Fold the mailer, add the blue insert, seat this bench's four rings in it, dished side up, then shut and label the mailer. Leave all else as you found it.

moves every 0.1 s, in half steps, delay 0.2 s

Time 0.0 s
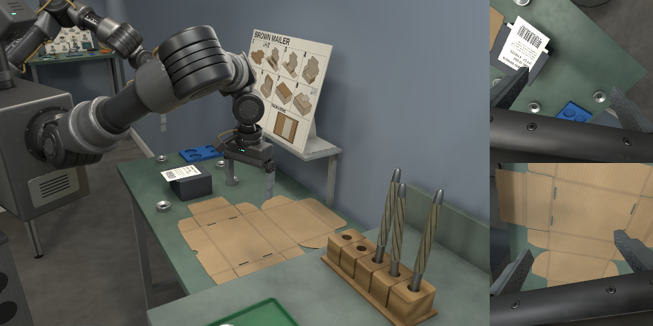C525 R499620472500600500421500562110e478531417 L419611565500600500422500562110e359517579

hold
R500496500 L500496500
R500490500e500490500 L500490500e500490500
R500478500e500478500 L500478500e500478500
R500468500e502466501 L497468500e502466501
R497458500e500458500 L497458500e500458500
R497448500e498452499 L500450500e498452499
R500442500e496448499 L500444500e497450498
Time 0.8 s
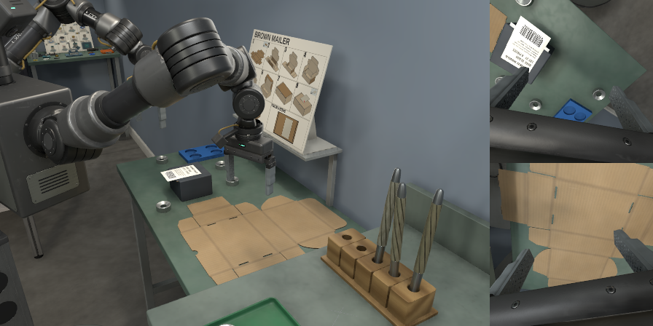C525 R499616472500600500422500562110e478527417 L419607565500600500422500562110e359514579

R500446500e497450500 L500446500e497452498
R500454500e500454500 L500452500e498454499
R499458502e500456500 L500456500e500456500
R500458500e500458500 L500458500e500458500
R500456500e500458500 L500458500e500458500
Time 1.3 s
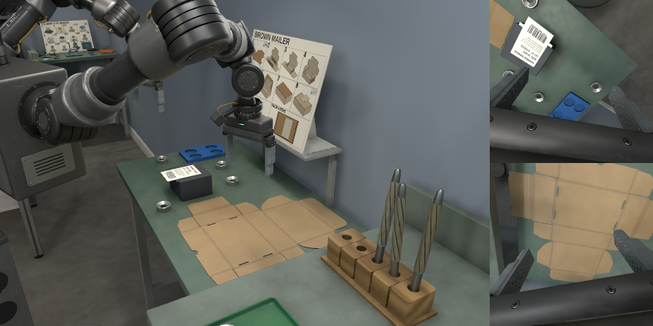C525 R499603472500600500422500562110e477515417 L419594565500600500422500562110e359501578

R498456499e501458498 L499458502e500456500
R498456499e500456500 L497456500e500456500
R498458499e500456500 L498456499e499456502
R500456500e500456500 L500456500e500456500
R499454502e500454500 L500454500e500454500
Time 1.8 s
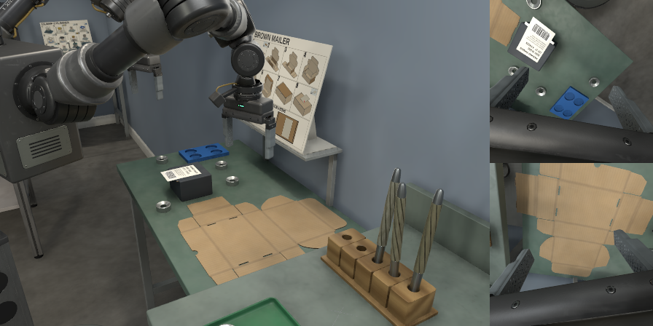C525 R499593472500600500422500562110e477504417 L419585565500600500422500562110e359491578

R499454502e500454500 L500454500e500454500
R500454500e500456500 L500454500e500456500
R500456500e500458500 L499456502e500456500
R500458500e500458500 L499458502e500458500
R500458500e500458500 L500458500e500458500
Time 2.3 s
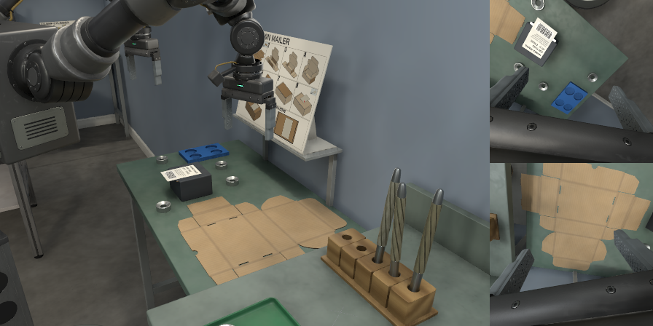C525 R499581472500600500421500562110e477493417 L419572565500600500422500562110e359479578

R500458500e500458500 L500458500e502458501
R499456502e500456500 L498458499e502458501
R497458500e502456501 L498458499e502456501
R498464499e504460501 L500464500e503458502
R500474500e506468499 L499474502e505468504
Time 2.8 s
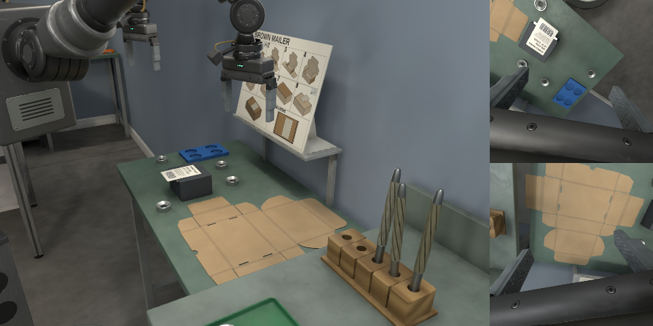C525 R499570472500600500422500562110e477482417 L419561565500600500422500562110e359469578

R500484500e503482500 L500486500e503482502
L500494500
hold
hold
hold
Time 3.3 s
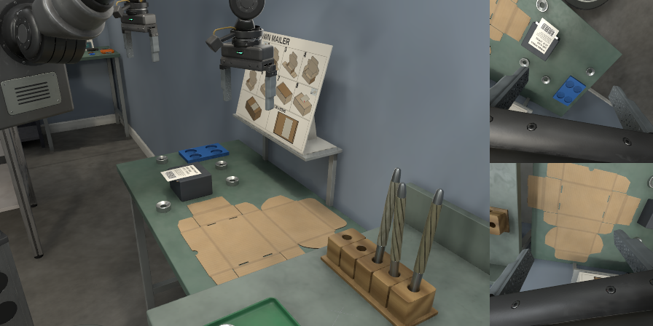C525 R499565472500600500422500562110e478475417 L419556565500600500422500562110e360462579

R500498500
hold
B500500504
B500500511
B500500521
R498498503 L498500503 B500500530
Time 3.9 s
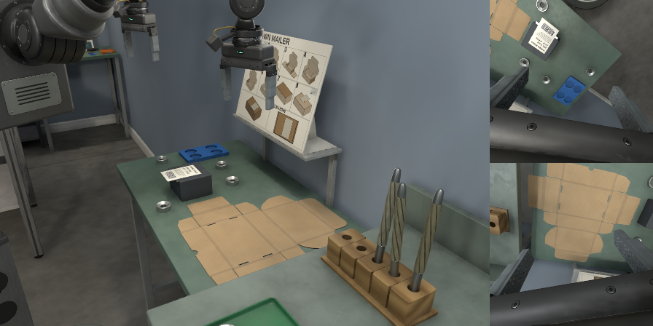C525 R499564472500600500422500562110e478475417 L419556565500600500422500562110e359462579

R498498506 B500500538
B500500546
L496500502 B500500554
B500500562
B500500567
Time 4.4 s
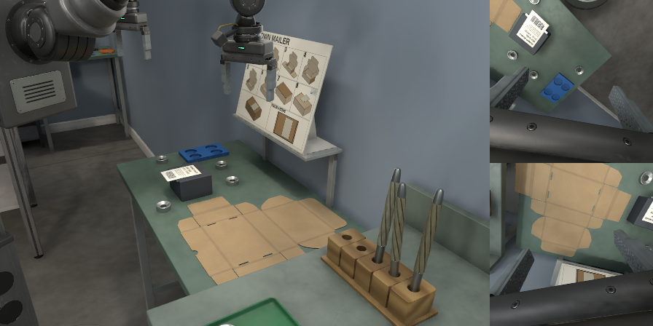C525 R499564490500600500415500553110e484475433 L409556573500600500415500553110e348462580

R498498503 B500500573
B500500577
B500500581
B500500584
L497498500 B500500587
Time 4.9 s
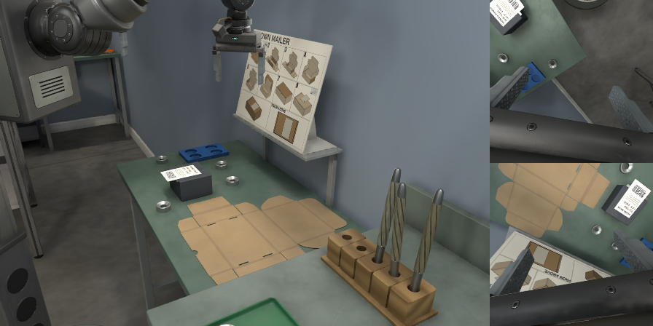C525 R492564528500600500405500531110e491475469 L384556587500600500405500531110e324462578

B500500588
B500500587
L498500499 B500500586
B500500586
B500500582
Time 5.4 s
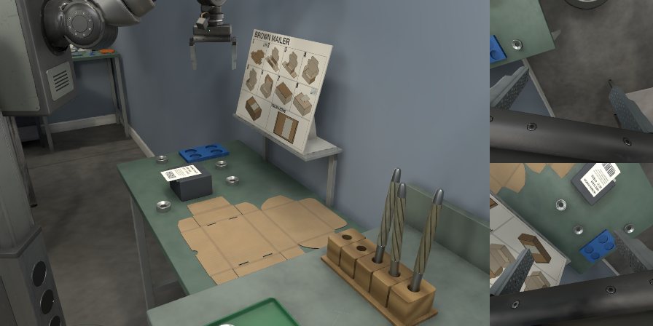C525 R473564567500600500400500503110e488475514 L353556594500600500400500504110e295462568

B500500578
B500500573
B500500567
B500500561
R502500497 B500500555
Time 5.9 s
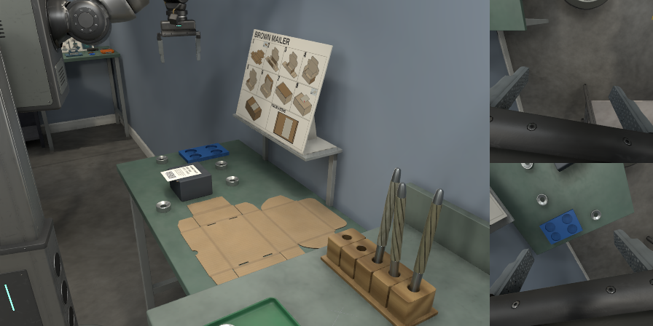C525 R439564604500600500404500472110e472475554 L317556591500600500404500472110e271462551

B500500547
L503500500 B500500539
B500500530
B500500522
R503500500 B500500513
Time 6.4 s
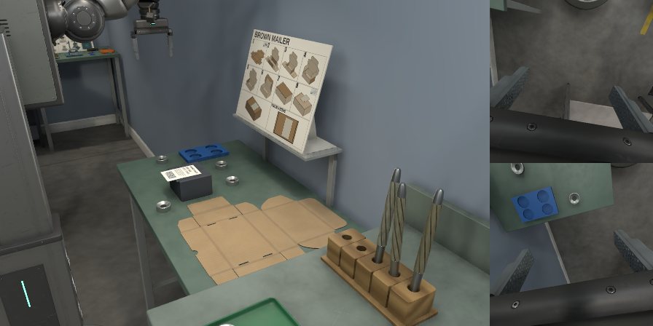C525 R414564619500600500411500454110e456475577 L296556585500600500411500454110e259462536

R504500498 L503498500 B498500505
B489500500
B475500499
B460500500
B448500500
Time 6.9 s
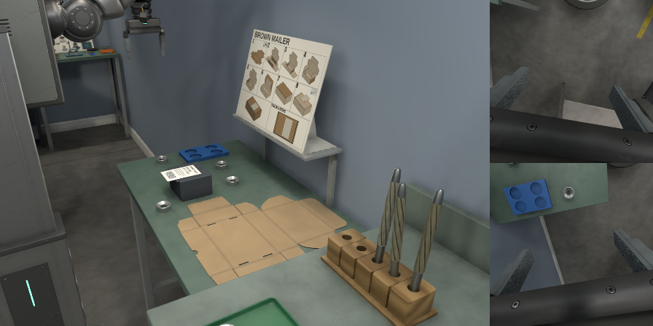C525 R409565621500600500413500450110e453475580 L292556582500600500413500451110e258462531

B440500500
B438500500
B439500500
B447500500
B457500500
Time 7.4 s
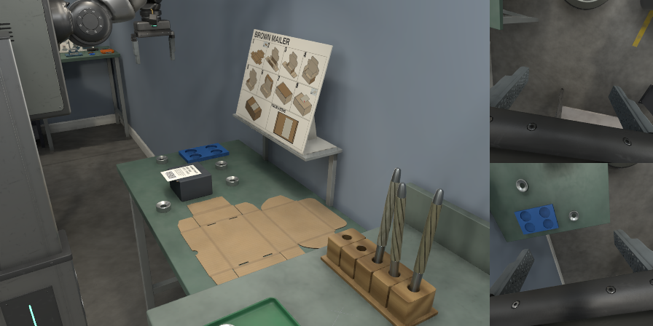C525 R423564597500600501413500450110e465475558 L306555558500600500413500451110e271462508

B469500501
B484500500
B496500498
B501500492
L495504509 B501500485
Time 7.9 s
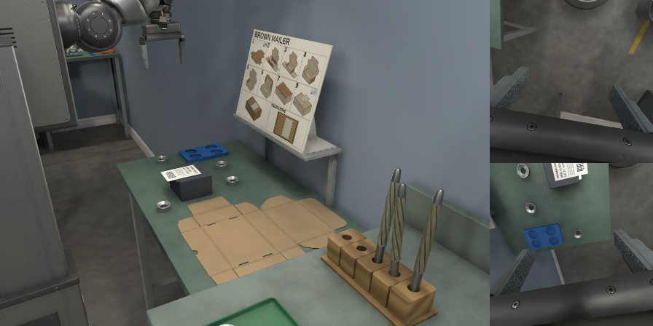C525 R432564580500600501413500450110e475475541 L316555541500600500413500450110e281462491

B500500477
R508498493 B500500471
L508496493 B500500464
B500500458
R499500502 B500500452
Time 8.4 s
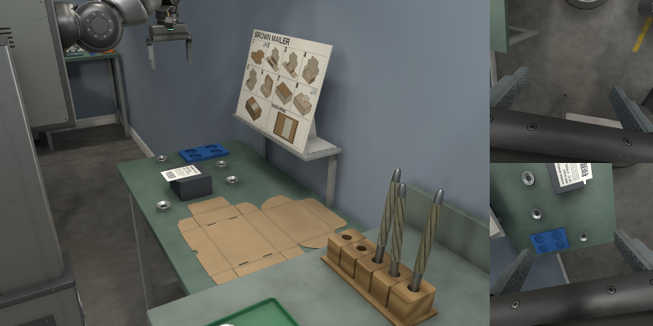C525 R440564577500600500410500456110e481475534 L321556545500600500410500456110e284462496

B500500447
B500500440
B500500435
R504498495 L504498495 B500500430
B500500426
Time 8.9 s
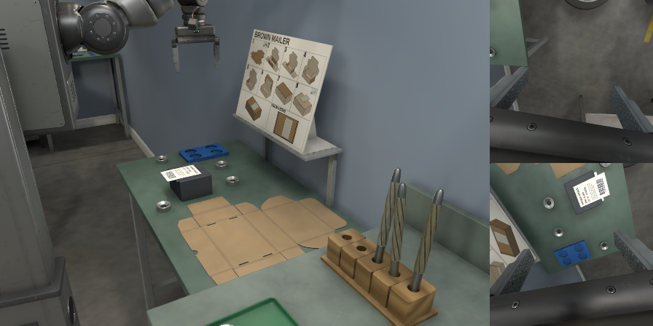C525 R463564562500600500404500472110e496475512 L341556551500600500404500472110e295462510

R501500498 B500500422
L499500502 B500500418
L500500500 B500500417
B500500415
B500500411
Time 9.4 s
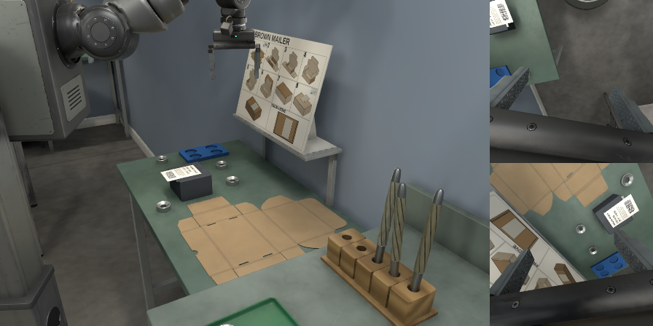C525 R490564535500600500400500496110e511476475 L368556553500600500400500496110e317462526

B500500410
B500500410
B500500410
B500500410
B500500412
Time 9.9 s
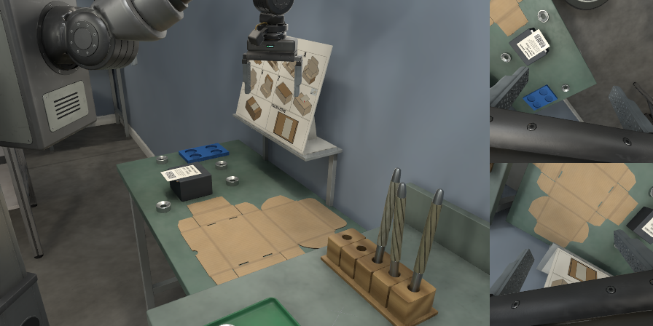C525 R513564492500600500404500526110e515476428 L403556547500600500404500527110e346462537

B500500414
B500500416
B500500417
B500500421
B500500424
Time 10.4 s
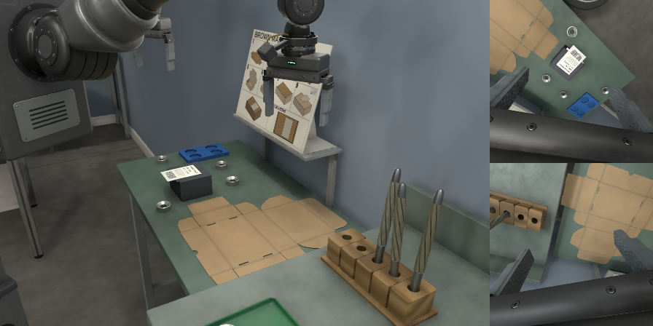C525 R523564439500600500418500558110e504476383 L438556528500600500418500558110e378462538

B500500428
B500500432
B500500437
B500500444
B500500450
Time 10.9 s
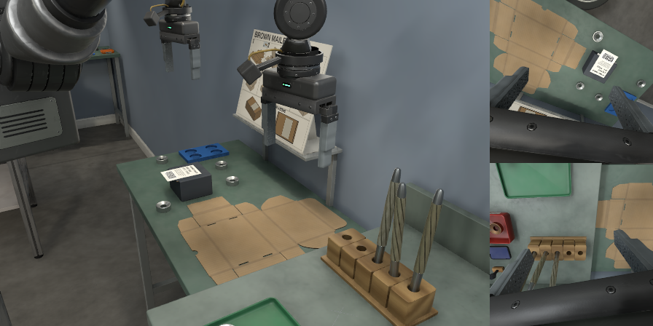C525 R517564397500600500436500577110e484476348 L459556506500600500437500577110e403462532

R499498504 L498500503 B500500456
B500500461
B500500468
B500500475
B500500482
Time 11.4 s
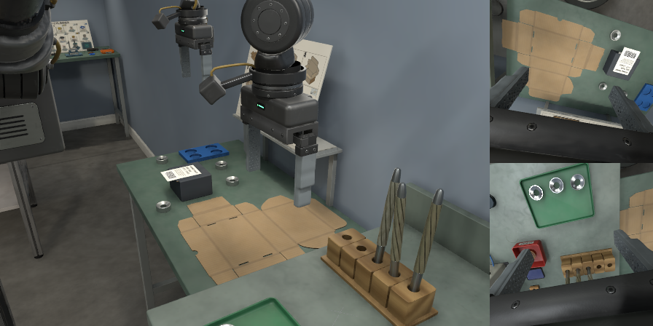C525 R507564372500600500451500587110e467475329 L469556489500600500451500587110e419462524

R500500503 L500500503 B500500488
L499500504
hold
hold
hold
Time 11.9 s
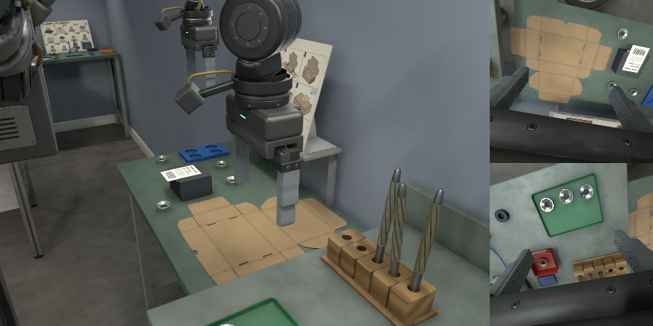C525 R503564363500600500456500590110e460475323 L472556482500600500456500590110e424462520

hold
R500500500
hold
hold
hold
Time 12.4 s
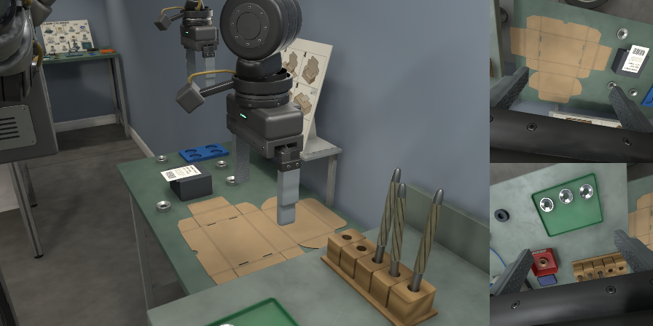C525 R503564364500600500456500590110e460475324 L472556483500600500456500590110e424462521

hold
L500500500500498500500
L503502500500494500500
L504502501498488499500
L507504501498482499500
L509504502497478498500
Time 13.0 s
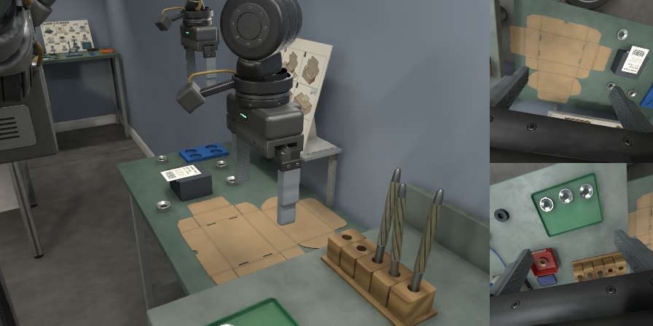C525 R503564364500600500456500590110e460475324 L472556483500600500454500589110e424462521

L510506500497474498500
L512508501497468498500
L514510501496464499500e508512506
L516510502494460498500
L518512504494456498500
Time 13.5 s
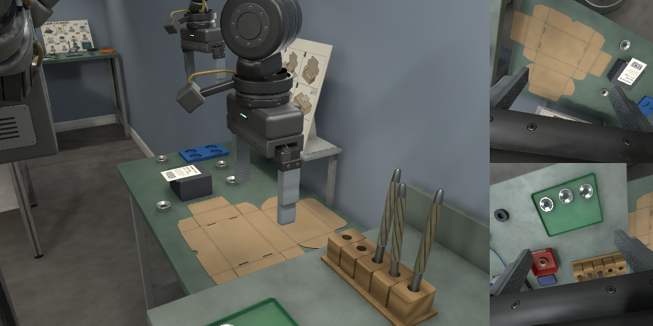C525 R503564364500600500456500590110e460475324 L474557483502600498435503576110e426465523

L518514504494450498500
L521514506493444499500e511520511
L522516504493442499500
L523518506493438499500
L523518506490434500500
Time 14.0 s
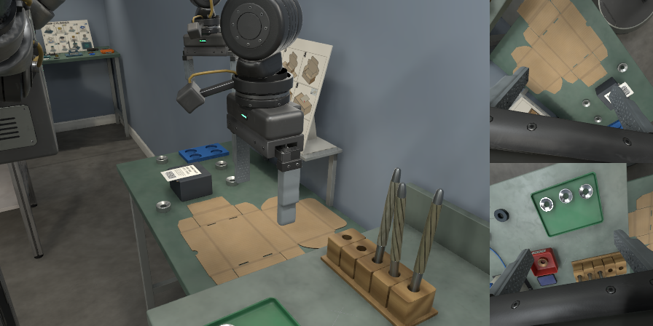C525 R503564364500600500456500590110e460475324 L479561484504600493409507542110e428469526

L524520509490430500500e512526520
L524524511489426501500e512526517
L526524513490422503500e513530515
L524526514488418503500e512534520
L526528515486418504500e512536520
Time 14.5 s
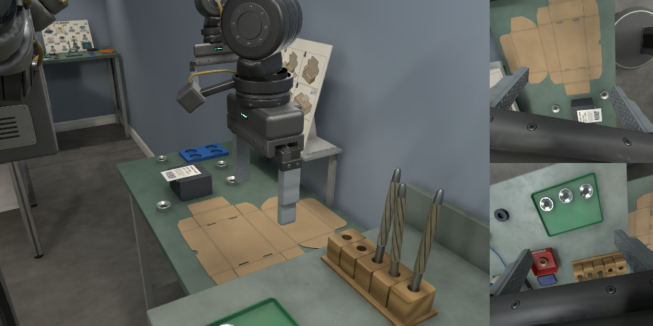C525 R503564364500600500456500590110e460475324 L485566486509599489402507482110e432476530

L528530517486414504500e511538521
L525532517487412507500e512540520
L524534519485410506500e511540521
L523536523485408506500e510542523
L523538526485404509500e508544522
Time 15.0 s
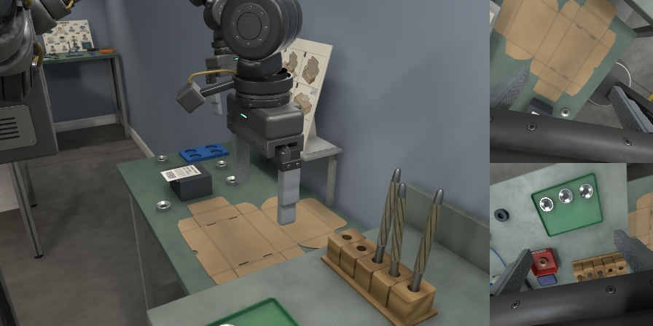C525 R503564364500600500456500590110e460475324 L492573489513598486440497420110e435485535

L520538526484404510500e508544519
L517542526484404510500e508546519
L516544528484404510500e506548522
L515544530484404510500e505546519
L514546531484402510500e504546518
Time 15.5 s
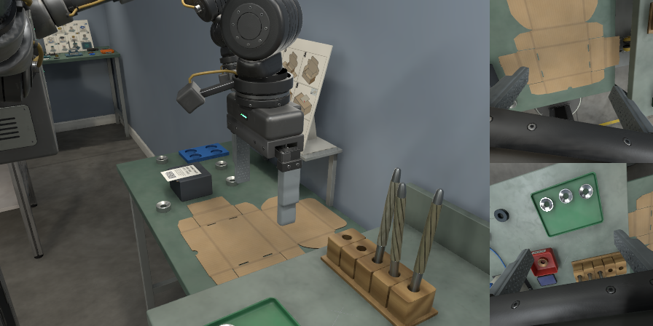C525 R503564364500600500456500590110e460475324 L497583496516598486519483403110e437496540

L512548533484402510500e503544515
L508550535484402510500e502548517
L506550535487404510500e499544517
L503550535487406510500e500544513
L500550536487406510500e498546516
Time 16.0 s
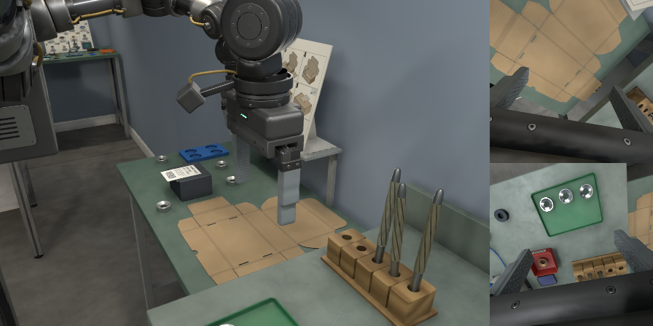C525 R503564364500600500456500590110e460475324 L501595504519597487586477454110e438508544

L497550536487406510500e496550518
L496552535487408510500e497544513
L493552535488412509500e496542515
L491550534489416507500e495540513
L488550534491418508500e495540509
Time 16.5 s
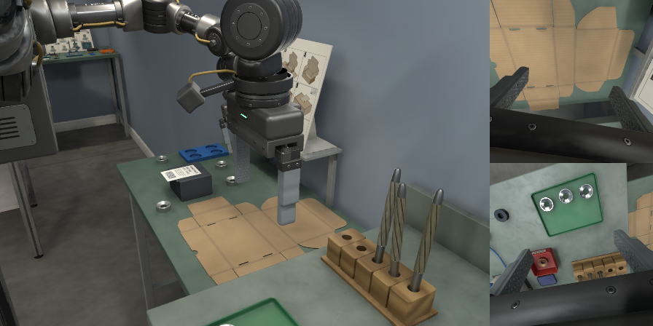C525 R503564364500600500456500590110e460475324 L500608512518598491593486533110e438520548

L487548533491420508500e494536508
L485546532492424507500
L484544530493426505500
L483542528495432506500e493534505
L482542526495434506500e495530503
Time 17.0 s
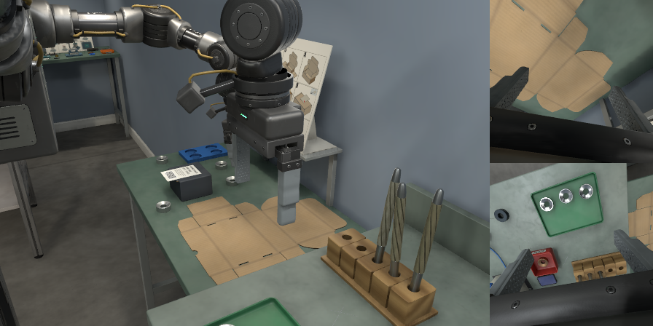C525 R503564364500600500456500590110e460475324 L498621521516599496551495586110e436530551

L483538525496438505500e495526503
L483536525498442503500e493528505
L484532523498448503500e491526505
L483530522498452503500e489522507
L485526519499458502500e495518503
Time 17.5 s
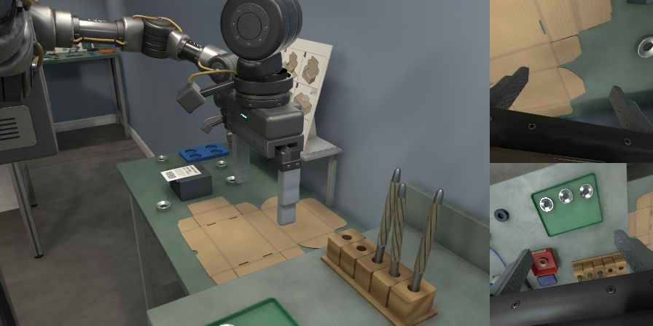C525 R503564364500600500456500590110e460475324 L493630527513599501498499600110e435538552

L485526516499462502500
L487520513499468502500
L489518511499472502500
L490514510502478501500
L491512508502482501500
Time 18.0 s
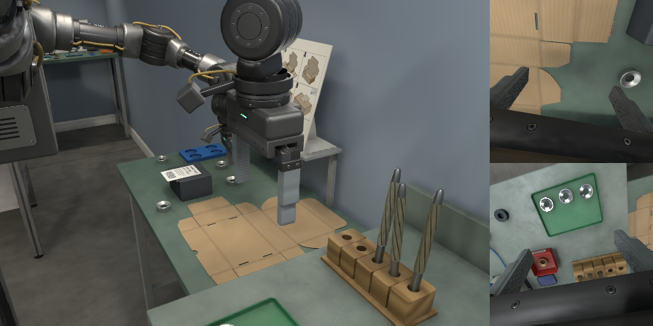C525 R503564364500600500456500590110e460475324 L490637532510599503465501594110e433543553

L493508505500488500500
L498506503500492500500
L499502502
hold
hold
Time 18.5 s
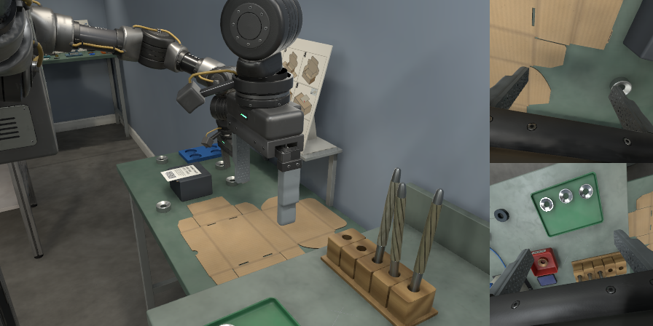C525 R503564364500600500456500590110e460475324 L489639533509599505453500588110e432546553

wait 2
R500502497
R499504494503500500500
R499508489506502499500
R497512485508502499500e486520476
R496518482510502500500e484526472
R496524482513500500500e483534466
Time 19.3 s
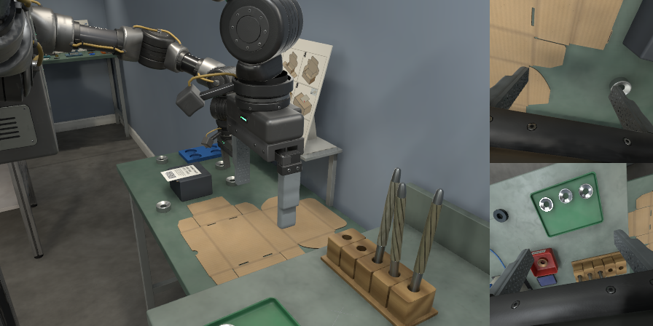C525 R503565363501600502456499590110e459477322 L488639533509599505453500588110e432546553

R495532483514500501500e482546461
R496538486516500500500e481554460
R493548489517498501500
R494554498520496500500 L500498500
R493560509523492500500e490584464
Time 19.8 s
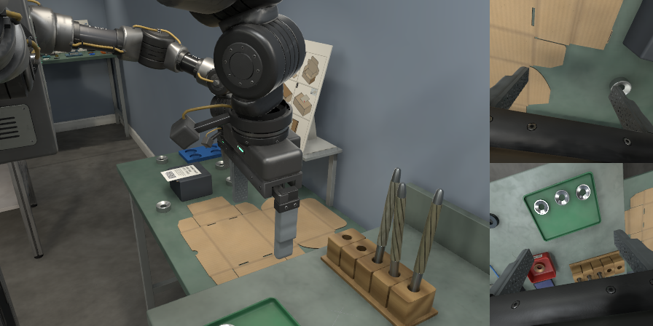C525 R502572359500599513457488590110e455487313 L488639533509599505453500588110e432546553

R494564523523490500500e496590469
R495568539523486500500e506596479
R496572558524480499500e516598492
R496572573524476499500e526598503
R498568587524472499500e536598516
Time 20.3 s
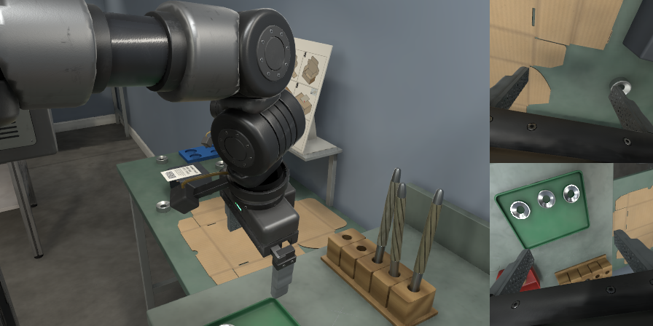C525 R501585361499595530452473584110e453508305 L488639533509599505453500588110e432546553

R498562600522468497500e547594527
R499554611521464493500e555582540
R499546621519460489500e565568553
R496538624516458490500e567558563
R498528626513454487500e574542574
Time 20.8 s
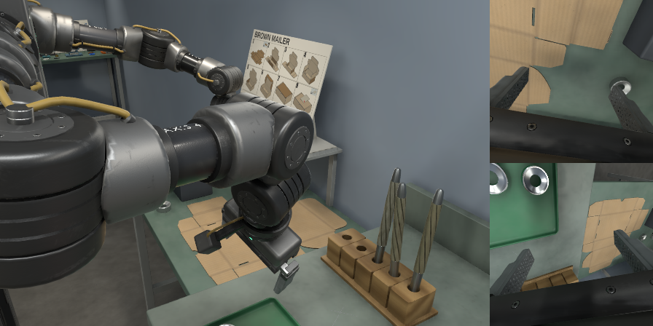C525 R501604385490587549431459560110e463532310 L488639533509599505453500588110e432546553

R496520622508452483500e577528583
R498512613506452479500e576512588
R500506604503452480500e570494588
R501500592500452477500e570478593
R507496579497454475500e560466588
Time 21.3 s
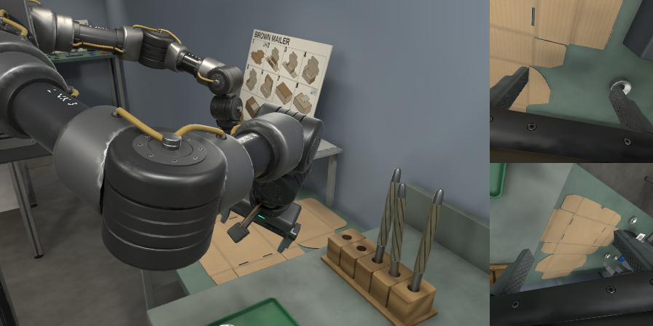C525 R500611412481584551411463527110e482541329 L489639533509599505453500588110e432546553

R508494567494456472500e551458584
R514490557493460474500e544452580
R518488545490464474500e538446578
R521486534489466476500e532446573
R523484526489468476500e523444564 Le503492500
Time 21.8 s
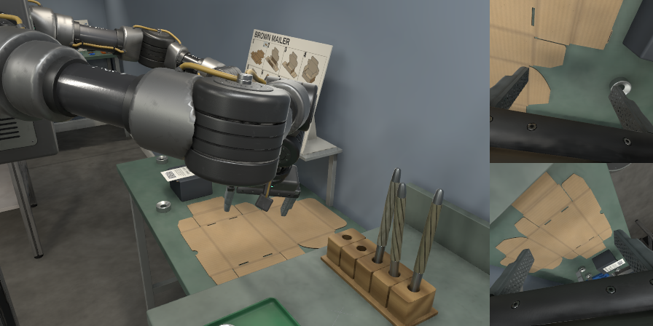C525 R503610435480590540402485486110e497533350 L488639533509599505453500588110e432546553

R524484519490474477500e515446552
R526484513490478480500e511450544
R524486509491482483500e508458539
R519486505491486485500e504464534
R515488504493490489500e503472522
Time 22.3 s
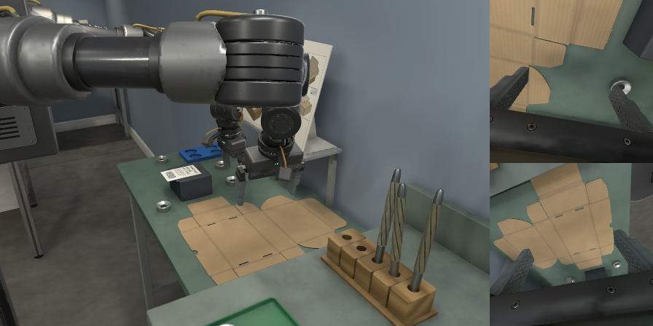C525 R508607441489595528407500463110e502519365 L489639533509599505453500588110e432545553

R509492502495494493500e502484514
R504496501498496496500e501492506
Re500496500
hold
hold
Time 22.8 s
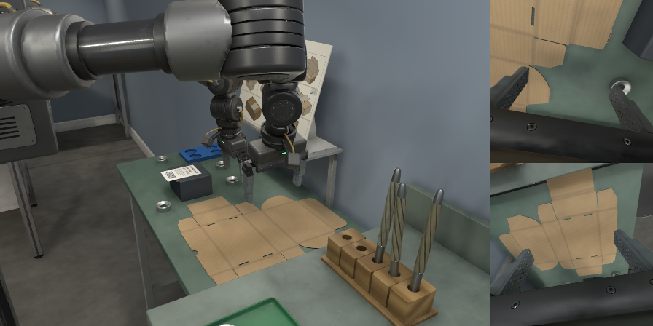C525 R512604442496598522412507454110e503514371 L488639533509599505453500588110e432545553

hold
R519540508489502494460 L500500500500500500460
R539582515479502488460 L500502500500500500460
R550606521471502485460 L500520500500500500460
R550606524470502484460 L500538503500500500460
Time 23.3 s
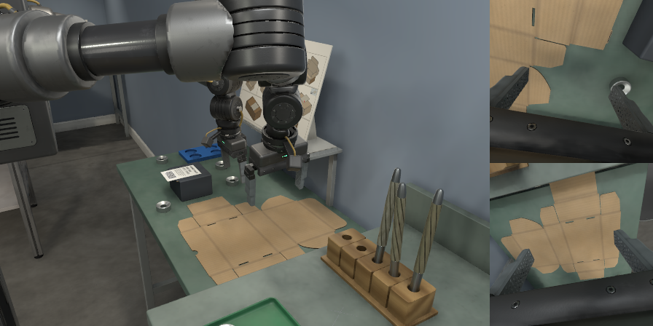C525 R514609442499598518412507454107e503514373 L488639533509599505453500588110e432545553

R548604523470502484460e492556626 L499546502500500500460
R546602519471502482460e484564627 L500544500500500500460
R546602516471502482460e470580619 L498544499498500499460
R539608512472502483460e459604610 L497546500500500500460
R529608512483502489472e456608582 L502544501500500500466
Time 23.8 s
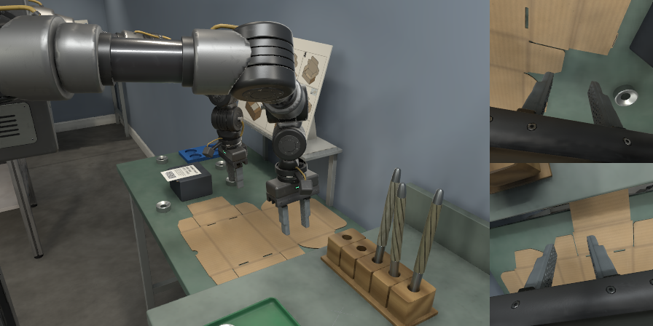C525 R527635447511599492412506453035e504528403 L488648533509599505453500588041e432549550

R514608508e457606555 L501544498
R506570502 L500526500
L500508497
hold
L498500499
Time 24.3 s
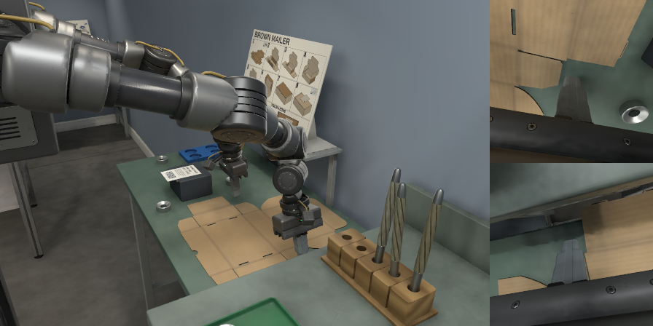C525 R532657449516597481412506454000e494552421 L489658533509600505453500588000e433557546

hold
R503510500 L500510500
R503528500498500499500 L498526499
R498536499 L497536495
R494530498 L495530493
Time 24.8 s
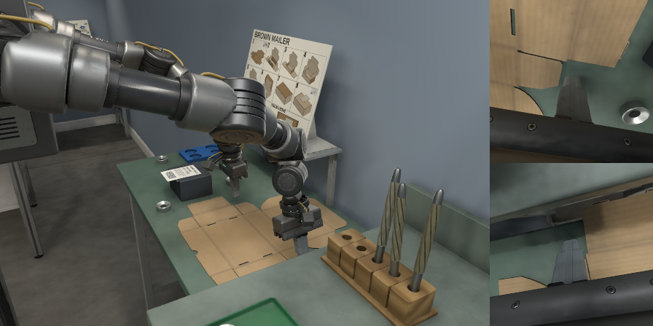C525 R532658449517597482412507453000e494553421 L488659533509599505453500588000e433557545

R492516497 L495516493
R489508494 L491508488
R484506488 L488502483
R479506478 L483502476
R475506470 L478502473
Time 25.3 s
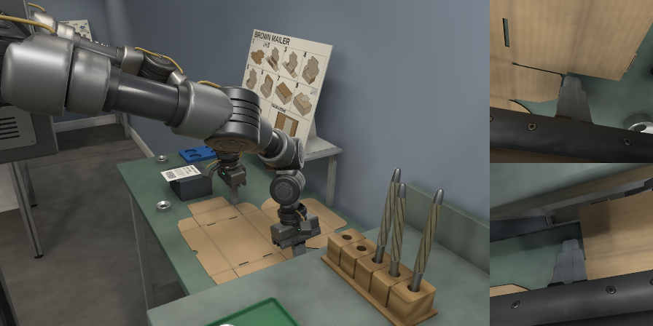C525 R531663449518597481412507453000e492557423 L487664532509599505453500588000e432561543

R474506465 L477502471
R478506467 L478502473
R480506474 L483502476
R484490488500500503500 L493490489
R485464503503500505500 L509466512
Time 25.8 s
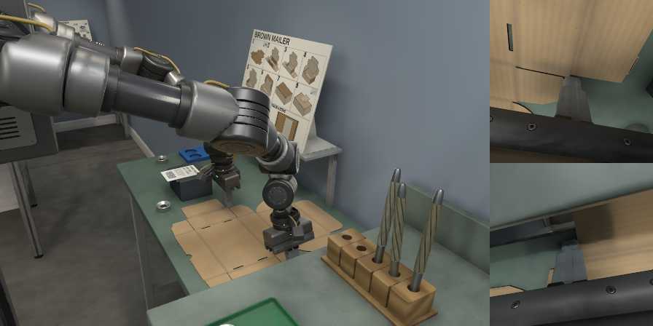C525 R526663444518597482412508453000e496555415 L483664526509599505453500588000e430562545

R481450531513500510540 L517454524
R461464553522498517540
R446486569530498521540
R439492574533498523540e506498479
R440494573533498523533e503502480 L501498498
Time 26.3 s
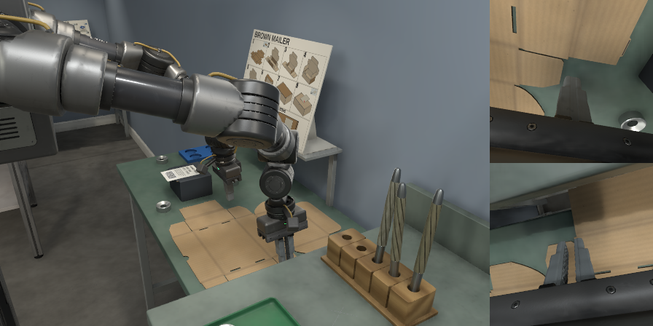C525 R520656450510599493412506454017e499550409 L484658528509599505453500588000e431558548

R442492571534498524500e502510478
R440492573534498524500e497522478
R442490574534500524500
R451492559526500518500
R474496530515500510500
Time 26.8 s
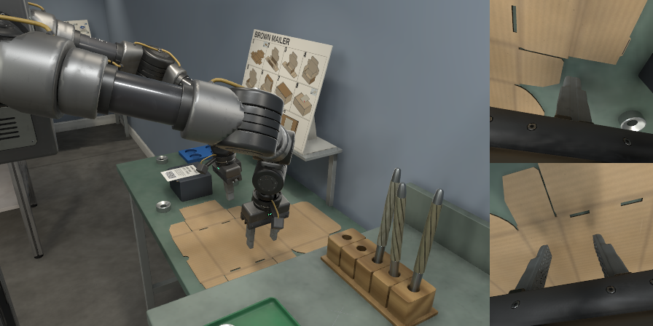C525 R505654468491597521412502453058e499552404 L484658528509599505453500588000e431558548

hold
R500500500502500501500
hold
hold
R503530502
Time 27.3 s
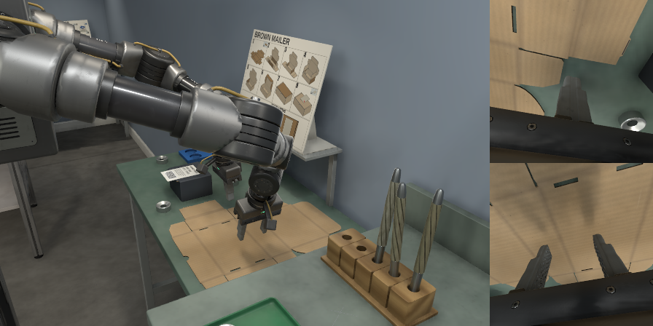C525 R500654474485594530412500453058e498555402 L484658528509599505453500588000e431558548

R503558505500498500500
R500558503
R502532501 L502504501
R500518500 L503520500
R498518499 L502536497501498498500
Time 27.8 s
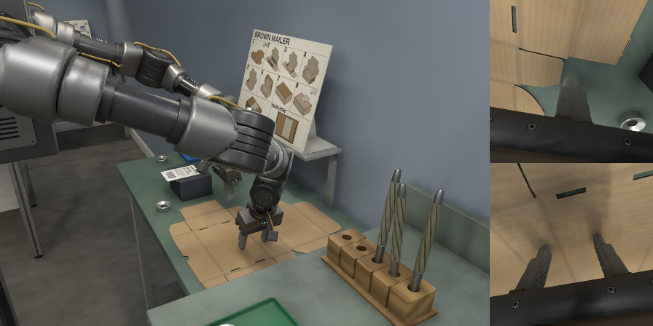C525 R501662475484594530412500452057e496561406 L484658528509599505453500588000e431558548

R498522499 L502536497e502518481
R497526498 L504526498500500500500e503508487
L509512495
L509504492
L509494492
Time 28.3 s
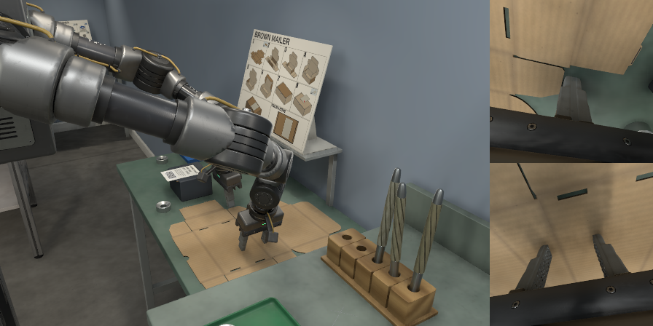C525 R501662475484594531412501452057e495561406 L484664527510599505453500588000e431561544

L507484495
L508476493
L509476492
L509476489
L510476487
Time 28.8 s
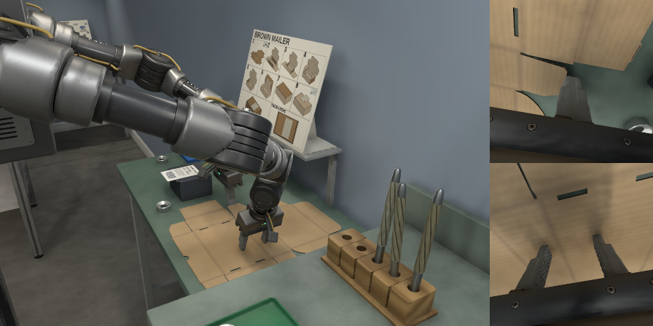C525 R501662475484594530412501452057e495561406 L485661526509599506453499588000e432560544

L511476486
L510480487
L498492509
L487506530
L486528534
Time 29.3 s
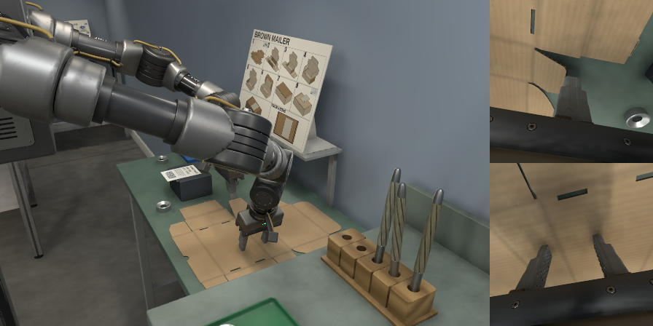C525 R501662475484594530412501452057e495561406 L486655524510599506453499588000e433556545

L494544518
L502548501
L509534495
L507520495
hold
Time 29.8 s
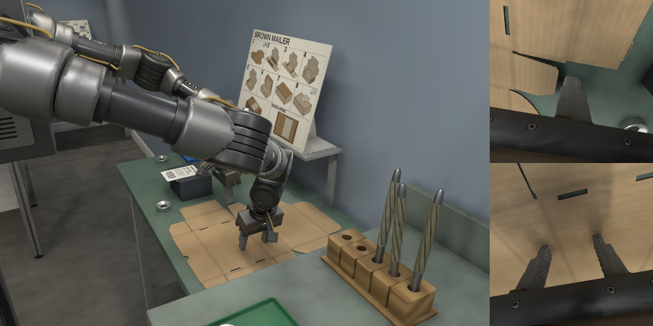C525 R501662475484594530412501452057e495561406 L484662528510599505453500588000e430560547

L503504502
hold
hold
L509502495
L513500490
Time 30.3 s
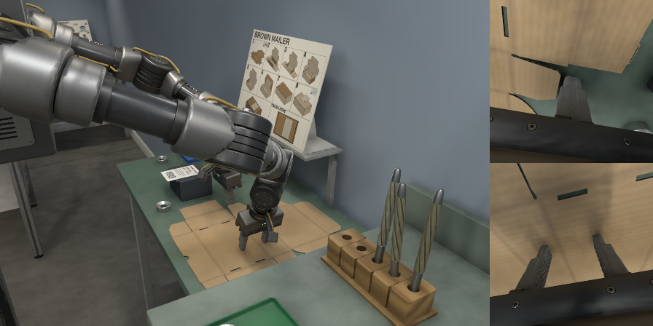C525 R501662475484594530412501452057e495561406 L484663528510599505453500588000e431562545

L514490488499500502500
L512478491e508478499
L515466484
L519460476
L523462467
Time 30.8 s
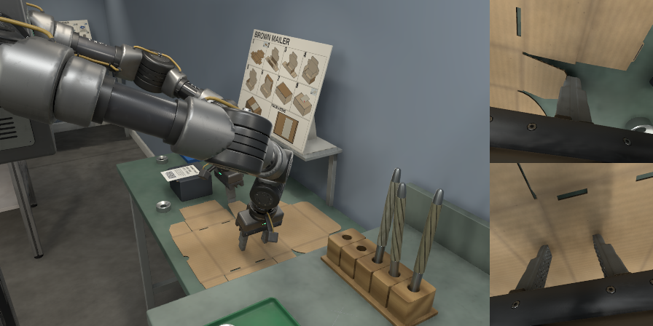C525 R501662475484594530412501452057e495561406 L485661526509599505453500588000e432560543

L528470461498500499500
L530480455491500495500
L531492453483500492500
L531502458479502488500
L528510461479502488500
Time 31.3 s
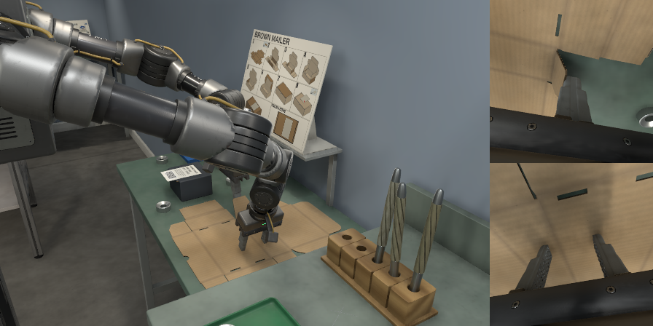C525 R501662475484594531412501452057e495561407 L491652516511599502453504588000e436555540

L524516466479502488500
L523522467480502490500
L520524475485502490500
L516524480489502494500
L511520486492500497500
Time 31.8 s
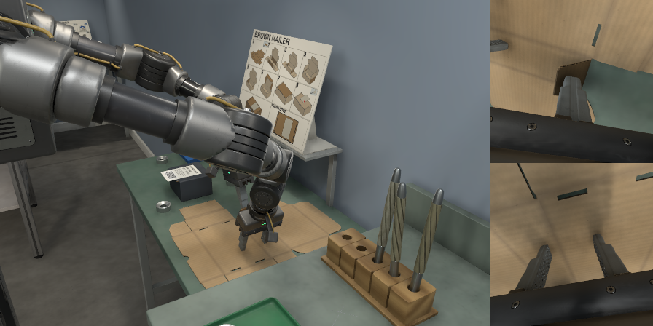C525 R501662475484594530412501452057e495561406 L496654507520597484456523587000e433560542

L507512491
L502484497500506500500e507482508
L501456498503514500500
L495442496506526499500
L486448486507534501500
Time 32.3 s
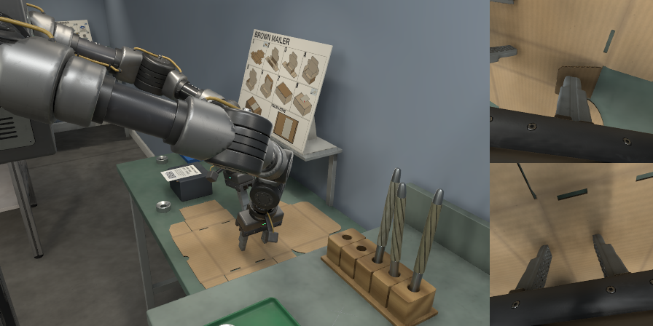C525 R501662475484594530412501452057e495561406 L497654504522596480459527587000e433562540

L474462475507540501500
L462480468507540501500
L456494463508540499500
L454504461508540499500e507486498
L454508459507540501500e506492492
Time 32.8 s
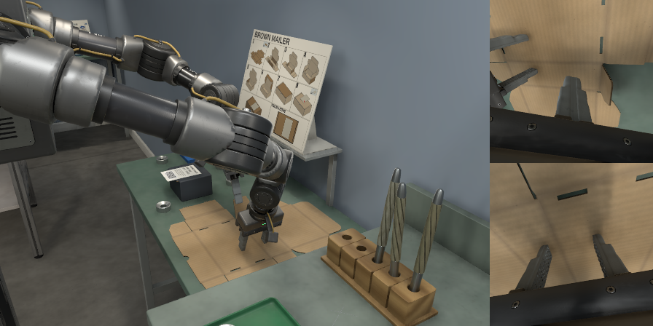C525 R501662475484594531412501452057e495561407 L490644498517597480488522597000e434553545

L455508460507540501500e509492489
L454510459507540501500
L454510459507540501500
L455508460507540501500
L455508460508540499500
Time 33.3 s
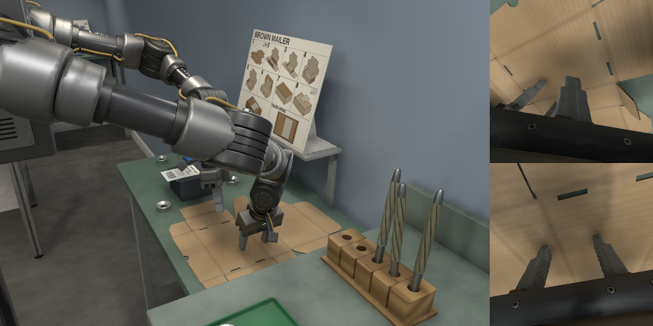C525 R501662475484594531412501452057e495561406 L479645489512598482519515597000e436551544

L455508460508538499500
L454510459507538501500
L455508460507540501500e513496467
L454510461508540499500e514492466
L457508461508540499500
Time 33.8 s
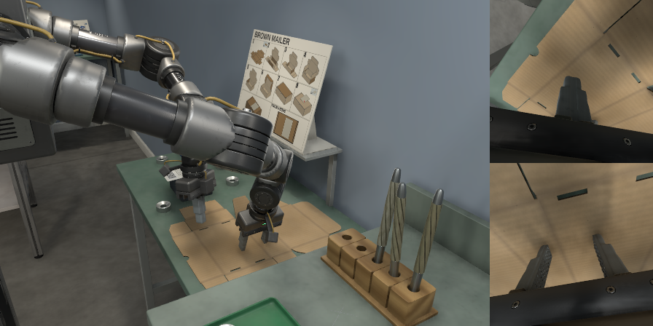C525 R501662475484594530412501452057e495561406 L465647477507599486553508584000e438551538

L454512461507540501500
L458520462507540501500
L463534469507538501500
L476548479506534499500
L489556489506528499500
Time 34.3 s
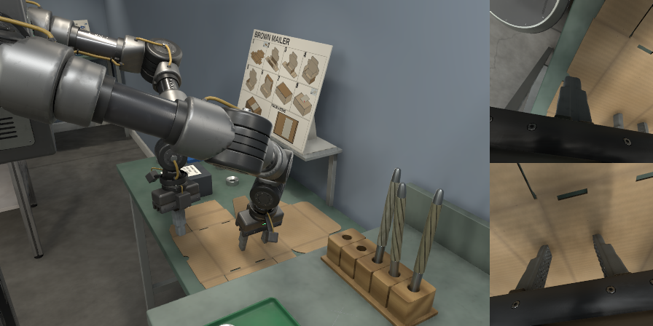C525 R501662475484594531412501452057e495561407 L454649469504599490577503564000e441551528

L498554499e485548483
L506548502e482548494
L508536506500500500500e487532500
L511522506
L513510505
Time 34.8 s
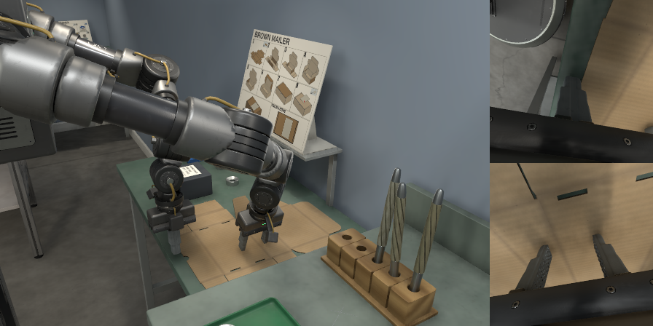C525 R501662475484594531412501452057e495561407 L451662466503600494588500548000e439560521

L517502508
L517494508
L514484508
L517474508
R497526498 L518472509
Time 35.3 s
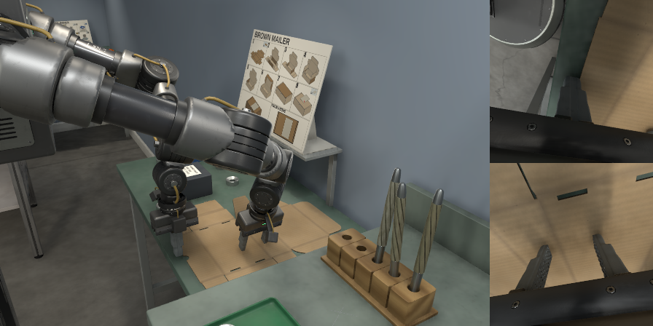C525 R501662475484594531412501453057e495561407 L452664466503600494588501547000e439562521

L521472512
L524472511
L527472511
L523478510
L498490496
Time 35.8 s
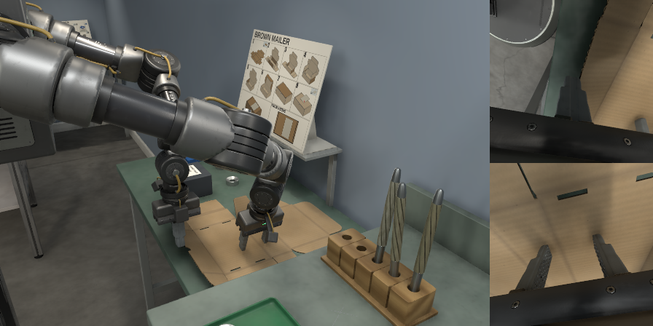C525 R501662475484594531412501453057e495561406 L454657467502600494588501547000e440557523

L474506482
L469528481e496520486
L486546492
L503546502
L509536505
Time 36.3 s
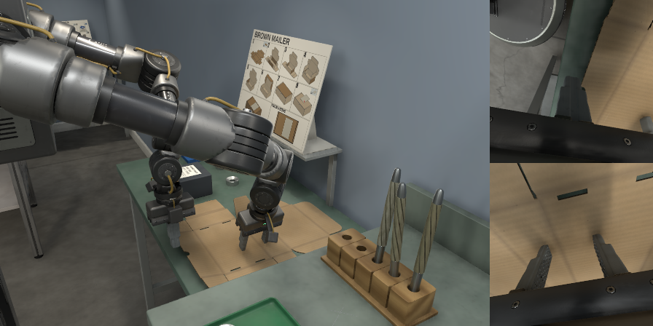C525 R501662475484594531412501453057e495561406 L451657465504600494588500548000e440558523

L508520503
hold
hold
hold
hold
L506502502
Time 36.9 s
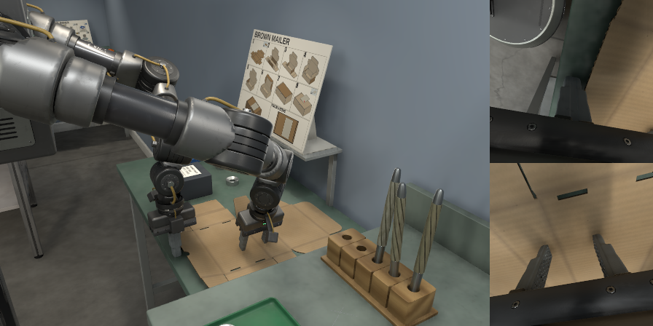C525 R501662475484594531412501453057e495561406 L451663466504600494588500548000e439562521

L508504503
hold
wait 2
L509500507499502502500
L514496514499504502500
L518484516
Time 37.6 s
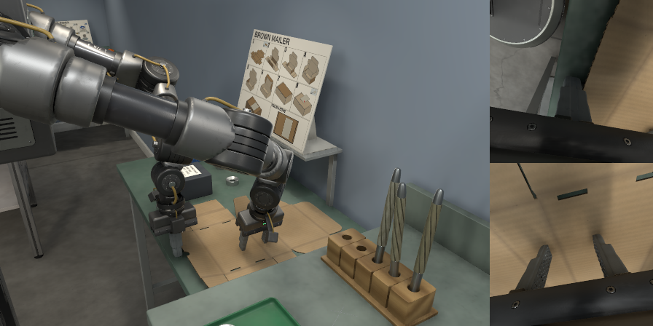C525 R501662475484594531412501453057e495561406 L452664466504600494588500548000e439562521

L516474512
L523464516
L531460519
L540462524
L545468527
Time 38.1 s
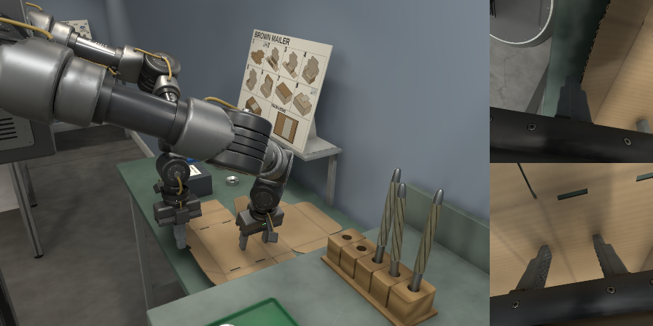C525 R501662475484594531412501453057e495561406 L455658468503600493589501546000e440558524

L549478528494498495500e500472533
L551488530485498490500
L551498530480500487500
L546506529479500488500
L542514528480500490500
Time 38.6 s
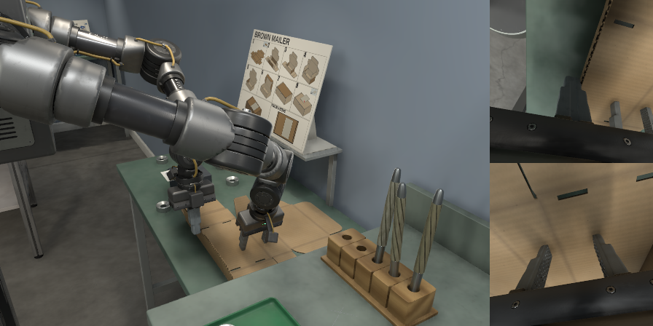C525 R501662475484594531412501453057e495561407 L465651473507599486589501546000e440552530

L539520525482498491500
L532522520486498492500
L525522517489500494500
L519518512495500496500
L511508509
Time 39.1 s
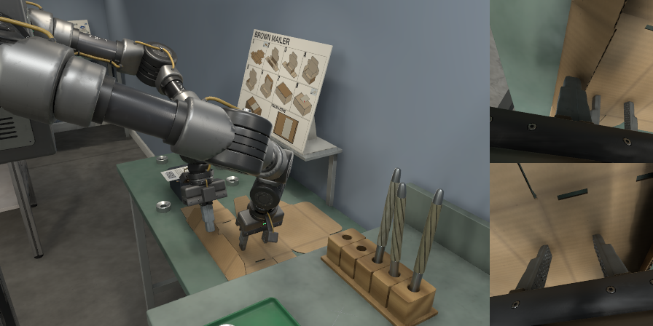C525 R501662475484594531412501453057e495561406 L473653478514595471589501546000e435556542

L505470509508498503500
L496434515513498505500e519440505
L469430527515500507500e514434518
L432454538515500507500e498450534
L409482548514500508500
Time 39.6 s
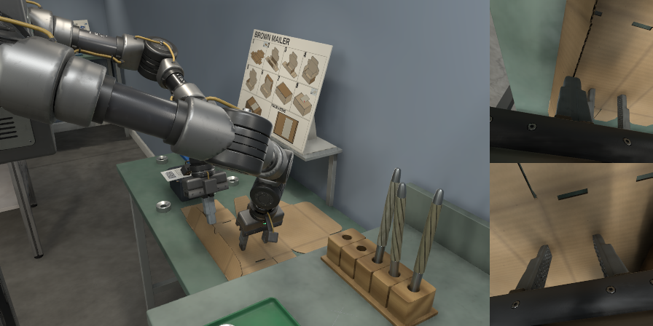C525 R501662475484594531412501453057e495561406 L473646480514596474589500546000e435552544

L404494551514500508500
L404504551515500510500
L406514548515500510500
L430546537515500510500e492524501
L457578525513500510500e496546482
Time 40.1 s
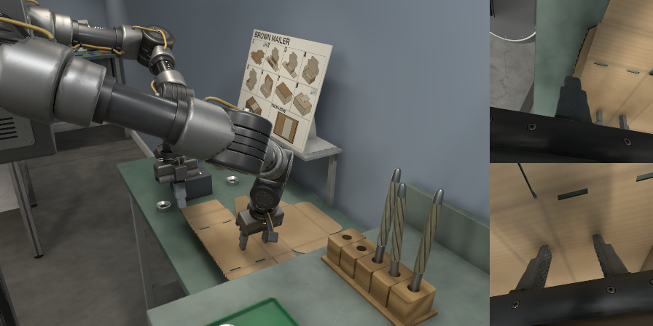C525 R501662475484594531412501453057e495561406 L450642492508599486589500546000e432545553

L490594515508500506500e495558473
L515590517e490556480
L547562527
L569528539500500500500
L567506537
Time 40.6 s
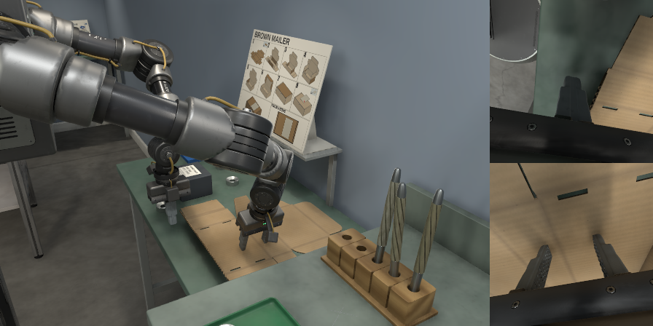C525 R501662475484594531412501453057e495561407 L445661497503600493589500546000e430555551

L552502528
L544502515
L548500507
L549500495
L550502485
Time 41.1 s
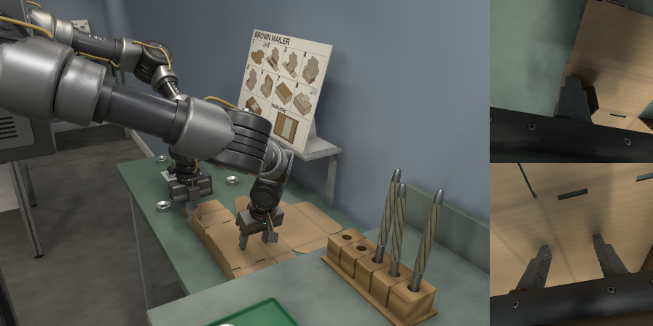C525 R501662475484594531412501453057e495561407 L458663504503600493589500546000e431555550

L546502477
L538502471e523496457
L529502467e521498458
L523502464
L514502466
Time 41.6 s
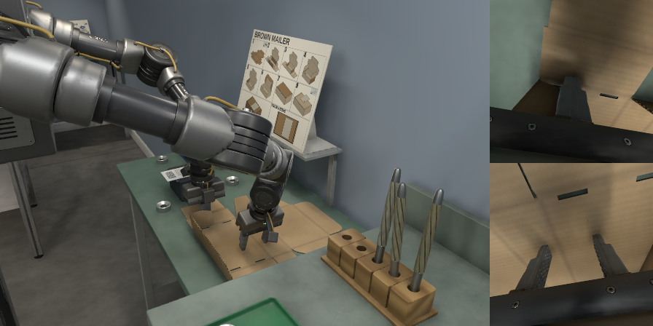C525 R501662475484594531412501453057e495561406 L468663499503600493589500546000e435555541

L508504468
L503504477
hold
L500502513500490500500
L499502530500480500500
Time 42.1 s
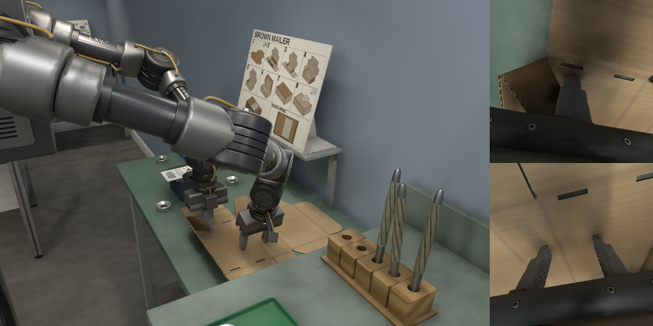C525 R501662475484594531412501453057e495561407 L470663491503600493589500546000e438556534

L493502541500470500500
L490500538500466500500
L484500536500462500500
L482498532498462499500
L478498528498462499500
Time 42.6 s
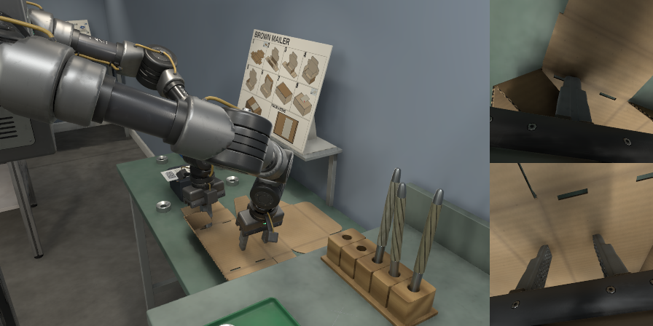C525 R501662475484594531412501453057e495561406 L469662498505600494579500562000e435557540

L473496525499462502500e479502537
L471494523499462502500e481500534
L475492526500460500500
L481496531500462500500
L486498534500462500500
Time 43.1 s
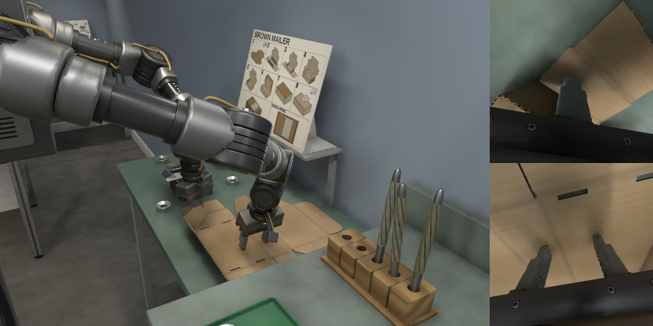C525 R501662475484594531412501453057e495561407 L461661505507600496551500586000e429558550

L493500538500462500500
L496500540500462500500
L498500542500462500500
L498500542500462500500
L498500542500462500500e481498524
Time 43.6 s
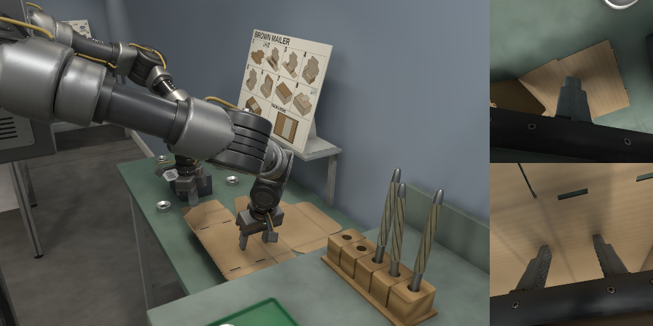C525 R501662475484594531412501453057e495561406 L458660514509600499520499598000e423560558

L498500542498462499500e481498524
L499500540498462499500
L499502540500462500500
L498500542500462500500
L498500542500462500500
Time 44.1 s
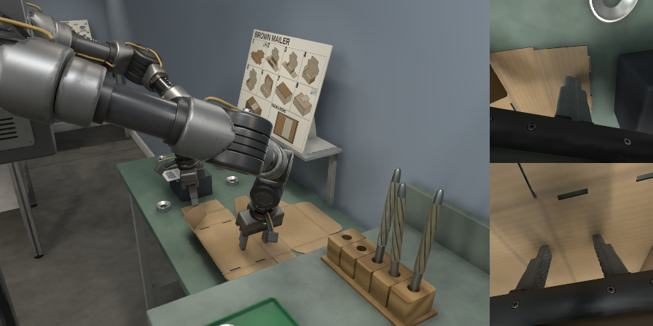C525 R501662475484594531412501453057e495561406 L457659524510600501486500599000e418560564

L498500542500460500500
L499502537500464500500
L500502526500476500500
L501502511
hold
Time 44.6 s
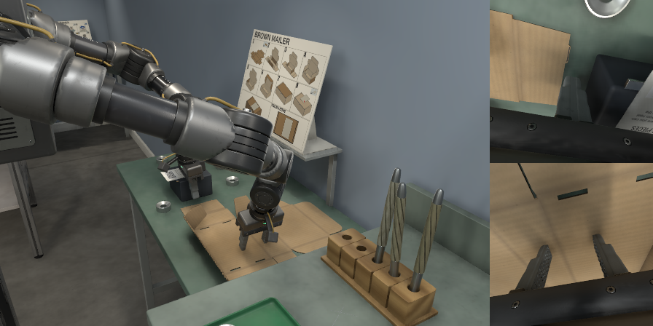C525 R501662475484594531412501453057e495561406 L456659534509599505455500590000e413561569

hold
hold
L507518498
L510534497
L508536496e507514485
L508524496
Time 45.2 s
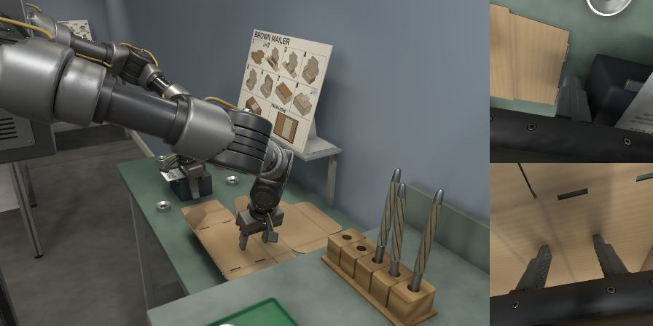C525 R501662475484594531412501453057e495561406 L456660534509599505454500589000e413561569

L508510493
L509504489
L509494489
L506480492
L507468491
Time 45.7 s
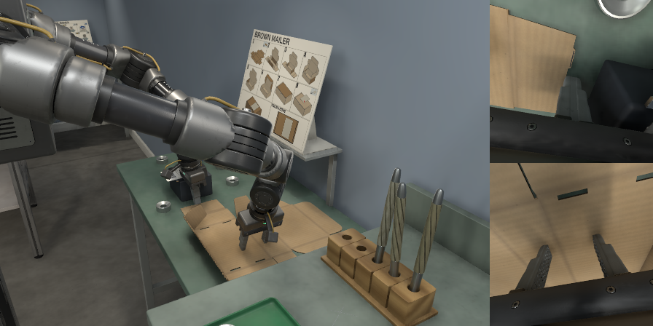C525 R501662475484594531412501453057e495561407 L457664532509599505454500589000e414563566

L510466487497502500500
L514466483
L514468478
L518472474
L516478480
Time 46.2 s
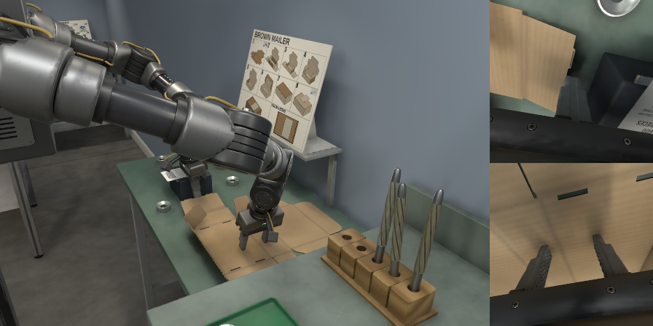C525 R501662475484594530412501453057e495561406 L458656531509599505454499589000e415560567

L500490510
L481506544e468492534
L480538545e467510525
L491562524e482528501
L502562501
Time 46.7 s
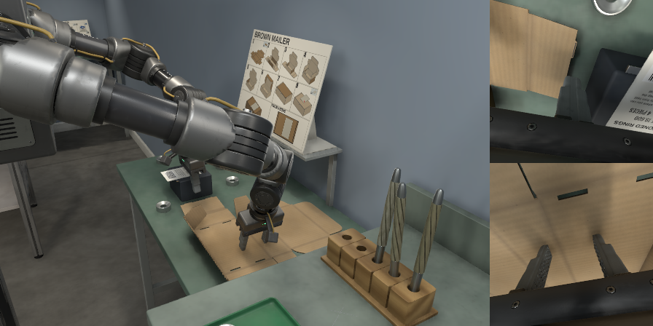C525 R501662475484594531412501453057e495561407 L457653533509600505454500589000e415557569

L508540493
L507520495
L503508500
hold
hold
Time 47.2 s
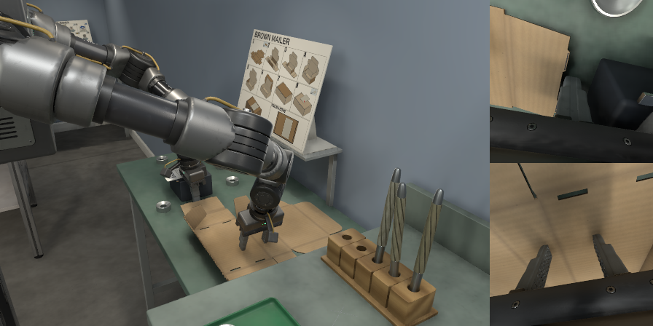C525 R501662475484594531412501453057e495561407 L457663533509600504455500589000e413563567

hold
L506502492
L508498486500498500500
L511484483
L511470486
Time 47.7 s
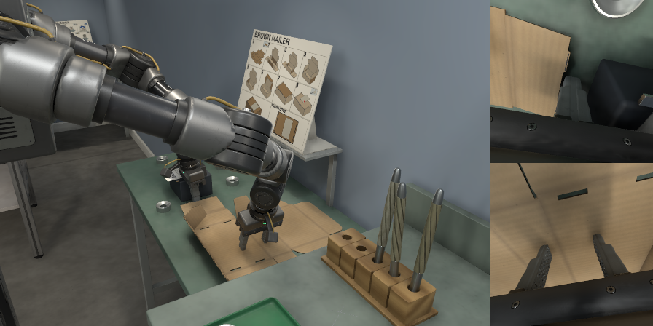C525 R501662475484594531412501453057e495561407 L457663533509600504454500589000e413563567

L516456480
L521448470
L528440458
L534436448e544464473
L539438437e552462462
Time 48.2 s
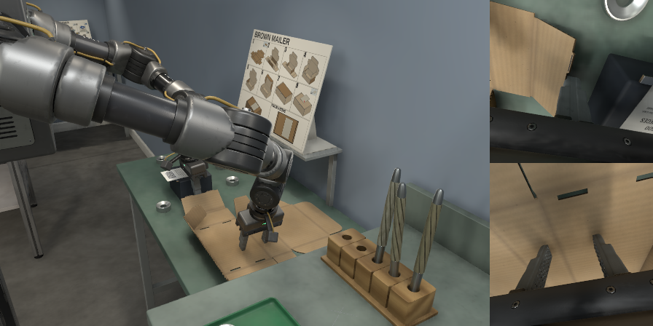C525 R501662475484594531412501453057e495561407 L459655529509599505454500589000e416560566

L542444431498500499500
L544458425491502495500
L545472426483502492500
L545488426479502488500
L544500428477502487500
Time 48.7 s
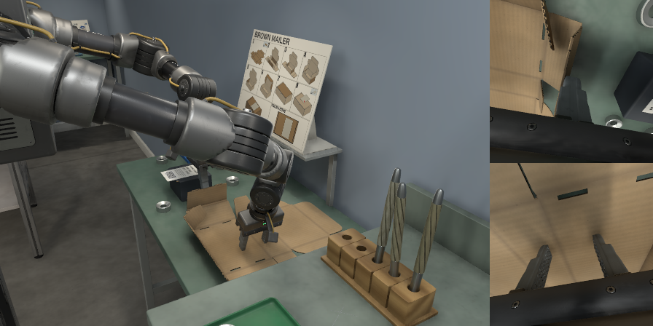C525 R501662475484594531412501453057e495561406 L468640512511599501455504589000e427552558

L542516431477502487500
L538524436479502488500e498528483
L532530449
L525524461494502498500
L516496477
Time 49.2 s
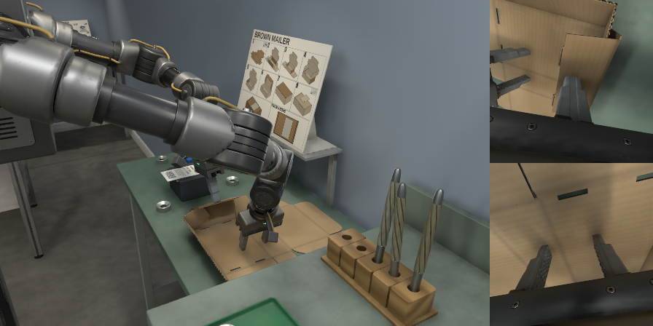C525 R501662475484594531412501453057e495561406 L476641495520597484457523587000e428557554

L509464492
L506442499
L502442504500502500500
L500460510503516500500
R495520496 L498484519507530498540
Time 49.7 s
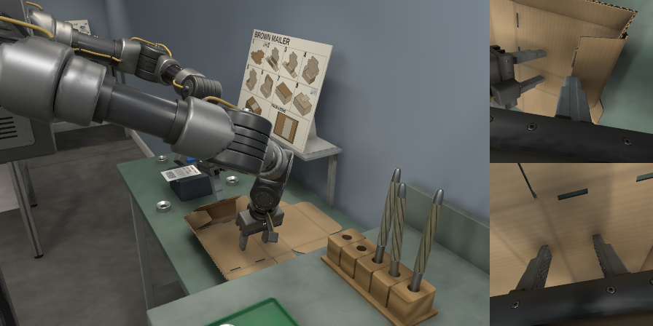C525 R501662475484594531412501453057e495561407 L479637490521596481458526587000e430556551

R498482496501500493500 L496500522507540498540
R497438495501500483483 L496502522505542497540e496480518
R486402492504502475500e534436440 L494498521505542497540
R462398480506502477500 L491494518507540495540
R434420464504502478500 L488496519507540495540
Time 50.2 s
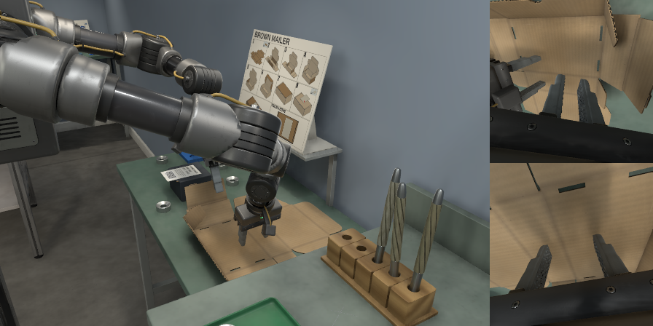C525 R501655475491595531412507453052e497558402 L479631494518596480485523596026e430550554

R418444456504502478500 L490498523507542495532
R410474447504502478500 L491500524508542496500
R408498443504500478500e494520475 L493500522508540496500
R407516440504500478500 L492500519508540496500
R415526443503502480500 L492498519505538497500
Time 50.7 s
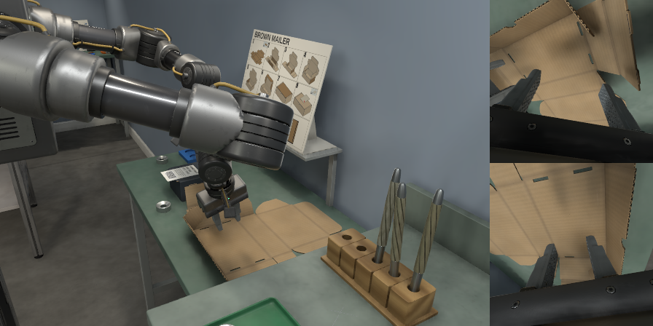C525 R483640465511593535414527456040e501550389 L476630499515597480521517596080e429546558

R442522460 L495498513504524498500
R477510484501500496500 L498500506501510498500
hold
R502502501
hold
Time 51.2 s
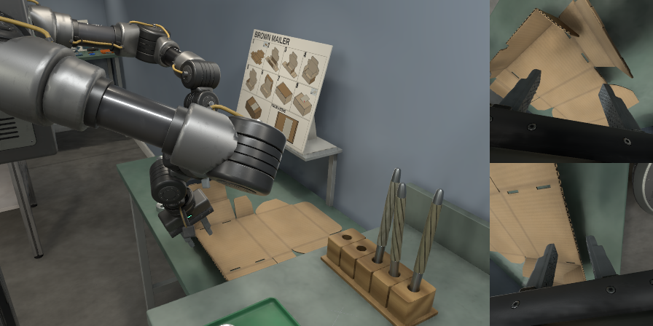C525 R469643456522590537418537457040e498559386 L475630503513597480542513590080e428543560

hold
hold
L496500499
L497500498
hold
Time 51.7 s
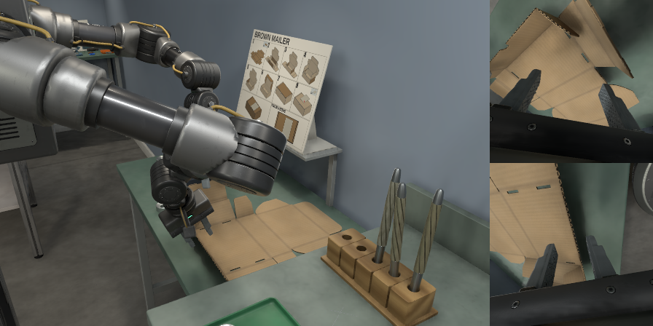C525 R469644456522590537418537457040e498559386 L475630503513597480541513590080e428543560

L498498499
hold
hold
R502530504503502492500 L499500502503514500500
R507556508505502487500e474554475 L497502500505528497500
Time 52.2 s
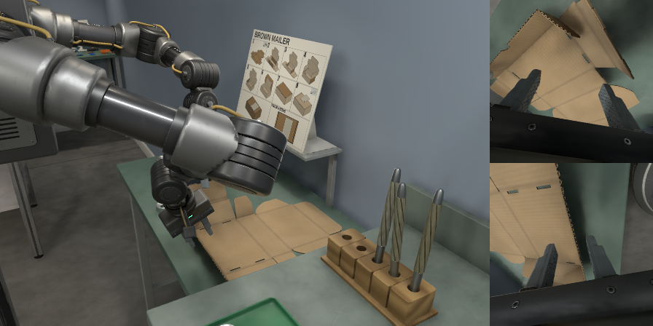C525 R469644456522590537418537457040e498559386 L474630502513597480541513590080e428543560

R513566505504502488500e476550476 L497502500507538495500
R519552508503500492460 L497500498507538495500
R512530507 L497500500507538498500
L496500502507536498500e509484492
L496500502505536497500
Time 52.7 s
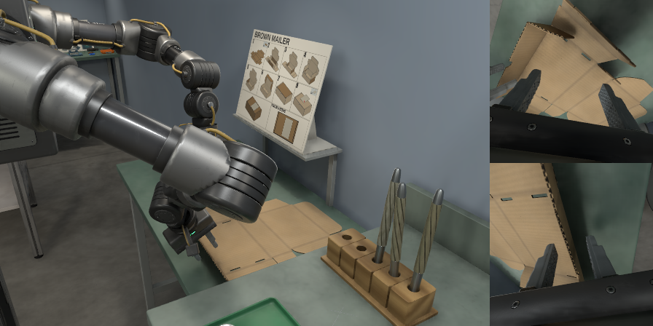C525 R472654457528588539420544459040e494567383 L474630502511598482561508579080e429542559

L494500501507538495500
L496500499508538496500
L497500500507534498500
R494500511 L499500502504522498500
R486500524
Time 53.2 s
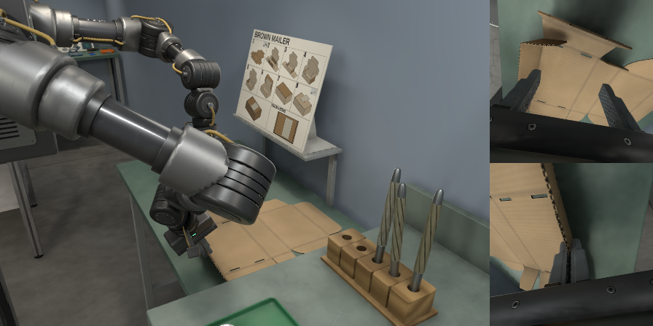C525 R473656458529587539420545459002e494568382 L473630502508598484585501553080e431538557

R473502547
R463502563
R459502572499498502500e483522583
R460502570 L500500500
R468502557
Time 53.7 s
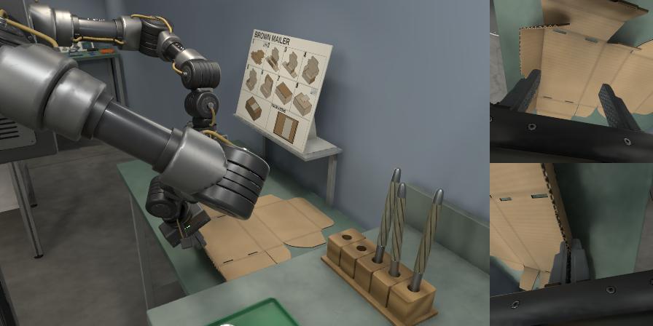C525 R467656468529587539420545459002e492572391 L473630503508599485588500547080e432537557

R479502537502498501523
R489502517
hold
hold
hold
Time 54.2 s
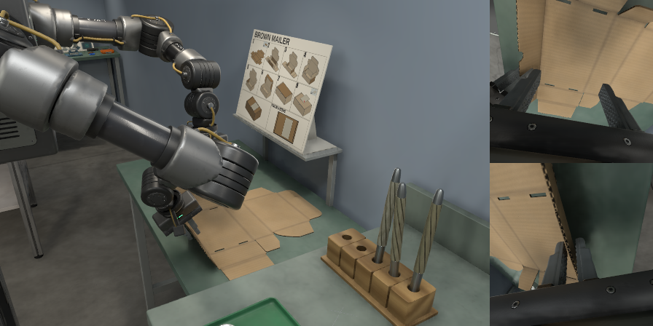C525 R462656478528588539421544458014e488575404 L473630503508599485588500547080e432538557

hold
R497494500 L500504500
R483466492 L500520500
R471438482499500502474e499494524 L500540500e502520491
R474436462490500510500e508474535 L498550499
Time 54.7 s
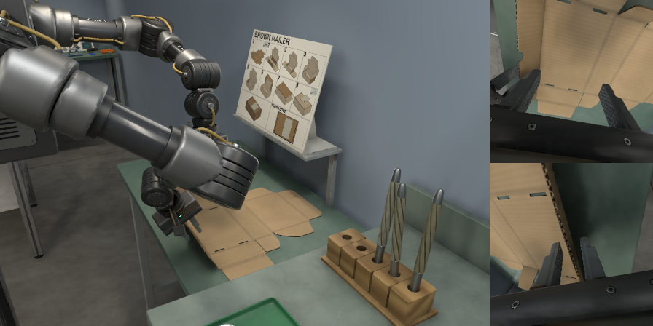C525 R461655478527588540421544458025e488575404 L473631503508599485588500547080e432538557

R490456444479502517500e525444533 L497552500
R512478430474504520500e540422511 L499552502
R527490427473504522500e541426484 L500552500
R535496426471504523500e536446457 L501552498
R534502428473502525500e526464447 L501552498
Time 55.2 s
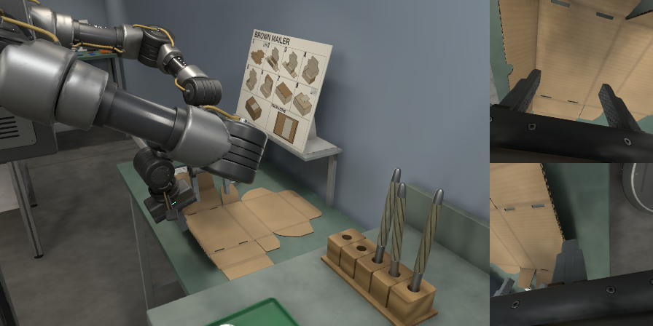C525 R458644466517594529416529454000e492566409 L473643503508599485588500547080e432544554

R527522440473502525500 L500550500
R516538457476502521500 L498548499
R507532478483502515500 L499532502
hold
hold
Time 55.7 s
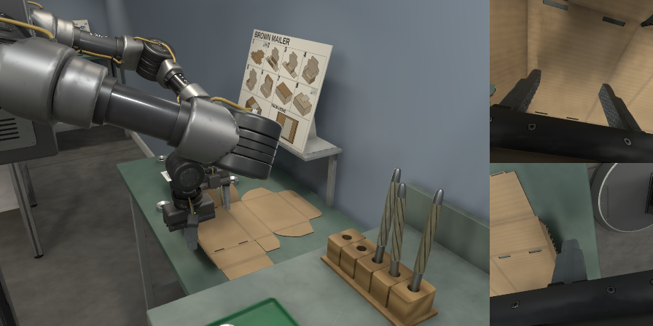C525 R464649451498600507412502453000e498559399 L473656502508599485588500547080e431553551

hold
R500500500
R503508500 L504510498500502500500
R504522498 L508528496
R504534495500502500500 L507538495500502500500
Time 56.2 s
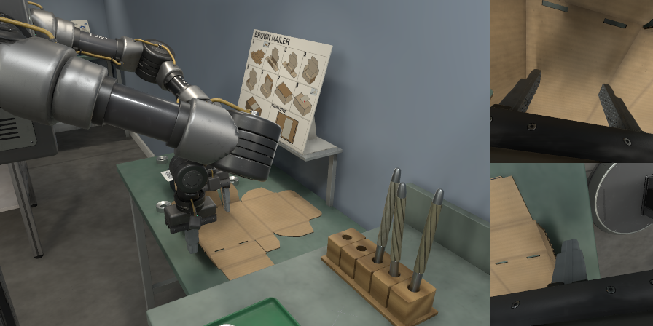C525 R465649451497600506412500453000e497560399 L472656503508599485588500547080e431554550

R504538495 L504532495500502500500
R506540499 L503520500
R513546505 L500514500
R532542518 L499516502
R562526531 L499520502
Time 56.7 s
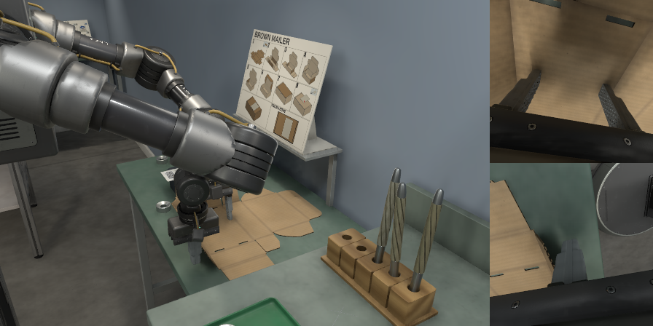C525 R466657450497600506411500454000e495564397 L474663502508599485589500546080e431559546

R571510536 L499522502
R561502530
R545500527e504486521
R537500531e502486527
R528500539
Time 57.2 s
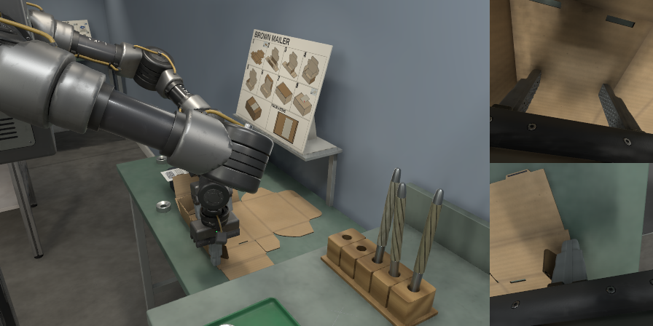C525 R479663457497600506411500454000e495565400 L474663502508599485589500546080e431559546

R519502548
R510502549
R502500550
R493500545
R486500540
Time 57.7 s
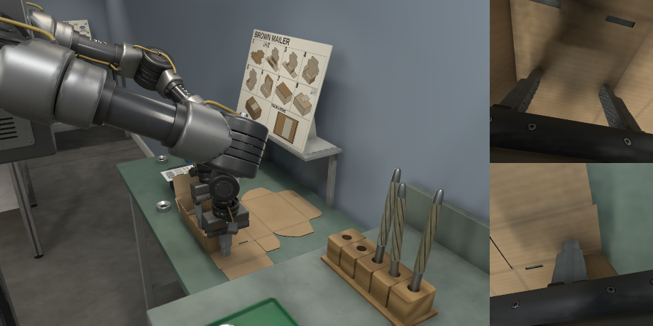C525 R483663467497600506411500454000e493564409 L474663502508599485589500546080e431559546

R481502534
R478502528
R480502520
R489502511
R503502500499506502500
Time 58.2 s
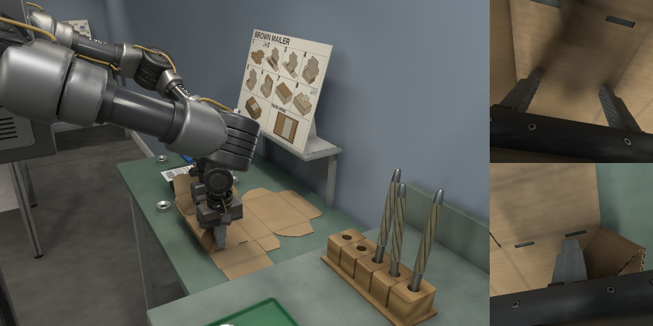C525 R479662475497600506411501454000e490565418 L474663502508599485589500546080e431559546

R518502486502516501500
R528502474502524501500
R529502467500532500500
R526500464500536500500
R520498462500540500500
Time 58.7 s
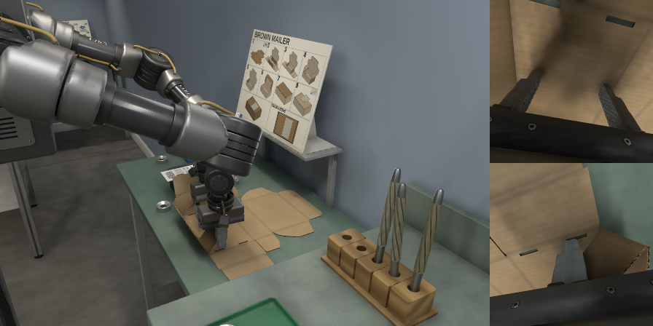C525 R480663473498600507407501462000e491566415 L474663502508598485589500546080e431559546

R511494460500538500500e513500451
R504494460500538500500e510500452
R510492465500538500500e508500458
R521494473502540501500e506500464
R533496488502538501500
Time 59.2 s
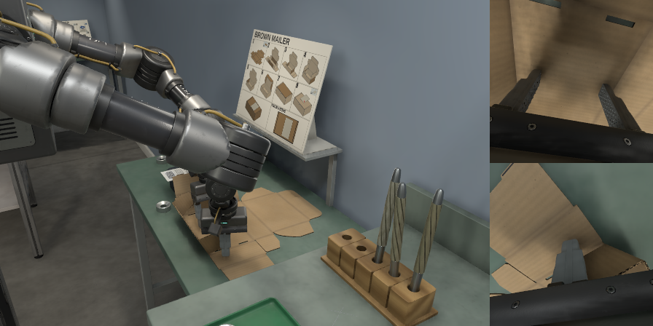C525 R484661462501600508400501498000e493567404 L474663502508599485589500546080e431559546

R540498501500538500500
R545498510500538500500
R546500513500538500500
R546500513500538500500
R544500512500538500500
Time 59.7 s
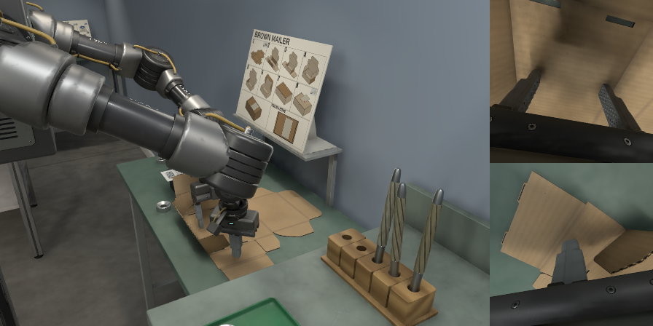C525 R492660460504600508405501531000e494567399 L474663502508599485589500546080e431559546

R546500513501538498500
R546500513501538498500
R546500513501538498500
R546500513500538500500
R546500513500538500500
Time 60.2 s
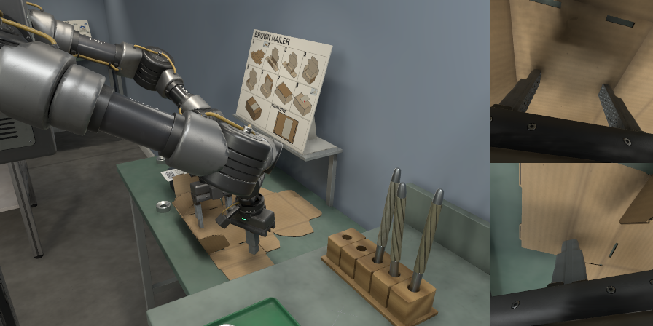C525 R502659463506600507419501558000e493567402 L474663502508599485589500546080e431559546

R546500513500538500500
R546500513501538498500
R545500510501538498500
R535500510503530500500
R519502505500516500500
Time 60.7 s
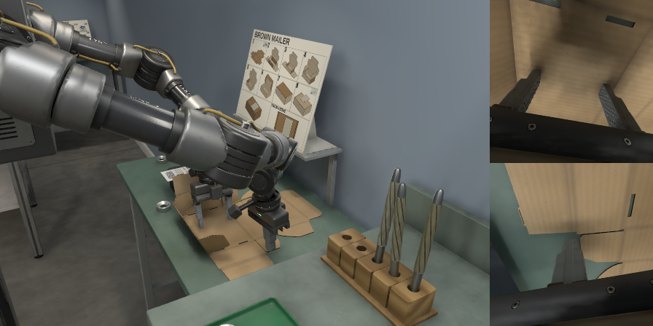C525 R514659466509599505445501584000e492567408 L474663502508599485589500546080e431559546

R508502503
hold
hold
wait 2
R503504502
R506506502
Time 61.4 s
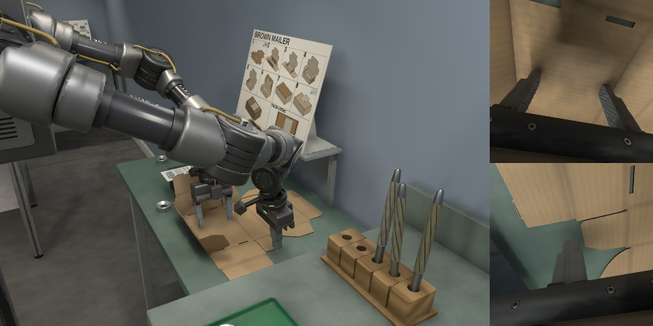C525 R517658466510599504454501589000e492566411 L474663502508599485589500546080e431559546

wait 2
R503502502
hold
R503504502
R502516504
R499532504
R498534506
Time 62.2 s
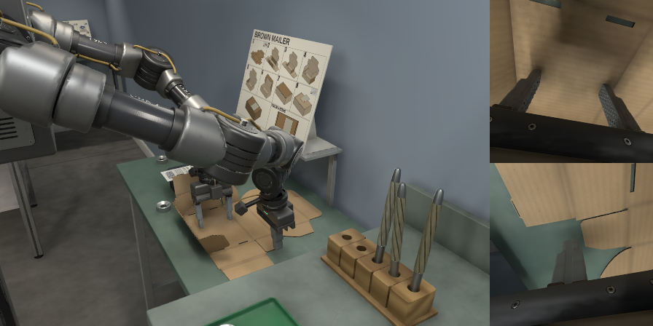C525 R517659467510599504454501589000e492567411 L474663502508599485589500546080e431559546

R498526506
R500514510
R497508510
R497500513
R499492512e506490499
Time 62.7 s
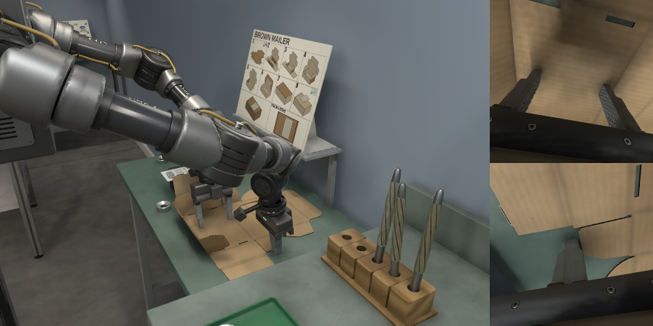C525 R517664467510599504454501589000e489569414 L474663502508599485589500546080e431559546

R501480508e509484495
R500474510e509484495
R497474513e507486495
R496476515
R495476516
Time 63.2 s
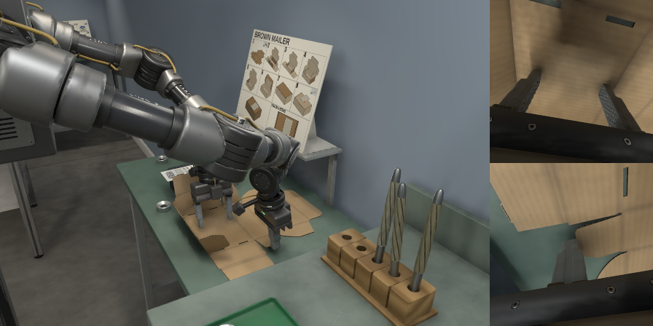C525 R516660469510599504454501589000e490567414 L474663502508599485589500546080e431559546

R495480516
R506490499
R517502475
R522522469
R512542481
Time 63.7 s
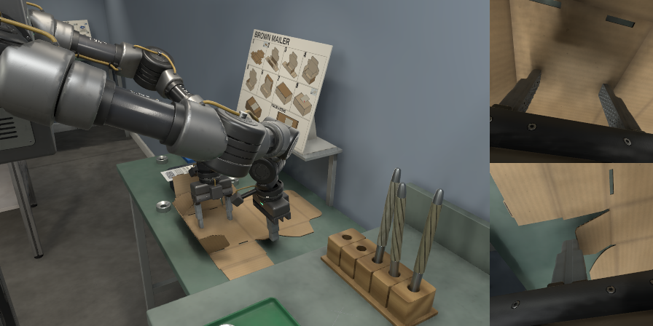C525 R515655470510599504454501589000e492564414 L474663502508599485589500546080e431559546

R503548500
R498540509
R501522508
hold
hold
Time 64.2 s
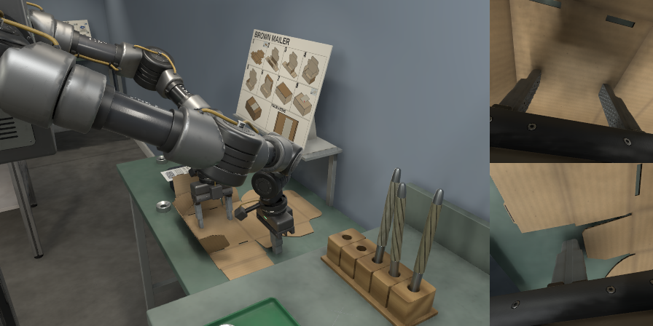C525 R517663467509599504454501589000e490568413 L474663502508599485589500546080e431559546

hold
hold
R498502509
R495500513502500501500
R493488515
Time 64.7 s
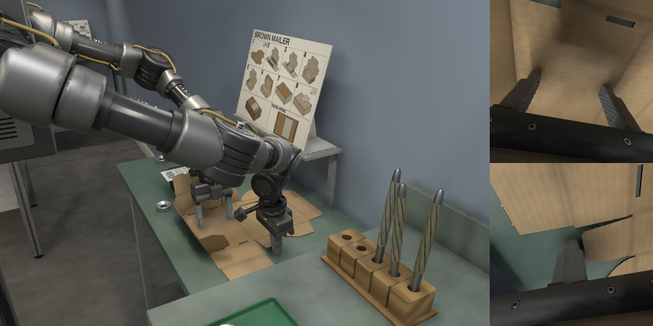C525 R517664467510599504454501589000e490569413 L474663502508599485589500546080e431559546

R497476513
R492464519
R489458527
R484462536
R481472544
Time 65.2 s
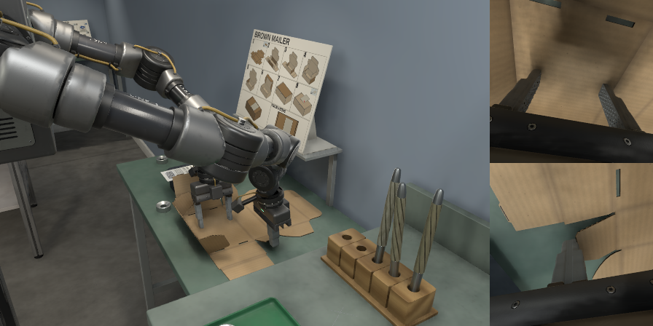C525 R515658470510599505454500589000e491567414 L474663502508599485589500546080e431559546

R479484550509500505500e498490522
R476494553515498510500
R481502546520498510500
R481508544521498512500
R484514540521498512500
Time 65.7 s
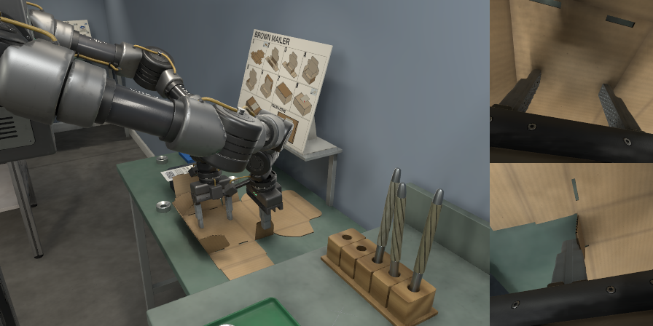C525 R510652481506599511454493588000e491564418 L474663502508599485589500546080e431559546

R484520536520498510500
R488524531517498508500
R491524524512498507500
R495520516
R498508509
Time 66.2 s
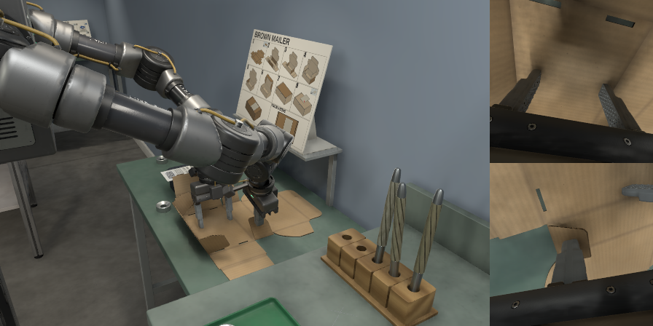C525 R505656490498596527454475585000e489568416 L474663502508599485589500546080e431559546

R501468498497500498500
R502430484492500497500
R507430449491502495500
R505458415488502496500e531480428
R504492391487502495500e524492417
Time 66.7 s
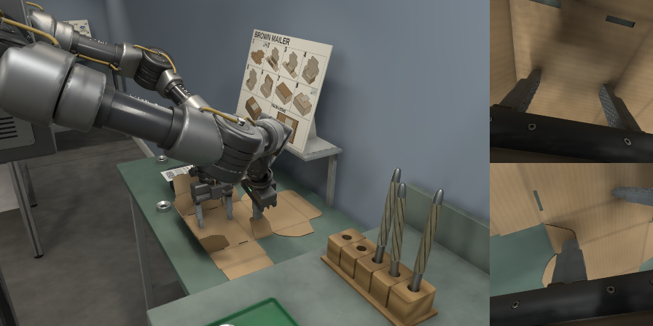C525 R504648489498596526453476585000e490567415 L474663502508599485589500546080e431559546

R504508388487502495500
R503518383484502495500
R505516387487500495500
R505518390487500495500e508490422
R504526391487502495500e507484429
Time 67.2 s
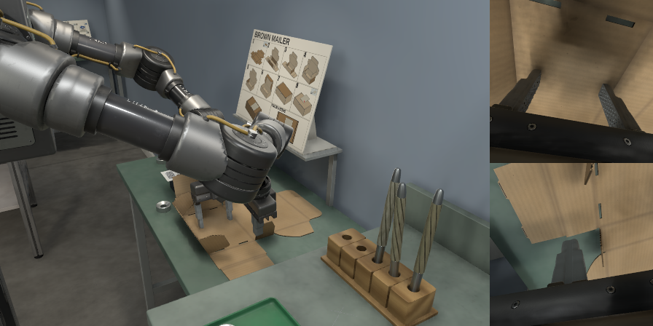C525 R504647462504599515454488588000e495565395 L474663502508599485589500546080e431559546

R504550414487502495500e499500453
R503574441488502496500e487524477
R501574473
R501556496
R499534507
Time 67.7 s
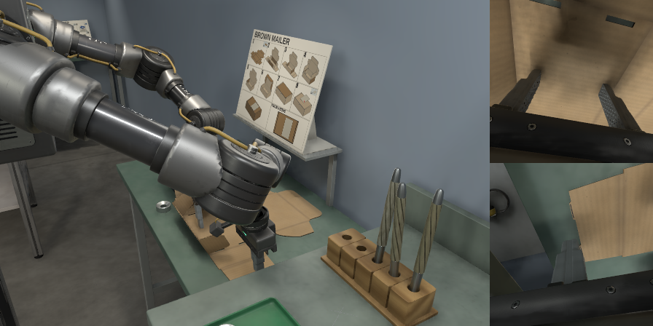C525 R504656441509599506454498589000e495566380 L474663502508599485589500546080e431559546

R499522507
R500512510
R497506513
R496496515
R496482515
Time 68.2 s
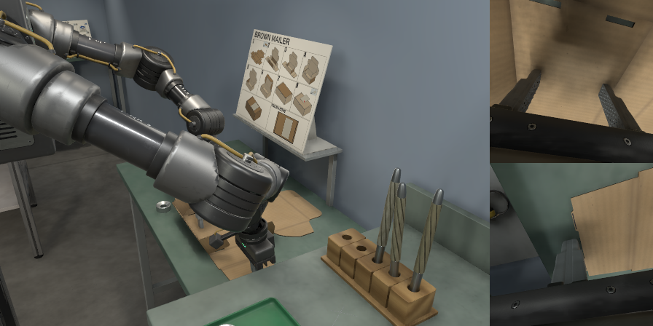C525 R504664441509599505455500589000e493570382 L474663502508599485589500546080e431559546

R499470512500500500500
R496464515
R494466521
R490468525
R489472530
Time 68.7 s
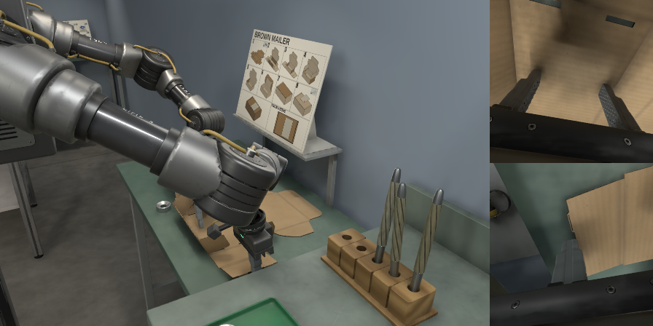C525 R503659442510599504455501589000e494568383 L474663502508599485589500546080e431559546

R491478524
R508490493
R524506463
R526536460e495504461
R514560478
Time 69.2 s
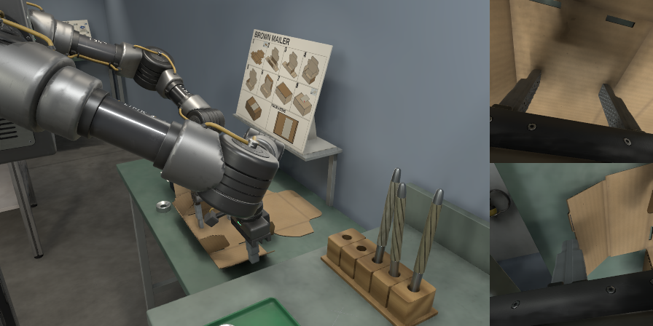C525 R502652445509599504454501589000e495566385 L474663502508599485589500546080e431559546

R503560500
R500542510e485530506
R500522510
hold
hold
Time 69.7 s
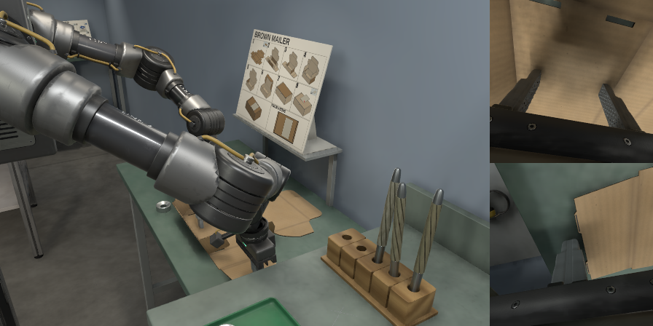C525 R504663440509599505454500589000e493570381 L474663502508599485589500546080e431559546

hold
R499500507
R495496513
R494484518500498500500
R495468516
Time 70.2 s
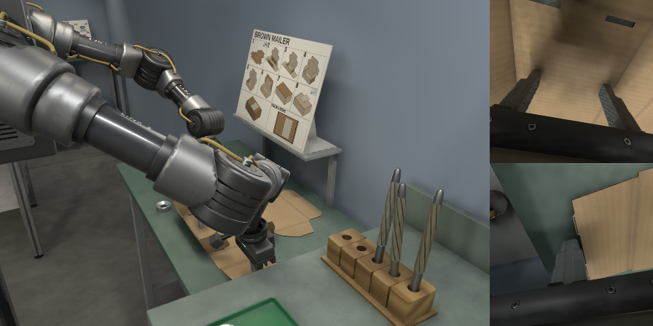C525 R504663441509599505455500589000e492571381 L474663502508599485589500546080e431559546

R491454524
R487446533
R480440545e520460539
R475438554e526442554
R469440565e528428571
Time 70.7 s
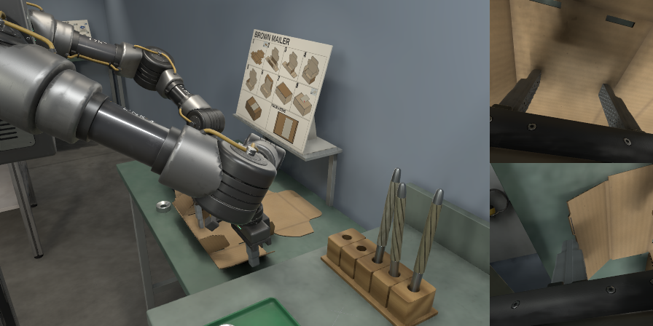C525 R501653446510599505454500589000e494568384 L474663502508599485589500546080e431559546

R465444574502500501500e522428579
R464458578509500505500e513444564
R464472578517498511500e504474537
R464488578523498513500e495508516
R465502577523498513500e488530509
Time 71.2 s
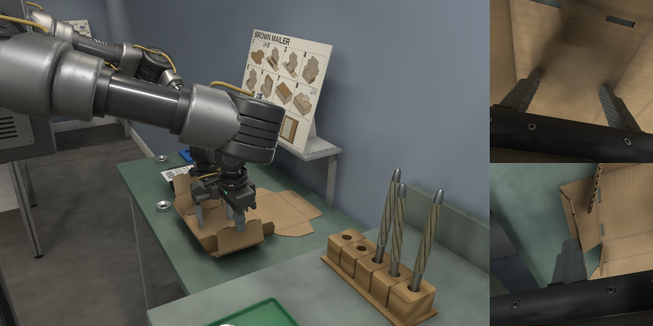C525 R494640460509599507454498589000e500553400 L474663502508599485589500546080e431559546

R466516572523498513500
R470524568520498510500
R474528556512498507500
R481524544
R490498525502500501500
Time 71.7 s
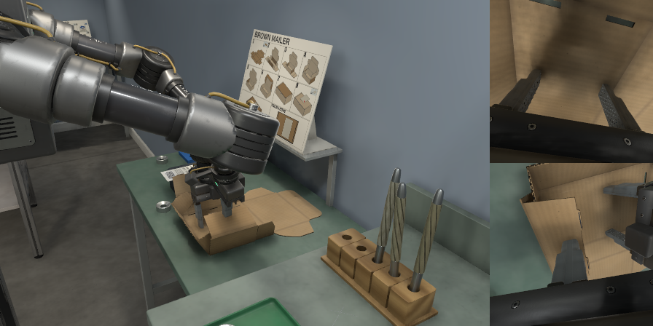C525 R484641480498596526453476585000e497558403 L474663502508599485589500546080e431559546

R499466512
R503442502
R503440500500498500500
R504460498500486497500
R507484495499472494500 L499518502
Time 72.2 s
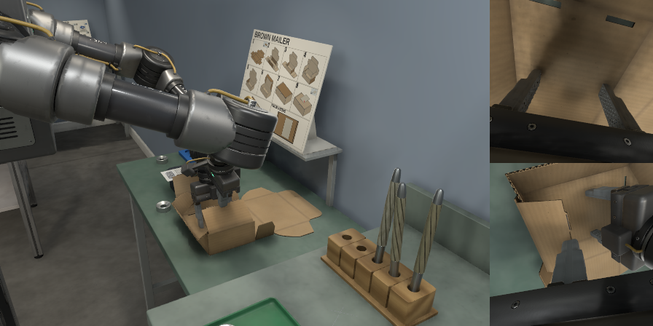C525 R481635484497596528453474584000e497558407 L474663502508599485589500546080e431559546

R508498493499464494500e507482498 L498496503499500502500
R509500492499462494500e507480498 L497468508500500503500
R506496492499462494500 L498444516500500503500
R501496493501462493540 L497432523500500503525
R493500505501462493540 L492436532
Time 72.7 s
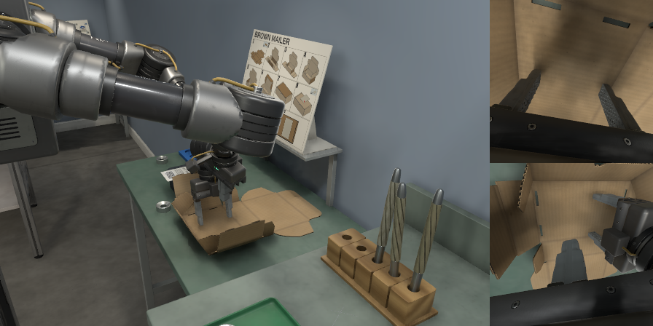C525 R483631483495596527435477572000e499552406 L474661503507599485589501546080e431557547

R491506521499462492540 L495440539500500503500e494450536
R490512533499462492540 L497446543499500504500
R490514535501464493540 L501450547
R488518531501464493540 L506456551499500504500
R490520525501464493531 L512464555
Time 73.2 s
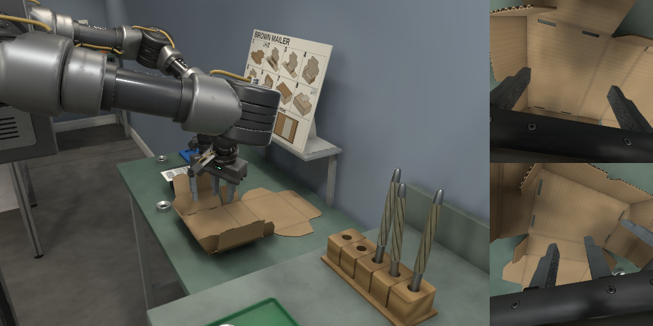C525 R481632486493597524412483544042e498550411 L473644512504599485589503546105e430545556

R491526521501462493500 L520474559499500504500
R494530518499462492500 L525482563
R495534513499464492500 L527488562500500503500
R495536509501464493500e489502527 L527490559500500503500
R496536505499464494500e490504520 L517508536
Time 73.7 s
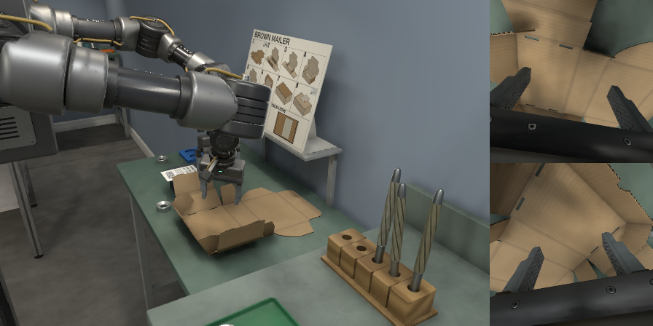C525 R479638492492597521401489513080e495551420 L477637526501599484589506546105e428539561

R500534500501464493500e490506520 L507528513502500501500
R498536499501464493500 L500544500
R501538498501464493500 L500544500
R500538500501464493500 L498544499
R500536500501464493500 L500542500
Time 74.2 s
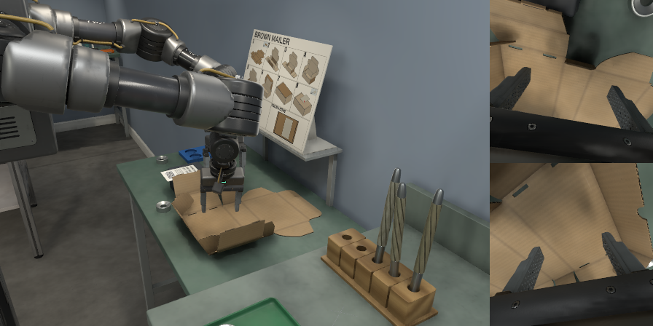C525 R479647493491598518402494481080e492552426 L480642533500599485589507546105e430540559

R498536499501468493500 L500542500
R500536497499472494500 L499540502
R498542499 L498542499
R500546500500494497500 L501540498
R500540500 L500526500
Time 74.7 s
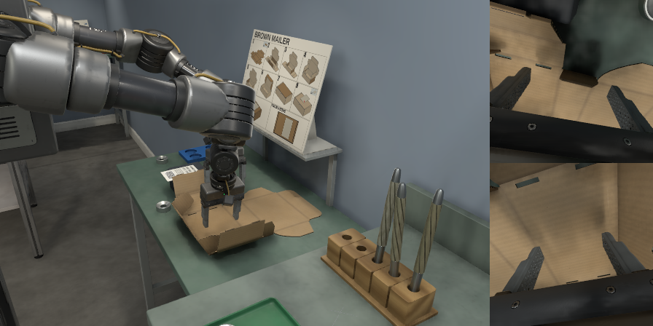C525 R479656493491598516410499456080e489555430 L480651533500599485589507546105e430548555

R500526500 L500508500
R501516498 L500500500
R498518499
R498522499
R498526499
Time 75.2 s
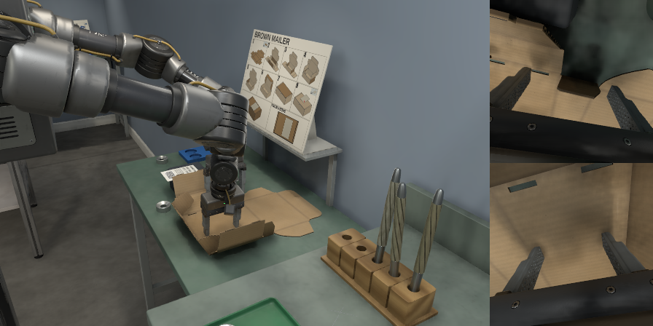C525 R479663493492598516411500454080e486560432 L480656532500599485589507546105e430552552

R498528499
hold
hold
hold
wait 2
L506504505
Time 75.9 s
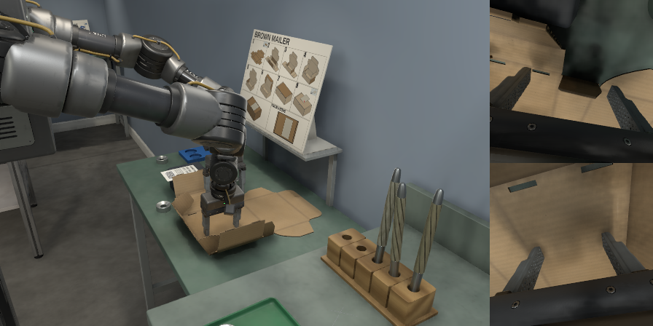C525 R479663493493599515411500454080e486560432 L480656532500599485589507546105e430552552

L508504506
hold
hold
L503504502
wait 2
L492504497
L479502491499498502500
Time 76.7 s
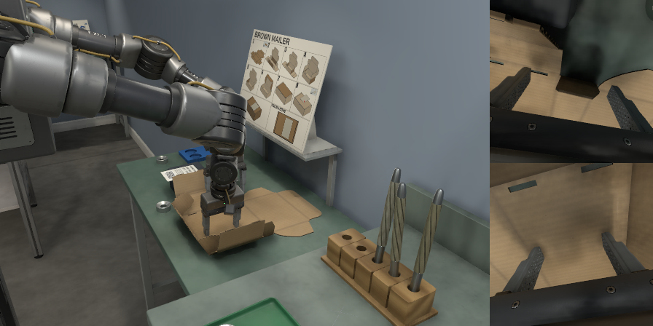C525 R479663493493599515411500454080e486560432 L480656533500599485589507546105e431552552

L477496490e487488526
L484486495498502503500
L487476495495504506500
L483472492494504511500
L477472490492504514500
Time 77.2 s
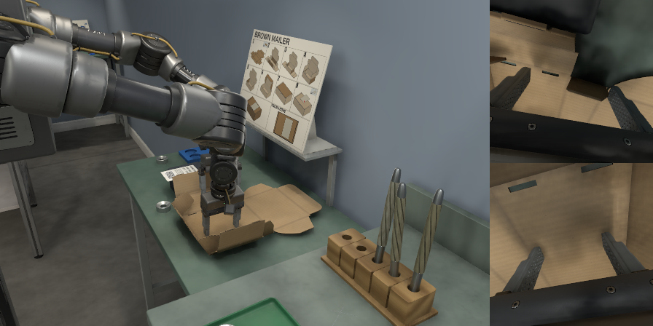C525 R479663493493599515411500454080e486560432 L476654531500599484589508546106e429550556

L473472486492506514500
L467478484492506514500
L465484480494504511500
L459494478495504509500
L459502478
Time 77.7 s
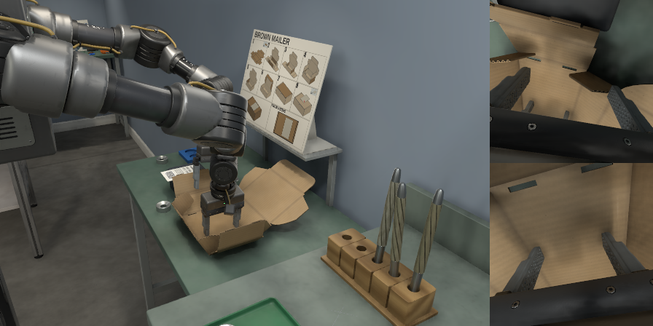C525 R479663493493599515411500454080e486560432 L471647528492598480589517542106e429545559

L460510479
L464518482496502505500
L473526486502502497500
L485532493510502485500e482512516
L493532499512502481500
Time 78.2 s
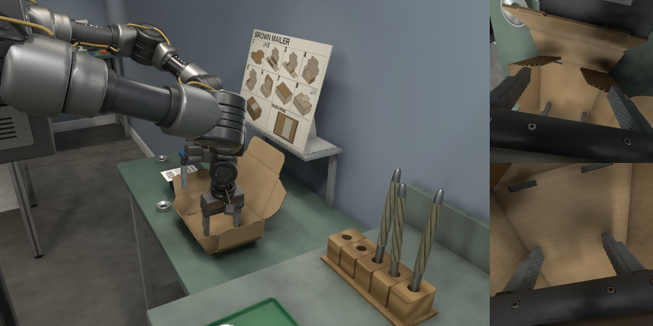C525 R479663493493599515411500454080e486560432 L462645523492598480590516541105e425545564

L497528500510500485500
L504522495505494494500
L508524486500488500500
L512526479
L513528477499494502500
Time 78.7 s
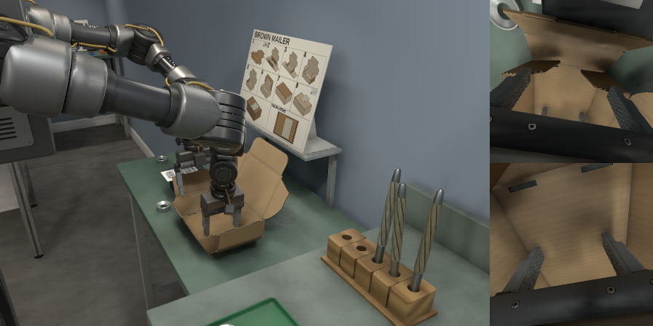C525 R479663493493599515411501454080e486560432 L462647523507599488590499543105e421545568

L508528483
hold
hold
hold
R500500497e505492497
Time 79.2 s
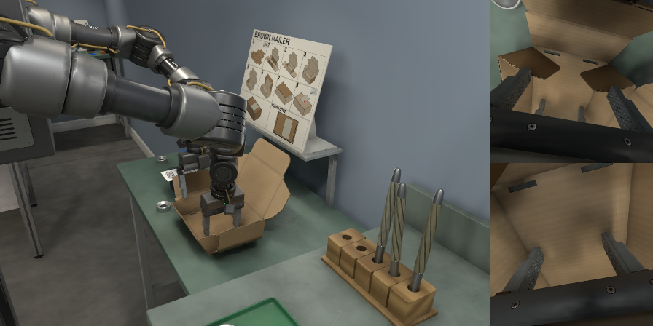C525 R479663493493599515411501454080e486560432 L464647519507599487589500547105e423546565

R500474497
R502448501501498498500
R505432504502494497500
R503430502505482491500
R505432504505472484466
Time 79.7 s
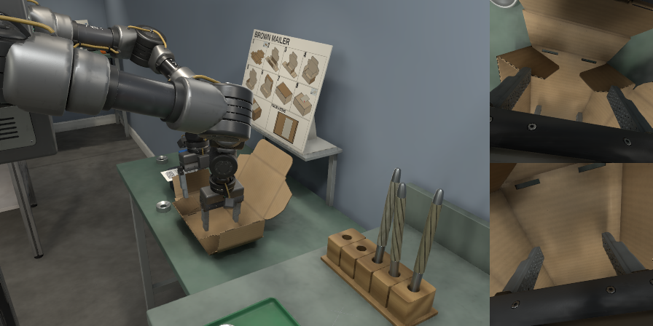C525 R479656493493599516412501453080e488556431 L465647519508599487588499547105e423546565

R505434504508466481500
R506434502508464481500e519438495
R511438496508464481500
R517442488506466479500
R526462470506466479500
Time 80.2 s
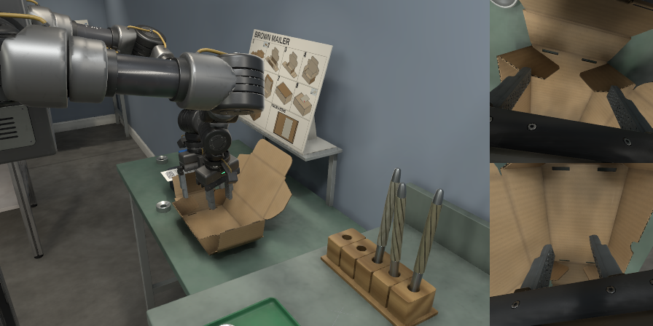C525 R480638493503598521428517433046e494543428 L465647519508599487588499547105e423546565

R533482455508466481500
R536500447508464481500
R540506445509464479500
R539506447509466479500e521494425
R539508447508466481500
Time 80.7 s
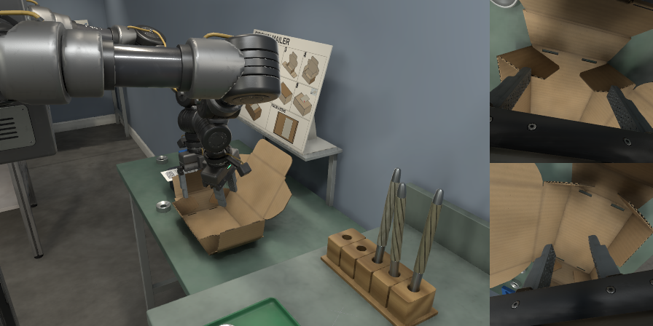C525 R485631484512595528453531417046e500534417 L465647519508599487588499547105e423546565

R538506448508466481500
R536508447508466481500
R538508446509464479500
R538508446509464479500e498526392
R539506447507464478500e494524391
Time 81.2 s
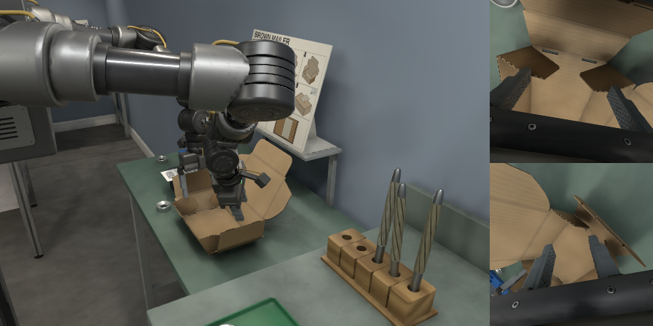C525 R494633470519590540486543411046e504534396 L465647519508599487588499547105e423546565

R535506449509466479500e486530392
R536506447509464479500e480528390
R535508446509464479500
R536504447509464479500
R534508450509466479500
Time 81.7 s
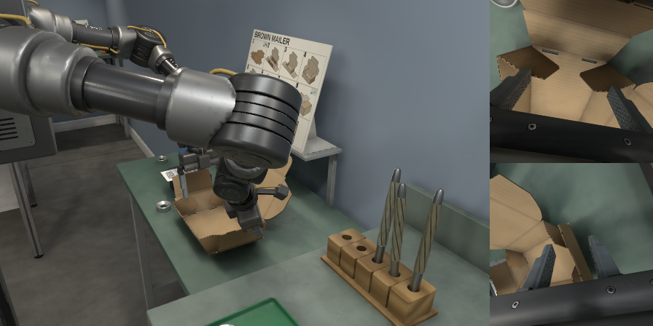C525 R504634455521582553525548416046e502540369 L465647519508599487588499547105e423546565

R527524463509466479500e473528441
R516542480507466478500e476544463
R501552506506470482500e487548497
R489548527505478487500e497542523
R489532527503488492500
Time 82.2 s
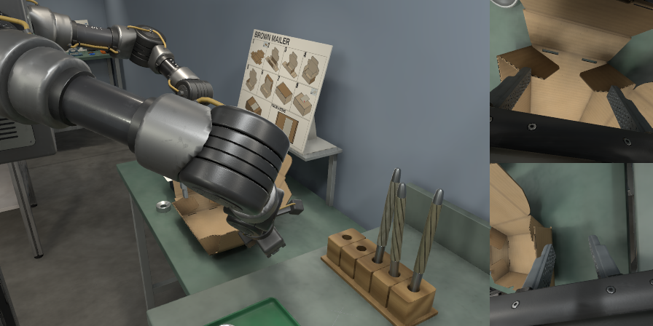C525 R510638445518575563554546430046e496545353 L465647519508599487588499547105e423546565

R497514513
R500504503
hold
hold
hold
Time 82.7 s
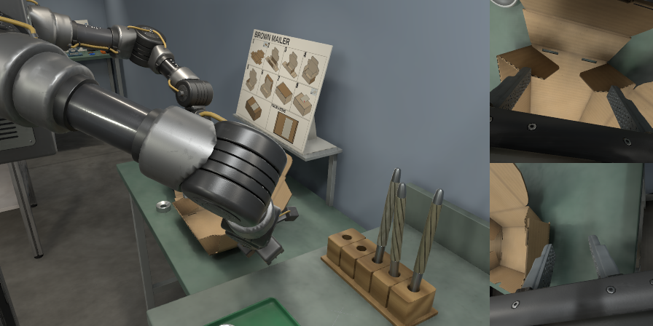C525 R508645448516573567564544437046e495551356 L465647518508599487588499547105e423546565

R502500504
hold
R502500504
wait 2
R486490537505494504500
R469478572511490506500
R460476590514488508500
R458482586514490508500 L492526504500500503479
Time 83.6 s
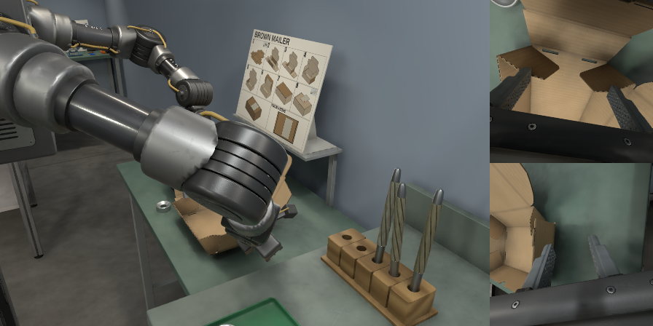C525 R506643453514571569565546439046e495551357 L465647518508599487588499547105e423546565

R461492579e508516555 L492528504
R464500571503498502500 L492528504502500504460
R473508557 L492530507502500504467
R477514546 L493530505502500504470
R484520533 L495526506
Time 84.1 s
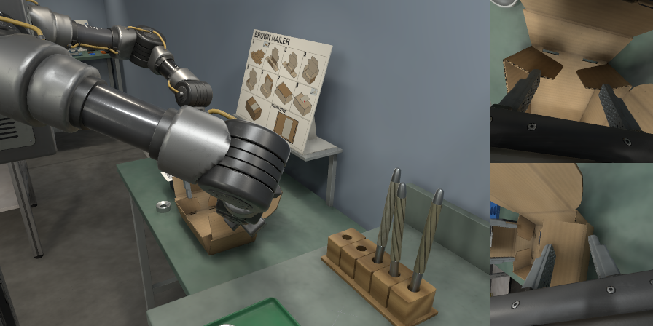C525 R496640472507566575566553447046e498555370 L464648518508599487588499547073e423547565

R483526528 L496524505499500504500
R476536511498500499500
R466540498494502498500
R473532499487508495500
R488520503476514489500
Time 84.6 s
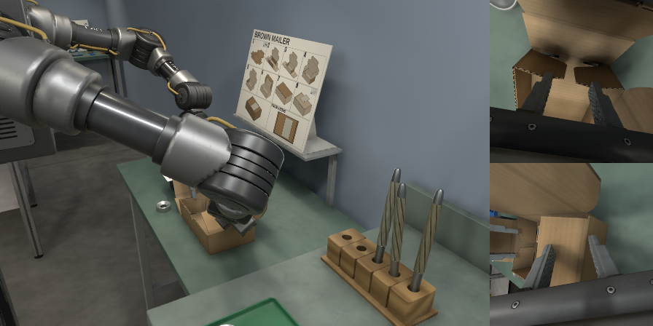C525 R491646478508566575566553446046e497561377 L464649518508599487589499546050e423548565

R501512506471518485500
R504508508470520484500
R505512507468520485500e505490575
R505514507470522484500e499494586
R508518506470522484500e489506588
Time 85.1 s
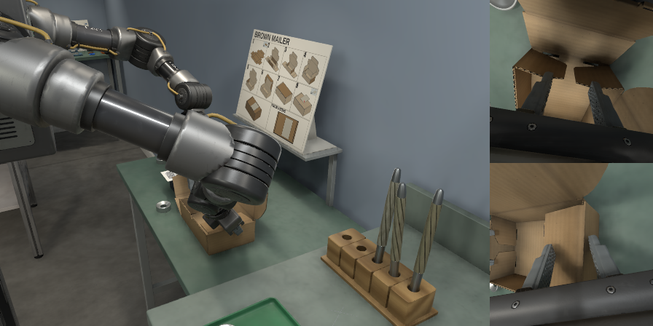C525 R488649479524578558562534429046e497562386 L464649518508599487589499546050e423548565

R506520505470520484500
R508524506470520484500
R508526503471520485500
R510526500480514490500
R515526497492506494487
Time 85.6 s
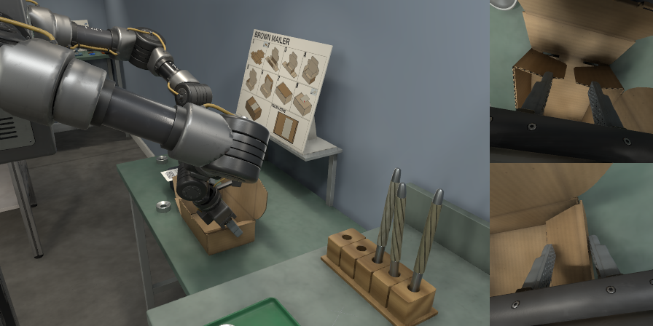C525 R489653480543584532551507414047e494564406 L464649518508599487589499546049e423548565

R521522493499502494500
R519514492501500496477 L499520504
R518508494502500497500
R518506496502500497487
R517504498501500496500
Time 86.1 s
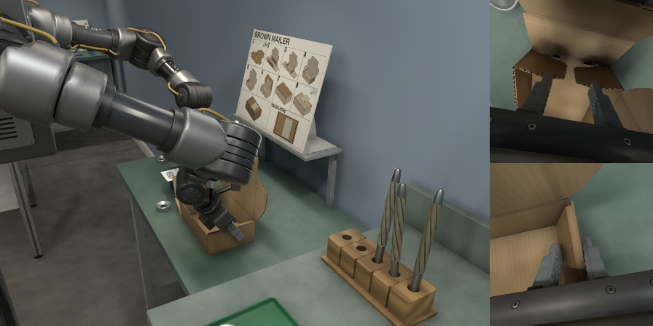C525 R491657479549583526547500412029e490568412 L464649518507599487589499546049e423548565

R520506498499500494500
R517506498501500496490
R514506498500500497490
R508508499497502498493
R506508502496502499495
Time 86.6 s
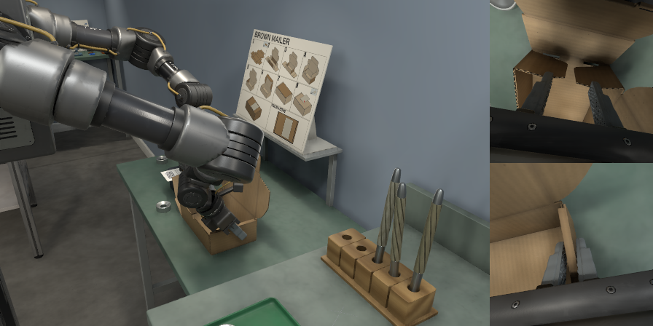C525 R494657478551581529548501412011e492567410 L464649519508599487588499547050e423548565

R505508504497502500495
hold
hold
R505518504500502500505
R505526504
R505536504
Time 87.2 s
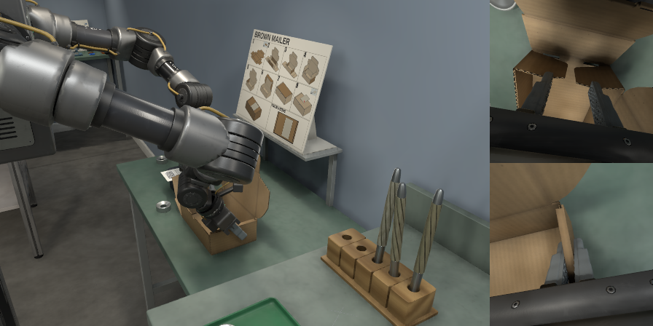C525 R494657477552581528547500412008e492567410 L464649519507599487589499547050e423548565

R505540504
R505540504
R505540504
R505538504
R506538505502502497516
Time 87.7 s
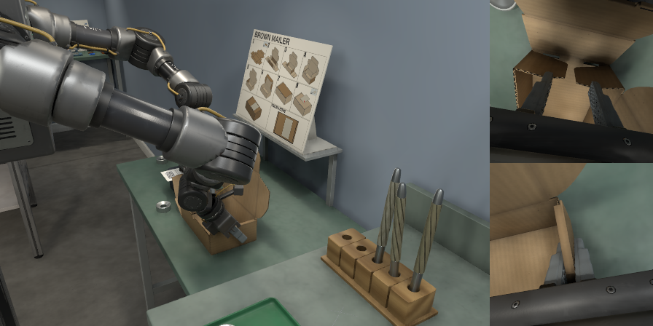C525 R494659478551581527548499412010e491568411 L464649519508599488588499547050e423548565

R506536505502502497500
hold
hold
R509530505503504490500
R513528500495510483500
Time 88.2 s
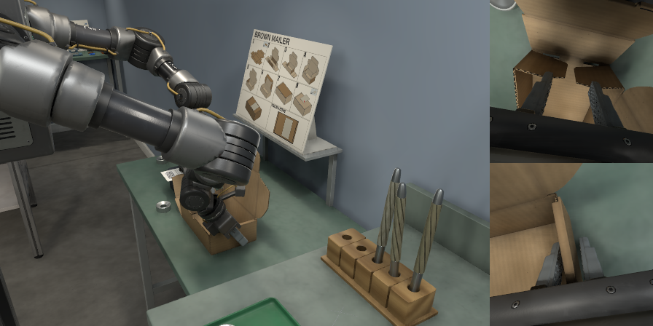C525 R494661477548584526548500412026e491568411 L464649519508599488588499547050e423548565

R517528495489516479500 L498518503
R515526497492514478500 L498494503
R512524504501508483500 L499470504500502503500
R507512513515500491500 L505452504504512495500
R504502521524492496482 L508448506507522491500
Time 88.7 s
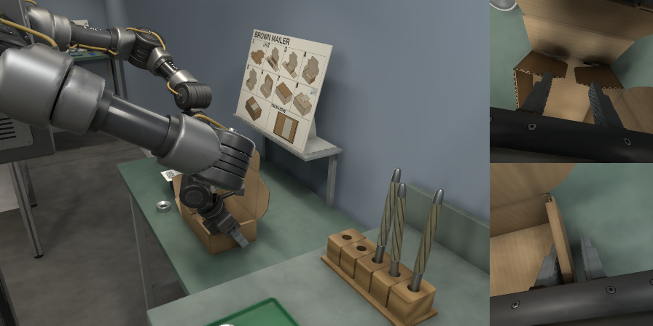C525 R494661476551584517544492411026e488572413 L464649519508599488588499547050e423548565

R505500517519494495500 L506450505510530487500e501454511
L506452502511530486500e504452508
L504452501511530486500
R503506500 L503456502511530486496
R507506491 L504474508511530486500
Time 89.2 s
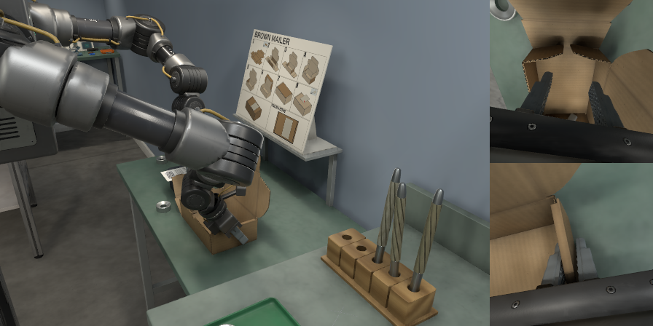C525 R495660478549583526547500412010e491568411 L464636519514599492595489529051e423537568

R516508477504500495497 L503494512510532485500
R531508451e520476465 L500506516511532483500
R541508428 L500508513511532483500
R550508414 L500508513512532484500
R545508416 L501506511512532484500
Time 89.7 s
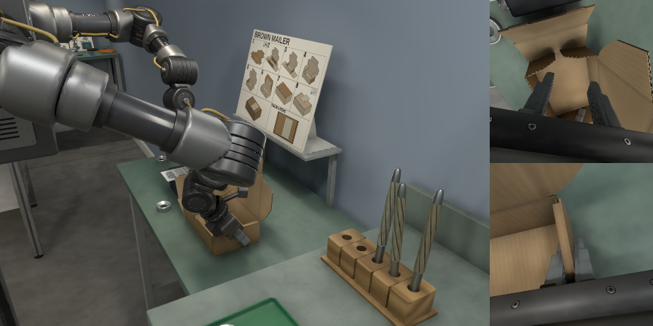C525 R497660474550582527547500412009e493566407 L465630522526596496597474501047e421532571

R538508436e513486441 L502506514512532484500
R526508457e504500450 L500508516511534483500
R513512480e497510472 L500506516511534483500
R506518492 L499506514511532483500
L500506513511532483500
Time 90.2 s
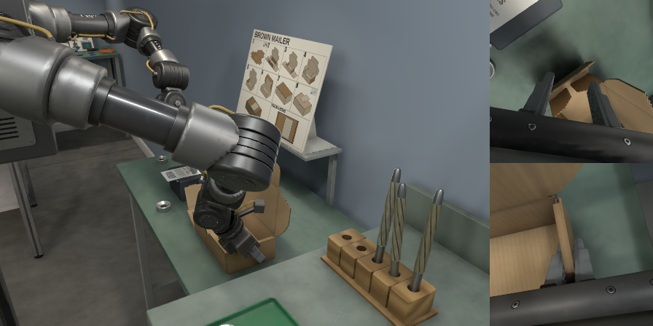C525 R505660458550582527546500411009e497561392 L465631525537593497590463474047e415534576

L501506511511532483500
L504506514512532481500e463512522
L503508512512532484500e463510524
L503506512512534484500e460514522
L500504510511534483500
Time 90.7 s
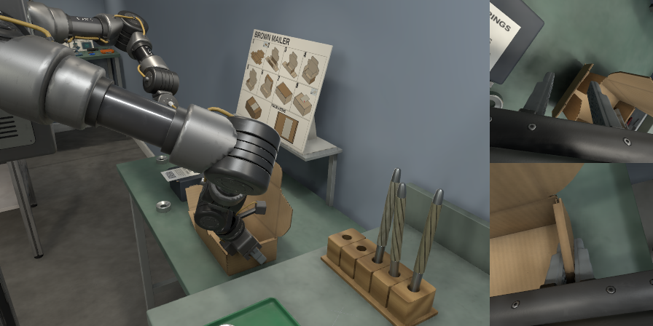C525 R506660456550583526546500411009e497561390 L464632528550586492570454445047e406538583

L501504511511534483500e449524523
L500506510511532483500e444532522
L501506511512532481500e450526519
L501506511511532483500e458518515
L501506511512534484500
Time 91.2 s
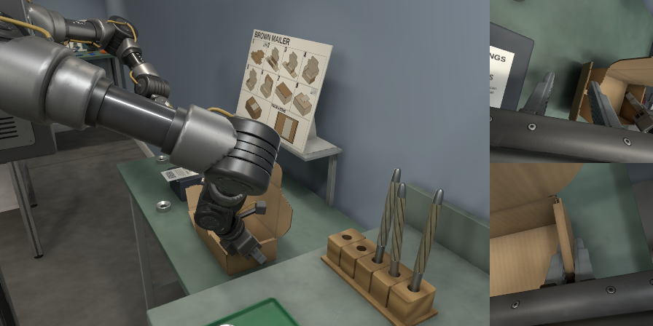C525 R506660456550583526546500411009e497561390 L464633531558580486547453425047e395543588

L503504510512532484500
L501504506507520488500
L502502501501508496500
hold
hold
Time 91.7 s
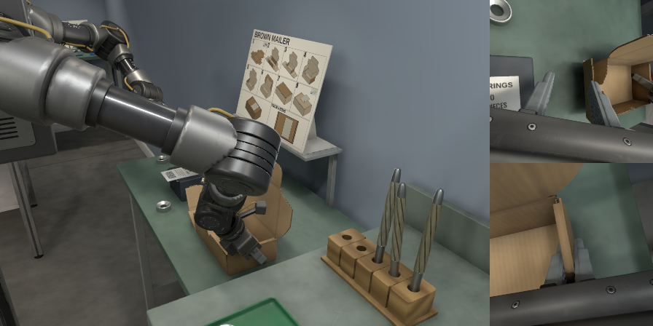C525 R506660456550583526546500411009e497561390 L463634534564573476516456411047e387546591

hold
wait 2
L502500497
hold
L502502497
L504502498
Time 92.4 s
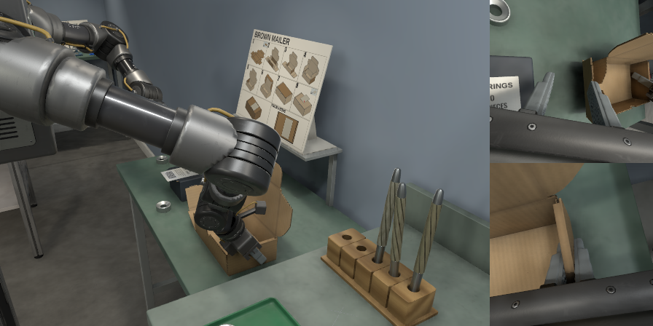C525 R506660456550583526546500411009e497561390 L463634534564572475516456412047e386546591

hold
hold
R503518500 L512532501
R500518503 L519558502502500501500
L521558489
L523532474500500500500
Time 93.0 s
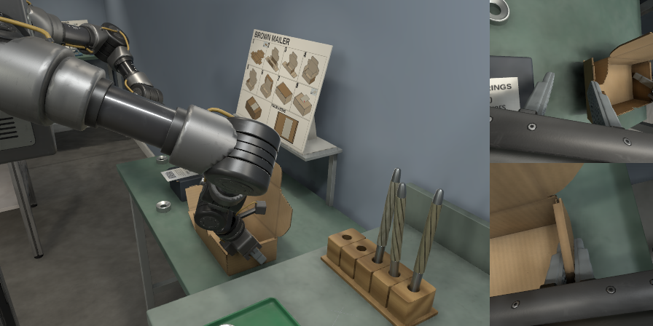C525 R506660456550583526546500411009e497561390 L464636534564572475516456412047e387547591

R500518503 L532506449495504496500e536516477
L542488431489508494500e543512475
L550478420485510493500e545512472
L549484419485510493500e543514471
L546492425
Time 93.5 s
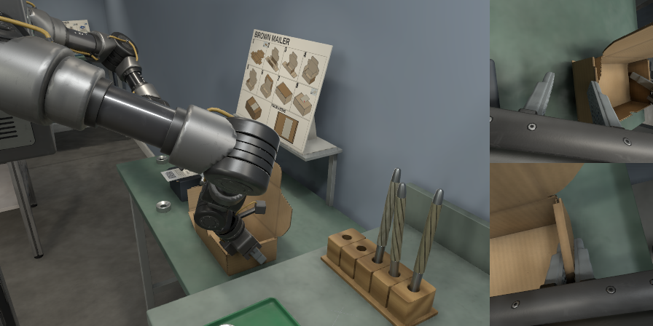C525 R506660456550583526547500411009e497561391 L472642523565570470511452413047e395554585

L539500434497502498500
L533506445
L526514457
L520522468
L514528473
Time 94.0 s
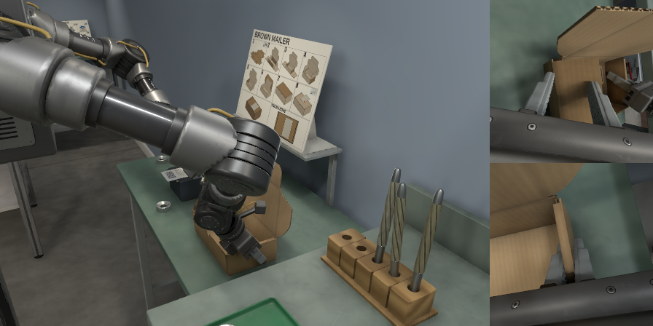C525 R506660456550583526547500412009e497561391 L481640506566566464507447416047e406558576

L497534475502500501500
L481538472505498504500
L483532479514490508500
L494520488522484514500
L505510497528480517500
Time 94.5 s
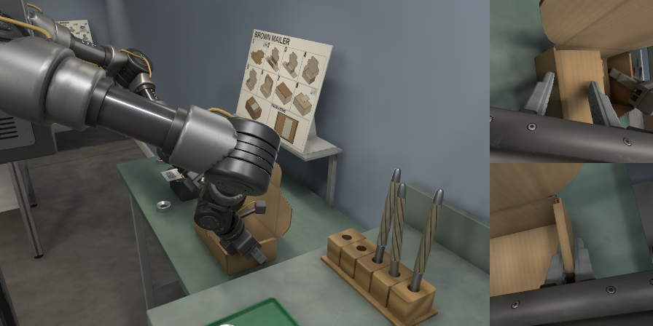C525 R506660457550583526547500412009e497561391 L481646499566566465508448415047e409564570

L508508499529480515500
L510510500530480516500e556494442
L512512501530480516500
L512514501530480516500
L510518503530478516500
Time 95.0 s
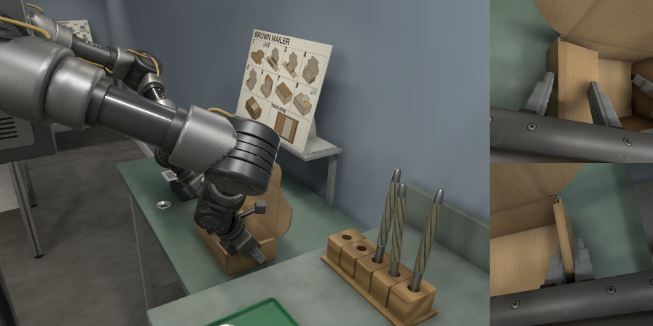C525 R506660457550583526547500412009e497561391 L480650497560580494528472408047e419564560

L510522503530478516500
L508526503528480517500
L507528508518488509500
L504526514509494502487
L505520519502498497500
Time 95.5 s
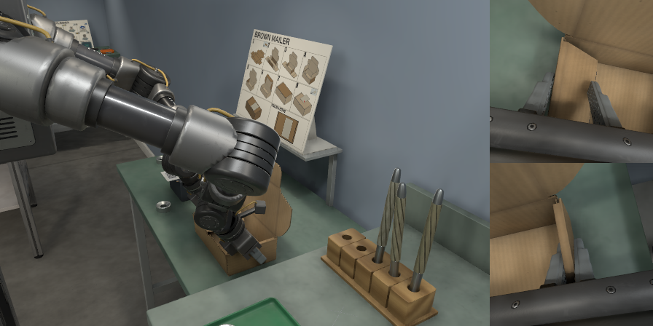C525 R506660457550583526547500412009e497561391 L482654498548585523546499411047e428570540

L504512521502500497477
L507508521504500495500
L510506513502500494490
L510504516
L510506516502500497500
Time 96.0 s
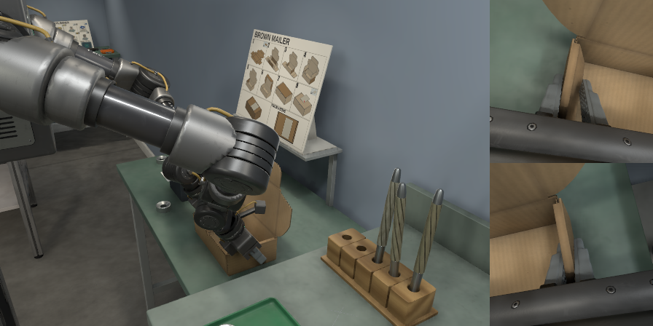C525 R506660456550583526547500411009e497561391 L482657501550582527547500412023e428572538

L510506516504500498490
L509506515506498499491
L507508511504498501493
L509508507503498502494
L509508505502498501495
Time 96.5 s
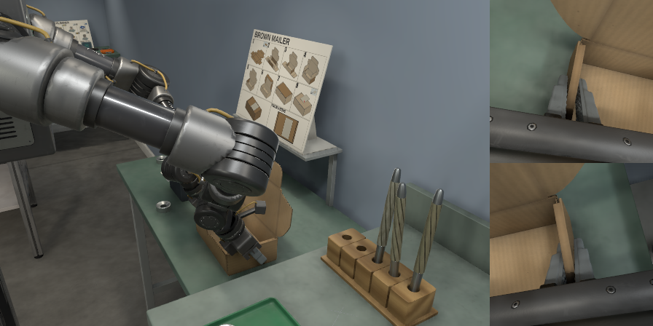C525 R506660456550583525545500411009e497562391 L482657503552581527546500411010e427571541

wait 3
L509516505500498500505
L509526505
L509536505
L509544505
L508548503
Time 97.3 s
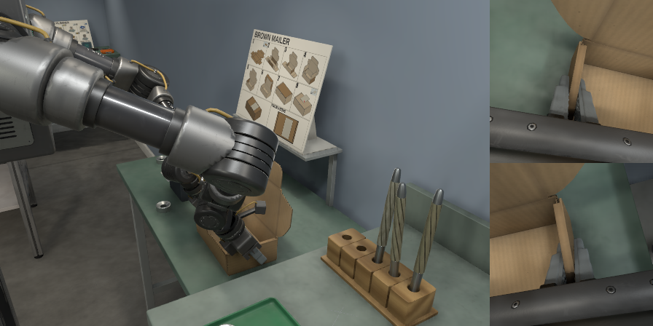C525 R506660456550583525545500411009e497562391 L482657503552581527546500411009e428571540

L508542503
L508538503
L508536503502498497516
hold
hold
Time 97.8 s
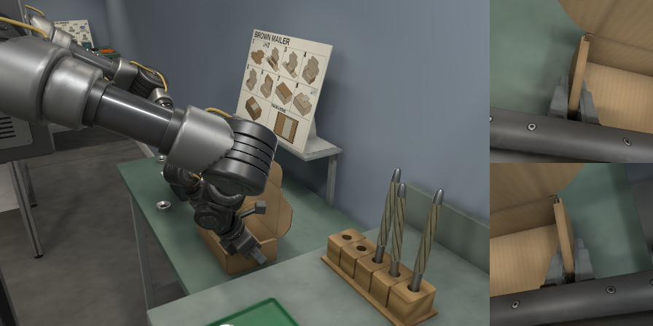C525 R506660456550583525545500411009e497562391 L483660503551582526546500411010e428571539

hold
L511528506506494492500
L509526512517488495500
R499518504504496495523 L506524518525484497500
L506524515524484496500
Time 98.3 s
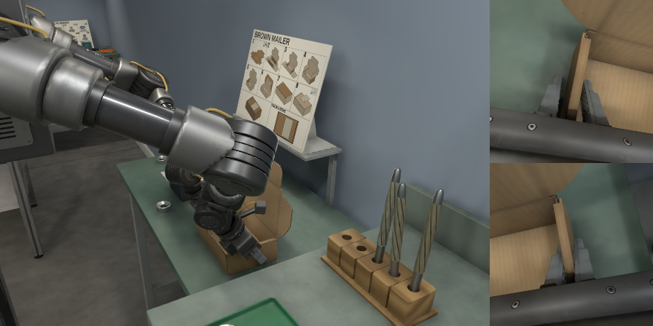C525 R506660456550583525545500411009e497562391 L482661503548584525546500411026e427572539

hold
hold
hold
hold
R502512501 L513520503507494488506
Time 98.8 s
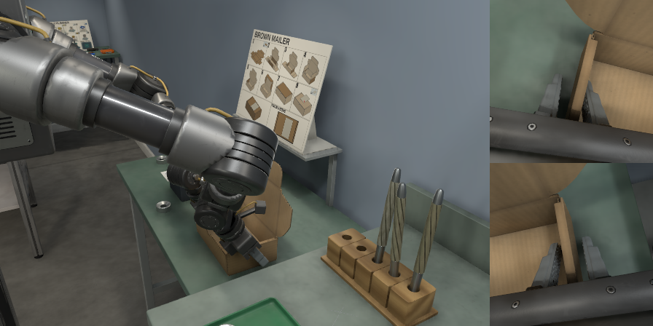C525 R506660457550583526546500411032e497562391 L481661505543584534549509414026e428575534

R502492501 L517494498500500484500
R502472501503498492500 L519468492492506481500
R505470504 L517464495494506482500
hold
hold
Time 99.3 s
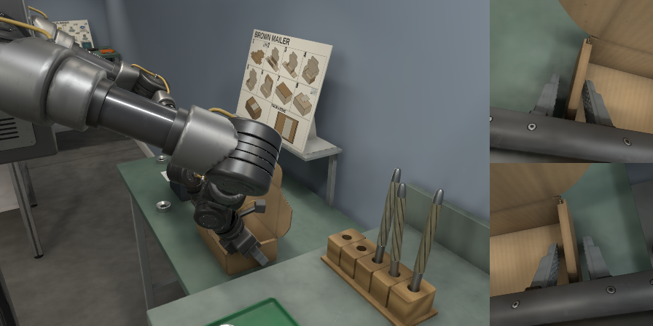C525 R506658456550582527547500412032e498561390 L483659504548583529548503412032e428573538

hold
R500502500
hold
hold
L497500500
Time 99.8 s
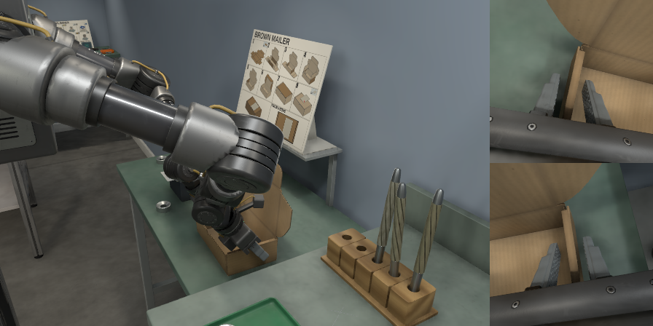C525 R506656457552581528547500412032e498559389 L484656503552581527547500412032e427571541

hold
hold
hold
hold
R498502499
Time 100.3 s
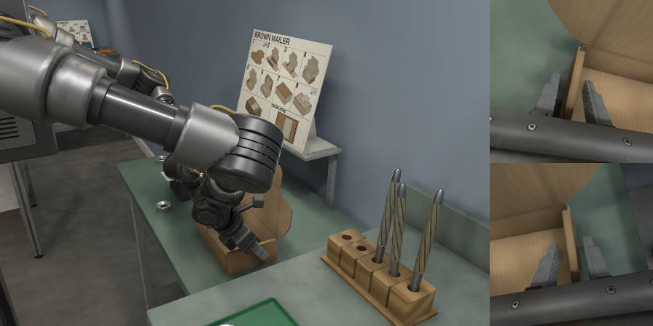C525 R506656457552581528547500412032e498559389 L484656504552581527547500412032e427571541

R497502498 L496500502
hold
R498500499
hold
hold
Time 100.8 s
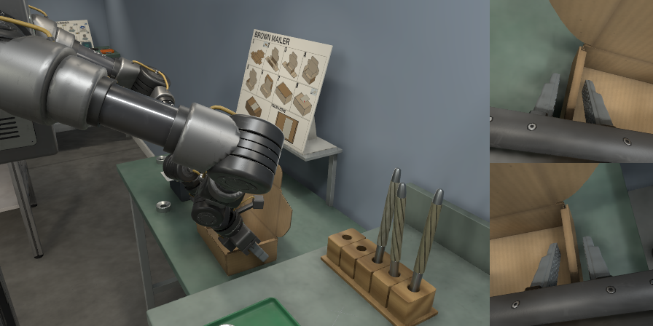C525 R506656456552581528547500412032e498560389 L483656504552581527547500412032e427571541

R492458494499500507500 L497462500e505486507
R484418485499500514500 L492424504499502502500e506478518
R468402467498498519500 L477406513493502505500e502468537
R450418448497498523528 L456422527491504508500e500450551
R437428435498496529500 L437442542488504509500e498426567
R433438430497498530500 L423468549489504511528e494416576
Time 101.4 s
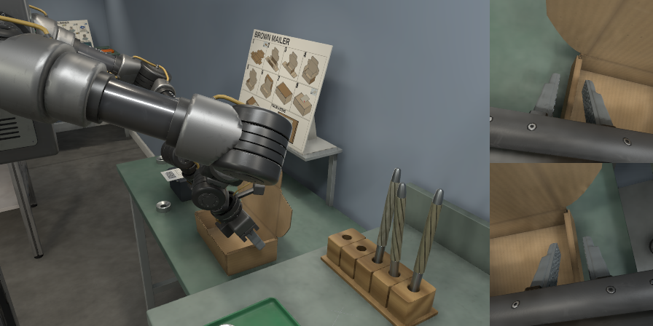C525 R503644453545585528548503412032e500553384 L481644505551582525546499411032e428568545

R433442427496498525500 L416482556487504513500e477420581
R438444431498498519500 L413486556487506513500e455440587
R457464454 L410486556486506512500e431462591
R482486481 L411486555486506512500e413480592
L413486556486504512500e398490591
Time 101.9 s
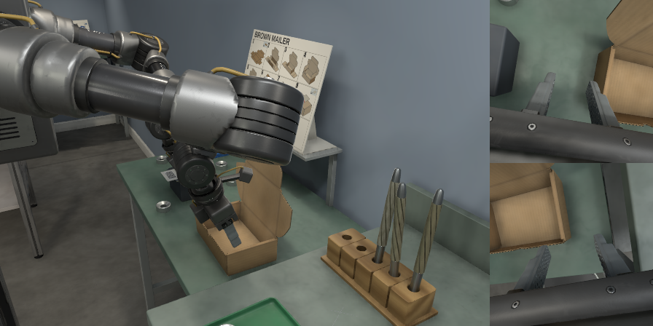C525 R487628437526592528548512413060e502539370 L463635517545588515542494410050e423550564

L413488556487504510500e389496580
R500500500 L416488556491504508500
L421486552
L448490533
hold
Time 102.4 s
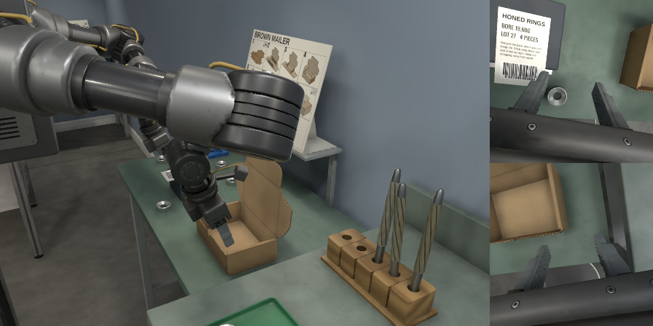C525 R484626434524593528548513413060e502538368 L443632529538593504540488409060e399547585

hold
hold
hold
hold
hold
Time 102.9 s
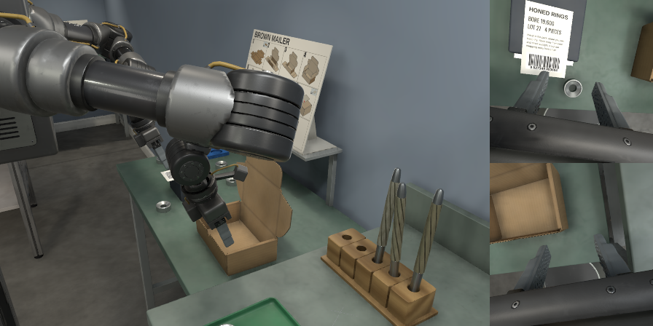C525 R484626434524593527548513413060e502538368 L435630535536593503539488409060e390546590

R497498500 L497498500
R497498500 L497498500
hold
hold
B501500499
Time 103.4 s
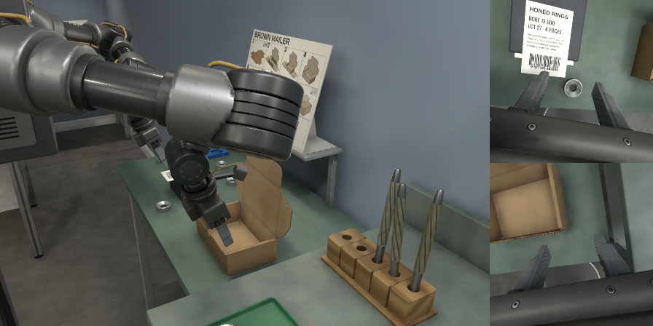C525 R484625434524593528548513413060e502537368 L435630535536593503539488409060e390545590

B505500489
B513500471
R504502498 L506502499 B521499454
L510502497 B525499445
B525499446
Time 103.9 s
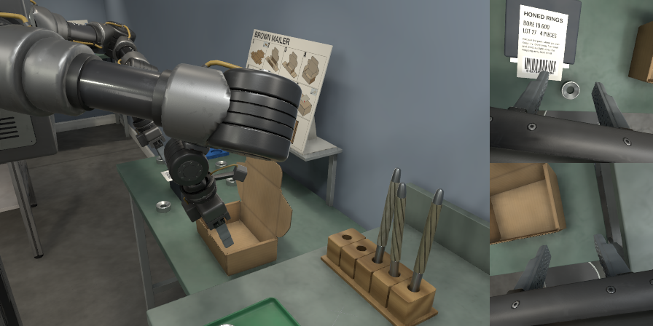C525 R485625431526593527545513412060e502537365 L439630534537593502536487408060e397545590

B519499458
B511500476
hold
R492494504 L489498504
hold
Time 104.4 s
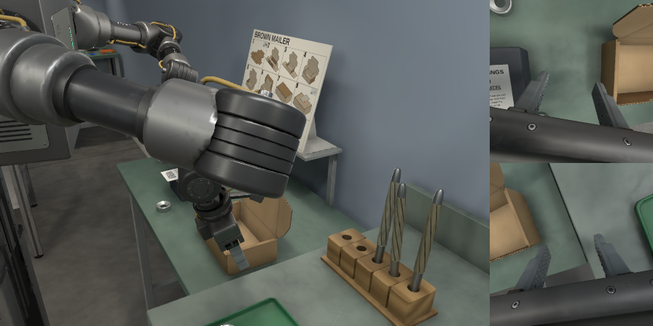C525 R494626416529593522531513406060e498537348 L465631524536593496521488403060e431545587

hold
hold
hold
hold
hold
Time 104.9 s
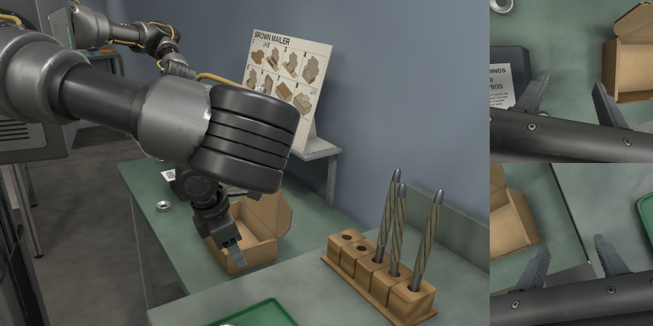C525 R493625416529593522531513406060e498537348 L464630525536593496521488403060e430545587

hold
hold
L501504521
L498506544
L494508559
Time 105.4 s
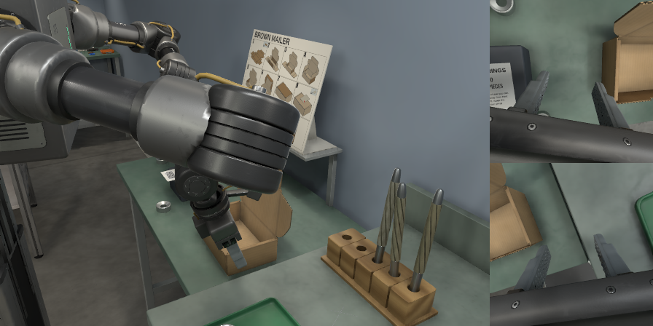C525 R493625416529593522531513406060e498537348 L463630525536593496521488403060e430545587

L493506561500498500500
L497508559499486502500
L499508560498470503500
L498508557498462503500
L496508558499460504500
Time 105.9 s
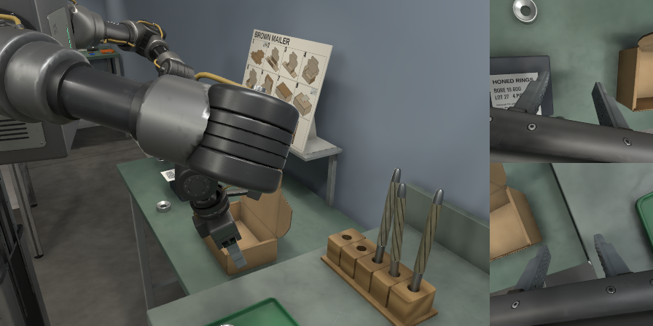C525 R492625417529593522531513406060e498537348 L463632538536593497524488404060e416545595

L495508562499458504500
L495508562499458504500
L496508560499460504500e489490507
L497508559499460504519e491488508
L494508559499460504500e489490507
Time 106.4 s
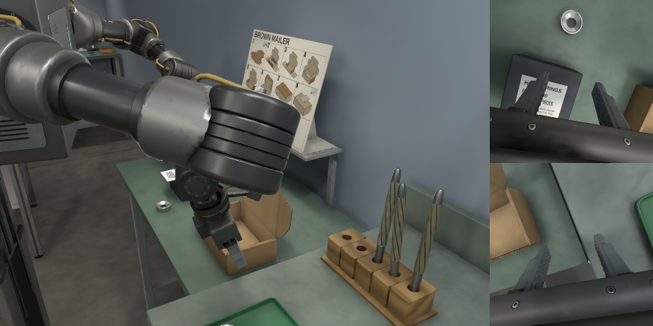C525 R493625416529593522531513406060e498537348 L462634553532595507556488418060e411543598

L493508558499460504500e489492507
L494508559498460503500
L494508559498460503500
L494508559498460506500
L494508559498460506500
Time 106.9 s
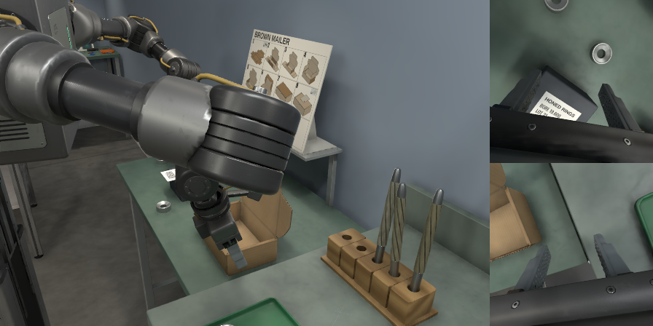C525 R493625416529593522531513406060e498537348 L461636566525596515579489440079e408541599

L496508558499460504500
L493508558499460504500
L493508558499460504500
L493508558499460504500
L493508558499460504500
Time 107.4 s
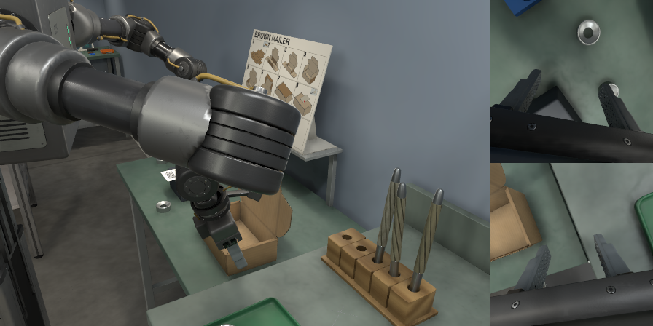C525 R493625416529593522531513406060e498537348 L460638581515597520595491471079e407541600

L494508556499460504500
L494508556499460504500
L494508556498460506500
L494506556496460505500
L494506556498460503500e517498495
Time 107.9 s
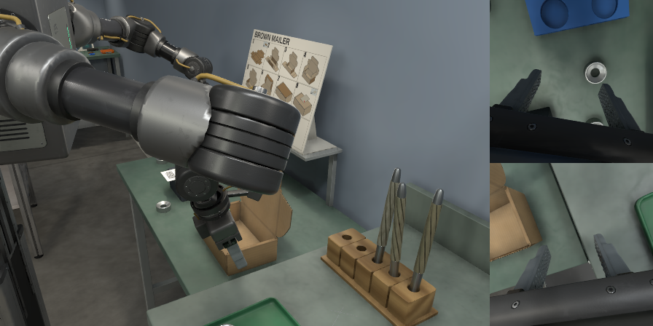C525 R493625416529593522531513406060e498537348 L458640596504597522600495506079e408541599

L494506556499460504500
L495506555499464504500
L495508555500476503500
L496508558
L497508556
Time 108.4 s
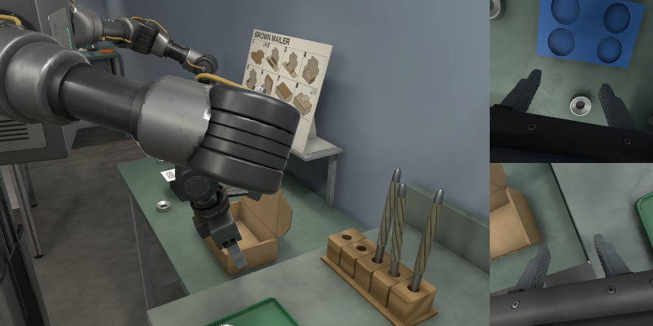C525 R493625416529593522531513406060e498537348 L457643611491598518590500543079e412542597

L496506553
L498504534
hold
hold
hold
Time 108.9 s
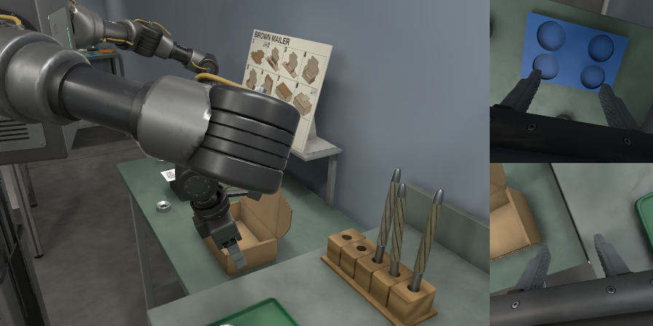C525 R493625416529593522531513406060e498537348 L456644624490598518588500547079e414544596

hold
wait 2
L501500498
L501500498
hold
hold
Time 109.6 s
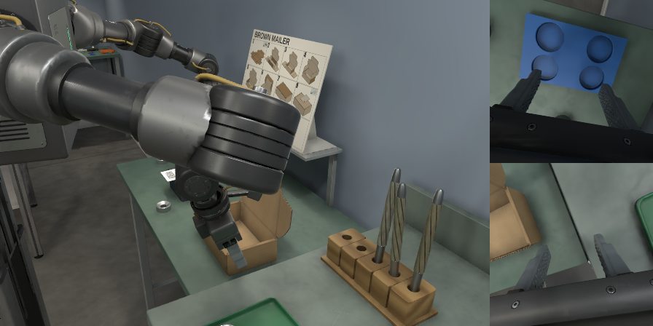C525 R493625416529593522531513406060e498537348 L457644624490598519588500547079e415544596

L497534500
L496568502
L496578502
L499560502
L500544500
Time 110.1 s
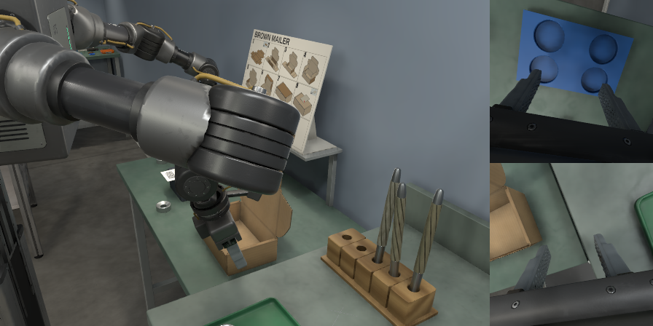C525 R493625416529593522531513406060e498537348 L456651624490598518588500547079e416548594

L501530498
L498516499
L500508500498500499500
hold
L500502500
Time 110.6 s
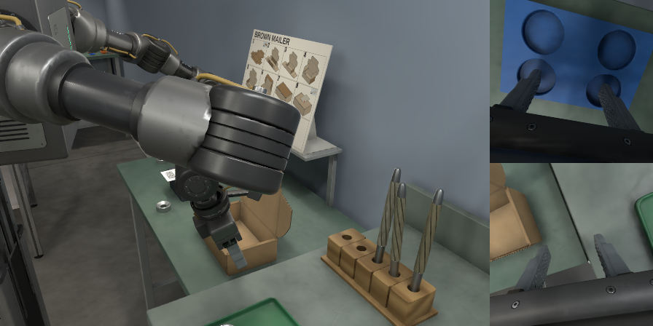C525 R493625416529593522531513406060e498537348 L456661624490598518589500547079e420556589

hold
L498500499500500500460
L500498500500500500460
L500500500500500500461
hold
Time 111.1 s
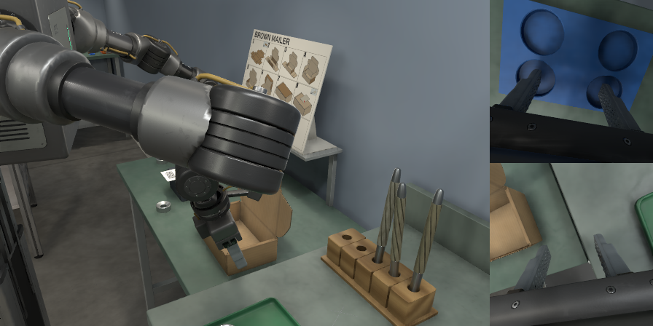C525 R493625416529593522531513406060e498537348 L456662624490598518588500547077e420556589

hold
hold
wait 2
L500462500
L500426500500504500500
L501400498501516498500
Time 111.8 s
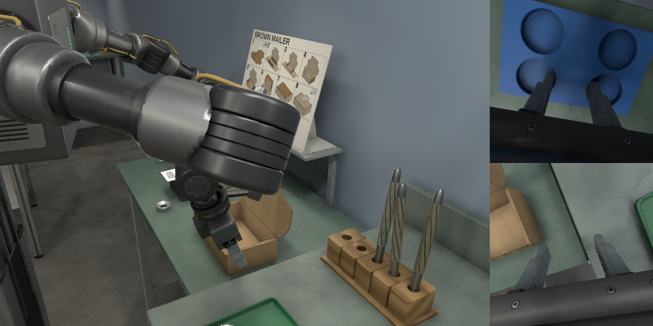C525 R493625416529593522531513406060e498537348 L456662625490598518588500547046e420556589

L500404487500530500500
L498414468500538500500e451436533
L496436443499540502500e459450523
L495462422500540500500e466468517
L492482410500540500500
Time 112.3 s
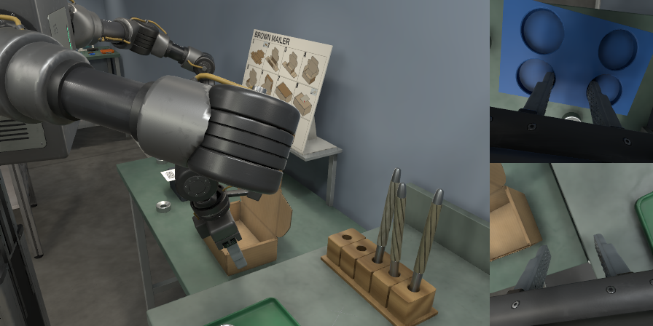C525 R493625416529593522531513406060e498537348 L456643623494598519594499534046e410541598

L491496404500540500500
L493498405499540502500
L493500403499540502500
L491500404500540500500
L491500404500540500500
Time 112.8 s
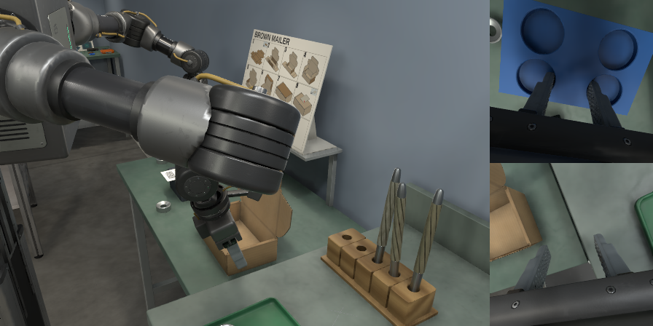C525 R493625416529593522531513406060e498537348 L454636603501598521600500499046e404537601

L491500404500540500500
L493498403499540502500e531508489
L493500403499540502500e538508487
L493500403500540500500e544512483
L491500404500540500500e547518479
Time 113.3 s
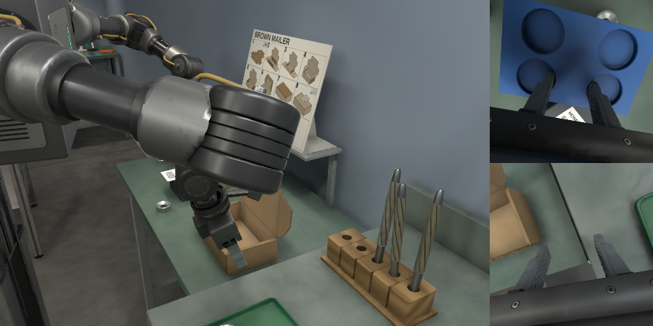C525 R493625416529593522531513406060e498537348 L452636576508598519592500462046e407539600

L491498404500540500500e557516473
L494498404500538500500e576502465
L498500402500540500500e587498457
L505498402499540502500e594492444
L515498403499540502500e593498436
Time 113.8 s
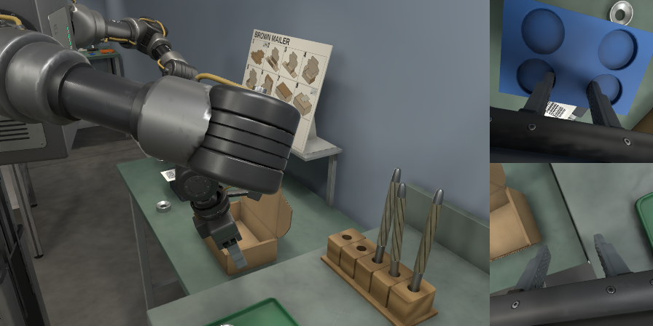C525 R493625416529593522531513406060e498537348 L449636552515598515573500432046e421542593

L526498409500536500500e587504431
L534500412500528500500e588496424
L542498411500520500500e591486414
L547498415500510500500e582486409
L547498415e570494410
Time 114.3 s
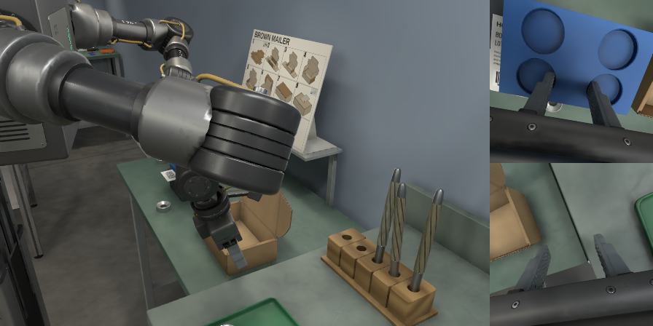C525 R493625416529593522531513406060e498537348 L453636528518598510549500413046e444542577

L547498415e561496413
L547498415e560482404
L547498417e553478404
L547498417e542486411
L545498416e531498418
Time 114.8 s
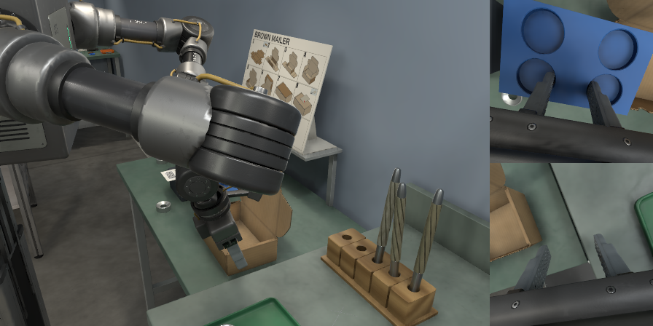C525 R493625416529593522531513406060e498537348 L465636507518598509545500411046e461539553

L547498415e526502419
L545498416e522502420
L545502421e516506424
L537522430e510518432
L530540445
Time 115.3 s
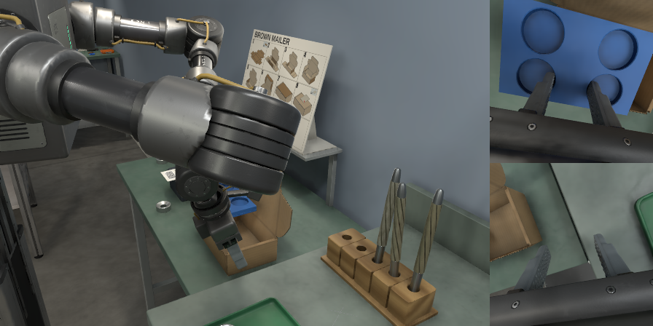C525 R493625416529593522531513406060e498537348 L477636486518598509545500411046e469538531

L518532471
L506514489
hold
hold
hold
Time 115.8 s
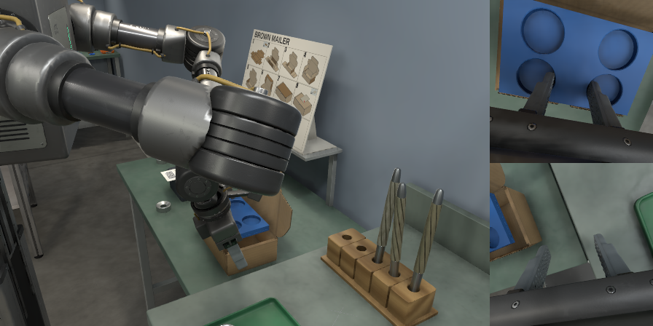C525 R493625416529593522531513406060e498537348 L483642474518598509545500411046e470542520

L503510500
L503522500
L500544500
L500558500
L500562500
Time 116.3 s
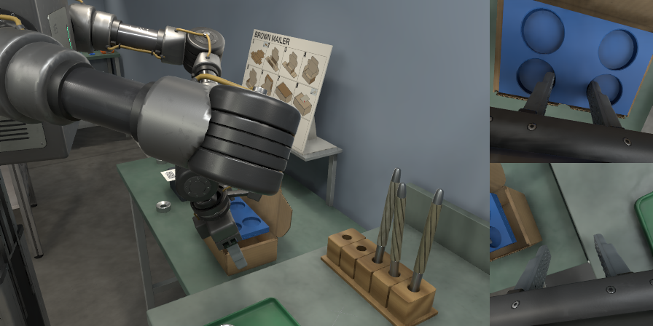C525 R493625416529593522531513406060e498537348 L483643474518598509545500411046e470544519

L500558500
L498546499
L499532502
L500520500
L499514502
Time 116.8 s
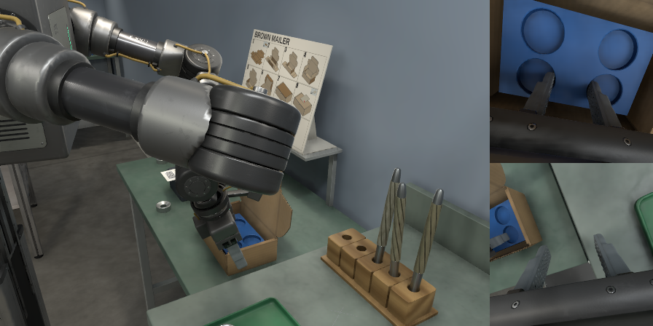C525 R493625416529593522531513406060e498537348 L483658474518598509545500411046e467554518

L500506500
hold
hold
L500500500500502500523
hold
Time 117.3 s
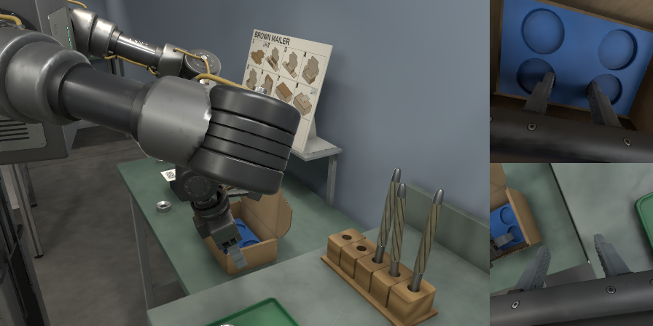C525 R493625416529593522531513406060e498537348 L483661474518598509545500411046e467557517

hold
hold
hold
hold
L500482500
L499450502
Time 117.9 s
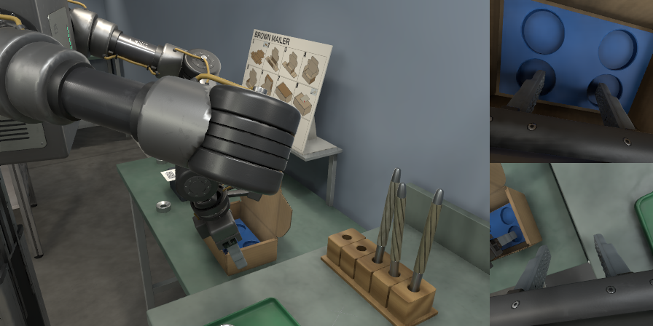C525 R493625416529593522531513406060e498537348 L483661474518598509544500410069e467557517

L495426506501492498500
L486422514505482497500e515448507
L473434527507470495500e514448498
L458452543508464496500e512452494
L446472556508460496500e509460495
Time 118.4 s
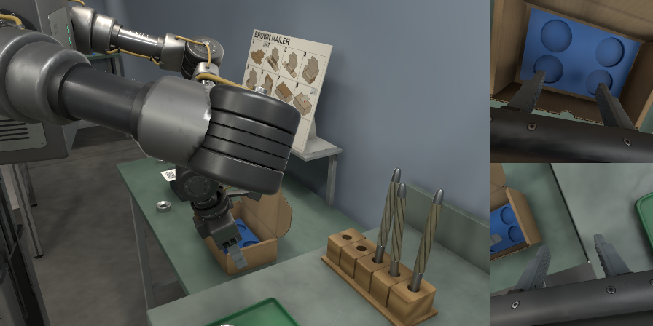C525 R493625416529593522531513406060e498537348 L481647476519597512551500414069e469549519

L439488561509460495500e507470491
L438498563509460495505e504482488
L436502562509460495500e504486485
L436502562510460497500e502494491
L436500562510460497500e501492488
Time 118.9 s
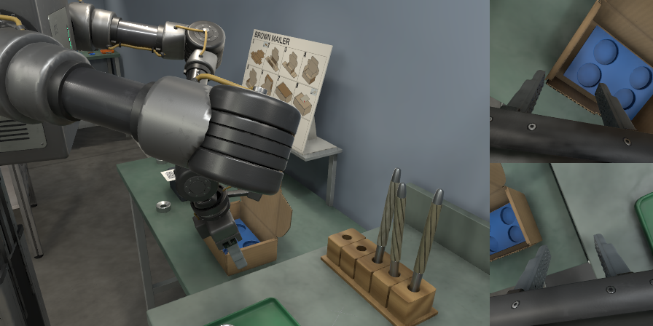C525 R493625416529593522531513406060e498537348 L468642490518595525577502436069e471540518

L435500563511460496500e503494490
L438500563509462495500e499504494
L436502562509462495500
L437502560508460496500
L436502562508462496500e498508503
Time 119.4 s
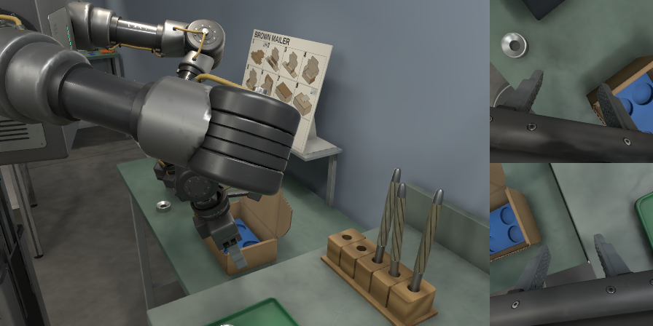C525 R493625416529593522531513406060e498537348 L454642504513592536593502462074e471539516

L436500562508466496500e498504499
L437500560507474498500e495512506
L437502557e492524527
L451502546e489528530
L473500525500500500500
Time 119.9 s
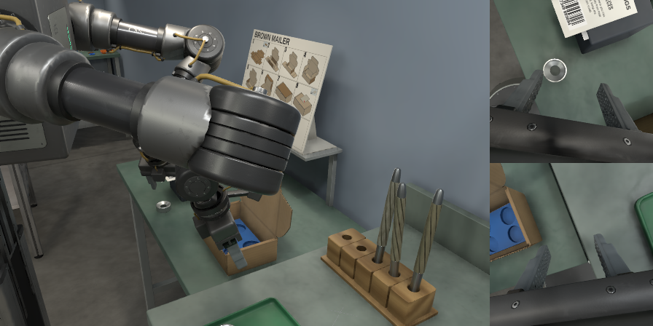C525 R493625416529593522531513406060e498537348 L437643521503589545600500493074e471542519

hold
hold
hold
hold
L502534501500500500486
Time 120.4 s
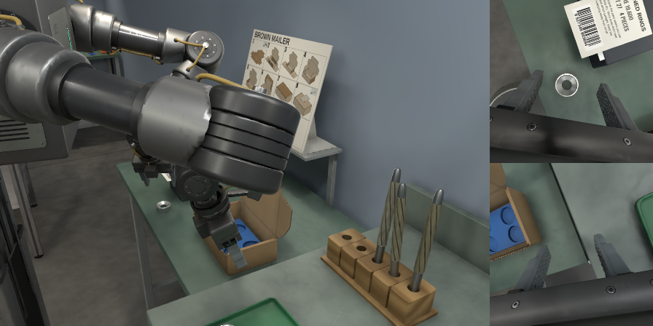C525 R493625416529593522531513406060e498537348 L432643526503589545600500493074e469545522

L500568503e478562521
L498578503e473572525
L499562502e477556520
L500544500e483538512
L501530498e487526507
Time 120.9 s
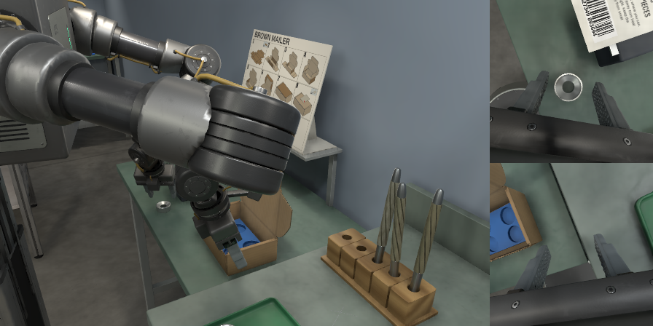C525 R493625416529593522531513406060e498537348 L432654526503589545600500494060e466554526

L501516498e492514504
L500508500
L500504500500500500500
hold
hold
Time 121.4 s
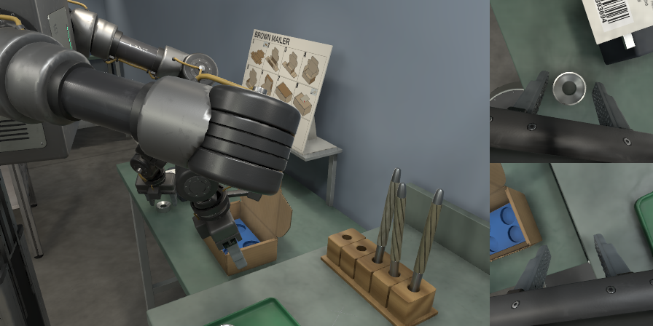C525 R493625416529593522531513406060e498537348 L432660526503589545600500493060e464560528

L498500499500500500474
hold
hold
hold
hold
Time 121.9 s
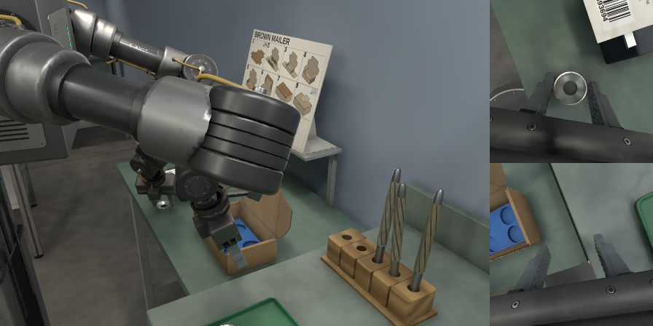C525 R493625416529593522531513406060e498537348 L432660526503589545600500493045e464561527

hold
L499466502
L500434500
L509416495500508500500e532426469
L518420486502516501500e531424453
L537432473502526501500e525432449
L551452461500534500500e515448451
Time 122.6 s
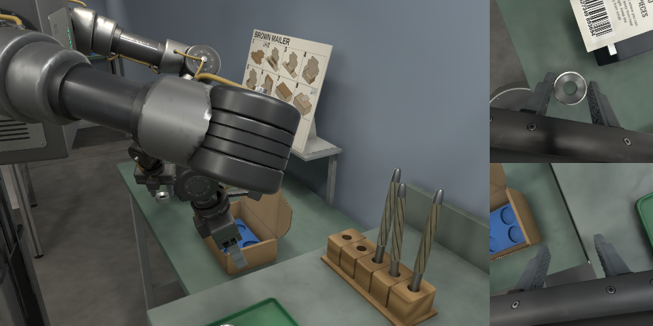C525 R493625417529593522531513406060e498537348 L432650526504589545600500492045e467553525

L563476455500540500500e511464457
L571490449500542500500
L573496446501542498500
L572498444500542497500
L570498446498542499500
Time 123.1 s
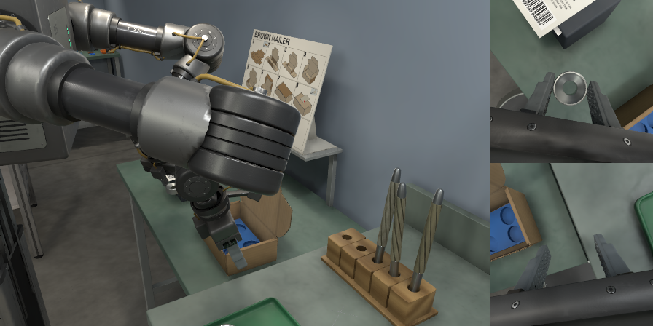C525 R493625416529593522531513406060e498537348 L445640516516589542593501463045e471540514

L570498446500542500500
L570498446500542500500
L569498445498542499500
L569498445498540499500
L569498445500540500500
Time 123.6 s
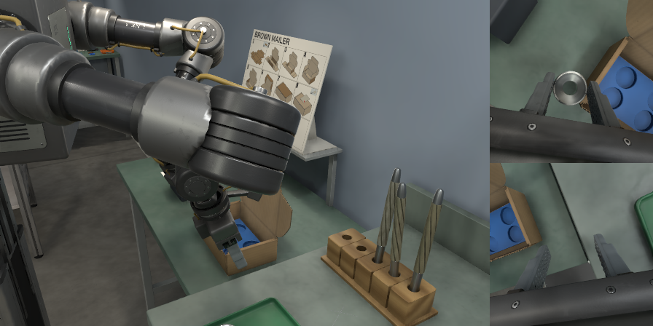C525 R493625416529593522531513406060e498537348 L461639503529589535576501435045e472536510

L569498445500542500500e499498517
L567498443498542499500e498510532
L568498446498542499500e496518540
L568500446498542499500e495522539
L568500446500542500500e494522531
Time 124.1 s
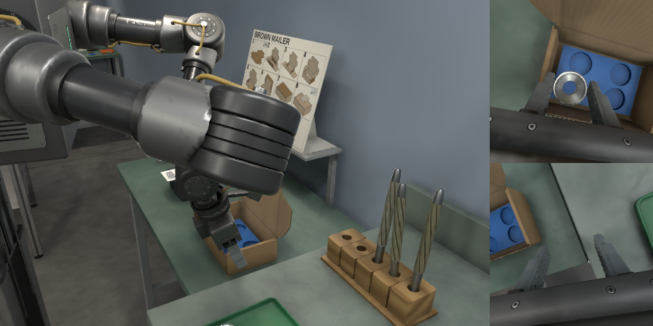C525 R493625416529593522531513406060e498537348 L480639488540589521545500411045e472535512

L564506444500540500500
L561522449498534499500e493532512
L549542457498524499500e490548503
L531562473e486564499
L517570485498504499500e482570501
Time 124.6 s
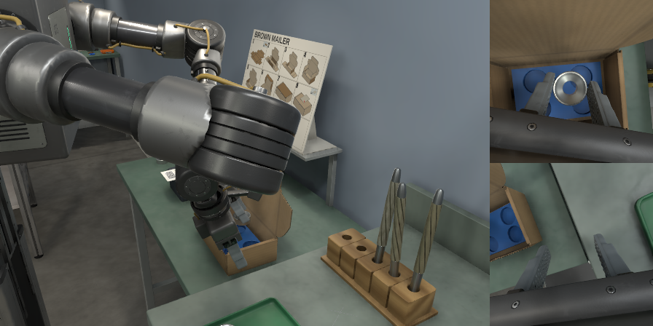C525 R493625416529593522531513406060e498537348 L496640475545589508515501401045e471540518

L504550495e483554505
Le492526507
hold
hold
hold
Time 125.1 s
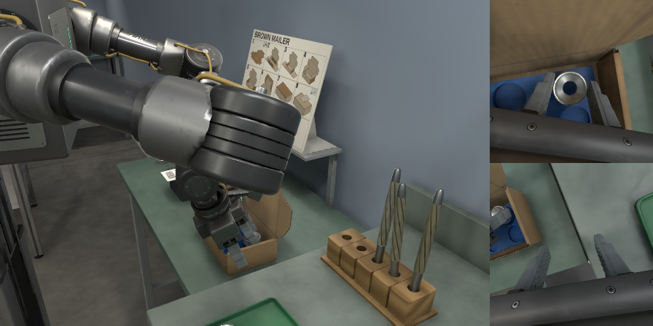C525 R493625416529593522531513406060e498537348 L502653470546589503507500400045e468553518

L498506499
L498510499
L498512499
L500510500
L500512500
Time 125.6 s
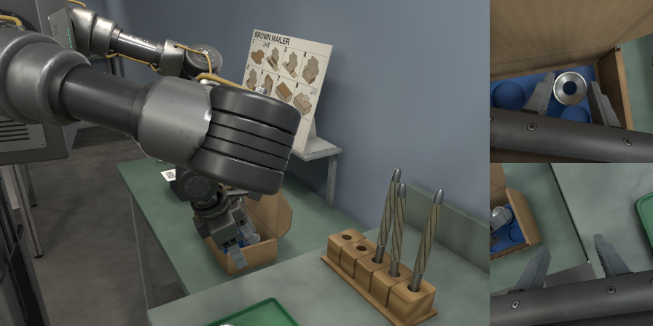C525 R493625416529593522531513406060e498537348 L502654470546589503508500400045e468554518

L500512500
L499510502
L499508502
hold
hold
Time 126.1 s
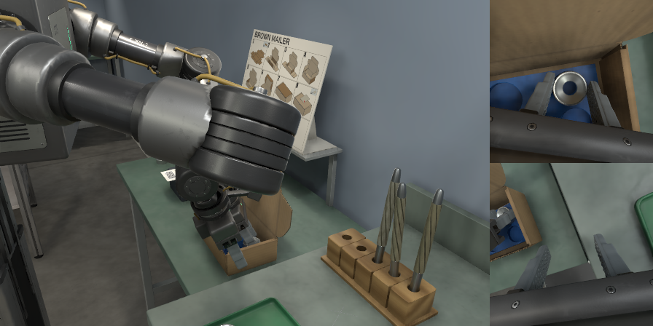C525 R493625416529593522531513406060e498537348 L502657470546589503508500400045e467556517

hold
L498500499500500500514
L500500500500500500511
hold
hold
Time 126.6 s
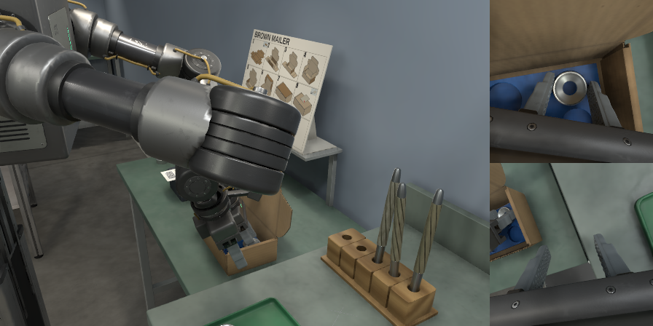C525 R493625416529593522531513406060e498537348 L502658470546589503508500400046e467556517

L499492502
L495456506
L486420514
L466416540500496500500
L445440566500492500500e503454558
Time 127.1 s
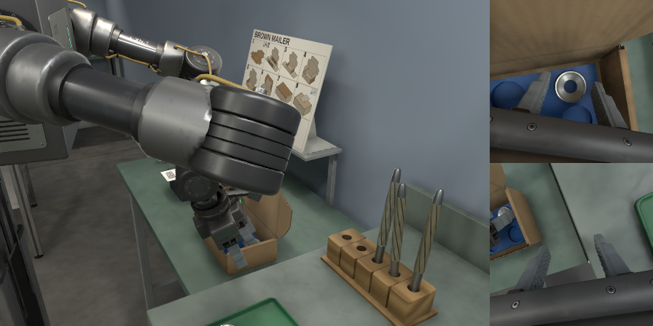C525 R493625416529593522531513406060e498537348 L501653471546589503508500400056e467555518

L432470587500488500500e492476565
L428488591500486500500
L423500595502484501500
L423502595502484501518
L433502598502484501500
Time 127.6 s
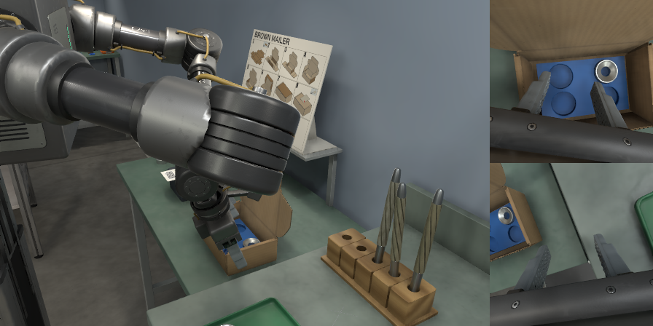C525 R493625416529593522531513406060e498537348 L487642488546589507516499401056e467546533

L447502603500486500500e467494584
L471500612500486500500e453486598
L491500618502486501500e433492621
L513500620502484501500e416500627
L521502619499484502500e414490613
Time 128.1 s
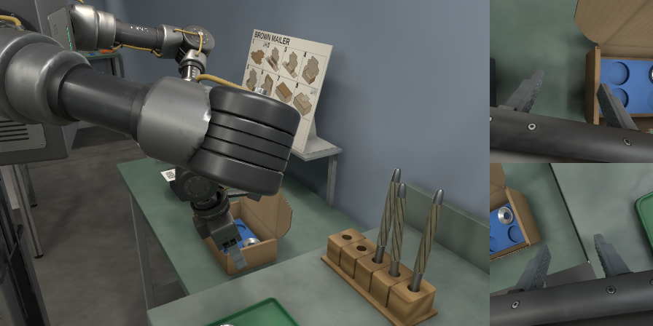C525 R493625416529593522531513406060e498537348 L474642514544589513528500404074e460546553

L525500617500486500500
L527500615500486500500
L526500612500488500500
L527500615500488500500
L525500614
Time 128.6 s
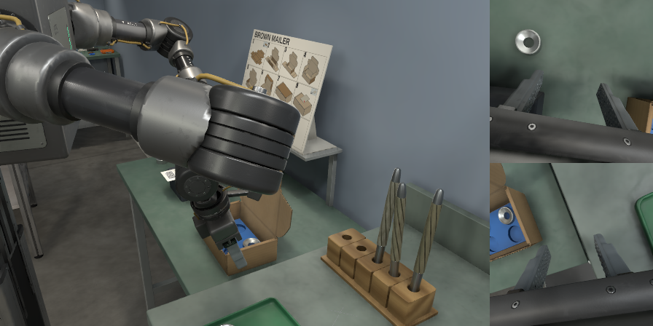C525 R493625416529593522531513406060e498537348 L480643544541589519541500409074e441543579

L523500607e449480539
L516498571e469484524
Le488494509
hold
hold
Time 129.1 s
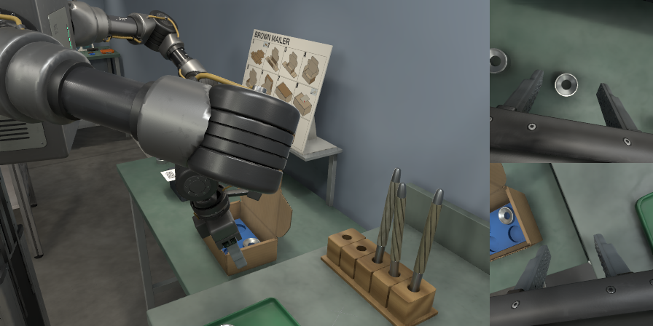C525 R493625417529593522531513406060e498537348 L486643567540589520544500410074e428538590

hold
hold
L499536502498500499486
L499568502
L496578502e494562488
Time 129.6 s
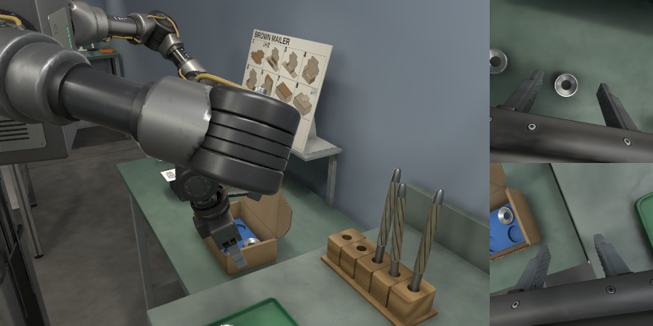C525 R493625416529593522531513406060e498537348 L486642567540589520544500410074e427538591

L499560502e494552488
L499544502
L501528498
L498516499
L498508499
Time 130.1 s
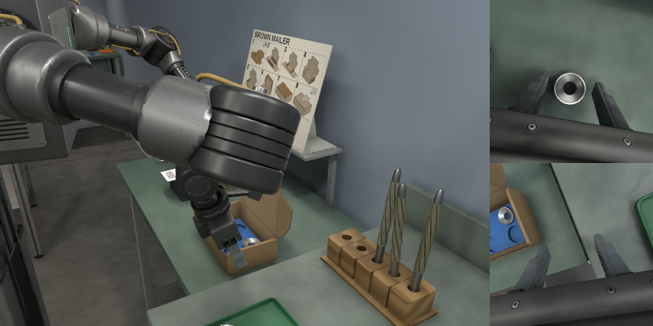C525 R493625416529593522531513406060e498537348 L486658567541589520544500410060e427550588

L500504500
hold
hold
L500500500500500500474
hold
hold
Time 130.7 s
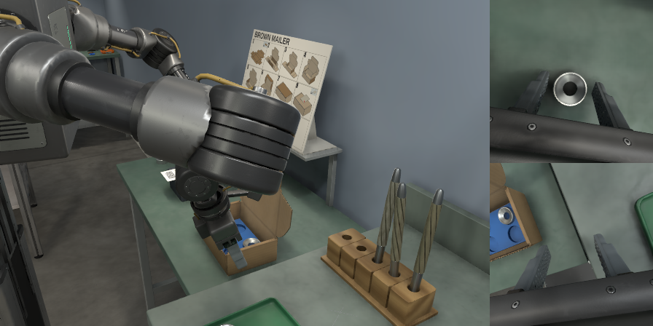C525 R493625416529593522531513406060e498537348 L486660567541589520544500410060e427551587

hold
hold
hold
L498454499
L498410493
L496392469
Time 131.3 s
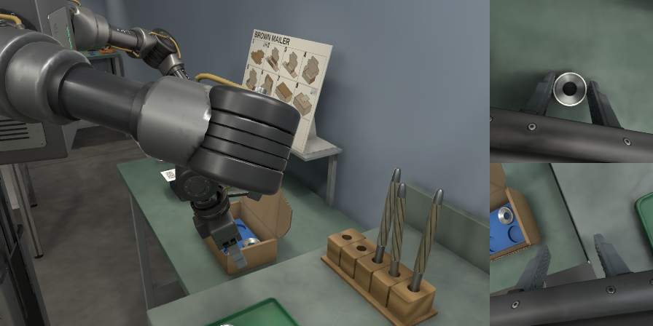C525 R493625416529593522531513406060e498537348 L486660567541589520544500410045e427551587

L490410439500502500500e520452500
L488444409500504500500e547474476
L487472393502504501500e566496458
L485492384502504501500
L483498380500504500500
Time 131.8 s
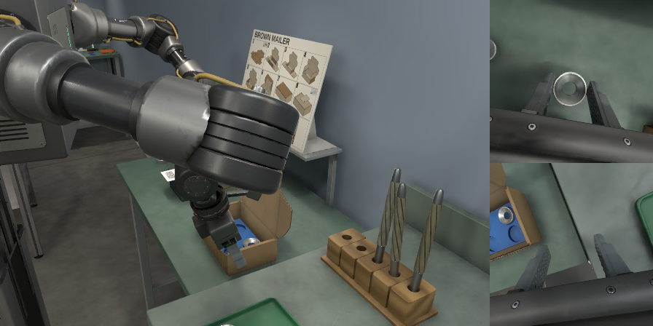C525 R492625416529593522531513406060e498537348 L484640557541589519543499410045e429541589

L483498380500506500500
L481498381500506500500
L484498381e591516384
L490498380500504500500e596496362
L503498383502506501500e590478350
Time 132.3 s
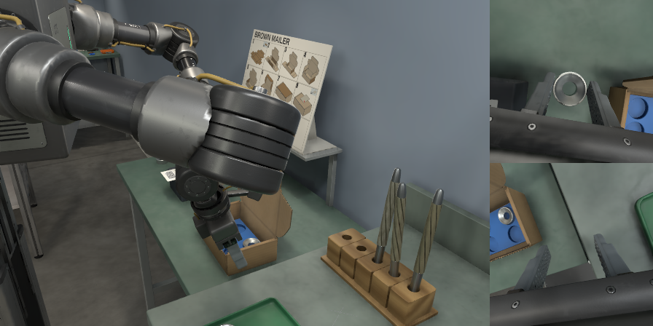C525 R493625416529593522531513406060e498537348 L479639528542589517539499408045e448546571

L511498382502506501500e577470347
L522498385500504500500e558468352
L529496385500504500500e539478366
L532496388500504500500e524494389
L534498389500504500500e512504400
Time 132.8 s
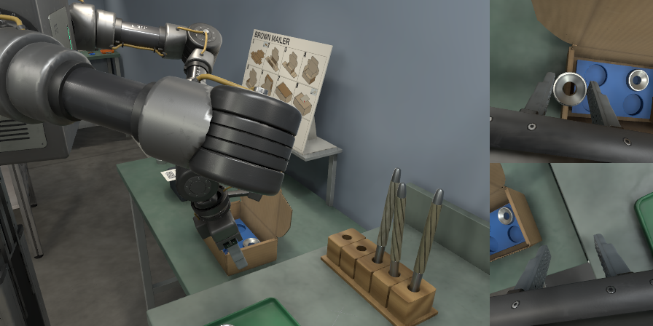C525 R493625416529593522531513406060e498537348 L480639498543589516535500406045e468542534

L532512388498504499500e504516404
L530528397498504499500e494536417
L521558425e484560442
L513580454500502500500e478576467
L505564484e480560490
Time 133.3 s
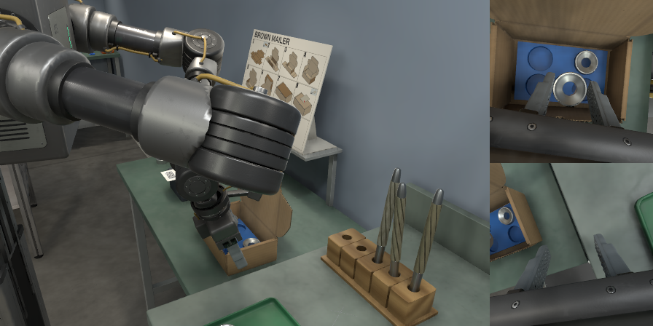C525 R493625416529593522531513406060e498537348 L488642470543589515532500405045e470545508

hold
hold
hold
hold
L501506498
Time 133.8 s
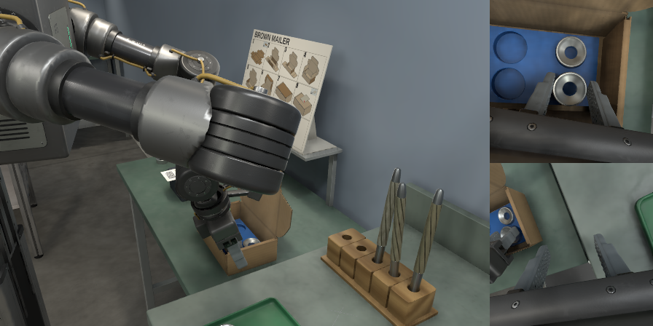C525 R493625417529593522531513406060e498537348 L490653464543589514532500405045e467555504

L502512501e495516506
L500514500e493524509
L500512503e491524511
L500512500
L500510500
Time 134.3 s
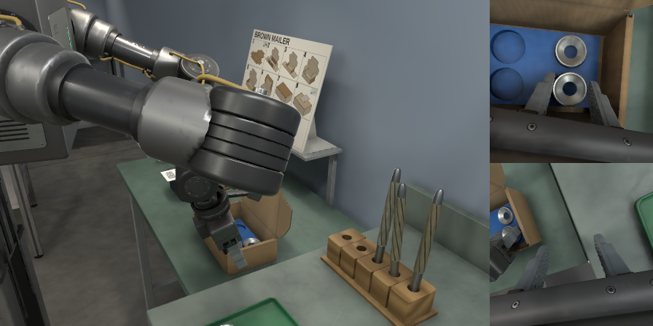C525 R493625416529593522531513406060e498537348 L490655464543589514532500405045e466558505

L498512499
L500510500e493516505
L502508501e494516508
hold
hold
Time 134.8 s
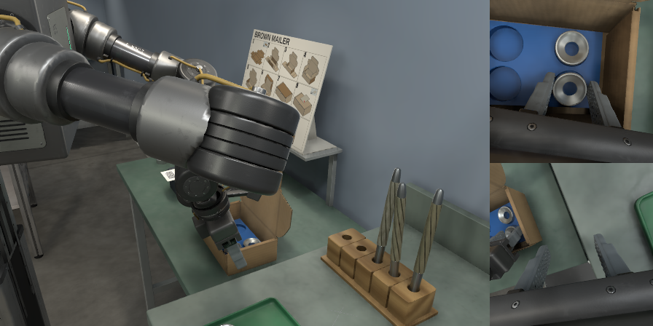C525 R493625416529593522531513406060e498537348 L490657464543589514532500405045e465561506

hold
L499500502500500500514
L500500500500500500511
hold
hold
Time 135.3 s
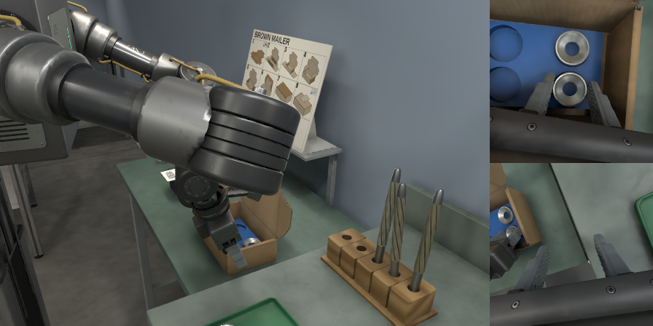C525 R493625416529593522531513406060e498537348 L490658464543589514532500405045e464563507

L499492502
L495456506
L492418517e521448522
L483414545e528422532
L471436576500498500500e527414544
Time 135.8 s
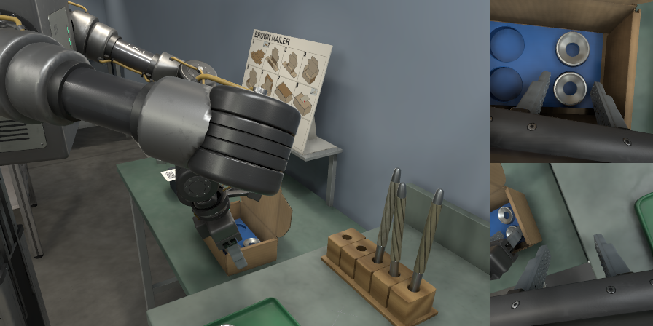C525 R493625416529593522531513406060e498537348 L490655465543589514532500405056e465561508

L461466599500496500500e517432559
L457486606e507448562
L455494612502496501500e500464571
L455496612502496501500e491478582
L455496609502494501500e482492590
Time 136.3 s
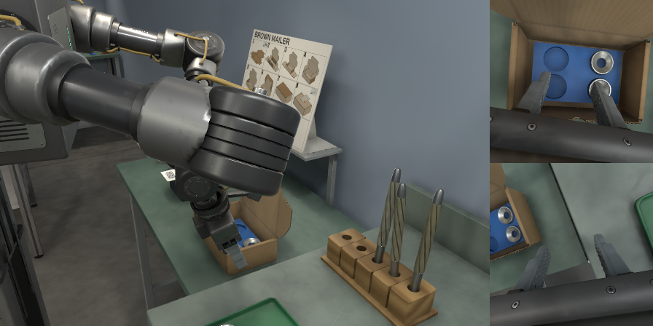C525 R493625416529593522531513406060e498537348 L483641482543589514533499406056e470544519

L453496608500494500518e471502605
L455496609
L459498608500496500500
L468498612502496501500e421512646
L478500612502496501500e386526668
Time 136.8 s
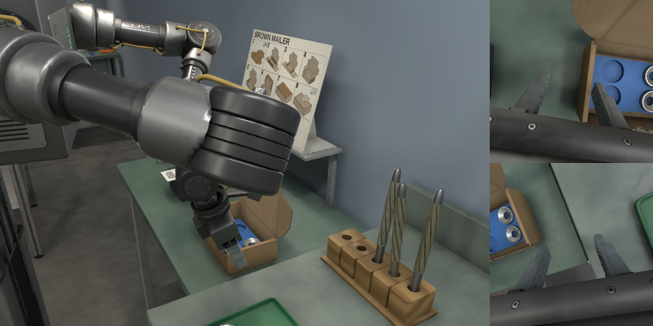C525 R493625416529593522531513406060e498537348 L472640510543589516536499407066e465542544

L490502617500496500500
L499504618500496500500
L509502619500496500500
L512502614498496499500
L515502614
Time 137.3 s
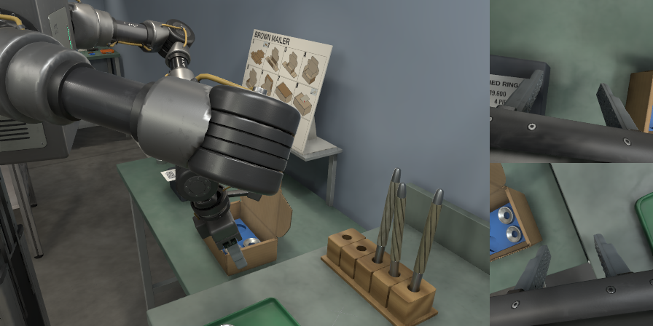C525 R493625416529593522531513406060e498537348 L467641536542589518539500408074e439544581

L514502612500496497500e414474552
L514502612e422484538
L514504615500496500500e425496530
L510506617e432498525
L512502614500498500500e454490517
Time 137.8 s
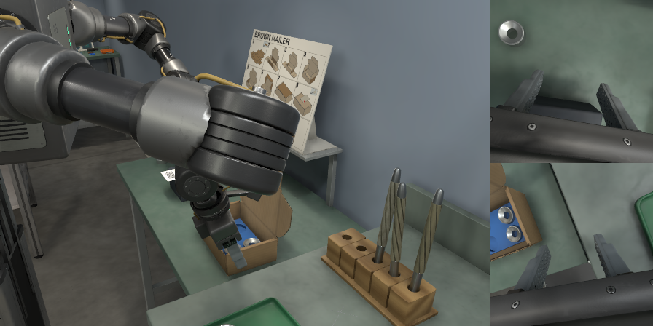C525 R493625416529593522531513406060e498537348 L471641567542589520543500410074e415539597

L512502614
L513502607
L507502572
hold
hold
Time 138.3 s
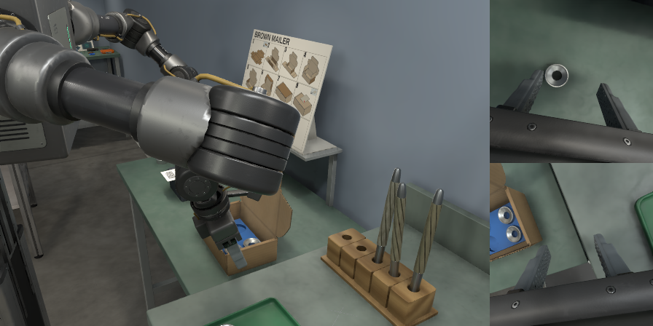C525 R493625416529593522531513406060e498537348 L474642593541589520544500410074e403537601

hold
hold
hold
L499536502500500500486
L499568502
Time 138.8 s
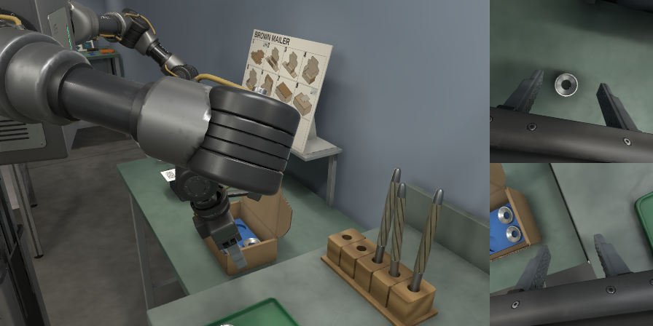C525 R493625416529593522531513406060e498537348 L474642599541589520544500410074e402537602

L499580502
L502562501
L500544500
L498528499
L498516499
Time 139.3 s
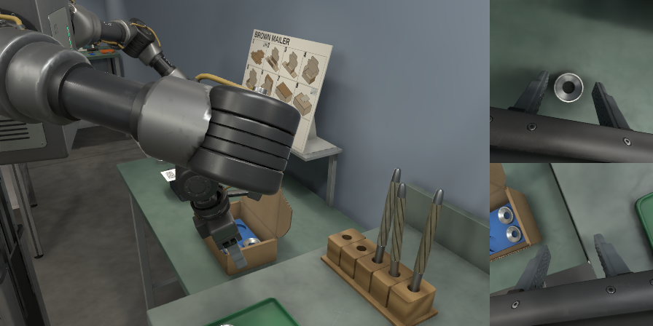C525 R493625416529593522531513406060e498537348 L475654600541589520544500410060e407545599

L500508500
L500504500
hold
hold
L500498500500500500474
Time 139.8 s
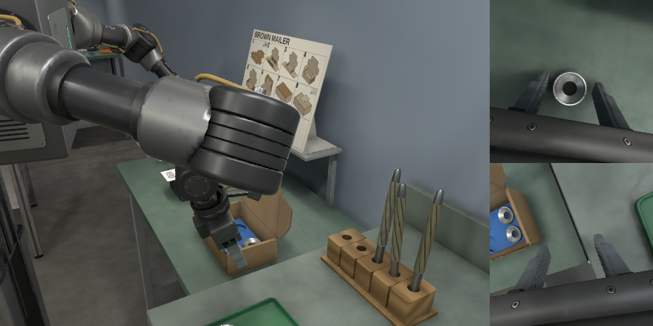C525 R493625416529593522531513406060e498537348 L474660600541589520544500410060e408548597

hold
hold
hold
hold
hold
hold
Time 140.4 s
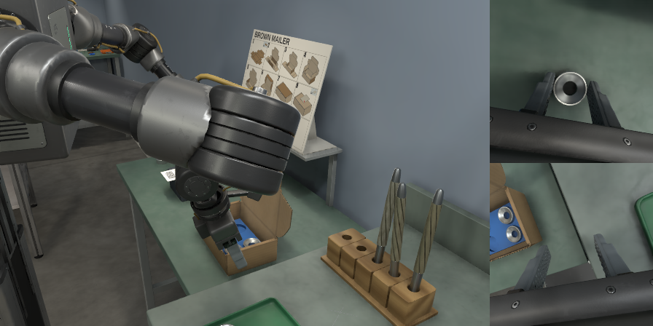C525 R493625416529593522531513406060e498537348 L474660600541589520544500410045e408548597

hold
L498454499e490466513
L498410493
L498392470
L493408438500502500500
L490440409500504500500
L490470390500504500500
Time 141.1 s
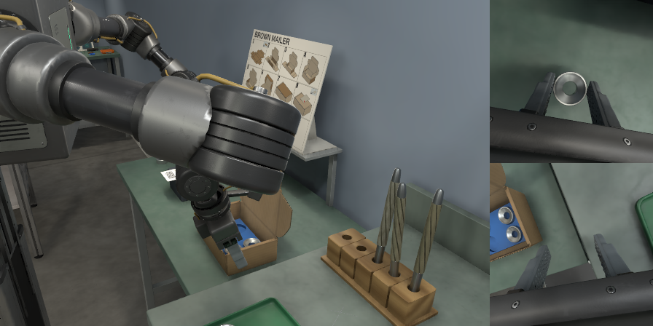C525 R493625417529593522531513406060e498537348 L474645596541589520544500410045e404540601

L491490381500506500500e544504486
L491494379
L488494379500504500500
L485496379499504502500
L487496380500506500500e590520454
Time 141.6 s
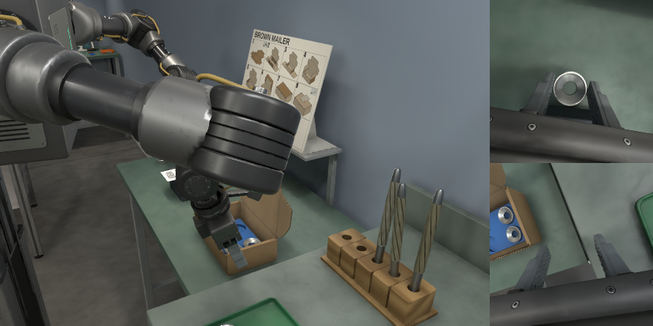C525 R493625417529593522531513406060e498537348 L471638569542589519541500409045e410538599

L490496383500506500500e605518438
L490496380e624518420
L493496380499504502500e631518394
L506496382500504500500e633516373
L522498385502504501500e624510358
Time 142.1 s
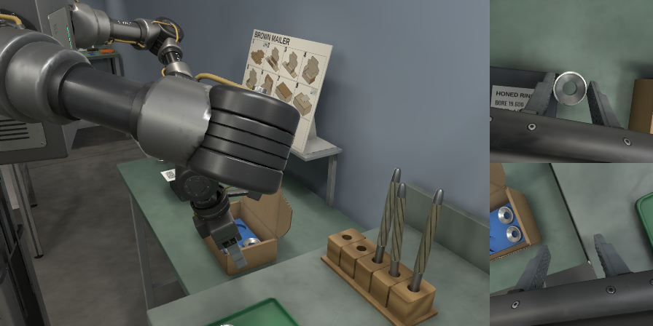C525 R493625417529593522531513406060e498537348 L467637539543589517537499407045e433543586

L542500391502504501500e608490359
L557504398502504501500e584482373
L567504405500504500500e556488399
L568506406500504500500e539502411
L568516411e529514421
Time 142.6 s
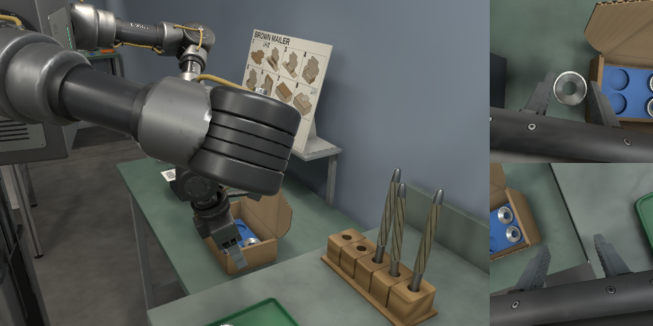C525 R493625416529593522531513406060e498537348 L476638511543589516534500406045e460543553

L562532414498504499500e516532428
L546564435498502499500e500558452
L528584461
L510566487
L503526500
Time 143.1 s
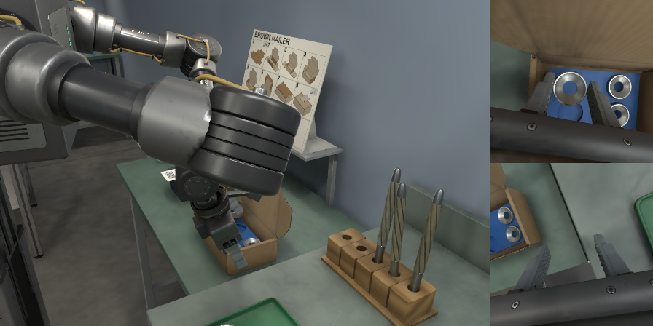C525 R493625416529593522531513406060e498537348 L491647491543589515532500405045e466549534

hold
hold
hold
L502504501
L500510503
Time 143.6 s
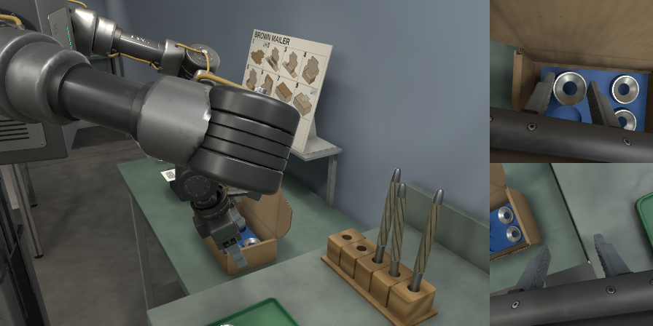C525 R493625416529593522531513406060e498537348 L492653490543589514532500405045e465555532

L499512502
L499512502
L500512500
L500512500
L500510500
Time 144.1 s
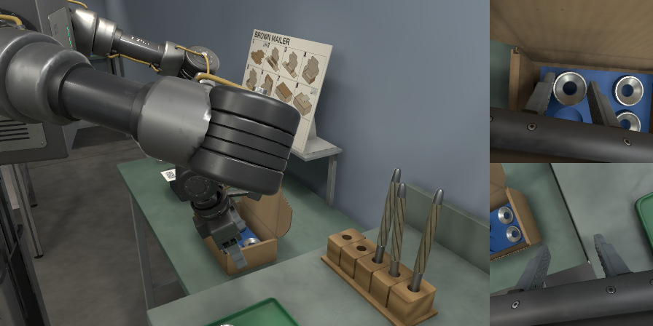C525 R493625416529593522531513406060e498537348 L492656490543589514532500405045e464557532

L500508500
hold
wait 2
L498500499500500500514
L500500500500500500511
hold
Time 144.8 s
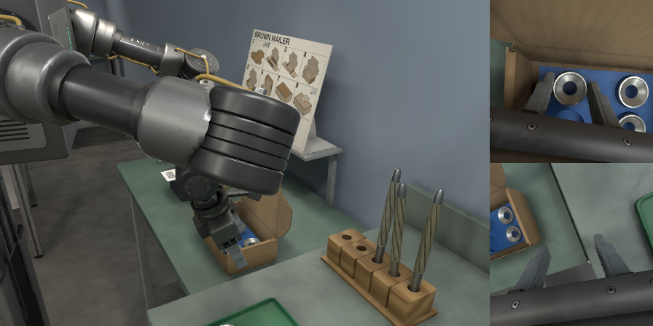C525 R493625416529593522531513406060e498537348 L492658490543589514532500405045e464558532

hold
hold
hold
L497476500
L497434500
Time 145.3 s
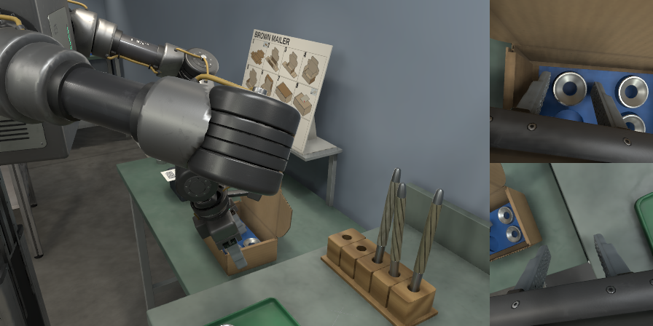C525 R493625416529593522531513406060e498537348 L492658490543589514532500405056e464559532

L493404512
L480404532500498500500e513430528
L464426558500494500500e510422536
L451456581500490500500e497440546
L440484596502488501500
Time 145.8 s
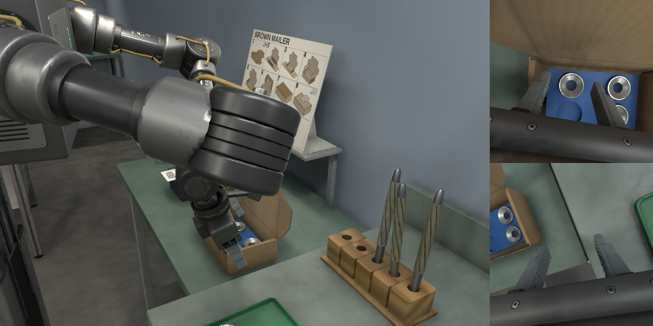C525 R493625416529593522531513406060e498537348 L490643493544589514532499405056e466549536

L438498599502486501500
L438500599502486501500
L438500599500486500500
L436500597500486500518
L436502597500486500500e443494585
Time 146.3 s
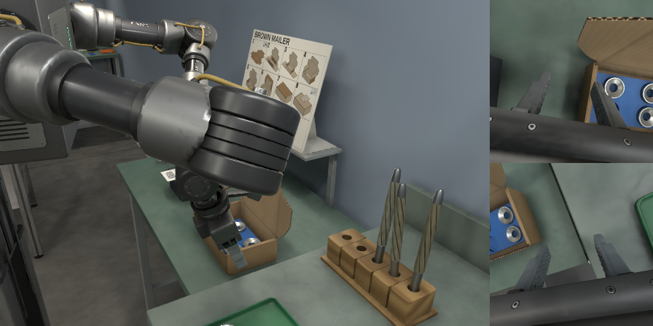C525 R493625416529593522531513406060e498537348 L478637513542589518540499408056e462541552

L436502597502488501500e433494592
L439500597502488501500
L439500597499486502500e378508610
L437500596500486500500e357512614
L435500599500486500500e340502603
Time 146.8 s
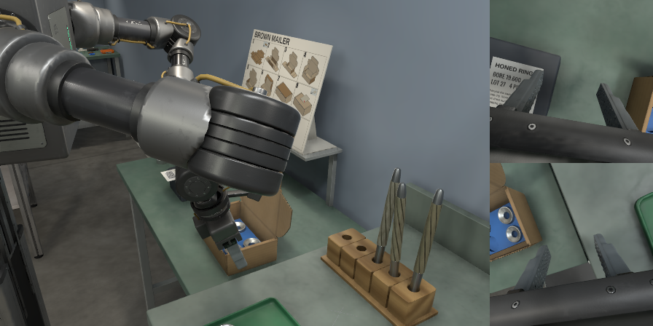C525 R493625416529593522531513406060e498537348 L461637540539589523551500414074e445540575

L436500597500488500500e334488588
L439500597500488500500
L439500594500488500500
L440498596500488500500
L437498596500488500500
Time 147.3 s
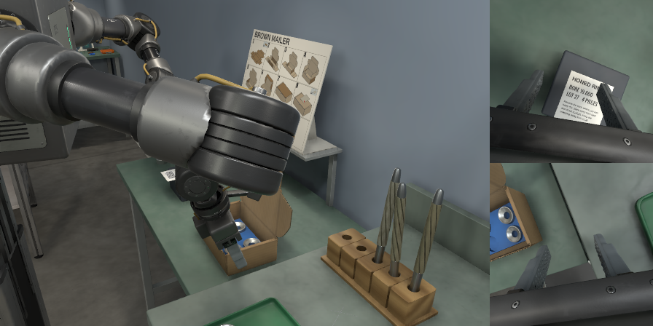C525 R493625416529593522531513406060e498538348 L446638565536589528561500421074e407540600

L439498597500488497500
L437500596501488498500
L439498597500488500500
L440500593500492500500
L439500594
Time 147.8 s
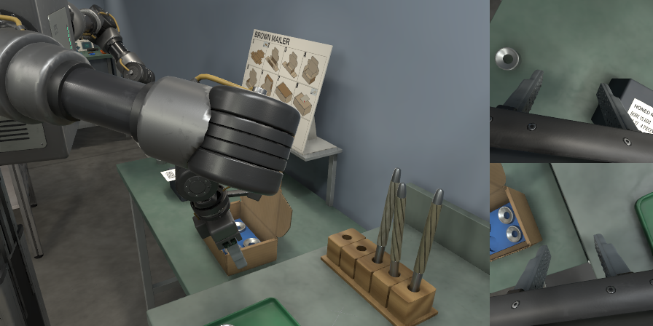C525 R493625416529593522531513406060e498537348 L432637587533589531569500427074e371534605

L437500596
L451498576
L475500539
L495500509
hold
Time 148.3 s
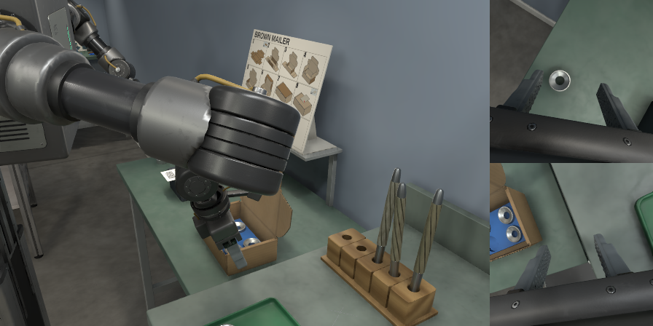C525 R493625416529593522531513406060e498537348 L416637612531589533572500431074e352527602

hold
hold
hold
L499528504
L499554507500498500486
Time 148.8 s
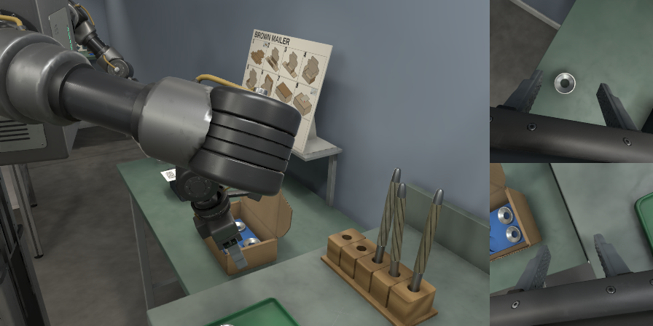C525 R493625416529593522531513406060e498537348 L415637614532589533572500431074e352527602

L501570506
L500570503
L498566499
L497556498
L498542499
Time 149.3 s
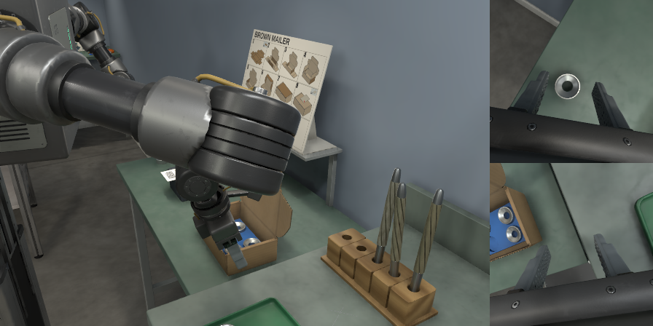C525 R493625416529593522531513406060e498537348 L415650615531589533573500431060e361533604

L500530500
L501516498
L498508499e497510498
hold
hold
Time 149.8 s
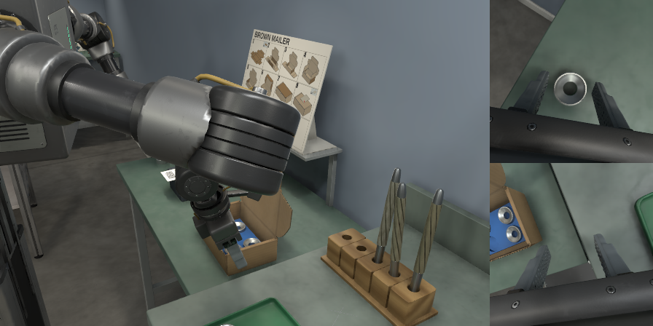C525 R493625416529593522531513406060e498537348 L415660615531589533573500431060e369539604

hold
L503500500500500500474
hold
hold
hold
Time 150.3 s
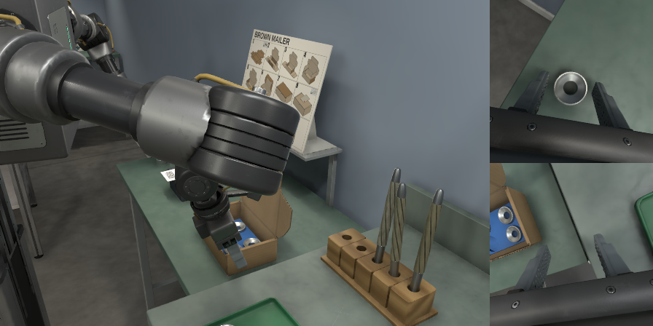C525 R493625416529593522531513406060e498537348 L415660615531589533573500431060e368540604

hold
hold
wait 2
L498454499
L500408497
L506382489500502500500
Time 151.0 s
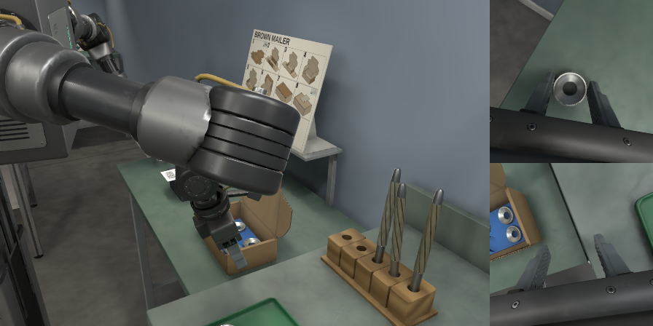C525 R493625416529593522531513406060e498537348 L415660615531589533573500431045e368540604

L513388470498504499500
L531418441500510500500
L547452415500514500500
L557480398500518500500
L557494395500518500500
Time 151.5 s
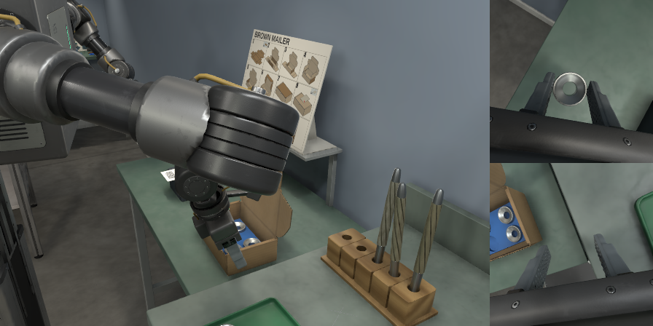C525 R492625416529593522531513406060e498537348 L418637609532589532571500429045e354527603

L557498392500520500500
L554500392500518500500
L554498392498518499500e594538503
L557498392498518499500e612540496
L558498393500518500500
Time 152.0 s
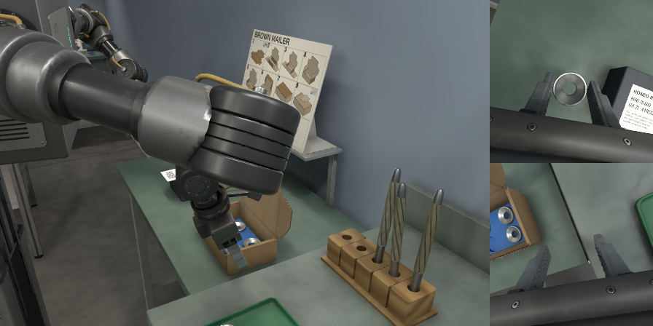C525 R493625416529593522531513406060e498537348 L431634583537589527558500419045e368535605

L555500391499518502500
L555500391499518502500
L554500392502518501500e701526434
L557500392502518501500e714512406
L557498392502518501500e705500384
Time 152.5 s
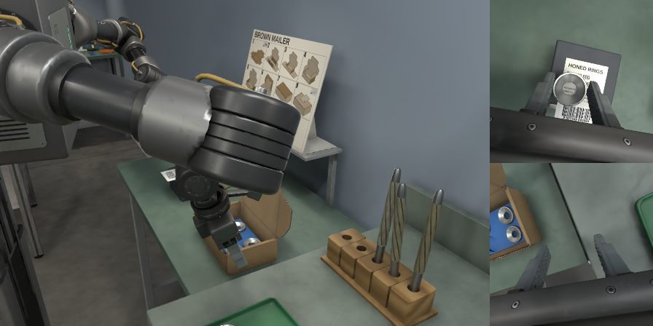C525 R493625417529593522531513406060e498537348 L444634558541589520546499411045e402545600

L556500394502518501500e690482365
L554498392502518501500e666468353
L554498395502518501500e631464356
L553498394500518500500e589478377
L553500394500518500500e563492397
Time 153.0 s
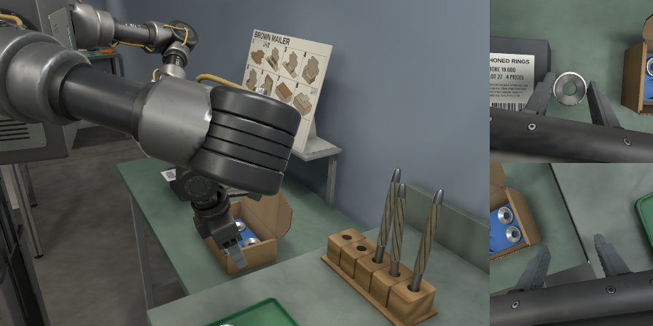C525 R493625416529593522531513406060e498538348 L459634528543589513529500404045e449544571

L551498393500518500500e548500410
L553500394500518500500e536502419
L553504394498518499500e527506427
L548526403498514499500e515526438
L539554418e501558453
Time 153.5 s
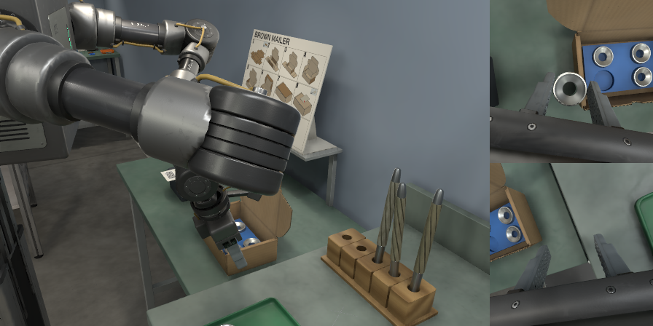C525 R493625416529593522531513406060e498537348 L470634504544589508516500401045e465541544

L523586452
L510600480
L500570500
L498528503
L498502503
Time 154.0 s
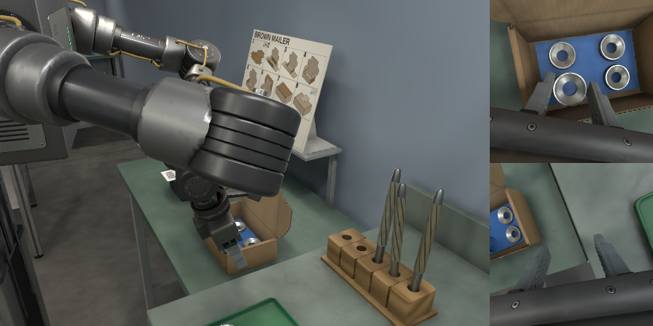C525 R493625416529593522531513406060e498537348 L480649484545589504508500400045e465555534

hold
hold
L500504500
L501510498
L501514498
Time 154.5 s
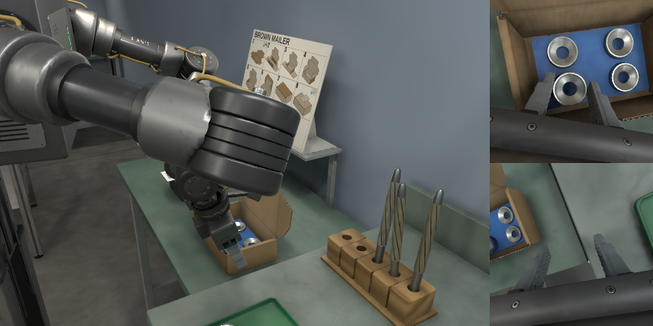C525 R493625416529593522531513406060e498537348 L480653484545589504508500400045e463558535

L500512500
L498512499
L500512500
L500512500
L502512501
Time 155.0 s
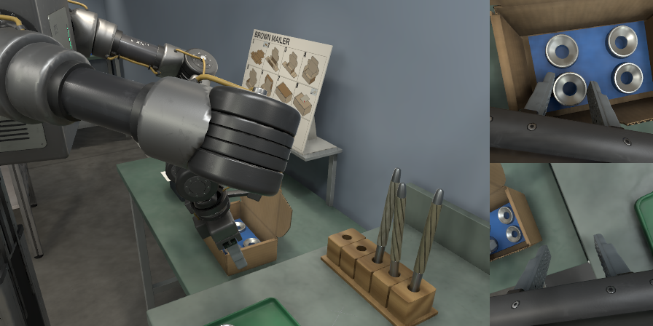C525 R493625416529593522531513406060e498537348 L480656484545589504508500400045e463559534

hold
L500502500
hold
hold
L500502500500500500514
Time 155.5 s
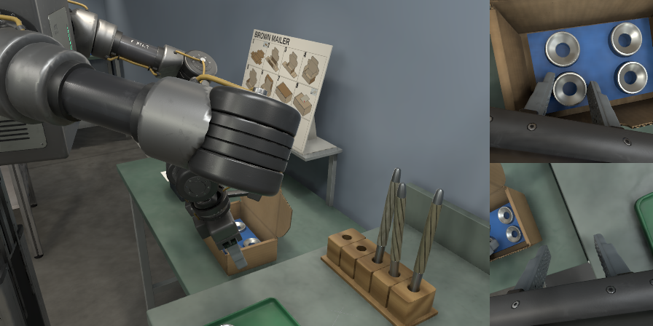C525 R493625416529593522531513406060e498538348 L480658484545589504508500400045e462560534

L500502500500500500511
hold
hold
L499476504
L494436511496498502500
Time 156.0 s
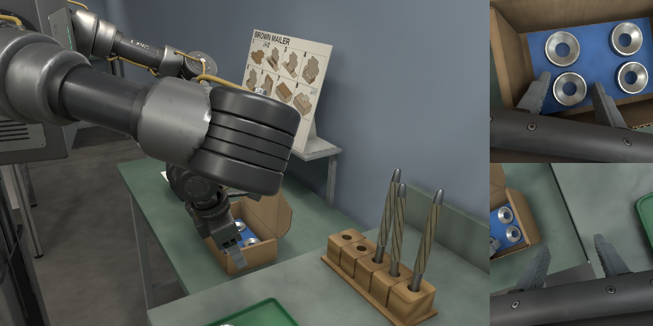C525 R493625416529593522531513406060e498538348 L480658484545589504508500400056e462561534

L488412529495496503500
L477420555492492507500e499436566
L467444581491492508504
L460464596489490507500
L457476603489490507500
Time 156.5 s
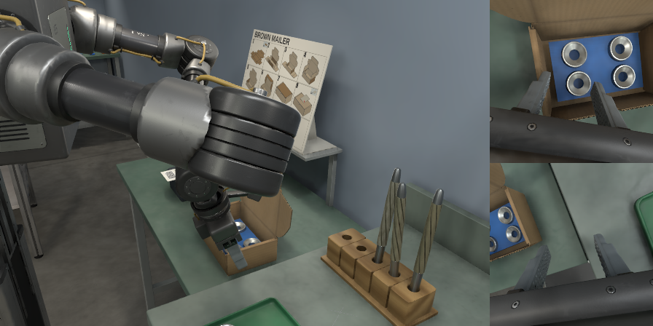C525 R493625416529593522531513406060e498537348 L477643491543590501512496401056e463551542

L456482605488490509500
L457480603489492507500
L458480602493494505500e392474618
L467484578496496502500e415474583
L484492540e452486541
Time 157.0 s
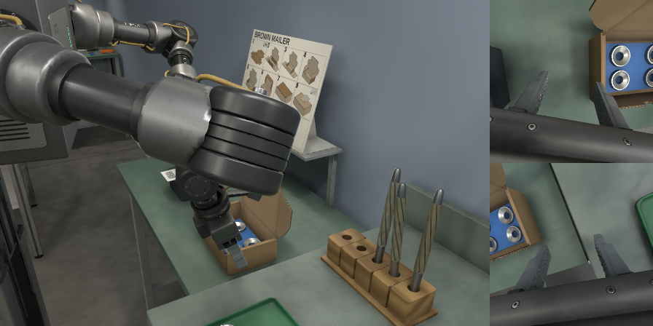C525 R493625416529593522531513406060e498538348 L467637517537593496520488403060e445544574

L495498509499500502500
hold
hold
hold
hold
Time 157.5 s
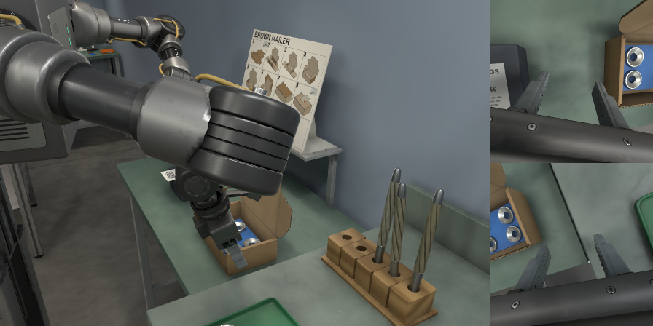C525 R493625416529593522531513406060e498537348 L464635524536593495521487403060e434541585

L498500503
hold
hold
L500500500
hold
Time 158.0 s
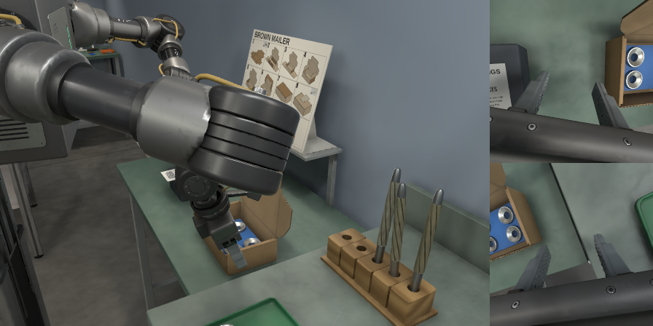C525 R493625416529593522531513406060e498537348 L464635525536593495521487403060e434541585

hold
B496500500
B484500500
B471500501
B466500504
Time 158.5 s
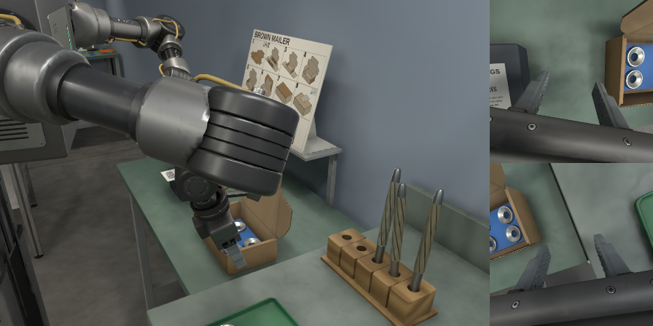C525 R492625416529593522530513406060e497537348 L463636525536593495521487403060e433541585

B474500506
hold
hold
hold
hold
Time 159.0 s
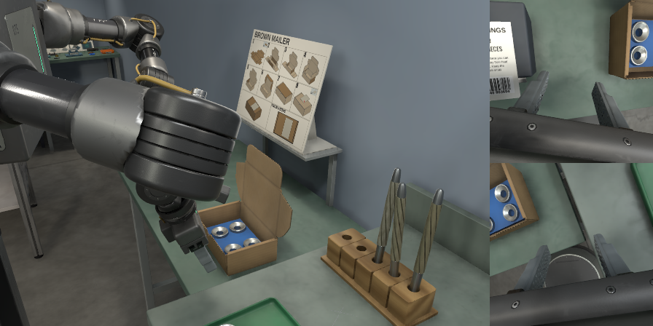C525 R479624413530593523531513406060e485537345 L449634522537593496521487403060e421541582

L495496496
hold
hold
hold
hold
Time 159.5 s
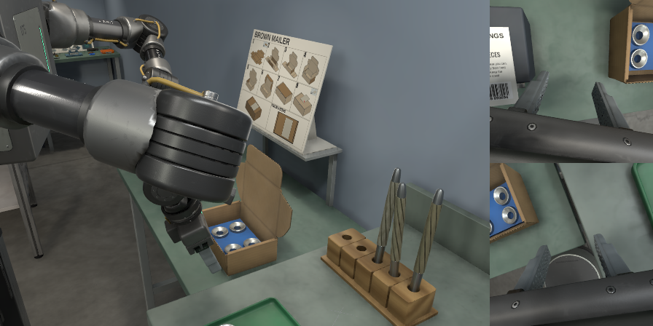C525 R480625413529593523531513406060e486537345 L451635522536593496521487403060e422541583

hold
R510492510 L511484496
R521486522500498500500 L523470490500502500500
R531484532497490500500 L534464489502514504500
R534486534496480502500 L536468490505528507500
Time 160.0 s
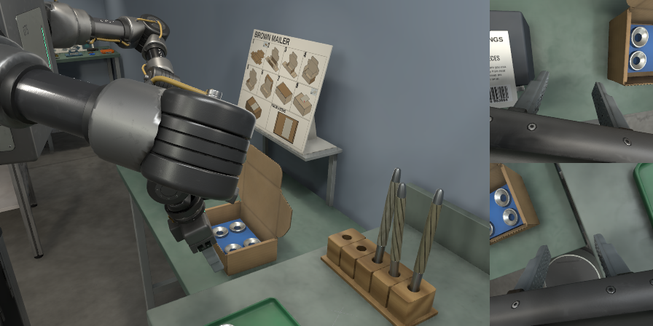C525 R482624415529593522531513406060e486537346 L453633521536593495521487403060e422540582

R532486533493470502500 L536468490505536509500
R531486532493464502500 L531466489505540509480
R527484531492460501500 L530464488505540509500
R527484531492460501480 L530464488505540509500
R529484531490460503500 L531466489507540511500
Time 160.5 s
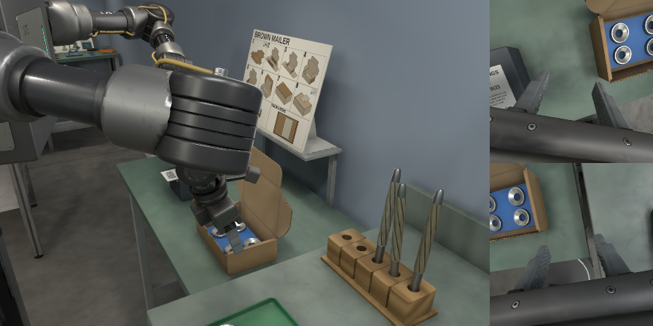C525 R490621423522595523551509414060e488533350 L462625519528595490496491400060e428531579

R532486530492460504500 L533466490507540511500e527458475
R529488531492460504500 L533468490505540509500e529458472
R529486531492458501500 L533468490505540509500
R529484531492458501500 L533470493505540509500
R528484529490460503500 L537474496505540509500
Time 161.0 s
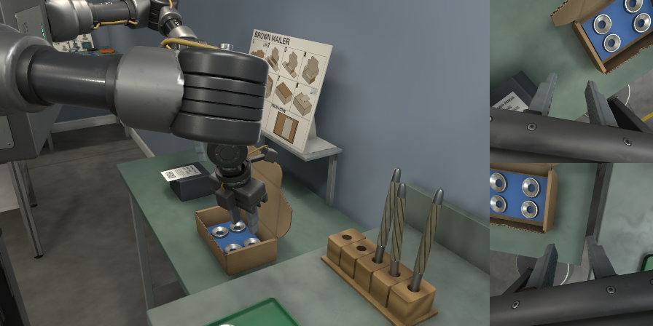C525 R498618430512597522577505437040e491528357 L470617516516598488462495408040e434521574

R529486531490460503500 L543480501505540509500
R531486529490460503500 L544484502507540511500
R531488529492460504500 L545488505507540511500
R531486529492460501500 L545490505505540509500
R531488529492460501500 L543496506505540509500
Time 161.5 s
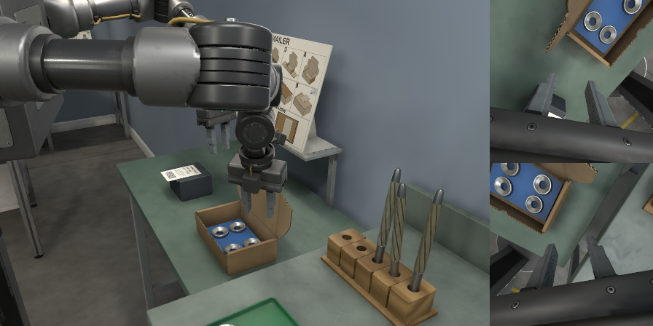C525 R505614438503599517595503468040e494523369 L480611515504599489433495426040e441514565

R529490531492460501500 L544498509507538508500
R529492531490460503500 L541508507507534508500
R531492532490460503500 L532518505505528507500
R531494532490460503500 L518516504503518502500
R531494532492460501500
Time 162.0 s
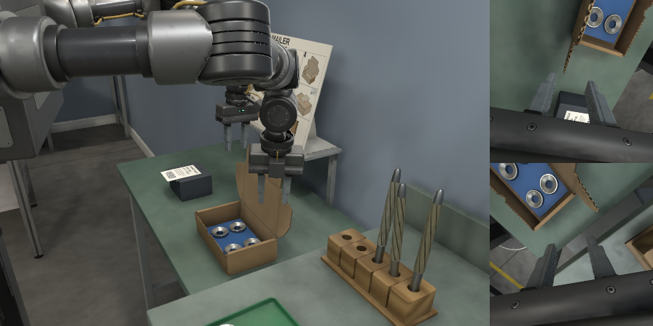C525 R513611445496600509600504502040e494519385 L490611517493600495413491451040e449512552

R531494532492458501500
R529498531492460501500 L497500500500500500500
R525510527492466501500
R521518522494474501500 L501500498
R514516511497484500500
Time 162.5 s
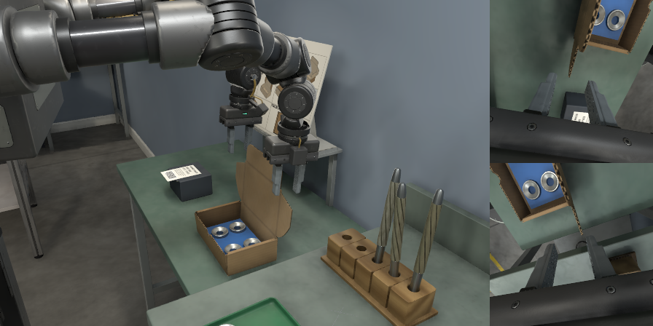C525 R520610452492600500594507533040e491517406 L492613517492600496411491456040e451513548

hold
hold
hold
hold
hold
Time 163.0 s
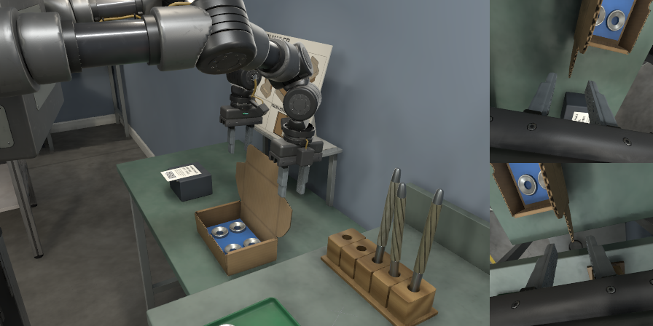C525 R523613455492600496589509545040e488519416 L492613517492600496411491456040e451513548

hold
hold
hold
R498528496 L500528497
R497554495500502500500 L498554496
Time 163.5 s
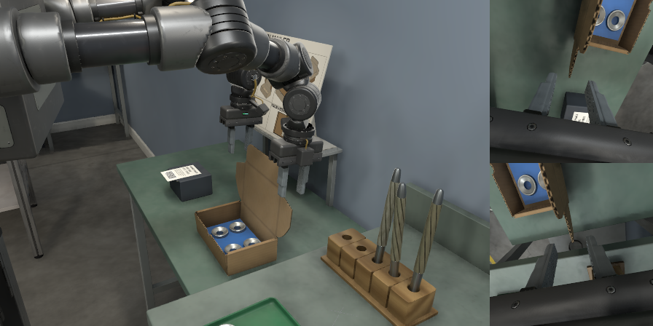C525 R523613455492600496589509544040e488519416 L492613517492600496411491456040e451513548

R495564496 L498564496
R500546497 L501546498
R498528499 L498526499
hold
L498498499501500498500
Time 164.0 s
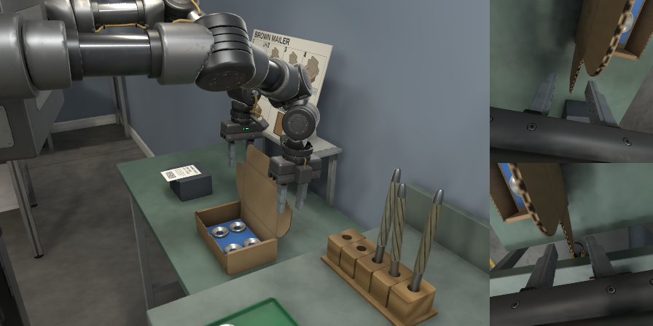C525 R522623454492600496590509544040e488527417 L492623517492600496411491456040e453520546

R498498499500500500460 L498498499501500498460
L500500500
hold
hold
hold
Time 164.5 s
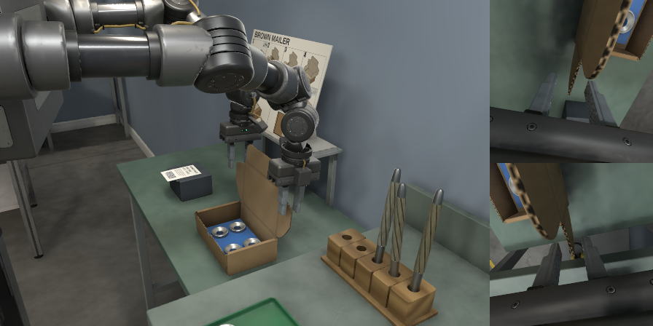C525 R522625454492600496590509544022e488528417 L492624516493600496411492456032e453521546

hold
R498498499498502499500 L498500499500498500500
R494498498500516497500 L494498498503484500500
R488498496498530496500 L489498494504470498500
R485498493499538494500 L485498490504462498500
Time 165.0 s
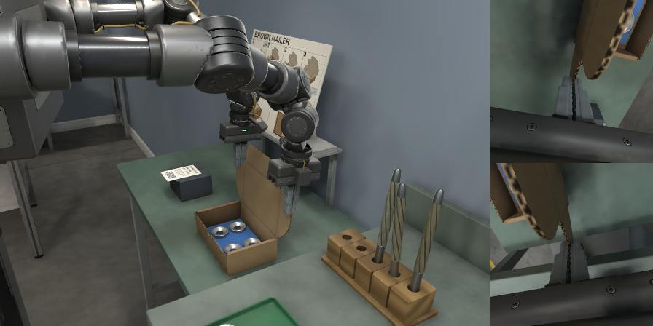C525 R522625454492600496590509542002e488528417 L491624516492600496411491455002e453521546

R482498494499540494500 L486498489504460498500
R482498494498540496500 L486498489504460498500
R481498495500540497500 L487500487504460498500
R481498498500540497500 L486500486502460497500
R481498498501540496500 L486500486502460497500
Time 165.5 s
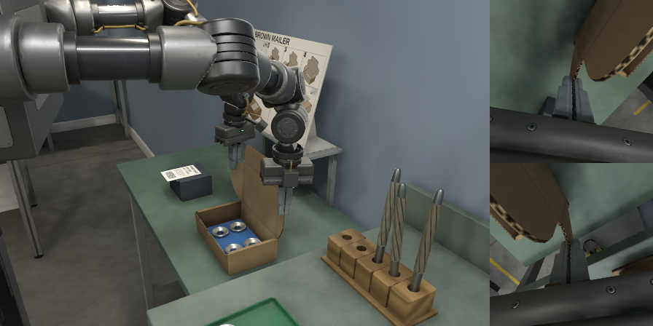C525 R518624453496600498599505511002e490527409 L488624514495600498430495428002e451523549

R481500498501540496500 L488500486502460497500
R481500498500540497500 L490500484502460497500
R482500501500542497500 L490500484502460497500
R482500501501540498500 L491500483502460497500
R482500504501540498500 L491500483502460497500
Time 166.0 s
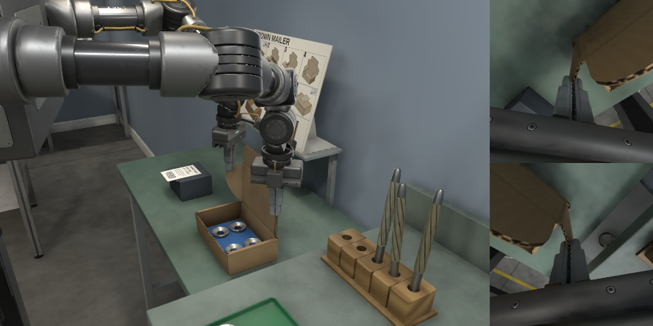C525 R514625453499600499598501480002e492529403 L485624511499600499456499410002e450525551

R482500504501540498500 L492500484501460496500
R482500504501540498500 L494502482500462497500
R482500504502540497500 L494502482501462496500
R481502505504540495500 L494502482502462494500
R481502505505538494500 L492504481502462491500
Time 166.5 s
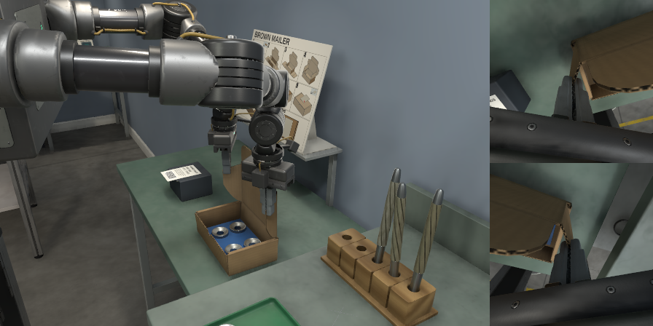C525 R510625454502600501583499445002e492532400 L483624507502600501493501400002e450528550

R479504504507538491500 L490506480501462488500
R479506504510536490500 L490506480503464487500
R479506504510536490500 L490506480502464484500e508510483
R479506504510536490500 L490508480502464484500e512498479
R479508501513532487500 L488510480502468481500e514490473
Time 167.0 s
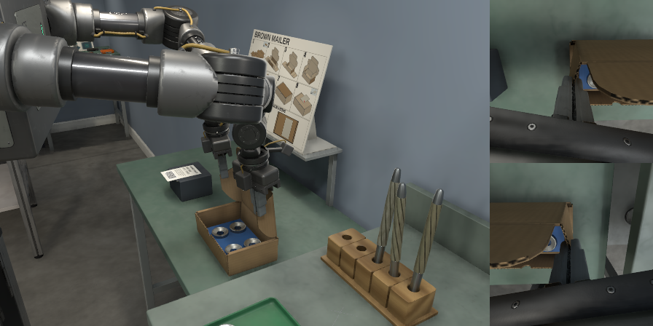C525 R505626455512599506561497420002e492536395 L482626502511599506525503403002e451531548

R477512500514524486500 L485512483504476478500
R475518493516514477500 L480518484511486473500
R473522489516506470500 L476524486515494468500e521516438
R473526486518500468500 L473528486517500465500e527512414
R474528487518500468500 L474530487519500466500e528516390
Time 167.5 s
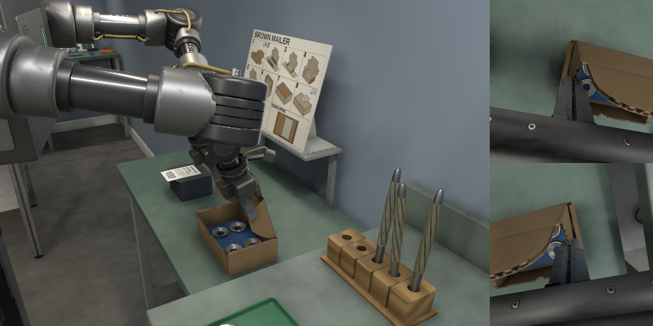C525 R500629455530594514542500409002e492542390 L478629498529595515546500411002e454532541

R477530490516500467500 L476532489519500466500e523530370
R479530491515500468500 L479532491518500468514e513538360
R487520495510498480500 L488522493512502479510
hold
R500502500 L500502503500500500500
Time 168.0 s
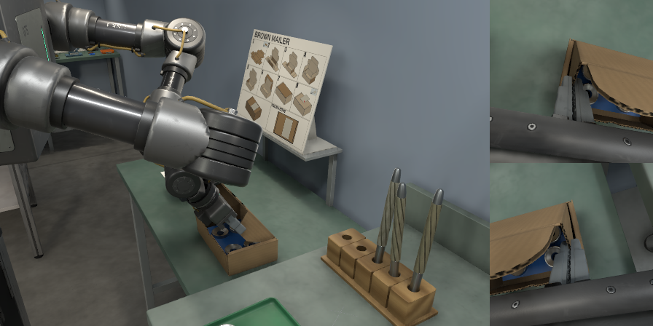C525 R494636452556578527542501409002e489554384 L473636495556578527545499411007e460537513

L498498503
L488484496e502482478
L477472490e505466455
L473476509e505468468
L473488537500498500500e502482497
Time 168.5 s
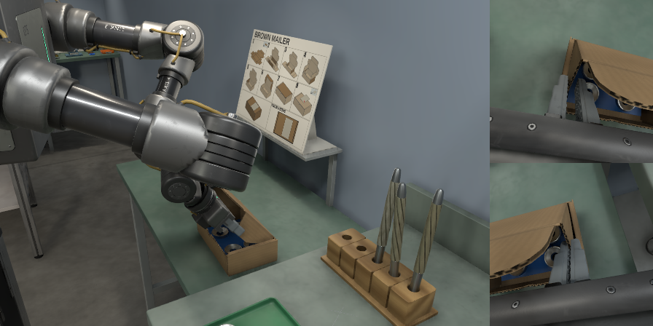C525 R494636452557577528543501410002e489555382 L471634495557578528545499411012e460538507

L475496554493488499500e500484513
L478496557487478497500e504478521
L489486553482470496500e503468541
L501474547481466498500e502456565
L517464536478464498500e499442578
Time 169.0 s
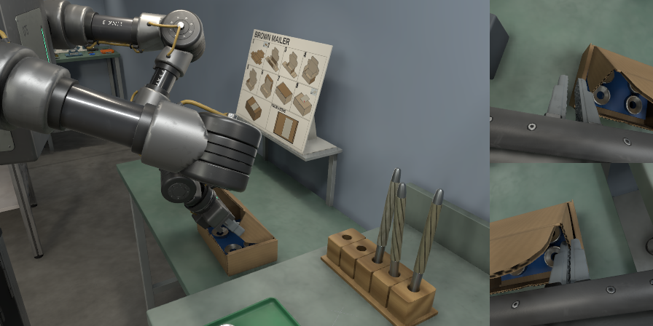C525 R494636452557577528543501410002e489555382 L465631504555579528553493416012e460532505

L527462527478464498500
L532458520478464496500
L532458518480464497500
L533454510480464497500
L531454499477464497500
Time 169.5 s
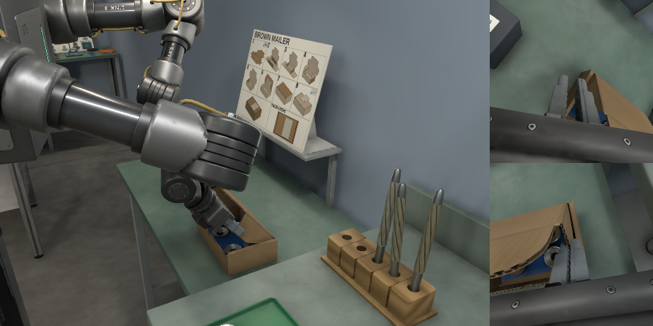C525 R494636452557577528543501410002e489555382 L470622512548583530576478439012e460519522

L525458481477464497500
L519464466480464497540
L513468454480466497540
L512470449480466497540
L510472449478464496534
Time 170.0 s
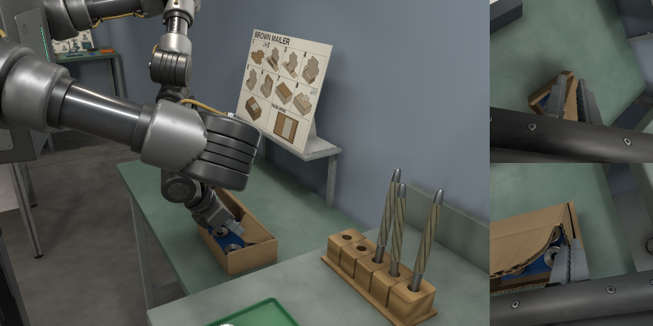C525 R494636452557577528543501410002e489555382 L476612508541587528590467471023e457508530

L510472449478464496500e500478474
L510474449478464496500e499476479
L509478446478466498500
L512484443478464498500
L514492443480466497500
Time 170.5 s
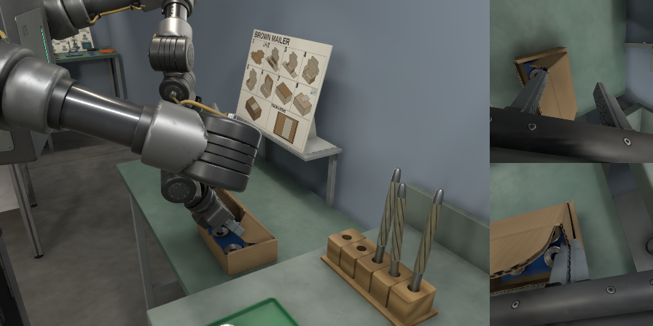C525 R494636452557577528543501410002e489555382 L478605495536590523592462506064e457502524

L516506444478466496500
L517512450480468497500
L510512467486478499500
hold
hold
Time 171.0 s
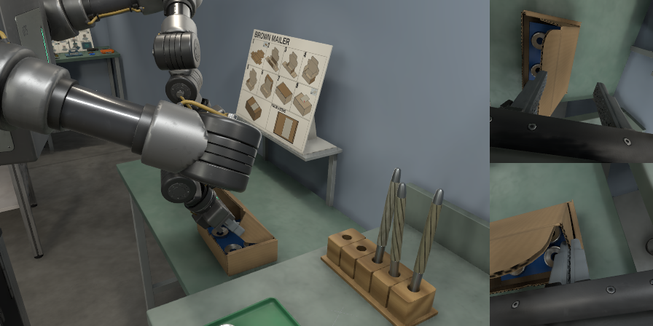C525 R494636452557577528543501410002e489555383 L482605481532593517585464539064e458504519

hold
L499512502
L499524502
L496528499
L492522497
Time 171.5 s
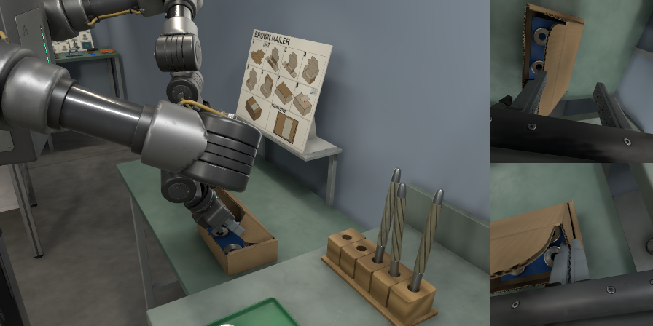C525 R494636452557577528543501410002e489555382 L482606481532593516584464541064e458505519

L488520496
R499500502499500502514 L487524495
R499500502499500502510 L492518497
L497510500501500498500
R502500501
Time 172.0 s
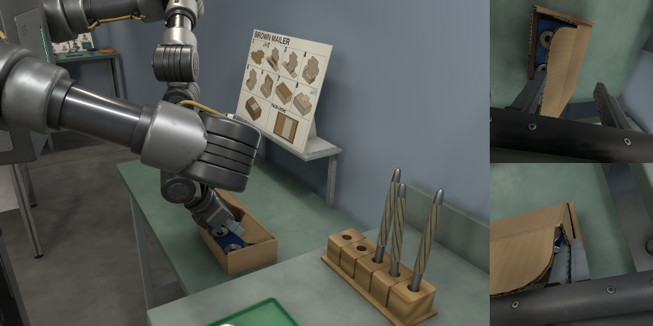C525 R493636452557577528543501410010e489556383 L479612479531594515584465541065e459510517

R500498500
R491484495
R486472486
R506476457500500503500
R536492429498500506500
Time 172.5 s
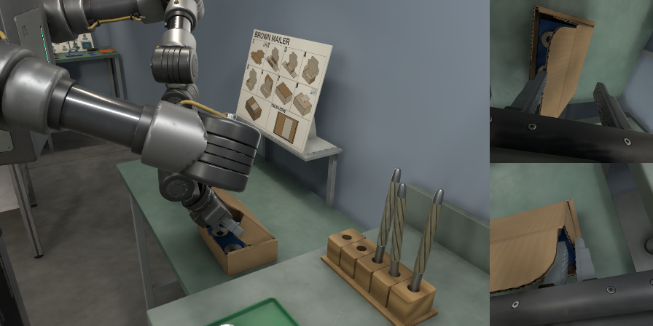C525 R492634451557578528543501410012e489556383 L478612479532594516584465541064e459511517

R567506433496500518500
R581512465495496526500
R592512506495494532500e508456486
R590512538494494533500
R587512558494496533500
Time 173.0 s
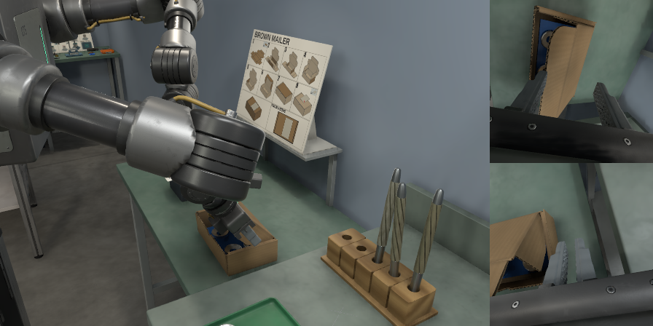C525 R502633439548584526543503410012e490549366 L478612479532594516584465541064e459511517

R572516567492496532540
R538520581492496532540
R507520597492496532540
R483520603492496532540
R470522603491496531540
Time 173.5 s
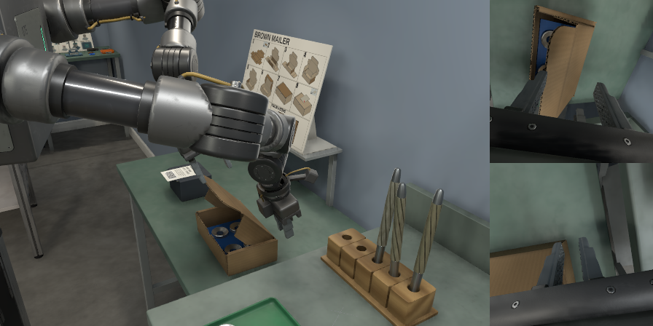C525 R521638455519596522545512412029e492544383 L478612479532594516584465541064e459511517

R461524599493498525540
R454530591496500515537
R461552566499500507500
R468572541
R485556516
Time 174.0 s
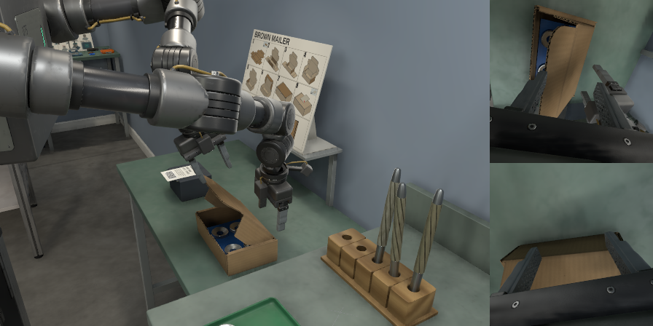C525 R512644480497598518544517412094e483549419 L478612479532594515584465541064e459511517

hold
hold
R501502498
hold
R498502499 L505504504
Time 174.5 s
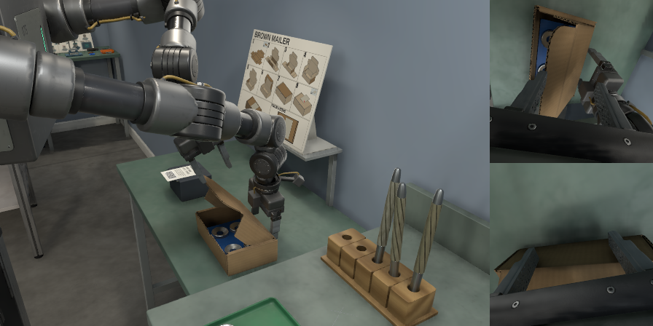C525 R509653483497598518544518412096e475556429 L478612479532594515584465541064e459511517

R495500496
R495500496 L503512502e501502496
L497524500e503514490
R498502499 L494538498e505526481
L493546499
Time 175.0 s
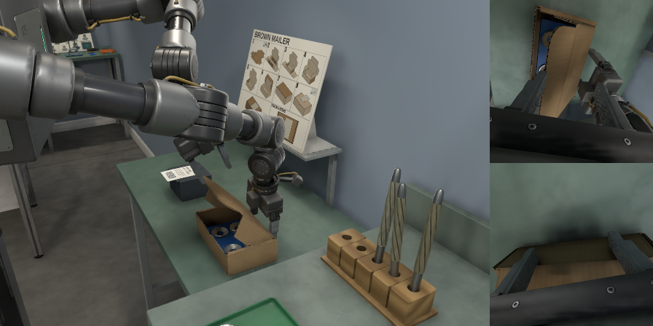C525 R508653483497598518544518412096e477556427 L478613479531594515584465541065e459511517

R497502500499500502500 L499552502
L506554505
L508554506
L508550506
L511544506
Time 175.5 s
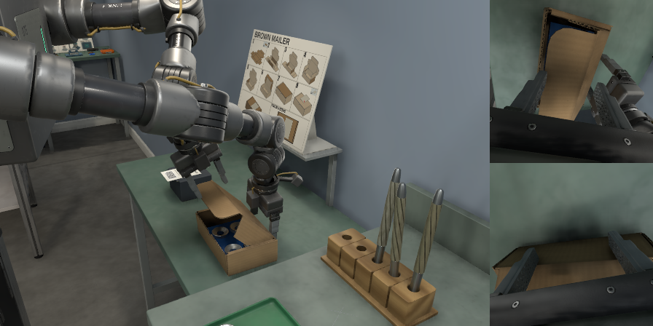C525 R508653483497598518544517412096e477556427 L476622478531594515585466541065e460518514

L512540507
L512534507501500498496
L511530506
L506526505501500498487e498530506
L505524504e498528506
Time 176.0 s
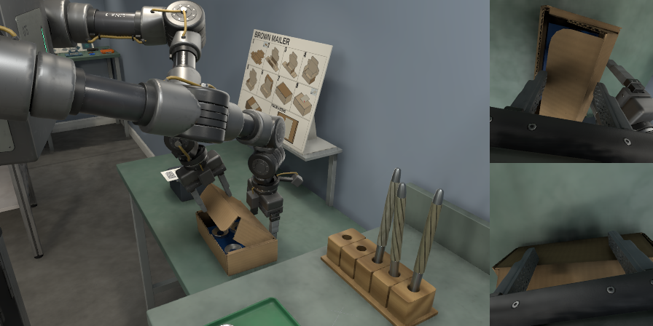C525 R508653483497598518544517412096e477556427 L478633479532593516584464541064e461527514

L503524502500500500490e498524503
L502522501e496528505
L497520500e495532506
L494522498e495532506
L494520498e496526505
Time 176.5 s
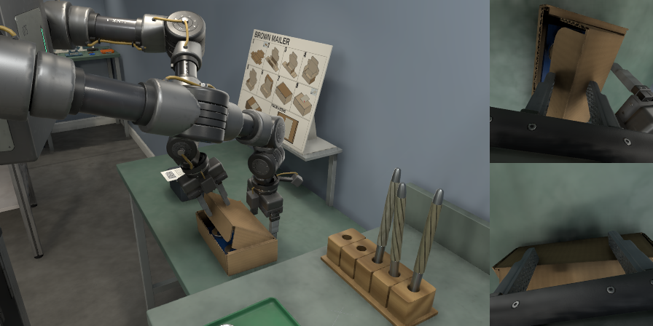C525 R508653483497598518544517412096e477556427 L479638479532593516584464541044e460533515

L492518497
L491518495496498505507
L487520495493498512500
L485522493490500520500
L487522495489500524500
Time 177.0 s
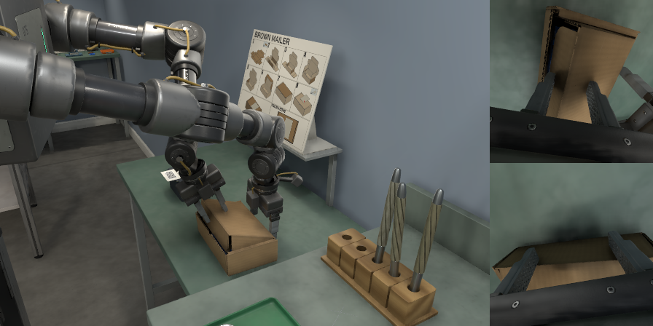C525 R508653483497598518544517412096e477556427 L477642479531594515584466541044e459539516

L488524496488500521500
L491526495491500518500
L492526497492500514500
L494524498
L496520499
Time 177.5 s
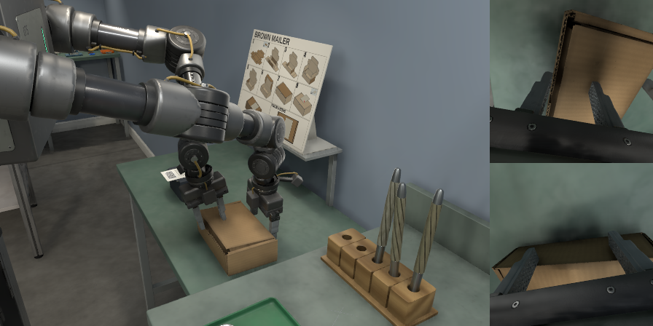C525 R508653483497598518544517412096e477556427 L474648477515599508589483543051e458543521

L497512500502500501500
hold
hold
L497486500
L494460501498500503500
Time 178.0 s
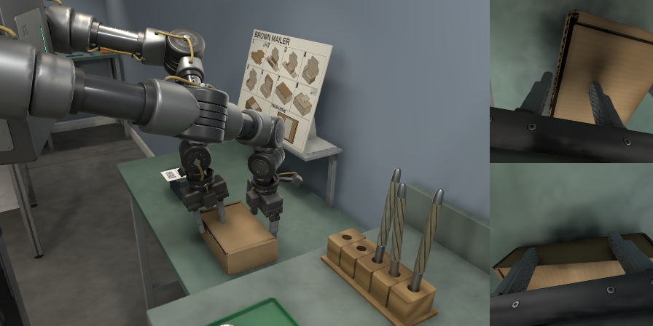C525 R508653483497598518544517412096e477556427 L474650477514599507589484543051e457545521

R500500500 L492440504489504501500e501452544
L487436507479510501500e492450575
L476446517472514501500
R499494502 L470456525466516498500
R500460500 L464468533463516492500
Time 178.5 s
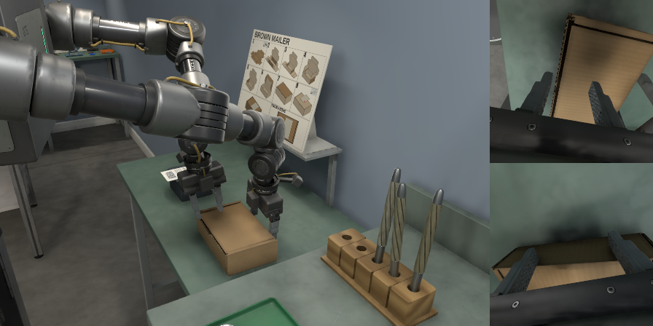C525 R508653482497598518544517412096e477556427 L472639478513599497591489541051e457537529

R500422497496496499460 L460478535463512486500
R497400495490488497460 L457488535465508480500
R484402488481478495460 L459492536467504474480
R463414476477472494460 L461494540469502471500
R449430468477472494460e517434495 L461494543472500468500e362554608
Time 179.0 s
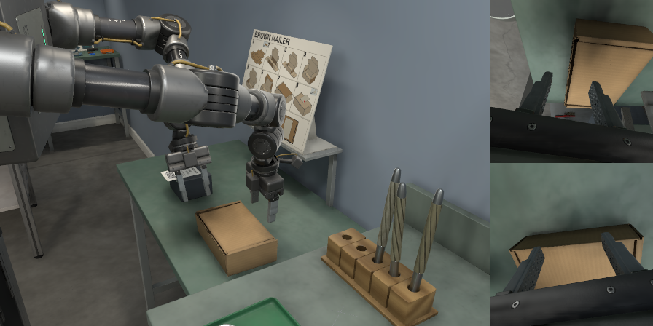C525 R507638482498599513549513414071e482547423 L463632486521592467594490534051e443538562

R459460471485482496500e511454493 L463496544477496464500e356556593
L463494544481492462500
R495500493497500500500 L463494544487490462500
L463494547490488461500
L465496548494486459500
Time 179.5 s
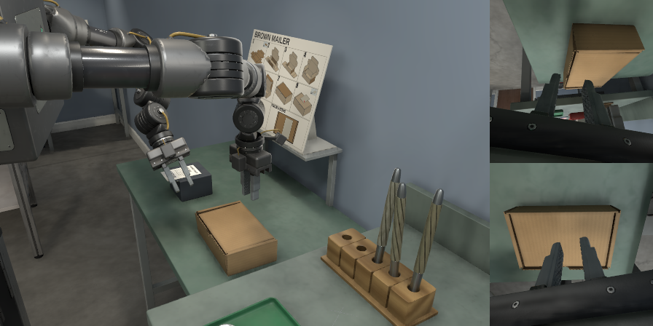C525 R500627477500600501562500421024e485534422 L454631497547573451587471540031e410551587

L464496553499484459500
L462494552504484460500
R501500498 L460494550505482461500
L460496550510482462500
L462496552513482464500e444536484
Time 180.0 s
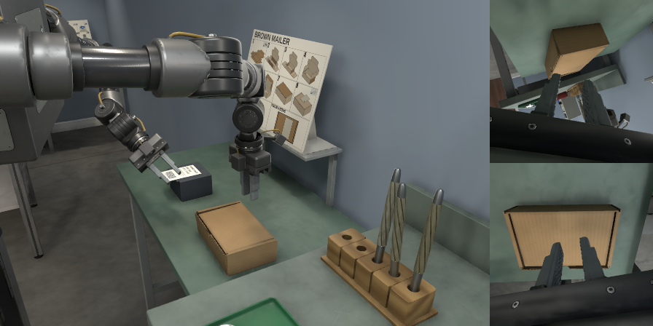C525 R500627477500600500561500421024e484534423 L445629510573552457568446550031e378562593

L462496552517482465500
L460496550520482468500
L458496551525482469500
L456496549526482470500
L457496548527484473500e446528475
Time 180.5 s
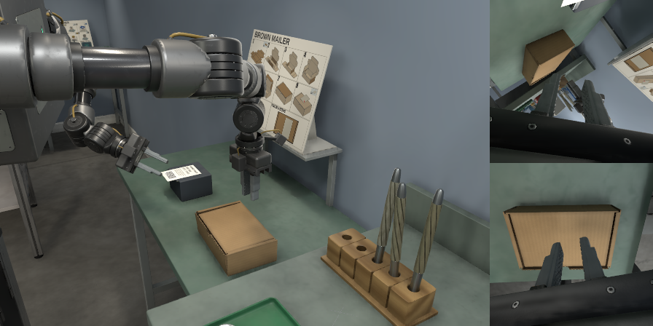C525 R500627477500600500561500421024e484534423 L435628524591533475541423549031e363570591

L459496549530484475500e437524473
L458496551531484476500e434520474
L456498549533486478500e438520472
L456506547534486479500e444520471
L461516543536488483500e449524465
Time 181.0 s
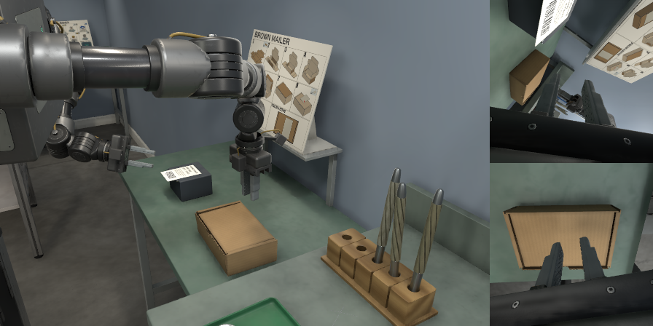C525 R500627477500600500561500421024e484534423 L426627536598517492519407533031e349575585

L474534530535488484500e456540453
L484544520534490486500e463550443
L493534509523492490500e476540456
L498514503
hold
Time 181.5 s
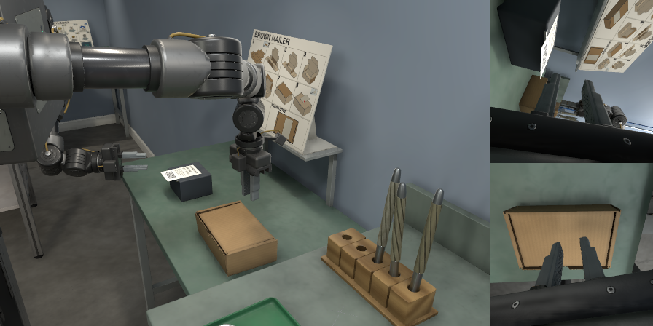C525 R500627477500600500561500421024e484534423 L417633546600500505500400502031e337583576

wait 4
L501500498
hold
hold
hold
L501522498
L504544498e489526469
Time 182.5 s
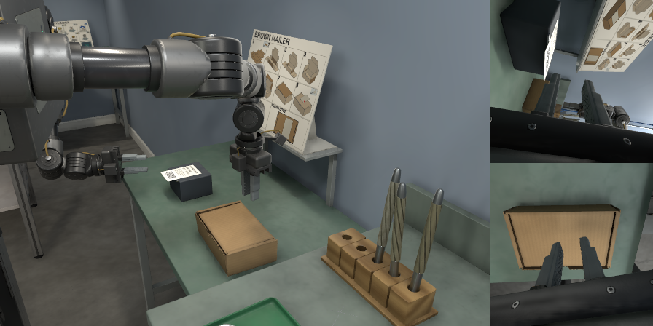C525 R500627477500600500561500421024e484534423 L417634546600500506500400500031e335585573

L514554498e487534459
L526546503e493530464
L542530502e504522475
L550516504502500501500e510516485
L550504504
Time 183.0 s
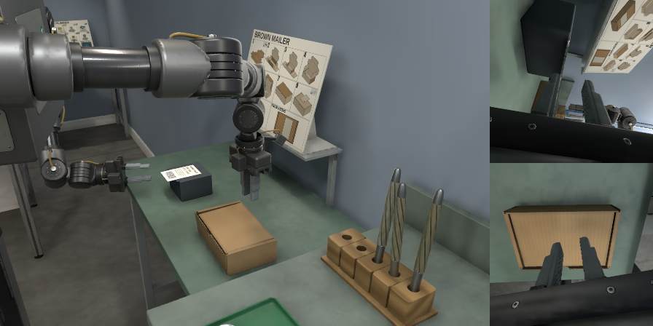C525 R500627477500600500561500421024e484534423 L420643545600499506499400500031e334591567

L545502505502500501493
L533500503
L522500502
L510498500
hold
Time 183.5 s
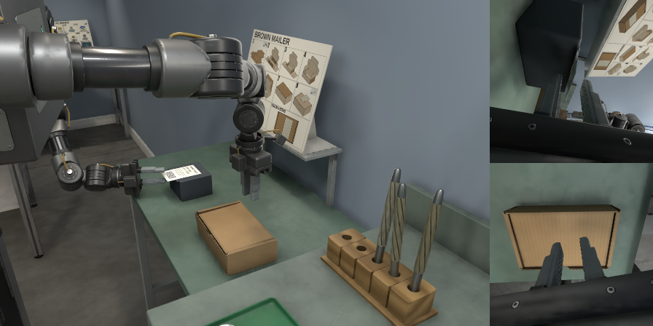C525 R500627477500600500561500421024e484534423 L431645546600499506500400499024e338594565

hold
L498500499500500500476
hold
hold
hold
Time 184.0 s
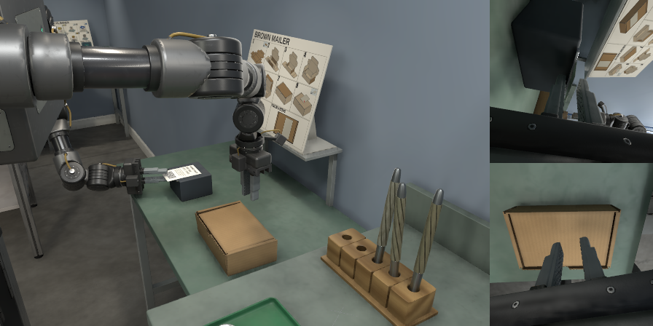C525 R500627477500600500561500421024e484534423 L433645546600500506500400499017e338594565

hold
hold
L494500495
L485494490
L466470476
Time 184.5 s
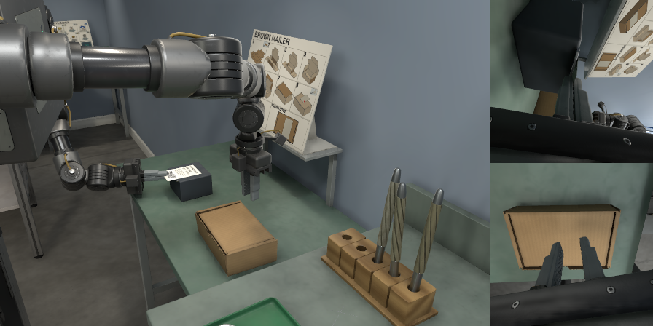C525 R500627477500600500561500421024e484534423 L433645546600500507500400499000e338594565

L462446460
L496454441
L539478421
L568494411
L572498412
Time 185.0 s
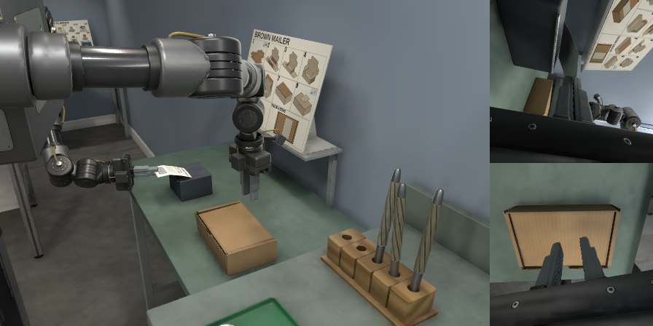C525 R499627477500600500561500421024e484534423 L428637537600500507500400499000e334591566

L570500410e548552449
L569500409500502500500
L569500409
L569500412499502502500
L570500410
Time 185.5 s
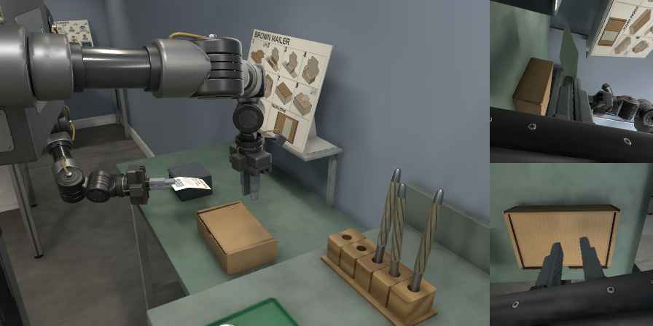C525 R500627477500600500561500421024e484534423 L446637514600499506499400499000e344604553

L570500410500502500500
L568500411
L569500412500502500500e564526428
L568500411
L570500410499502502500
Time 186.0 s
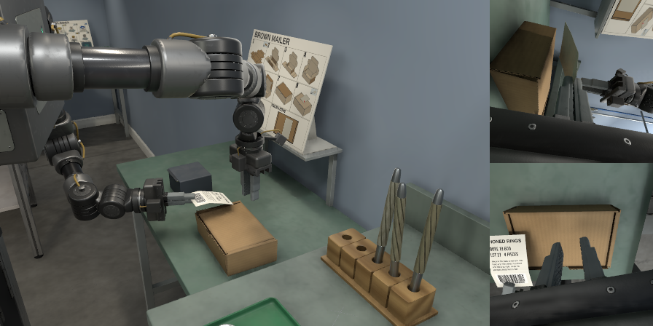C525 R500627477500600500561500421024e484534423 L463637492600499505499400499000e357614535

L569500409499502502500
L564498415
L540500445
L516500480
hold
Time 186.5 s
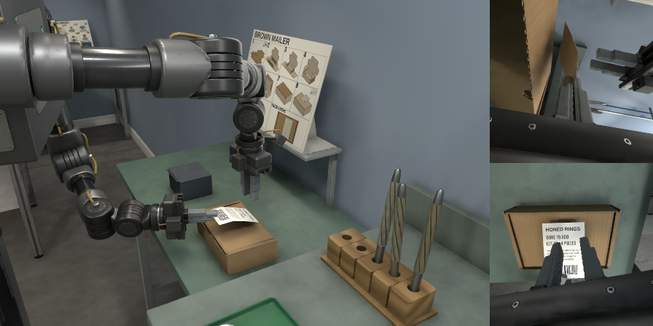C525 R500627477500600500561500421024e484534423 L480637470600500504500400500000e372618514

hold
L499500502
hold
R501506498
R500530497 L501506498500502500500
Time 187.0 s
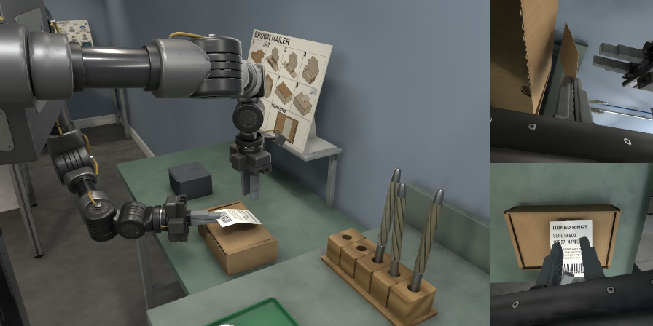C525 R500627477500600500561500421024e484534423 L480637469600500504500400500000e374618511

R500560497500502500500 L503514500500504500500
R498576499 L504526501
R500574500 L502534501
R500560500 L500528500
R501546498 L498518499
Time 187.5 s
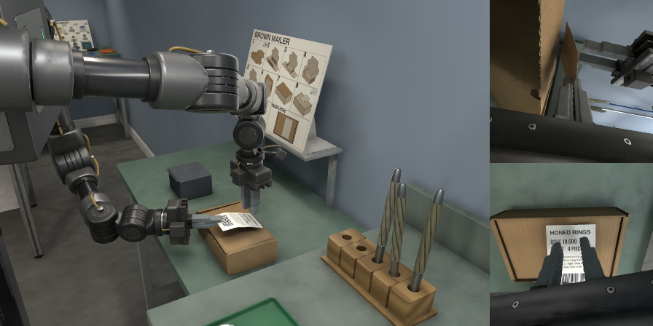C525 R500637476500600500561500421024e483541424 L481640469600500502500400500000e375618511

R500532500
R499524502
R499520502
R500520500
R500520500
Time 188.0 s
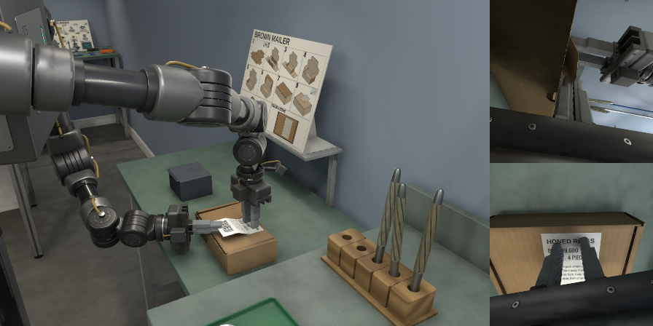C525 R500647476500600500561500421024e479548427 L481644469600500502500400500000e375618509

hold
R500520500500500503500
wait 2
L498500499500500500514
L498500499500500500508
hold
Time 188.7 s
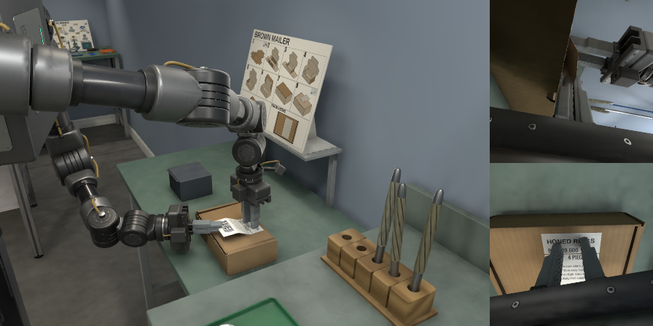C525 R500647476501600500561499421024e479549428 L481644469600500502500400500000e375618509

hold
L502504501
L490502500500500500500
R500518500 L472500501
R496502499 L442498500
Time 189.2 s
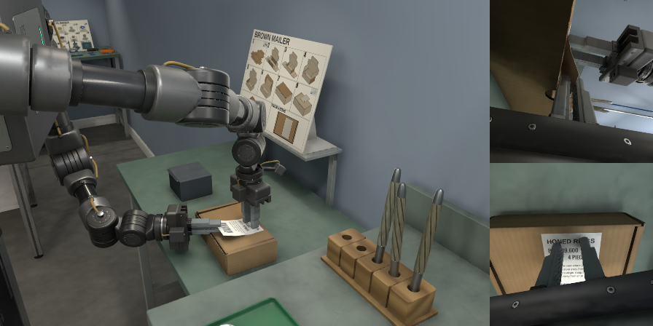C525 R500647476501600500561499421024e479549428 L480644469600500502500400500006e375618509

R489486494 L419492500e443500521
R465480483 L404476499
R447480474 L407462496
R451502475 L437468496
R476522486 L472486496501500498540
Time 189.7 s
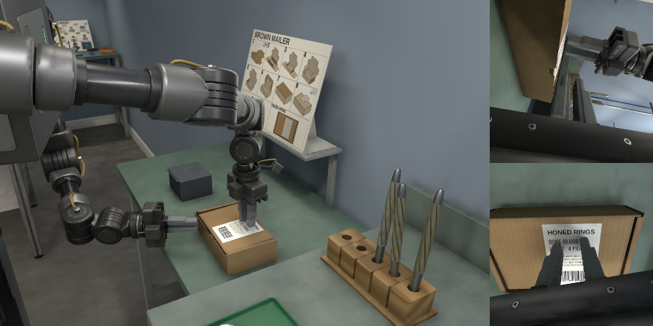C525 R496645475500600500561500421024e481547424 L463641469600501502501400500006e364618514

R496532499 L500498503501500498540
R503528502 L506502502500500500540
R500520500 L503502502500500500535
L500502500
hold
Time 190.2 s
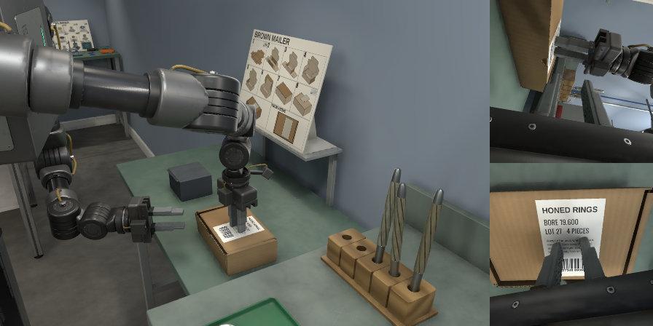C525 R491648472501600500561500420024e483549420 L457638468600500502500400499029e358617516

R497516498
R494500498
R487482495
R465476483
R448480472
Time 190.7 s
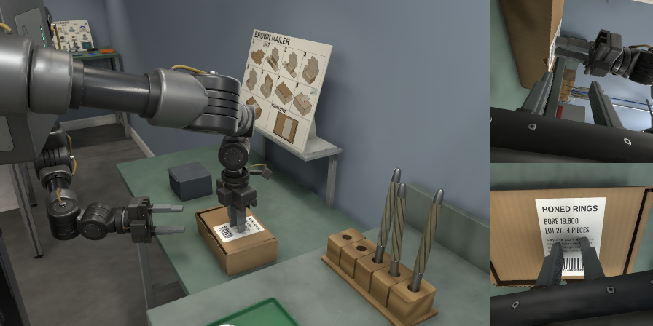C525 R491648472501600500561500421024e483549420 L457638468600500502500400499050e358618516

R453504476
R476524489
R494534498
R500530500
R500520500
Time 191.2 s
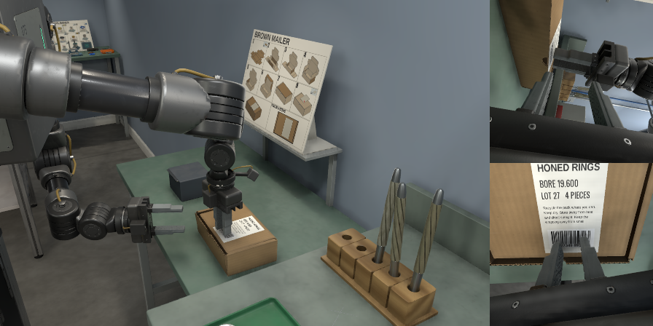C525 R482647468500600500561500421024e485550414 L457638468600500502500400499050e358618516

hold
hold
hold
hold
hold
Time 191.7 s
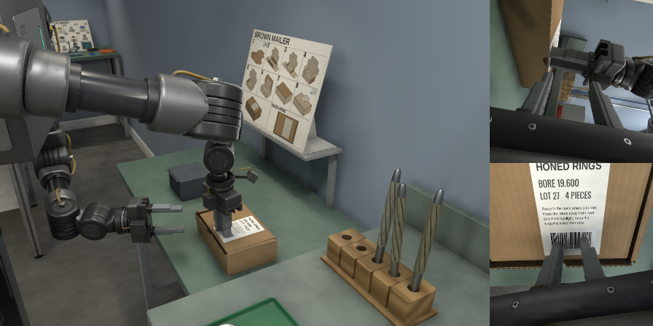C525 R482648468501600500561499421024e484551415 L457638468600500502500400499050e358617516

hold
hold
L506502502
hold
L506502502
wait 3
R500482497500500503526
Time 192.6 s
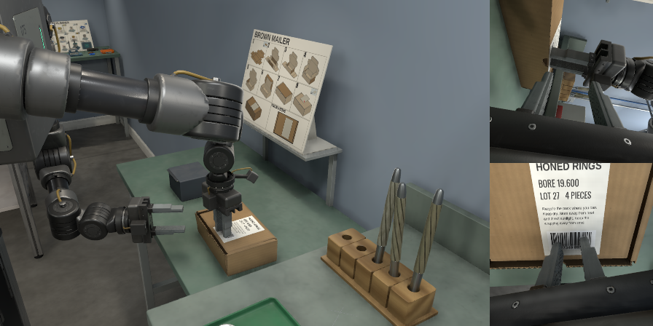C525 R482648468501600500561499421024e484551415 L457638468600500502500400499050e358618516

R499446492
R500420477
R496420456e529434459
R492436435e530430449
R492452425
R496474446
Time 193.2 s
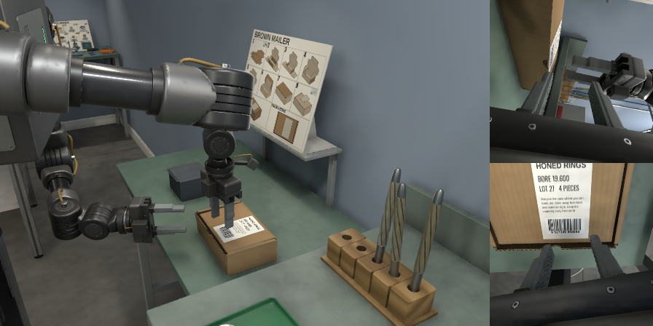C525 R482636464500600500561500420050e489542409 L458638469600500502500400499050e358618516

R500490477
hold
hold
hold
hold
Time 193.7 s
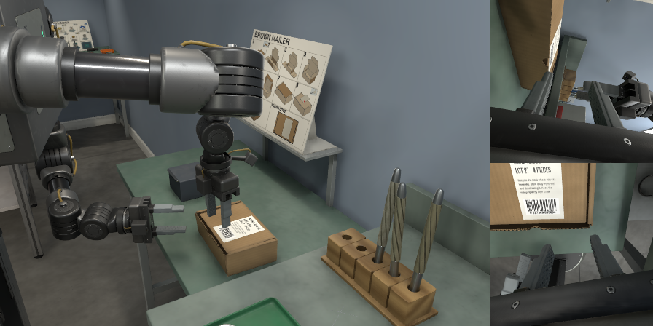C525 R481629453500600501561500420050e492535399 L458638468600500502500400499050e358618516

hold
R501502498
hold
hold
hold
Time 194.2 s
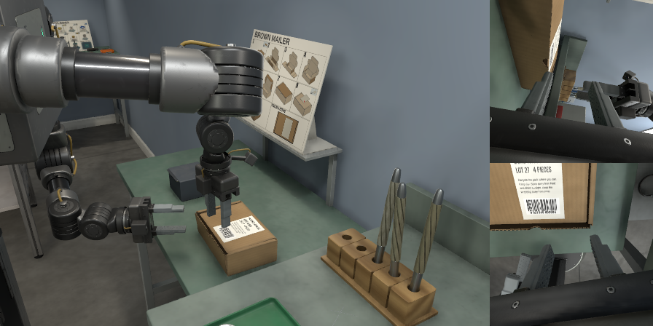C525 R481629453500600500561500421050e492535400 L458638468600500502500400499050e358618516

hold
hold
hold
hold
hold
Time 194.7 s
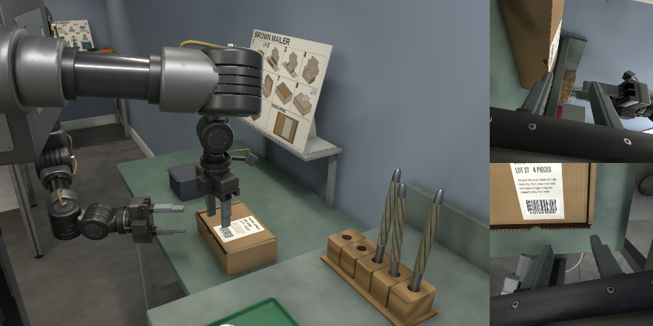C525 R481629453500600500561500421050e492535400 L458638468600500502500400499050e358618516

hold
hold
hold
hold
hold
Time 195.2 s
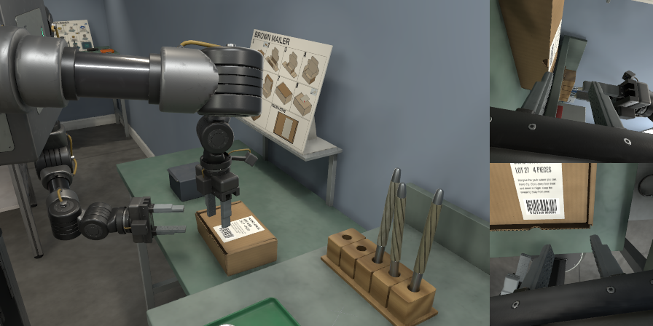C525 R481629453500600500561500421050e492535400 L458638469600500502500400499050e358618516

done
